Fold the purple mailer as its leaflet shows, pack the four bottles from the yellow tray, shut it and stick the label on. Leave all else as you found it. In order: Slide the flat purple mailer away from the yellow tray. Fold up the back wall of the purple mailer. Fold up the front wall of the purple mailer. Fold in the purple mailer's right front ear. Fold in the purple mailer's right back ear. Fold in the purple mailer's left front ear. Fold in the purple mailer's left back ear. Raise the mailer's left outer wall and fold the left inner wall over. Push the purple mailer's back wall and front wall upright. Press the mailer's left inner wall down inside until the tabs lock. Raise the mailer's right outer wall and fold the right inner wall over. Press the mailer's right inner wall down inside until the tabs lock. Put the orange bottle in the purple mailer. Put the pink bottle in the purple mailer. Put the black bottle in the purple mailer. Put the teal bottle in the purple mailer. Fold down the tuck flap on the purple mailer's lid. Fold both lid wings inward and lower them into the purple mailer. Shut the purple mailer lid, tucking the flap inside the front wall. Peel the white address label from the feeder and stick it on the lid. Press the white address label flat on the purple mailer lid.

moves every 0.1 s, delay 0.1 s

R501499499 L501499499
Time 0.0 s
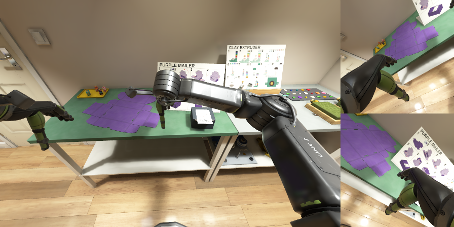C540 R493589349500600501494499600096t515488623i521606624m504606625r487607622l472604602e570558315 L413576316500600500505500400096t515512623i521394624m504394625r487393622l472396602e369570246 E497540

R501497499 L501496499
R501491499e499492500 L501490499e500492500
R501483499e500484500 L501483499e500483498
R501476499e500477500 L501477499e500477498
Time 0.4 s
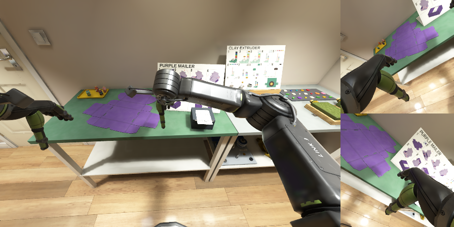C540 R493589349500600501494499600096t515488623i521606624m504606625r487607622l472604602e570559315 L413576316500600500505500400096t515512623i521394624m504394625r487393622l472396602e369571247 E497540

R501473499e499475500 L502473499e500477502
R501474499e499477500 L502473499e501479504
R501476499e499478500 L501476499e501480502
R501477499e500478500 L501477500e500478500
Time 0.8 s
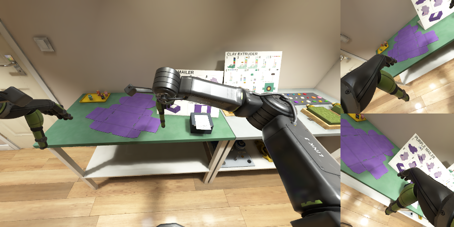C540 R493588349500600501494499600096t515488623i521606624m504606625r487607622l472604602e570559315 L413575316500600500505500400096t515512623i521394624m504394625r487393622l472396602e369571248 E497540

R501478499e500479500 L501478499e500478499
R501477499e500478500 L501476499e500478500
R501477499e500478500 L501476499e500478500
R501481499e500481500 L501481499e499479496
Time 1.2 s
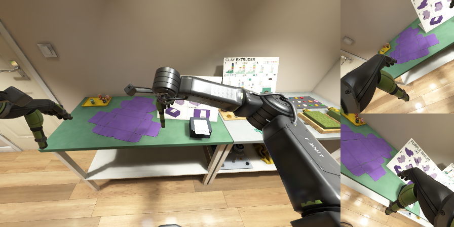C540 R493588349500600501494499600096t515488623i521606624m504606625r487607622l472604602e570557315 L413575316500600500505500400096t515512623i521394624m504394625r487393622l472396602e370570248 E497540

R501488499e500487500 L501488499e499482494
Le499491496
hold
hold
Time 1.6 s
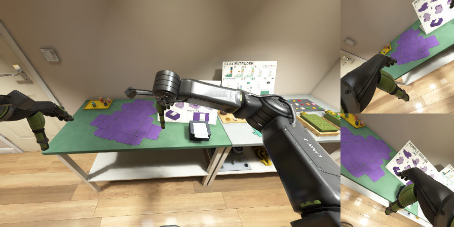C540 R493590349500600500494500600096t515488623i521606624m504606625r487607622l472604602e570559315 L413577316500600500505500400096t515512623i521394624m504394625r487393622l472396602e369570246 E497540

hold
hold
hold
R500500498499500502500
R498501496498500504500
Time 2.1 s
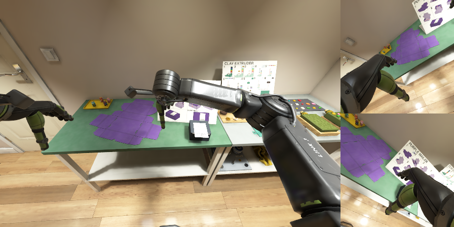C540 R493589349500600500494500600096t515488623i521606624m504606625r487607622l472604602e570559315 L413576316500600500505500400096t515512623i521394624m504394625r487393622l472396602e369570246 E497540

R495503494495501507500e502501499
R491504491493502510500e503501500
R487505488490502513500e503503500
R484505485487503516500e505506499
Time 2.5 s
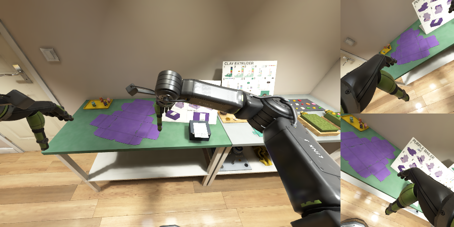C540 R489591346488599492495507600096t515488623i521606624m504606625r487607622l472604602e571559315 L413576316500600500505500400096t515512623i521394624m504394625r487393622l472396602e369570246 E497540

R482503483485505519500e505508499
R480500480482506522500e507511498
R479497477478507524500e507512498 L502499499
R478491477475510526500e509511497 Le500498499
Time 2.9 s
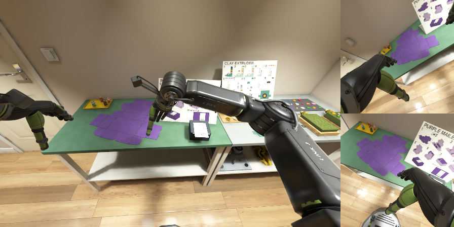C540 R478591336454583467496535594096t515488623i521606624m504606625r487607622l472604602e575564314 L413576316500600500505500400096t515512623i521394624m504394625r487393622l472396602e369570247 E497540

R478485477471512528500e511513496
R478476479467514530500e510512496
R481471482462515530500e511515495
R485463489459517530500e512516494
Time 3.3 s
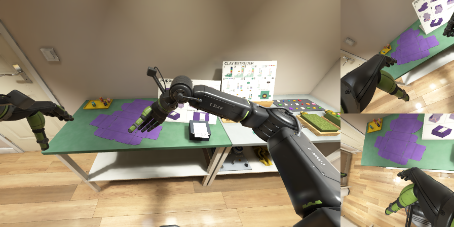C540 R468583327423542452491568573096t515488623i521606624m504606625r487607622l472604602e578568313 L413576316500600500505500400096t515512623i521394624m504394625r487393622l472396602e369570246 E497540

R491457497455519530500e513516493
R498454507450519531500e514516492
R506453518446519531500e515516491
R515455529443519531500e515517490
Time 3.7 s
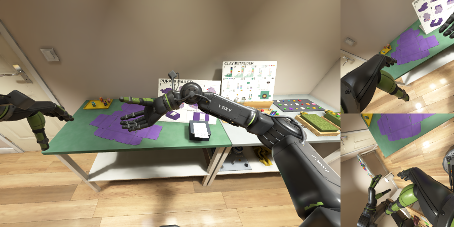C540 R464559330409464479461592510096t515488623i521606624m504606625r487607622l472604602e585576309 L413576316500600500505500400096t515512623i521394624m504394625r487393622l472396602e369570246 E497540

R524461540440519530500e513517490
R533470549438518531500e513517489
R541482555437517532500e513517488
R547494556437516533500e514515487
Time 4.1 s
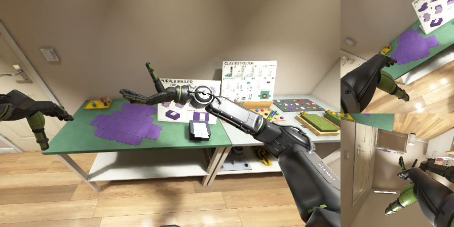C540 R478545354438440551422545457096t515488623i521606624m504606625r487607622l472604602e592583304 L413576316500600500505500400096t515512623i521394624m504394625r487393622l472396602e369570246 E497540

R549503552437514535500
R546510543440512536500
R540514531443511535500
R533515519447510533500
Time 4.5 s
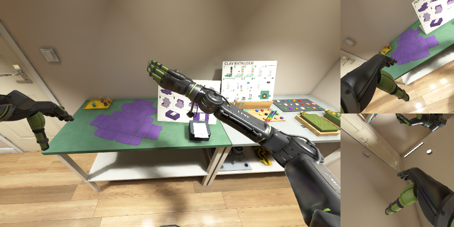C540 R499551375472489595413461470096t515488623i521606624m504606625r487607622l472604602e596587299 L413576316500600500505500400096t515512623i521394624m504394625r487393622l472396602e369570246 E497540

R529518510451509531500e504508494
R528522505456511527500
R531527503460513521500
R535530501464515515500
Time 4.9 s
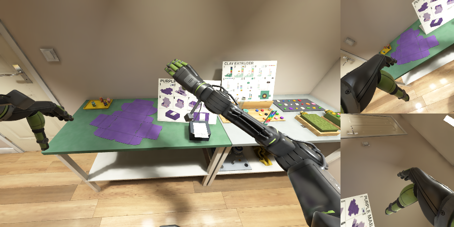C540 R512563378481544588437426524096t515488623i521606624m504606625r487607622l472604602e599590297 L413576316500600500505500400096t515512623i521394624m504394625r487393622l472396602e369570246 E497540

R538533498466516511500e508502493
R539533495469516508500e507503493
R538531490471516506500e508502493
R536530485473515505500e508501493
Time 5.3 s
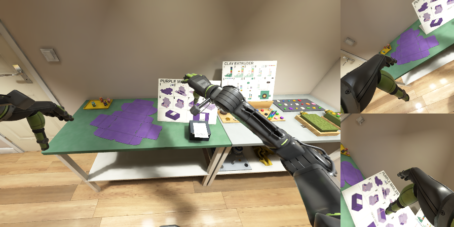C540 R528579376489578561458441569096t515488623i521606624m504606625r487607622l472604602e602591293 L413576316500600500505500400096t515512623i521394624m504394625r487393622l472396602e369570246 E497540

R532527482475514504500e507501494
R529525479477513502500e505501495
R527521478479511501500e505500495
R526518479481510500500e506499495
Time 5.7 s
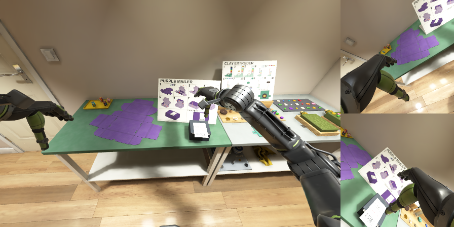C540 R541591366494595532476468592096t515488623i521606624m504606625r487607622l472604602e605591290 L413576316500600500505500400096t515512623i521394624m504394625r487393622l472396602e369570246 E497540

R525515480483509499500e506499495
R523512481485509499500e504500496
R520510483487508498500e503500497
R518508485490506498500e503499497
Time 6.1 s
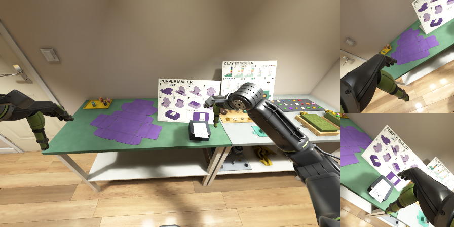C540 R551597357498599510489490599096t515488623i521606624m504606625r487607622l472604602e607591288 L413576316500600500505500400096t515512623i521394624m504394625r487393622l472396602e369570246 E497540

R515505488492504498500e503499497
R511503491494503499500
R507502494496502499500
R504501496498502499500
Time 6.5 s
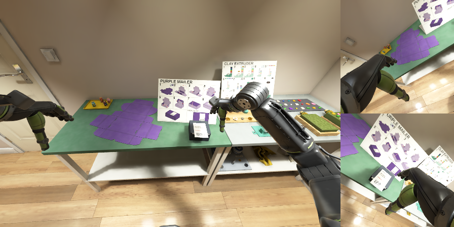C540 R556600353500600501494499600096t515488623i521606624m504606625r487607622l472604602e609591287 L413576316500600500505500400096t515512623i521394624m504394625r487393622l472396602e369570246 E497540

hold
R500499499500500500500
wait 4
R501498499
R501498498
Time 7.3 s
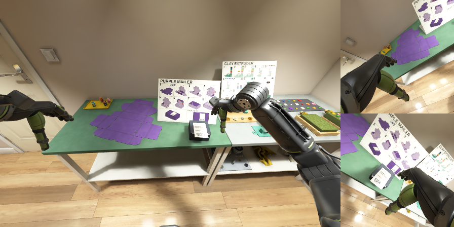C540 R556600353500600500494500600096t515488623i521606624m504606625r487607622l472604602e609591287 L413576316500600500505500400096t515512623i521394624m504394625r487393622l472396602e369570246 E497540

hold
R501499499
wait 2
B502504500
B506511500
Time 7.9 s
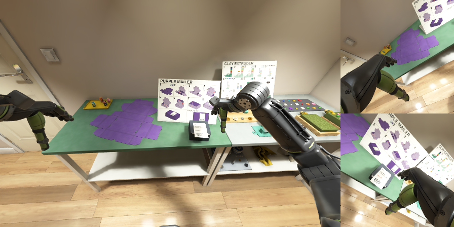C540 R556600353500600500494500600096t515488623i521606624m504606625r487607622l472604602e608591287 L413576316500600500505500400096t515512623i521394624m504394625r487393622l472396602e368570246 E497540

B511521499
B516530499
B521538499
B524545499
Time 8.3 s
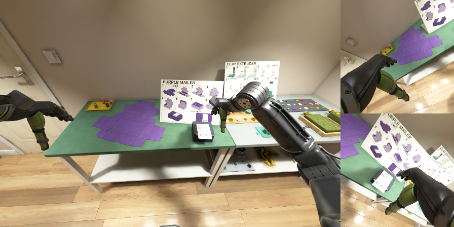C540 R555600353500600500494500600096t515488623i521606624m504606625r487607622l472604602e607591288 L412576316499600500505500400096t515512623i521394624m504394625r487393622l472396602e367570247 E496540

B527551499
B529555499
B531558499
B532559498
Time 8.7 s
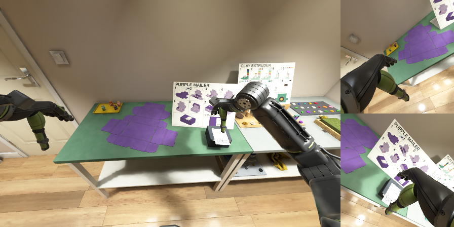C540 R556600353500600500494500600096t515488623i521606624m504606625r487607622l472604602e605591289 L413576316500600500505500400096t515512623i521394624m504394625r487393622l472396602e365570248 E497540

B532559498
B531558499
B529555499
B527550499
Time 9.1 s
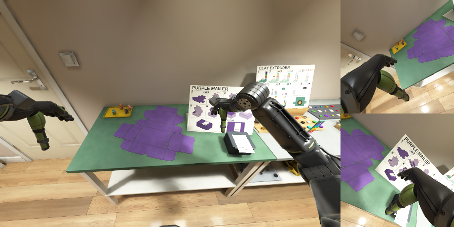C540 R556600353500600500494500600096t515488623i521606624m504606625r487607622l472604602e606591288 L413577316500600500505500400096t515512623i521394624m504394625r487393622l472396602e366570247 E497540

B524544499
B520537499
B515528499
B510520499
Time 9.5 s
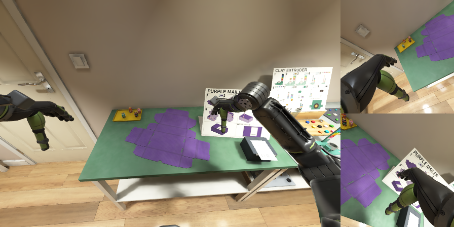C540 R557600352501600500494500600096t515488623i521606624m504606625r487607622l472604602e609591287 L414577315500600500505500400096t515512623i521394624m504394625r487393622l472396602e369570246 E497540

B505510500
hold
hold
hold
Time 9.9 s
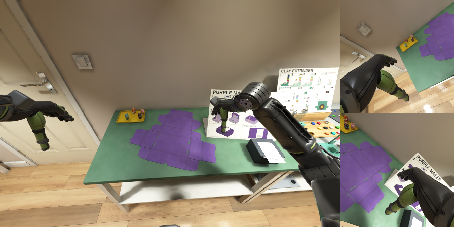C540 R557600352500600500494500600096t515488623i521606624m504606625r487607622l472604602e611591286 L414577315500600500505500400096t515512623i521394624m504394625r487393622l472396602e370570246 E497540

hold
hold
hold
hold
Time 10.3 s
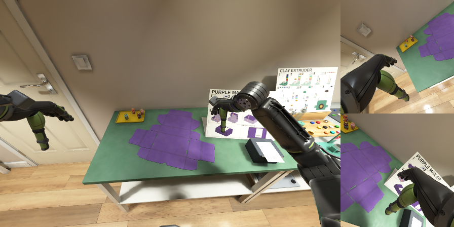C540 R556600353500600500494500600096t515488623i521606624m504606625r487607622l472604602e609591287 L413577316500600500505500400096t515512623i521394624m504394625r487393622l472396602e369570246 E497540

hold
hold
hold
E501509
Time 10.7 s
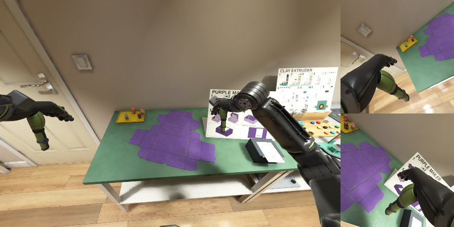C540 R556600353500600500494500600096t515488623i521606624m504606625r487607622l472604602e609591287 L413576316500600500505500400096t515512623i521394624m504394625r487393622l472396602e369570246 E497540

E505531
E509558
E512573
E511566
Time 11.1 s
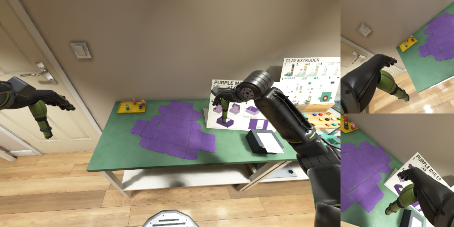C546 R558598353500600500496500600096t515488623i521606624m504606625r487607622l472604602e610589286 L414574318500600500504500400096t515512623i521394624m504394625r487393622l472396602e369568249 E497546

hold
hold
hold
hold
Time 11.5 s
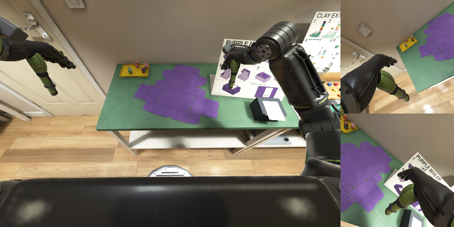C559 R562593353500600500499500600096t515488623i521606624m504606625r487607622l472604602e612584284 L417570323500600500500500400096t515512623i521394624m504394625r487393622l472396602e370563255 E500559

hold
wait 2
R495523509495508497500t500509501i500491501m500490500r500491500l500493504 L515513518498502501500t500491501i500509501m500509500r500510500l500507504
R490546518490516493500t500512501i500488501m500488500r500488500l500491505 L529526537497505501500t500489501i500512501m500512500r500512500l500509505
R488557522488518492500t500513501i500486501m500488500r500488500l501491504 L536533547496507502500t500487501i500514501m500512500r500512500l501509504
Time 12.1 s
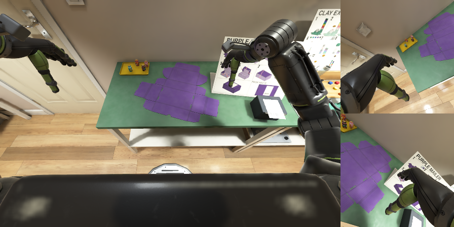C559 R561600356503600495507505600093t515493624i521600625m504601625r488602622l472601604e606587290 L421574329500600499498499400093t515507624i521400625m504399625r488399622l472399604e375570268 E500559

R491554520490516493500t500512500i500489500m500488500r500488500l501490504 L535532546496506502500t500488500i500511500m500512500r500512500l501510504
R494549512493512495500t500511500i500489500m500488500r500488500l500492503 L536531543497506502500t500488500i500511500m500512500r500512500l500508503
R496544505496507497500t500512500i500496500m500497500r500494500l500495502 L536530541498506502500t500489500i500505500m500503500r500506500l500505502
R499542500t500504500i500498500m500497500r500497500l500495500 L536530541498506502500t500496500i500502500m500503500r500503500l500505500
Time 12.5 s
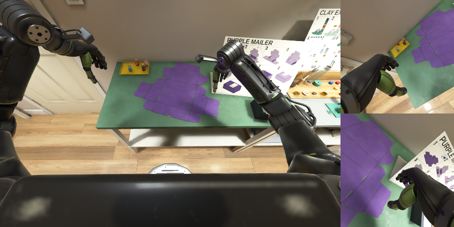C559 R557623361509597479529517594062t515508624i521585626m504586625r488586622l472589609e595594292 L436588347497600492489492401063t515492624i521415626m504414625r488414622l472411609e389578284 E500559

R500538499t500513499i500493499m500496499r500498500 L535531543497506502500t500487499i500506499m500504499r500502500
R501523499t502526496i500485499m500490499 L535532544497506502500t502473496i500515499m500510499
R500507499t500505500i500497500m500498500 L535532544497506502500t500497500i500502500m500502500
Rt500489501i500505501 L534531544497506501500t500511501i500495501
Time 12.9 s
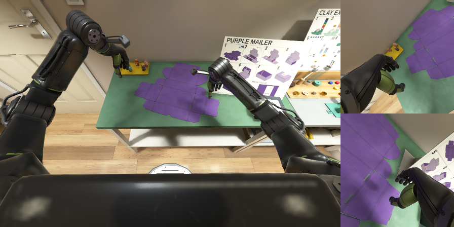C559 R557636362509597478530518594035t516527623i521575625m504580625r488584622l473585609e594598290 L451601366493599487480486403035t516473623i521425625m504420625r488416622l472415609e406582298 E500559

Rt499482502 L533531543498506501500
Ri500504500 L531532540498505502500i500496500
L527533535498505501500
L519535525499504501500
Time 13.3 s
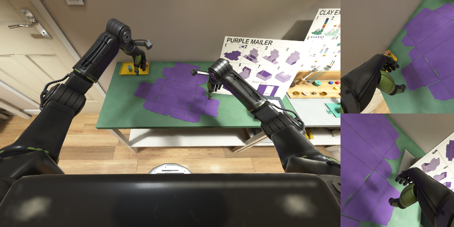C559 R557636362509597479530518594056t515511625i521582626m504583625r488584622l472585609e594598290 L465615384489598482472480406057t515489625i521417626m504417625r488417622l472415609e426580308 E500559

L512538515
L505540507501501500500
L500539501
L498525499
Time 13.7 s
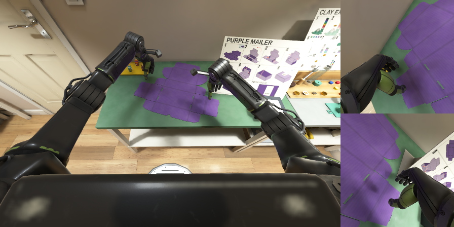C559 R557636362509597479530518594057t515511625i521583626m504583625r488584622l472585609e594598290 L470630390488597481469478407057t515489625i521417626m504417625r488417622l472415609e434582309 E500559

L499508499
hold
hold
hold
hold
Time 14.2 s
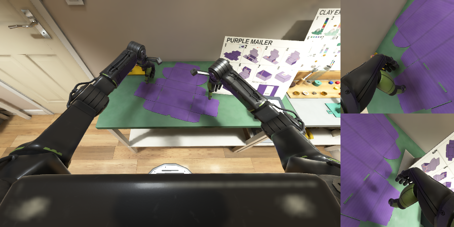C559 R557636362509597479530518594057t515511625i521583626m504583625r488584622l472585609e594598290 L470637390488598482469479407057t515489625i521417626m504417625r488417622l472415609e435584308 E500559

R499499500 L499498498
hold
R499498499 L499498498
R499498499
hold
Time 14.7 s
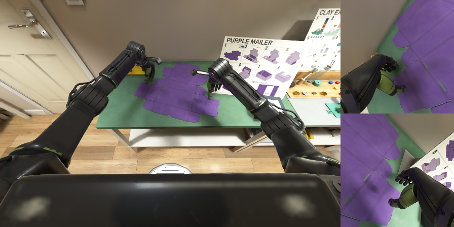C559 R557636362509597479530518594057t515511625i521583626m504583625r488584622l472585609e594598290 L470636390488598482469479407057t515489625i521417626m504417625r488417622l472415609e435585308 E500559

hold
R499512502 L500511500
R499523505e495504500 L500522501
R499524503 L500523500
R498516501 L500515498
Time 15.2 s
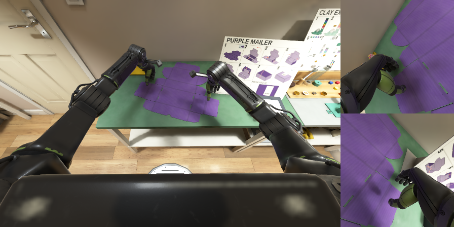C559 R556641363509597478530518594057t515511625i521583626m504583625r488584622l472585609e593599290 L470641391488598482469479407057t515489625i521417626m504417625r488417622l472415609e437586308 E500559

R495508496 L501507494
R493501493 L501501490
R493500490500499500500 L499500484500499500500
R494499488500498500500 L496500479500497500500e477510490
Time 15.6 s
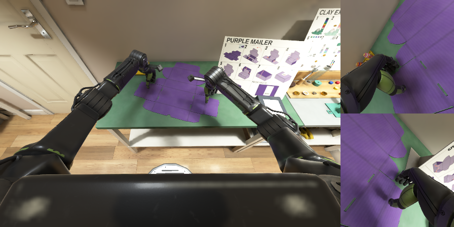C559 R554645362509597479530517594057t515511625i521583625m504583625r488584622l472585609e592601289 L470646388488598482470479407057t515489625i521417626m504417625r488417622l472415609e434590305 E500559

R496499486500497500500 L492500475500496500500
R496499484500496500500 L491500471500496500500i500501500
R495499482499495500500 L491500467499495500500
R494499481499495500500 L490500465499494500500
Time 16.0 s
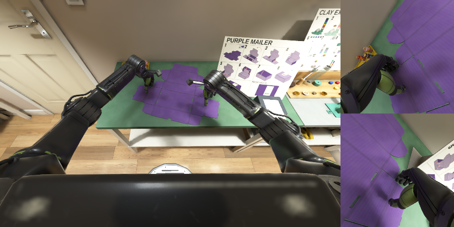C559 R553645357510597480526517595057t515511625i521583626m504583625r488584622l472585609e594602286 L468646379489598482474480406058t515489625i521416626m504417625r488417622l472415609e425594301 E500559

R494500480500494500500 L490500463499494500500i500502500
R494500479500494500500 L490500461499494500500
R493499478499494500500 L489500460499494500500
R493499478499494500500 L489500460499494500500
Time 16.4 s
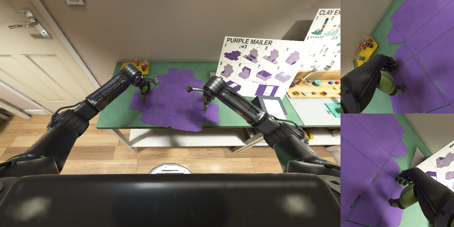C559 R550645348512597481517517597057t515511625i521583625m504583625r488584622l472585609e598603282 L464646361491598481483480403057t515489625i521417625m504417625r488417622l472415609e411600289 E500559

R493500480500494500500 L490499462499494500500
R493500481500495500500 L492499464499495500500
R494499482500495500500e506499495 L492499467500495500500
R495499483499495500500 L493500470500496500500
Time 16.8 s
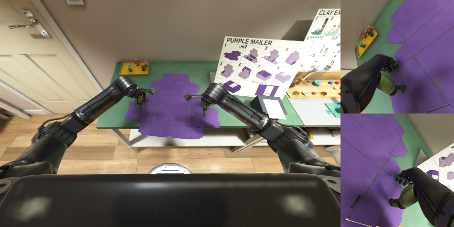C559 R548646341514597482509517598057t515511625i521583625m504583625r488584622l472585609e600604279 L460646347493598480491480403057t515489625i521418625m504417625r488417622l472415609e404602282 E500559

R495499486499496500500 L494500474499496500500
R496500489500497500500 L495499478499497500500
R497500492 L498499485
R499498494i501499499 L499498493i500500499
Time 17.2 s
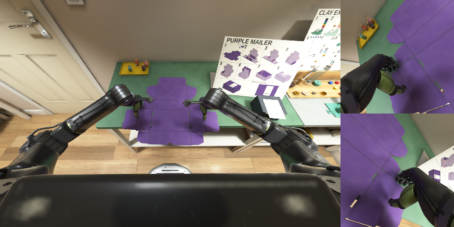C559 R545645334515597483503517598057t515511625i521583625m504583625r488584622l472585609e602604277 L457646335494598480496480402057t515489625i521418625m504417625r488417622l472415609e398604275 E500559

R501489498 L499489499e498494505
R501480501500499501500i500499500 L499479504499499499500t500506500i500493500m500494500r500494500l500494500e498491509
R497479497503495503500i500501500 L498475509498496495500t500509500i500490501m500491500r500491500l500492499
R490485487507490506500i499501501 L498477513495492490500
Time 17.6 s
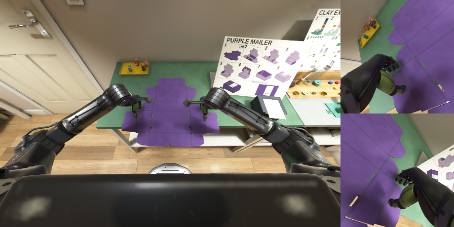C559 R545640334514598483501517599057t515511625i521582625m504583625r488584622l472585609e604602277 L457640336496598479497479402063t515492625i521414625m504414625r488414622l472410609e397601277 E500559

R483494474512484510500 L497480517492486483500l500497499
R477501464516478514500 L496483520490482478500
R473505458517475516500 L496484522489480475500
R472506457518474516500 L497485523489479474500
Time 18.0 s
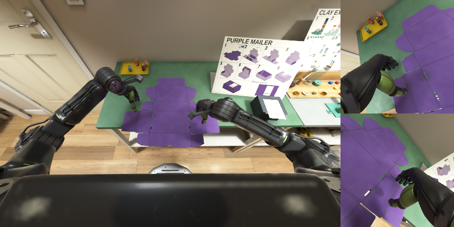C559 R537639323500600505474495596057t515511625i521583626m504583625r488584622l472585609e614601261 L456632343527591469511465407075t515498625i521408626m504408625r488408622l472406608e398600279 E500559

R472506457519474517500 L497486523489479474500
R474506460517476516500 L497487523489479474500
R484504473510484510500 L497487522489479474500
R494502489 L497487521488479475500
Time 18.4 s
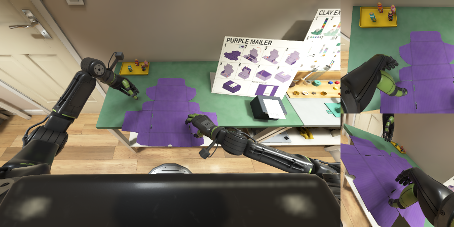C559 R524641307473593524447464577057t515511625i521583626m504583625r488584622l472585609e621597246 L457625354569566470520443420075t515498625i521408626m504408625r488408622l472406607e402602280 E500559

R499500499 L498488521488479475500
L499489522489479475500
L500494525491483480500
L501500531494488486500
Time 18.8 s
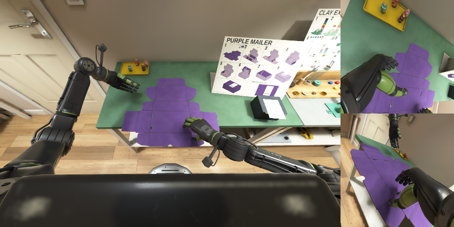C559 R524641306471592525445463575057t515511625i521583626m504583625r488584622l472585609e621597245 L457619365594531487516423438075t515498625i521408626m504408625r488408622l472406607e407605282 E500559

L501508539497493492500
L501514540
L502510525
L501503508
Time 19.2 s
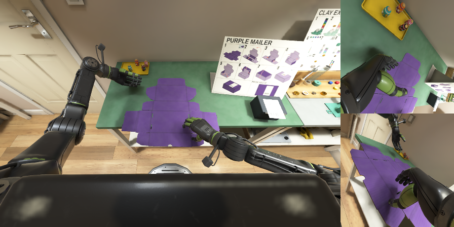C559 R524641306471592525445463575057t515511625i521583626m504583625r488584622l472585609e621597245 L457623381598520494513419443075t515498625i521408626m504408625r488408622l472406607e415600293 E500559

hold
L499499498
hold
hold
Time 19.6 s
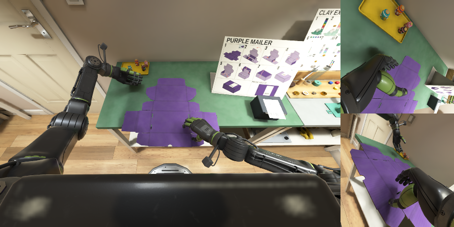C559 R524641306471592525445463575057t515511625i521583626m504583625r488584622l472585609e621597245 L457623382598520494513419442075t515498625i521408626m504408625r488408622l472406607e415600293 E500559

hold
hold
R501500499 L501499499
hold
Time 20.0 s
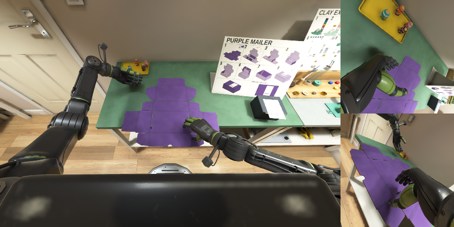C559 R524641306471592525445463575057t515511625i521583626m504583625r488584622l472585609e621597245 L458623382598521494514419442075t515498625i521408626m504408625r488408622l472406607e415600293 E500559

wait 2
Rt504502500i501503500m500501500
Rt530519498i502518497m500512502r500504500l500501500
Rt551542486i503538489m500537499r499515500l497508498
Rt549563468i504547480m500557486r497536494l493520492
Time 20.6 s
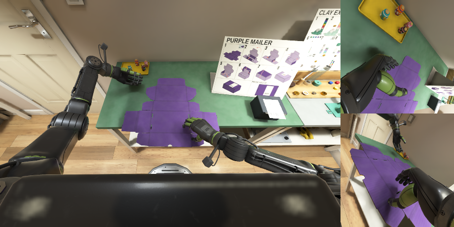C559 R524642306471592525445463575057t533519625i522594625m504590627r488586622l472586609e621597245 L458623382598521494514419442075t515498625i521408626m504408625r488408622l472406607e416600293 E500559

Rt520571455i504538479m500551480r495552480l490528484
Rt490557460i502519486r496543477l491526482
Rt482532478i501508493m500511491
Rt487511494i501504496m501507492r499509491l498507493
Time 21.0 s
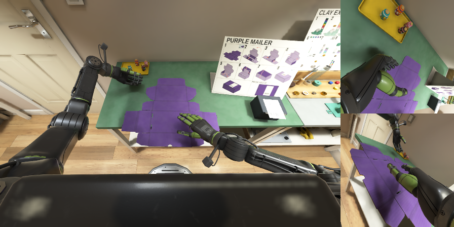C559 R524642306471592525445463575030t565597578i526638603m504647608r483640603l462617592e621597245 L458623382598521494514419442075t515498625i521408626m504408625r488408622l472406607e416600293 E500559

Rt494503499i501505494l499504495
Ri500502498 B495500500
Ri500500499 B483500500
Ri500500499 B468500500
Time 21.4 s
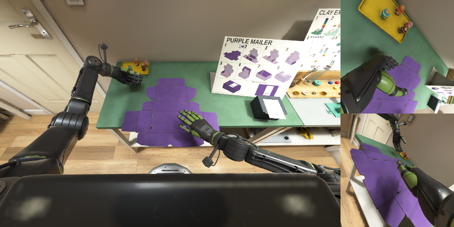C559 R524642305471593524445463575028t555604575i526642600m505653602r482645597l460622586e621597242 L458624381598521494514419443075t515498625i521408626m504408625r488408622l472406607e416600290 E500559

Ri500502497 B458499500
B458499500
B469500500
R500501505 B486500500
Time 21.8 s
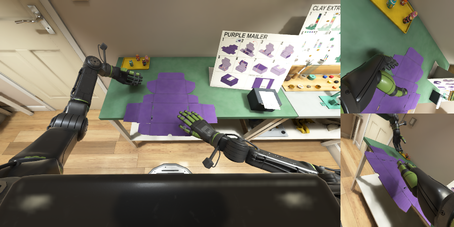C559 R524641305471592525445462575029t555604575i527643597m505653602r482645597l460622585e622597245 L458622381598521494514420442075t515498625i521408626m504408625r488408622l472406607e415600293 E500559

hold
hold
hold
L499496496
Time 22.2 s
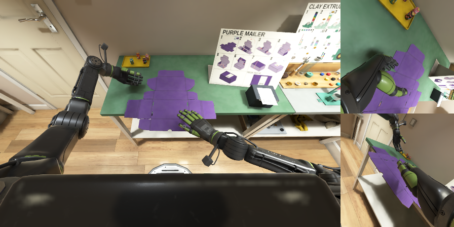C559 R524642306471593524445463575029t555604575i527643597m505653602r482645597l460622585e621597244 L458624382598521494514419443075t515498625i521408626m504408625r488408622l472406607e416599292 E500559

hold
hold
hold
hold
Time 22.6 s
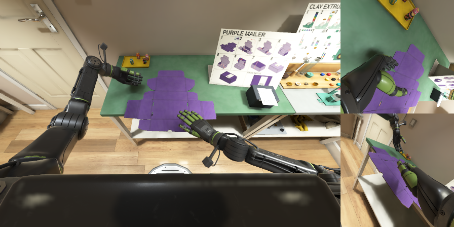C559 R524641306471592525445463575029t555604575i527643597m505653602r482645597l460622585e621597245 L458623382598521494514419442075t515498625i521408626m504408625r488408622l472406607e416600294 E500559

hold
R501515495 L498514505
R502530490500499500500 L496526510500499500500
R502535490 L498520507
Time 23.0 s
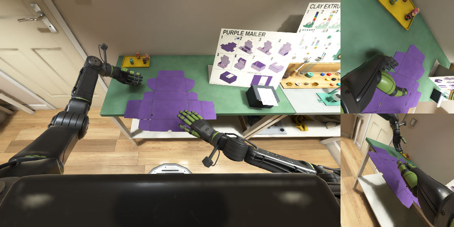C559 R524644305471592525445463575029t555604575i527644597m505653602r482645597l460622585e621598244 L457626383598521494514419442075t515498625i521408626m504408625r488408622l472406607e417599294 E500559

R502530492 L500506502
R501524494
R500518496 L499498499
R500513498
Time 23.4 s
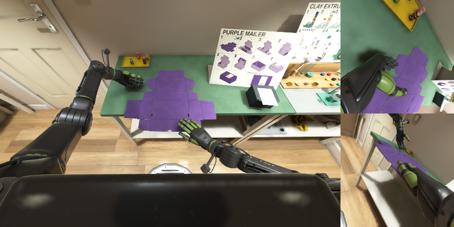C559 R525659302471592524445463575029t555604575i527644597m505653602r482645597l460622585e617603237 L457631385598521495514419443075t515498625i521408626m504408625r488408622l472406607e419598296 E500559

R500510499
R500509499501499500500
R500509499
R500509499500500500500m500501500r500499501
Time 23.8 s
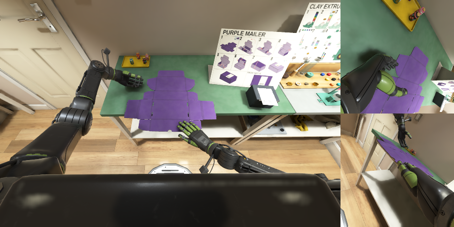C559 R525663302471592525444462574030t555604575i527644597m505653601r482646596l460622585e616605236 L457631385598521495514419443075t515498625i521408626m504408625r488408622l472406607e419598296 E500559

R500508499
R500505499m500500501
R500502499r501498503
hold
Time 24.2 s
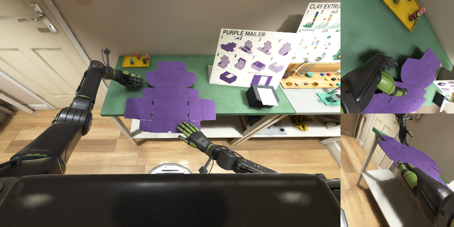C559 R525666302471592525444462574030t555604575i527644597m505654601r482646596l460622585e615606234 L457631385598521495514419443075t515498625i521408626m504408625r488408622l472406607e419598296 E500559

hold
R500501499
R500503499
R500504499r500499501
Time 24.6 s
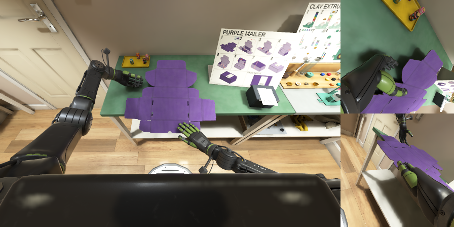C559 R525667302471592525444462574030t555604575i527644597m505654602r483646597l460622585e614607234 L457631385598521495514419443075t515498625i521408626m504408625r488408622l472406607e419598296 E500559

R500503500
Rr499498502
hold
Rr499497503
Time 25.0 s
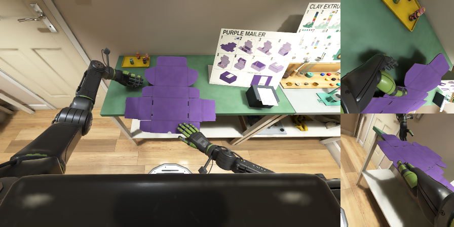C559 R525668302471592525444462574030t555604575i527644597m505654602r483645597l460622585e614607234 L457631385598521495514419443075t515498625i521408626m504408625r488408622l472406607e419598296 E500559

hold
hold
hold
Rr500499501 L512499499
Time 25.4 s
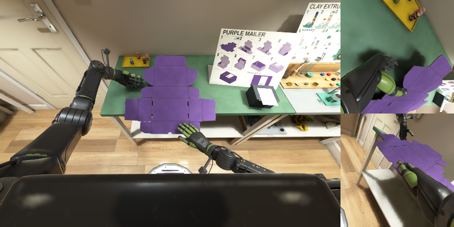C559 R525668302471592525444462574030t555604575i527644597m505654602r482644598l460622585e614607234 L457631385598521495514419443075t515498625i521408626m504408625r488408622l472406607e419598296 E500559

L524499499
R500500499 L530499498
L529499498
L528499499
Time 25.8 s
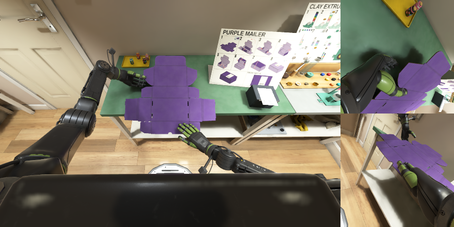C559 R525668302471592525444462574030t555604575i527644597m505654602r482644598l460622585e614607234 L465631385598521495514419443075t515498625i521408626m504408625r488408622l472406607e422600296 E500559

R500497500r500499501 L526499499
R500487504r500500501 L516499499
R499477513
R493473532r500500499 L500499499
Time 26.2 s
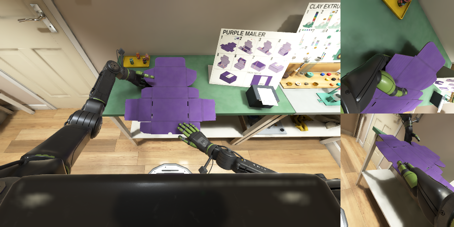C559 R525665303471592525445462574030t555604575i527644597m505654602r482644598l460622585e616605238 L475631385598521495514419443075t515498625i521408626m504408625r488408622l472406607e426602296 E500559

R487475549r500501498
R485485553r500501498e489500553
R486496546r500501499
R491507529
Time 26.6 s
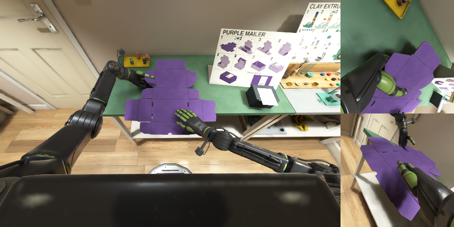C559 R520657323471592524444463574030t555604575i527644597m505654602r482645597l460622585e612605258 L475631385598521495514419443075t515498625i521408626m504408625r488408622l472406607e426602295 E500559

R495515511
R499519502
R500520499
R500516498r500497503
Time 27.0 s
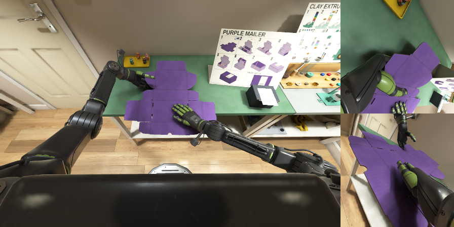C559 R518663329470592526444461573031t555604575i527644597m505656600r482647594l460624584e608609258 L475631385598521495514419443076t515498625i521408626m504408625r488408622l472406607e426602296 E500559

Rm499497503l500499502
Rl500499502
R501507497i500498502m500496504r500495506l500497504 Li500502499
Ri501498503m500495505r501495507l500498503 L500498499i501500500r500503500l500503501
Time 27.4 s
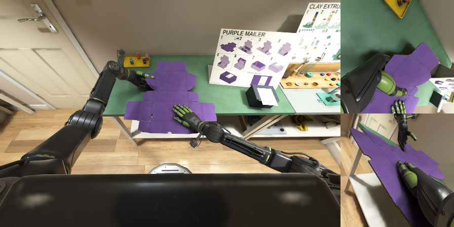C559 R518664329469591528445459573032t555604575i526645595m504656598r482648593l460625582e607610257 L475631385598520495514419443076t515498625i521407626m504408625r488408622l472406607e426602296 E500559

R501508497i501497503m500496505r501494508 L500498495t500493500i500503500m500502500r500505500l500505502
R501510497m500496504r500495506 L500497490501501500500t500484500i500508501m500505500
Rr500493508l500497503 L501495487505505500500t501476499i499513501m500507500
Ri500497504m499496505l500497504 L503494485510509499500t501481499i499512501
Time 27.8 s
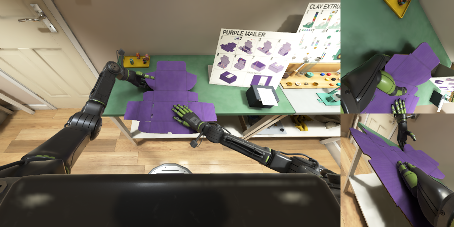C559 R518664330469591529445458572032t555604575i527645595m505656598r482648594l460625582e607611257 L475630383598520495514419442069t515492625i521407625m504410625r488412622l472410609e425604294 E500559

Ri500497504m499497504r500492509 L505494482514512500500t501487499i500510501m500504500
Rm499496505r500492510l499496504 L505494479515514501500t499510500i500497499m500505500r500505500l500503500
Ri500496505m499495506r500491510 L504495478516513502500i500505499r500506500l500505500
Rm499494507r500492509 L504497477517512503500t499504500i500498499m499500500l500503500
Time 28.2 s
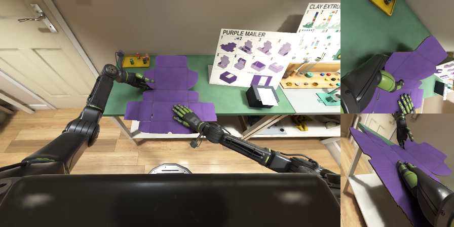C559 R518664330469590529445458572031t555604575i527645595m505656598r482648594l460625583e607611256 L476628376596523483504432427045t516475624i521415626m504416625r488414622l472412610e422608290 E500559

Rl500494505 L504499476517511504500t500489499i500502500m500502500l500502500
R501510496i500497504m499494507r500492509l500495505 L503501476518510504500t501479496i500505500m500504499
Ri500497503m499494508r500491509l500495505 L502502475522508503500t502475494i500511500m500507499r500503500
Ri500498502m499493508 L503503474526506502500m500507499
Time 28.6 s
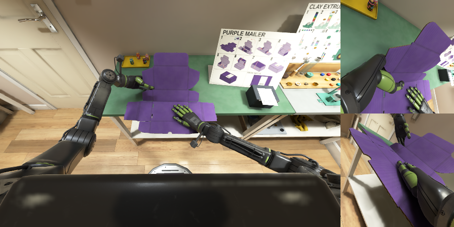C559 R518664330469590529445457572031t555604575i527644597m504655600r482647596l460623584e607611256 L477628365591536477494457410039t516469622i521415625m504416625r488418622l472416610e417614278 E500559

Ri500497504r501491509l500495506 L505505474529505502500t501489497i499510500r500503500
Ri500498502m500494506r501491509l500497504 L506507474530504502500t500498500i499506500r500500499
Rl501497504 L505509475531504502500t500499500i499505500r500498500
Ri500498501m500494507l501495505 L506512476530503503500t500502501i500504500
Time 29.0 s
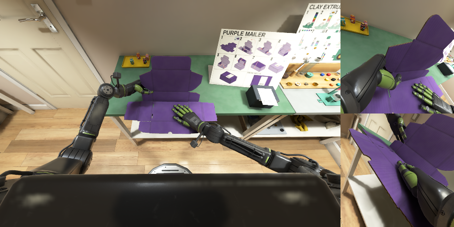C559 R518664330468590530445457572030t555604575i526643598m504654602r482645597l459623585e607611257 L477629357589545489491494401020t517455618i521420626m504421624r488421621l472416610e416621266 E500559

Rr502491510l501496505 L507514478530502503500t500499500i500505500r500501500
L507516480529502503500t500501500
Rm501493507l502496505 L508517482527502504500t500499499i499506499
L508518483526501504500t500501500i499505499r500499500
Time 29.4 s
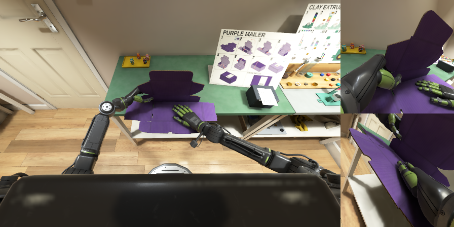C559 R518664330469590530445457572030t555604575i526643597m504654602r482646597l459623585e607611257 L476633349587548512489543411020t517456619i521419626m504422624r488421621l472416610e423628248 E500559

Ri501498502r502491509l502496504 L509520485525501503500t500499499i499506499m500501500e526509481
L509520488523501503500t500501501i500506500e518506487
L507516492520498504500t500499500i500505500r500501500e509503491
L504512493517497504500t500498499i500504500m500501500e505501491
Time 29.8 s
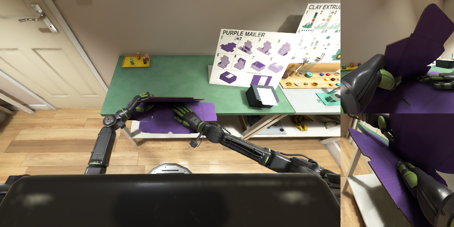C559 R518664330469590530445457572029t555604575i527642597m505654602r483645597l460623585e607611257 L477638344585543530488572432019t517456619i521422625m504423624r488420621l472416610e430631241 E500559

Ri499499502r501491509 L504508496511498503500t501489496i500512498m500509499r500503500l500504500e504501495
L503504499502499502500t500490497r500503500l500506500
L502500502488502500500t499500501i500509499m500506500r500503500
Rm499493506r501490509 L500496505477504498500t498520507i500501500m500499501r500504500l500505500
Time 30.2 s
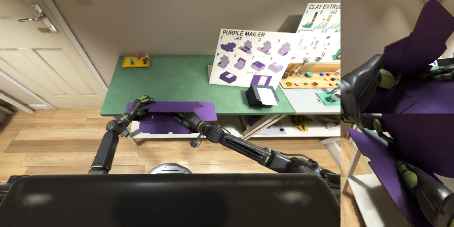C559 R518664330469590530445457572029t555604575i527643598m505654602r483645597l460623585e607611257 L477640343583541536488578439002t518447616i521430624m504430624r488423621l472421610e428631240 E500559

Ri499499501 L499490511471502498500t498530508i500498501m500497502r500504500e450482519
Rr501490510 L499485516468501498500t498526506i500497501m500497501
Rm499492508r501489511 L499484519467500498500t499515502i500498501
Rm499493507 L499485522467499497500i500499500
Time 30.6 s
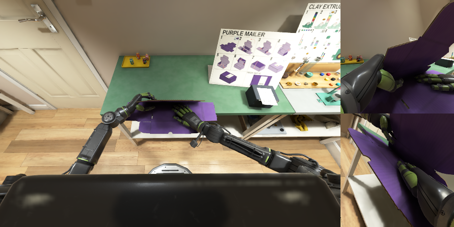C559 R518664330469590530445457572029t555604575i527643597m505653601r482645597l460623585e607611257 L478636347586549512486546412033t515475624i521427625m504428625r488427621l472425610e407621252 E500559

Ri499499501r501490510 L499486524466498497500
Rm499493508l501497504 L499488527463497497500
Ri500499500 L498491530462497498500
Rr501490511 L499494532461496498500
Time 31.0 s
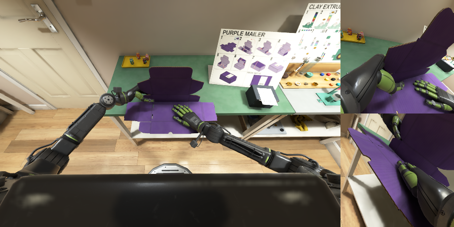C559 R518664330469590530445457572029t555604575i527643597m504653601r482645597l460623585e607611257 L478630356588545489489496401037t515479624i521427625m504427625r488427621l472425610e400608272 E500559

Rm499493508 L500497531464495498500t500502500i500499500m500498500r500498500l500498500
Ri499498502l501497503 L499498528471493497500
Ri499499502r501490510 L498498522479493496500i500499500
Rr501491509 L499499511490496498500
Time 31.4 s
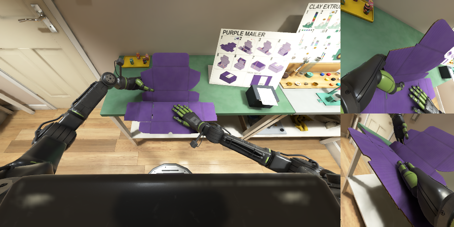C559 R518664330469590530445457572029t555604575i527642597m505654602r483645597l460623585e607611256 L477629368592532476495451413039t515480624i521426625m504426625r488425621l472423610e407601287 E500559

Ri499498502m499493507
Ri500500501r501490510 L500500500500500500500
hold
hold
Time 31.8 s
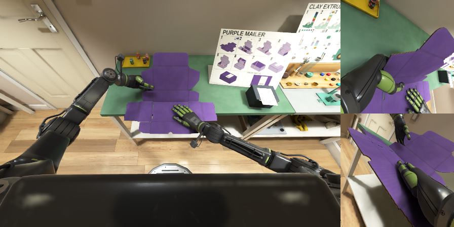C559 R518664330468590530445457572030t555604575i526643597m505653602r482645597l460623585e607611256 L477629370592530476496446416040t515480624i521426625m504425625r488425621l472423610e408601288 E500559

Ri500499500
Ri500500499
Ri500501498 L499501500
Ri500500501l500497504
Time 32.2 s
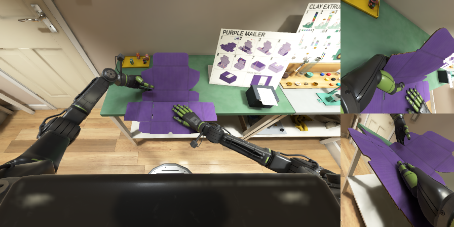C559 R518664330469590530445457572030t555604575i527643597m505653602r483645597l460623585e607611256 L477629370592530476496446416040t515480624i521426625m504425625r488425621l472423610e408601288 E500559

Ri500500501r501489510
Ri500499501m498493508
hold
Ri500497503l500497503
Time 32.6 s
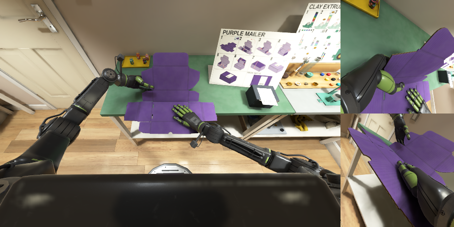C559 R518664330469590530445457572030t555604575i527643598m504654602r482645597l460623585e607611256 L477629370592530476496446416040t515480624i521426625m504425625r488425621l472423610e408601288 E500559

Ri500501499m499494507r501489511e499499505
Ri500501498m499494506r501489511l501498502e495505499
Ri500501497e492508494
Ri500501498r501489511l501497503e491510492
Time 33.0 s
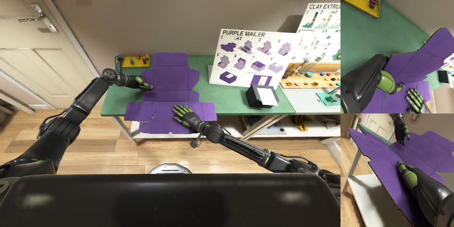C559 R518664330468590530445457572030t555604575i526643598m504654602r482645597l460623585e606613254 L477629370592530476496446416040t515480624i521426625m504425625r488425621l472423610e408601288 E500559

R500512496i501501497e489510491 L500499501
Ri501501497m499493507e488511490
Ri501501496e486511490
Rm499494506e485512489
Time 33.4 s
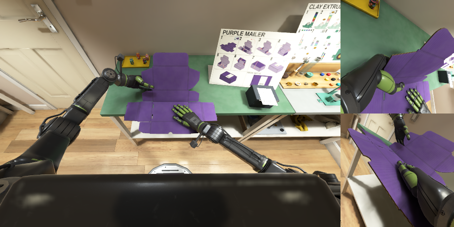C559 R518664330468590530446456572029t555604575i527643598m504653602r482645598l460623585e600619246 L477629370592530476496446416040t515480624i521426625m504425625r488425621l472423610e408601288 E500559

Ri500501497e483512488 L500500500
Ri499500500
Ri499498504e494503500
Ri500498503
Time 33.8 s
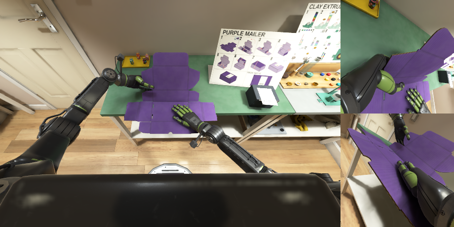C559 R518664330469590531446457572030t555604575i527644595m504653602r482645597l460623585e595622241 L477629370592530476496446416040t515480624i521426625m504425625r488425621l472423610e408601288 E500559

Ri500500501
hold
Rl501498502 L495500500t500501500i500499500m500499500r500499500
L479500501499499500500
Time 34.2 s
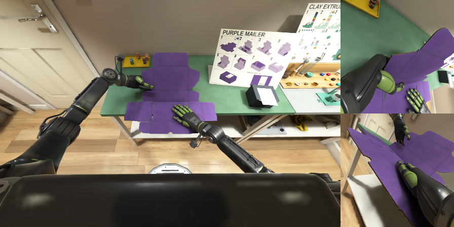C559 R518664330469590531446457572030t555604575i527644597m504653602r482645597l460623585e595622241 L476629370592530476496446416040t515481624i521426625m504425625r488425621l472423610e408601288 E500559

R500507495 L463501502499498500500
R500495495l501497503 L458501501
R499482493495500498500l501497503 L463500498502501501500t501509500i500492500m500492500r500492500l500491500
R497473487500502501500r502492508l500500501 L471497494507504504500t501513500i500487500m500487500r500487500l501489500
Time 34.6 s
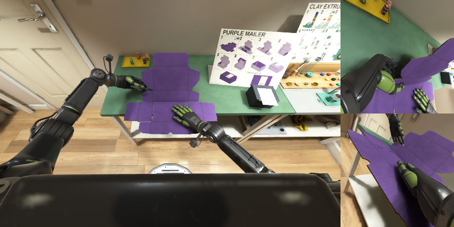C559 R518661329470591528445459573028t555604575i527643597m503650606r482641602l461620587e595622241 L462629370593530477497446416042t514481624i521425625m504424625r488424621l472423610e404600285 E500559

R493468479506504505500m501503498r502493506l500502499 L480494490512508506500e486494492
R487468467513506509500m501505495r500506494l499502498 L490491485518512508500e486495490
R484470459518509512500m501505495r499508493 L497490482523516511500l500497499
R483470456520510514500m500503496r499509492 L502490479526518513500
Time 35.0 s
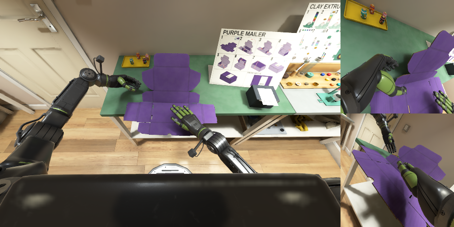C559 R512647316462581546458441569028t555604575i527643597m504651605r483639604l460622586e587623217 L455628364583548472487468406067t515494624i521412625m504412625r488411621l473411609e397598280 E500559

R482471456521511514500m500503496r499506494l500501499 L505490478527519513500
R482471456521511513500m500503496 L507490478527520513500
R484475461518509512500 L507490478528520514500l500499500
R491485477511505507500m500503497r500501499 L507491477528520514500
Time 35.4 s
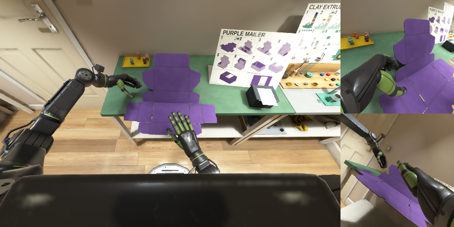C559 R505634300458556572481417553029t555604575i527643597m504652604r482645598l460623585e569615189 L456625355563575477462503407068t515494624i521412625m504412625r488411621l473410609e392597274 E500559

L507490477527519513500
L508491477527519513500
Rm500501498r500499500 L509492477527520513500
Rm500500499 L511493479525521513500
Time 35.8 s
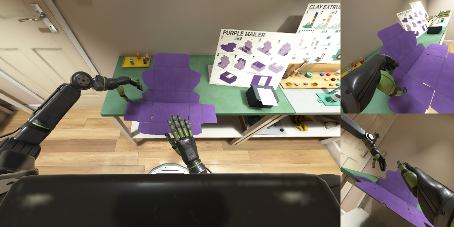C559 R504633298458552574483415550030t555604575i527643597m504654602r482645598l460623585e567614187 L458622346542591497435528429068t515494624i521412625m504412625r488411621l473409609e386596266 E500559

Rm500499500 L516495483522521513500
L525499489517521513500
L535502496512521513500
L543504503507522514500
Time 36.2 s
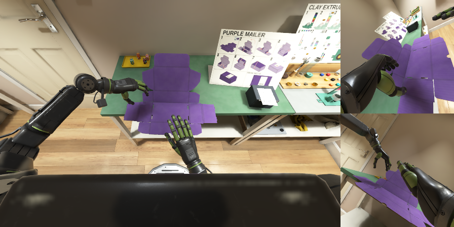C559 R505633298458552574483415550029t555604575i527643597m504653602r482645597l460623585e568614188 L468621341525596512412528462068t515494624i521412625m504412625r488411621l473409609e389596271 E500559

L549507508503522514500
L551509510501521514500
L549513508501519513500
L540519506501514509500
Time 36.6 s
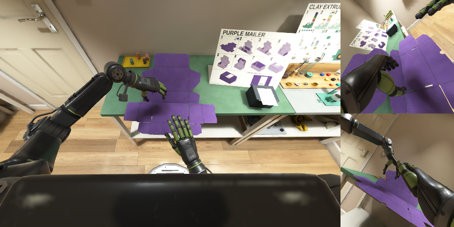C559 R504633298458552574483415551029t555604575i527643597m504653602r482645597l460623585e567614187 L488626344508599511401509492068t515494624i521412625m504412625r488411621l473409609e407597290 E500559

L530527503500509506500
L521534501500504503500
L514533500
L506519499
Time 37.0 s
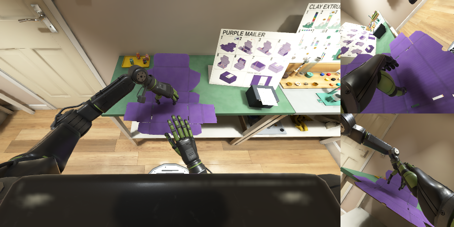C559 R504633298458552574484415551029t555604575i527643597m504653602r482645597l460623585e567614187 L497638345503599510400503501068t515494624i521412625m504412625r488411621l473409609e417599294 E500559

L502505499
hold
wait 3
Rt506497502i500497503m500499501
Rt521476515i498488513m500492509r501497504l500499501
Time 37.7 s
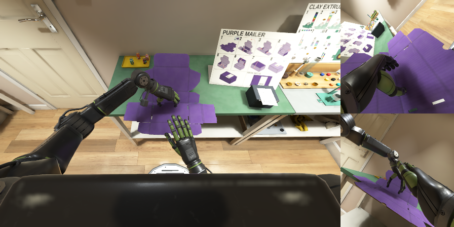C559 R504633298458552574483415551029t555604575i527643597m504653602r482645597l460623585e567614187 L498641345503599510400503500068t515494624i521412625m504412625r488411621l473409609e418602293 E500559

Rt519447533i496476520m500477517r502487513l503496505
Rt493420545i495468522m500467518r504476519l506491510
Rt448409535m500463514r504474517l510484515
Rt443432518i498487506r503481510l508489510
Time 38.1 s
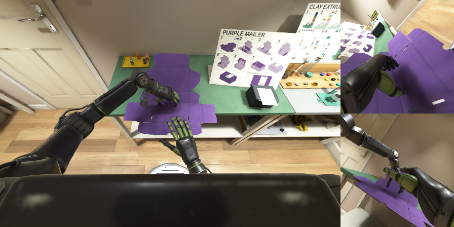C559 R504633298458552574483415551062t569542614i522612621m504625620r485627613l464617592e567614187 L498641345504599510400503500068t515494624i521412625m504412625r488411621l473409609e418602293 E500559

Rt462462502m500487503r501485506
Rt487485497i500501500l502496503
Rt493500500i500498501m500496501r500492502l502496503
R500506501500501500500t494511500i500489501m500487500r500486501l502490505 L500505497500501500500
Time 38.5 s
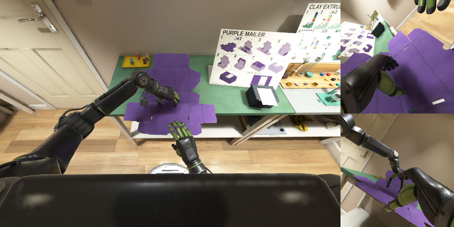C559 R504633298458552574483415551096t520489624i521605624m504606625r487608621l471605602e567614187 L498641345504599510400503500068t515494624i521412625m504412625r488411621l473409609e418602293 E500559

R501515503500502500500t496511501 L499512493500503500500
R501520504500502500500t499510500i500489500m500488500r500488500l500493504 L499514492e496503496
R500520505500502500500t500503500i500499500m499500500l500496502 L499512495
R500518507t499500500i500499500m500499500r500499500 L500510497500501500500
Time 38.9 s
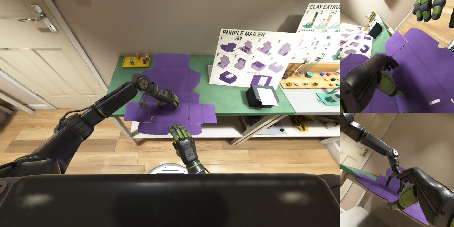C559 R505640299460552575485415551076t515501625i521592626m504593625r487594622l472596607e564616189 L498645343504599510400503503068t515494624i521412625m504412625r488411621l473409609e417603292 E500559

R501516508t500504500i500498500m500498500r500499500l500498501 L500509499
R501512510t500513500i500492500m500494500 L500510500
R501509513t500500499i501500500m500499500r500499500 L499513500
R501504515t500497500i500501500m499500500r500499500 L498514500t499498501
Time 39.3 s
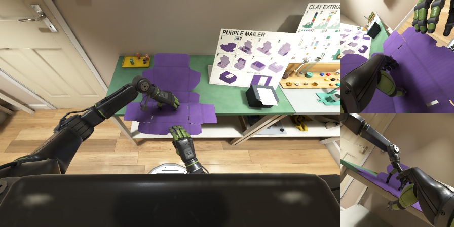C559 R505646304460552575485415551065t515509625i521588626m504590625r487592622l472593608e564619195 L498647343503599511400503504070t515496624i521412625m504412625r488411621l473409609e418603292 E500559

R500501517m500501500
R500498519t500498500 Lt499497501
R501497519 Lt499496501
R501490512
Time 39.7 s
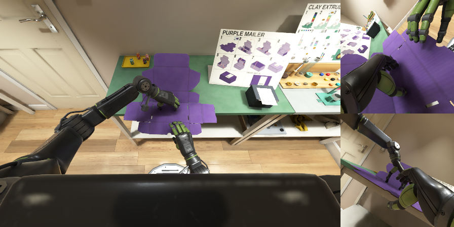C559 R505646310460552575485415551073t515503625i521591626m504591625r487591622l472593608e563622199 L498647343503599511400502504070t515496624i521412625m504412625r488411621l473409609e418603293 E500559

R500479504
R499475501 Lt499496500
R500477502 Lt499495500
R500479506
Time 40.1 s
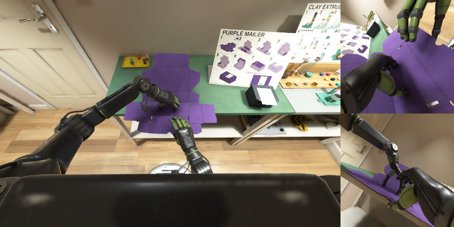C559 R505638312460553575485415551076t515500624i521591626m504591625r487591622l472593608e563622199 L498647343503599511400502504070t515496624i521412625m504412625r488411621l473409609e418603293 E500559

R500479509t501505501
R500481512 Lt499494501i499500500
R501483514t501508501
R501486516t501510501
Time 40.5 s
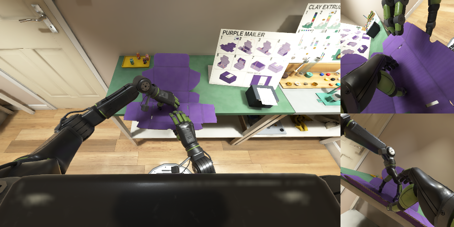C559 R505631316460552575485415551079t515497624i521591626m504591625r487591622l472593608e563623202 L498647343503599511400502504069t515496624i521412625m504412625r488411621l473409609e418603293 E500559

R501488519t500511501 L498514500
R501492521t500512501 Lt499494501
R501495522t500512501
R501499522t500511500 Lt499493501i500500501
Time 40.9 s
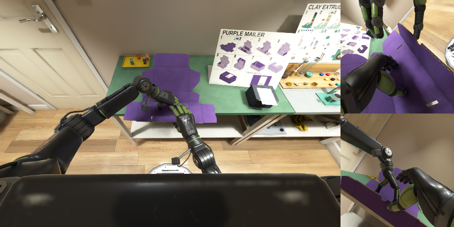C559 R505626323460552575485415551075t516501624i521591626m504591625r487591622l472593608e563627209 L498647343502599511400502504069t515496625i521412625m504412625r488411621l473409609e418603293 E500559

R500501521t500510500 Lt500495500
R500504520 Lt500493500i500504500m500502500
R500506518t499507500 Lt501486500i500507500m500504500
R501508515 Lt501479499i500511499m500506499
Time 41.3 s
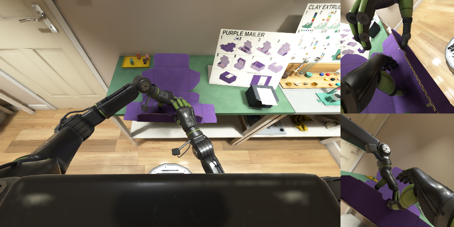C559 R506626331460552575485415551070t516505624i521591626m504591625r487591622l472593608e563629217 L498647343503599511400502504069t515496624i521412626m504413625r488411621l473409609e418603293 E500559

R501508513t499505500 Lt501481500i500509500m500503500
R500507509 Lt500486500i500506500
Rt499503500 Lt500490500i500501500m500498500
R500501499t499502501 Lt500493500i500499500m500497500
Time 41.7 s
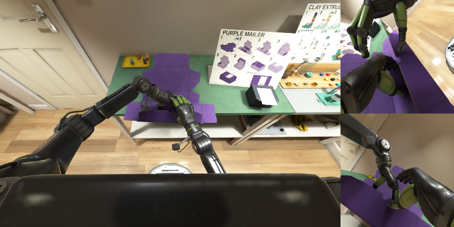C559 R506628334460552575485415551069t516507624i521591626m504591625r487591622l472593608e563630219 L498647343502599511400502503063t515494625i521416625m504417625r488411621l473409609e418603293 E500559

R500497493t499501501 Lt500495500
R500496487t498500500 Lt500496500i500498500m500498500
R500496482t498499500 Lt500496500
R500499479 Lt500497500i500497500m500499500
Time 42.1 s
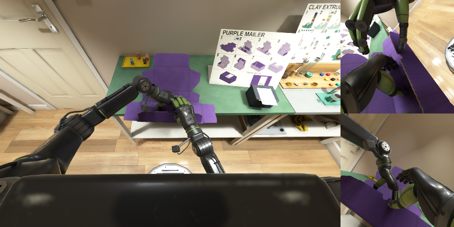C559 R506626330460552575486415551069t515506625i521591626m504591625r487591622l472593608e562628213 L498647343503599511400502504065t515495624i521416625m504414625r488411621l473409609e418603293 E500559

R499503477t498499500
R499508477500500500500t499499500
R499511478t499498500 Lt500497501
R500510485t501498500
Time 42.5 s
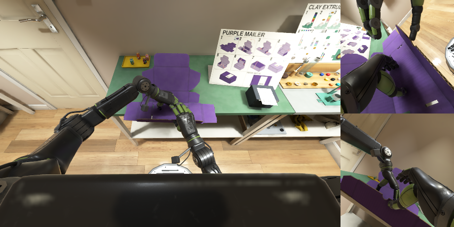C559 R505627319460552576486415551071t514505625i521591626m504591625r487591622l472593608e563624203 L498647343503599511400503504066t515495624i520417625m504413625r488411621l473409609e418603293 E500559

Lm500499500
Lt500498500i501496500
hold
hold
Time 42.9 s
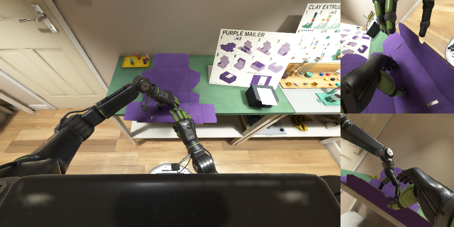C559 R505629317460552576485415551072t515503625i521591626m504591625r487591622l472593608e563623202 L498647343503599511400502504066t516496624i521417625m504412625r488411621l473409609e418603293 E500559

R500500501
Lt499498501
R500501502
R501501503
hold
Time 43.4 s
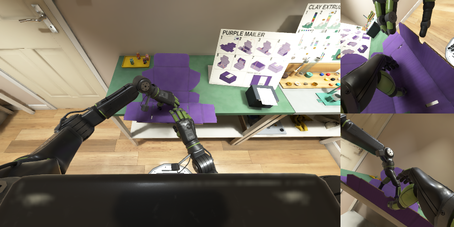C559 R505629317460552576485415551072t515503625i521591626m504591625r487591622l472593608e563623202 L498647343503599511400502503067t516496624i521416625m504412625r488411621l473409609e418603293 E500559

hold
R516502501495499498500i500499500m500498500r500498500l500498501
R533504501489499496500t500510500i500489500m500490500r500490500l500490501
R540504500487498495500m500490500r500490500
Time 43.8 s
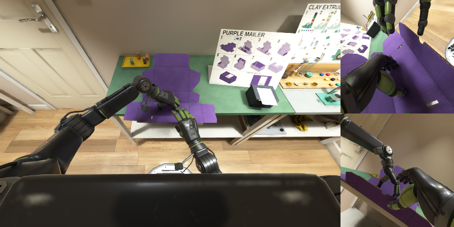C559 R512630316461559571483420557068t515505625i521588626m504588625r487588622l472589609e570623202 L498647343502599511400502503067t515496624i521415625m504412625r488411621l473409609e418603293 E500559

R540503501487498495500i500497499m500495500r500495500l500495500
R538504502487500496500t500501499i500498499m500497500r500497500l500499500
R535507504486502499500i500498500m500499500r500499500
R530512508483506504500t500505499i500493500m500497500
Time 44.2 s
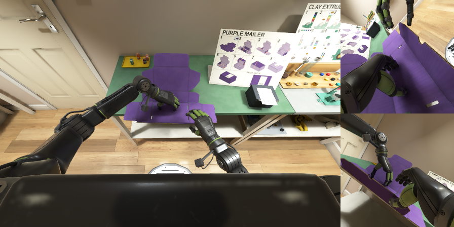C559 R529633316464573557479433572054t515512624i521581625m504581625r487581622l472583609e586618205 L498647343503599511400502503068t515496624i521416625m504412625r488411621l473409609e418603293 E500559

R525516513480511508500t500504500i500498500m500499500
R521521517478515512500t500501500i500501500
R518521519479516514500
R511508522485510510500e480516520
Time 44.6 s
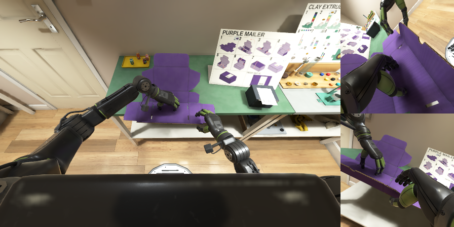C559 R538641321460581542500454589049t515515624i521579625m504580625r487581622l472583609e584621207 L498647343503599511400502503068t515496624i521416625m504412625r488411621l473409609e418603293 E500559

R505494524492503504500e494512528
R500489524496499502500
R496489523496498503500
R491490521496497504500
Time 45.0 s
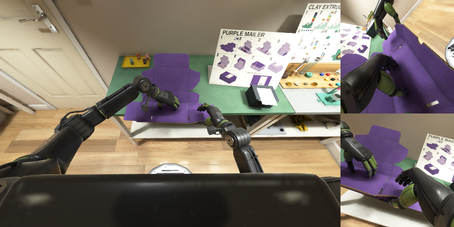C559 R539639329455583534508466594053t515512624i521580625m504580625r487581622l472583609e580626218 L498647343502599511400502503068t516496624i521416625m504412625r488411621l473409609e418603293 E500559

R487491520496497505500
R484494516496498505500
R481496512496498504500t501503501
R480498508496498504500t502503501
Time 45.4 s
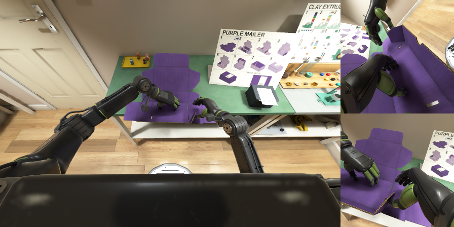C559 R532636337448581526506472596053t514511624i521580625m504580625r487581622l472583609e579629232 L498647343503599511400502503068t516496624i521416625m504412625r488411621l473409609e418603293 E500559

R480500505496498504500t502504500
R482502502496499502500
R484503499497500500500t503502500
R487503498497500499500
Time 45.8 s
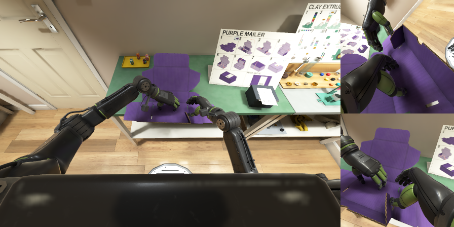C559 R524636337445581521505478597049t515515624i521580625m504580625r487581622l472583609e574631236 L498647343503599511400502503068t516496624i521416625m504412625r488411621l473409609e418603292 E500559

R493502498
R512495501501500500500t502499500
R530487505503500500500
R537482509502499498500t500498500
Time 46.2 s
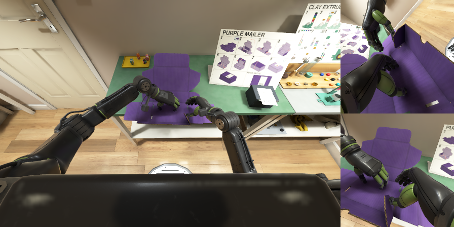C559 R529634337445581522505477597050t517515625i521580625m504580625r487581622l472583609e578630236 L498647343502599511400502503067t516496624i521415625m504412625r488411621l473409609e418603293 E500559

R535481516500496496500t499498500
R530488531494490495500
R526497545489485494500t499499500
R523502549489484494500
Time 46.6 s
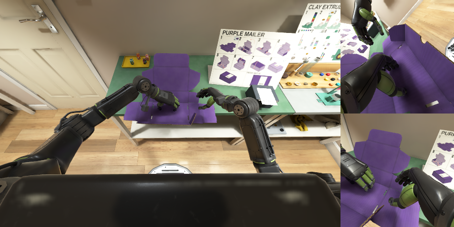C559 R542629348449585508490484598051t516513625i521580625m504580625r487581622l472583609e592622255 L498647343502599511400502503068t515496624i521416625m504412625r488411621l473409609e418603293 E500559

R518506544491487496500t499500500
R510511534494493499500
R503517524497497500500
R498521510
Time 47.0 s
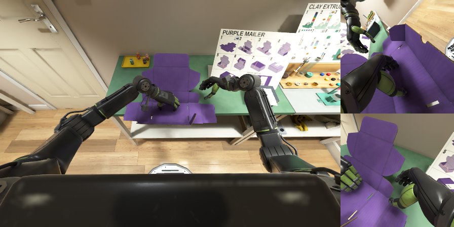C559 R547634362451587493476495597051t515513625i521580625m504580625r487581622l472583609e593615272 L498647343502599511400502504068t516496624i521416625m504412625r488411621l473409609e418603292 E500559

R494522498500500501500
R492524487500501502500
R492522483
R495514489
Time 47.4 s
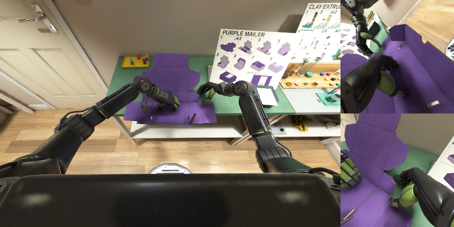C559 R545642359449586493476494597051t515513625i521580625m504580625r487581622l472583609e591617269 L498647343502599511400502504068t516496624i521416625m504412625r488411621l473409609e418603292 E500559

R498505497
hold
hold
R499495490500501500500e500504491
R497490481500502501500
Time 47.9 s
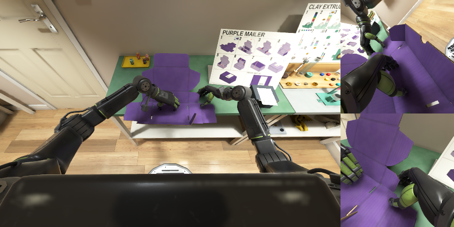C559 R544644358449586493477494597051t515513625i521580625m504580625r487581622l472583609e591619265 L498647343502599511400502504068t516496624i521416625m504412625r488411621l473409609e418603292 E500559

R493488478500504501500
R489490479500504500500
R484492481501506499500i501499500
R479494483501508499500
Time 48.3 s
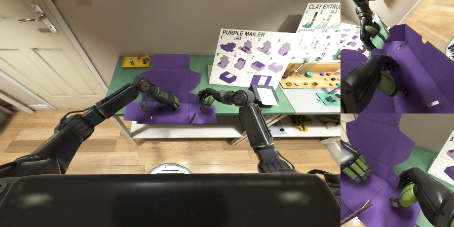C559 R541640348449586497483493598052t515513625i520581625m504580625r487581622l472583609e591622255 L498647343503599511400502504068t516497624i521416625m504412625r488411621l473409609e417603292 E500559

R475496488501508499500
R474498492500508500500
R474500497500507500500
R475502502500506500500
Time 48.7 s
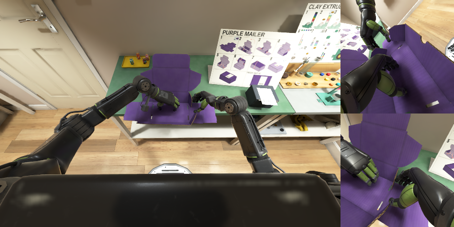C559 R533638343449586504494492600052t515514625i521581625m504580625r487581622l472583609e585626251 L498647343503599511400502503068t516496624i521416625m504412625r488411621l473409609e418603292 E500559

R479504505499505500500
R483505506499504501500
R490503505
R500500502r500496500l500496500
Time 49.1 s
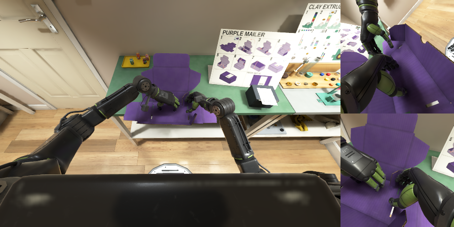C559 R523640345449586508503493600051t515514625i521580625m504580625r487581622l472583609e576629252 L498647343503599511400502503068t516496624i521416625m504412625r488411621l473409609e418603292 E500559

R521495496500497499500t500506499i500497500m500499500
R540489491500495499500t501513498i500494499m500497499 L498512499
R544479490500495500500t501520497i499490499m500494499 L498499499t499499500i500496500m500499500r500499500l500499500
R536471492500495500500t501517497i499491499m500494499 L496484500t499502500i500493500m500496500r500497500l500497499
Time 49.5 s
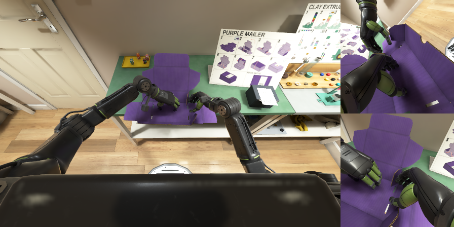C559 R534636342450586506499492600040t516522623i521575625m504578625r487578622l472579609e588625249 L498647343502599511400502503067t515495624i521415625m504412625r488411621l473409609e417603292 E500559

R523464496501495498500t500505499i500498500m500498500r500501500l500501500 L492467501t500505500i500493500m500495500r500495500l500496498
R512461497503493496500t499488502i500507501m500505501r500504500l500504500 L485457500
R502470497507487492500t499478503i501513501m500509501r500506500l501505500 L479456498500498498500
R496483497510481488500t499481502i500511501l500505500 L474458497499494497500t500493500i500509500m500506500r500507500l500506501
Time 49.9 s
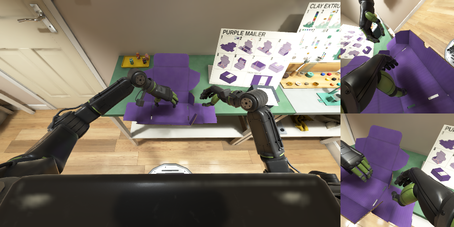C559 R543621339453588504488489599035t515526623i521574625m504577625r487580622l472582609e597619253 L493633342504599510400503504077t515499624i521407625m504407625r488407621l473408608e411597292 E500559

R493491497511477487500 L474468494498487495500t500497500i500503500m500501500l499503501
R493494497511476486500i500502500l500501500 L476479491497480493500t500491500i500506500m500503500r500507500l499502500
R491495497511476486500 L479492487495472490500t500495500i500506500m500505500r500505500l499500499
R489495497511475487500t500495500i500505500m500505500r500505500l500504500e505491516 L480499484495467488500m500505500r500505500l499499499
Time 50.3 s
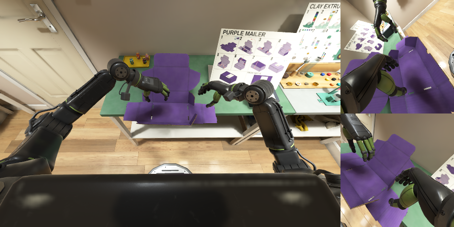C559 R541618338468595505457481588056t515511624i521583626m504583625r487583622l472586609e602614258 L484622340509599509402510485069t515495624i521412625m504410625r488414621l473415610e402596287 E500559

R486497499510474488500t500494500l501502500 L480502482495465488500t500496500i500505500m500505500r500504500l499498499
R482500501509474488500m500505500 L480502482494464487500t500496500m500505500l499497498
R476502503506473489500m500502500l500502500 L481503482494464487500t500498500m500501500l499500498
R471504505504472491500i500501500l500502500 L481503482494464487500t501490499i500506500m500503500r500501500
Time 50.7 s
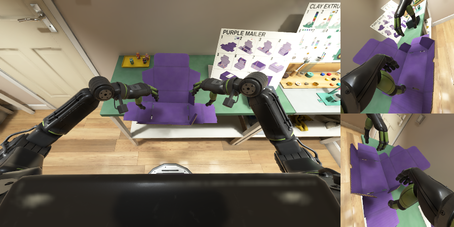C559 R535618339486598511421482558067t515506624i521587626m504588625r487588622l473588609e602609270 L475622332525596509430524433055t515488624i521419625m504417625r488418621l473417611e388600264 E500559

R468506506503471492500l499502500 L482503482494464487500t500497500i500502500m500501500
R468508506502472492500 L482504481494465488500t500490499i500506500m500504500e506521453
R471512505501476493500 L483508480495470489500t499504500i500497500m500501500e511522453
R475517504501481495500 L485515479496476492500e511517454
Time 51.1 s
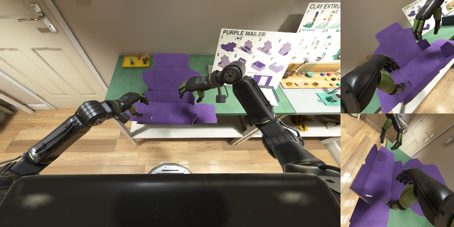C559 R523621341493599511403491524068t515505624i521588626m504588625r487588622l472590609e595606282 L469623326535592516472526408047t515482624i521423625m504419625r488419621l472418609e388605248 E500559

R481524502501488497500 L488526479498486496500
R487529501501494499500 L491531480499494499500
R491535500500498500500 L495522486
R493534499500499500500
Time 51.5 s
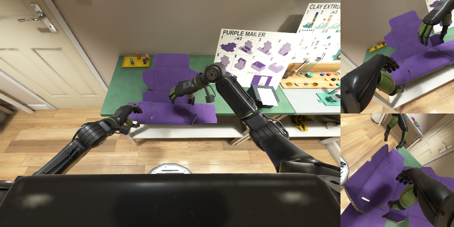C559 R514633343497599510400496504068t515505624i521588626m504588625r487588622l472590609e586609286 L463634317538590521497524403052t514486624i521420625m504419625r488419621l472417609e391609228 E500559

R497521499
L501500500
hold
hold
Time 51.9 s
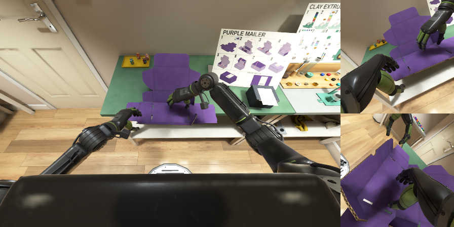C559 R512641343497599510400497503068t515505624i521588626m504588625r487588622l472590609e585610285 L462635316538590521497524403052t514486624i521420625m504419625r488419621l472417609e391609228 E500559

hold
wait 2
R501498498 L501498499
hold
hold
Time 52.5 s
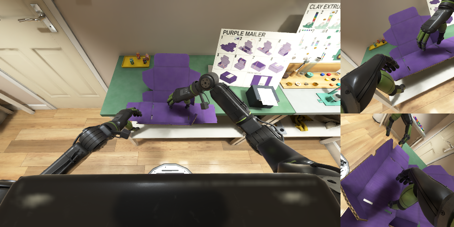C559 R512640343497599510400497503068t515505624i521588626m504588625r487588622l472590609e585610284 L463635316538590521497524403052t514486624i521420625m504419625r488419621l472417609e391609228 E500559

hold
R500499499
Re508492505
Re515485509
Re516482509
Re514482508
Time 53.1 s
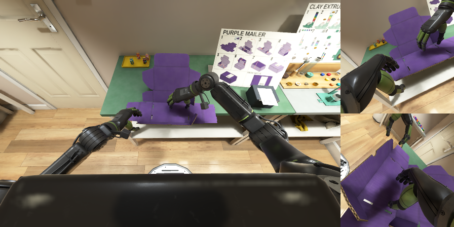C559 R512640343497599511400497503068t515505624i521588626m504588625r487588622l472590609e590605287 L463635316538590521497524403052t514486624i521420625m504419625r488419621l472417609e391609228 E500559

R501499500
hold
hold
hold
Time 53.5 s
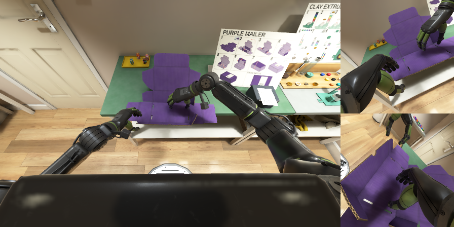C559 R512640343497599510400496503068t515505624i521588626m504588625r487588622l472590609e592602288 L463635316538590521497524403052t514486624i521420625m504419625r488419621l472417609e391609228 E500559

Le503503497
L501499499e513511491
Le523518485
L501499499e529521483
Le532521484
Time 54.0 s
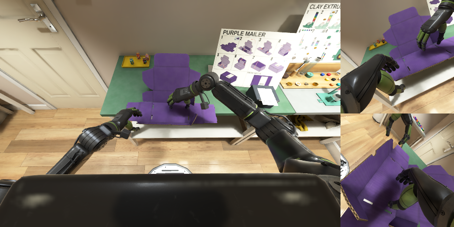C559 R512640343497599510400496503068t515505624i521588626m504588625r487588622l472590609e592603288 L463635316538590521497524403052t514486624i521420625m504419625r488419621l472417609e399616223 E500559

L501499499e534520485
L501499499500500499500e537518487
Le539516488
Le540515491
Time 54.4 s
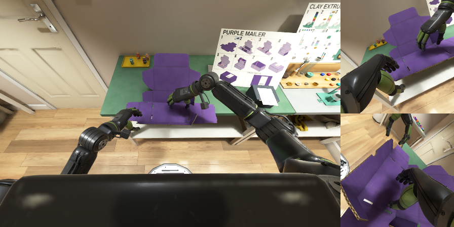C559 R512640343497599510400496503068t515505624i521588626m504588625r487588622l472590609e591602289 L463634316538590521497524403052t514486624i521420625m504419625r488419621l472417609e410622218 E500559

L501499499e528509495
Le512504499
hold
hold
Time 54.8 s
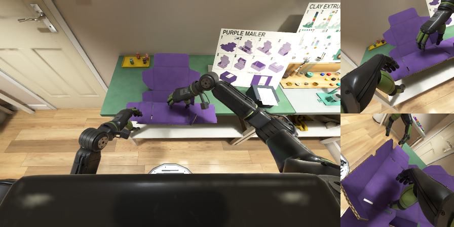C559 R512640343497599510400496503068t515505624i521588626m504588625r487588622l472590609e591603289 L463634316538590521497524403052t514486624i521420625m504419625r488419621l472417609e422626215 E500559

hold
R499507499 L500507504506500497500
R499514498500501500500 L500515509512498494500
R499515497 L498519510514497493500
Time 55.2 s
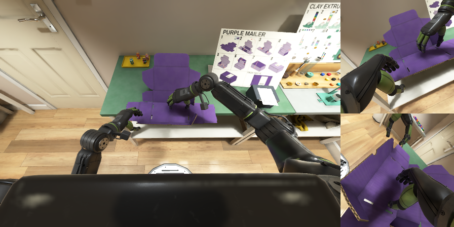C559 R512643342497599510400497504068t515505624i521588626m504588625r487588622l472590609e591604288 L463637319542586529499532405052t514486624i521420625m504419625r488419621l472417609e422625211 E500559

R499511499 L498517509513497493500
R499509499 L499510506509498496500
R500508499 L500502503
R500509499 L500493510499501500500
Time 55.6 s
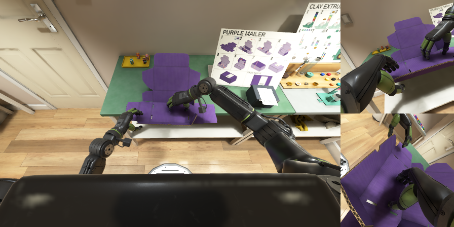C559 R511646343497599511400497504069t515504624i521588626m504588625r487588622l472590609e590605287 L462642322546579541504544410052t514486624i521420625m504419625r488419621l472417609e422623208 E500559

R501512499t501502501 L501488519496502499500
R502512500 L503486523495502498500
Rt502504501 L506487522494503497500
L511488520494503496500t501499500
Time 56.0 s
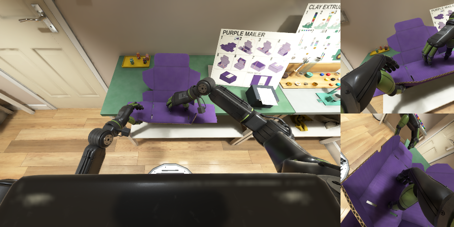C559 R511647343498599511400498504070t514503624i521588626m504588625r487588622l472590609e590605288 L464637331550580534502538408054t513488624i521420625m504419625r488419621l472417609e421627222 E500559

L515490518494503496500
Rt501508500i500497500m500498500 L518492514495503496500t503497500
Rt501514500i500494500m500497500 L520494510495502496500t503497501
Rt501516500i500492500m500496500 L521497506495502497500
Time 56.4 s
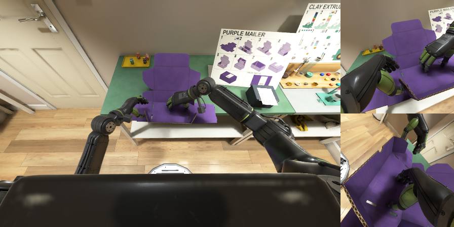C559 R511647343498599511400498504069t514503624i521588625m504587625r487588622l472590609e590605288 L470634336555579526500532405054t513488624i521420625m504419625r488419621l472417609e422629231 E500559

Rt501513500i500494500m500499500 L520500503495502498500t504497501
Rt501510500i500496500 L518502501495501499500
Rt501507500i500498500m500502500 L516503499496501500500
Rt500506501i500499500 L513504497496501502500
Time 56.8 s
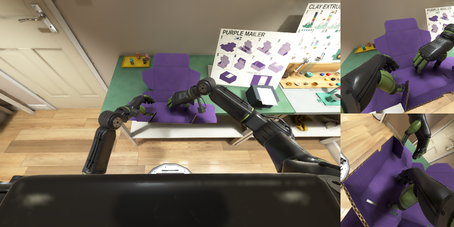C559 R511647343498599511400498504066t515505624i521586625m504586625r487588622l472590609e590605288 L479634336558579519498524403051t516485625i521420625m504419625r488419621l472417609e428631237 E500559

Rt500505501 L506502498
Rt500504501i500500501m500501500 L488494502501499500500t501501499
R501512499i500501500 L470486506504499499500
Rt500503500 L463481511504501500500t500502499e472491507
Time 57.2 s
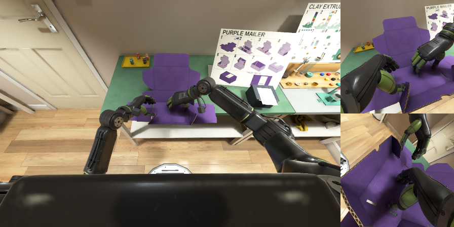C559 R511647343498599511400498504067t515504624i521586626m504587625r487588622l472590609e590605288 L476633336557580519498524403050t517485625i521420625m504419625r488419621l472417609e428631237 E500559

Rm500501500 L465481519501504503500t499502500e471489523
L472488534495510507500t498501500
L478497548489515509500
Rt501503501 L482502552488515509500
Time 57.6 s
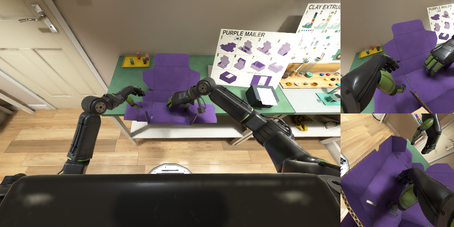C559 R511647343498599511400498504068t514504624i521586625m504588625r487588622l472590609e590605288 L462627349552585507483518403052t515487624i521420625m504419625r488419621l472417609e412622257 E500559

L487506547490513507500
L493512536493508504500
L499517525497503501500
L503522510499501499500
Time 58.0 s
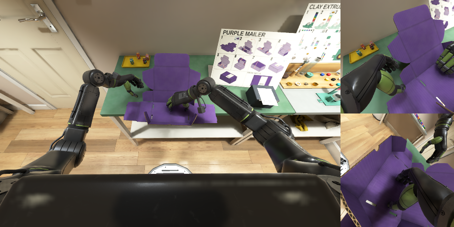C559 R511647343498599511400498504068t515503624i521585625m504588625r487588622l472590609e590605288 L458632364546588490469506405052t515487624i521420625m504419625r488419621l472417609e413614276 E500559

L505523497
L506524486500499499500
L506521480500499498500
L504508478500499499500
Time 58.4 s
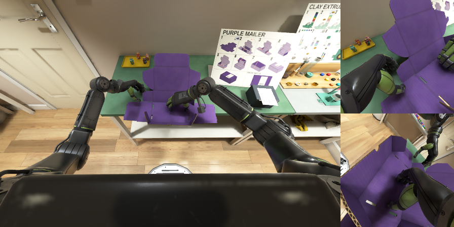C559 R511647343498599511400498504068t515503624i521585625m504588625r487588622l472590609e590605288 L460641361548587490469506405052t515487624i521420625m504419625r488419621l472417609e414617273 E500559

L502494477500497499500
L505489477500496499500
L509490478500496500500
L515491480501494500500i500502500e506509481
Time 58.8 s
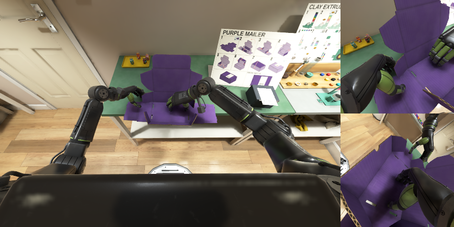C559 R511647343498599511400498504068t515503624i521585625m504588625r487588622l472590609e590605288 L462639350549587493475507403053t515487624i521418625m504419625r488419621l472417609e412621261 E500559

L520493483501492500500
L523495486501492500500i501502501
L525497490501492501500i501502501
L525499495500493500500
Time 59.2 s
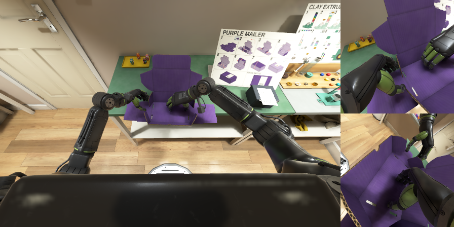C559 R511647343498599511400498504068t515503624i521585625m504588625r487588622l472590609e590605288 L471637344550587501487509401050t515484624i521420626m504419625r488419621l472417609e418625254 E500559

L526503498499495499500
L523506501499495499500t500505501
L518508503499496500500t499506501
L510506503t499506500i501500499
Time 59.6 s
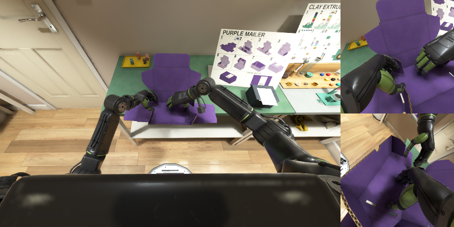C559 R511647343498599511400498504068t515503624i521586625m504588625r487588622l472590609e590605288 L480638344551586504495508400050t516485624i521421626m504419625r488419621l472417609e426628254 E500559

L501502501t499500500i500503499m500504500r500504500l500504500
L479495497500502500500t499492499i500505499m500502500
L458491492500504500500t500484498i499508499m500503499
L449491487499503496500t501479496i499510499m500504499
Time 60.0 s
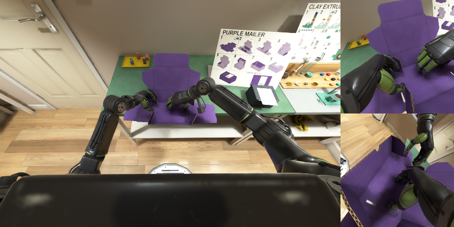C559 R511647343498599511400498504068t515504624i521586625m504588625r487588622l472590609e589605288 L471637343550586503493508401040t515479624i521426625m504422625r488423621l472421609e419626252 E500559

L449495483497499492500t501486497i500506499m500505499
L451501478495494486500t499511502i500494501m500500501e477493461
L453506473494490482500e487496452
L459508474494489482500m500498501
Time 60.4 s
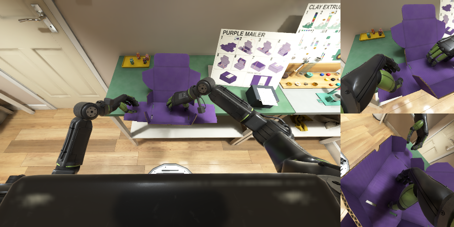C559 R511647343498599511400498504068t515503624i521586625m504588625r487588622l472590609e590605288 L451636333566575503501503400037t515477624i521426625m504424625r488423621l472421609e409623236 E500559

L478505486496493490500
L495501498
hold
R501501502500500500500 L501500501500500500500
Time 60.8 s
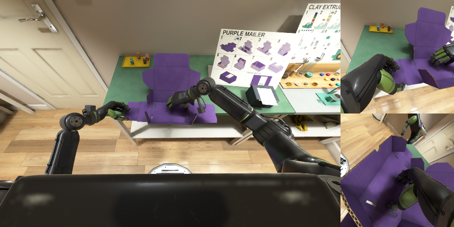C559 R511647343498599511400498504068t515503624i521586625m504588625r487588622l472590609e590605288 L445637329572569504507499400044t515482625i521424625m504424625r488423621l472421609e408622230 E500559

hold
R500501501
hold
hold
R502508497500500502500 L489502492498497495500
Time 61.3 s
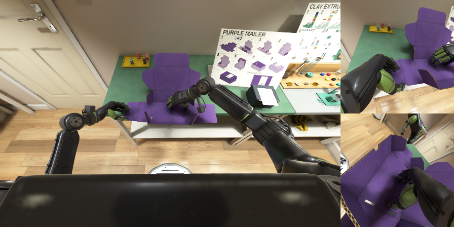C559 R511647343499599511400498504067t515506625i521587625m504588625r487588622l472590609e590605288 L445637329572569505507499400044t515482625i521424625m504424625r488423621l472421609e408622229 E500559

R503513496499499503500t500500499i500501500 L476506483495493489500
R503515496t500501500 L465508475494490484500
L462508474494489482500
R503514498499500502500t503501501 L475506483496493488500
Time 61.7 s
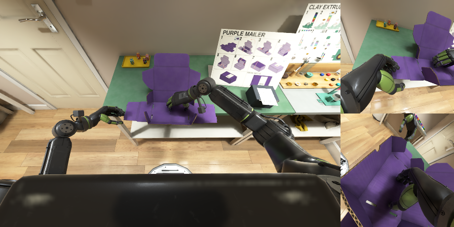C559 R511647343498599511400497504068t512504624i521587625m504588625r487588622l472590609e590605288 L434639322583556509517490402044t515482625i521424625m504424625r488423621l472421609e408620218 E500559

Rt504502501 L492502495
R504514499 L501500501499500500500
Rt505503501i500501500
Rt506503501i500501500
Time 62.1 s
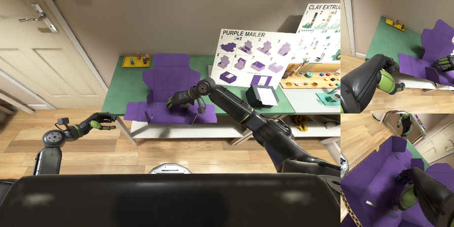C559 R511647343498599512400497504068t512504624i521588625m504588625r487588622l472590609e590605288 L430640319586550511521486403044t515482625i521424625m504424625r488423621l472421609e409620216 E500559

L501500502
Rt507503501
L501500503
Rt507503502 L502501504
Rt507503502
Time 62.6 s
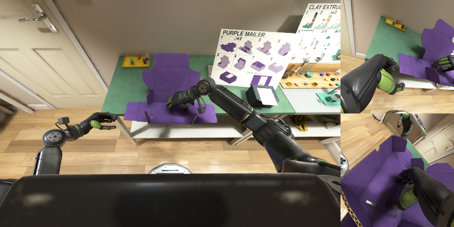C559 R511647343498599512400498504068t513505624i521588625m504588625r487588622l472590609e590605288 L430640319586550511520486403044t515482625i521424625m504424625r488423621l472421609e409620217 E500559

hold
Rt507503501 L501500502
Rt508503501
L501501502
Rt508503500 L501512502
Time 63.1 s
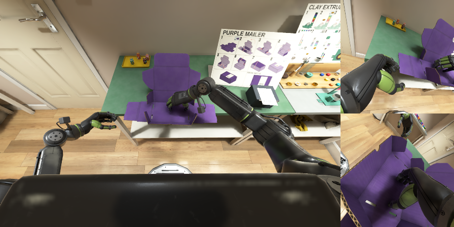C559 R511647344499599512400498504068t514505625i521588625m504588625r487588622l472590609e590605288 L430640319586550511520486403044t515482625i521424625m504424625r488423621l472421609e409620217 E500559

L501525503
L503529504
Rt508503500 L506526504
L511518504
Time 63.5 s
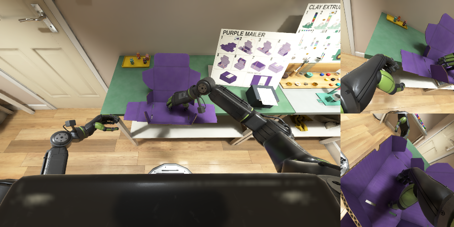C559 R511647344499599512400498504068t514505624i521588625m504588625r487588622l472590609e590605288 L431650320586550511520486403044t515482625i521424625m504424625r488423621l472421609e412622219 E500559

Rt508504501i500499500 L516510503
L520503503
Rt509504501 L522497503501501500500
L515481503506508503500
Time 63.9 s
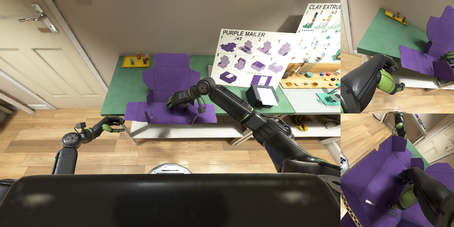C559 R511647344498599512400498504067t514505624i521588625m504588625r487588622l472590609e590605288 L437654321586550511520486403044t515482625i521424625m504424625r488423621l472421609e416624219 E500559

L506465505513517506500
L503459508519525508500e480495525
L506461511523531510500
L512464515526534512500
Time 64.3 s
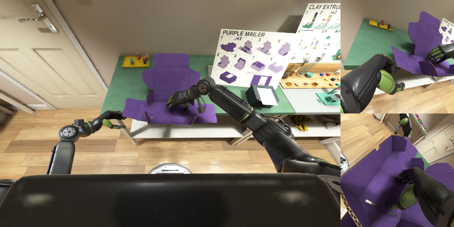C559 R511647344499599512400498504067t515505624i521588625m504588625r487588622l472590609e590605288 L441640323582557499492509401044t515482625i521424625m504424625r488423621l472421609e408622229 E500559

Rt509504501i500501500 L519467518529535512500i501499500
L525471520531534511500
L529475521532532509500t500502500i501497500m500498500r500498500l500498500
L532481522532529504500i501496500
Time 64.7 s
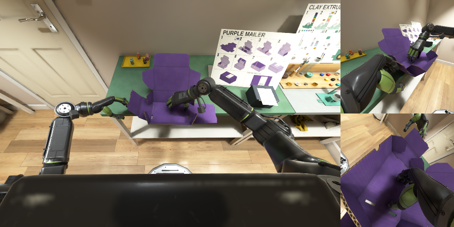C559 R512647344499599512400498504068t515505624i521588625m504588625r487588622l472590609e590605288 L447629329569572489447539424044t515483625i521424625m504424625r488423621l472421609e405620245 E500559

L534487522530527498500t500504500i500494500m500496500r500496500l500496500
L536493521526523495500i500494500
L536498520523519494500t500504500i500493500m500496500r500496500l500496500
L535504518518515494500t500504500i500493500m500497500r500497500
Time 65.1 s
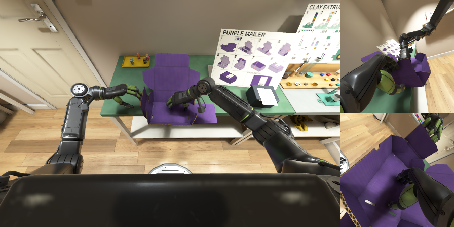C559 R511647343499599512400498504068t515505624i521588625m504588625r487588622l472590609e590605288 L463623339566575496426564478052t515486625i522420625m504420625r488419621l472417609e415619269 E500559

L534508516512512494500t500504500i499492500m500496500r500496500l500496500
L529511512507507489500t500507500i499489500m500493500r500493500l501494500
L522511509502503485500t501504500i499492500m500496500r500496500l501497500
L515508505500501495500t501507500i500489499m500493500r500493500l500495499
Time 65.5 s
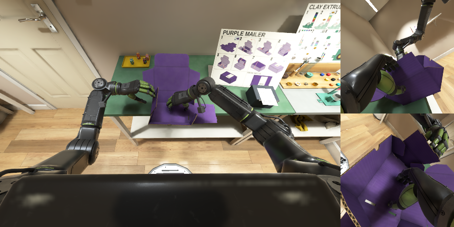C559 R511647343499599512400498504068t515505624i521588625m504588625r487588622l472590609e590605288 L476627345576565497435576501065t514492625i521410625m504414625r488413621l472410609e426618278 E500559

L511502502501500509500i500496499r500496500
L508501500501500516500t500504500i500501500m500494500
L507502499501500516500t500499500i500507501m500498501r500501500l500501500
L505503500501499514500t500494500i500505501m500502500
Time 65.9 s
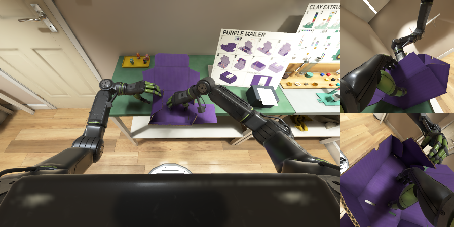C559 R511647343499599512400498504068t516505624i521588625m504588625r487588622l472590609e590605288 L479628346568573497427568502075t515497625i521405625m504409625r488409621l472407608e425617279 E500559

L504503500500499511500t500485500i500507501m500506500r500504500l501503501
Rt507504500 L501503500500500507500t501478499i500510501m500509500
L499503500t501473496i500514500m500512499l500502501
Lt500509499i500500499m500502500
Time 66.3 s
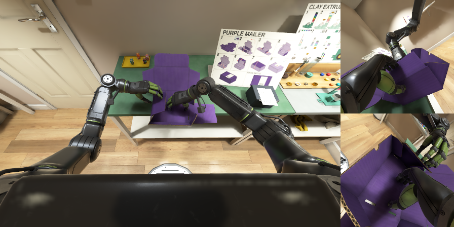C559 R511647344499599512400498504067t515506624i521588625m504588625r487588622l472590609e590605288 L480630346558582498419558502051t516480624i521415626m504414625r488412621l473410609e423617279 E500559

Rt507504501 Lt499518501m500497500
Li500495499
Ri500499500 Lm500496501
Lm500496501
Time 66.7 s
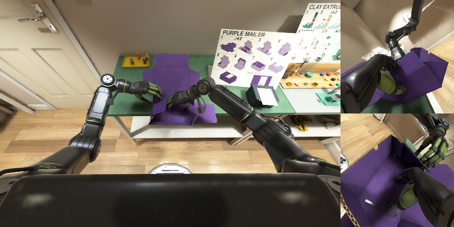C559 R511647343499599512400498504068t515505624i521588625m504588625r487588622l472590609e590605288 L480630346558582498418558502063t515492625i521413625m504415625r488412621l472411609e423617279 E500559

R503514496
R503506496
R504497496
R512492496 Lm500498501
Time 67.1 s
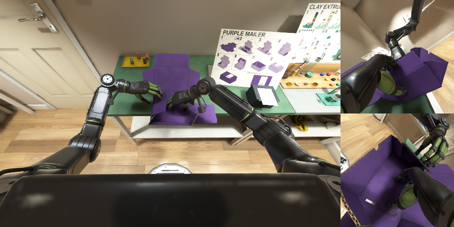C559 R512647343499599511400498503065t516507625i521588625m504588625r487588622l472590609e590605287 L480630346558581498419558502066t515493625i521413625m504413625r488412621l472411609e423617279 E500559

R521487496500501503500t502497500i500504500m500504500r500505500l500504498 L501499499500500501500
R522478495500504503500t495492500i500506500m500506500r500506500l500505498 Li500501500
R516467493499508504500t494492499m500505500 Lm500501500
R508458490499514505500t495495499l500501500 Lm500502500
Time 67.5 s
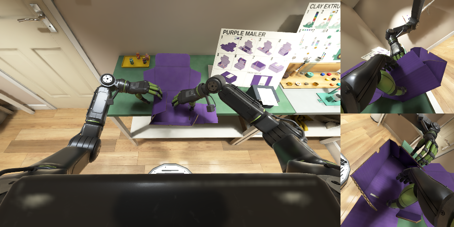C559 R520637340494599510401493510075t518503625i521593625m504593625r487593622l472595607e598602283 L479630345557582498418557502067t515493625i521413625m504411626r488412621l472411609e423617278 E500559

R502454488499519507500t497494499i500504500m500505500r500504500l500504499
R495459485500524510500t499489499i500510500m500511500r500510500l500508496 Lm500503500
R489468482501528512500
R483478480503532513500m500506500 Lm500504499
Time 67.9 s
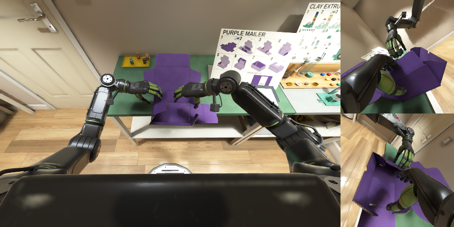C559 R518620334484598514412480542095t515492624i521603625m504602625r487602622l472600605e605601276 L479630345558582498418558502066t515493625i521414625m504411626r488412621l472411609e423617278 E500559

R478485479505535513500t500499500m500501500l500502499e482535473
R475491479506534513500i500499500m500499500e464546471
R475495480506532511500 Lm500503500
R475500481506531509500
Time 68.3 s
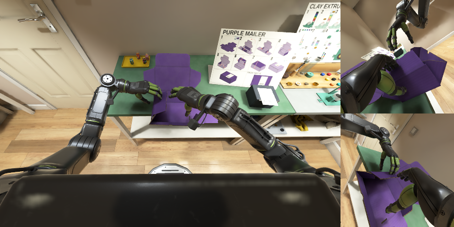C559 R508616326477592531448461576096t515491624i521602625m504603625r487604622l472602604e592618264 L480630346557582498418558502065t515493625i521414625m504413625r488412621l472411609e423616279 E500559

R474504482506530507500
R473507482506529506500t500497500i500503499m500503500r500502500l500502499e438528464
R472511484506527506500m500504500r500503500l500503498e445518467
R471515488507524506500i500503499m500503500e451511468 Lm500502501
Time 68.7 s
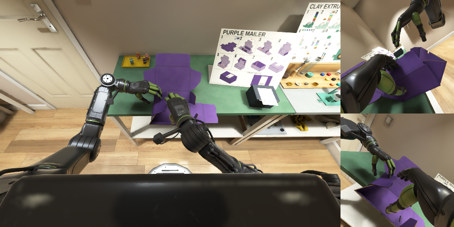C559 R498618320484587548489451586096t515489623i521604624m504605625r487606622l472603603e567631249 L480630346558582498418558502065t515493625i521414625m504414625r488412621l472411609e423616279 E500559

R474518493507518505500t500499500e463506474
R479520498506512504500e476502484
R486521504503508503500l499502499e487500493
R493518507501505502500e493499499 L500500500500500500500t500497500i500504501m500505500r500505500l500502500
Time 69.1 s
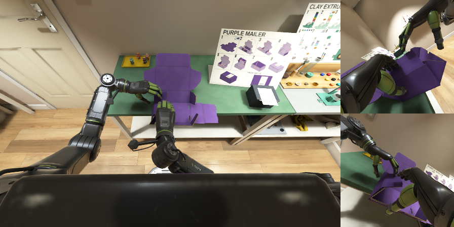C559 R488627320489582557510444582096t515488623i521606624m504606625r487607622l473602603e555633241 L480630346558582498418558502065t515493625i521414625m504414626r488412621l472411609e423616279 E500559

R498511506 L492498502498498493500m500504500l500503500
R500504504 L484496505495494486500i500504500m500504499r500505500l500503500
R501500502499500501500r500499500 L482496504493485486500t500497500l500503500
R501500500 L487498502491477490500t500497500m500501500
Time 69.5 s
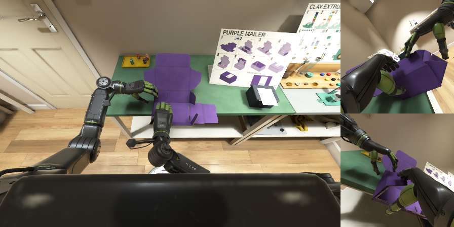C559 R487630322490581557512444582096t515488623i521606624m504606625r488608622l472604602e555633241 L475629347568573499427568493058t515491625i521418626m504418625r488418621l472414609e423617278 E500559

L490499501489472493500i500501500m500501500
L493500500488469494500t500489499i500507500m500503500
R501500499500500500500r500498501 L493501501486469494500t500497500i500502500m500501500
Rr500497501 L492502503483472494500t500506500i500494500m500494500r500495500l500495500
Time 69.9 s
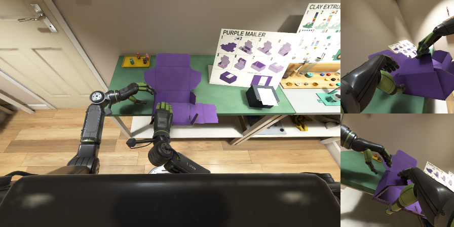C559 R488630322490582557512444582096t515488623i521606624m504606625r488608621l472604602e555633242 L471629349572567517446570453048t515484624i521422625m504420625r488418622l472416610e423625262 E500559

R501500500 L492504505480475494500t500516500i500485500m500487500r500489500l501492499
L493507507477478493500i500488500
Rr499497501 L493508510474481492500l500495498e505503496
Rr499496501 L492509512471483491500e505501505
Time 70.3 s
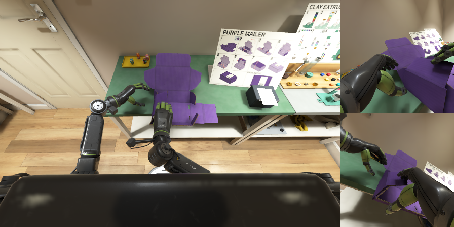C559 R488630322490581557512444582096t515488623i521606624m504606625r488608621l472604602e555633242 L466632352572566520479549415075t515498624i521409625m504408625r488408622l473409608e425629250 E500559

L492510512470485491500
L493512512470487490500t500504500i500495500m500496500r500496500l499494498
L499516513469493489500
L505519513471499489500
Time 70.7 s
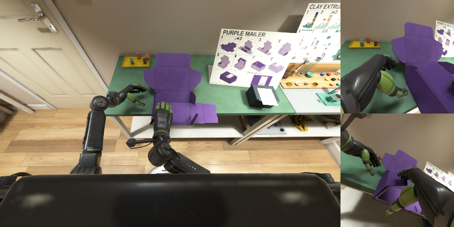C559 R488630322490581557512444582096t515488623i521606624m504606625r487607621l472604602e555633242 L464637357580560504500508400082t515501624i521405625m504405625r488405622l472405607e426627258 E500559

L506513508481501493500
L503504502
hold
hold
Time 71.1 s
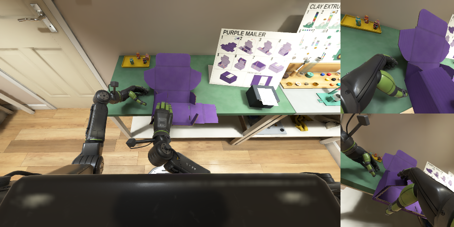C559 R488630322490582557512444582096t515488623i521606624m504606625r487607621l472604602e555633241 L465641359584554494499491400084t515502624i521404625m504404625r488404622l472404607e426625263 E500559

Rr500497501
hold
L501499499
L501499498
hold
Rr500497502
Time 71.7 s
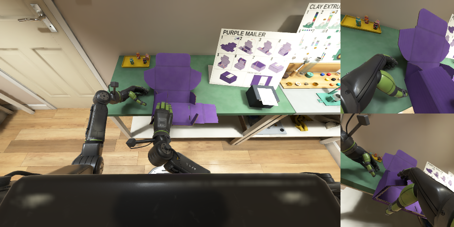C559 R488630322490581557512444582096t515488623i521606624m504606625r487607621l472604602e555633242 L465641358584555494499491400084t515502624i521404625m504404625r488404622l472404607e426626262 E500559

hold
L501499499
hold
R501499500500499500500 L503499500500501500500i500501500
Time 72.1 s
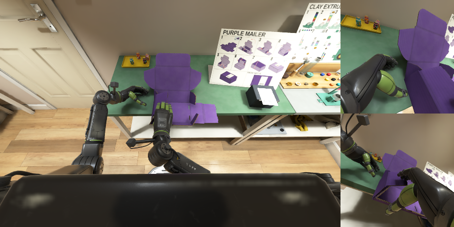C559 R488630322490581557512444582096t515488623i521606624m504606625r488607622l472604602e555633242 L465641358584555494499491400084t515502624i521404625m504404625r488404622l472404607e426626262 E500559

R499499500500497499500r500497500 L511500501500503500500
R498500500500494497500r500496500 L520502502500507500500
R497500500498493497500 L524502502500514500500
R497500500497493497500i500499500m500499500r500497500 L522502501500518501500t500499500m500501500r500502500l499501500
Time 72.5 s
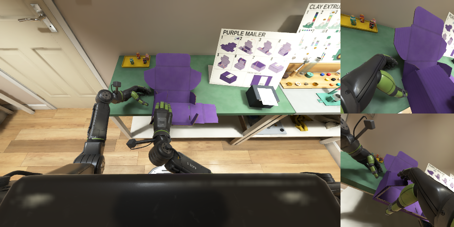C559 R487630322489582557505444582096t515488623i521606624m504606625r488605622l472604602e556632243 L471641359583554488491491401083t515502624i521405625m504404625r488404622l473404606e428624268 E500559

R497501501497493497500 L513500499499513501500t500491501i500505501m500503500
R498501502497493497500t500501500i500497501m501500500r500497500l500498501 L505498497498505500500t500482501i500509501m500505500r500504500l499503501
R499500503499496499500t500508502i500494502m500498500r500499500 L501498495499502500500t501474500i500514501m500508500
R501499504501498500500t500518504i499488503m500494501r500497500l500497502 L500498495t501480499i500511500m500507500r500505500l498501501
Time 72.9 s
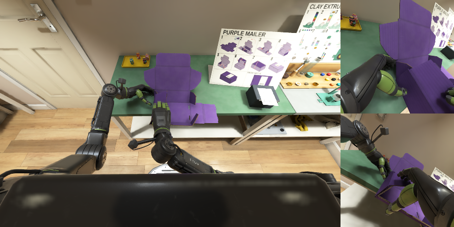C559 R485630322488584552495447585096t515488623i521604624m504605625r488604622l472604603e557632245 L475641358580555475476490403072t515495625i521409626m504407625r488406622l474407608e428622272 E500559

R502499505502499500500t500526504i499485503m500491501 L500497496501501500500t501485498i500509500m500506500r500505500l498501501
R502499506502499501500t501529503i499482501m500490501r500492500l501494503 L500497496501501500500t499514499i500498498m500501500r500505500l498501500
R502499507502499501500t501524501m500494500 L500497496501502500500i500497498
R502499507503499501500t501519500i500492499m500495500r499496501l500495503 L500498496501502501500t499514500i500501499m500502500r500504500
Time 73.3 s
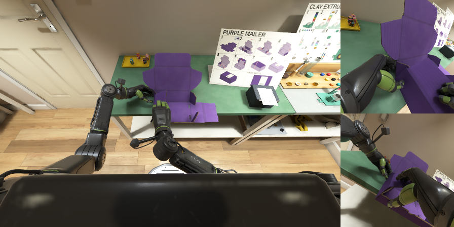C559 R485630324486583554493445583065t515510627i520584627m504596626r488600621l472599605e559632248 L475641356579555474474491404053t515481624i521413625m504414625r488412622l473412610e427622271 E500559

R502498507503499501500t501515498i500495499m500496499r499495501l500496502 L501497496501502501500l499500500
R502498506503499501500t501513497i500495499m500495499l500495502 L501497495501502500500t500499500i500504501m500501500r500505500l499501499
R502499506503499501500t501511496i500494498m500493499r499497500l500492502 L501497495502503500500t501491500i500507501m500501500l499502499
R502499507504499501500t501505497i500494499m500491500l500491502 L501497495502503501500t501483499i500511501m500503500
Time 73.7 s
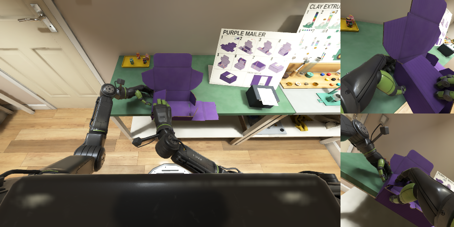C559 R485630327484581556491442581046t514522626i520577626m504590625r488596622l473592608e562632249 L475640355578556472471493404062t515490624i521410625m504415625r488417622l473417611e427622271 E500559

R502498507504499501500t502507497i500487498m500483499l500481501 L501497496502503501500t501476496i500516500m500506499
R502498507504499501500t501503499i500494500m500491500l500488501 L501498496t501477495i500517499m500506499l500499499
R502499506504499501500t500501500i500502500m500502500l500503500 L501498497501502500500t501482495i500518498m500509499r500503500l500502500
R501499505503499500500t499498501i500510501m500512500r500501500l499512500 L501498498501501500500t500521503i500502500m500500501r500502500l500501500
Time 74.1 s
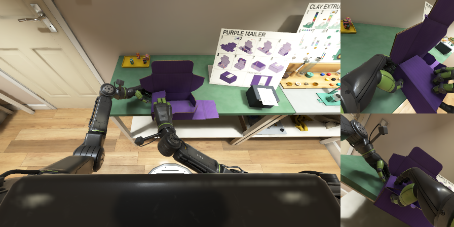C559 R486629330482578560490438577035t515523624i521568625m504577625r487595622l473576610e564631250 L475639354577558471468495405031t515466621i521419625m504421624r488418622l472417609e426622271 E500559

Rt500498501i500511501m500513500r500504500l500511499 Lt500529504r500501500
R501500502500501501500t501504500i500503500m500505500r500501500 Lt500531503
R502504501494504501500t501502500i500502500m500503500r500501500l501503499e493500503 Lt500508501
R502506500488507501500t502502499i500499499m500492500r500501500l500501499 Lt500497500i500505500
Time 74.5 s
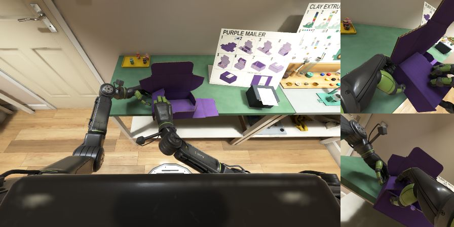C559 R486629331482577562490436576051t513518625i521578626m504590625r488598622l473588610e564631250 L474639354576558471468495405056t515489625i521417626m504420625r488420622l472418609e426622271 E500559

R502507500485507501500t501500499l500503499
R502506499486506501500t501507499i500495500m500498500r500499500l500501500 Li500506499
R501505498488505501500r500499500l500499500 Lt500498500
R501504498489503500500l500499500
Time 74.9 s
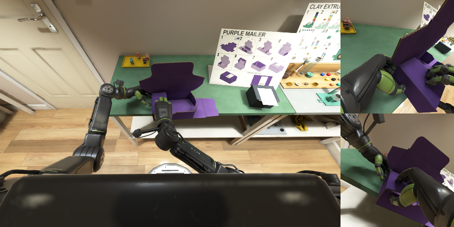C559 R487632330486588546499454589045t515522624i521577625m505587625r488598622l472591609e555631251 L475639354576558471468495405052t515487625i521420625m504420625r488420622l472418609e426622271 E500559

R501504499489502499500m499500500l500501500
R501506499490501499500t501504499i500494499 L500499500t500501500i501503500r500499500l500499500
R501507497491500499500i500493499m500499500 L500499504
R501508496492500499500 L496499506500496500500t500503500i501501501m500497500r500497500l500497500
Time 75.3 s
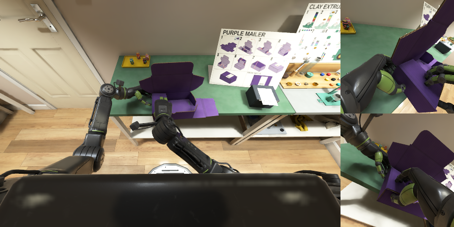C559 R486632330487593535501465594042t515526624i521580626m504588625r488597622l473589609e551631253 L475640354576558471468495405052t515486625i521419625m504420625r488420622l472417609e426622272 E500559

R501508497i500491499m500498500r500499500 L486498500502485501500
Rt500501500i499490499m500497500 L477497490505477503500i500498500
Rt500502499i499489499 L475493479509483504500i499498500r500499500
Rt501506499i499488499m500496500r500499500 L479491474513495506500t500498500i499500500m500501500r500502500l500502500e492509459
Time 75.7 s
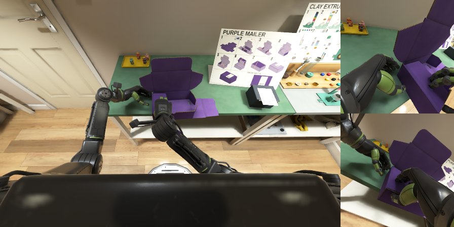C559 R486632330487594532501468595042t515528623i521580625m504588625r488597622l473589609e550631254 L468639353579561491490499401056t515489625i522420626m504417625r488417622l472414609e423627257 E500559

Rt501507499 L487491477517506507500m500502500
Rr500499500 L494490483521514508500i500501500l500502500
Rr500499500 L500489489524519508500
L503489494525521507500
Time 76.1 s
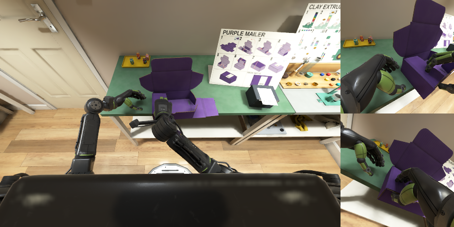C559 R486632330487594532501468595040t516530623i521581625m504589625r488596622l473589609e550631254 L462635344571570502477525406053t515487625i521420626m504419625r488419622l473417609e419627249 E500559

Rr500499500 L505489496526521507500
Rr500498500 L506489496526522508500
L506489495526522508500
L507490496525522507500t500506500i500494500m500494500r500494500l500494500
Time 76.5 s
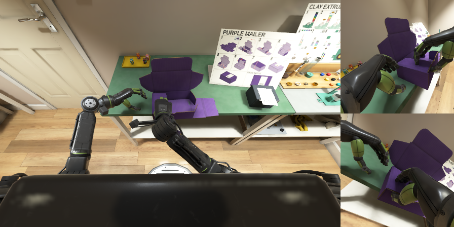C559 R487632330487594532501468595040t516530623i521581625m504589625r488594622l473589609e550631254 L464630342564576508446553434053t515487625i521420626m504419625r488419622l473417609e416625253 E500559

Rr500498500 L513493499523523508500
L521496503521525509500
L528499507518526511500
Rr500498500 L530501508515524511500
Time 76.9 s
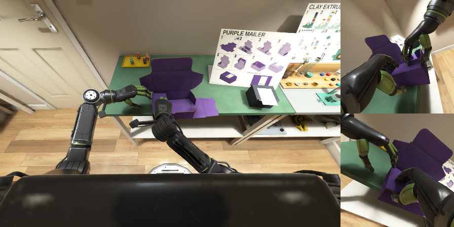C559 R487632330487594532501468595040t516530623i521581625m504589625r488593622l473589609e550631254 L469628342559579513426560471064t515492625i521414626m504414625r488413622l473411609e416623261 E500559

L519501505508514507500
L506500501502505502500
Rr500498500
L500499500
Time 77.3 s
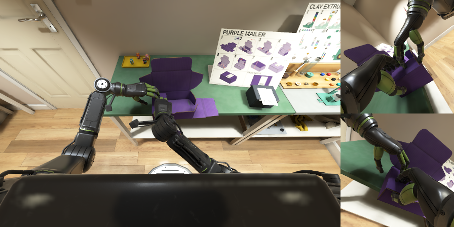C559 R486632329487594532501468595040t516530623i521581625m504589625r488591622l473589609e550631254 L476629344554584511416554498064t515493625i521414626m504413625r488413622l473411609e419619271 E500559

L498499499499496499500t500495500i500504500m500505500r500505500l500503500
Rr500498500 L487498495494485495500
L477497492488475490500t500497500i500501500m500501500r500502500e495515459
L475498492485472489500t500488499i500505500m500503500e498514457
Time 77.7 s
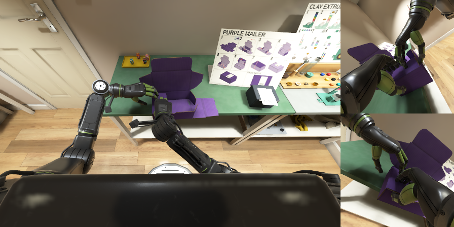C559 R486632329487594532501468595040t516530623i521581625m504589625r488589622l473589609e550631254 L472628342556582514420558482057t515489625i521417626m504417625r488417622l473414609e417623261 E500559

Rr500498500 L480500494482473490500t500501500i500500499m500499500r500499500e501511462
L487504499478475490500
L493508503475476490500i500497500m500499500
Rr499498500 L495511505474478491500
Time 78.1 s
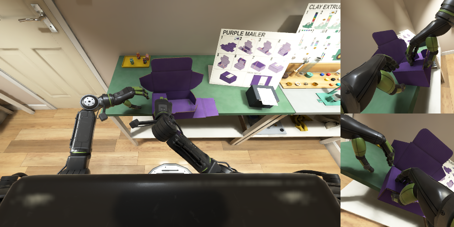C559 R487632330487594532501468595040t516530623i521581625m504589625r488587622l473589609e550631254 L465629341563576514446556438056t515488625i521418625m504417625r488416622l473414609e418627249 E500559

Ri499487499 L496511506474478491500
L496510506474479491500
Rr500498500 L498510506474480491500t500506500i500494500m500494500r500494500l500497500
L500510509476481491500e514505502
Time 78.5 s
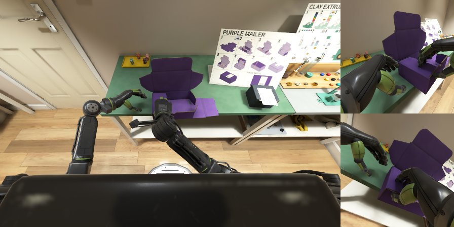C559 R486632330487594532501468595040t516530623i521581626m504588625r487585622l473589609e550631254 L463633343569572507473535410058t515489625i521416625m504417625r488416622l473414609e420628246 E500559

L503510512479484491500
Rr500498500 L507510515482487491500i500499500l500498499
L510510518485490491500t500503500i500498500m500498500r500498500l500496499
L513509519488494492500
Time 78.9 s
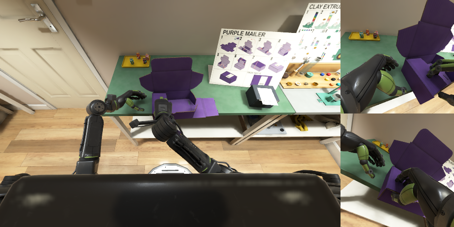C559 R486632330487594532501468595040t516530623i521581626m504588625r487583622l473589609e550631254 L464637347578563503500506400069t515495625i521411626m504411625r488411622l473411609e426629249 E500559

R502508498500500499500r500499500 L515509517490500493500e504496522
R503505498513497501500t500499500i500491499m500495500r500499500l500499500e525502490 L519506512494511496500e496491529
R504501497525494503500t500487501i500499500m500496500r500502500l500498500e540502484 L520503507497518499500
R504497497524494503500t499480501i500507500m500499500r500503500l499501499e535501486 L514500503499513501500l500501500
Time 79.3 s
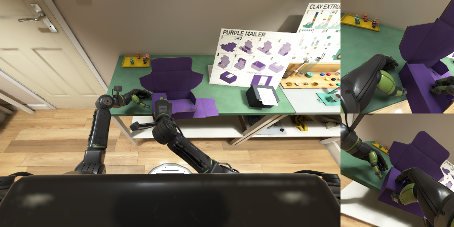C559 R487632329485588545499455589035t516529623i521576625m504584625r487582622l473587610e559632250 L472641354583554489494491401073t515497625i521409626m504409625r488409622l473407608e428626262 E500559

R503495498518495502500t499482501i500508500m500499500r500501500l499500499 L506500500500506501500t500501500r500501500l499502501
R503493500515497502500t499481500i500510500m500505500r500506500l499506498 L501498499500505500500t500493500i500504500m500502500
R502494499513499502500t500490500r500507500 L500497499499506500500t501484500i500508500m500505500r500503500l499503501
R501497500508499502500t500495500r500507500 L500497500500506501500t501475498i500513500m500507499
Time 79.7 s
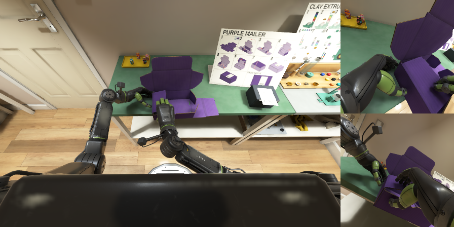C559 R488629330480573566495432573065t515506624i521586626m504586625r487587622l473585610e566631246 L474641354581555479482490402069t515494625i521411626m504410625r488410622l473408608e427624267 E500559

Rt500501500 L501496500502505501500t501479498i500512500m500508499r500507500l500506501
R501498501500500500500 L501496500502504501500t499509500i500498500m500501500r500503500l499502500
R501498501t500503500m500499500r500494500l499500499 L502496499502505501500t499515501i500497500m500500501r500503500l499502500
R501499502r500498500l499504499 L502496499503505501500
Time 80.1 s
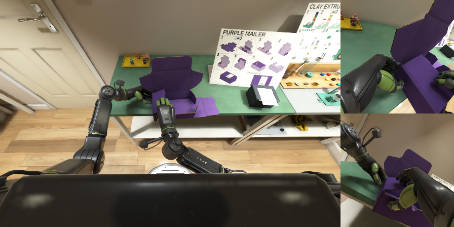C559 R488629330479570569496429571070t515503624i521588626m504589625r488592622l473587610e567631246 L474640354578557474475491404049t515481624i521417626m504417625r488415622l473413609e426623269 E500559

Rr500498500 L502496499503505501500t500503499i500502499m500502500r500502500l500502500
R500499501t501503500r500499500 L502497499503505501500t500499500r500502500l500502500
L502497499503505501500t500499500i501505500
Rt501504500 Li501505500
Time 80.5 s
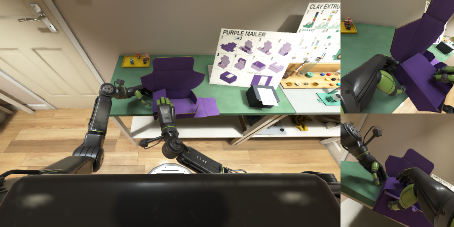C559 R488629331479570569496429571069t515504624i521588626m504588625r488589622l472591609e567631247 L475639354575559471468495405058t515488624i520415625m504418625r488417622l472415609e426622271 E500559

Li501506500
Rt501504501 Li501506500
hold
Li500505500
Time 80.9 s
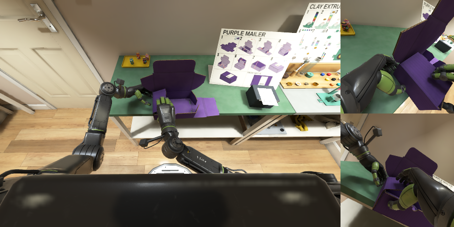C559 R488629331479570568496429571068t515505624i521588626m504588625r488589622l472591609e567631247 L475639354575560470466495406056t515488624i521417625m504418625r488417622l472415609e426621272 E500559

Li500505500
hold
hold
hold
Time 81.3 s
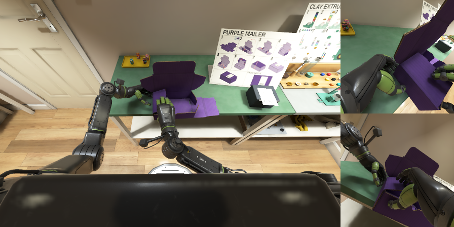C559 R488629331479570568496429571067t515506625i521588626m504588625r488589622l472591609e567631247 L475639354575559470467495406055t515489624i521419625m504418625r488417622l472415609e426621272 E500559

R501500502498501500500t501501500l500497501
R502500503497502500500t501507500i500497500m500498500r500499500l500494500
R502500504498502500500
R502500503498501500500t500507500i500497500m500498500 Li500503500
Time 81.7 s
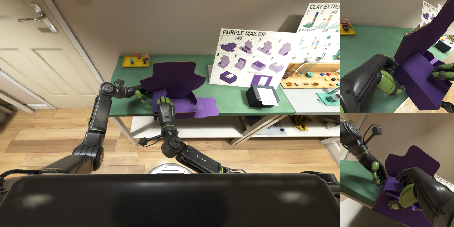C559 R488629332480572567497431573065t515507625i521587626m504587625r488588622l472586610e565631247 L475639354575559470467495406055t515489624i521419625m504418625r488417622l472415609e426621272 E500559

R502502502492504501500t500506500i500497500m500497500r500499500l500498500
R503505502485507502500t500506500i500497500m500497500
R502506501483507502500t500506500i500497500m500497500l500497500
R502505501483506501500t500506500i500497500m500497500r500499500l500497500e480500507
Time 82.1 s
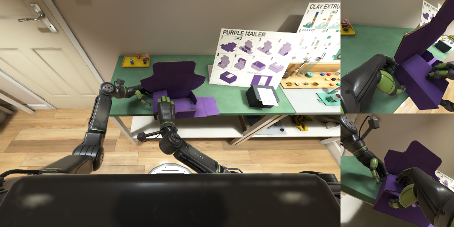C559 R489630332482579559502441580059t515510625i521584626m504584625r488588621l472583609e561632248 L475639354575559470467495406056t515489624i521419625m504418625r488417622l472415609e426621272 E500559

R502504500484505501500t501506500i500497500m500496500l500497500e482499509
R502504500486504501500t501506500i500496500m500495500r500499500l500497500 Li501502501
R501504500487502500500m500495500l500497500
R500503500489500500500t500505499i500496500m500494500r500499500l500497500e493497513 Li500501500
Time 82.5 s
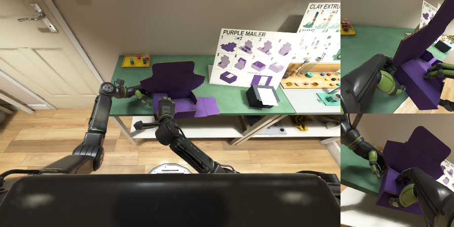C559 R490633332485591538509463592050t515516625i521580626m504582625r488587621l472579609e552631252 L475639354575559470466495406055t515488624i521419626m504418625r488417622l472415609e426621272 E500559

R501503498492499500500t500505499m500495500l500497500
R501502497495499499500t501505499i500494499r500499500l500497500 L501498500t500499500r500504500l500504500
Rm500497499 L500498505500499499500i500501500r500501500l500501500
Rt500504499i500493499r500499500l500498500 L497499509500495499500t500501500i500499500m500499500r500499500l500498500
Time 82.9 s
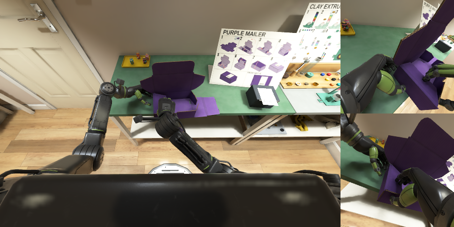C559 R489634331485595529509472596044t515519624i521580625m504577625r488586621l472575609e551631254 L475639354575559470467495406055t515488624i521420626m504418625r488419622l472417609e426621272 E500559

Rt500505500i500493500m500497500l500498500 L490499502501484500500t500501500i500498500l500497500
Rr500499500 L483498491503474501500i500497500r500498500l500498500
L480495480507478503500t500501500
Rt500503499l501498500 L482492474511489505500t500499500i500501500r500502500l500502500
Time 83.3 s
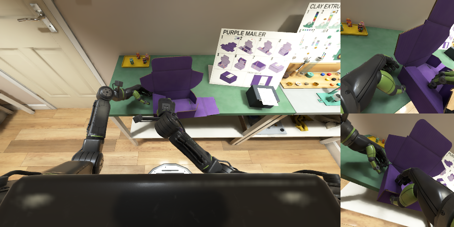C559 R489634331485595528509473596041t515520624i521578625m505574625r488585621l472574609e551631254 L470639355580560488488497401056t515489624i521418626m504417625r488417622l472415609e425625263 E500559

Rt500502500m500499500l501497500 L487491475515501508500t500492500i500505500m500502500r500502500
Rt500501500 L492490479519511509500t500498500i500502500
Rt500501500i500496500 L499489486523518510500t501490499i500505500m500504500
Rt500500499 L504488492525521509500t500503500i500499500m500501500e490496501
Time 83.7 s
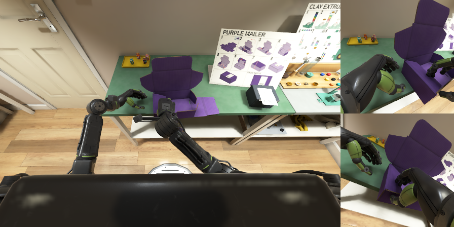C559 R489634332485595528509473596039t515521624i521577626m505573625r488585622l473571609e551631255 L464635345572569505486522403050t515485625i521420626m504419625r488419622l473417609e419627247 E500559

Rt500499500 L506488495526522509500t500503500e493496506
L505488495527522509500e493496509
L506489495527523509500e494496511
L507490495526523509500t500506500i500494500m500495500r500495500l500495500
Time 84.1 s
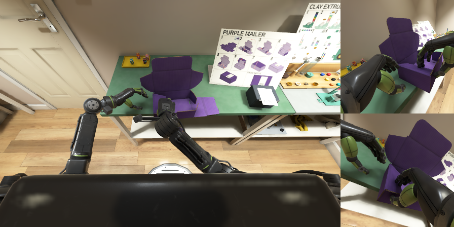C559 R489634332485595528509473596040t515519624i521577626m505572625r488585622l473571609e551631255 L466630343564576512453552429052t515486624i521420626m504420625r488419622l473417609e416625250 E500559

Rt500498500i500500499m499505500l500510500 L512491499524524510500t500507500m500494500r500494500l501497501
L519495502521525511500
L528498507518526512500l500498500
Rt500498500i500500501r500493500l500502500 L531500509515525512500
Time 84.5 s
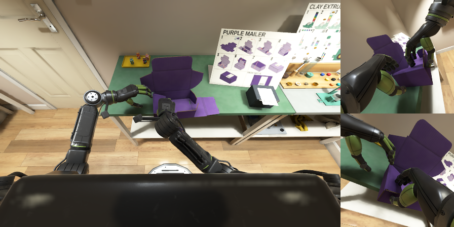C559 R490634332485595528509473596044t515518624i521577625m504577625r488585622l473579609e551631255 L472628343558580516425560471064t515493624i521414626m504414625r488413622l473413610e416622263 E500559

L521500506509516508500
L507500501503506503500
hold
hold
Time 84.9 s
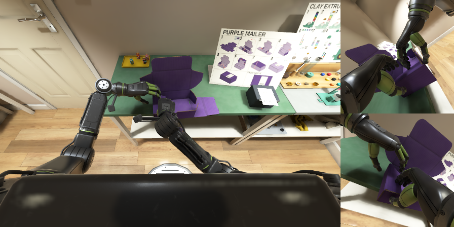C559 R489634331485595528508473596046t515516624i521577626m504577625r488578622l473580609e551631254 L478628345553584515416554493065t515493624i521414626m504414625r488413622l473411609e418619270 E500559

hold
Ri500500499 L501499500
L504503501501498503500t500496500i500501500m500501500r500503500l500504500
L510509502502495509500t501483499i500507500m500504500
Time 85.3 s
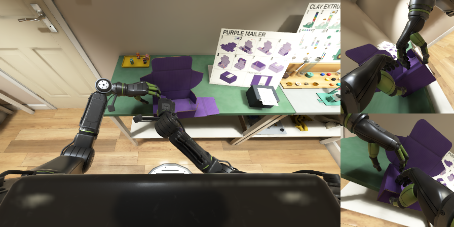C559 R489634331485595528508473596046t515516624i521578625m504577625r488578622l473580609e551631254 L479629345551584516415553492064t515493624i521414626m504414625r488413622l473412609e418620270 E500559

L513513502503493513500t500495500i500504500m500505500r500505500l500504500
L511513502506493514500t500498500i500504500m500505500r500505500l500503500
R504493499t500489500i500510500m500511500r500511500l500508500e507498509 L507510502507495512500t499501500i500503500m500505500r500505500l500504500
R510480498t500487500i500512500e513495519 L504505501505497507500t500492499i500504499m500501500r500504500l500504500
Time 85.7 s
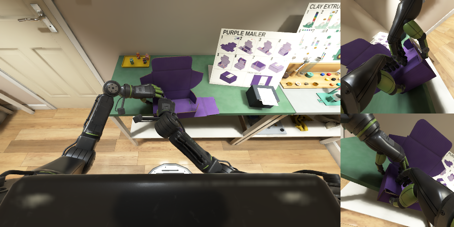C559 R490633331485595528508473596052t515513624i521581625m504579625r488580622l473582610e552630256 L482635347533591526408537487051t515486624i521419626m504420625r488419622l473417609e419620269 E500559

R520471498e514495518 L503502500503499504500t500499500i500500499m500502500r500502500
R530467499t500497500i500502500e515497512 Lt500495500i500503500r500504500l499504500
R535471501500495500500t500510500i500489500m500495500r500494500l500495500e527495514 L501500499t500503500i500502500r500501500l499500500
R534477503501486499500t500503500i500498500m501500500r500494500l500497500e543491515 Li500502501r500499500l500499500
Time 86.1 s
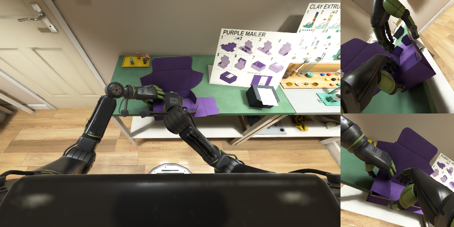C559 R501621331484595528506473596067t515505624i521587625m504587625r488588622l473587609e561628263 L483636347530591529407534487046t515482624i521421625m504421625r488423622l472421609e419621268 E500559

R530484506503477497500t501511500i500495500m500496500r500494500l500497500 Lt500503500r500498500
R523491509505468496500t500504500i500495500m500495500r500496500l500497500 Li500502500r500499500
R518496511506463495500i500495500m500495500r500495500l500496500
R517497512505462495500t500503500i500495500m500495500 Lt500499500
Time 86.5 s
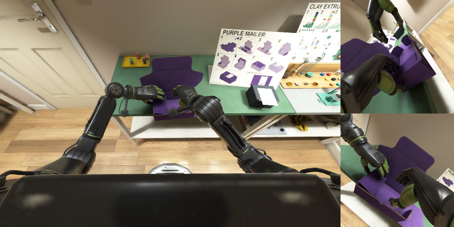C559 R510617334479594526469468590053t515513625i521581625m504582625r488581622l473582609e578624266 L482636347530591528407534487048t515485624i521422625m504422625r488421622l473419609e418621268 E500559

R516498513504462495500t500504500i500495500m500495500r500495500l500496500 Lt500499500
R514502514502463494500m500495500r500495500l500496500
R512507517501464492500t500504500i500496500m500495500l500496500
R508511519500464489500t500502500i500499500m500499500
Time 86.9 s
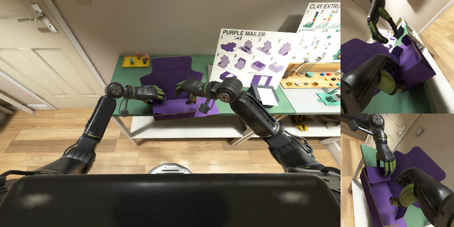C559 R516617340477595519424470557044t515517625i521575625m504577625r488575622l473577609e600608273 L482636347530591528407534487048t515484624i521422625m504422625r488421622l473419609e418621268 E500559

R504517518499466488500t501513498i500494499m500497499
R500523515499469488500t500502500i500499500m500498500
R497529511500474490500t501511498i500494499m500496499
R494534507501479492500t499496501i500502501m500500501
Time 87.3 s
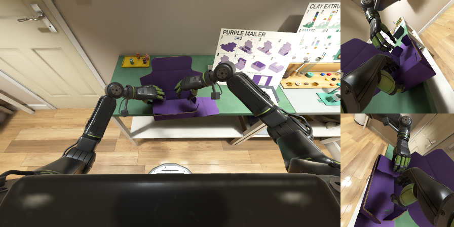C559 R518626347488599509402486514033t516524624i521572625m504573625r488574622l473576609e598598286 L482636347530591528407534487048t515484624i521422625m504422625r488421622l473419609e418621267 E500559

R493537503502485494500
R493535501503489496500t499494501m500501501
R495530500502492497500i500501500
R497523500
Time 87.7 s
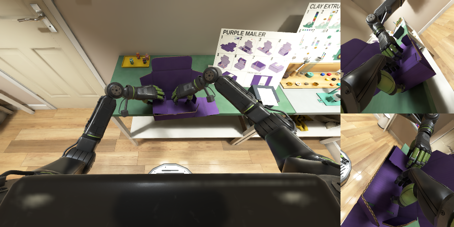C559 R515643349494599509400495491037t515521625i521573626m504573625r488574622l473576609e589601291 L482636347530591528407534487048t515484624i521422625m504422625r488421622l473419609e418621267 E500559

R499518500501499500500 L501501499504499503500
R499516499501499500500 L503503498510497507500i500500501
R500516498 L504505498513497510500m500501500l500501500
R501516498 L503507500514498510500
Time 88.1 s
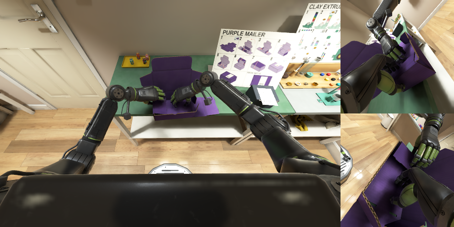C559 R515647350495599511401496490039t515519624i521573626m504573625r488574622l473576609e587602293 L483637348521589540405527488048t514484624i521422626m504422625r488421622l473419609e418622266 E500559

L502509502512498509500t501494500i500504499m500502500r500506500l500506500
L500510502509498509500t501492500i500505499
Rt500502501 L499510502506498509500t501492499i500505499m500502500r500506500l500505500
L498509503504498507500t501492499i500505500m500502500l500503500
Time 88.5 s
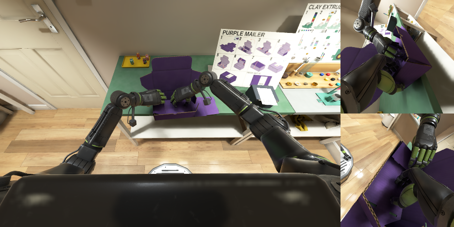C559 R515647350496599511401497490039t515519624i521573625m504573625r488574622l473576609e587602293 L483639348509585553402518489042t515481624i521425625m504424625r488427622l473425609e418623263 E500559

L499510503499500508500t501492499i500506500m500503500r500503500l500503500
L499512503494502512500t501492499i500506499m500503499r500503500e507497516
Rt500503501 L498510503493503511500t501491499i500506499m500504499r500503500l500503500e506496516
L497505502496502503500t501491498i500506499m500504499r500503500l500503500
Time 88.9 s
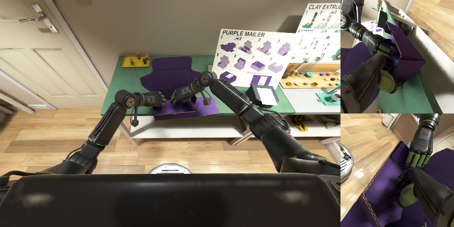C559 R515647350496599511401497490039t515519624i521573625m504573625r488574622l473576609e587602293 L481644349496587550401502490031t515475623i521431625m504427624r488431622l473428609e420623266 E500559

L496501501499500496500t501490498i500505499
Rt499503500 L496498500500500492500t501490498i500506499m500503500r500503500l500503500
L496495501500500491500t501490498i500507499m500503500
L496494501500500492500t501490498i500509499m500504500r500502500l499503500
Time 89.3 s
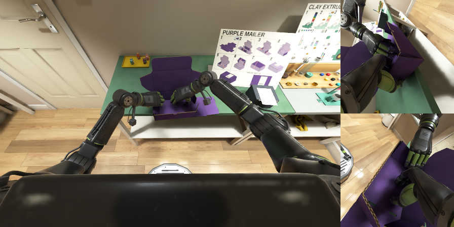C559 R515647350497599511401498490038t516520624i521573625m504573625r488574622l473576609e587602293 L480643348504587549401510490022t515469623i521433625m504431624r488434622l473432609e418623264 E500559

L496493501501500494500t501490497i500509498r500502500l499503500
L497494501501500496500t500490498i500509498m500504500r500503500l500503500
L498496501r500504500l500503500
Rt498503500 L499497501500500499500i499508498m500503500l500503500
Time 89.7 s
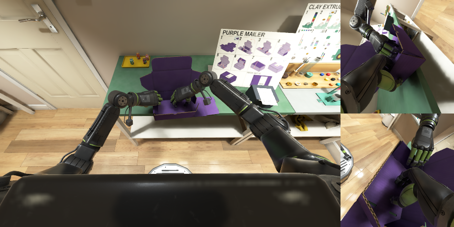C559 R515647350497599511401498490038t516520624i521573625m504573625r488574622l473576609e587602293 L479641348510586550402516490014t516465623i521437625m504436624r488437622l473435609e417623262 E500559

L500498501500500500500t500489496i499510497m500503499r500503499l500503500
L500499501500500501500t500485494i499512496m500504498r500504498
L500500501500500502500t500484494i500512496r500505498
L500502501500500504500t500482493i499513496m500505499r500504499l500501500
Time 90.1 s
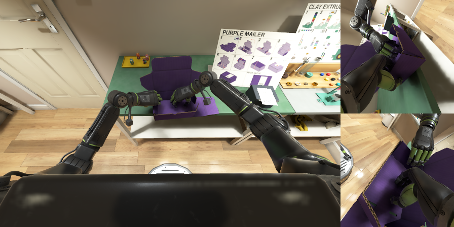C559 R515647350496599511401498490038t515520624i521573625m504573625r488574622l473576609e587602293 L479641348509586550402515490011t516464622i521439624m504438623r487438621l473438609e416622263 E500559

L501503501499500504500t501481493i499513496
Ll500501500
Rt498504501 Lt501479491i500514495m501505498r501503499l500502500
Lt501477490i500515494r501504499
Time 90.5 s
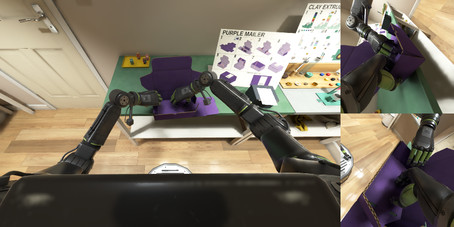C559 R515647351496599511401497490038t515520624i521573625m504573625r488574622l473576609e587602293 L479642348506587549401512490010t515464623i520440624m504439624r487439621l473439609e417622264 E500559

Lt501475489i500516494m501506498l500502500
Ll500502499
Lt501474488i499515494m500506498r500504499l500503499
Lt502473488i499514495l501503499
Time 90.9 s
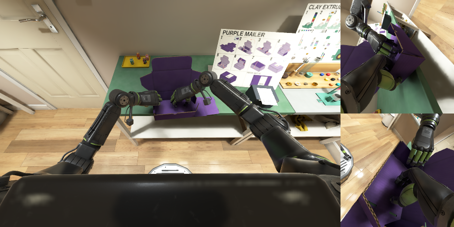C559 R515647350497599511401498490038t515520625i521573625m504573625r488574622l473576609e587602293 L479642349505587549401512490005t515462622i521444623m505442623r488441621l472440609e417622264 E500559

Lt502473487m500505499r500504499
Lt503472486
Lt503471486i499515494m500506498r501505498
R501513499t498504499
R502501499
R502485499t499504499 Li499514494m500505498
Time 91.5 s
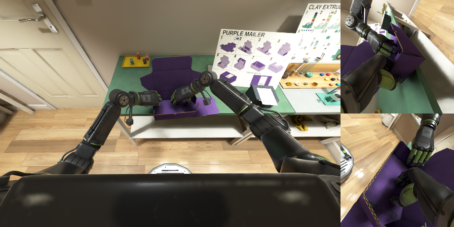C559 R515646350497599511401498490037t513521624i521573625m504573625r488574622l473576609e587602292 L479642348505587549401512491004t515462623i522444624m504442624r488441621l473440609e417622264 E500559

R503467497 L500502501t502473487i498513494r500504499
R507456493500501502500t501498500
R511455489499503502500 Lt501476489m500504498
R514458487497506502500t501494501i500503500m500503500r500503500l500503500 L500502499501500501500
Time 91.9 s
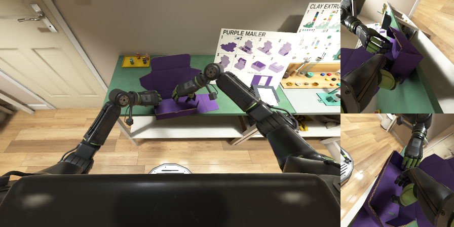C559 R518631346494599510400495492036t514522624i521573625m504573625r488574622l473576609e593598292 L479642348506587549401512491004t515461622i519443624m504442624r488442621l472441609e417622263 E500559

R519467486493514504500t501495500 L500504501504502503500
R524478486489522506500t501496500 L501506503506503505500
R527488486487528508500 L501506505505504504500
R529493486485532509500 L501505507502506502500t501474488i501516494m501506498r500504498
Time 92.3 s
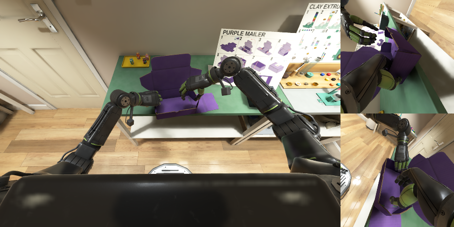C559 R528620341487599499403487523044t515517624i521576625m504576626r488577622l472579609e604596284 L479642350504584555400507495004t515461622i519442624m504442624r488443621l473442609e417622264 E500559

R529495486484533509500 L500505508500507501500t502472486i501518492m501508497
R529495486485533509500 L500505509499507501500
R530497485485533509500 L500506509499508501500
R531501485485532511500 L500506508499508500500t500474488i498518493m500507497r501503499l499500500
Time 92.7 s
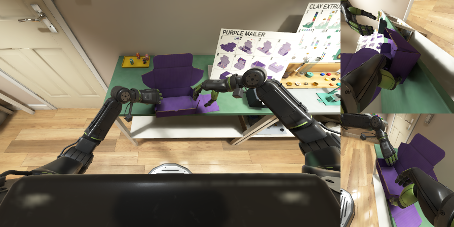C559 R538618335471595488424485564044t515517624i521576625m504576626r488577622l472579609e615594271 L480642353508584554400507504003t516461622i522442624m504443624r487443621l473442609e416620268 E500559

R533507485485531513500 L500506507500507500500
R535514485485530515500 L500506507500506501500t500475488i498517493m500506497
R536520486487528517500 L501505506499505501500t500477489
R536525486488526518500e518465463 L501505505500504500500t500482493i500513495m501505498r500502499
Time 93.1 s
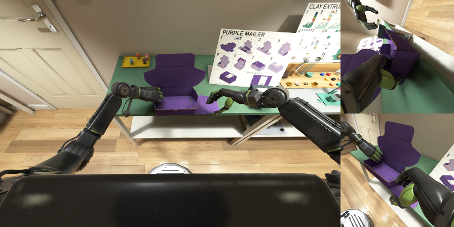C559 R554623328443581488469491595044t515517624i521576625m504576626r488577622l472579609e629583246 L481642357514584553401507515003t515461622i519442625m504443624r488443621l472442609e417617274 E500559

R534527487489524518500e513468472 L500506502504503498500t500493498i501505499m500502500r500501500
R532526489490522517500 L498507500508501496500t500499500i501501500m500501500
R532527488490523517500 L498508498511499496500
R535531485489525519500 L498508498513499496500r500501500
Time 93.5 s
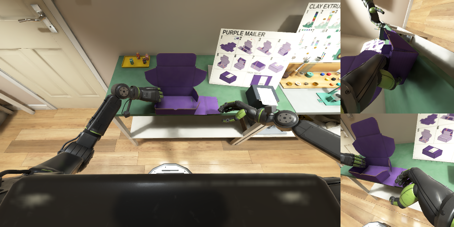C559 R568634323421561501504503600044t515517624i521576625m504576626r488577622l472579609e631577233 L481643357518577561402510517006t514462623i520441625m504442625r488443621l472442609e416619270 E500559

R533528485490523517500 L498507498512499497500
R518515490495513510500 L498508498509499499500t501497499r500501499
R504504497 L498511498506499500500t501496499l501501500
L497514499t501500500i501501499m501500500r500501500l501500500
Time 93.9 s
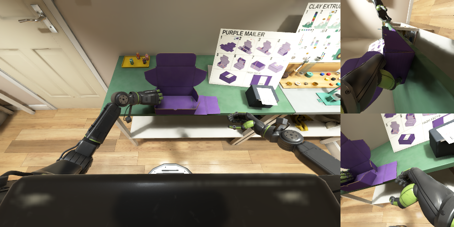C559 R577641320414548515524514596044t515517624i521576625m504576626r488577622l472579609e626585223 L481643358520568570402511517007t515463623i520441625m504442625r488442621l472442609e415621266 E500559

L497515499t501495499i501504499m501501500r500501500
Lt502489497i500507498m500503499
L498514498t502484494i499509497m500504498r500502499
Lt502486495
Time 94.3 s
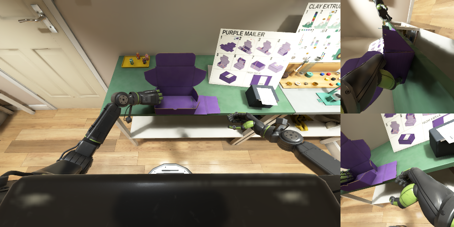C559 R577641320414548514524514596044t515517624i521576625m504576626r488577622l472579609e626585222 L481643358519569570402512516005t515462623i521442625m504442625r487442622l473441609e415621265 E500559

Lt501488496i500507498m500503499
Lt501490497i500506498
Lt501491497m500502499r500501500
R498500502 Lt501493498i500505498m500502499
R497500503 Lt501494499i500504499m500501500
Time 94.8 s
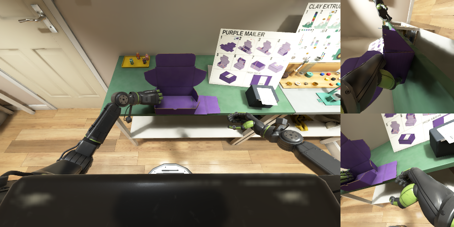C559 R577641320414548514523514596044t515517624i521576625m504576626r488577622l472579609e626585222 L481643358519569570402512516005t515462623i521442625m504442625r487442621l473441609e415621265 E500559

Lt501495499i500503499
Lt501495499
Lt501497499i500502499
Lt500498499
L498515498t500499500i500501500m500500499l500499500
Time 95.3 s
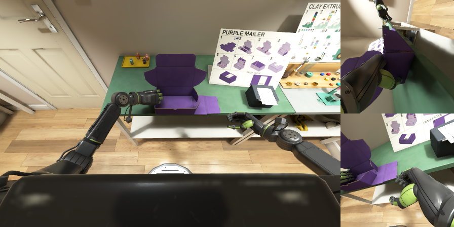C559 R576641321414548514523514596044t515517624i521576625m504576626r488577622l472579609e626585223 L481643358519569570402512516006t515463624i521442625m504442625r487442622l473441609e415621265 E500559

L498517498t500499500
L498519498t501497499i500503499m500501499
L497520498t501496499m500501500
L497521498
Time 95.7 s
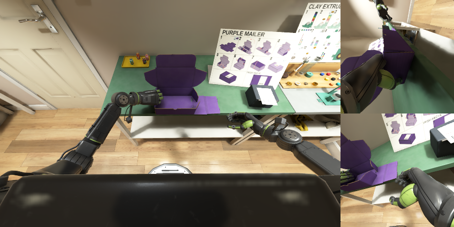C559 R576641321414548514523514596044t515517624i521576625m504576626r488577622l472579609e626585223 L481643358520569570402512516007t515464624i521442625m504442624r487442622l473440609e416621266 E500559

L497522498t501494498i500503499m500501500
L497523498
L499501502500500500500
hold
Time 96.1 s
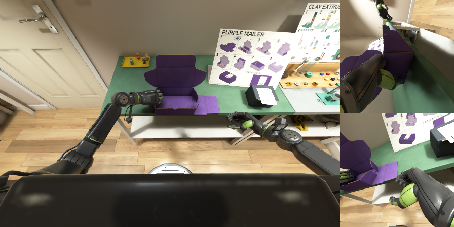C559 R576641321414548514523514596044t515517624i521576625m504576626r488577622l472579609e626585224 L481644358519570568402512515007t514463624i521442625m504442625r487442622l473440609e416621267 E500559

hold
hold
hold
L499501499500501504500t501493498i499504499m500502499
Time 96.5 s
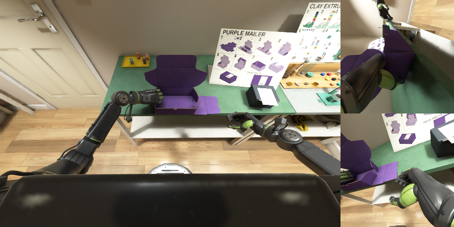C559 R577641320414548514523514596044t515517624i521576625m504576626r488577622l472579609e627585222 L481643358520571568402513515007t514464624i521442625m504442625r487442622l473440609e416621265 E500559

L499501499497501507500t502485495i499508497m501504498r501503499
L499499497493502506500t503476490i499513495m501506497r501504498l500501500
L498498493490502503500t504474489i499515494m501507497
L497499489493502501500t503476489
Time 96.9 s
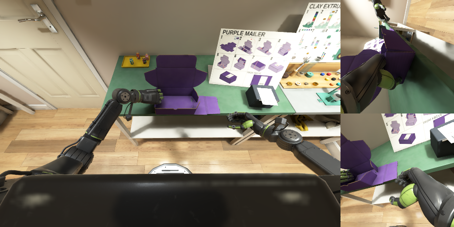C559 R577641320414548514523514596044t515517624i521576625m504576626r488577622l472579609e627585222 L481643357516577562402507517004t515462623i521442625m504443624r488444621l473440609e415619270 E500559

L497499486497502500500m500506498r500501500l500501500
L497500484499503500500t502479491i500515494
L496500485t502481492i500515494m500505498
L497500487500502500500t501483493i500513495
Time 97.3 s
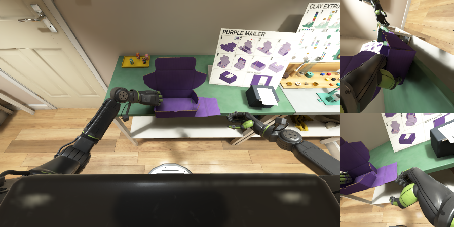C559 R577641320414548514523514596044t515517624i521576625m504576626r488577622l472579609e627585223 L480643351517580558402507520004t515461623i521441625m504443624r488444621l473441609e413619267 E500559

L497500490t501488496i499509497m500503499
L498500494500501500500t500496499i500503499m500501500r500501500
L499500498t500501500i500499500m500499500r500499500l500499500
Lt500502500i500497500m500497500r500496500l500496500
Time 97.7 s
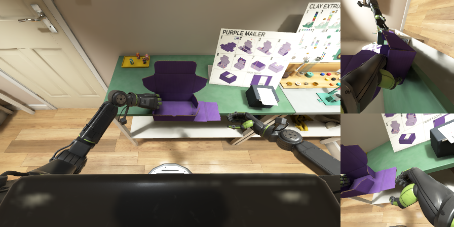C559 R577641320414548514523514596044t515517624i521576625m504576626r488577622l472579609e627585223 L480643347518579558402506521006t515462624i521441626m504442625r488444621l473441609e411619265 E500559

Li500497500
Lm500498500
Lt501505500i500496500m500496500r500495500l500495500
L499495500t501506500i500497500l500495500
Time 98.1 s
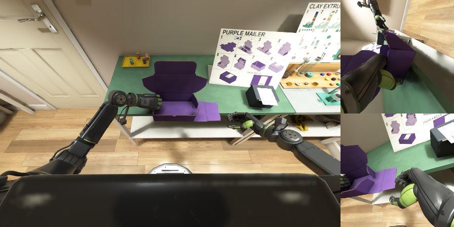C559 R577641320414548514523514596044t515517624i521576625m504576626r488577622l472579609e627585222 L480644347518580558403506521011t515464624i521438626m504440625r488440621l473438609e411619265 E500559

L499490499t500508501i500496500m500495501r500494500l500494500
L497485494i500497500m500496501r500495500
L495480489501500500500t500507501i500495500m500494501r500494500l500495500
L493473484506500498500t500510500i500491500m500490500r500491500l499491500
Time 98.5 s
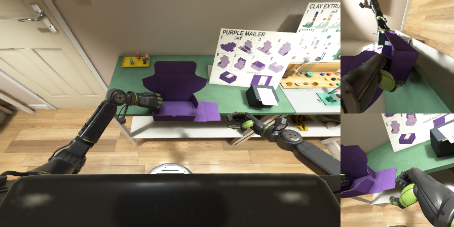C559 R577641320414548514523514596044t515517624i521576625m504576626r488577622l472579609e627585222 L479639346518579558403506521024t515472624i521433626m504434625r488433621l473431609e409618264 E500559

L494467482510499495500t500504500i500497500m500496500r500496500l499496500e487500478
L500468483509499495500t500513500i500487500m500487500r500487500l500487500e493502482
L509474487504499496500t500516500i500485500m500485500r500485500l501487500
L524484492495499497500r500486500
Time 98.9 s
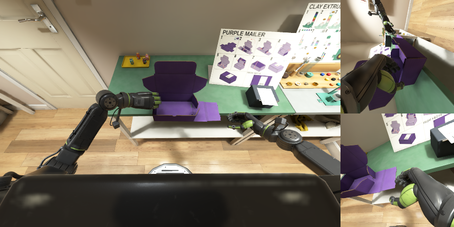C559 R577641320414548514523514596044t515517624i521576625m504576626r488577622l472579609e627585223 L479626339521571567403509521045t515483625i521423626m504423626r488422621l472420610e406618258 E500559

L537492496488500498500
L546499500482501499500
L551502502479501500500l500499500
L553503501478501500500e549499537
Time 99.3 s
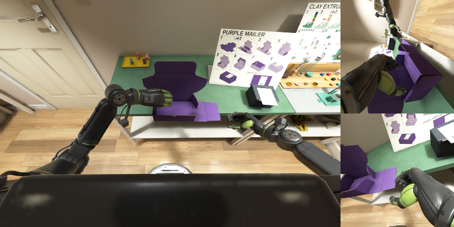C559 R577641320414548514523514596044t515517624i521576625m504576626r488577622l472579609e627585223 L493624337523580555403515519067t515494625i521413626m504413626r488412621l473412609e415620268 E500559

L552503501478500500500l499498500e543493535
L552503501479500499500e532482538
L547503501481501499500e524476537
L528502500488500500500e514483522
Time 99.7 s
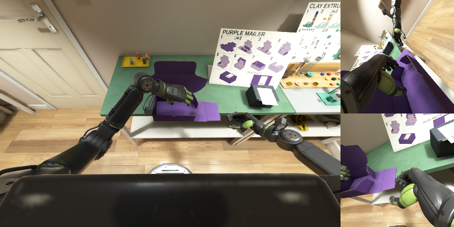C559 R576641320414548514523514596044t515517624i521576625m504576626r488577622l472579609e626585222 L518626337523595522403521514068t515495625i521412626m504412626r488412621l473410609e435613288 E500559

L509500500
L499499499500500499500
hold
L499499499500500499500i500499500
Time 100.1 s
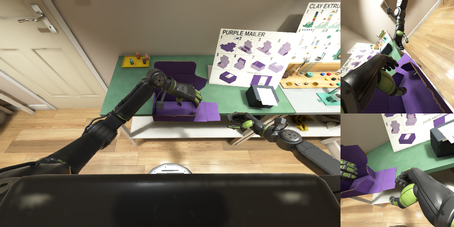C559 R576642320414549514523514596044t515517624i521576625m504576626r488577622l472579609e626585222 L523627336523596515403522512068t515495625i521412626m504412626r488411621l473411609e436611290 E500559

Lt500505500i500493498m500497499r500499500
Lt499519498i500479494m500485497r500492499l500496498
Lt501532490i500471489m500473492r500478495l499490496
Lt500533484i500466484m500466487r500466488l498476486
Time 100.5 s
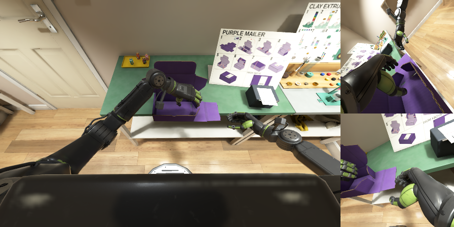C559 R576642320414548514523514596044t515517624i521576625m504576626r488577622l472579609e626585222 L523627336524596514403522512091t514507624i521399622m504404624r488407621l473410609e436611290 E500559

Lt500523484i500477487m500476489r500467485l497469478
Lm500485491l498477482
Lt500504495m500492494r500491493
Li500499499l499495495
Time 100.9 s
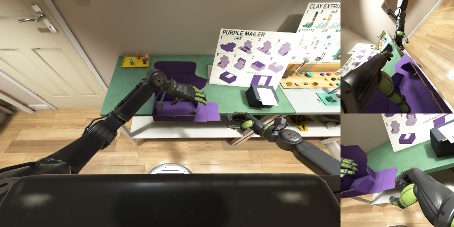C559 R576642320414548514523514596044t515517624i521576625m504576626r488577622l472579609e626585222 L524627336524596515403522512096t515535608i521371608m504375612r488372607l471382591e436611290 E500559

L499501500r500499499l499496495
L500512502500499500500
L502523504499498501500
L503527505499497501500
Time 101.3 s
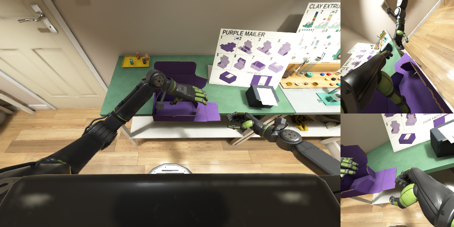C559 R576642320414548514523514596044t515517624i521576625m504576626r488577622l472579609e626585222 L524631337524596514403522511096t515536606i521370607m504370608r487369604l470376585e437613289 E500559

L502526505500497501500
L499524504
L495519502500499500500
L492514501500499499500
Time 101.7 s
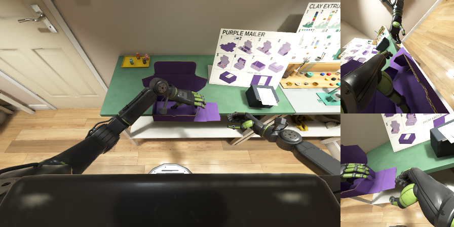C559 R576642320414548514523514596044t515517624i521576625m504576626r488577622l472579609e626585222 L524642339522597514402521508096t515536606i521370607m504370608r487369604l470376585e438615286 E500559

L489511500500499498500
L492509500
R499501499 L496510499
R500512499 L499511499
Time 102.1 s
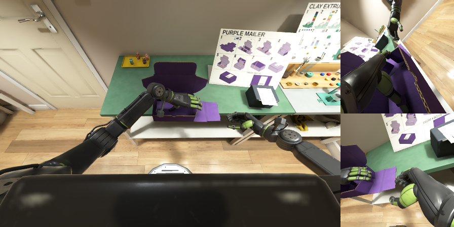C559 R576642320414549514523514596044t515517624i521576625m504576626r488577622l472579609e626585222 L522647340524596514403523506096t515536606i521369606m504370608r487369604l470376585e436616284 E500559

R501524499500501499500 L499510499t500496504m500504504r500505504l500501501
R499527499 L496508498i501505504m500502501r500506505
R495523500500501499500 L493506498l500501501
R489515501 L491505499499501499500t501495504r500501500l501501502
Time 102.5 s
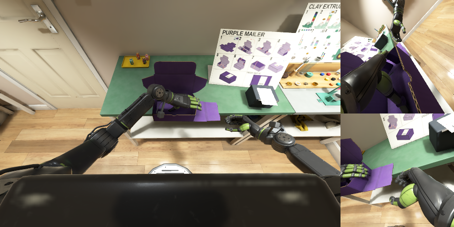C559 R577650320414549515524514596044t515517624i521576625m504576626r488577622l472579609e622592222 L521648340523596515403522506096t514537606i519368605m504372610r488372607l470377586e436616284 E500559

R484508502500501499500 L490504499499501498500r500501500l500502502
R480501502 L490504499
R479494502501499499500 L491503499500500498500t501498502i501502501r500499500l500499500
R487479503507491497500e505495504 L493503499t501498502i501502501m500501501
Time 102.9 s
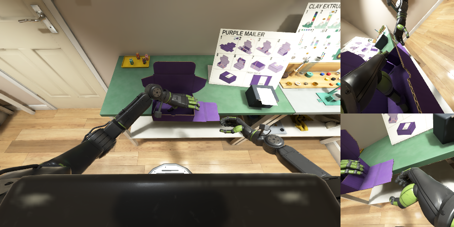C559 R569654321415550516525513596044t515517624i521576625m504576626r488577622l472579609e621595224 L518647340524596514403523507096t514532609i520372608m504372609r488374608l471379588e433616284 E500559

R495464505514482493500
R496458507520474490500 Lt502498502i501501501r500501500l500501501
R493460510523469488500 Lm500501501l500501501
R488464515526466487500 Lt502498502i501502502l500501501
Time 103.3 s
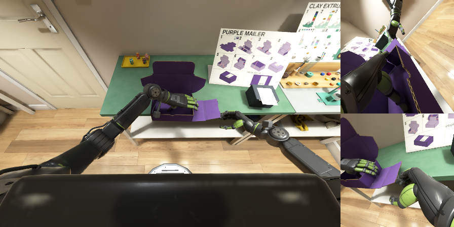C559 R567640323418558503496489599044t515517624i521576625m504576626r488577622l472579609e622595229 L518646340524596515403524507096t513532610i520374609m504373610r488374608l471379588e433616284 E500559

R483467518528465487500i501501500e495511541 Lt502497502r500499500l500501501
R476471520530466488500 Lm500501501l500501501
R474476520530470490500i501502500 Lt502497502l500501501
R482486513519482494500 Li500501501r500501500l500501501
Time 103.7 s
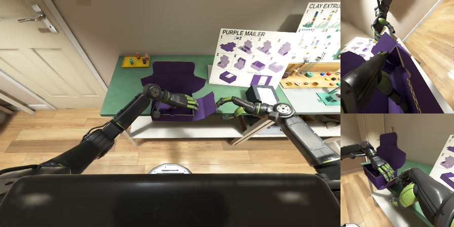C559 R561629329431572493451460577043t515517624i521575625m504576626r488577622l472579609e619599242 L518646340525596515403524507096t513531610i521375611m504374611r488373608l471380590e433616283 E500559

R493495505507494498500i500502500 Ll500501502
hold
Li500501501r500499500
Ri500502500 Ll500499500
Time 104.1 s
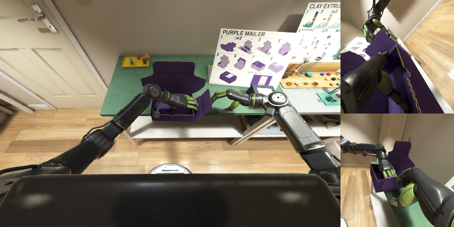C559 R557626333436577495437451560044t515517624i521576625m504576626r488577622l472579609e617602249 L518646340525596515403524507096t514531610i520375611m504374611r488374608l471381590e433616283 E500559

hold
R499498499 Lt501497503r500501500
R499498498 Lm500501501l500501501
Li501502501l500501501
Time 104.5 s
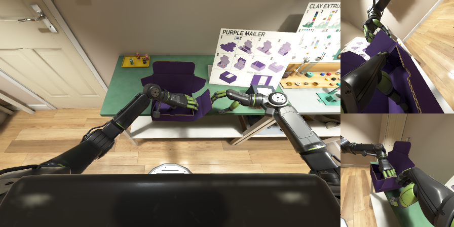C559 R557625332436577495437451561044t515517624i521577625m504576626r488577622l472579609e617602249 L518646340525596515403524507096t514531611i520375611m504374611r488374608l471381590e433616283 E500559

Ri500501500 Lt502496503r500499500
Lt502495503m500501501l500501501
Li500502501
L499504499499501495500r500501500
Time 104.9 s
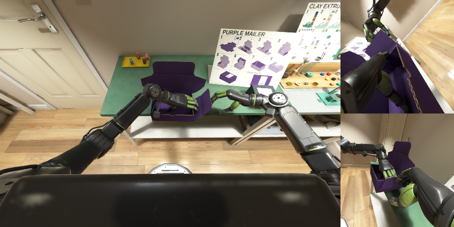C559 R557625332436577495437451561044t515517624i521577625m504576626r488577622l472579609e617602249 L518646340524596515403524507096t514531611i521377612m504376613r488373608l472381591e433616283 E500559

L500502499498501489500
L499499499498500485500l500501501
Ri500501501 L497498499498500482500r500499500
L495499499498500483500t502493505i500501501l500501501
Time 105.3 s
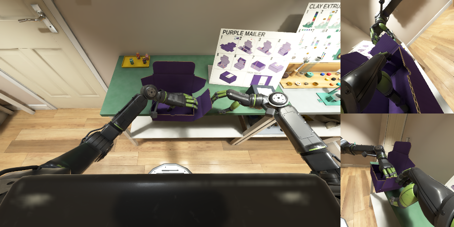C559 R557625332436577495437451561044t515517624i521577625m504576626r488577622l472579609e617602249 L518643340540591514408539507096t513533610i521378613m504376613r488374608l472383592e432618280 E500559

L493502499498500487500t502492506m500501500
L494504499t502491506i500501501r500501501
L495507499499501496500t502491506i500502501m500502501
Ri500500499 L495508499499501498500t502491505i500502501r500502501
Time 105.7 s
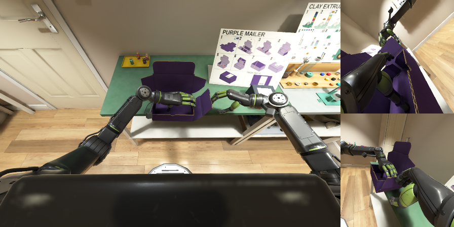C559 R557625332436577495437451561045t515517624i521577626m504576626r488577622l472579609e617602249 L516641340546588513411546506096t514529613i521379614m504377613r488374609l472384593e430619278 E500559

L494509498499501499500t502490506i500503502m500502502r500502501l500501501
L494509498499501499500t501493504i500502501m500501501
L495509498500500499500t501491505i500503502m500502501
L495510499500500500500t502494503m500502501
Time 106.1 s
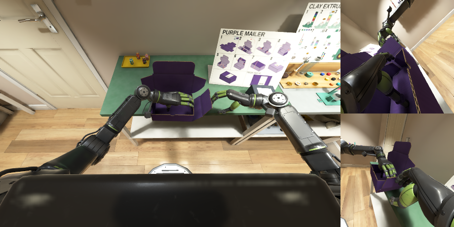C559 R557625332436577495437451561044t515517624i521576625m504576626r488577622l472579609e617602249 L513642340543589514410543506096t514522617i520382615m504379615r488376610l472385594e428619279 E500559

L496512499499501501500t502492504i500503502m500503502l500501501
L496513499499501502500t502495502
Ri500500501 L496513499499501502500t502493503i500503502m500503502
R499500501 L496514499499501501500t502496501
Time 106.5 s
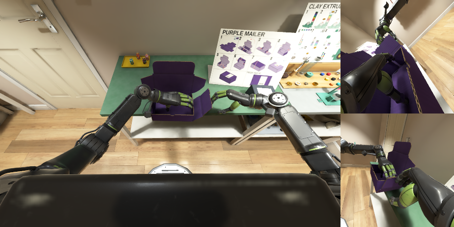C559 R557625332436577495437451561044t515517624i521577625m504576626r488577622l472579609e617602249 L512642340537592514407536506096t514517619i520385617m504382617r488376610l472385595e428618280 E500559

L495514499499501501500t501494502i500503501m500503501l500501501
Ri501500500 L495515499499501501500t501496501i500502501m500502501
L494514499t501495502i500503501m500502501
L494514499t501498501i500501501
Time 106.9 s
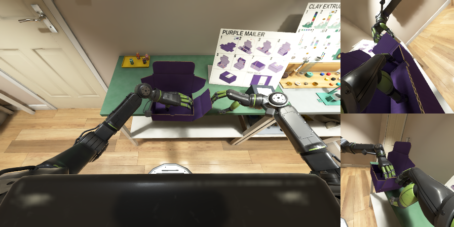C559 R557625332436577495437451561044t515517624i521576626m504576626r488577622l472579609e617602249 L511643341532594514405531506096t514512620i520388619m504385618r488376610l472386595e427617281 E500559

L493515500t501496502i500502501m500502501l500501501
Ri500501500 L493516500t501499501m500501501
L493516500t501497502i500502502m500502502
Ri500501499 L494517500499501496500t501501500i501501501m500501501
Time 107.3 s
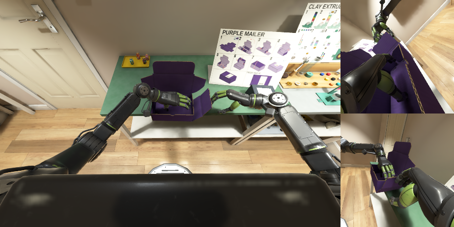C559 R557625333436577495437451561044t515517624i521576626m504576626r488577622l472579609e617602250 L509643341531594514405531506096t514505622i520390620m504386619r488376610l472387596e426617281 E500559

L493518500t501500501i501502501m500502501
Lt500499500i500503501m500502501
L496518500t500501501i500503501m500502501
Lm500502501
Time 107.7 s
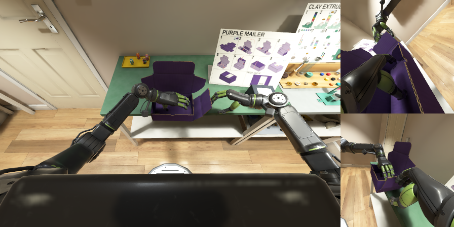C559 R557625332436577495437451561044t515517624i521576625m504576626r488577622l472579609e617602250 L508643341532594515405531506095t514501623i521393621m504388621r488376610l472387596e425617281 E500559

Lt501502501i500502501
Ri500500501 Lm500501501
Lt502502501m500501501
Li500502501m500502501
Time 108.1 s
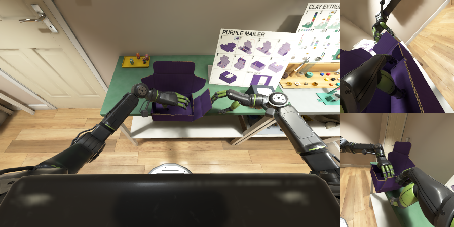C559 R557625332436577495437451561044t515517624i521576625m504576626r488577622l472579609e617602250 L508643341532594515405531506090t511497623i521395623m504390622r488376610l472387596e425617281 E500559

Lt504503501
Lt505501502i500505503m500506503
Ri500501500 Lt505499503i500506503m500506503
Lt506491502i500514503m500514502
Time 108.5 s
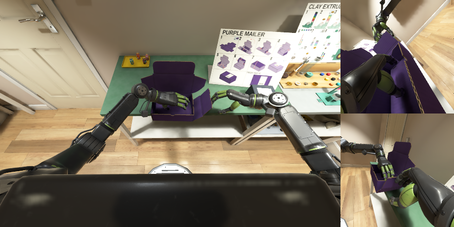C559 R557625332436577495437451561044t515517624i521576626m504576626r488577622l472579609e617602250 L508643341532593515405532507081t509493625i521399625m504395624r488376610l472387596e425617281 E500559

Lt506492501i500513502m500512501
Lt507494500m500509500
Lt507496500i500506500m500506500
Lt506497500i500507499m500507500
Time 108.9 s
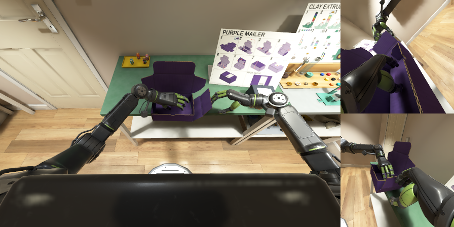C559 R557625332436577495437451561044t515517624i521577626m504576626r488577622l472579609e617602249 L507644341533593515406532507054t510479624i521413627m504408625r488376610l472387596e425617280 E500559

Lt506495499i500510498m500510500
Lt505495499i500511498m500511499
Lt505493499i500512498m500513499
Lt503513502i500501500m500506500r500510506l499514508
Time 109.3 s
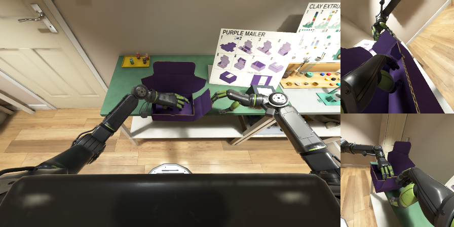C559 R557625332436577495437451561044t515517624i521576626m504576626r488577622l472579609e617602249 L507646341534593514406533507030t512468621i521426625m504421625r488376610l472387596e425617279 E500559

Lt503518504r499541513l500529513
R493497503504496500500t500498500i500502499m500502499r500502500l500502500 L500507497t503513504i500500501m500504501r500506505l500506504
R478494512516486501500i500503499m500502500 L495510498t503506502i500503500m500501500r500507505l501504503
R465493519524479502500t500496500i500506500m500504500r500504500l500504500 L491513498499501499500t504499501i500506500m500501500r501507501l501508502
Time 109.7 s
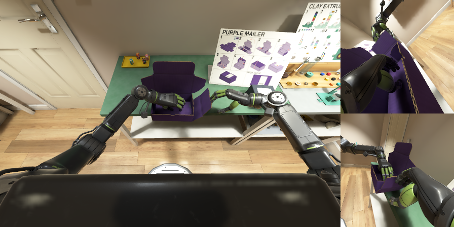C559 R553624335436577497432445549046t515516624i521577625m504578625r488578622l472580609e613605254 L507646341535593514406534507027t512468622i521427625m504426625r487392619l472401605e425618279 E500559

R462495520525479503500i500506500 L490514499t504495499i500508498m500502499r500528502l501526504
R464499517521483504500t500496500i500508500m500505500r500504500l500504500 L491513498t504500501i500506499r500534501l500524502
R466505514516486505500t500497500i500507500m500503500 L492512497499500499500t504500501i500506498m500504499r500524500l500515499
R470510510512491506500t500496500i500508500m500504500r500504500l500504500 L493511497t503507504i500502500m500502500r500514500
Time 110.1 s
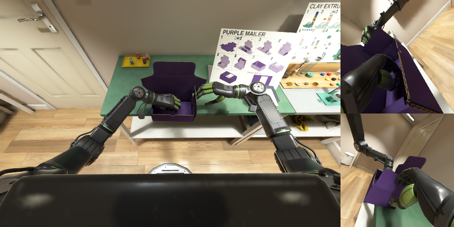C559 R537624342431573503428431510056t515512624i521584625m504582625r488582622l472585609e600611268 L504648341537592514407536507008t513454617i521434624m504428624r487427622l473429609e424618277 E500559

R477513504511498505500 L493511497499501499500t503505504i500504500m500503500r500506499l500503500
R484513500509503504500 L493511497i500506499
R491507500505503502500 L494511497499500501500t503506504i500508499m500503500r500503500l500502500
R496502500i500499500 Lt503506504m500503500r500503500l500503500
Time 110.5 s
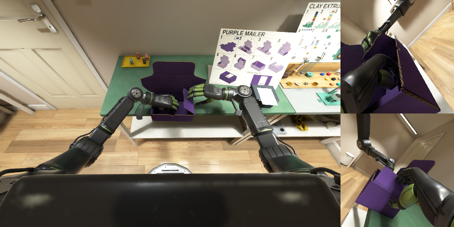C559 R530629344427567511433426501062t515509624i521589625m504584625r488585622l472588609e593616269 L503649341540591514408539508004t513450616i520431625m504431624r487433621l473432609e423618276 E500559

Ri500496500 Li500510498
Lt503506504i500511498m500503500r500502500l500502500
Rm500502500
R498501499500501497500i500497500 Lt503505503i500513497r500502500l500502500
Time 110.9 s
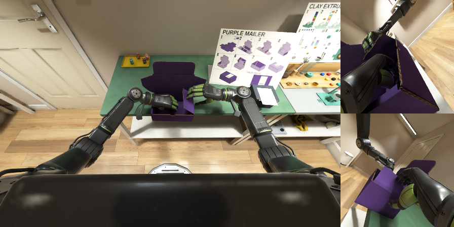C559 R530629344427567512433426501062t515509624i521587625m504584625r488585622l472588609e593616269 L503649341540591514408539507002t514449617i520431626m504434624r487436622l473434609e423618276 E500559

R493503499501502490500i500497501m500502501e509495497
R490506499503504483500i500496501m500500501e513493498 Lt503505503m500502499r500502500l499502500
R489508501507505478500i500496501m500499500e513492498
R489509503510507477500t500503500i500498500r500497500l500497500e512492499
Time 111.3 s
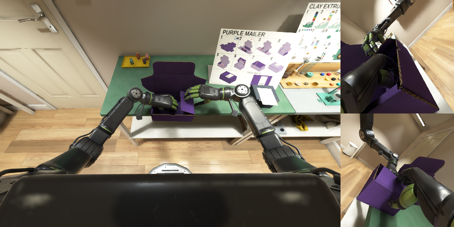C559 R528632344444581519418443502061t515509624i521585626m504586626r488585622l472588609e597613268 L502649341540591514408539507000t514449617i520431626m504436624r488438622l472436609e423618276 E500559

R492510505513508477500t501514499i500494499m500497499e510493499
R494512505515508478500t502524497i499489499m500494499r500495500l500495500 L497511497
R497513505516507480500t502530494i499484498m500491499r500496500l500496500
R498512503515506484500t500521496i499488499m500494499
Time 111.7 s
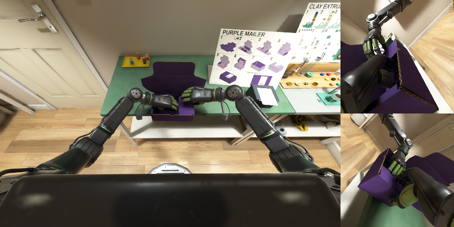C559 R527636347475587542404471503040t517523623i521578625m504579624r488580622l472582610e601611267 L502649341540591514408539507000t515449617i520433625m504437623r488438622l472436609e423618276 E500559

R498512502512505488500t500520495i500486498m500492499r500493500l500493500
R498512502508503491500t500517496i500485497m500492499r500492500l500492500
R498511502504501493500t502517495i500486497m500492499r500492500
R499512502500500492500t503519495i500488498m500494500r500494500l500495500
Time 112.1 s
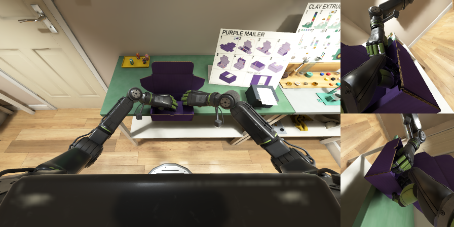C559 R528640348491583554401485506021t514532621i521567623m504570623r488572622l472574610e601612265 L502649342540591514408539507000t515449617i520434625m504437623r488438622l472436609e423618277 E500559

R498514502495498489500t504520494i500490498m500495500r500495500l500496500
R498514502493497488500t504520494i500490498m500495500r500496500l500496500
R500514502494498494500t504523492i500489497m500495499r500497500l500496500
R503513501496499501500t504524491i500488497r500497500
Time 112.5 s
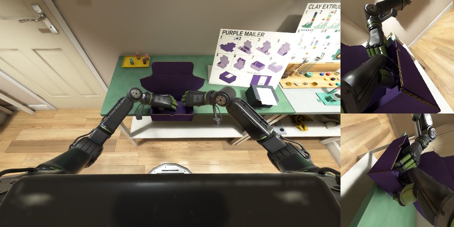C559 R528641349500586551400497504016t514534622i521565623m504565623r488567622l472569610e600611270 L502649342540591514408539507000t515449617i520434625m504437623r488438622l472436609e423619277 E500559

R504511501498499506500t505525490i500487497
R505509501498499507500t505525490m500496499
R505506501498500507500t505525489i499485496
R505504501498500506500t505527488i499480494m501491497r500494498l500497500
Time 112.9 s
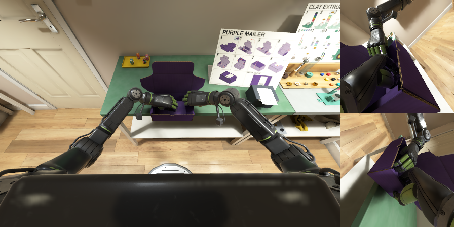C559 R530640348490586550401486503015t514537621i521568625m504567625r488566622l472568610e602611267 L503649342540591514408539507000t515449617i520434625m504437623r488438622l472436609e423619277 E500559

R504503502499500504500m501489497
R503502502
hold
Lt501504502i501511498r500501500l500501500
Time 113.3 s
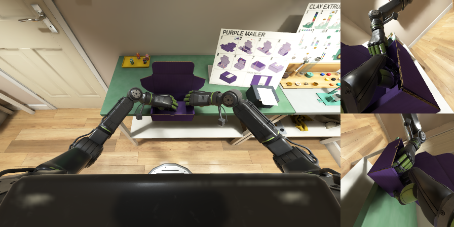C559 R530640348486586550402483503014t514538621i521567625m504567625r487566622l472565610e603611265 L503649341540590514408540507000t515449617i520434625m504437623r488439622l472436609e424619276 E500559

R503503502499501499500
R503504502499501497500
R502505502500500496500t505524489i500479493m500488495 Lm500501500
R503507502500500496500 Lt501503502
R503507502499501497500 Li500512497
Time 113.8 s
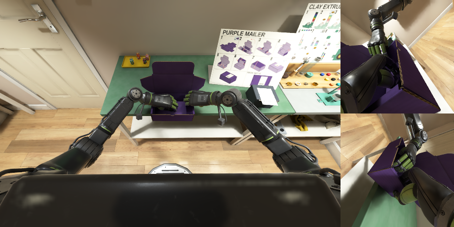C559 R530640348489586550401486502014t514538621i521567625m504567625r487565622l472565610e603611266 L503648342540590514409540507000t515449617i520434625m504437623r488439622l472437609e424619277 E500559

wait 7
Rt504523490i499481494m500490496r501495499
Rt502511496i499491498m500496498r500498499
Rt500499500i500501500m500501500r500501500
Rt500497500i500503500m500502500r500503500l500503500
Rt500496500i501503500m500503500r500503500l500505500
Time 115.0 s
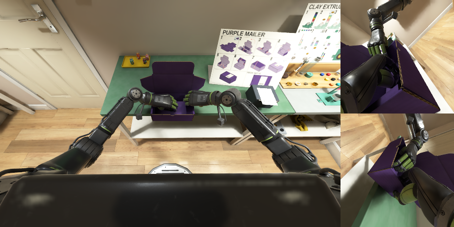C559 R530641348490586550401487503017t514537621i521569625m504568625r488567622l472565610e603611267 L503649342540590514408540507000t515449617i520434625m504438623r488439622l472437609e424619277 E500559

Rr500502500l500504500
Rt500497500i500501500m500502500r500502500l500503500
R495503500498499497500t501492502i500502500m500502500r500503500l500506500
R486504499497498493500t501491502i499502500m500502500r500503499
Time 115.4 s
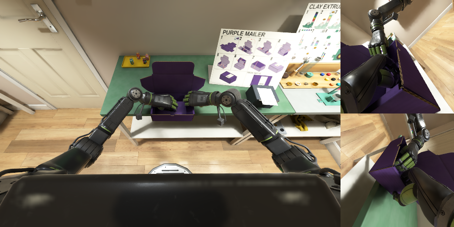C559 R531642348491586550401487503023t514534621i522573625m504572625r488570622l472569610e603611266 L503648341540590514409540507000t515449617i520434625m504438623r488439622l472437609e424618276 E500559

R485504500497498491500t501491502
R492506500497499492500i499501500m500498500r500499500l501499499
R498506500498499495500t501509499i500497500r500497500l501497499
R501504500t503525494i500490499m500494499
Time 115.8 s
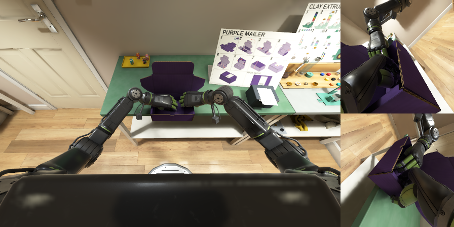C559 R526644348500589546400499501037t514522624i521576625m504572625r488572621l473573609e598611272 L503648341540590514409540507000t515449618i520434625m504438623r488439622l472437609e423618276 E500559

R502501500500500501500t504537487i500482496m500492497r500498500
R502500500500500504500t505536485i500482495m500492497
R500498499500500506500t505533486i500484495m500493498r500497500l500497500
R499495499500500507500i499484496m500493499r500497500
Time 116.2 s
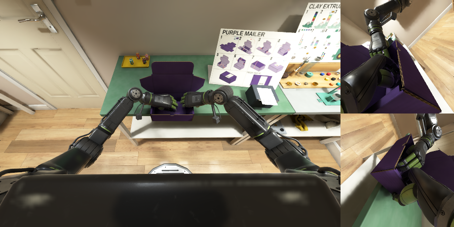C559 R528645348498589546400497501019t514534622i521569624m504567623r488569621l473571609e599611270 L502648341540591514408540507000t516449618i520436625m504438623r488439622l472437609e423618276 E500559

R499492499500499508500i499483495m500492498r500496500l500496500
R499490499500499508500t504528487i499484496m501491498r500496500l500496500
R500490500500500507500t504527487i499486495m501491497r500496500l500496500
R499490500501500506500t504526487i499488496r500496500l500496500
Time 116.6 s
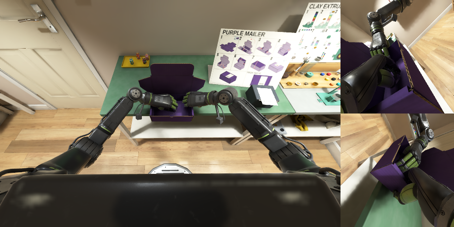C559 R529643348490589545401488501005t515541621i521560623m504561623r488564621l473567609e601610268 L502648341540590514409540507000t516449618i520437625m504438623r488439622l472437609e423618276 E500559

R498491501501500505500t503526487i500489496m500493498r500497500l500497500
Rm500492498r500495499l499499500
R498492502t503527486i500488496
Rt503528486m500491497r501495498l499499500
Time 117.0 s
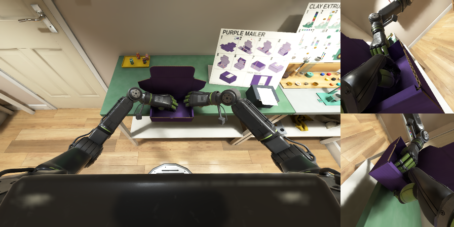C559 R530643347486588545401484500004t515541622i521559623m505561624r487562622l473565609e602611267 L502648341540590514409540507000t516448617i520437625m504437623r488439622l472437609e423618276 E500559

R498494502501501499500
R498496502501501496500t503529485i499487495m500491496
R497497501l499498500
R498497501500500499500m500490496
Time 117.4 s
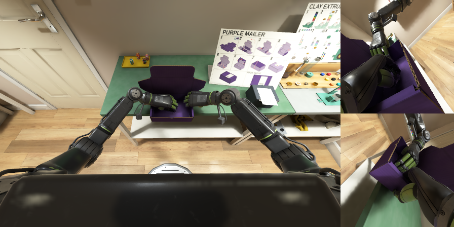C559 R530643348489588545401487501004t515541622i521559624m504561624r488562622l473565609e602610268 L502648341540590514409540507000t516448617i520437625m504437623r488439622l472437609e423618276 E500559

hold
hold
Rt502528486i499488495m500491496l500498500 L497502498t500504502r500498500l500498500
Rt502526487i499489496 L497491498
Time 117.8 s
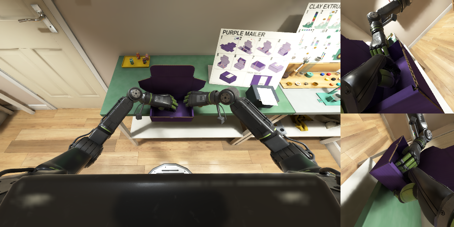C559 R530643348490589545401489500003t515541622i521559624m504560624r488562621l473564609e602610268 L502648341540591513408540507000t516449618i520437625m504437623r488439622l472437609e423618276 E500559

L497478497t500509503i501504499m500499501r500497500l500497500
Rt502524488l501498500 L496468496t499517504i501494501m500495501r500494500l500495500
Rt501522489r500498499l500498500 L492463493t499522505i500489502m500493502r500493500l500493500
R500500499501501500500m501492496 L489460491t499518503r500494500
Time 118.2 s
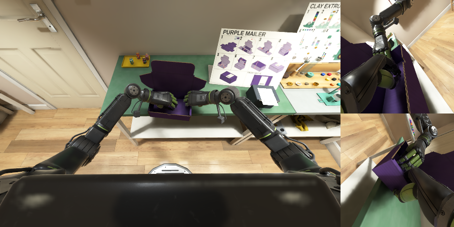C559 R530642347490589545401488500003t516542622i521561625m504560624r488561621l473562609e602610268 L501638339538592513408537507010t516462622i521439624m504435624r488434622l472433609e419616277 E500559

R499502506506500497500t500521490 L488458490t500510502
R498504513510500495500 L486461490i500498500
R499503518508499496500 L482474490
R502501522l501498500 L477486491
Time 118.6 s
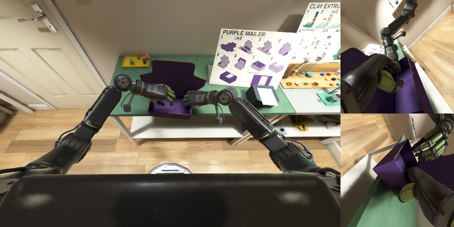C559 R529643352493584553400492500003t516542622i521561624m504560624r488561621l472561609e600611269 L495622335538592513407537508030t515475624i521431626m504431626r487430622l472428609e412612278 E500559

R503499527501498500500 L474493491
R503499530501498500500 L473494492
R504500532501498500500 L474494491
R504499532501497500500 L474494491
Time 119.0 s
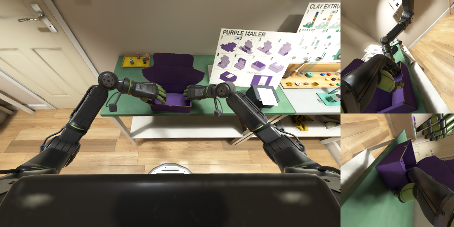C559 R531644364493584554400493497003t516542622i521561624m504560624r488561621l473560610e595609278 L484619332538592513407537508030t515476625i521431625m504431626r487430622l472428609e404610272 E500559

R504499532500497500500 L474494491
R503499533500498500500t499521490i499489496r500499500l500499499 L476494491
R503499532501498500500 L485496494
R504498530501498500500
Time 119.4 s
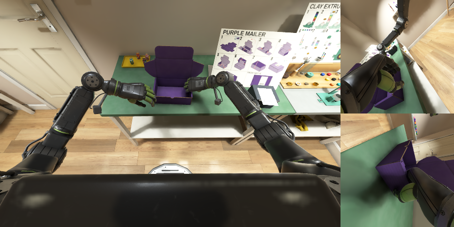C559 R532644379490584553401493493003t516542622i521561624m504560624r488561621l473560609e587604289 L474617328538592513407537508030t515476625i521431625m504431626r487430622l472428609e397608267 E500559

R504499527501498500500 L500499499499500500500
R504499525
R503499521501499500500 L501499499
R502498516502499500500t498520490r500498499
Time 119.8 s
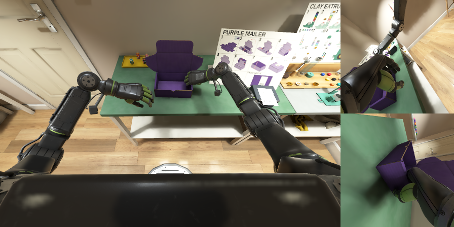C559 R533644390489584553401493490003t515542622i520561624m504560624r488561621l472560609e578598298 L473617328538592512407537508030t515476625i521431625m504431626r487430622l472428609e397608267 E500559

R501499508507500503500t498519491
R501500501513501505500
R502503497515501504500t498518492r500499500
R501503497515502503500i500490497
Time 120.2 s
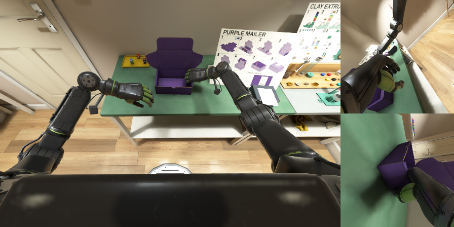C559 R534643394485576563401490489003t515542622i520561624m504560624r488561621l472561609e579602295 L473617328538592512408537508030t515476625i521431625m504431626r487430622l472428609e398608267 E500559

R501506497511502501500
R501510498507501500500
R501513499505500499500m500491496r500497499
R501515499t504521490i500488496m500494498
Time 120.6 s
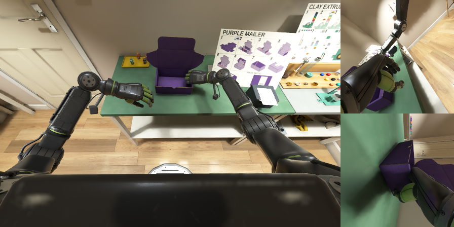C559 R534643395485569571401489490004t514542622i521561624m504561624r488561621l472561609e580605293 L473617328538592513408537508030t515476625i521431625m504431626r487430622l472428609e398608268 E500559

hold
hold
hold
hold
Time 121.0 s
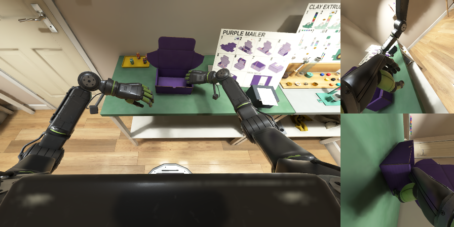C559 R534643395485570570401489490004t516542622i522561624m504561625r487561621l473561609e580605294 L473617328538592513408537508030t515476625i521431625m504430626r487430622l472428609e398608268 E500559

R501515497t503524488i499486495m500493497r500496499l500498500
R501517497t503527485i499484494m500492496
R501518497t504529485i498483494m500491496
R500519497r501495498l500497499
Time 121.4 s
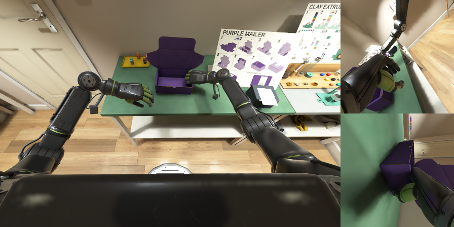C559 R534643395485570570401488490003t516542622i522561625m504561625r487561622l473562609e579604294 L473617328538592513408537508030t515476625i521431625m504431626r487430622l472428609e398608268 E500559

Ri498483493
hold
R501518497
hold
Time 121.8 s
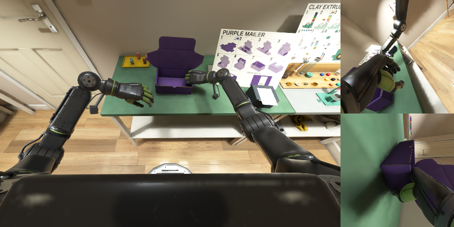C559 R534644395485571569401488490003t516543622i520561625m504561625r488561621l472561609e579604295 L473617328538592513408537508030t515476625i521431625m504431626r487430622l472428609e398608269 E500559

hold
R500519497507500498500t503522489i500487495m501493497r500497499
R500520497508500496500t502517493i500490497m501494498l500498500
R500521497508499495500t501513494i500492497m500495498r500498499
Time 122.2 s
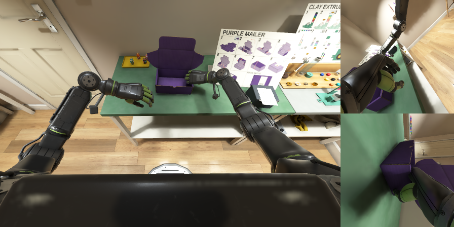C559 R534644395486571569401490490004t516542622i521561625m504561625r488561622l472561609e579604295 L473617328538592513408537508030t515476625i521431625m504431626r487430622l472428609e398608269 E500559

R501521497508499495500t501511496i500493498m500496498
Rt501509497i500494498
R502521496t500507498i500495499m500497499r500499500
hold
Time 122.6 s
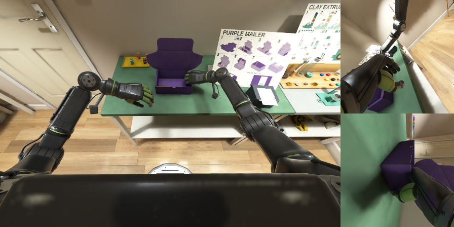C559 R534644396488571569401492490005t517541623i522561625m504561625r487561621l472561610e579604295 L473617328538592513408537508030t515476625i521431625m504431626r487430622l472428609e398608269 E500559

Rt499506498i499496499
hold
Rt499506498m500498499r500498499
hold
Rt499505498
R502520495i500497499r500499500 L500497503500498500500
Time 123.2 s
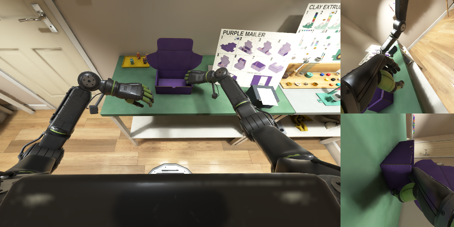C559 R534644396488571569401492490005t517541623i521561625m504561625r487561621l473561610e579604295 L473617328538592513408537508030t515476625i521431625m504430626r487430622l472428609e398608268 E500559

R502515494t498504499 L496481513497491502500
R502508494t499503499i500498499m500499499 L492463524495483505500
R502504495507499498500t500501500i500499500m500499500l500499500 L490453529494478507500
R502500495t500499500i500501500m500501500r500501500l500501500 L490453528493477506500
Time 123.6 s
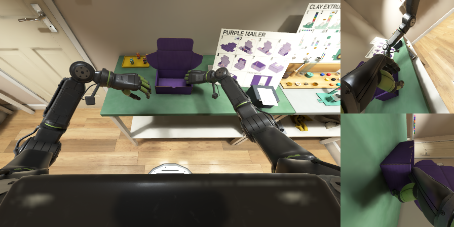C559 R534643395488570570401493490006t517540623i521561625m504561625r487561622l472560609e580604294 L470606335531594514406533490030t515476625i521431625m504431626r487430622l472428609e397604272 E500559

R501496496t500497500i500503500m500503500r500504500l500504500 L490453527493478506500
R501493496t500500499i500501500m500501500r500501500l500501500 L489453527494478506500
R503487492t500498500i500502500m500502500r500503500l500503500 L489452527494478506500
R504480486t499491501i500506500m500506500r500506500l500509500 L489453526493478506500
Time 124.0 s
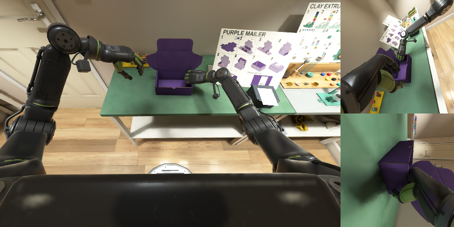C559 R534640393489568573401495489010t517539623i521564625m504563625r487563622l473563609e583605290 L464584348516598512414520452030t515476625i521431625m504430626r487430622l472428609e397587288 E500559

R504472478501500502500t498482501i500513500m500513500r500511500l500511500 L489453527494478506500
R506468472500500503500t498483501m500511500r500511500l500511500 L490457525494479506500
R509467471498502504500i500506500l500508500 L494473515496487504500
R513468472494505504500 L498490504
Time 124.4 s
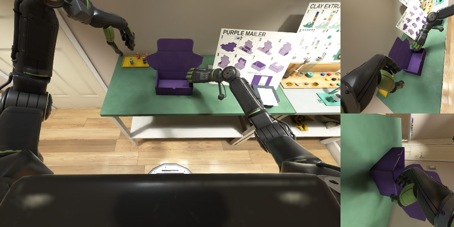C559 R537627382487567573401491491039t515521624i521576625m504575625r487575622l473576610e593606283 L459568358506600506430509429030t515476625i521431625m504430626r487430622l472428609e402572299 E500559

R520471474488510505500t500498500
R528474476483516507500 L500499499501500500500
R535477478478521508500
R541479480474524509500
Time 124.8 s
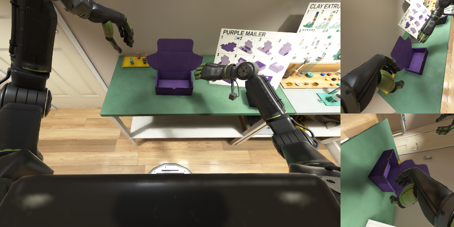C559 R549617371494582557403483516041t515519624i521575625m504575625r487576622l473578610e605601277 L459567359506600506430509429030t515476625i521431625m504430626r487430622l472428609e402572299 E500559

R544480482472526509500
R544481482472527509500
R544481481472527509500
R541483482474524508500
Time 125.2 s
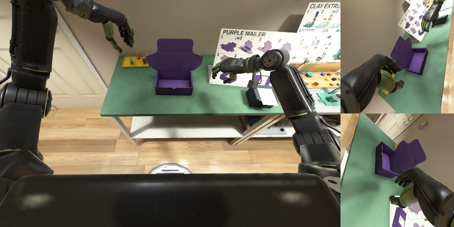C559 R568610362497598520420485558041t515519624i521575625m504575625r487576622l473578610e613593274 L459567359506600506430509429030t515476625i521431625m504430626r487430622l472428609e402572299 E500559

R526489488484515505500
R509495496494506502500
hold
hold
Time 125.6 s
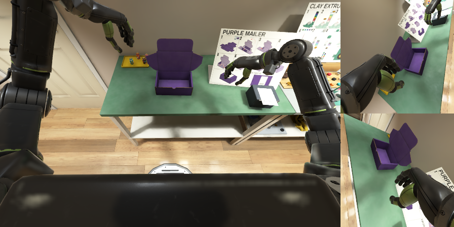C559 R575607359494600506429491570041t515519624i521575625m504575625r487576622l473578610e615590274 L459567359506600506430509429030t515476625i521431625m504430626r487430622l472428609e402572299 E500559

hold
hold
R499499498 L499499498
R500499498 L498499498
hold
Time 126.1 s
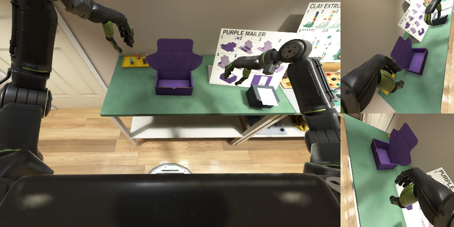C559 R574607359494600506429491570041t515519624i521575625m504575625r487576622l473578610e615590274 L459567358506600506430509429030t515476625i521431625m504430626r487430622l472428609e401572299 E500559

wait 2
Lt500501500i500498501
Lt500509501i501489502m500494501r500505498l500501500
Lt500522502i502480502m500482502r501521485l503514495
Lt500531500i503471499m501471501r502528467l506529480
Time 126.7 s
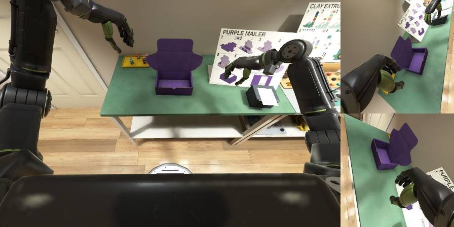C559 R575607359494600506429491570041t515519624i521575625m504575625r487576622l473578610e615590274 L459567358506600506430509429048t515485626i522420628m504424627r488438618l473432609e401572299 E500559

Lt500528497i502474497m502470499r502524453l506530462
Lr502509461l503517458
Lm501491498r501502481l501505474
hold
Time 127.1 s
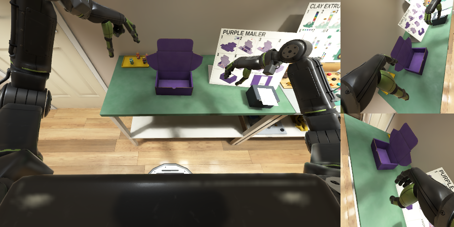C559 R575607359494600506429491570041t515519624i521575625m504575625r487576622l473578610e616590274 L459567358506600506430509429096t515511623i524396625m506395626r490460570l479462567e401572299 E500559

Lr500500498l501500498
Lr500499497l500500498 B501501497
Ll500500498 B506505487
Ll500500498 B512510472
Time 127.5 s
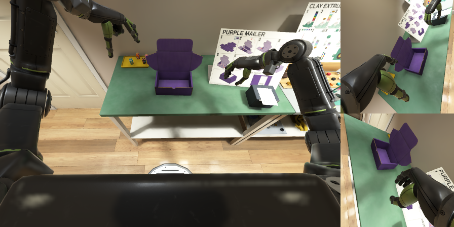C559 R574607359494600507429491570041t515519624i521575625m504575625r487576622l473578610e615590275 L459567359506600507430509429096t515513623i523396625m506394625r490460567l479462562e401573300 E500559

B518514457
B524518446
Ll500499499 B529522437
B531524431
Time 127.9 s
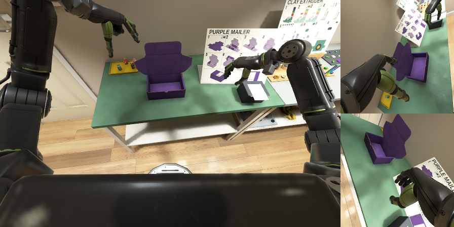C559 R574607359494600507429491570041t515519624i521575625m504575625r487576622l473578610e615590276 L459567359506600507430509429096t515513623i523396625m506394625r490460566l479461560e401573296 E500559

B532524427
B532523427
B531522431
B528521438
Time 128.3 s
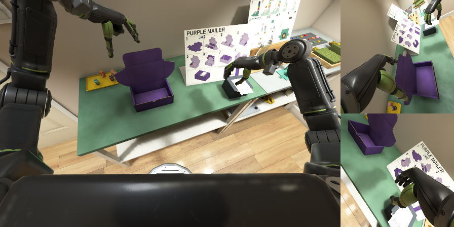C559 R575607359494600506429491570041t515519624i521575625m504575625r487576622l473578610e616590275 L459568358506600506430509429096t515512623i523396625m506394625r490460566l479461560e401572295 E500559

B524518446
B518514458
B512510471
B506505486
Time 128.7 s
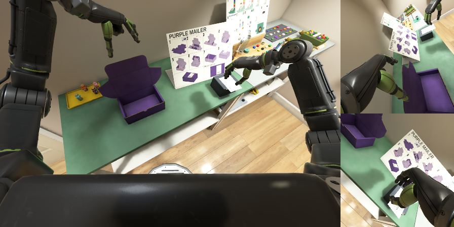C559 R575607358494600506429491570041t515519624i521575625m504575625r487576622l473578610e616590273 L459568358506600506430509429096t515512623i523396625m506394625r490460566l479461560e402572296 E500559

hold
hold
hold
hold
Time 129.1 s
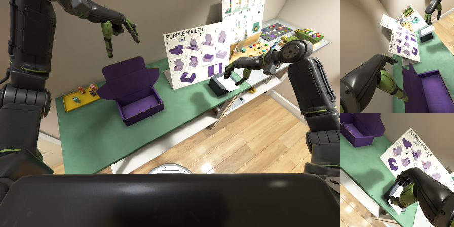C559 R575607359494600507429491570041t515519624i521575625m504575625r487576622l473578610e615590274 L459567358506600507430509429096t515512623i524396625m506394625r490460566l479461560e401572299 E500559

hold
hold
hold
hold
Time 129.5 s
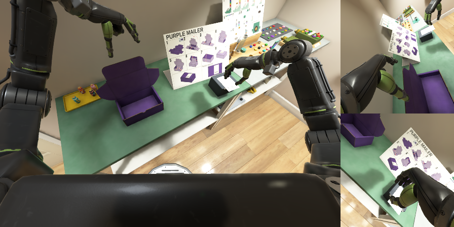C559 R575607359494600506429491570041t515519624i521575625m504575625r487576622l473578610e616590274 L459567358506600506430509429096t515512623i523396625m506394625r490460566l479461560e401572299 E500559

E504499
E524492
E555481
E586469
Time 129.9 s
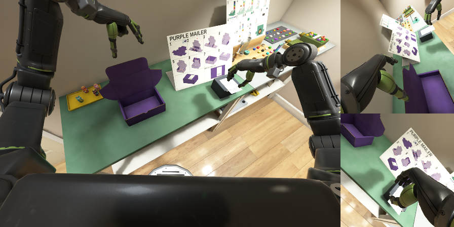C558 R581607355494600507433491574041t515519624i521575625m504575625r487576622l473578610e617590268 L465568360506600506427509433096t515512623i523396625m506394625r490460566l479461560e405573304 E503558

E605462
E604463
E584470
hold
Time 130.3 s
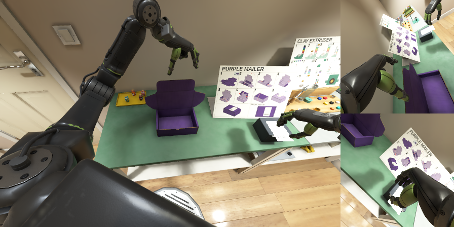C549 R627611304498600509473491596041t515519624i521575625m504575625r487576622l473578610e621593210 L527571361508600503404509473096t515512623i523396625m506394625r490460566l479461560e447576338 E529549

hold
hold
hold
hold
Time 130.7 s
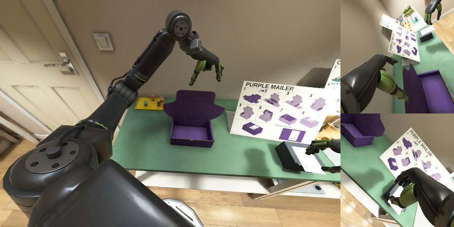C547 R633611293499600509481491598041t515519624i521575625m504575625r487576622l473578610e619594200 L537571358509600502402509481096t515512623i523396625m506394625r490460566l479461560e456576341 E534547

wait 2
L482504519502498501500t500492502i500508501m500508500
L465509537504495503500t500488502i500512501m500512500
L457513544504494503500t500488501i500510500m500512500
L458516542504495503500t500489500m500512500
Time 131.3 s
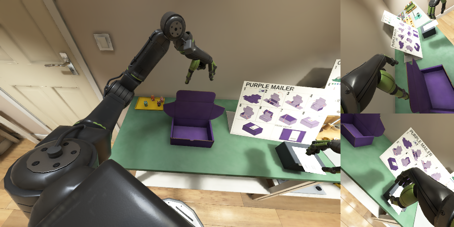C547 R633611293499600509481491598041t515519624i521575625m504575625r487576622l473578610e619594200 L528574369506600506403507476084t515503625i523407627m506403625r490460566l479461560e448577341 E534547

L459521539504495503500t500491500i500505499m500512500
L459525535504495503500t500489500i500510500m500512500
L459530531504495503500t500490500i500511500m500505500
L459534530504495503500i500508500m500505500
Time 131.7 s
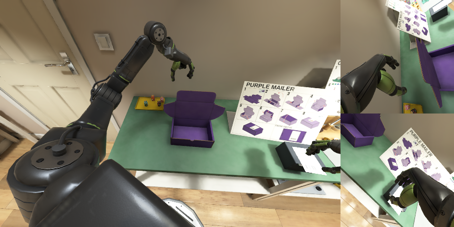C547 R633611293499600509481491598041t515519624i521575625m504575625r487576622l473578610e619594200 L511584385501599511405504470060t515491625i523415626m506417625r490460566l479461560e436580337 E534547

L461536529504496503500t500495499i500501499m500505499r500500499l500500499
L463536529504496503500t500498500i500502500m500503500r499500500l500501500
L465536528503497502500t500491499i500506499m500505499r500500499l500500499
L467537527503497502500t500501500i500501500m500499500r500500501l500500501
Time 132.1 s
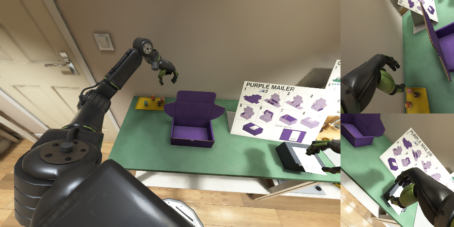C547 R633611293499600509481491598041t515519624i521575625m504575625r487576622l473578610e619594200 L494600399496599517407502464049t515485624i523420625m506422625r490460566l479461559e427583333 E534547

L469538527503497502500t500502500
L470538527503497502500
L472538526503497502500
L472538526503497502500
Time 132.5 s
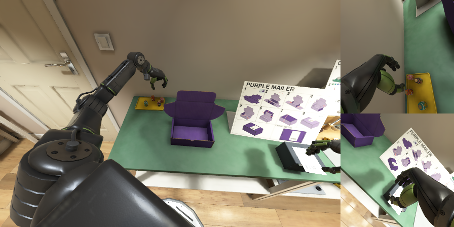C547 R633611293499600509481491598041t515519624i521575625m504575625r487576622l473578610e619594200 L482615410493598519408501460049t515485624i523421625m506421625r490460566l478461560e426586331 E534547

L472538526503497502500
L474534524503497502500
L484520515502498502500
L494506504
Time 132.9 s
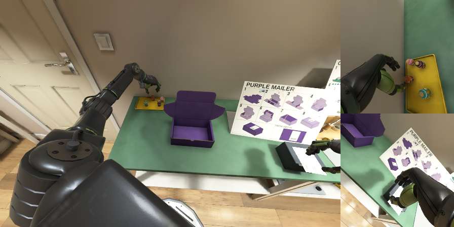C547 R633611293499600509481491598041t515519624i521575625m504575625r487576622l473578610e619594200 L470632422490597522410501456050t515485624i523421625m506421625r490460567l478461560e431589332 E534547

L500498499
hold
hold
hold
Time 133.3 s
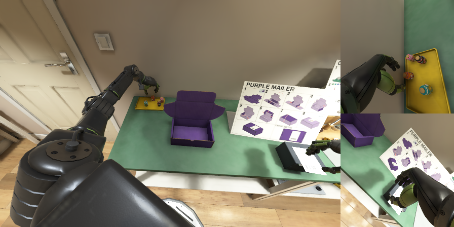C547 R633611293499600509481491598041t515519624i521575625m504575625r487576622l473578610e619594200 L469633423488597523410500456050t515485624i523421625m506421625r490460567l478461560e432589332 E534547

L501498499
L502497499
hold
hold
L500499499
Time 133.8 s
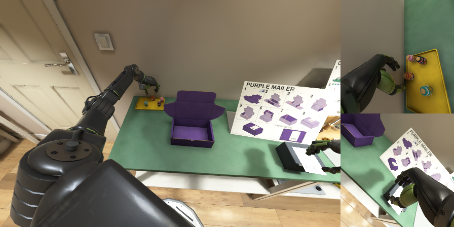C547 R633611293499600509481491598041t515519624i521575625m504575625r487576622l473578610e619594200 L469633423488597523410500456050t515485624i523421625m506421625r490460567l478461560e432588332 E534547

hold
L500504499t500497500i500501500m500501500r500500499l501500499
L501514500t500492499i500503500m500503500r500500498l501500498
L502522500t500498500i500501500m500500501r500500499l500500499
L502523500t500494500i500503500m500503500r500500499l500500499
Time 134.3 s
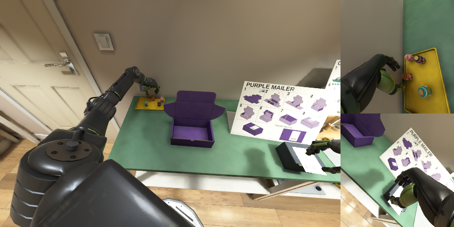C547 R633611293499600509481491598041t515519624i521575625m504575625r487576622l473578610e619594200 L470639424489597523410500456043t515480624i523423625m506423625r490460565l479461559e434590332 E534547

L502520499t500499500i500501500m500501500r500500501l500500501
L501516499t500493499i500504500m500504499r500500499l500500499
L500511499t500497500i500505500m500505500r500500501l500500501
hold
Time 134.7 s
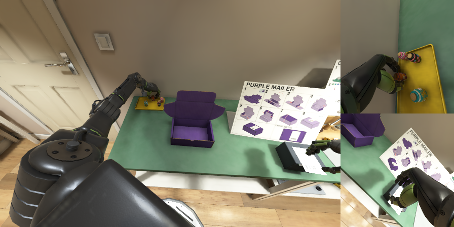C547 R633611293499600509481491598041t515519624i521575625m504575625r487576622l473578610e619594200 L470646424489597523410500456037t515477624i523425625m506425625r490460565l479461559e436592332 E534547

Lt500498501i500505500m500504501
Li500505500m500504500
Lt500497500i500505500m500505500
Lt500495500i500505500m500505500
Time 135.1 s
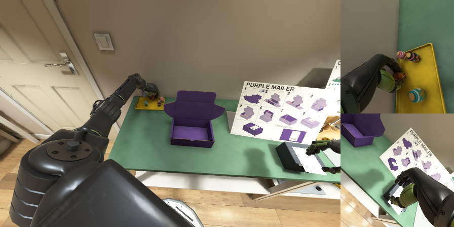C547 R633611293499600509481491598041t515519624i521575625m504575625r487576622l473578610e619594200 L470647424489597523410500456029t515474625i523432625m506431625r490460566l479461560e437592332 E534547

Lt500495500i500505500m500505500
Lt500496500i500505500m500505500
Lt500501500i500505500m501500500
Lt500494498i500502499m500502499
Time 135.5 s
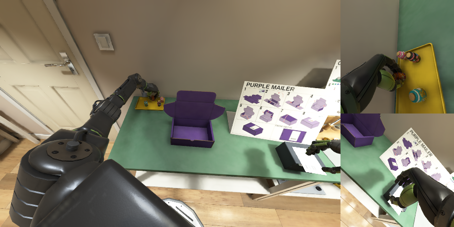C547 R633611293499600509481491598041t515519624i521575625m504575625r487576622l473578610e619594200 L470647424489597523410500456022t515473625i524437626m506435626r490460566l479461560e437592332 E534547

Lt501488497i500503499m500504498r500500497l500500497
Lt501487497l501500497
L500491499t501489497m500505498r500500497
L500477499i499505498m500506498r500500497l501499497
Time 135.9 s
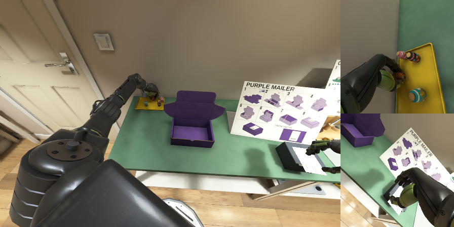C547 R633611293499600509481491598041t515519624i521575625m504575625r487576622l473578610e619594200 L470647424489597523410500456020t515470624i524436626m506434626r490460563l479461557e437592332 E534547

L500466496r500500497
L501462490500499500500r500500497
L502461481500498500500r500500497l500500498e472492492
L504459471500496499500e465490488
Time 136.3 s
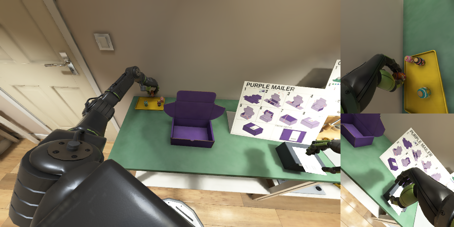C547 R633611293499600509481491598041t515519624i521575625m504575625r487576622l473578610e619594200 L471631420488597523411500454020t515470624i524437625m507435625r490460560l479460554e428589330 E534547

L506458461500495499500t501488497r500499497l500500498
L508456456500495500500t501487497i499506499m499507498l500499498
L508457454500495500500t501486496m499508497
L508456454499494499500i499507498r499499499
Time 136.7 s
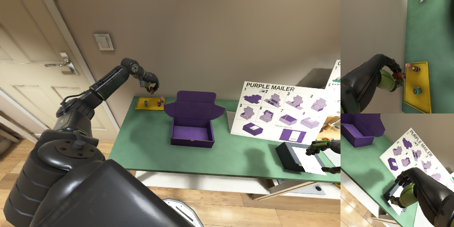C547 R633611293499600509481491598041t515519624i521575625m504575625r487576622l473578610e619594200 L473615405487596523414500449020t516470624i524437625m506435626r491459557l479459552e416585325 E534547

L511458454499494499500l500499499
L515460454499494500500r499499499
L520464453499494500500
L526467454500494499500
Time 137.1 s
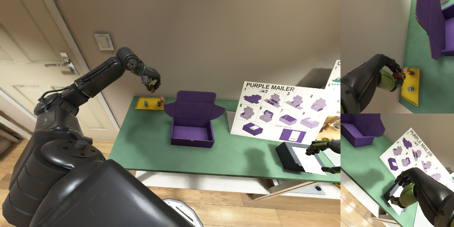C547 R633611293499600509481491598041t515519624i521575625m504575625r487576622l473578610e619594200 L480597382484597521419500441019t516470624i524437625m506435625r490458556l478458551e407576322 E534547

L531471454500495499500r500498500
L535473453499495500500
L537475453499494500500
L537477455500494500500e546496528
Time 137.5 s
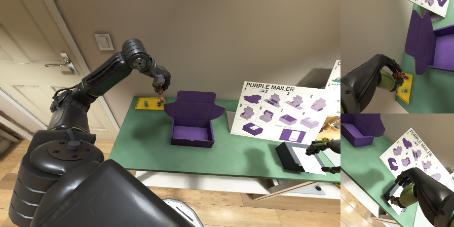C547 R633611293499600509481491598041t515519624i521575625m504575625r487576622l473578610e619594200 L492587365483597520424500435019t516470624i524437625m506435625r490457556l478458551e414578327 E534547

L535484459500495500500e540484524
L533495465500495500500e535482519
L531510474499495500500e528487514
L528526484499495500500e520492509
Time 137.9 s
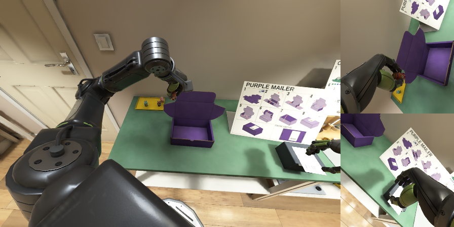C547 R633611293499600509481491598041t515519624i521575625m504575625r487576622l473578610e619594200 L508584347481596519430500428019t516470624i524437625m506435625r490457556l478458551e434572339 E534547

L525538493500494500500e516502505
L525546497500495500500e517515502
L524550499500495500500
L523552499500495500500
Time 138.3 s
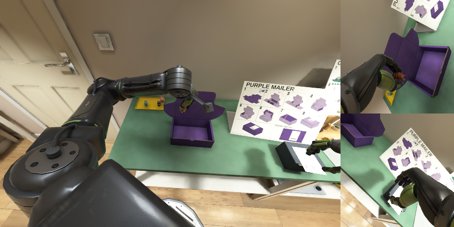C547 R633611293499600509481491598041t515519624i521575625m504575625r487576622l473578610e619594200 L518600345480596517435500424019t516470624i524437625m506435625r490457556l478458551e440574340 E534547

L524551499500495499500
L524550499501495499500
L518539499
L507518499500499500500
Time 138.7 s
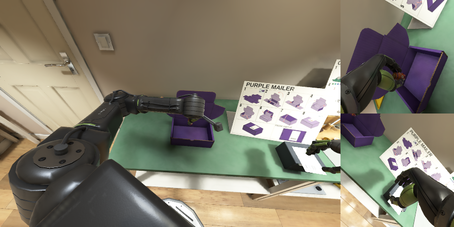C547 R633611293499600509481491598041t515519624i521575625m504575625r487576622l473578610e619594200 L529624345479597515442500419019t516470624i524437625m506435625r490457556l478458551e451588337 E534547

L500503500
Lt501488497i499505499m501507498
Lt501491498i499504499m501506498
hold
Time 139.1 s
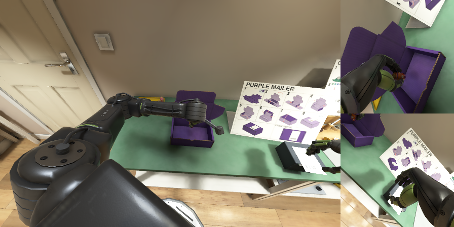C547 R633611293499600509481491598041t515519624i521575625m504575625r487576622l473578610e619594200 L529625345479597515442500419020t516470624i524437625m507435626r490457556l478458551e452589337 E534547

hold
L498499500
hold
hold
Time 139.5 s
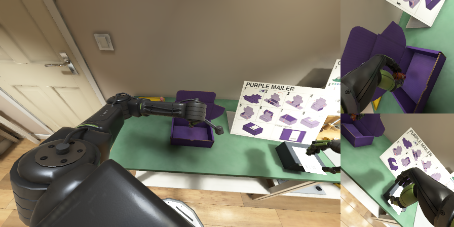C547 R633611293499600509481491598041t515519624i521575625m504575625r487576622l473578610e619594200 L529625345479597515442500419020t516471624i524437625m507435626r490457556l478458551e451589337 E534547

hold
L500514499
L501530498e499510495
L501536498e498512494
L500533499t500489497e498512494
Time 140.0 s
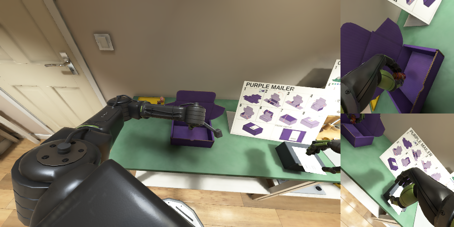C547 R633611293499600509481491598041t515519624i521575625m504575625r487576622l473578610e619594200 L530631345479597515442499419020t516471624i524437625m507435626r490457556l478458551e451591336 E534547

L499528499
L499521499
L499517499
L499512500t500492498i499503499m500504498
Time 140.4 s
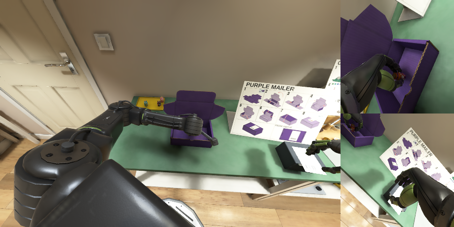C547 R633611293499600509481491598041t515519624i521575625m504575625r487576622l473578610e619594200 L530645345479597515442500419020t516470624i524437625m507435626r490457556l478458551e450596333 E534547

L499507500t500497500i500501500m500502500
Lt500501500i500499500m500499500
Lt500503500i500497500m500497500
Lt500505500i500494500m500495500
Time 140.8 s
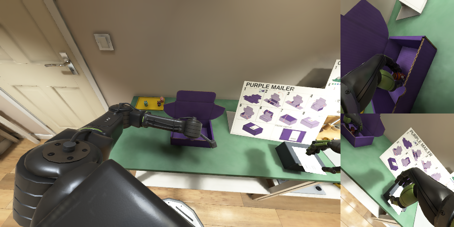C547 R633611293499600509481491598041t515519624i521575625m504575625r487576622l473578610e619594200 L530647345479597515442500419021t515472625i524437625m507434626r490457556l478458551e450597333 E534547

Lt500509500i500490500m500491500r500502503l500502504
Lt500506500i500493500m500494500r500501503l500501503
Lm500497500r500502506l501502506
Lr500501503l500500503
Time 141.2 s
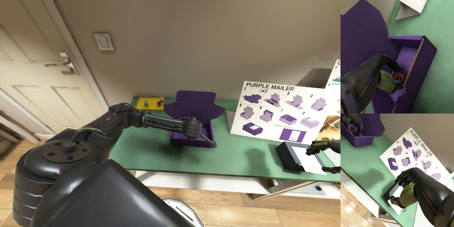C547 R633611293499600509481491598041t515519624i521575625m504575625r487576622l473578610e619594200 L530648345479597515442500419037t515479625i524428625m507426626r490458559l478460553e450597333 E534547

Ll500500503
L499496499r500500502l500500502
L499485499
L499471500r500500502
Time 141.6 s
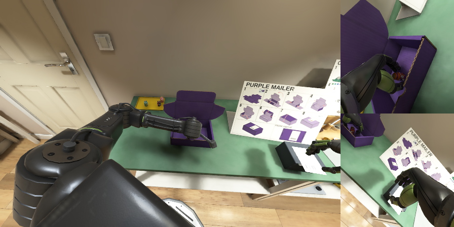C547 R633611293499600509481491598041t515519624i521575625m504575625r487576622l473578610e619594200 L530647345479597515442500419038t515480625i524427625m507426626r490459562l478460557e450597333 E534547

L500461500r500500502l501500501e503484509
L500457499t500505500i500494500m500495500e505481510
L504453497500499500500t500506500
L510451495500498499500r500501501l500501501
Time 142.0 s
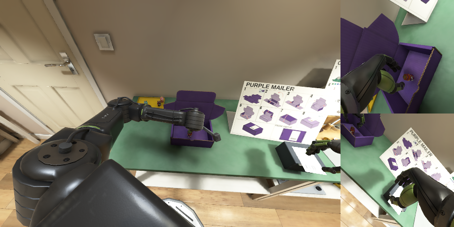C547 R633611293499600509481491598041t515519624i521575625m504575625r487576622l473578610e619594200 L530630345479597515442500418043t515482625i524424625m507424626r490459565l479460559e452589337 E534547

L519450490500498499500
L525449487500497499500e539474509
L529449485500497498500e542456510
L530449485500497498500e540443508
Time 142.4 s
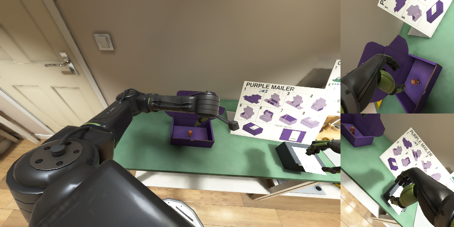C547 R633611293499600509481491598041t515519624i521575625m504575625r487576622l473578610e619594200 L539609340480597514445501416050t515485625i524421625m507421626r490460566l478461560e468577341 E534547

L529450486500496498500e537439503
L525452489500496498500e530443499
L516457497499496497500e516450496
L506464507499495496500e502458497
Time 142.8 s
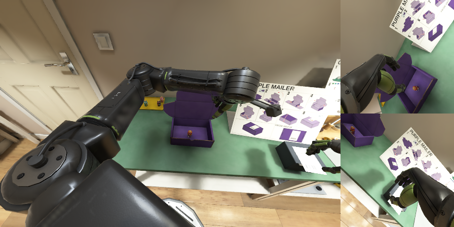C547 R633612293499600509481491598041t515519624i521575625m504575625r487576622l473578610e619594200 L551589335482597513450502414050t515486625i524421625m507421626r490460566l478461560e479553341 E534547

L492475520500493496500e485466500
L480481532500492496500e471474503
L470488541499492495500e462488505
L465493546499491495500e457501506
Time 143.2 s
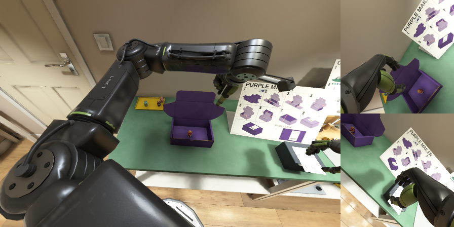C547 R633611293499600509481491598041t515519624i521575625m504575625r487576622l473578610e619594200 L547578345486598511459504409050t515486625i524421625m507421626r490460566l478461560e468542342 E534547

L463495548500491495500e459506504
L462495548500491495500e461507502
L463498546500490495500e463507500
L464502544500490495500
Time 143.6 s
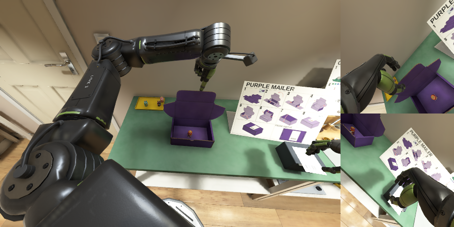C547 R633611293499600509481491598041t515519624i521575625m504575625r487576622l473578610e619594200 L534577363491599508471506405050t515486625i524421625m507421626r490460566l478461560e455544343 E534547

L466511540500490495500
L468519536500489494500
L470527532500488494500
L472533530501488494500
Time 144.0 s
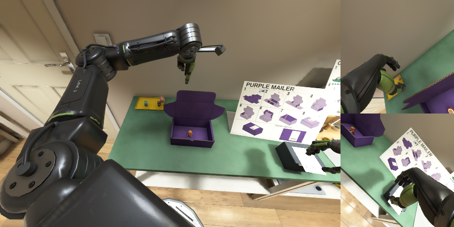C547 R633611293499600509481491598041t515519624i521575625m504575625r487576622l473578610e619594200 L519583383499600507489507401050t515486625i524421625m507421626r490460566l478461560e440551342 E534547

L473538528501488494500
L473539526500488493500
L474539526500487493500
L474539526500487494500
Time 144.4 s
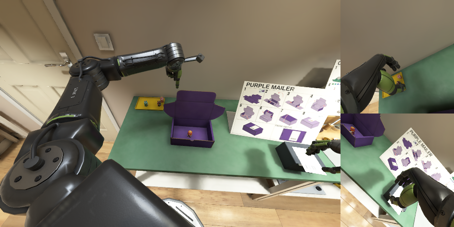C547 R633611293499600509481491598041t515519624i521575625m504575625r487576622l473578610e619594200 L508599395508599507508506401050t515486625i524421625m507421626r490460566l478461560e433559340 E534547

L474539526500488494500
L474539526500488493500
L473539526500487493500
L473539526500487494500
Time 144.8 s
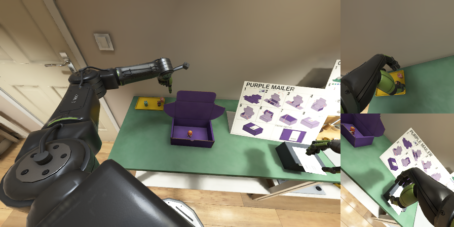C547 R633611293499600509481491598041t515519624i521575625m504575625r487576622l473578610e619594200 L497617407516598508527504404050t515486625i524421625m507421626r490460566l478461560e430567338 E534547

L474538526500488494500e505514500
L477536524500489494500e507512500
L485522514501493496500e504506500
Le502504500
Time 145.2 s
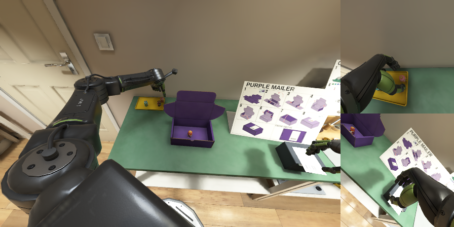C547 R633611293499600509481491598041t515519624i521575625m504575625r487576622l473578610e619594200 L487634418523597511543499410050t515486625i524421625m507421626r490460566l478461560e432571338 E534547

hold
hold
L500509499t500497499m499501499
L500520500t500496500i500504500m499504500
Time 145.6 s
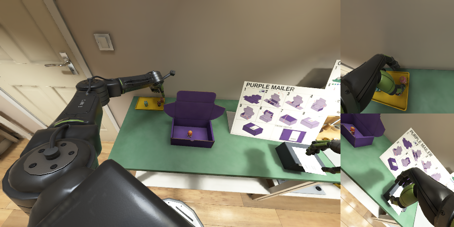C547 R633611293499600509481491598041t515519624i521575625m504575625r487576622l473578610e619594200 L487634419524596512544500410050t515486625i524421625m507421626r490460566l478461560e432572338 E534547

L500524500t500494499i500502500m500503499l501500499
L500521500t500498500i500503500m500502500l501500500
L500518499t500495500i500502500m500502500l500500499
L499514499t500497500i500505500m500504500l500499500
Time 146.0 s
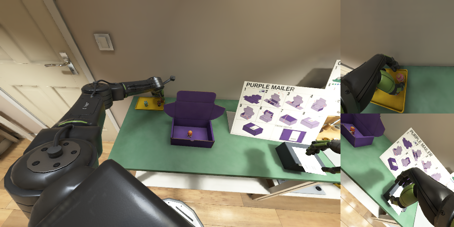C547 R633611293499600509481491598041t515519624i521575625m504575625r487576622l473578610e619594200 L487645419524597511544500410042t515481624i524424625m506424625r490460566l479461559e435577338 E534547

L499507499t500497500i500505500m500505500
L500501499t500497500i500505500m500505500
Lt500497500i500505500m500505500
Lt500497500i500505500m500505500l500501500
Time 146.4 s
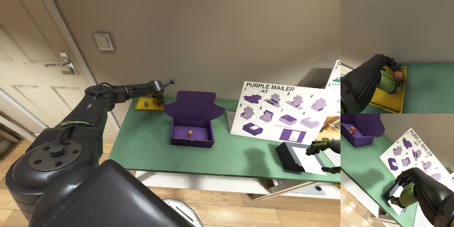C547 R633611293499600509481491598041t515519624i521575625m504575625r487576622l473578610e619594200 L487648419524597512544500410032t515477624i524430625m506430625r490460566l479460559e436578338 E534547

Lt500497500i500505500m500505500
Lt500497500i500505500m500505500
Lt500496500i500505500m500505500
Lt500499500i500505500m500505500
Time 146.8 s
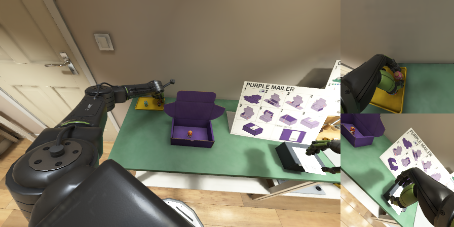C547 R633611293499600509481491598041t515519624i521575625m504575625r487576622l473578610e619594200 L487648419524597512544500410023t515474624i524436625m506436625r490460566l478461559e436578338 E534547

Lt500498500i500501500m500501500
Lt500492498i499502499m500502498r500500499l501499499
Lt501486496i499504498m500504497r500500497l501500497
L500497499t501485496i499506498m500506497
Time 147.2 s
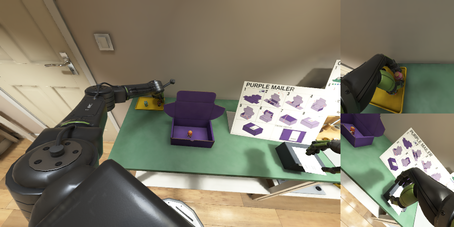C547 R633611293499600509481491598041t515519624i521575625m504575625r487576622l473578610e619594200 L487648419524597512544500410021t516473624i524437625m506437625r490460565l479461558e436578338 E534547

L500485499i499507498m500507498r500500497l501500497
L500471499i499508498r500500497l501499497e494486502
L503464495e493483502
L507462490i499507498r500500497l500500498e493485501
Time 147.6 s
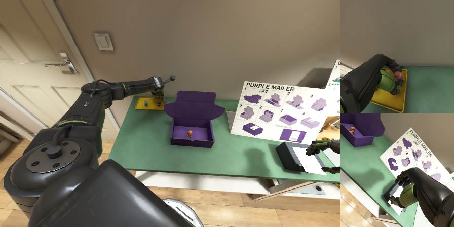C547 R633611293499600509481491598041t515519624i521575625m504575625r487576622l473578610e619594200 L488638418523597512544500410020t516472624i524438625m506437625r490460561l479460555e433573338 E534547

L514460483r500499497l500500498e495487501
L519458477e496486501
L524456472e501485503
L526455469r500499498l500499499
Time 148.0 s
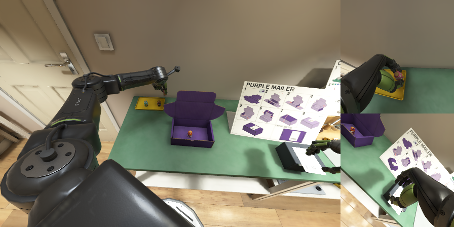C547 R633611293499600509481491598041t515519624i521575625m504575625r487576622l473578610e619594200 L495620409523597512544500410020t516472624i524438625m507437625r490459558l479460553e431567338 E534547

L528454468499501500500
L528455467
L528455468m499507497r499499499l500499499
L528454468500501500500e517483506
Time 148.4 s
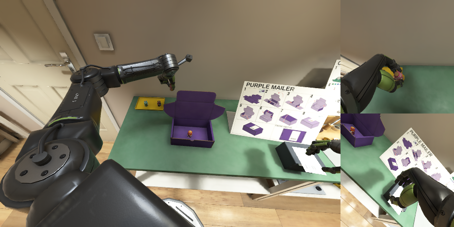C547 R633611293499600509481491598041t515519624i521575625m504575625r487576622l473578610e619594200 L505603397523597511543500410020t516472624i524438625m506437625r490459557l479459552e433563339 E534547

L528454467e521481507
Re500501501 L528455467e524481506
L529460466499501500500e526482505
L530464465e529482504
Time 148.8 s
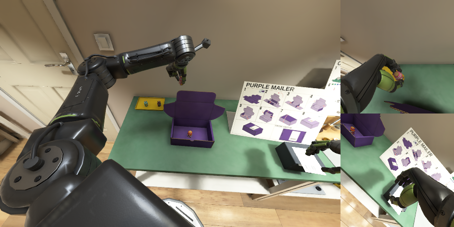C547 R633611293499600509481491598041t515519624i521575625m504575625r487576622l473578610e619594200 L519583382523597511542500409020t516472624i524438625m506437625r490458556l478458551e444553342 E534547

L532471462500502499500e531477502
L535480460500503499500e530469499
L537488457500503500500e532462495
L538495456500503500500e534460491
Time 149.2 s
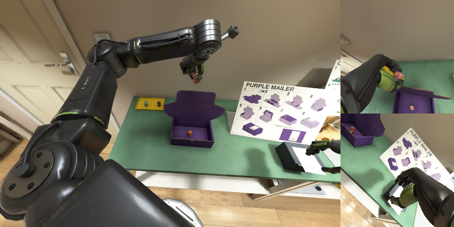C547 R633611293499600509481491598041t515519624i521575625m504575625r487576622l473578610e619594200 L534574364524596511539500408020t516472624i524438625m506437625r490458556l478458551e457541342 E534547

L537500456500503500500e536464488
L535503458499503500500e536472487
L529511465499504500500e532490492
L521520473500505499500e525505497
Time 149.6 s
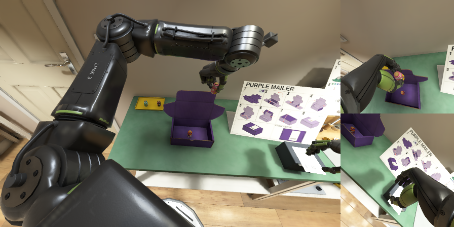C547 R633611293499600509481491598041t515519624i521575625m504575625r487576622l473578610e619594201 L549576347524597509534500406020t516472624i524438625m506437625r490458556l478458551e472529338 E534547

L511533483500505499500e515515502
L503542491500505500500e507520505
L498548498500505500500e501524507
L494552501500505500500e497527508
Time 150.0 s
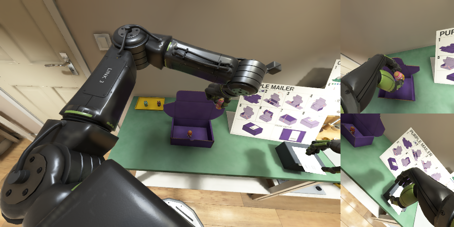C547 R633611293499600509481491598041t515519624i521575625m504575625r487576622l473578610e619594200 L552591342525597508528501404020t516472624i524438625m506437625r490458556l478458551e476534338 E534547

L493554502500506500500e495531508
L493554502500506500500e495534507
L493554502500505500500
L493549502500505499500
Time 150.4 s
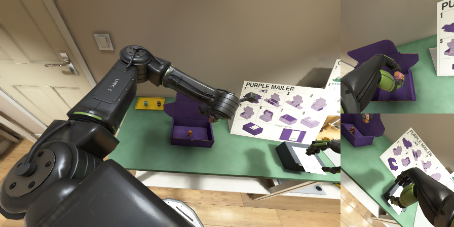C547 R633611293499600509481491598041t515519624i521575625m504575625r487576622l473578610e619594200 L550617343525597505520500402020t516472624i524438625m506437625r490458556l478458551e474551342 E534547

L495530501
L497510500500501500500
hold
hold
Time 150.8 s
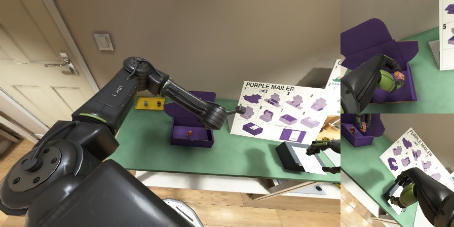C547 R633611293499600509481491598041t515519624i521575625m504575625r487576622l473578610e619594200 L549626343525597504517500401020t516472624i524438625m506437625r490458556l478458551e473556342 E534547

L499514499
L498530498e505516499
L498536498e507518498
L499532499
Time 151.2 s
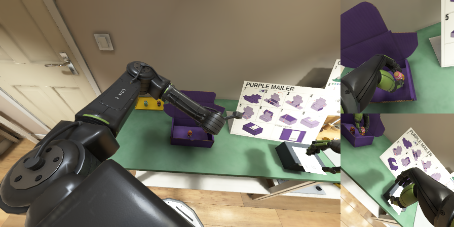C547 R633611293499600509481491598041t515519624i521575625m504575625r487576622l473578610e619594200 L549634342525597504517500401020t516472624i524438625m506437625r490458556l478458551e474559342 E534547

L499526499
L498521500
L498515500
L498512500t500490497i499505498m500505498r500499500
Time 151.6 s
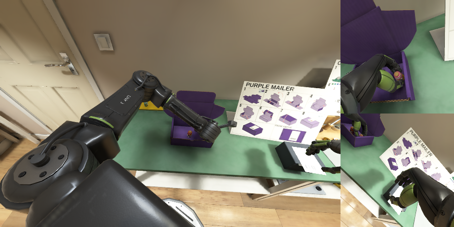C547 R633611293499600509481491598041t515519624i521575625m504575625r487576622l473578610e619594200 L549646342525597504517500401020t516472624i524438625m506437625r490458556l478458551e476567341 E534547

L499506499t500497499i500502499m500502499
Lt500501500i500499500m500499500r500501500
Lt500503500i500496500m500497500r500501500
Lt500504500i500495500m500495500
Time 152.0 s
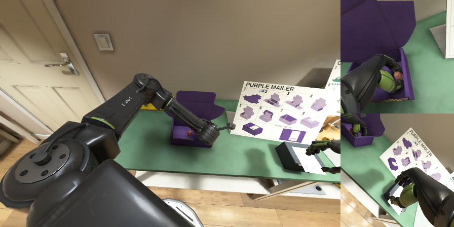C547 R633611293499600509481491598041t515519624i521575625m504575625r487576622l473578610e619594200 L549648342525597504517500401023t515474624i524436625m506436625r490458556l478458551e477569341 E534547

Lt500508500i500489500m500490500r500500503l500500503
Lt500505500i500492500m500492500r500501504l500501503
Lt500502500r500501508l501502506
L499497500m501499500
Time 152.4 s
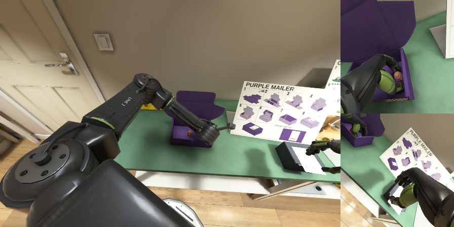C547 R633611293499600509481491598041t515519624i521575625m504575625r487576622l473578610e619594200 L549648342525597504517500401039t515480624i524427625m506427625r490459561l478460555e477569341 E534547

L499484500l500500503e499488502
L499470500r500500502l500500502e498479503
L499459500
L500454499500501500500t500506500i499494500m500494500r500500501
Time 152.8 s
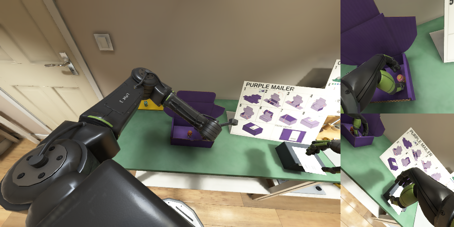C547 R633611293499600509481491598041t515519624i521575625m504575625r487576622l473578610e619594200 L549640342525597504517500401038t515480624i524427625m507427625r490460565l478460558e476564341 E534547

L502449496500503502500r500500501l501500501
L505445494499506505500e500467499
L511442489498511508500e506462496
L515441485498515511500e510461493
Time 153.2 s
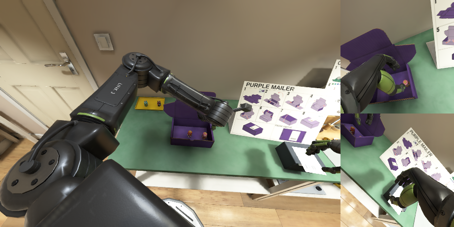C547 R633611293499600509481491598041t515519624i521575625m504575625r487576622l473578610e619594200 L551614340519598501507500400050t515485624i523421625m507421625r490460566l479460559e475548341 E534547

L516440485498517512500e512462490
L515441485497517512500e512465488
L512444489497516511500e511470488
L508450496498515511500e508476490
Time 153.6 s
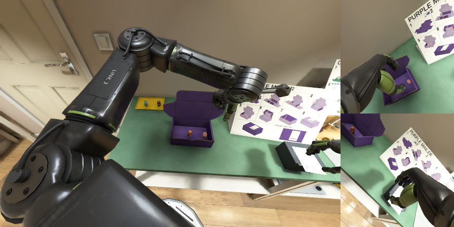C547 R633611293499600509481491598041t515519624i521575625m504575625r487576622l473578610e619594200 L557592334503600496485496401050t515485624i523421625m507421625r490460566l479460559e479536338 E534547

L500461510499513509500e500483494
L493473524499511508500
L484484539498509506500
L478492549499507505500
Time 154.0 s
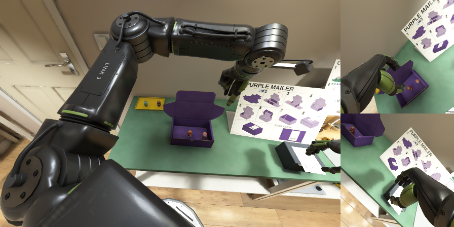C547 R633611293499600509481491598041t515519624i521575625m504575625r487576622l473578610e619594201 L556577340489599495468491406050t515485624i523421625m507421625r490460566l479460559e478528336 E534547

L474498555500506504500
L473499557500506504500e478507506
L473500556500505504500e483506505
L474499556500505504500e488508504
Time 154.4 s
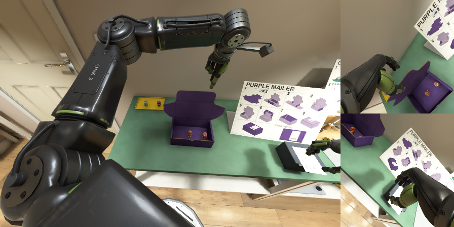C547 R633611293499600509481491598041t515519624i521575625m504575625r487576622l473578610e619594200 L544576367481598495460487409050t515485624i523421625m507421625r490460566l479460559e467531339 E534547

L474500556500506504500e492509504
L473501554500506504500e496509503
L471506548500505503500e495508503
L470513541500504503500e494512504
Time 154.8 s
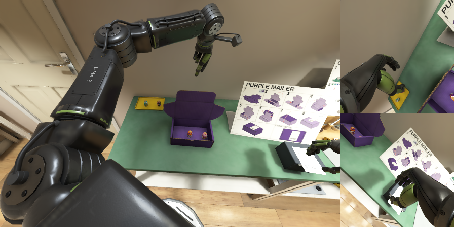C547 R633611293499600509481491598041t515519624i521575625m504575625r487576622l473578610e619594200 L533578391475597495453484413050t515485624i523421625m507421625r490460566l479460559e464535340 E534547

L468520531500504503500e489515505
L466529521500503502500e480518505
L464536513500502501500e473518504
L464540508500502501500e471517502
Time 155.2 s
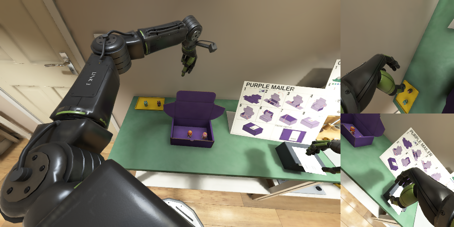C547 R633611293499600509481491598041t515519624i521575625m504575625r487576622l473578610e619594200 L521588401472596496450482415050t515485624i523421625m507421625r490460566l479460559e458540342 E534547

L463543506500502501500
L463543505500502501500
L463543505500502502500
L464542505
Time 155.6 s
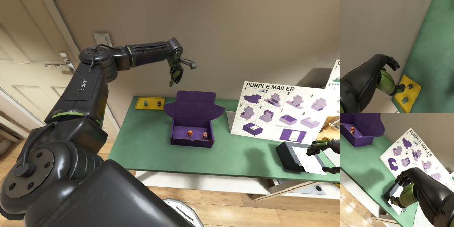C547 R633611293499600509481491598041t515519624i521575625m504575625r487576622l473578610e619594200 L504609404470595497448481417050t515485624i523421625m507421625r490460566l479460559e443550342 E534547

L464542506500502501500
L463542506500502501500
L463543505500502501500e483515495
L466539505e489512497
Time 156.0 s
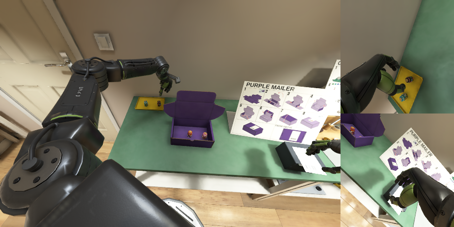C547 R633611293499600509481491598041t515519624i521575625m504575625r487576622l473578610e619594200 L490625407468595497446480418050t515485624i523421625m507421625r490460566l479460559e436556341 E534547

L479523503500501501500e495508498
L492507500
L500499499501500500500
hold
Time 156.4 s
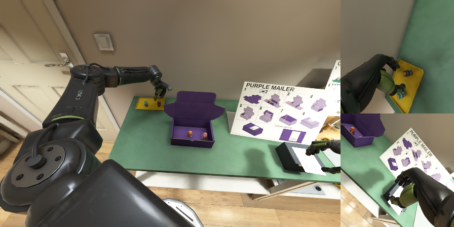C547 R633612293499600509481491598041t515519624i521575625m504575625r487576622l473578610e619594200 L482635408467594497446479419050t515485624i523421625m507421625r490460566l479460559e432560339 E534547

hold
hold
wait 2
L501498498
hold
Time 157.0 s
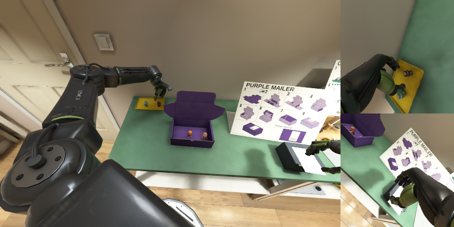C547 R633612293499600509481491598041t515519624i521575625m504575625r487576622l473578610e619594200 L483634408467595498446479419050t515485624i523421625m507421625r490460566l479460559e432560339 E534547

hold
hold
L500510500t500497500i500501500m500501500
L500520500t500492500i500503500m500503500r500500498l500500499
L501524500t500498500i500501500m500501500r500500499l500501500
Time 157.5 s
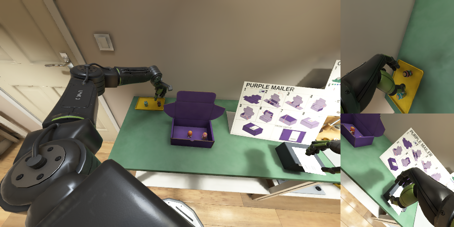C547 R633612293499600509481491598041t515519624i521575625m504575625r487576622l473578610e619594200 L483637408468595498446479419048t515484624i523421625m507421625r490460566l479460559e434562340 E534547

L500521500t500494500i500503500m500503500r500500499l500500499
L500518499t500499500i500501500m500501500r500500501l500500501
L500514499t500494499i500503500m500503499r500500499l500500499
L499508499t500497500i500504500m500505500r500500501l500500501
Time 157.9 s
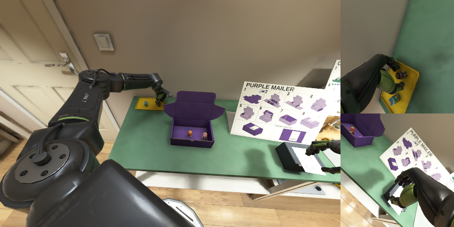C547 R633612293499600509481491598041t515519624i521575625m504575625r487576622l473578610e619594200 L483646408467595498446479419041t515479624i523424625m507424625r490460565l479461559e435566340 E534547

hold
Lt499499501i500504501m500504501
L500498499t499498500i500504500m500504500
Lt500497500i500504500m500505500
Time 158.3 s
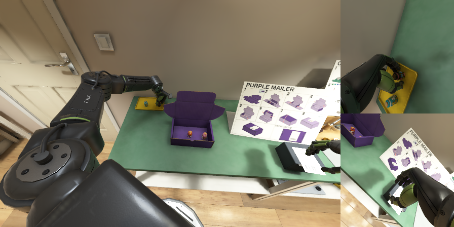C547 R633612293499600509481491598041t515519624i521575625m504575625r487576622l473578610e619594200 L483648408468595498446479419033t515476624i523428625m507429625r490460566l478461560e436567340 E534547

Lt500496500i500506500m500505500
Lm500505500
Lt500497500i500505500m500505500
Lt500501500i500506500m499500500
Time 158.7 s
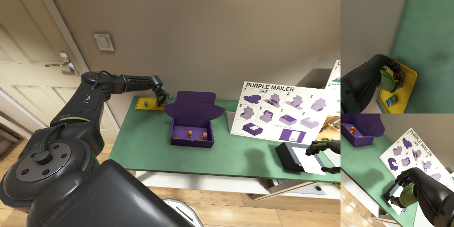C547 R633612293499600509481491598041t515519624i521575625m504575625r487576622l473578610e619594200 L483648408468595498446479418024t515473624i523434626m507434625r490460566l478461560e436567340 E534547

Li500506500m500499500
Lt500495499i500502499m500503499
Lt501488497i500502498m500506498r500500497l501500498
Lm500505499
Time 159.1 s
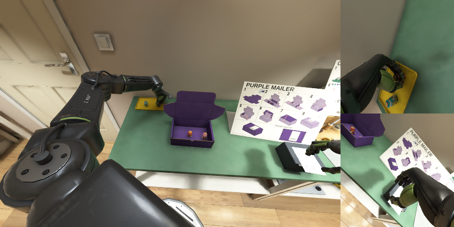C547 R633612293499600509481491598041t515519624i521575625m504575625r487576622l473578610e619594200 L483648408468595498446479419023t515474624i524437626m506436625r490460566l478461560e436567340 E534547

L500496499t501492498m500503499r500500497l501500497
L500485499t501492498i499504499m500504498r500500497l501500497
L500472499t501491498i499505499m500506498r500500497
L501463497r500500497l500500498e492484499
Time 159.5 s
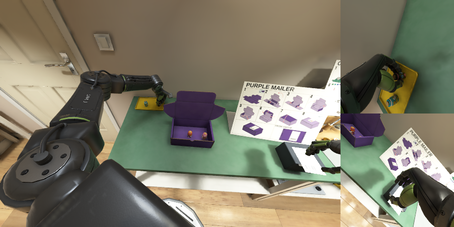C547 R633612293499600509481491598041t515519624i521575625m504575625r487576622l473578610e619594200 L483644408468595498446479419021t515472624i524436625m507435625r490460562l479461556e434564340 E534547

L504460495t501490498r500500497l500500498e495481500
L508455492l500500498
L512449489r500499497l500499498
L515446486t501489497m499507497l500499498
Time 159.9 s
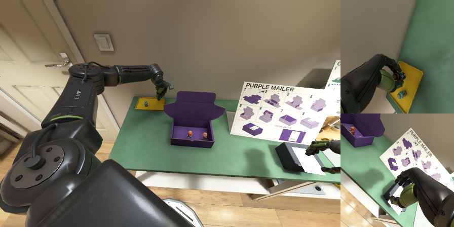C547 R633612293499600509481491598041t515519624i521575625m504575625r487576622l473578610e619594200 L486627406468595498446480419021t515472624i524436625m507436626r490460559l479460553e431557339 E534547

L516444485t501487497i499506498
L517443485499501500500r499499499l500499499e504477499
L517443485m500507497l500499499
L517442484t501487496r500499499
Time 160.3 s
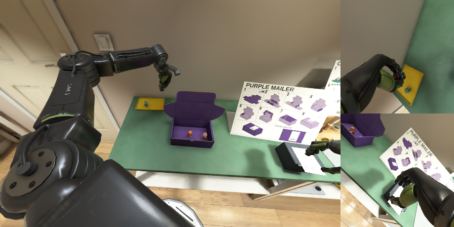C547 R633611293499600509481491598041t515519624i521575625m504575625r487576622l473578610e619594200 L493602400468595498445480419020t515471624i524437625m506436625r490459557l478459552e432547338 E534547

L517443484r500499499
L516444484
L516446484e516476499
L519454480e514477497
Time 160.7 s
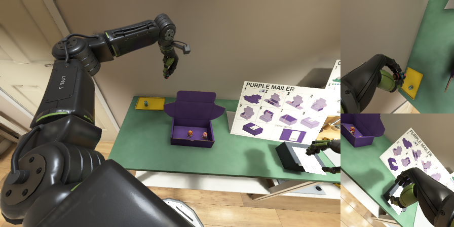C547 R633611293499600509481491598041t515519624i521575625m504575625r487576622l473578610e619594200 L500578394467595498445479419020t515471624i524437625m506436625r490458556l478459551e437537338 E534547

L521466475
L524481469500501500500
L526494464
L528507459
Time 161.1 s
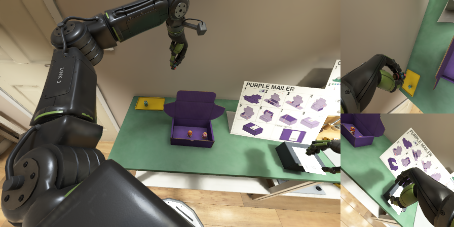C547 R633611293499600509481491598041t515519624i521575625m504575625r487576622l473578610e619594200 L509566382467594499444479420020t515471624i524437625m506436625r490458556l478459551e442532338 E534547

L530516455e515497502
L531520454e518497502
L531520453e523497502
L531521453
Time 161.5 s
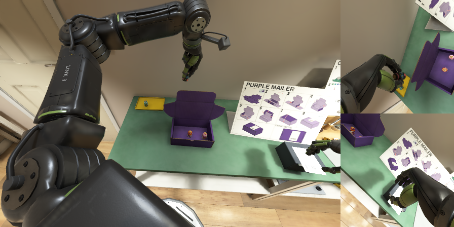C547 R633611293499600509481491598041t515519624i521575625m504575625r487576622l473578610e619594200 L522573363467594499444480420020t515471624i524437625m506436625r490458556l478459551e449531339 E534547

L531521453
L530522455
L527523459
L521528468e529506500
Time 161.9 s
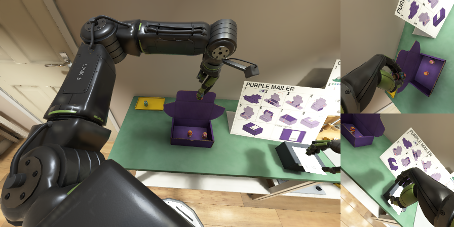C547 R633611293499600509481491598041t515519624i521575625m504575625r487576622l473578610e619594200 L536583343467594499444479420020t515471624i524437625m506436625r490458556l478459551e464532339 E534547

L515533479500501499500e522510501
L508539492e514517503
L501545502e506522505
L497549509
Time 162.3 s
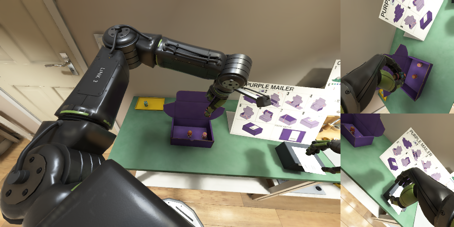C547 R633611293499600509481491598041t515519624i521575625m504575625r487576622l473578610e619594200 L542599336467594499443479420020t515471624i524437625m506436625r490458556l478459551e470538341 E534547

L494550514
L493551515500500500500
L494547514e500523503
L496529509e501513501
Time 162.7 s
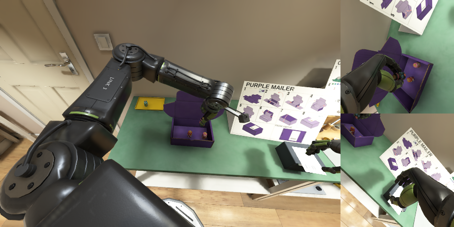C547 R633611293499600509481491598041t515519624i521575625m504575625r487576622l473578610e619594200 L540621341467594498443479420020t515471624i524437625m506436625r490458556l478459551e470550342 E534547

L498509503e499507501
Lt501487497m500508497r500499500e500501500
hold
hold
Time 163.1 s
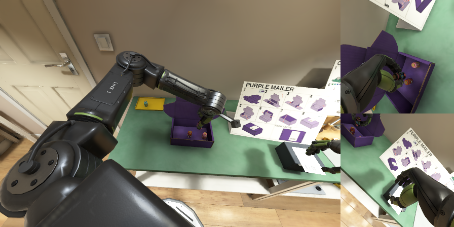C547 R633611293499600509481491598041t515519624i521575625m504575625r487576622l473578610e619594200 L540626343467594498443479420020t515471624i524437625m507436625r490458556l478459551e470551343 E534547

hold
hold
L498499500
L497499500
hold
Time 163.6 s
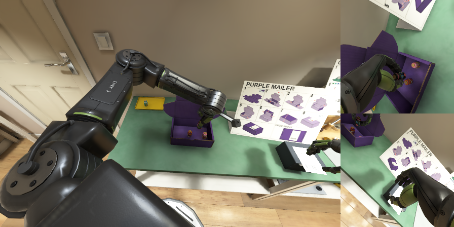C547 R633611293499600509481491598041t515519624i521575625m504575625r487576622l473578610e619594200 L540625343467594498443479420020t515471624i524437625m507436625r490457556l478459551e470550343 E534547

hold
L499499500
hold
L499508500
L499523500
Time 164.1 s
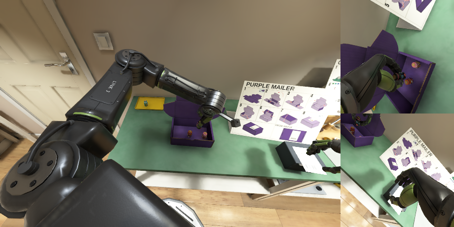C547 R633611293499600509481491598041t515519624i521575625m504575625r487576622l473578610e619594200 L539625343467595498443479420020t515471624i524437625m507436625r490457556l478459551e469550343 E534547

L499533501
L499534500
L498530500
L498524499
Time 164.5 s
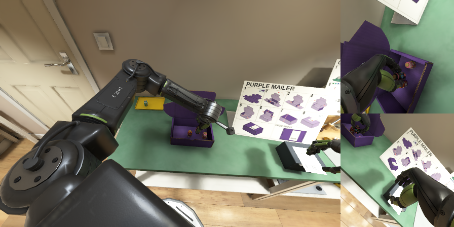C547 R633611293499600509481491598041t515519624i521575625m504575625r487576622l473578610e619594200 L539639343467594498444479420020t515471624i524437625m507436625r490457556l478459551e471558343 E534547

L499518500
L499514500e504505499
L499509500t501493498i499503499m500504498
L499503500501500500500t500499500i500501500m500501500
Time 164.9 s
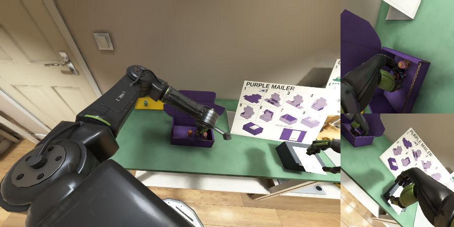C547 R633611293499600509481491598041t515519624i521575625m504575625r487576622l473578610e619594200 L539647344467594498444479420021t515472624i524437625m507436625r490457556l478459551e473563342 E534547

Lt500502500i500498500m500498500
Lt500503500i500495500m500495500
Lt500507500i500491500m500490500r500501502l500501501
Lt500507500r500502504l501503503
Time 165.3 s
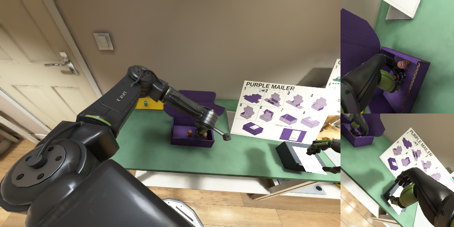C547 R633611293499600509481491598041t515519624i521575625m504575625r487576622l473578610e619594200 L539647344467594499444479420027t515475624i524434625m507433625r490457556l478459551e473563342 E534547

Lt500504500m500495500r500501503l501502505
Lm500499500r500501506
L499491499
L499478499r500501505l500500502
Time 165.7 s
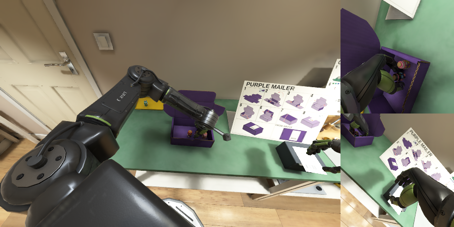C547 R633611293499600509481491598041t515519624i521575625m504575625r487576622l473578610e619594200 L539647343467594499444479420039t515480624i524427625m507426625r490459562l479461556e473563342 E534547

L499465500r500500502l500500502
L498458500r500500502
L499453499t500505500i500494500m499495500l500500502e492474501
L500449496e496470499
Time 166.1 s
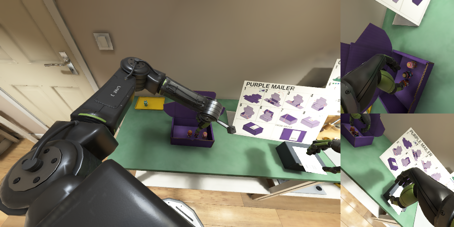C547 R633611293499600509481491598041t515519624i521575625m504575625r487576622l473578610e619594200 L539630343467595499443480420040t515481624i524426625m507425625r490460566l478461558e470553343 E534547

L501445493t500505500e496470498
L502443490499499500500e499470496
L503441487
L503440486
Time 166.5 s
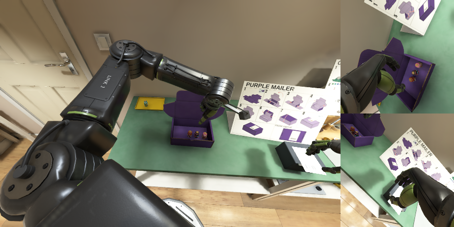C547 R633611293499600509481491598041t515519624i521575625m504575625r487576622l473578610e619594200 L540609340468595499444480420049t515485624i524421625m506421625r490460566l478461559e469544342 E534547

L501441487
L500442489500499500500
L496449494e497475492
L489458503e489480494
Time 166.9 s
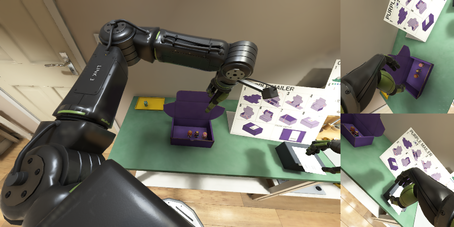C547 R633611293499600509481491598041t515519624i521575625m504575625r487576622l473578610e619594200 L541582335468595499444480419049t515485624i524421625m506421625r490460566l478461559e468529338 E534547

L479470515e479489498
L470481526499499500500
L463491534
L458497539
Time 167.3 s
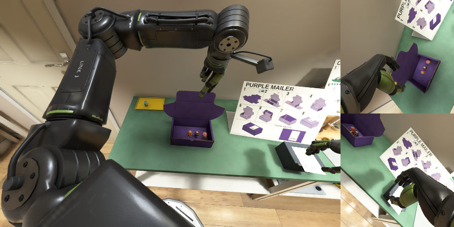C547 R633611293499600509481491598041t515519624i521575625m504575625r487576622l473578610e619594200 L529573345468595498445479419049t515485624i524421625m506421625r490460566l478461559e455528338 E534547

L456501541
L456501543e460512497
L457503542e464511495
L458505540e468513495
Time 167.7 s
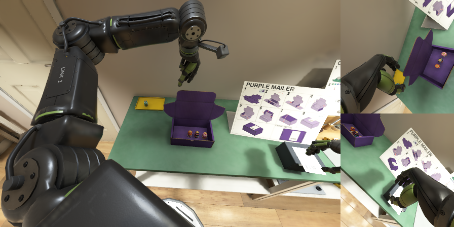C547 R633611293499600509481491598041t515519624i521575625m504575625r487576622l473578610e619594200 L511573364468595497445479419049t515485624i524421625m506421625r490460566l478461559e438533337 E534547

L460511536e472516496
L463519533e476516496
L466527530
L468534526
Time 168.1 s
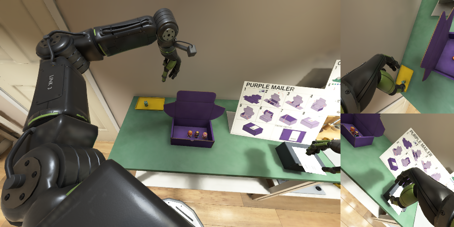C547 R633611293499600509481491598041t515519624i521575625m504575625r487576622l473578610e619594200 L496582379468595498445479419049t515485624i524421625m506421625r490460566l478461559e426541335 E534547

L470538523
L471539522
L471540522
L471540522
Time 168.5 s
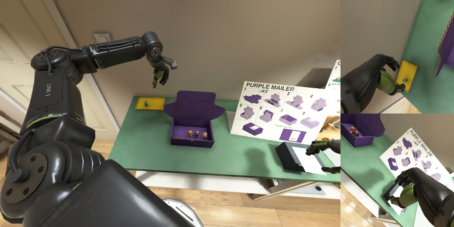C547 R633611293499600509481491598041t515519624i521575625m504575625r487576622l473578610e619594200 L485597388468595497445479419049t515485624i524421625m506421625r490460566l478461559e420547334 E534547

L471540522501499501500
L472540522e496509498
L472540522
L472539522
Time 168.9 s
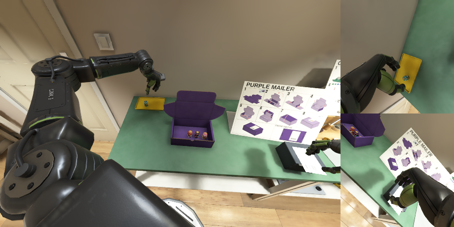C547 R633611293499600509481491598041t515519624i521575625m504575625r487576622l473578610e619594200 L471617400467594497446479418049t515485624i524421625m506421625r490460566l478461559e417553332 E534547

L471539521
L472539522
L478530517
L489514507
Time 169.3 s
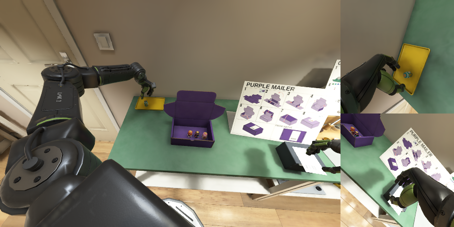C547 R633611293499600509481491598041t515519624i521575625m504575625r487576622l473578610e619594200 L461632408467594497446479418049t515485624i524421625m506421625r490460566l478461559e418558333 E534547

hold
hold
hold
hold
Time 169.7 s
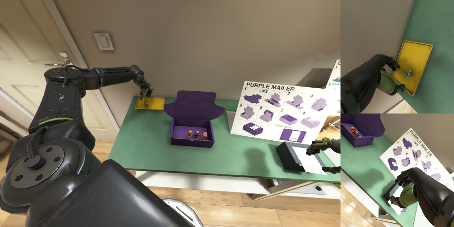C547 R633611293499600509481491598041t515519624i521575625m504575625r487576622l473578610e619594200 L459634409467595498446479418049t515485624i524421625m506421625r490460566l478461559e418559333 E534547

L501499499
L502498498
L502498498
hold
hold
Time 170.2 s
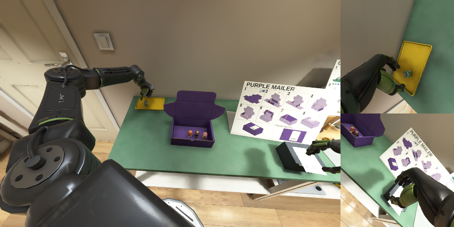C547 R633611293499600509481491598041t515519624i521575625m504575625r487576622l473578610e619594200 L460634409467595498446479418049t515485624i524421625m506421625r490460566l478461559e418559333 E534547

L500510499t500496500i500501500m500501500
L500520499t500491499i500503500m500503499r500500498l501500499
L500524499500501500500t500497500i500501500m500501500r500501500l501500500
L500521499t500494499i500503500m500503499r500500499l500500499e507505503
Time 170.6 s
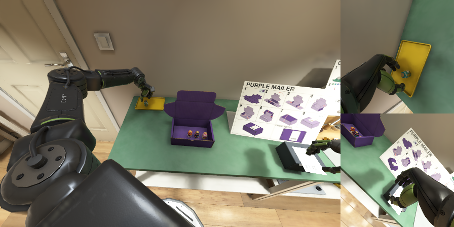C547 R633611293499600509481491598041t515519624i521575625m504575625r487576622l473578610e619594200 L460640409467595497446479418042t515480624i524423625m506423625r490460565l479461559e420562334 E534547

L500518499t500499500i500501500m501500500r500500501l500500501
L500513499t500494500i500503500m500503500r500499499l500500499
L500508499t500498501i500504500m500504501r500500501l500500501
Lt500498500i500504500
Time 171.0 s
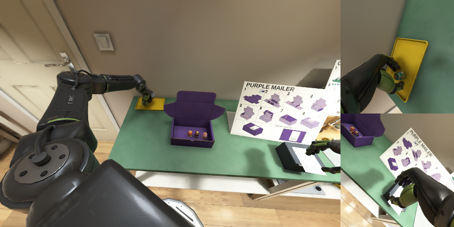C547 R633611293499600509481491598041t515519624i521575625m504575625r487576622l473578610e619594200 L460648409468595498445479419037t515476624i524425625m506425625r490459565l479461559e422564335 E534547

Lt500497500i500504500m500504500
Lt500496500i500504500m500505500
Li500504500m500505500
Lt500497500i500504500m500505500
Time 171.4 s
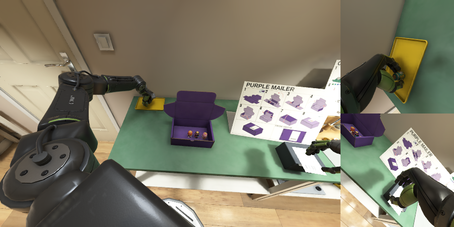C547 R633611293499600509481491598041t515519624i521575625m504575625r487576622l473578610e619594200 L460648409468595498445479419028t515473624i524430625m506430625r490460566l478461559e423564335 E534547

Lt500496500i500504500m500505500
Lt500499500i500504500m500505500
Lt500501500i500502500m501500500
Lt500495499m500502499r500500499
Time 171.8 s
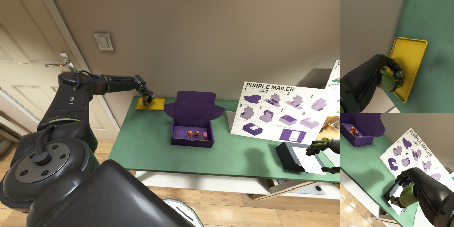C547 R633611293499600509481491598041t515519624i521575625m504575625r487576622l473578610e619594200 L460648409468595498445479419023t515472625i524434625m506434626r490460566l478461559e423564335 E534547

Lt501488497i499503499m500504498r500500497l501500498
L500496498t501484495i499505498m499507497
L500484498t501486496r500500497l501499497
L500471499t501487496i499507498m500508497r500500497
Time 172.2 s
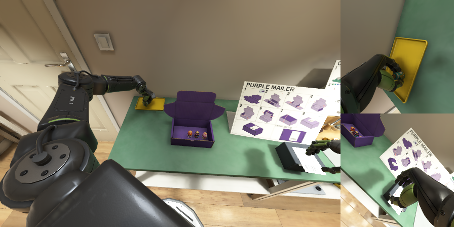C547 R633611293499600509481491598041t515519624i521575625m504575625r487576622l473578610e619594200 L460648409468595498445479419021t516470624i524434625m506434625r490460564l479461558e422564335 E534547

L503463496l501500497
L509460492r500500497l500500498
L516457486r500500497l500500498
Re500501501 L522455481e495484497
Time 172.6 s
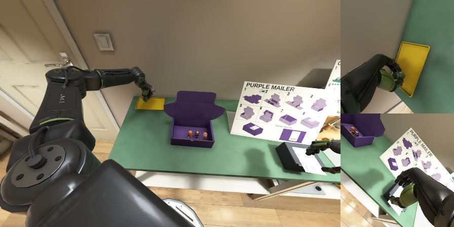C547 R633611293499600509481491598041t515519624i521575625m504575625r487576622l473578610e619594200 L463632407468595498445480419020t516470624i524435625m506434625r491460560l479460555e417558332 E534547

L526452478r500499497l500499498
L529451476
L530450475
L530450474t500488497r499499499l500499498
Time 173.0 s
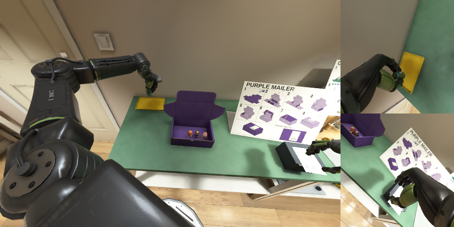C547 R633611293499600509481491598041t515519624i521575625m504575625r487576622l473578610e619594200 L472614399467595498445480419020t516470624i524435625m506434625r491459557l479459553e416553332 E534547

L530450474
L531450474e514479505
L531452474r500498499
L531454474
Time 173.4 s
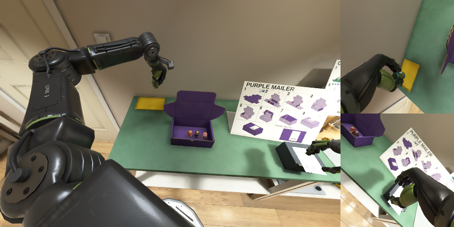C547 R633611293499600509481491598041t515519624i521575625m504575625r487576622l473578610e619594200 L485593388467594499445480419020t515470624i524435625m506434625r490458556l478459551e420546333 E534547

L532461471
L535470468499500499500
L538482464e526483506
L541491461e530483506
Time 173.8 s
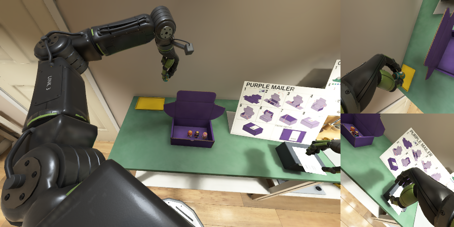C547 R633611293499600509481491598041t515519624i521575625m504575625r487576622l473578610e619594200 L501575374468595498445480419020t515470624i524435625m506434625r490457556l478458551e432536336 E534547

L543498458e534486506
L543501457500500500500e538490506
L544503456e542489504
L543504456e545489502
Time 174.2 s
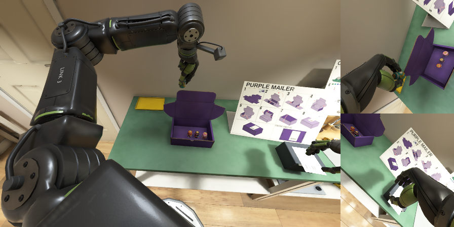C547 R633611293499600509481491598041t515519624i521575625m504575625r487576622l473578610e619594200 L517575358467595498445479419020t515470624i524435625m506434625r490457556l478458551e443532338 E534547

L540506459e545492500
L536509463e541495498
L525516472
L512524482500501500500
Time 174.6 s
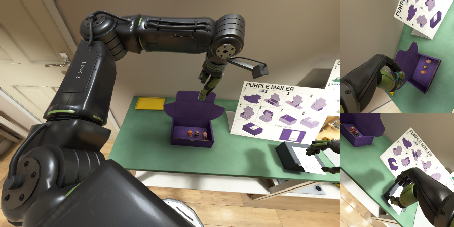C547 R633611293499600509481491598041t515519624i521575625m504575625r487576622l473578610e619594200 L535578340467594498445479419020t515470624i524435625m506434625r490457556l478458551e461528338 E534547

L497533494
L487541503
L480546510
L476548512500501499500e480524507
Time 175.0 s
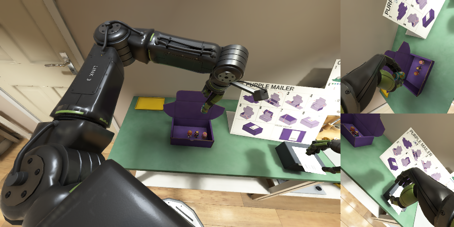C547 R633611293499600509481491598041t515519624i521575625m504575625r487576622l473578610e619594200 L535594337467594498445479419020t515470624i524435625m506434625r490457556l478458551e462537341 E534547

L475549512e477523506
L475549512
L475549513
L477545512500501500500
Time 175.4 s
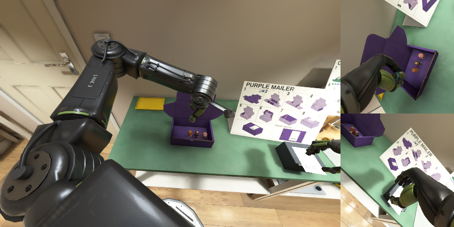C547 R633611293499600509481491598041t515519624i521575625m504575625r487576622l473578610e619594200 L526613342468595498444479420020t515470624i524435625m506434625r490457556l478458551e455545343 E534547

L485528507
hold
L500499499501500500500
L500498499
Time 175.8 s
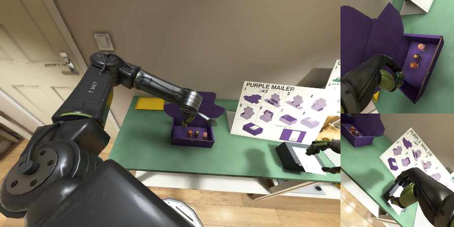C547 R633611293499600509481491598041t515519624i521575625m504575625r487576622l473578610e619594200 L520626345468595498443479420020t515470624i524435625m506434625r490457556l478458551e450552343 E534547

L499501499
L498514500e505505500
L498529499e508512501
L498534499
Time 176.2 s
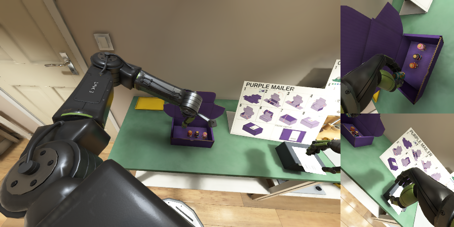C547 R633611293499600509481491598041t515519624i521575625m504575625r487576622l473578610e619594200 L520628345467595499443479420020t515470624i524435625m506434625r490457556l478458551e451552343 E534547

L499532500
L499528500
L499521499
L499516499
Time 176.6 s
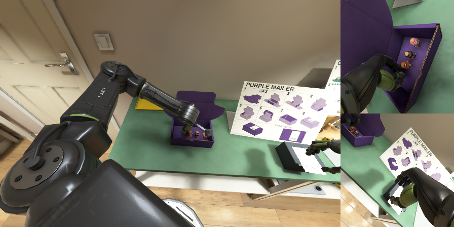C547 R633611293499600509481491598041t515519624i521575625m504575625r487576622l473578610e619594200 L520644345467594499443479420020t515470624i524435625m506434625r490457556l478458551e454562344 E534547

L499512499t501490497i499504499m499507497
L499506500t500497499i500501500m500502499
Lt500501500i500499500m500499500
Lt500503500i500497500m501496500
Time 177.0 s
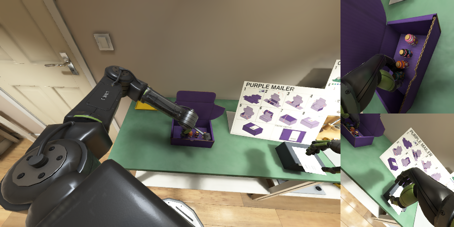C547 R633611293499600509481491598041t515519624i521575625m504575625r487576622l473578610e619594200 L520648345467595499443479420021t515471624i524435625m506435625r490457556l478458551e454564344 E534547

Lt500504500i500494500m500494500
Lt500508500i500491500m500492500r500502504l500501504
Li500495500m500495500r500501503l500501503
Lt500504500m500498500r500502507l501502506
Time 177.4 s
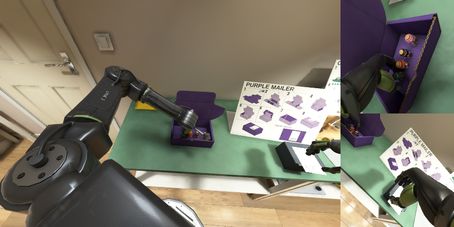C547 R633611293499600509481491598041t515519624i521575625m504575625r487576622l473578610e619594200 L520649345467595498443479420035t515477624i524427625m506427625r490458558l478459553e454564343 E534547

L499496499r500501504l500501503
L499484499r500500504l500500503
L500470500r500500502l500500502e496481501
L499460500r500500502
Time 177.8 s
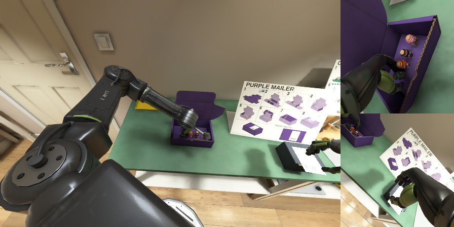C547 R633611293499600509481491598041t515519624i521575625m504575625r487576622l473578610e619594200 L520644345468595499443479420038t515480624i524427625m506426625r490459563l478460557e453560344 E534547

L498456498r500500502l500500502
L496455491r500500502l501500501
L493456483r500501501l501500501e491477498
L490460473r500501501e492478498
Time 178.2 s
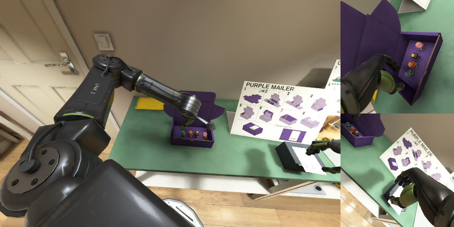C547 R633611293499600509481491598041t515519624i521575625m504575625r487576622l473578610e619594200 L519626342468595499443480420038t515480624i524427625m506426625r490459565l479460559e449550343 E534547

L489464468500500499500e494481497
L494465477500501497500
L502464492500502495500
L512461510500502492500
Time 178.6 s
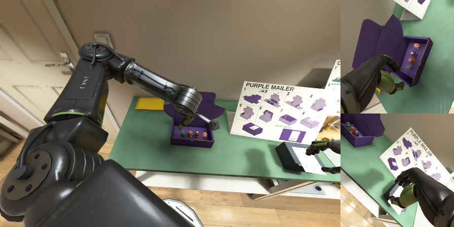C547 R633611293499600509481491598041t515519624i521575625m504575625r487576622l473578610e619594200 L516610333471596500442482421038t515480624i524427625m506426625r490460566l479461559e445543342 E534547

L519460522501503490500
L522459528502504489500
L523459530502504489500e495489496
L522459530502503489500
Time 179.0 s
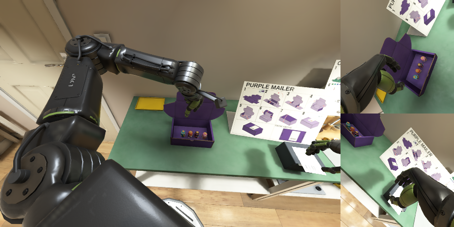C547 R633611293499600509481491598041t515519624i521575625m504575625r487576622l473578610e619594200 L524595340483599503437491423038t515480624i524427625m506426625r490460566l479461559e442540340 E534547

L522458529502504489500
L522459529502504488500
L521462527502503489500
L512477517501502493500
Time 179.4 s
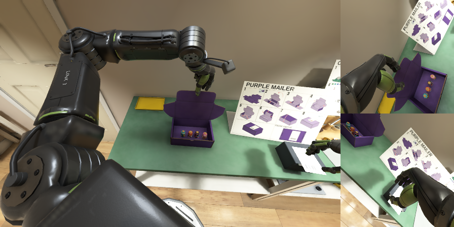C547 R633611293499600509481491598041t515519624i521575625m504575625r487576622l473578610e619594200 L537575355502600506432505427038t515480624i524427625m506426625r490460566l479461559e442536340 E534547

L504492505
L499499500
hold
hold
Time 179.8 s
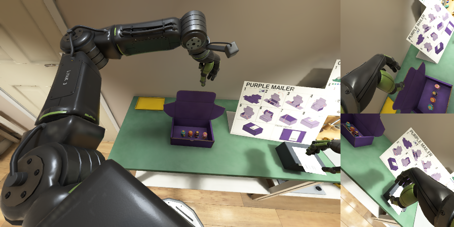C547 R633611293499600509481491598041t515519624i521575625m504575625r487576622l473578610e619594200 L539572358506600506431508428038t515480624i524427625m506426625r490460566l479461559e442536339 E534547

Rt500496501i500504501m500502500r500499500
Rt500487502i501514502m501509502r501486494l500495500
Rt500477500i502521501m502520501r502468475l503476491
Rt500474498i502525498m502526500r502466455l507461470
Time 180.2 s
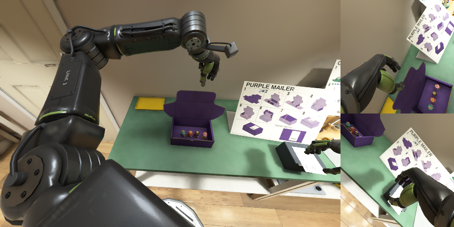C547 R633611293499600509481491598065t515507626i522589627m505585627r488559614l474569609e619594200 L539572358506600506431508428038t515480624i524427625m506426625r490460566l479461559e442536339 E534547

Rt500481497m502522498r502481457l506468454
Ri501509498m501512499r501495473l502486461
Rl500499479
Rm500501500l500501496
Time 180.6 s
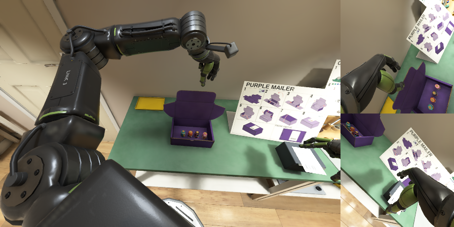C547 R633611293499600509481491598096t515489623i523605624m506606625r490540571l479538563e619594200 L539572358506600506431508428038t515480624i524427625m506426625r490460566l479461559e442536339 E534547

Rr500500498l501500498
Rr500500498l500501499
Rr500500498 B499498505
Rr500500498 B497494517
B494489532
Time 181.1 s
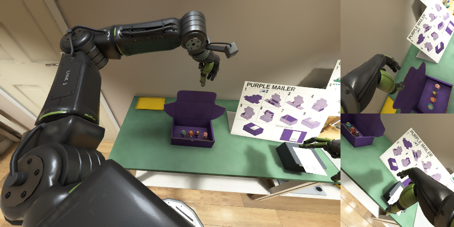C547 R633611293499600509481491598096t515488623i524605625m506606625r490540568l479539560e619594200 L539572358506600506431508428038t515480624i524427625m506426625r490460566l479461559e443536339 E534547

B492483546
Rr500501499 B490479557
B489476565
B488475570
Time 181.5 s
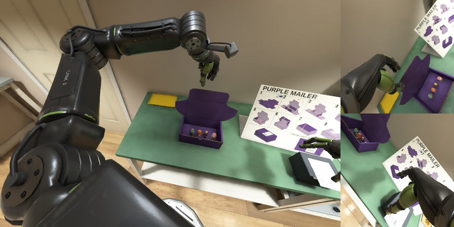C547 R633611293499600509481491598096t515488623i524605625m506606625r490540566l478539560e619594200 L539572358506600506431509428038t515480624i524427625m506426625r490460566l479461559e442536339 E534547

B488474572
B488475570
B489477564
B491480555
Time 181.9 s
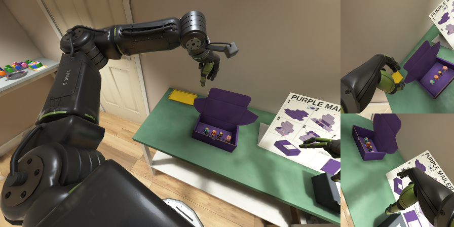C547 R633611293499600509481491598096t515488623i524605625m506606625r490540566l478539560e619594201 L539572358506600506431509428038t515480624i524427625m506426625r490460566l479461559e442536340 E534547

B493484543
B495489530
B497495515
hold
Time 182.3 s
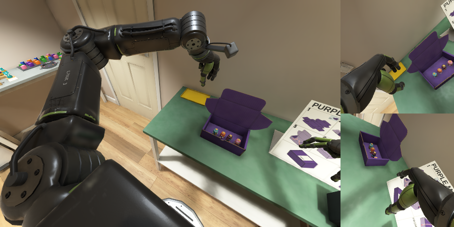C547 R633611294498600509481491598096t515488623i524605625m506606625r490540566l478539560e619594201 L539572358506600506431509428038t515480624i524427625m506426625r490460566l479461559e442536340 E534547

hold
hold
hold
hold
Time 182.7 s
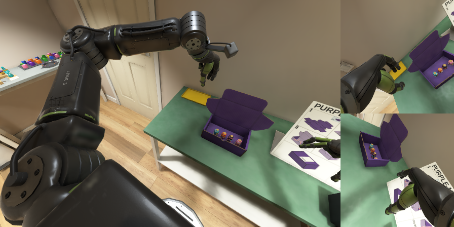C547 R633611293499600509481491598096t515488623i524605625m506606625r490540566l478539560e619594200 L539572358506600506431508428038t515480624i524427625m506426625r490460566l479461559e442536339 E534547

hold
E498500
E482498
E452496
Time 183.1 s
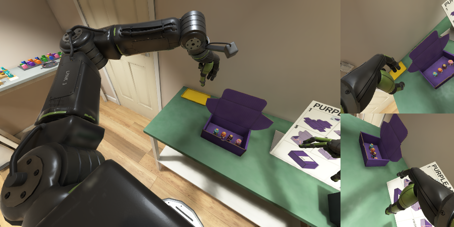C547 R632611296498600509479491597096t515488623i524605625m506606625r490540566l478539560e620594202 L537572359506600506432508427038t515480624i524427625m506426625r490460566l479461559e440536338 E533547

E419493
E398491
E395491
E413493
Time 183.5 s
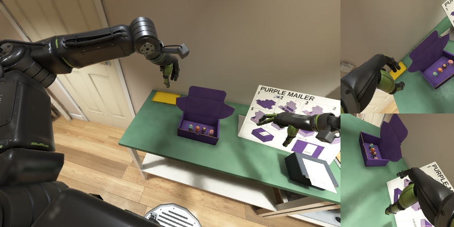C545 R598612339495600508445491583096t515488623i524605625m506606625r490540566l478539560e621595248 L487572363503600508464508407038t515480624i524427625m506426625r490460566l479461559e405537308 E511545

E446496
hold
hold
hold
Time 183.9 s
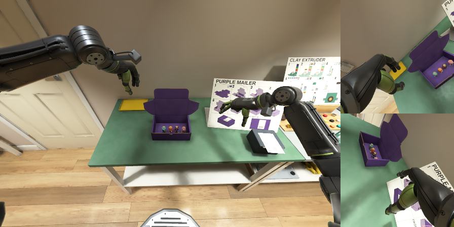C544 R577612355494600507430491571096t515488623i524605625m506606625r490540566l478539560e616595270 L462573358502600508482508402038t515480624i524427625m506426625r490460566l479461559e392537289 E500544

hold
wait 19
Le500508503
Le501518507
L500500499e501526509
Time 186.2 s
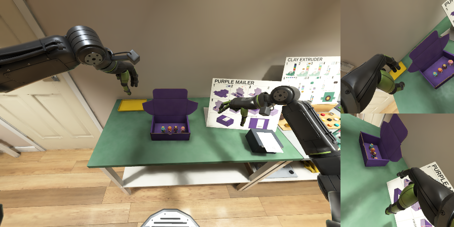C544 R576612355494600507430491571096t515488623i524605625m506606625r490540566l478539560e616595270 L462573357502600508482509402038t515480624i524427625m506426625r490460566l479461559e392541290 E500544

Le502527509
Le504527509
Le506525509
Le506525508
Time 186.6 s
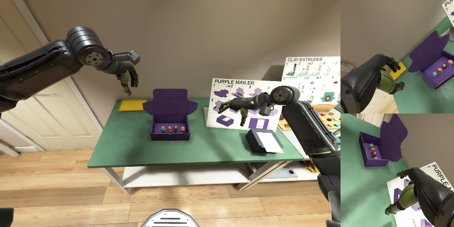C544 R576612355494600507430491571096t515488623i524605625m506606625r490540566l478539560e616595270 L462573357502600509482509402038t515480624i524427625m506426625r490460566l479461559e393549293 E500544

Le508525509
L500500498e512527509
Le513529509
Le515526509
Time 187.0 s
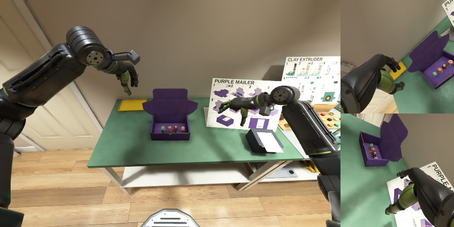C544 R576612355494600506430491571096t515488623i524605625m506606625r490540566l478539560e616595270 L462573357502600509482509402038t515480624i524427625m506426625r490460566l479461559e396561296 E500544

L500500499499500500500e511520506
Le507508504
L499499499
hold
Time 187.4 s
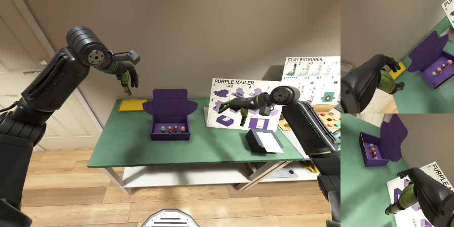C544 R576612355494600507430491571096t515488623i524605625m506606625r490540566l478539560e616595270 L462573357502600508482508402038t515480624i524427625m506426625r490460566l479461559e400569299 E500544

hold
hold
hold
R484486506500508505500t500516502i500489501m500489500 L513518494502499496500t500499500
R469473513499517511500t500518502i500487501m500488500 L526537489505497493500t500494499i500502500m500503499r500500499l500500499
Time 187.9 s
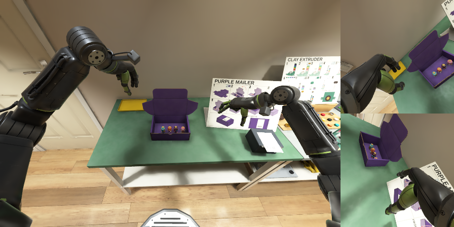C544 R574610356491599507434489574096t515491623i524603625m506604625r490540566l478539560e615595271 L464575357504599509483510402038t515480624i524427625m506426625r490460566l479461559e400571298 E500544

R462467515499520513500t500516501i500488500m500488500 L530547487505497491500t500498500i500500501m500501500r499500500l500501500
R463467515499520513500t500511500i500491500m500488500 L530546487505497490500t500494499i500503500m500503499r500500499l500500499
R463467515499520513500t500512500i500489500m500488500 L531545487505496491500t500500501i500501500m500500501r500500501l500500501
R463468515499520513500t500514500i500489500m500488500 L531545487505496491500t500495499i500503499m500503499r500500499l500500499
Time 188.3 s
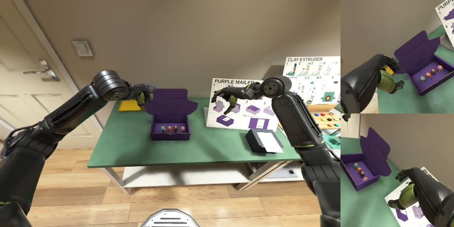C544 R558596364474596510461480590061t515510625i524586626m506587625r490540566l478539560e608596280 L478595352517597517490519402031t515475624i524429625m506429625r490460566l479461559e403586295 E500544

R463468514499520513500i500490500m500488500 L531546487505497491500t500501500i500501500m500500501r500500501l500500501
R464468514499520513500t500502500i500490500m500489500 L530545488505497491500t500494499i500504500m500503500r500500499l500500499
R463469515500520512500t500502500i500495500m500495500 L529543489505497492500t500500501i500500501m500500501r500500501l500500501
R464473515500519512500 L528543491504498494500t500503501e517529488
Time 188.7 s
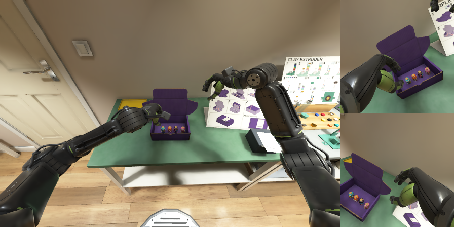C544 R541583371460590518494477597040t515519625i524574626m506574625r490540566l478539560e597595291 L492615347528593525498526403026t515472623i524432625m506431625r490460566l478461559e409603289 E500544

R468483516499514509500t501513498i500495499m500495499r500500498l501500498 L527540495502499497500e518522492
R471494519499509506500t500504499i500496499m500497499r500500499l500500499 L524535498
R475505521500505503500t500499500i500499500m500499500r500499500 L514521499
R480511521r500500501l500500501 L505507499
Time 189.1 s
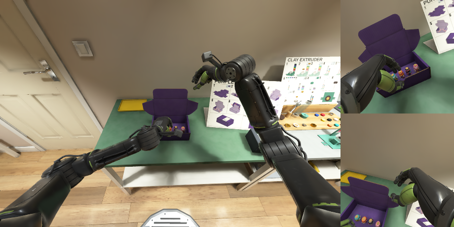C544 R528579379455586524511479597031t515525624i524571625m506571625r490540565l478539559e585593298 L502630346531591526500527404031t515476624i524430626m506430625r490460566l478461560e416610286 E500544

R488508512
R496502503
hold
hold
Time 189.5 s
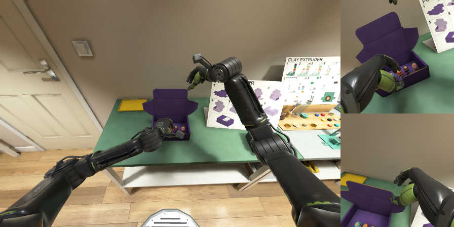C544 R525582383455586524511479597036t515522624i524572625m506572625r490540566l479539560e582594299 L502630346531591526500528404031t515476624i524430626m506430625r490460566l478461560e416611286 E500544

R500499499 L499499499
hold
R498502499t500504500i500498500m500499500 L499503500t500496499i500503499m500502499r500500499
R495507499t501513498i500494499m500494499r500500498l500500498 L500510501t501489497i499507498m500505498r500500498l501500498
R493512499t500505499i500498499m500498499r500500499l501500500 L500515502t500495499i500504499m500503499r500500499l501500500
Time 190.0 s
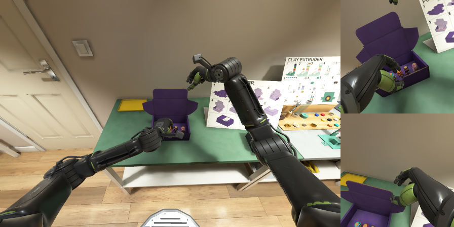C544 R525583383455586524511478597033t515523624i524571625m506572625r490540566l479539560e582595299 L502631347531591526500528404028t515474624i524432625m506431625r490460566l478461560e416611285 E500544

R493513499t501513497i499493499m500493498r500500498l500500498 L500516503t501489498i499506499m500505499r500499498l501500498
R493513499t499495501i500501501m500500501r500500501l500500501 L500516503t501484495i499508498m500508497r500500497l500500497
R492513499i500501501 L500516502t499506502i500497501m500498501r500500501l500500501
R493513499 L500513501l500500502
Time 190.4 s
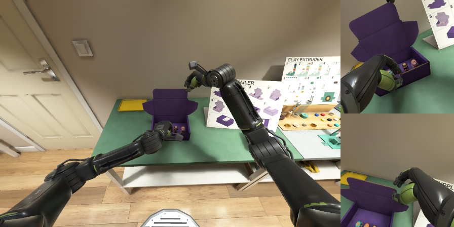C544 R522588383455586524511478597018t516533623i523566625m506566624r490540565l479539558e581597298 L502637348531591526500528404010t516462621i523439624m506437623r490460564l479461558e416613283 E500544

R493512498 Lt499514504i501493502r500500502l500500502
R494510498t500505500i500495500m500495500 Lt500498501i501503501m500503501r500500501l500500501
Rt500505500 L500499499
Rt500505500i500494500m500494500 Lt500493500i500506500
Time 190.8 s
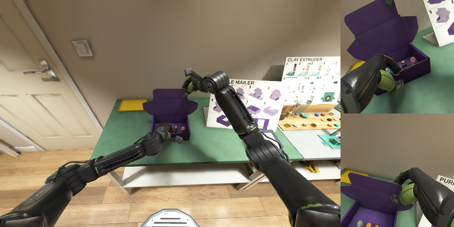C544 R519594383455586524511478597027t515526624i523568626m506568626r490540566l478539559e579600297 L502641349531591526500528404024t515472625i524434626m506433625r490460566l479461559e417614282 E500544

Rt500504500i500494500m500494500 Lt500494500i500507500m500505500
Rt500504500i500494500m500494500 Lt500495500i500507500m500505500
Rt500504500i500494500m500494500 Lt500495500i500507500m500505500
Rt500504500i500494500m500494500 Lt500495500i500507499m500505500
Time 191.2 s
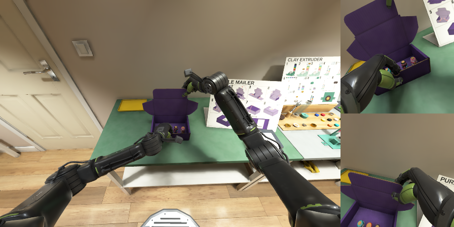C544 R519594383455586524511478597011t515533624i523559626m506559626r490540566l478539559e579600297 L502641349531591526500528404006t515463625i524443626m506441625r490460566l479461560e417614282 E500544

Rt500504500i500494500m500494500 Lt500495500i500502499m500505500
Rt500504500i500494499m500494499 Lt500500499m500505500
Rt500504500 Lt500497499i499503499m500501500
Rt500501499i500498499m500498499 Lt501487495i498509497m500504497r500500499l500500499
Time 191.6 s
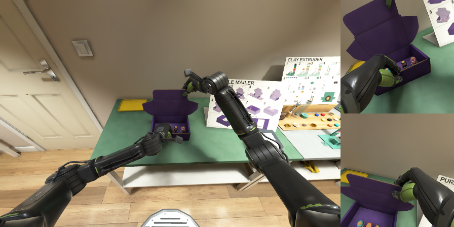C544 R519594383455586524511478597001t515537625i524553626m506553626r490540566l478539559e579600297 L502641349531591526500528404001t515461625i525445626m506446626r490460566l479461560e417614282 E500544

Rt501511496i499495498m499495497r500500499l501500499 Lt502476491i497513496m499508495r500500497l501500497
Rt503522491i497490496m499490495r500500497l501500497 Lt503470486i496516493m499512493
Rt504528487i496487494m499487492 Lr500500497l501499497
R500500495510502501500m499487493r500500497 Lt503472487i495516493r500500497l501500497
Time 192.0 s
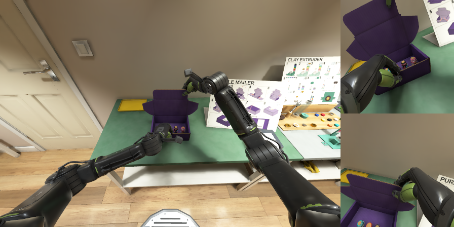C544 R519594383455586524511479597000t515539624i523552625m506552625r490540564l479539558e579600297 L502641349531592526500527404000t515459624i526446626m507447625r490460563l479461557e417614282 E500544

R500502486526505501500t504525488i497486494r500500497l500500498e513532470 Lr500500497
R499505479537507501500l500500498e511546454 Lr500500497l500500498
R498505482538507502500t504524489r500500497l501501498e497548451
R497505492535506503500i498484493m501486492r500500497l501501498 Lr500499497l500499498
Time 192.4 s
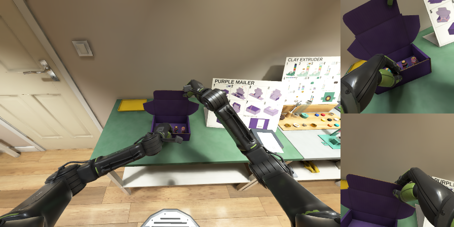C544 R519594379457569558519444580000t514540623i522553626m504552625r490540561l479540555e582617281 L502641349531592526500527404000t516459624i526446626m507446625r491460560l479461554e416614282 E500544

R497506498530504502500
R498506499526501500500m500487492r500501497l500500498
R499507499521497497500 Li494517493r499499499l500499499
R500508501515493494500
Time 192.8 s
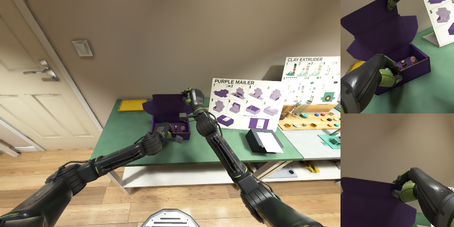C544 R519596379458540582522417551000t516539624i528551625m509551625r491540558l479540553e571629267 L502641349531591526500527404000t516458624i526446626m507446625r491459558l479460552e417614283 E500544

R501508503510492492500i492487494m496488493r499501499l500501499
R501509504508493491500 Li493518492r500499499l500499499
R501512505508494490500
R502515507508495489500i497483492r500502499l500501499
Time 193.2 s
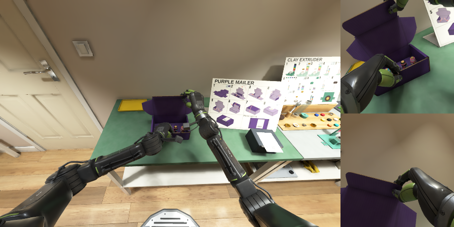C544 R519598380454533582508409541000t516540623i523553626m508552625r490541557l479541552e573629267 L502641349531591526500528404000t516458624i525445626m507446625r490459557l478459552e417614283 E500544

R502518508509497488500
R502519509511498489500t501521490m498485492
R501520509512500489500i503484493m498487493
R501521508514501490500i503482492m499486492
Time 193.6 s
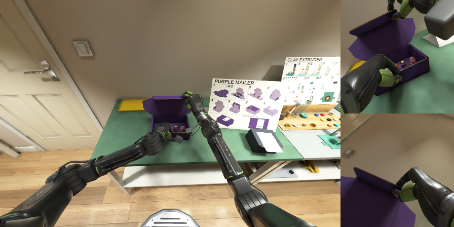C544 R519604384454526585489403524000t515541623i517553625m504552625r490543556l478542551e564630268 L502641349531591526500528404000t515458624i521445626m507446625r490458556l478458551e417614283 E500544

R501516505510502493500
Rt499521491i498484493m501487493
R502502498498500502500t499510496i502492497m498494497 L500499499
R503498495495499507500t500501500i503501501m496499500 Lt502477489m498511494r500499499
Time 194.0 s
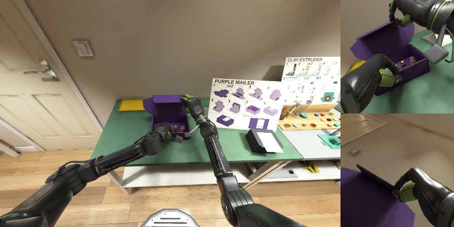C544 R519607385457519588481402511000t517539624i518552625m508552625r490543556l478542551e557630268 L502641349531591526500528404000t515458624i520445626m507446625r490458556l478458551e417614283 E500544

R505494488495500509500t501499499i501504500m496502500 Lt501489496i500508497m499505497r500499500
R507491481496501510500t500501499i501501500m498501500 Lt500501500i500499500m500499500r500501500
R510487476493501509500t500499499i500501499m499501499 L500498499t500502500i499497500m501497500r500501500
R511481474488501507500t500495500i500505500m499505499 L500495499t500500499i499499500m501500500e499496503
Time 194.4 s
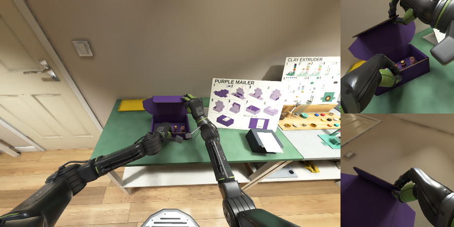C544 R520604379453518587494402518002t517539623i521556626m503555626r490543556l478542551e561633260 L502641349531591526500527404000t515460624i521444627m507445625r490458556l478458551e417614283 E500544

R512476473485501505500t499483501i500519499m500519499r500499502l500499501 L500485498t500501500i499498500m500499500e497493506
R512474472484501503500i501518499m502517500r500498506l501498505 L499474497t500506500i499494500m500495500r500500501l500500501e497492508
R517479475483500501500i502511500r500498505l500498504e583460510 L494470496t500520500i500485500m501483500r500501502l500502504e494490507
R533486486483500500500t499495500m502503500r500497505l501498506 L481470498t500518500i502487499m500485500r500501506l500501503e484487503
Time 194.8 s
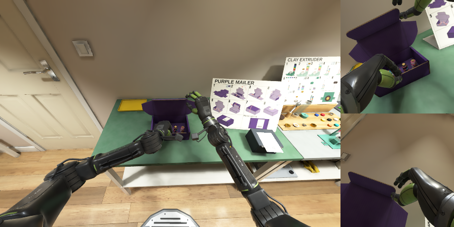C544 R524596369453532582500407536029t516526624i521570625m503569625r490542558l478541552e584628259 L502635348531591526500528404005t515461624i520442626m507443625r490459556l478458551e416612285 E500544

R543492500483500501500m502501500r500498503 L468474500t500512500i503490499r500501504l501502505e473484497
R540499512478499506500i501499500r500499503l501499504 L458478502m499497500l500500503e464481491
R531504520473499511500 L453480503i502498500m499499500r500499504l500500503e461478487
R524509525470500514500r500500502 L453482503500500499500l500500502e462477484
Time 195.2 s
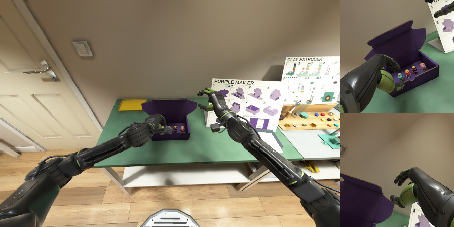C544 R541594369449554567505424565037t515521624i523573626m506573625r490539564l479539559e615600266 L487623349530591527500528404036t515479624i523428625m507428625r490460561l478460556e400603282 E500544

R519510525470499514500r500501501 L456483504
R516509522473499513500r500501501 L463484506500500498500r500500502
R513507519477500511500r500501501 L472487507500499496500l500500501
R510508517479500510500 L476488509500499496500r500501501
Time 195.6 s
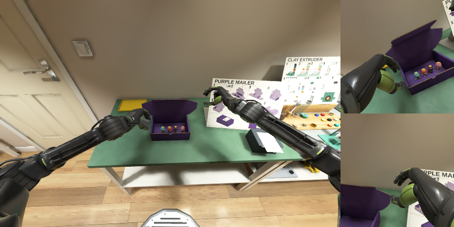C544 R548599378436565541516459590037t515521624i524572626m506573625r490540565l479539559e620581275 L470616351533591527501528404037t515479624i524428626m507427625r490459565l478460558e388595275 E500544

R501512513484500509500 L475487516499499493500
R488518509489500507500 L473484525499498488500l501501501
R485517504493500503500 L475484534498498483500
L478483541498498480500
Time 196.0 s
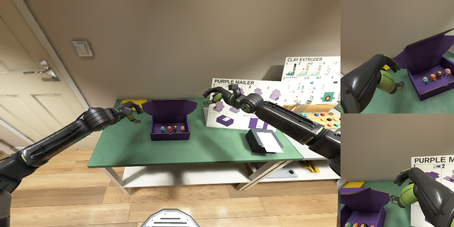C544 R548605383429564528519480596037t515521624i524572626m506573625r490540566l479539560e617578280 L461612358542587526505526404037t515479624i524428626m507427625r490460566l478460559e384590273 E500544

L482483543499497478500
R500499498 L485485542499496478500e509498515
L496495532499497483500
L510508519500498490500
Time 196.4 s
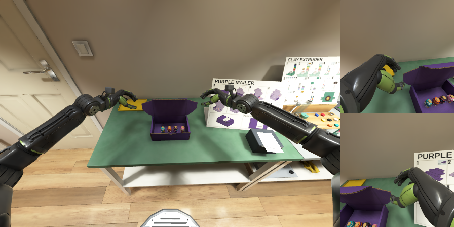C544 R546607383429565526519483597037t515521624i524572626m506573625r490540566l479539560e616579281 L453604379568569526518519403036t515479624i524428626m507427625r490460566l479461560e387589278 E500544

L514512507
L508505500500500499500
L502500498
hold
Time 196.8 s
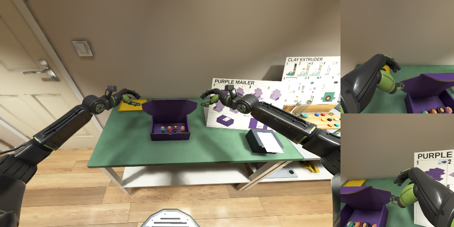C544 R546607383428565526519482597037t515521624i524572626m506573625r490540566l479539560e616579281 L458607382572564526519518403036t515479624i524428626m507427625r490460566l479461560e390592279 E500544

hold
hold
L500499499
L499499499
hold
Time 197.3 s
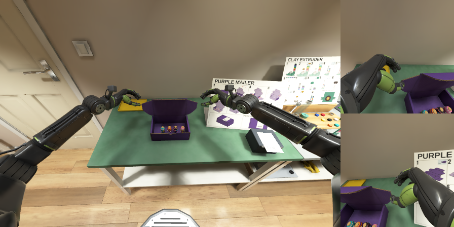C544 R546607383428565526519483597037t515521624i524572626m506573625r490540566l479539560e616579281 L458607382572564526519518403036t515479624i524428626m507427625r490460566l479461560e390592280 E500544

hold
hold
R493504499501500501500t500501501i500499500m500499501 L506505498501499500500t500499500i500501500
R486510498503500501500t500506499i500496499m500497499r500500499l500500499 L512510496502498500500t500492499i500504499m500504499r500500499l500500499
R483513498503501500500t500504500i500496500m500496500r499500500l500501500 L515513495503497500500t500496500i500504500m500504500r499500500l500499500
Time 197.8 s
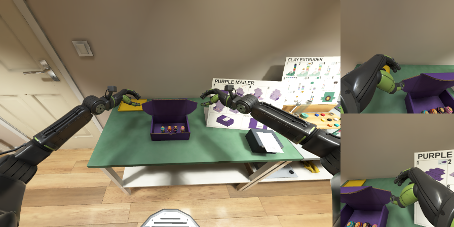C544 R545608383428564526519482596036t515521624i524572626m506573625r490540566l479539560e615580281 L458608382572564527520518404036t515479624i524428626m507427625r490460566l479461560e390593280 E500544

R483513498503501500500t500508499i500496499m500496499 L515512496504497500500t501491498i500505499m499504499r500500499l500500499
R483513498503501500500t501516496i499492498m500492498r500500498l500501498 L514513496503497500500t500501500i500501500m500501500r500500501l500500501
R484512498503500500500t500501500i500499500m500499500r501500500l500499500 L514512496502497500500t500494499i500503500m500503500r500500499l500500499
R490507499502500500500t500506499i499496500m500496500r500500499l500500499 L509506497502498500500t499500501i500503501m500503501r500500501l500500501
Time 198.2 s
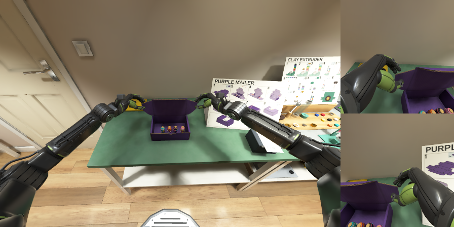C544 R537614383428563530520477595016t516534622i523565624m506566624r490540565l479540558e610590282 L465615380570563533525523406025t516472623i524433625m506432624r490460566l479461559e396602278 E500544

Rt499496503i500500502m500498502r500500502l500500501 L503501498t500499501m500504501
Ri500498501r500500501 Lt500499501i500505500m500504500
Rt500500502i501497501m500496501 Lt500497501i500506500m500505500
Rt500504500i501494500m500495500 Lt500496500i500506500m500505500
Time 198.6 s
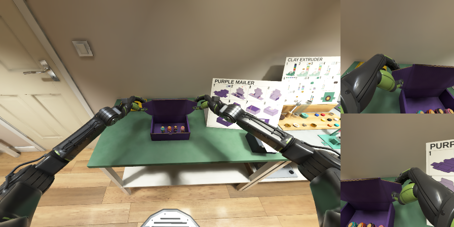C544 R535616383428562531520476595017t515531625i523564626m506563625r490540566l478539559e609591282 L466616380570562535526524406019t515470624i524437626m506436625r490460566l479461560e397604277 E500544

Rt500506500i500494500m500494500 Lt500495500i500506500m500505500
Rt500506500i500493500m500494500 Lt500494500i500506500m500505500
Rt500505500i500493500m500494500 Li500506500m500505500
Rt500505500i500493500m500494500 Lt500495500i500507500m500505500
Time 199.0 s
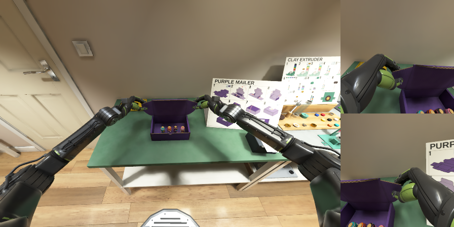C544 R535616383428562531520476595006t515536625i524558626m507558626r490540566l478539559e609591282 L466616380570563535526524406008t515465625i524443626m506442625r490460566l479461560e397603277 E500544

R499499498500501500500t500504499i499496499m500498499 L501499498500499500500t500494500m500505500
R497500495501508499500t501513495i498493497m499495497r500500499l501500499 L503500496501492500500t500496498m500501499
R495500493503517499500t503524489i497488494m499491494r500500497l501500497 L504501494503483501500t501485494i498508496m499505497r500500498l500500498
R495500493504522500500t504530485i497487493m499489493 L505501492503478501500t503476489i496513494m499509494r500500497l501500497
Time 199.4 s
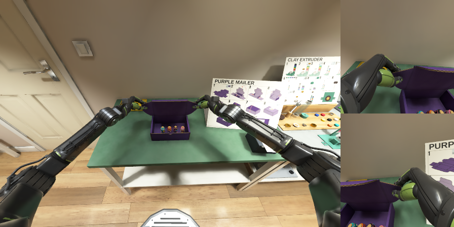C544 R535616382432563537528475593000t514538625i524552626m506553625r490540565l479539559e606599279 L467616380566562541533525409001t515462625i525447627m506446625r490460566l479461560e402610275 E500544

R494500491502527500500t504529486r500500497 L507500490501474500500t504472487i496515493m499512493
R493498488499531501500t504528487i496487494m498486493r500500497l500500498 L509499488499470499500t504474488r500500497l501499497
R492496486493528505500t504526488m498484492l500500498 L510497486494472495500m499513493r500500497
R491497486488522510500t506525489m500482491r500500497l500501498 L511497486488477489500r500500497l500500498
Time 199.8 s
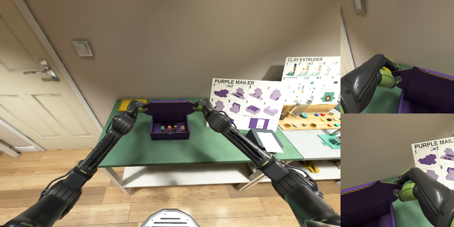C544 R534616379451563561562477575000t512542623i524552625m502556625r490540561l479540555e591615277 L468616376546563563566524429000t515460624i528449625m506446625r490460563l479460556e422624272 E500544

R489499487486517514500 L512498488486483484500t504474488r500500497l500500498
R487500488486515518500t508526488i497486494r500501497l500501498 L513499489488485481500e524499512
R485500490490518519500m502487493l500501498 L515500490492482481500t506474488m498515492r500499497l500499498e512494515
R483500491495521517500t505529486m502489494 L516500491496479483500e511492516
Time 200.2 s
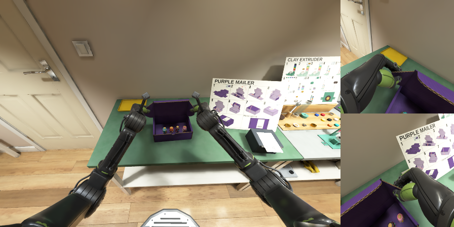C544 R531616374453564561582506557000t514540624i524553626m503551624r490540558l479541553e578619280 L471616372544564563585494447000t514460624i527451625m506445625r490460560l479460554e433624276 E500544

R482501491499521516500t505529487r499501498l500501498 L516501493500478484500l500499498e512494513
R483501492502520515500e461513493 L516502494503480485500t509472487i493512494r499499498l500499498e512496509
R485502492504516514500 L515503493505485486500e513501501
R486504492505510514500m496485492r500502499 L514504493505490487500i492514493m504512494e513506494
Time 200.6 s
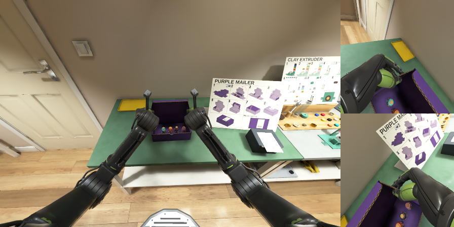C544 R527617372460556573592524532000t515541624i525553626m509555625r490541556l478542551e566623279 L475617370536556575593476473000t514462624i528450625m501447624r490459557l478459552e436623280 E500544

R489508489507505511500 L512507490507495489500r500498499
R491511485509500508500 L510511486509499492500
R493515483510497503500 L507515484510502497500t506474488i498516493m500517492
R495519483510496499500t505526488m495483492 L505519483510505501500
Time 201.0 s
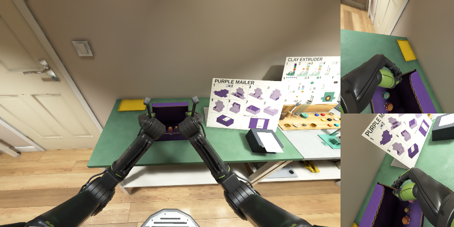C544 R526620368463541583591534524000t514541624i525553626m510557625r490543556l478542551e563629268 L477620366532542585592467481000t515460624i520447626m507443626r490457556l478458551e437628272 E500544

R496522485510495494500t506526488m495481490 L503522485510505506500
R498524487509495490500 L502522487509505510500t503474488i492517492m495515492
R497518491505496493500 L503516492505504508500e494504485
Rt506522491i496488495m499485493
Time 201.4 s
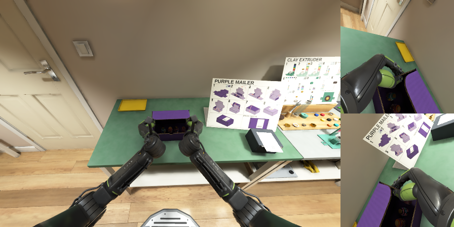C544 R527627363465532588593519531000t514541624i525553626m505556625r490543556l478542551e568632260 L477628361531532589595481474000t517461624i527449625m507445625r490457556l478458551e432631264 E500544

R496505499t502509497i498495498m501494497
Rt500499500i500501500m501501500
Rt500498500i500503500m501504500
R497503500498498500500t499496500i500504500m500506500
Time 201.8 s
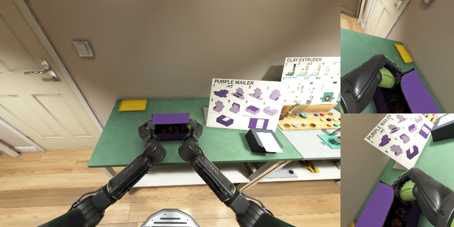C544 R526628362464531588593518531001t514540624i525555626m506556625r490543556l478542551e568633259 L477628360531531590595482474000t516461624i525449625m504445625r490457556l478458551e433631263 E500544

Rt500488500i501512499m500512500r500499502l500499501
Rt500489500i500513499m500512500r500498506l501498505
Rt501492500i499511498m500507500r500499505l500498504
Ri498503500m500499500r500499503l501498506
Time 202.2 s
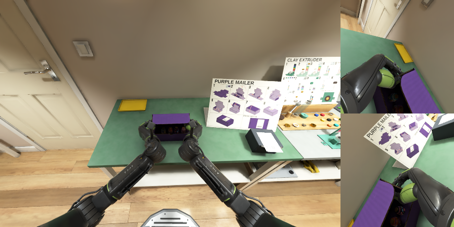C544 R525629362463533587593519533024t514529624i525568625m506569625r490541559l478540554e569633259 L477628360531531590595482473000t516461624i525449625m504446625r490457556l478458551e433631263 E500544

Ri499497500r500498504
Rt500494500i499502501m500503500l501500504
R501497495t500482500i500515500m500517500r500499503l500500502
R503496488t500476500i500523500m500523500r500500502e507501495
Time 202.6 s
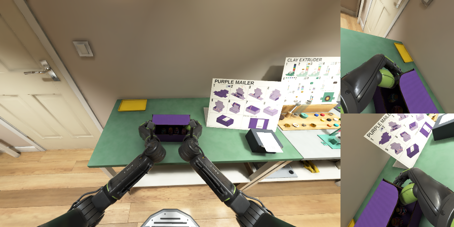C544 R526629362463533587593519533030t515525624i524570626m506570626r490539564l479539559e569633259 L477628360532532589595482473000t516461624i525449625m504446625r490457556l478458551e433631263 E500544

R505496479500499500500
R507498473499498499500r500501501
R517498478497491496500
R528496488495482493500e558483491
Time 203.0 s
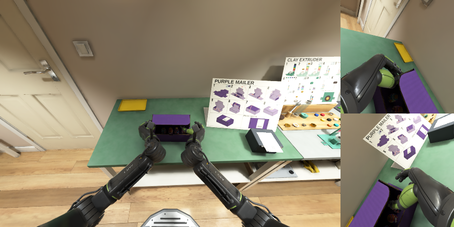C544 R528628353460534585592518535072t515503624i524591625m506590626r490540565l478539559e577633252 L477628360532532589595482473000t516461624i525449625m504446625r490457556l478458551e433631263 E500544

R534493498493474490500e577465502
R534489505491468488500e582448511
R524484510490465487500e570439521
R512480512490465486500e551437529 Lt503472487m501514492
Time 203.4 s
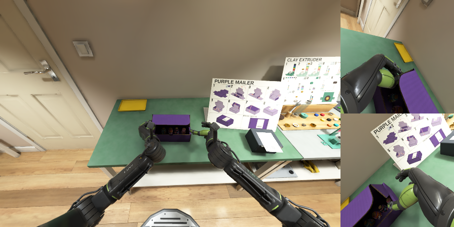C544 R540625352438551559573510568073t515503624i524591625m506591625r490540566l478539559e609613256 L477628360532532589595482473000t516461624i525449625m504446625r490457556l478458551e432631263 E500544

R503478513489466486500
R498477514489466487500
R496476515490466487500 Li494516492m498510494
R494476515491467487500
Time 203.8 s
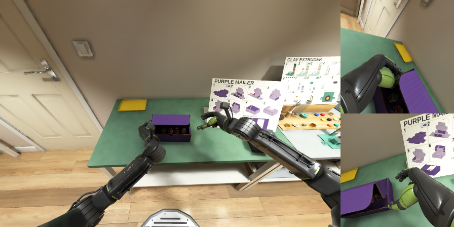C544 R541617355431571515533512594073t515502624i524591625m506591625r490540566l478539559e618592271 L477628360532532589595482473000t516461624i525449625m508447625r490457556l478458551e432631263 E500544

R486479512492472490500
R478483510494479493500
R470487507497488495500
R466490506499495498500
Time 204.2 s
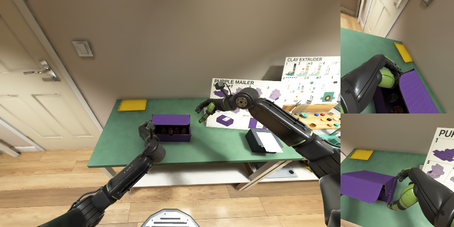C544 R535610360442579484499520598073t515503624i524591625m506591625r490540566l478539559e609586286 L477628360532532589595482473000t516461624i525450625m506447625r490457556l478458551e432631263 E500544

R476495503
R490498501
hold
R500499499
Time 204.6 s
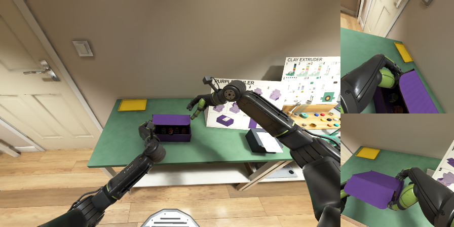C544 R527608361443580482497520598073t515502624i524591625m506591625r490540566l478539559e605586290 L477628360532532589595482473000t516461624i525450625m506447625r490457556l478458551e433631263 E500544

R499500499t500501500
R494503498497501500500t500506500i500497500m500497499
R488507497494503499500t500501500i500499500m500500499
R485509496493504499500i500499500m500499500
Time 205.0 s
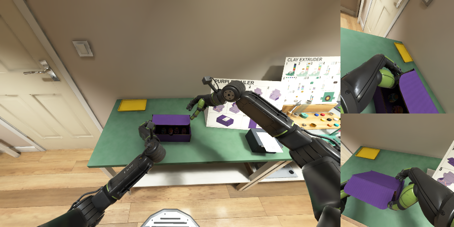C544 R525609360442579480499523597069t515505624i524590625m506589625r490540566l478539559e603587291 L477628360532532589595482473000t516461624i525450625m506447625r490457556l478458551e432631263 E500544

R485509495494503500500t500501500i500497500m500498501
R491509494501502500500t501507500m500496500 L501503499i493517492m499511494
R496509493509501500500t500502500m500498500 Lt502477490i494514493m500509495
R500506494509500500500t500507500i500497500m500496500 Lt501491497i497505498m500503498
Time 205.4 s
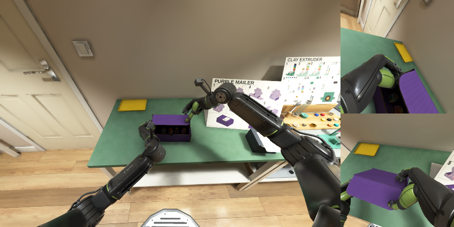C544 R521613358442579481503525597064t515508624i524587625m507587625r490540566l478539559e602589290 L477628360532532589595482473000t516461624i525450625m506447625r490457556l478458551e433631263 E500544

Rt500498500i499500500m500499500 Lt500501500i500499500m500499500
Ri500501500 Lt500503500i500497500m499497500
R499501499t499497500i500501500m499500500 Lt500504500i501495500m500495500
Rt499498500 Lt500511499i502485500m500487500r500501502l501502502
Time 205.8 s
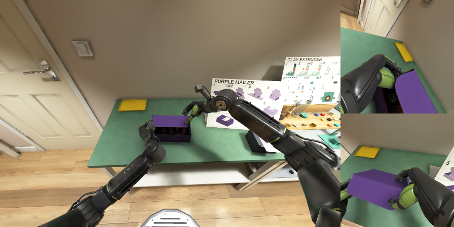C544 R521614358442580485502520598064t515507624i523587625m507587625r490540566l478539559e603590289 L477629360532533589594481473003t516464624i526447625m506445625r490457556l478458551e432631262 E500544

Lt499509500i500484500m500490501r500502506l501502505
Lt499506500i499490500r500502504l500501504
Li497498500r500503504l500501503
Lr500502503l500500502
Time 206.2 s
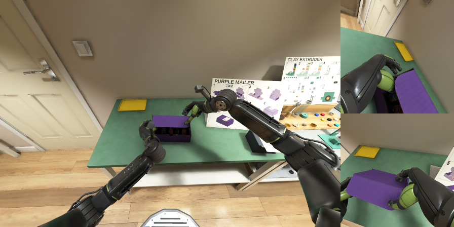C544 R521615358442580485502520598066t515506625i524587625m506588625r490540566l478539559e603590289 L477629360533533589594482472025t515473624i526433625m506434625r490459561l478460555e432631262 E500544

Rm499499501 Lt500502500i499499500m500497500r500501503
L498498494r500500502l500500502
R499500499501500500500t500502500i500498500 L497497487t500503500i500497500m500497500r500500502
R499504496509500499500t500508500i500496500m500496499 L496498478r500500502l500500502
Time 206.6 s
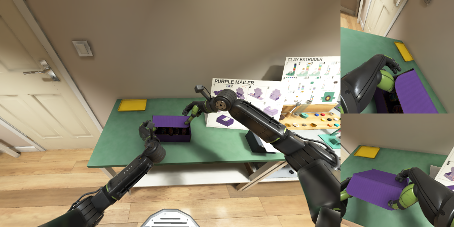C544 R521615358442580486502519598066t515506625i524587625m506588626r490540566l478539559e603590289 L477629358533533589594481472028t515474624i524432625m506431625r490461564l478461557e431632261 E500544

R499508493519500499500r500500498l500501499 L494500472501501500500
R499508493520500500500l500501498 L484501474500506500500r500499501e467498479
R499506496516500500500r500500498 L471501482500513500500r500499501l501500501e446488479
R499506498515500499500r500500498l501500498 L455502492500521499500e430477470
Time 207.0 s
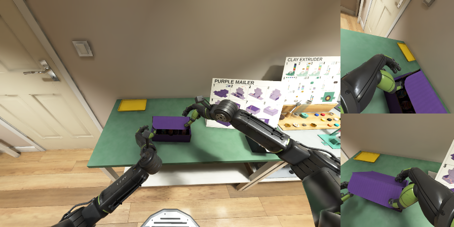C544 R520617357442582504502496600057t516512625i524583625m506586625r490540564l478540558e607595282 L472629348538533586592482466031t515476624i524431625m506430625r490460566l478461559e418631252 E500544

R498507498516500499500t499505500i500496500m500494500 L447501499499525499500e426466466
R498508497518500500500i500495500 L463498500500518500500e450471478
R499508496519500500500t500505500m500495500 L486497500501507500500e481487492
R501508497519500500500t500506499i500496500m500495500 L499499500e498499498
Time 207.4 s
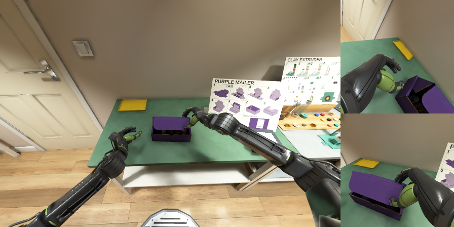C544 R521620357443579524502472596050t516515625i524579625m506582625r490540562l479540556e609603274 L457629347561533572579481442031t515476624i524431625m506430625r490460566l479461560e398620243 E500544

R502508498519500500500t499506499i500496500m500495500
R501509498520500500500t498505499m500495499
R500510497520500500500t497505499i500496499m500494499 L500499500500500500500
R499510496517500500500m500493499
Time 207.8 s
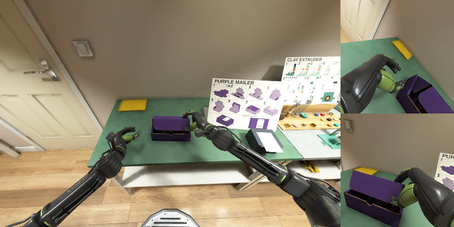C544 R521624356443569545502447585043t517519624i524576625m507579625r490540562l479540556e605614263 L457629347561533572579482442031t515476624i524431625m506430625r490460566l479461560e397620242 E500544

R499510495514501500500
R499509495511501500500t499504500
R499510495509500500500t499505500i500498500
R500507496
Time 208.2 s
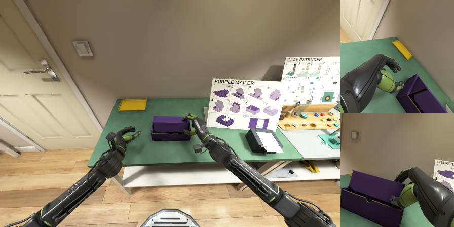C544 R521627355444560557502432573040t516520624i524574625m507577625r490540562l479540556e597624252 L457629347561533572579482442031t515476624i524431625m506430625r490460566l479461560e397620243 E500544

R500503498502500500500i500497500
Rr500501499
Rm499495499l500500499
R500499500499500500500t500504499i500498500m500496499
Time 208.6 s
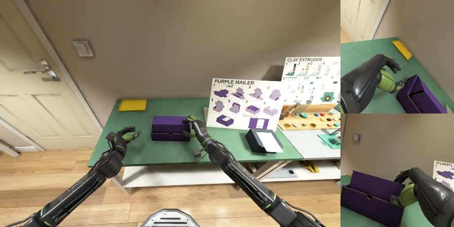C544 R521629354444558559502430571040t516520624i524574625m507577625r490541562l479540556e596625251 L457629347561533572579482442031t515476624i524431625m506430625r490460566l479461560e397620243 E500544

R499498500493500500500t500501500i500499500m500498500e514486515
R498497499486501500500t500499500i500501500m500501500r500499501l500500501
R499498497482501500500t500498500i500503500m500503500
R499501494481500500500t500501500i500501500m500500499
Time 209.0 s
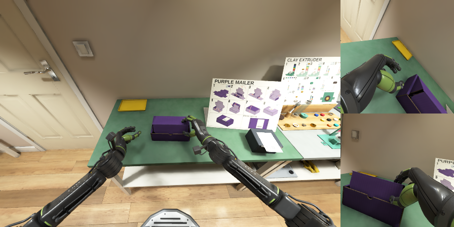C544 R520628354444564553503438578043t516518624i524574625m507578626r490541562l479540556e601620256 L457629347561533572579482442031t515476624i524431625m506430625r490460566l479461560e397620243 E500544

R500504491482499500500t500498500i500502500m500501500
R500506490484499500500t500493500i500506500m500503500r500500501
R500508491487500500500r500500502l500500501
R500509493490500500500i500505500l500500502
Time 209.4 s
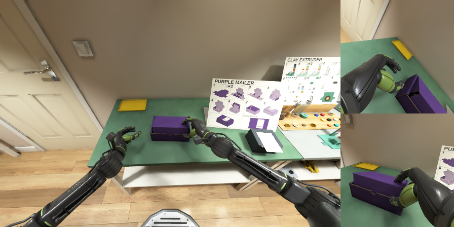C544 R520631350444576533502462592053t516515624i524579625m507587626r491540563l479540557e608610265 L457629347561533572579482442031t515476624i524431625m506430625r490460566l479461560e397620242 E500544

R500509494492500501500m499497500r500500502
R500509496494500501500t500499500m498495499e502496504
R500508497m498494499r500500501l500500501
R500506498 L500497500500501501500
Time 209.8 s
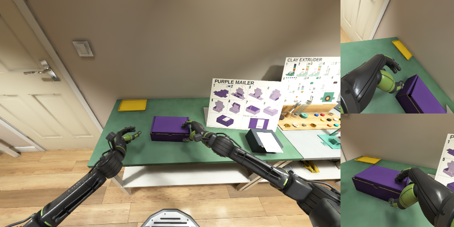C544 R520635348443578525503472596059t516511624i524582625m507588625r491540565l478540559e608608266 L457629347561533572579482442031t515476624i524431625m506430625r490460566l479461560e397620243 E500544

R500503499m499494500 L501481504498508511500
R500500500m499494500 L502462508496517522500
R501489499m499494500 L502453510494522528500
R502477497t500502500i500498500m500493500 L503452510494523529500e474448547
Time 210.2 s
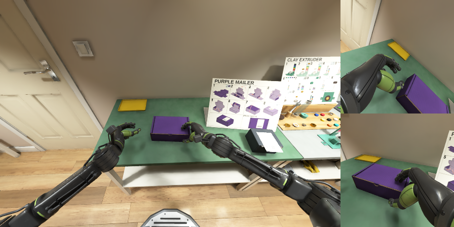C544 R520636348443578525503472596058t515511624i524582625m506586625r491540565l478540559e608609266 L458622349563545564573492433031t515476624i524431625m506430625r490460566l479461560e391613251 E500544

R509465493500500500500t500503500m501500500 L504452510494523529500e483450545
R517461487499501500500t500511499i499494500m501498500r500500499l501500499 L505452509494523529500
R527468493496505500500t499505500i500495500m500496500r500500501l501499500 L506452509494523528500
R535480505492509500500t499504500i500495500 L507452509494523528500
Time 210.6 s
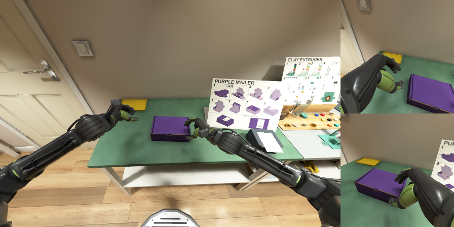C544 R524623344443579524503473596050t516515624i524580625m506581625r491540565l478540559e614602266 L459603352553576538546512412031t515476624i524431625m506430625r490460566l479461560e384593269 E500544

R542493520489513501500t500502500i500495500m500496500l500500501 L508452509494523529500
R548502529487517501500t500503500m500496500 L508452509494523529500
R550505532485519500500t500504500i500498500m500498500r499500500e503485510 L508453508494523528500
R550504532484519501500t501514498i499494499m500493499r500500497l500500498 L508455506495522527500
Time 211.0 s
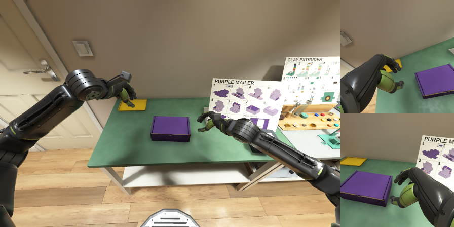C544 R544620353448582522525491596038t515520624i523573625m506575625r491540566l479539560e619592267 L461582356521597514502514401031t515476624i524431625m506430625r490460566l479461560e393572292 E500544

R551502528482518504500t500502500i500498500m500499500r500500499l500499500 L505470503497515518500
R553499523479519508500t500497500i500501500r500500501l500500501
R554494516476519514500t499493501m500502501l500500501 L499498498500501501500
R553489509473518520500r500500501 L498499498
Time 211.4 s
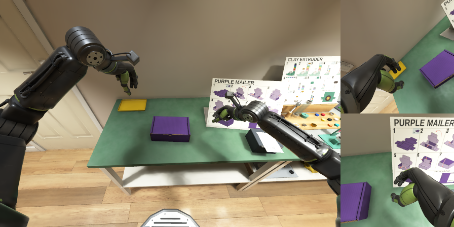C544 R566621364444582512550522584033t515524624i523571625m506573625r490540566l479539560e619587271 L462573357501600508482508402031t515476624i524431625m506430625r490460566l479461560e398565297 E500544

R547482501472515526500
R537476495474510531500
R526470490478506535500
R518468486481504536500
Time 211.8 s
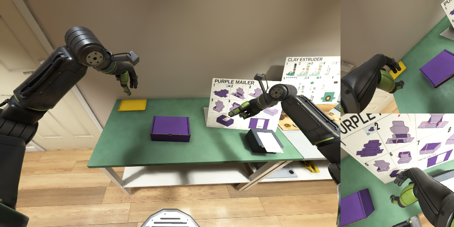C544 R583614364420560497547566559036t515521624i523573625m506573625r490540566l479539560e618584275 L462573357501600508482508402031t515476624i524431625m506430625r490460566l479461560e398565297 E500544

R510477489488502525500
hold
hold
hold
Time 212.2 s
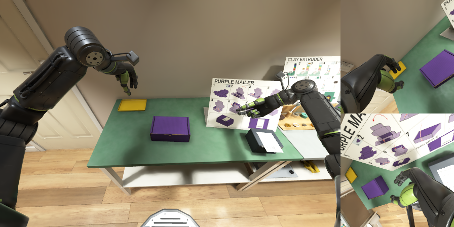C544 R588604360404526492521588543036t515521624i523573625m506573625r490540566l479539560e617582278 L462573356502600508482509402031t515476624i524431625m506430625r490460566l479461560e398565297 E500544

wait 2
L499499499
hold
L498499499
hold
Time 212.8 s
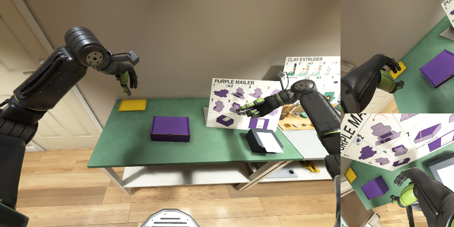C544 R588604361404527492521588543036t515521624i523573625m506573625r490540566l479539560e617582278 L461573357502600508482509402031t515476624i524431625m506430625r490460566l479461560e398565297 E500544

hold
hold
B500500496
B500500484
B500500467
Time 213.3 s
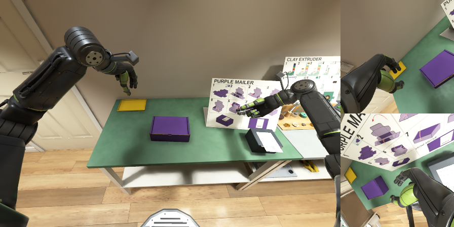C544 R588604360404527492521588543036t515521624i523573625m506573625r490540566l479539560e617582278 L461573357502600508482509402031t515476624i524431625m506430625r490460566l479461560e398565297 E500544

L500499499 B500500451
B500499441
B500499437
B500499440
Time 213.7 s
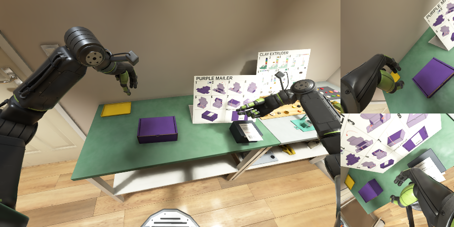C544 R588604360404527492521588543036t515521624i523573625m506573625r490540566l479539560e616582280 L461573357502600508482509402031t515476624i524431625m506430625r490460566l479461560e396565295 E500544

B500500449
B500500464
B500500482
hold
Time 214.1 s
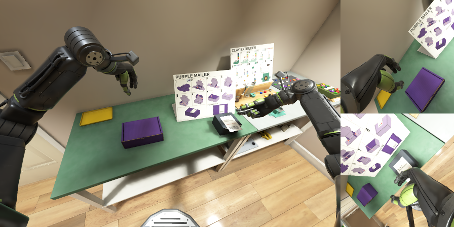C544 R588604361404527492521588543036t515521624i523573625m506573625r490540566l479539560e616582278 L461573357501600508482508402031t515476624i524431625m506430625r490460566l479461560e397565297 E500544

hold
hold
hold
hold
Rt500498501i500503501m500498499
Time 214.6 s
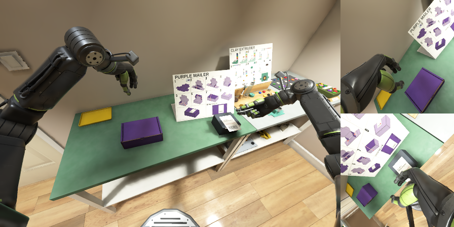C544 R588604361404527492521588543036t515521624i523573625m506573625r490540566l479539560e617582278 L461573357502600508482508402031t515476624i524431625m506430625r490460566l479461560e398565297 E500544

Rt500490502i498512503m499487492
Rt500478501i496522501m499473473
Rt500473499i495527498m500473462
Rt500476497i494520496m501486463
Ri495511497m501498478
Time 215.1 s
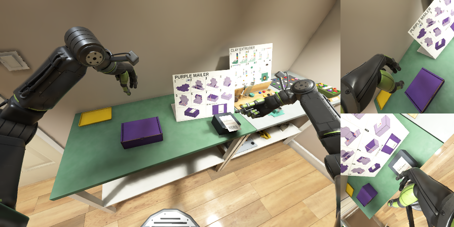C544 R588604361404527492521588543059t515497625i519599626m505544593r490540566l479539560e617582278 L461573357502600508482509402031t515476624i524431625m506430625r490460566l479461560e398565297 E500544

Rm500500488
hold
R499499498t501502501i500498501m500499497
R506508486499501501500t501511501i500488501
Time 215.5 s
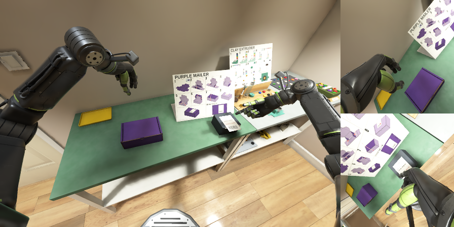C544 R588604360404527492521588543071t515488623i515605624m506544575r490540566l479539560e617582278 L461573357502600508482509402031t515476624i524431625m506430625r490460566l479461560e398565297 E500544

R517521469497503502500t500511501
R523531458493507505500t500513501i500487500
R523535457490510508500i500488500
R521537472486512511500i500487500 L499499499
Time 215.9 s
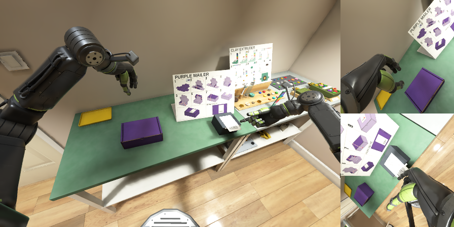C544 R595614348402521498519592535050t515502627i515590625m506543575r490540566l479539560e625586261 L461573357502600508482509402031t515476624i524431625m506430625r490460566l479461560e398565297 E500544

R519539494484514512500t500502498i500487500
R515535509485514511500t500507499i500489500
R512528515487512509500t500510499i500495500
R511524516489510508500t500511500i500497500
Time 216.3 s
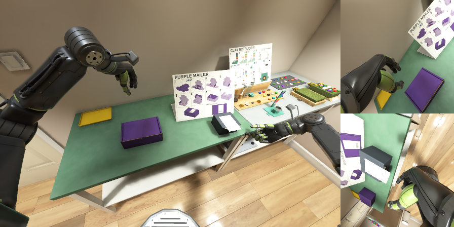C544 R603630347401506515507599511036t515508624i515575625m506543575r490540566l479539560e619591267 L461573357502600508482508402031t515476624i524431625m506430625r490460566l479461560e397565297 E500544

R508518512491508507500t500511500
R503509505495505503500t500503500i500494499m500500499r500500499
Ri500499500r499500500
Rt500503500i500497500
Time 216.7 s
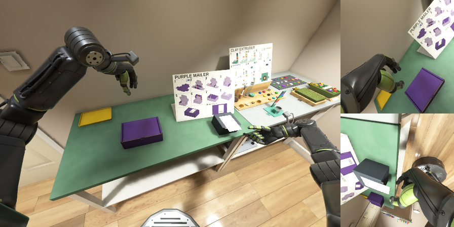C544 R606637351403500524500600500024t515518624i515571625m506543574r490540566l479539560e614592276 L461573357502600508482508402031t515476624i524431625m506430625r490460566l479461560e398565297 E500544

R499498498500500500500t501515498i501488498m500500498r500501498l500500498
R499498499t500502500i500499500m500500501r501500500l501500500
Rt499500500i499504500
Rt499495501i499508501r500500501l500500501
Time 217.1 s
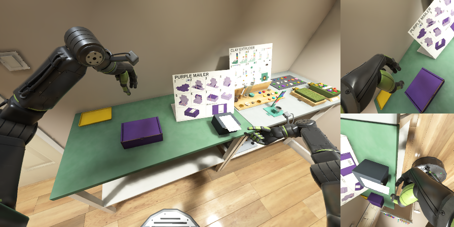C544 R606636352403500524500600500015t516524624i516566625m506543573r490540565l479539559e613591276 L461573357502600508482509402031t515476624i524431625m506430625r490460566l479461560e398565297 E500544

hold
hold
hold
hold
R490498503t500503500i500499500
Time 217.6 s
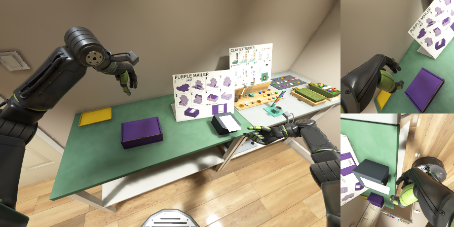C544 R606636352403500524500600500022t515521624i515572625m506543575r490540566l478539560e613591276 L461573357502600508482509402031t515476624i524431625m506430625r490460566l479461560e398565297 E500544

R482499507500499500500t501508499i501495499m500500498r500500498l501500499
R479499507t500505500i500496500m500501500r499500500l501500500
R481499507i500497500r500500501
R485499505t500501500r500500501
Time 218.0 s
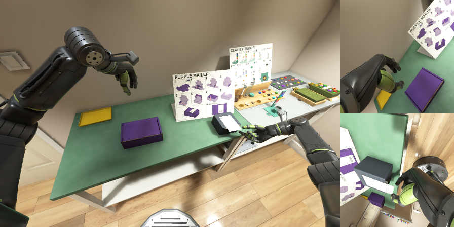C544 R600637355403500523500600500015t515526624i516569625m506544574r490540565l479539559e613593276 L461573357502600508482508402031t515476624i524431625m506430625r490460566l479461560e398565297 E500544

R487499503t500507499i500494499m500500498r500500498l500500498
R488499501500499500500t500501500i500499500m500499500r500500499l499500500
R489498501t500505499i500496499m500499499r500500499l500500499
R493498501t500496501i500502501m500500501r500500501l500500501
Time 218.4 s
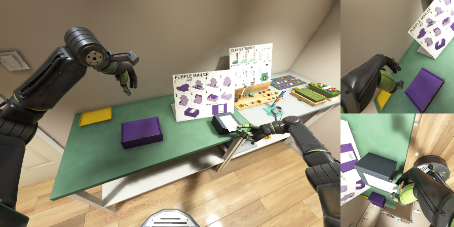C544 R594637356402500522500600500010t515530624i516566625m506543573r490540565l478539559e612595275 L461573357502600508482509402031t515476624i524431625m506430625r490460566l479461560e398565297 E500544

hold
Rr500500501
Rt500505500i500496500
Ri500495500
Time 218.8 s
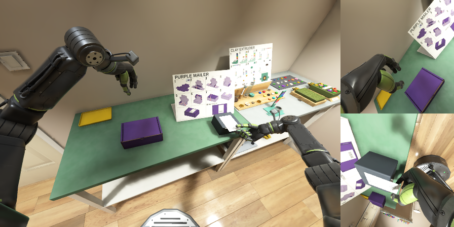C544 R593637357402500522500600500013t515528625i516567626m506544574r490540566l478539559e612595275 L461573357502600508482509402031t515476624i524431625m506430625r490460566l479461560e398565297 E500544

Rt500506500i500495500
Rt500505500i500495500
Rt500505500i500495500
Rt500505500i500494500
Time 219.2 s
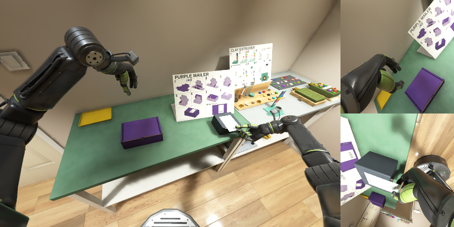C544 R593637357402500522500600500002t515535625i516560626m506544574r490540566l478539559e612595275 L461573357502600508482509402031t515476624i524431625m506430625r490460566l479461560e398565297 E500544

Rt500505500i501494500
Rt500505500i501494500
Rt500505500i501494500
Rt500504499i501495499
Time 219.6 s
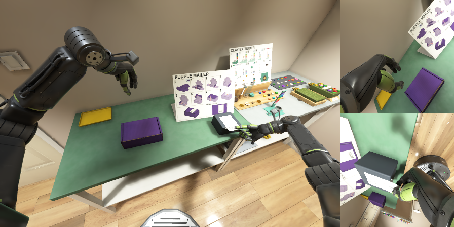C544 R593637357402500522500600500000t515540625i517554626m506544574r490540566l478539559e612595275 L461573357502600508482509402031t515476624i524431625m506430625r490460566l479461560e398565297 E500544

R498496499t500509497i501491497m500500498r500501498l501500498
R498492499t500510496i501491496m500500497r500500497
R498490499t501512496i501494497m500500497l501501497
R499490498t501510496m500500497r500500497
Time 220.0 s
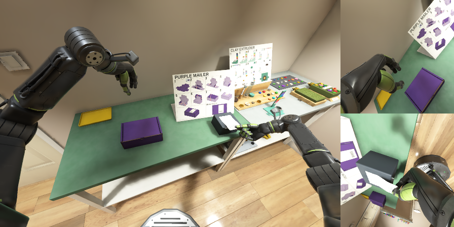C544 R593635357402500522500600500000t515539625i517550625m506544572r490540564l479539558e612595275 L461573357502600508482508402031t515476624i524431625m506430625r490460566l479461560e398565297 E500544

R500489498m500500497r500500497l501500498
R500488499m500500497l500500498
R499484499m500500497r500500497l500500498e506493497
R499480499
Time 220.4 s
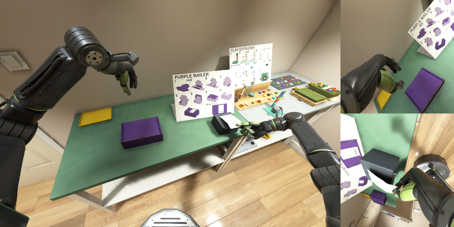C544 R593630357402500522500600500000t515539625i517550625m506544568r490540560l479540555e615593273 L461573357502600508482509402031t515476624i524431625m506430625r490460566l479461560e398565297 E500544

R499474499i500496498m500500497r500501497l500501498
R499469499
R499473499m500500497r500501498l500501498
R499486499
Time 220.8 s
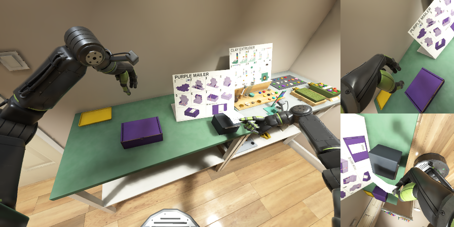C544 R593618357402500522500600500000t515539625i517550625m506544564r490541557l478541552e618589271 L461573357502600508482509402031t515476624i524431625m506430625r490460566l479461560e398565297 E500544

hold
Rm500501499r499501499l500501499
hold
hold
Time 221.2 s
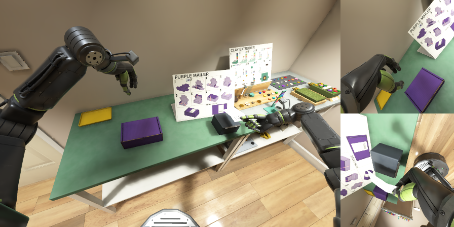C544 R593618357402500522500600500000t515539625i517550625m506545563r490542556l478542551e618589271 L461573357502600508482508402031t515476624i524431625m506430625r490460566l479461560e398565297 E500544

E502500
E518503
E542508
E563513
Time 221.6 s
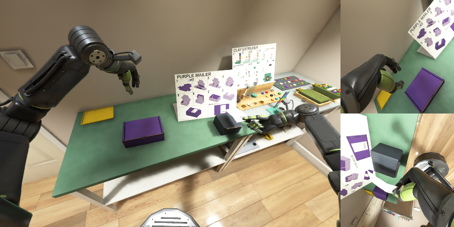C545 R601618350404500528500600500000t515539625i517550625m506545563r490542556l478542551e620589264 L469572359502600508476509403031t515476624i524431625m506430625r490460566l479461560e402565304 E504545

E565513
E546509
hold
hold
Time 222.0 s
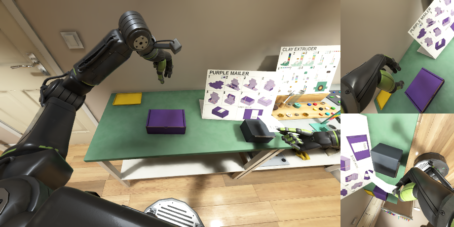C547 R626617326413500549500600500000t515539625i517550625m506545563r490542556l478542551e625588237 L499571363504600508455509411031t515476624i524431625m506430625r490460566l479461560e421564324 E517547

Ri500497499
Rt501509496i500498499
Rt502510497i501498499r500501499
hold
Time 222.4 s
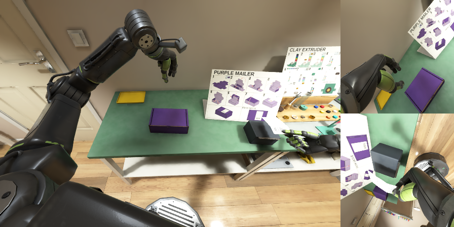C547 R626617324413500550500600500000t515539624i517550625m506545563r490542556l478542551e625588236 L500571363504600508454509412031t515476624i524431625m506430625r490460566l479461560e422564325 E517547

R494498500t502510497 L497502500500501500500t500494500i500506500m500505500
R474497504499500500500i500497498 L492520504499506501500t500490500i500510500
R452496509498500500500t502509497i500497499 L486539509498512501500t500495500i500505500m500505500
R440495511498500500500t501510496i500497498 L482549511498515501500t500496500i500505500m500506500
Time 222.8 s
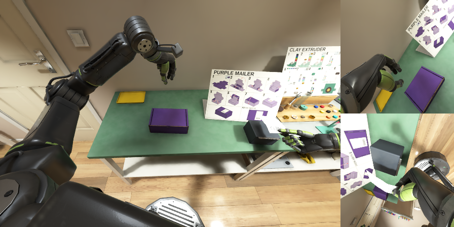C547 R616616327413500550499600498000t515539624i517550625m506545563r490543556l478542551e624590233 L497580365503600506446506416017t515469624i524438625m506435626r490460566l479461560e417569323 E517547

R439495511498500500500 L482550512498515501500t500501500i500501500m500501500
R440495511497500500500t502511497e497505503 L484548511498515502500t501493498i499505499m500503498r500500499l500500499
R441495512496500501500 L485547510498515502500t500497500i500501500m500502500r499500500l500501500
R442493513495499501500 L485546510498514502500t501491497i499505498m500506498r500500499l500500499
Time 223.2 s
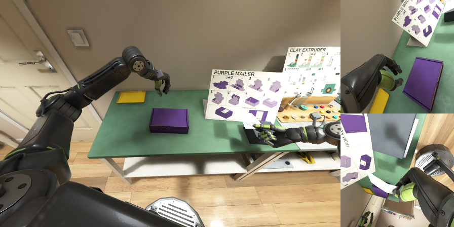C547 R594614331413502550499600495000t515539624i517550625m506545563r490543556l478542551e624593231 L492599370502600502430503428012t515466624i524441625m506438625r490460566l479461559e412576318 E517547

R442493513495499501500 L486542509498513501500t501484494i498508497m500509497r500500497l500500497
R442492514495500501500 L490525505499508500500t500502500i500499500m500499500r500500501l500500501
R442491514494500501500 L496508501t500499500i500501500m500501500r500499500l501500500
R444492513493499501500 Lt500499500r500500497l501500498
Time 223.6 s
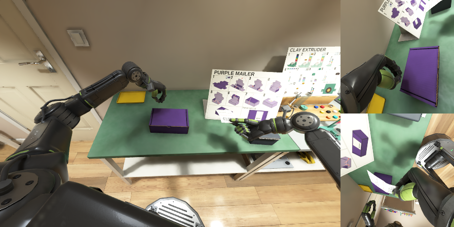C547 R568612337413504549498599487000t515540625i517550625m506545563r490543556l478542551e620596240 L487613373501600500420500440000t516459621i523444624m506443623r490460565l479461559e409581314 E517547

R444494513492499501500 L500498499t501489496i499505498m500505498r500500497l501500497
R444496513491500501500 Lt499507503i501496502m500497502r500500502l500500501
R445498512491500502500 Li501495502r500500502l500500502
R447500511490499502500 Lr500500502
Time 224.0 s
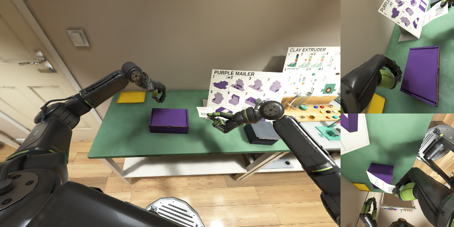C547 R541610344412509547495596473000t515540625i517550625m506545563r490543556l478542551e609598258 L487613373501600500420500439005t515462623i524442625m506442625r490460565l479461558e409581314 E517547

R448501511489499502500 Lt500504501r500500501l500500501
R448501511489499501500e469496534
R447502510490499501500e466495532 Ll500500501
R448502511490500502500e462495530
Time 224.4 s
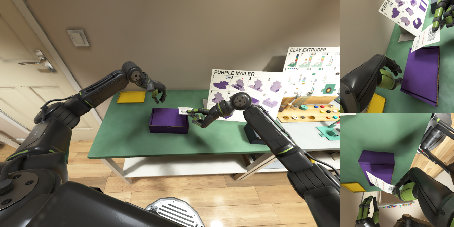C547 R518611349411515544494590458000t515540625i517550625m506545563r490543556l478542551e596597273 L487613373501600500421500439010t515466624i524441626m506441626r490460566l479461559e409581314 E517547

R451502510490500502500e462495527
R470500505494500501500
R491499500
hold
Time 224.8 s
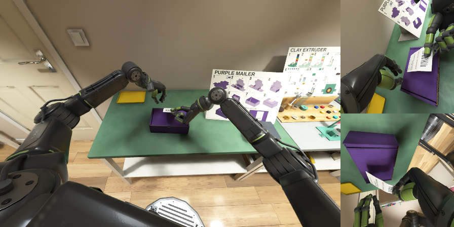C548 R504612352411517542493586449000t515540625i517550625m506545563r490543556l478542551e586595280 L487613373501600500421500439010t515466624i524441626m506441626r490460566l479461560e410581314 E517547

hold
hold
hold
R501499499 L500499499
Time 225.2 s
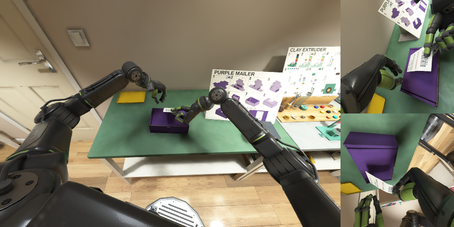C547 R504612352411517542493586449000t515540625i517550625m506545563r490543556l478542551e586595280 L487613373501600500420500439010t515466624i524441626m506441626r490460566l479461560e409581314 E517547

R502499499 L501499498
hold
hold
R501499499
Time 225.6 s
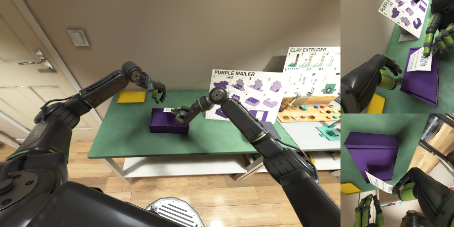C547 R505612352411517542493586449000t515540625i517550625m506545563r490543556l478542551e586595280 L487613373501600500421500439010t515466624i524441626m506441626r490460566l479461560e409581314 E517547

hold
R502502502
R504506507500500499500
R506509511500500498500
R506510512
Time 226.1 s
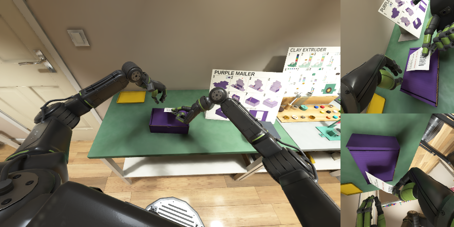C547 R505614354411517542493586449000t515540625i517550625m506545563r490543556l478542551e585595280 L487613373501600500421500439010t515466624i524441626m506441626r490460566l479461560e409581314 E517547

R505510509501500499500
R503509505501501499500
R503508502 L508501498
R502508500 L520507498
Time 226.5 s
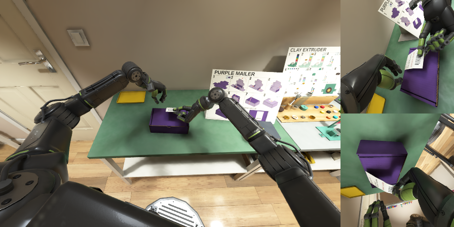C547 R507619358412519543495586450000t515540625i517550625m506545563r490543556l478542551e582595282 L488613373501600500421500439010t515466624i524441626m506441626r490460566l479461560e410582314 E517547

R501507498 L528512498
R501507496 L529514497e520506508
R501507495 L526515497
R500507494 L522515498
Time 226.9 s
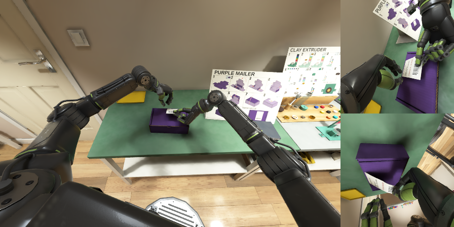C547 R508623358412519543494586450000t515540625i517550625m506545563r490543556l478542551e582597280 L499619372501600499420500439010t515466624i524441626m506441626r490460566l479461560e418585317 E517547

R500508495 L517518498
R500507496 L514518499501500501500
R500506497 L510518499
L506515499
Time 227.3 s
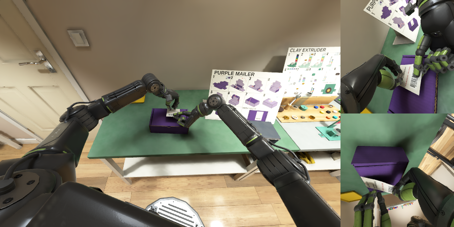C547 R507626357412519543495586450000t515540625i517550625m506545563r490543556l478542551e582599279 L506627372500600500420500439010t515466624i524441626m506441626r490460566l479461560e423589318 E517547

L501513499
L500512499
L500509499
hold
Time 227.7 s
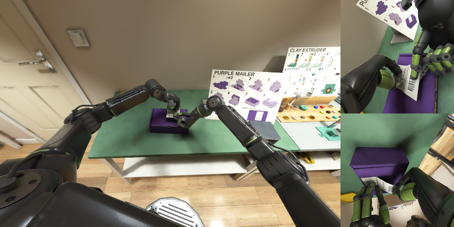C547 R507627357412519543495586450000t515540625i517550625m506545563r490543556l478542551e582599279 L506632372500600500421500439009t514464624i524441626m506441626r490460566l479461560e423591317 E517547

Lt502503501
hold
hold
Rt501506498i500498499 Lt503504501
Rt499500500i500501500
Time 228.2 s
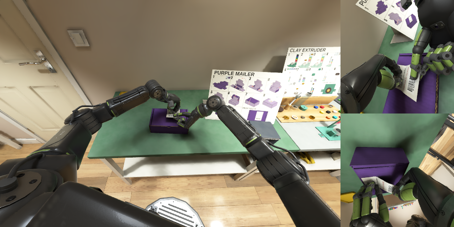C547 R507627357412519543495586450000t516540625i517550625m506545563r490543556l478542551e582599279 L507633373500600501420501439008t514464624i524441625m506441625r490460566l479461560e423591317 E517547

Rt500498500i500502501 Lt503505501i500499500
Rt500496500i499505501 L500504497
Rt500491499i498514501m500499503r500499502l500499501 Lt504505501
Rt500486499i497523500m500499507r500498506l501498505 L500504497499500500500t504505502
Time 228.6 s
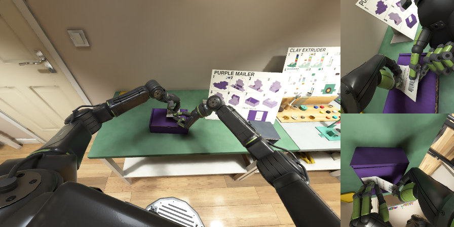C547 R507627357412519543495586450000t515537625i517551626m506545563r490543556l478542551e582599279 L507633373500600501420501439009t514465624i524441625m506441625r490460566l479461560e423591317 E517547

Rt500492499i498520497m500498507r500499504l500499503 Lt504505502m500499500
Rt500498500i499515496m500500506r500499503l501498506 Lt504505502
Rm500500505r500499505 Lm501498500
Ri499502500 Li500499501
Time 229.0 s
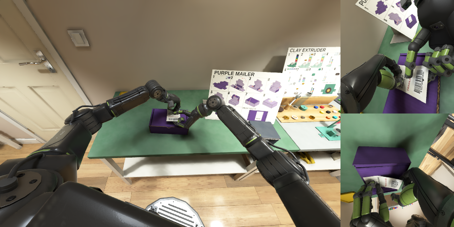C547 R507627357412519543495587450016t515528624i515574623m506543572r490540562l479539557e582599279 L507633373501600500420501439011t517467625i524441625m506441625r490460566l479461560e424591317 E517547

Ri499498501r500500504l500500502 Lt500503500
Ri500496502m500500501
Ri500495501 Lt499502500i500498500m499501500
Ri500494501r500500501
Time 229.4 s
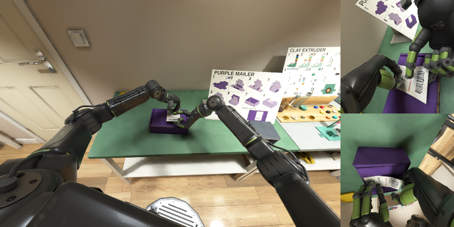C547 R507627357412519543495586450014t515529624i514572624m506543574r490540565l478539559e582599279 L507633373501600500420501439013t517468625i523442625m507440625r490460566l479461560e424591317 E517547

Ri500494501 Lt499501500
Ri500495501 Lt498500501
Ri500496501 L499503498m500500501
Lt499496499i500501500m500501500
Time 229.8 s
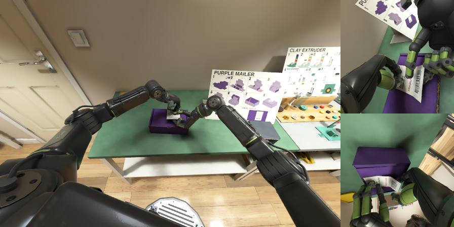C547 R507627357412519543495586450010t515529624i515565625m506543574r490540566l478539559e582599279 L507633373501600500420501439012t517467625i523440625m506441625r490460566l479461560e423591317 E517547

R501499496 Lt499490497i500505499m500504499r500500498l500500498
R502498491 Lr500500497l501500497
R505497484 Lt500495498i500503499m500502499
R508495478i500500499 Lt499506501i500497501m500496501r500500502l500500502
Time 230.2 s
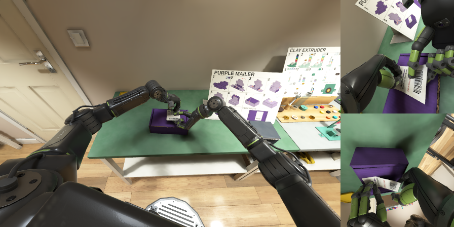C547 R508627353412519543495586450010t515529624i515563626m506543574r490540566l478539559e585600277 L507634372501600500420501440000t516458622i523446624m506445624r490460563l479461557e423591317 E517547

R513495477500499500500t500492500i500509499 Lt499508502i501493502m500494502r500500502l500500502
R519496480i500511499 Lt499508503i501492503m500496502
R529497486t500494500i500511499 Lt499507502i501494502r500500501l500500501
R540500493i500507500 Lt499503501
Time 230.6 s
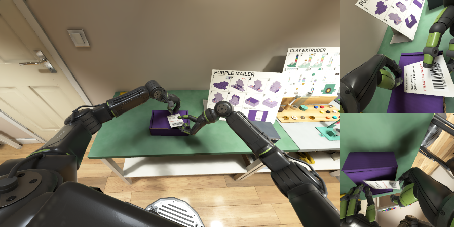C547 R517625346412519543495587450022t515522624i515573625m506543574r490540566l478539559e594602270 L507633373501600500420501439010t515466625i524442625m506441625r490460566l479461559e423591317 E517547

R546501498i499504500
R548502499 Li500495501
R549502499i499500500 Lm501498501
R549502499i500498500 Lt500500499
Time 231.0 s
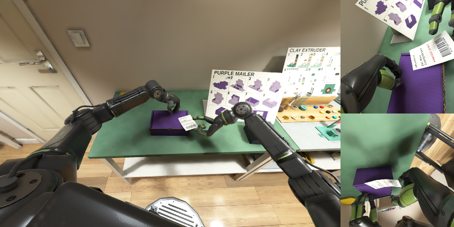C547 R534626345411519542495586450024t515521624i515577625m506543574r490540566l478539559e600601266 L507633373501600500420501439011t515467625i523441625m506441625r490460566l479461560e423591318 E517547

R537501499e514492493 Li501496501
R518499499i500497500
Ri500497501 Lt500499500
Ri500497501
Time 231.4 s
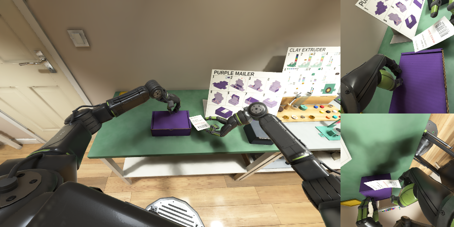C547 R547627345411519542495586450022t515521624i515574625m506543574r490540566l478539559e606598263 L507633373501600500420501439012t515467624i524440626m507441625r490460566l479461560e423591318 E517547

Li501497501m500498501
hold
Ri501498500
R499500500 Li500498500
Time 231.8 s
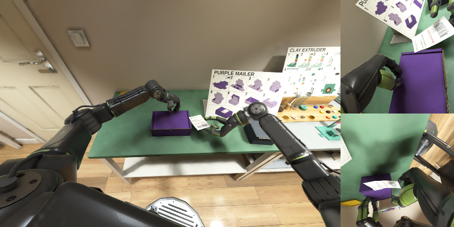C547 R547627345411519542495586450021t515521624i515572626m506543574r490540566l478539559e606598263 L507633373501600500420501439011t515466624i524440626m507441625r490460566l479461560e423591318 E517547

Lm499498500
Ri500500499
Lm499498501
Lt500499500
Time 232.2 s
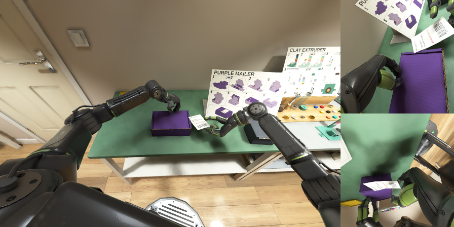C547 R547627345411519542495586450021t515521624i516571625m506543574r490540566l478539559e606598263 L507633373501600500420501440012t515466624i524439625m506440625r490460566l479461560e423591317 E517547

Ri499501500 Lt501493498i500502499m500502499r500499499l500500499
Rt500506500i499496500 Lt501488496i499505498m500505498r500500497l501500497
Rt500502500i500499500 Lt501486495i499507498m500507497
Rt500505499i501496499m500500499r500500498l501500499 Lr500500497l501499497
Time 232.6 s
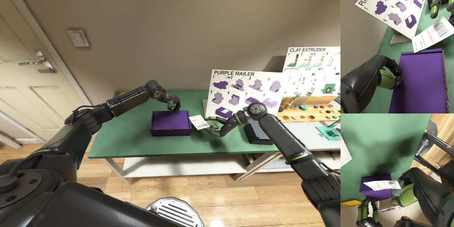C547 R546627345411519542495586450017t515525624i515570625m506543574r490540566l478539559e606598262 L507633372501600500420501439000t516456621i523443624m506444623r490460564l479461557e423591317 E517547

Rt500504499i501496499m500500497r500500497l501500497 Lr500500497l501500497
Rt500506499i500494499r500500497 Lt499512504i501496502m501495503r500500502l500500502
Ri500496500m500500497r500500497l501500497 Lr500499503l500500503
Rt500504499i500497500m500500497r500500497l500500498 Li501495502
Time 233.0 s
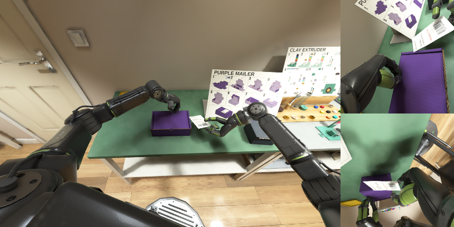C547 R547627345411519542495586450010t515529623i516565624m506543571r490540563l479539557e606598262 L507633373501600500420501439000t516458622i523443624m506444624r491460563l479461557e423591317 E517547

Rt500503500i500497500m500500497r500500497l500500498 Li501495502m500497501r500500502l500500502
Rt500503500m500500497r500500497l500501498 Lt500503501i501495502m500496501
Ri500497500m500500497r500501498
Rt500503500i500497500r500501498l500501498 Lt500503501i501494502m500497501
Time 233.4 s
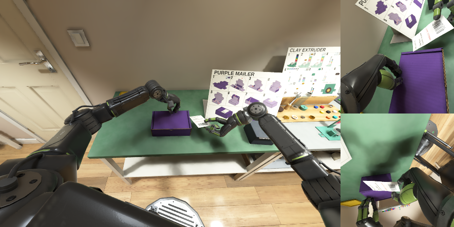C547 R547627345411519542495586450005t516533623i516562624m507543567r490540560l479540554e606598263 L507633373501600500420501439008t515465624i523443625m506441625r491460566l479461560e423591317 E517547

Rt500503499i500497499m500501498l500501499
Rt500503499i500497499r500501499l500501499 L500499499500500500500i501493502
Rt500503500m500501499r500501499 Lm500498501
Lt500501500m500500501
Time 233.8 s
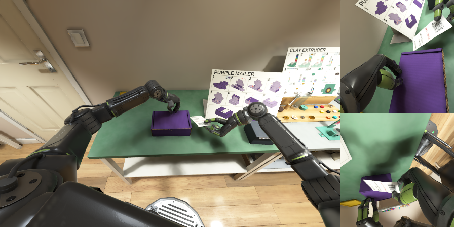C547 R547627345411519542495586450001t516536622i516559623m507544565r490541558l478541552e606598263 L507633372501600500420501439012t515467625i524440626m506439625r491460566l479461560e423591317 E517547

Rt500501500r499501499 Lt500499500m500501500
Rt500501499i500498500
Rt500503499i500496500 Lm500501499
Rt500504499i501495499m500501499r500501499l500500499 Li500497500
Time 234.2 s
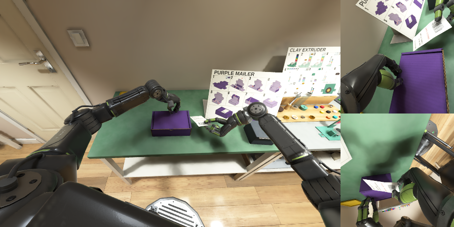C547 R547627345411519542495586450000t516538622i516558623m507544564r490542557l478541552e606598262 L507633372501600500420501439012t515466625i524439626m506440626r491460566l479461560e423591317 E517547

Rt500504499
Rt500504499i501496499r500501499 Li500498500
Rm500500499
Ri500496499 Li500499500
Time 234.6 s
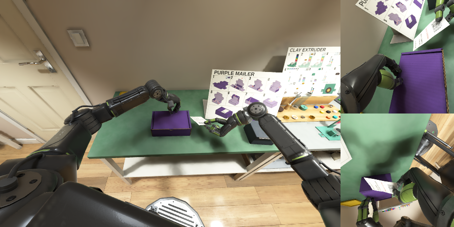C547 R547627345411519542495586450000t516541622i517554623m507545563r490543557l478541551e606598262 L507633372501600500420501439012t515466625i524438626m506440625r491460566l479461560e423591317 E517547

Rt500504499r500500499
Li501500500
hold
Ri501496499l500501500 Lt500500499i500501500
Li500501500
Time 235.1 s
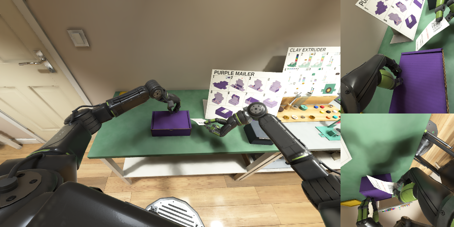C547 R547627345411519542495586450000t516541622i517554623m507545563r490543556l478541551e606598262 L506633372501600500420501439012t515466625i524438626m506440625r491460566l479461560e423591317 E517547

R502494499 L500494499i500502500
R504484499t500503499 L500483500500501500500i500502500
R503474500i500497499 L503472506500505500500
R498467501 L508469513500511500500
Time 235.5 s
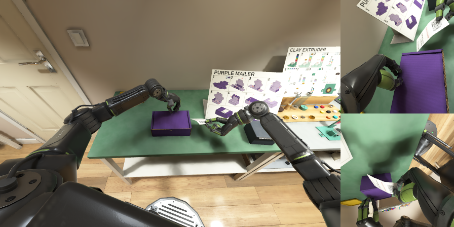C547 R548623345412519542495586450000t516541622i517554623m507545563r490543556l478542551e607596263 L507629373501600500420501441011t515466624i524440626m506440625r491460566l479461560e424588319 E517547

R491469507500500498500t500503500 L513469521500516501500
R484478518500500495500t500502500 L516469528500521501500
R479488527499500493500 L513475523500519500500
R476493533499501491500t500503499 L506487511
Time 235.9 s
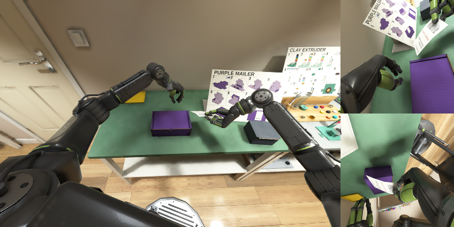C547 R543612351413524542499587450000t516541623i517554624m507545563r490543556l478542551e602590272 L512616383500600500407500463011t515466624i524441626m506440625r491460566l479461560e437580326 E517547

R475496534499501490500
R474495534500501490500
R480496526500501493500
R491498512500500496500 L500499498500500500500
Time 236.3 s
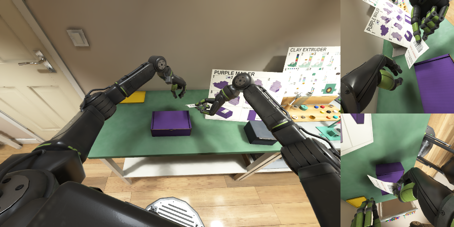C548 R532611365417536542511585449000t516541623i517554624m507545563r490543556l478542551e588581286 L513614384500600500406500467011t515466624i524441626m506440625r491460566l479461560e438580325 E517547

hold
R502499498t501503499
hold
hold
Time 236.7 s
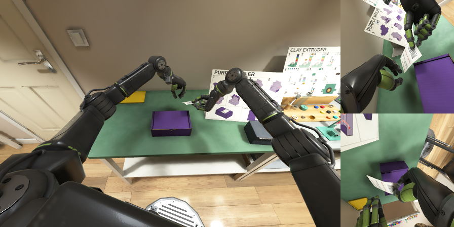C547 R531611367418538542512585448000t516541623i517554624m507545563r490543556l478542551e586580286 L513614384500600500406500467011t515466624i524441626m506440625r491460566l479461560e438580326 E517547

B499501500
B495506497
B487516491
B477528484
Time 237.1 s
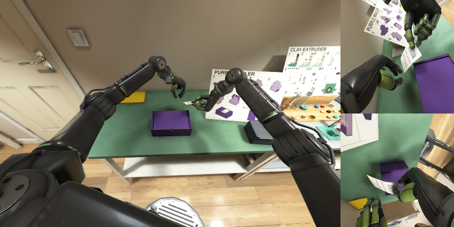C548 R531611367418538542512585448000t516541623i517554624m507545563r490543556l478542551e584580285 L512615384500600500406499467011t515466624i524441626m506440625r491460566l479461560e436580325 E517547

L495497497 B469538478
B465544475
B464546475
B465544476
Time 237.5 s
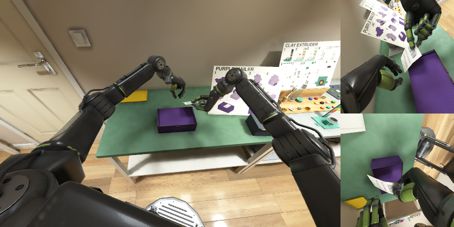C547 R531610367418538542513585449000t516541623i517554624m507545563r490543556l478542551e584580285 L512614384500600500406500467011t515466624i524441626m506440625r491460566l479461560e435580325 E517547

B470538478
B477529483
Rt500503499 B485518489
B494507496
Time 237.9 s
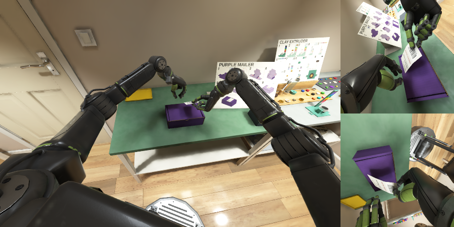C547 R532611367418538542513585448000t516541623i517554624m507545563r490543556l478542551e588580286 L514614385500600500406500467011t515466624i524441626m506440625r491460566l479461560e440580326 E517547

hold
hold
hold
hold
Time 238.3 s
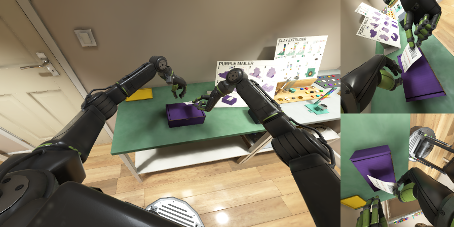C548 R532611367418538542512585448000t516542623i517554624m507545563r490543556l478542551e586580286 L513615384500600500406500467011t515466624i524441626m506440625r491460566l479461560e438579325 E517547

hold
hold
hold
hold
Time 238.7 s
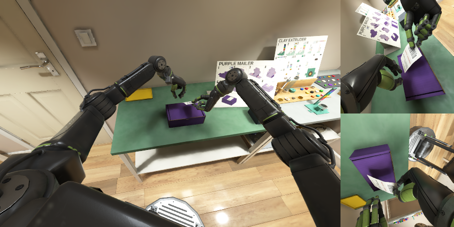C547 R532611367418538542512585448000t516542623i517554624m507545563r490543556l478542551e587580286 L513614384500600500406500467011t515466624i524441626m506440625r491460566l479461560e438580326 E517547

hold
R500504504
R499509509501501501500
R498511511502501501500
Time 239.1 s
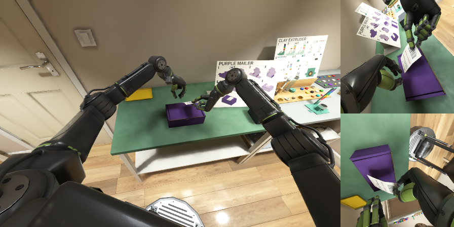C547 R531612369418538542512585448000t516542623i517554624m507545563r490543556l478542551e584580287 L513614384500600500406500467011t515466624i524441626m506440625r491460566l479461560e438580326 E517547

R498511510502501501500
R500510507
R500509503 L502500499
R500508501 L513506501
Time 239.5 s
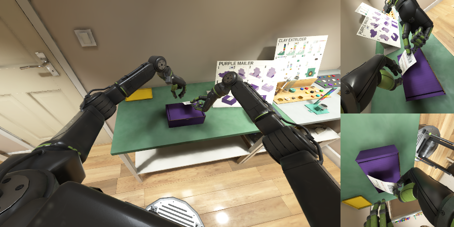C548 R531617373418536544510586450000t516542623i517554624m507545563r490543556l478542551e580581289 L513614384500600500406500467011t515466624i524441626m506440625r491460566l479461560e438580325 E517547

R500507499 L525514503
R501507496 L529518503
R502507494 L526519503
R502507493 L520520502
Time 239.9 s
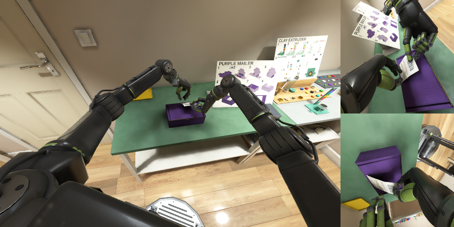C548 R531621373418536544510586450000t516542623i517554624m507545563r490543556l478542551e580583288 L523621386500600499406500467011t515466624i524441626m506440625r491460566l479461560e450581326 E517547

R501507494 L515519501
R500508495 L508512500501500500500
R500508496t501503499
hold
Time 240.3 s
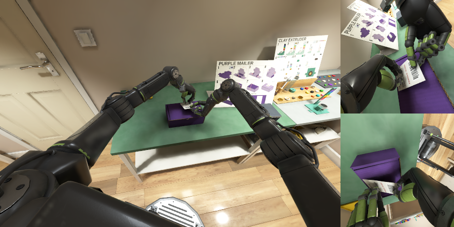C548 R531624371418536544510586450000t516542623i517554624m507545563r490543556l478542551e581585287 L528628387500600500406500467011t515466624i524441626m506440625r491460566l479461560e454583325 E517547

hold
R500499499
hold
hold
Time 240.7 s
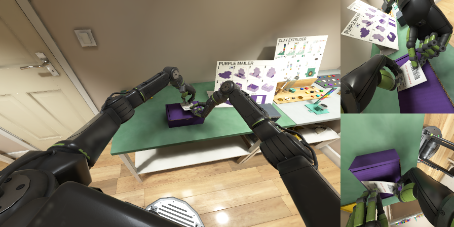C547 R531626371418536544510586450000t516542623i517554624m507545563r490543556l478542551e581585287 L528628387500600500406500467011t515466624i524441626m506440625r491460566l479461560e454583325 E517547

hold
hold
R500498498
R500498497 L500498499
hold
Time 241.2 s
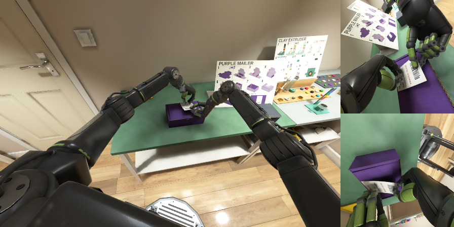C548 R531626371418536544510586450000t516542623i517554624m507545563r490543556l478542551e581586287 L528628387500600500406500467011t515466624i524441626m506440625r491460566l479461560e454583325 E517547

hold
L500498498
hold
R500499498 L500500499
R500501496 L500502500
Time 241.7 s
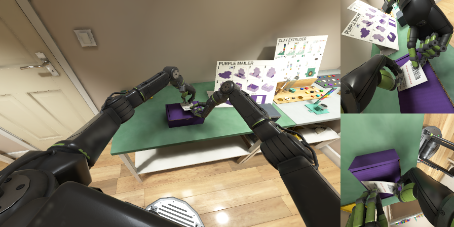C547 R531626371418536544510586450000t516542623i517554624m507545563r490543556l478542551e581586286 L528627387500600500406500467011t515466624i524441626m506440625r491460566l479461560e455583325 E517547

R500503496 L500505500
R500503497 L499508499
R499501498 L499510499
L499509499
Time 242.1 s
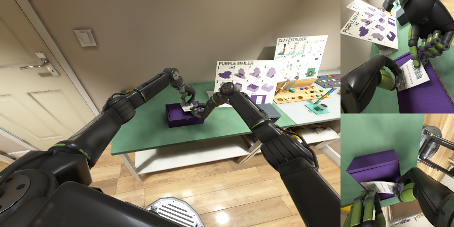C547 R531627370418536544510586450000t516542623i517554624m507545563r490543556l478542551e582587286 L528630387500600500406500467011t515466624i524441626m506440625r491460566l479461560e455583325 E517547

L500507499
L500505499
Rt500503499 L499505499
Li500499500
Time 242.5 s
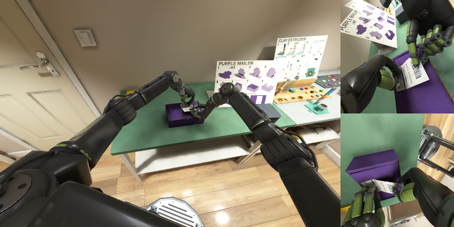C547 R531627370418536544510586450000t516541623i517554624m507545563r490543556l478542551e582587286 L528633388500600500406500467010t515466624i524442625m506441625r491460566l479461560e456585325 E517547

hold
Lt500500501i499498501m500499501
Lt500498500i499500500m500501500
Rt500502500i500499500 Lt500494498i499502499m500502499r499500498l500500498
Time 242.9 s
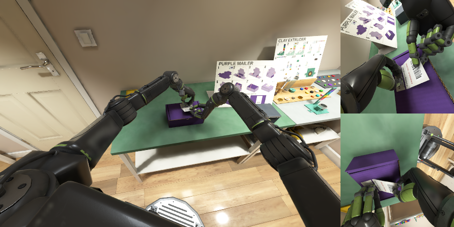C547 R531627370418536544510586450000t516541623i517554624m507545563r490543556l478542551e582587286 L528633388501600500406501467010t515466624i523442625m506441625r491460566l479461560e456585325 E517547

Rt499500500i500499500 Lt500493498m500503499r500500497
Rt500498500i500502500 L499504498t500495499m500502500l501500497
Rt500495500i499504500 Lt500495499i500503500r500500497
Rt500495500i499505500 Lm500501500r500500497l501500498
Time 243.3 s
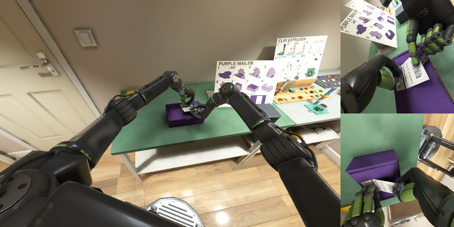C547 R531627370418536544510586450000t516540623i517555624m507545563r490543556l478542551e582587286 L528633388500600500406500467005t516463624i523444624m506443624r491460563l479461557e456585325 E517547

Lt500496499l500500498
Ri500503500 Lt500498499i501500500m500499500r500499497l500500498
R500499498i500502500 Lt500499499i500499500r500499499l500499499
R501499497i500502500 Lt499500500m500498501
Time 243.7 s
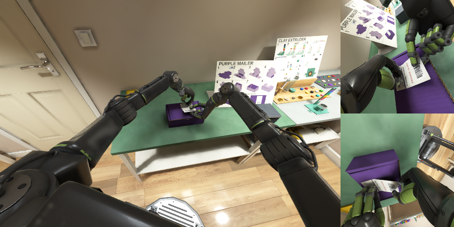C547 R531627370418536544510586450001t516536623i516559624m507545563r490543556l478542551e582587286 L528633388500600500406500467004t516464624i523445624m506444624r491460560l479461555e456585325 E517547

R501498496 Li500498501r499499501l500500501
R502498494 Lt499501501r499500502l500500502
R502498493 Lm500498501
R502498494 Lr500500502l500500502
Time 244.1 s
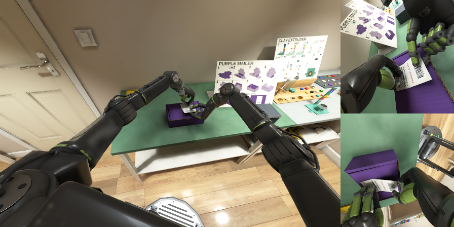C547 R531627369418536544510586450002t516536623i516561624m507545563r490543556l478542551e583587285 L528633388500600500406500467005t516464624i523445625m506443624r490459561l479460556e456585325 E517547

R502498496i499499500 Lr500500502
Li500498500
Rt500497500i500499500m500500502r500499502l500499501
Rt500495501i500501501m500499505r500498504l500499502 Lr500500501l501501501
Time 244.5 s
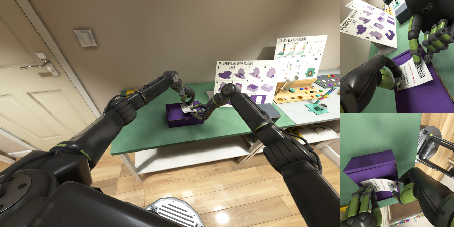C547 R532627368418536544510586450002t516535623i516561624m507545563r490543556l478542551e584588285 L528633388500600500406501467006t516463624i523443625m506442624r490459564l478460557e456585325 E517547

Rt500495501i500503501m500497506r500499503l501498505
Rt499496501m500499507r500499506l501499503
R500500500l501499505
Ri499501500m499501504r500500504l501499504
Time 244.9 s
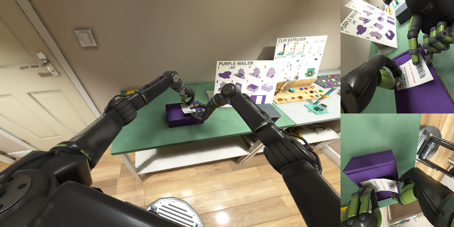C547 R532627368418536544510586450008t515530624i516564625m507543571r490541562l478540556e584588285 L528633388500600500406500467006t516463624i523443625m506442624r490459564l479461558e456585325 E517547

Rt500499500r500500502
Rm500500502r500500502
Rm500500502l500500501
hold
Rr500499501 L498505499
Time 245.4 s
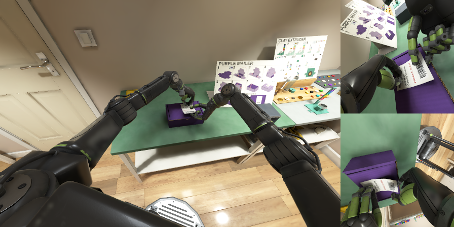C547 R532627368418536544510586450009t515529624i515564625m506543574r490541565l478539559e584588285 L528633388500600500406500467006t516463624i523443625m506442624r490459564l479461558e456585325 E517547

L498507500
hold
hold
R500500498
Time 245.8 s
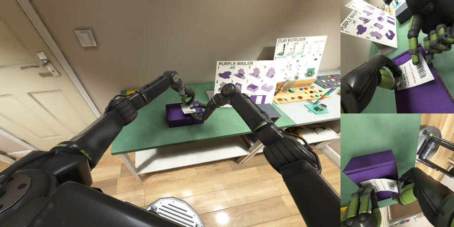C547 R532627369418536544510586450009t515529624i515564625m506543574r490540566l478539559e584588285 L528633389500600500406501467006t516464624i523443625m506443624r490459564l479461558e457584325 E517547

R500500496
R501501495
R502501496
R502500497
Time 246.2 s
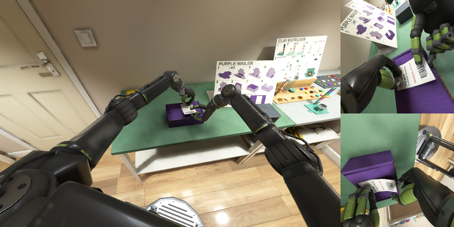C547 R532628367418536544510586450009t515529624i515564625m506543574r490540566l478539559e585589284 L528633389500600500406500467006t516464624i523443625m506443624r490459564l479461558e457584325 E517547

hold
hold
R499499500
R500499499
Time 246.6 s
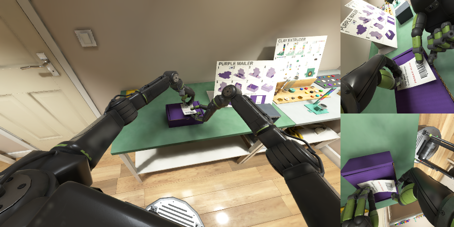C547 R532628367418536544510586450009t515529624i515564625m506543574r490540566l478539559e586589284 L528633389500600500406500467006t516464624i523443625m506443624r490459564l479461558e457584325 E517547

R502499494
R506499489
R510497484
R514494482t500493500i500507500
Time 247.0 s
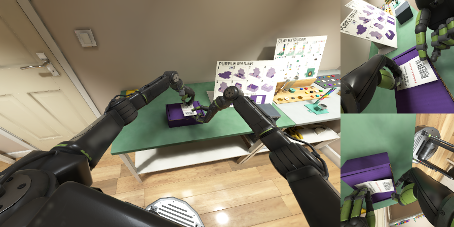C547 R534627364418536544510586450009t515529624i515564625m506543574r490540566l478539559e588591282 L528633389500600500406500467006t516464624i523443625m506443624r490459564l479461558e457584325 E517547

R521491482t500492500i500508500e525498485
R528488482e527496483
R536484482
R541481482
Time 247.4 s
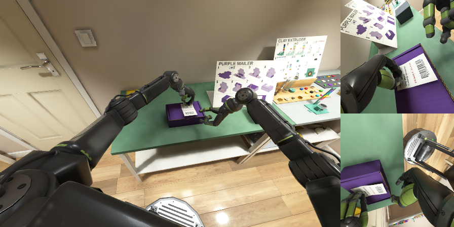C547 R544623356418536545510586450020t515522624i515572625m506543574r490540566l478539559e599591275 L528633389500600500406500467006t516464624i523443625m506443624r490459564l479461558e457584325 E517547

R544479483
R541481485
R525488491
R508495497
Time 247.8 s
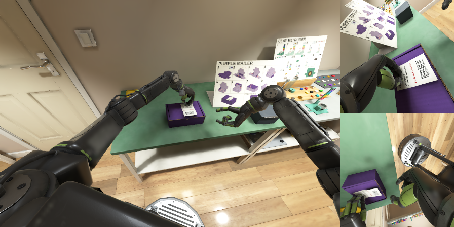C547 R563615349418536545510586450021t515522624i515572625m506543574r490540566l478539559e610587266 L528633389500600500406500467006t516464624i523443625m506443624r490459564l479461558e457584326 E517547

hold
hold
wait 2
R499500500
hold
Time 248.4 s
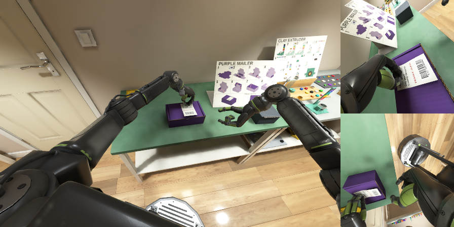C547 R563615349418536544510586450021t515522624i515572625m506543574r490540566l478539559e611587266 L528633389500600500406500467006t516464624i523443625m506443624r490459564l479461558e457584325 E517547

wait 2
L498501498
L498494497
L499488495
L501484492t500502500i501498500m500499500r500500502l500500501
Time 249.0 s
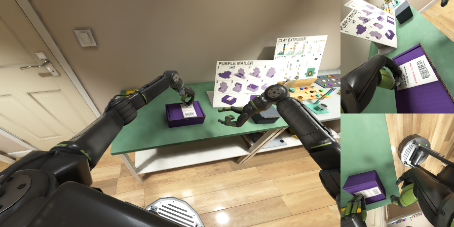C547 R563615349418536544510586450021t515522624i515572625m506543574r490540566l478539559e610587265 L528633388500600500406500467007t515464624i523443625m506442625r490459564l479461558e456584325 E517547

L502487485
L504491480t500501500m500499500
L503496485
L501498494
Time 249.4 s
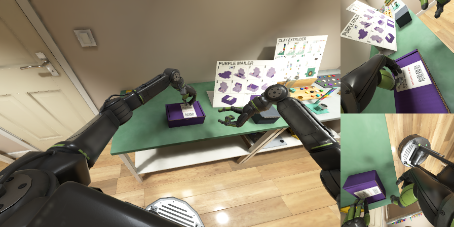C547 R563615348418536544510586450021t515522624i515572625m506543574r490540566l478539559e611587265 L529628383500600500406500467010t515466624i524441625m506441625r490460566l479461559e451585325 E517547

hold
hold
L501503491e496500500
L502507484e493505498
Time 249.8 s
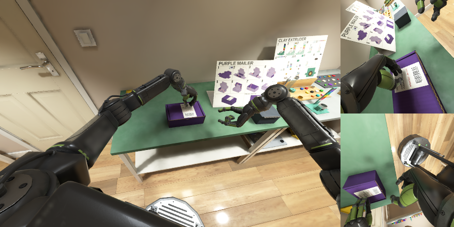C547 R563615348418536544510586450021t515522624i515572625m506543574r490540566l478539559e610587265 L529628381500600500406500467011t515466624i524441625m506441625r490459566l479461559e450585325 E517547

L500509487
L500509493
L500508497
L500506499
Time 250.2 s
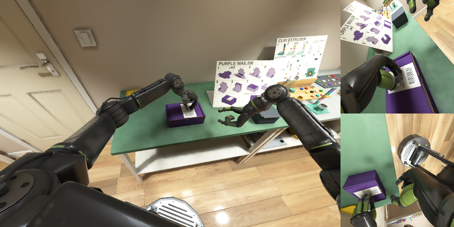C547 R563615348418536544510586450021t515522624i515572625m506543574r490540566l478539559e611587265 L530632377500600500406500467011t515466624i524441625m506441625r490459566l479461559e448588324 E517547

L499503501
L499500502
L498499502i500500501
L498499502
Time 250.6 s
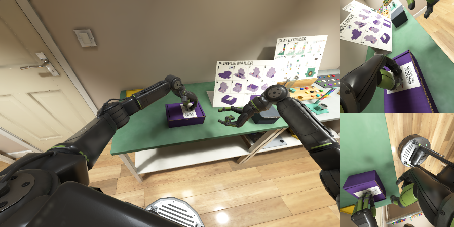C547 R563615348418536544510586450021t515522624i515572625m506543574r490540566l478539559e611587265 L530633377500600500406500467010t515466624i524441625m506441625r490459566l479461559e449588324 E517547

Lm500499501
L499500500
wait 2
L499503500i499499500
L499506501
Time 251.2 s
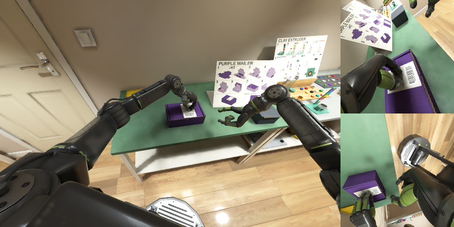C547 R563615348418536544510586450021t515522624i515572625m506543574r490540566l478539559e610587265 L530633378500600500406500467010t515466624i524441626m506441625r490459566l479461559e449588324 E517547

L498507500
L498507500i500498500
hold
L498506500
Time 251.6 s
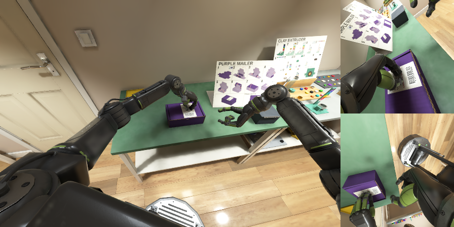C547 R563615349418536544510586450021t515522624i515572625m506543574r490540566l478539559e611587266 L530634379500600500406501467010t515467624i523441625m506442625r490459566l479461559e450588324 E517547

L498500499m501497501
L498493497t499499500i501498501
L500488491
L501486486i501500500m500500501
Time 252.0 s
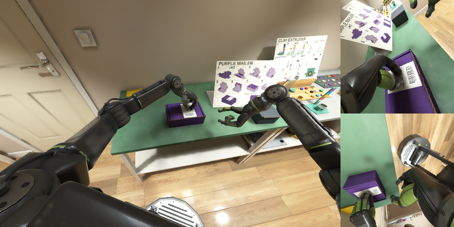C547 R563615349418536544510586450021t515522624i515572625m506543574r490540566l478539559e610587265 L530633378500600500406500467012t515466624i523440625m507440625r490459566l479461559e449588324 E517547

L502491480i500501500m499501500
L503498479
L503505483i500501500
L501509489
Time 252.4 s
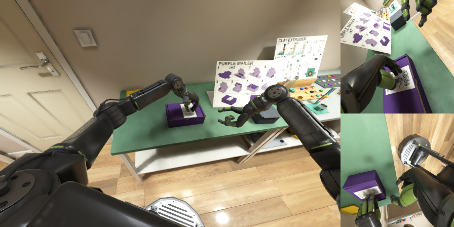C547 R563615348418536544510586450021t515522624i515572625m506543574r490540566l478539559e611587265 L531630370500600500406500467011t515466624i524440626m506440626r490459566l479461559e445590323 E517547

L500512496
L499514499
L499509500
hold
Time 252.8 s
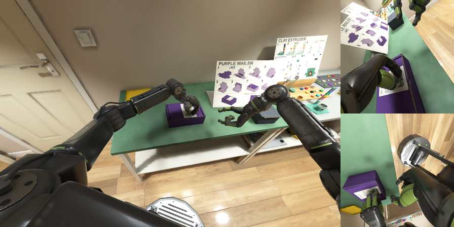C547 R563615348418536544510586450021t515522624i515572625m506543574r490540566l478539559e611587265 L532634369501600501406501467010t515466624i524441625m506441625r490459566l479461559e445592322 E517547

hold
Lt501500500
Li499499500
Lm501499501
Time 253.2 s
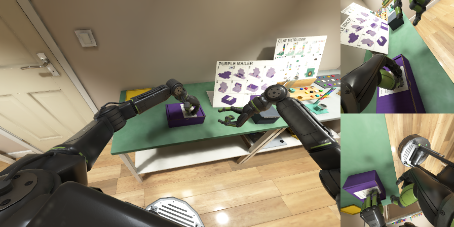C547 R563615349418536544510586450021t515522624i515572625m506543574r490540566l478539559e610587266 L532634369500600500406501467010t515466624i523441625m506441625r490459566l479461559e445591323 E517547

L498506499m501498501
L498500498i500498500
L498493499
L498487505
L497484512i501501500
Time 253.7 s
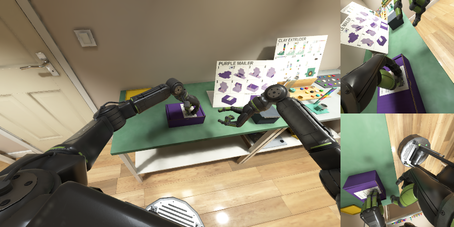C547 R563615348418536544510586450021t515522624i515572625m506543574r490540566l478539559e610587265 L531631370500600500406500467012t515466624i523439625m507440626r490459566l479461559e445590322 E517547

L495488522m499501499
L494492530
L495498531m500501500
L495502527
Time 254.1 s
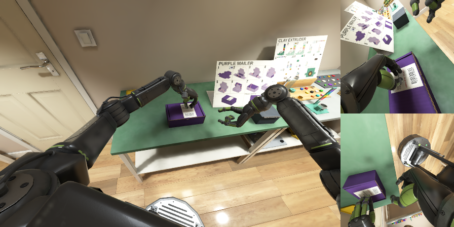C547 R563615348418536544510586450021t515522624i515572625m506543574r490540566l478539559e611587265 L529629381500600500406500467011t515466624i524441625m506440625r490459566l479461559e451586325 E517547

L496506517
L497508508
L499512502
L499513501
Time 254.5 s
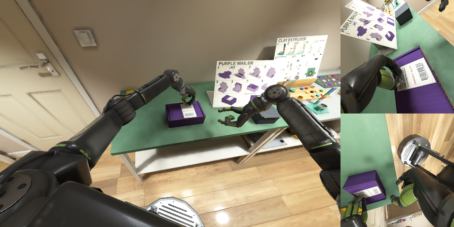C547 R563615348418536544510586450021t515522624i515572625m506543574r490540566l478539559e611587265 L528633387500600500406500467010t515466624i524441625m507441626r490459566l479461559e456585325 E517547

L499508500
L498507499t499500500
Li499500501m500498501
L498506499
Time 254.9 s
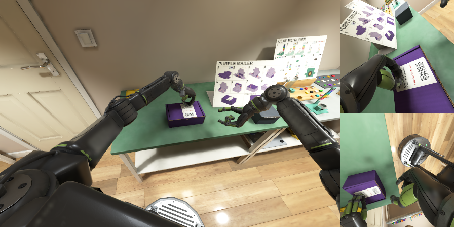C547 R563615349418536544510586450021t515522624i515572625m506543574r490540566l478539559e611587266 L529633388500600500406501467010t516466624i524441625m507442625r490459566l479461559e457585325 E517547

L498500498m499497501
L497492497t499499500i500498500e494495502
L495480493
L493469489t500505500i500494500m500494500
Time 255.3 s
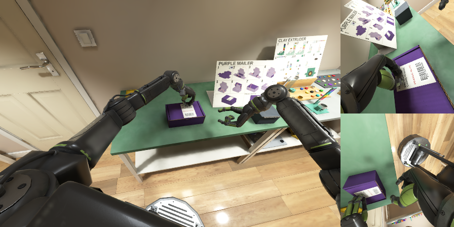C548 R563615348418536544510586450021t515522624i515572625m506543574r490540566l478539559e610587265 L528630386500600500406500467011t515466624i523440625m506439626r490459566l479461559e453584325 E517547

L486469481t500513500i500487500m501488500
L480473475
L474478470
L471480467
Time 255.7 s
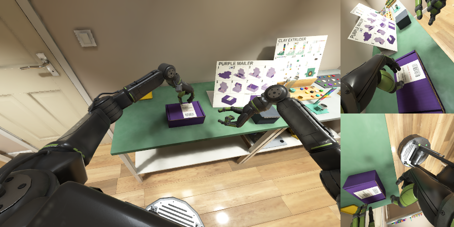C547 R563615348418536544510586450021t515522624i515572625m506543574r490540566l478539559e611587265 L520618376500600501406500467035t515478624i523428625m507428626r490459566l479461559e438583325 E517547

L469481465
L469481465
L469481465e462493489
L470480465
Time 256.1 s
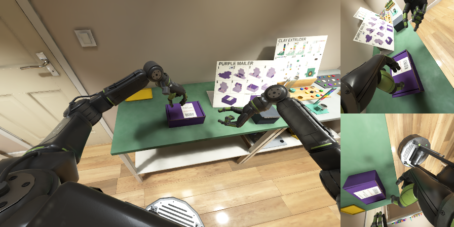C547 R563615348418536544510586450021t515522624i515572625m506543574r490540566l478539559e611587265 L507610362500600501406500467037t515479624i523427625m507427626r490459566l479461559e421582320 E517547

L470480465
L472482468
L482489480
L494495492
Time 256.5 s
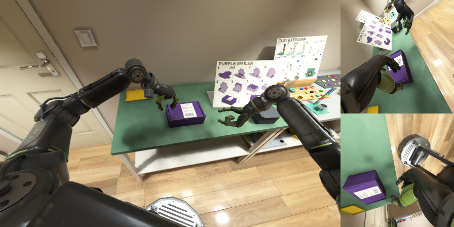C547 R563615349418536544510586450021t515522624i515572625m506543574r490540566l478539559e611587265 L496604350500600501406500467037t515479624i523427625m507427626r490459566l479461559e408579314 E517547

hold
L501499500
hold
hold
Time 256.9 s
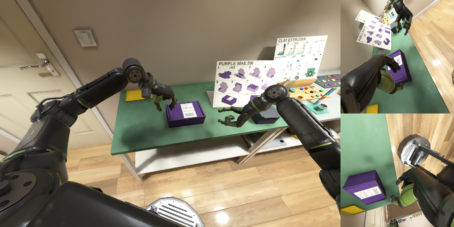C547 R563615348418536544510586450021t515522624i515572625m506543574r490540566l478539559e611587265 L496604349499600500405500467037t515479624i523427625m507427626r490459566l479461559e408579314 E517547

hold
hold
hold
hold
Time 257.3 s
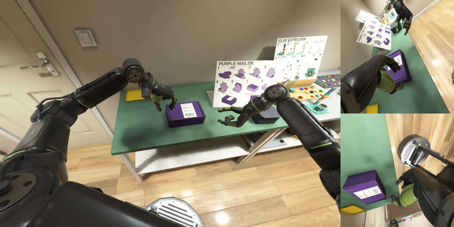C547 R563615348418536544510586450021t515522624i515572625m506543574r490540566l478539559e611587265 L496604349499600500405500467037t515479624i523427625m507427626r490459566l479461559e408579314 E517547

hold
hold
hold
hold
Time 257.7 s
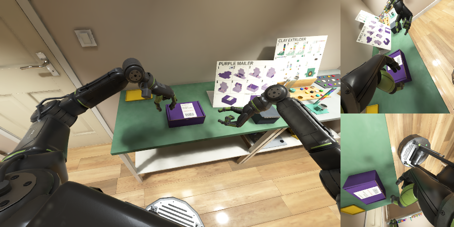C547 R563615348418536544510586450021t515522624i515572625m506543574r490540566l478539559e611587265 L496604349499600500405500467037t515479624i523427625m507427626r490459566l479461559e408579314 E517547

done
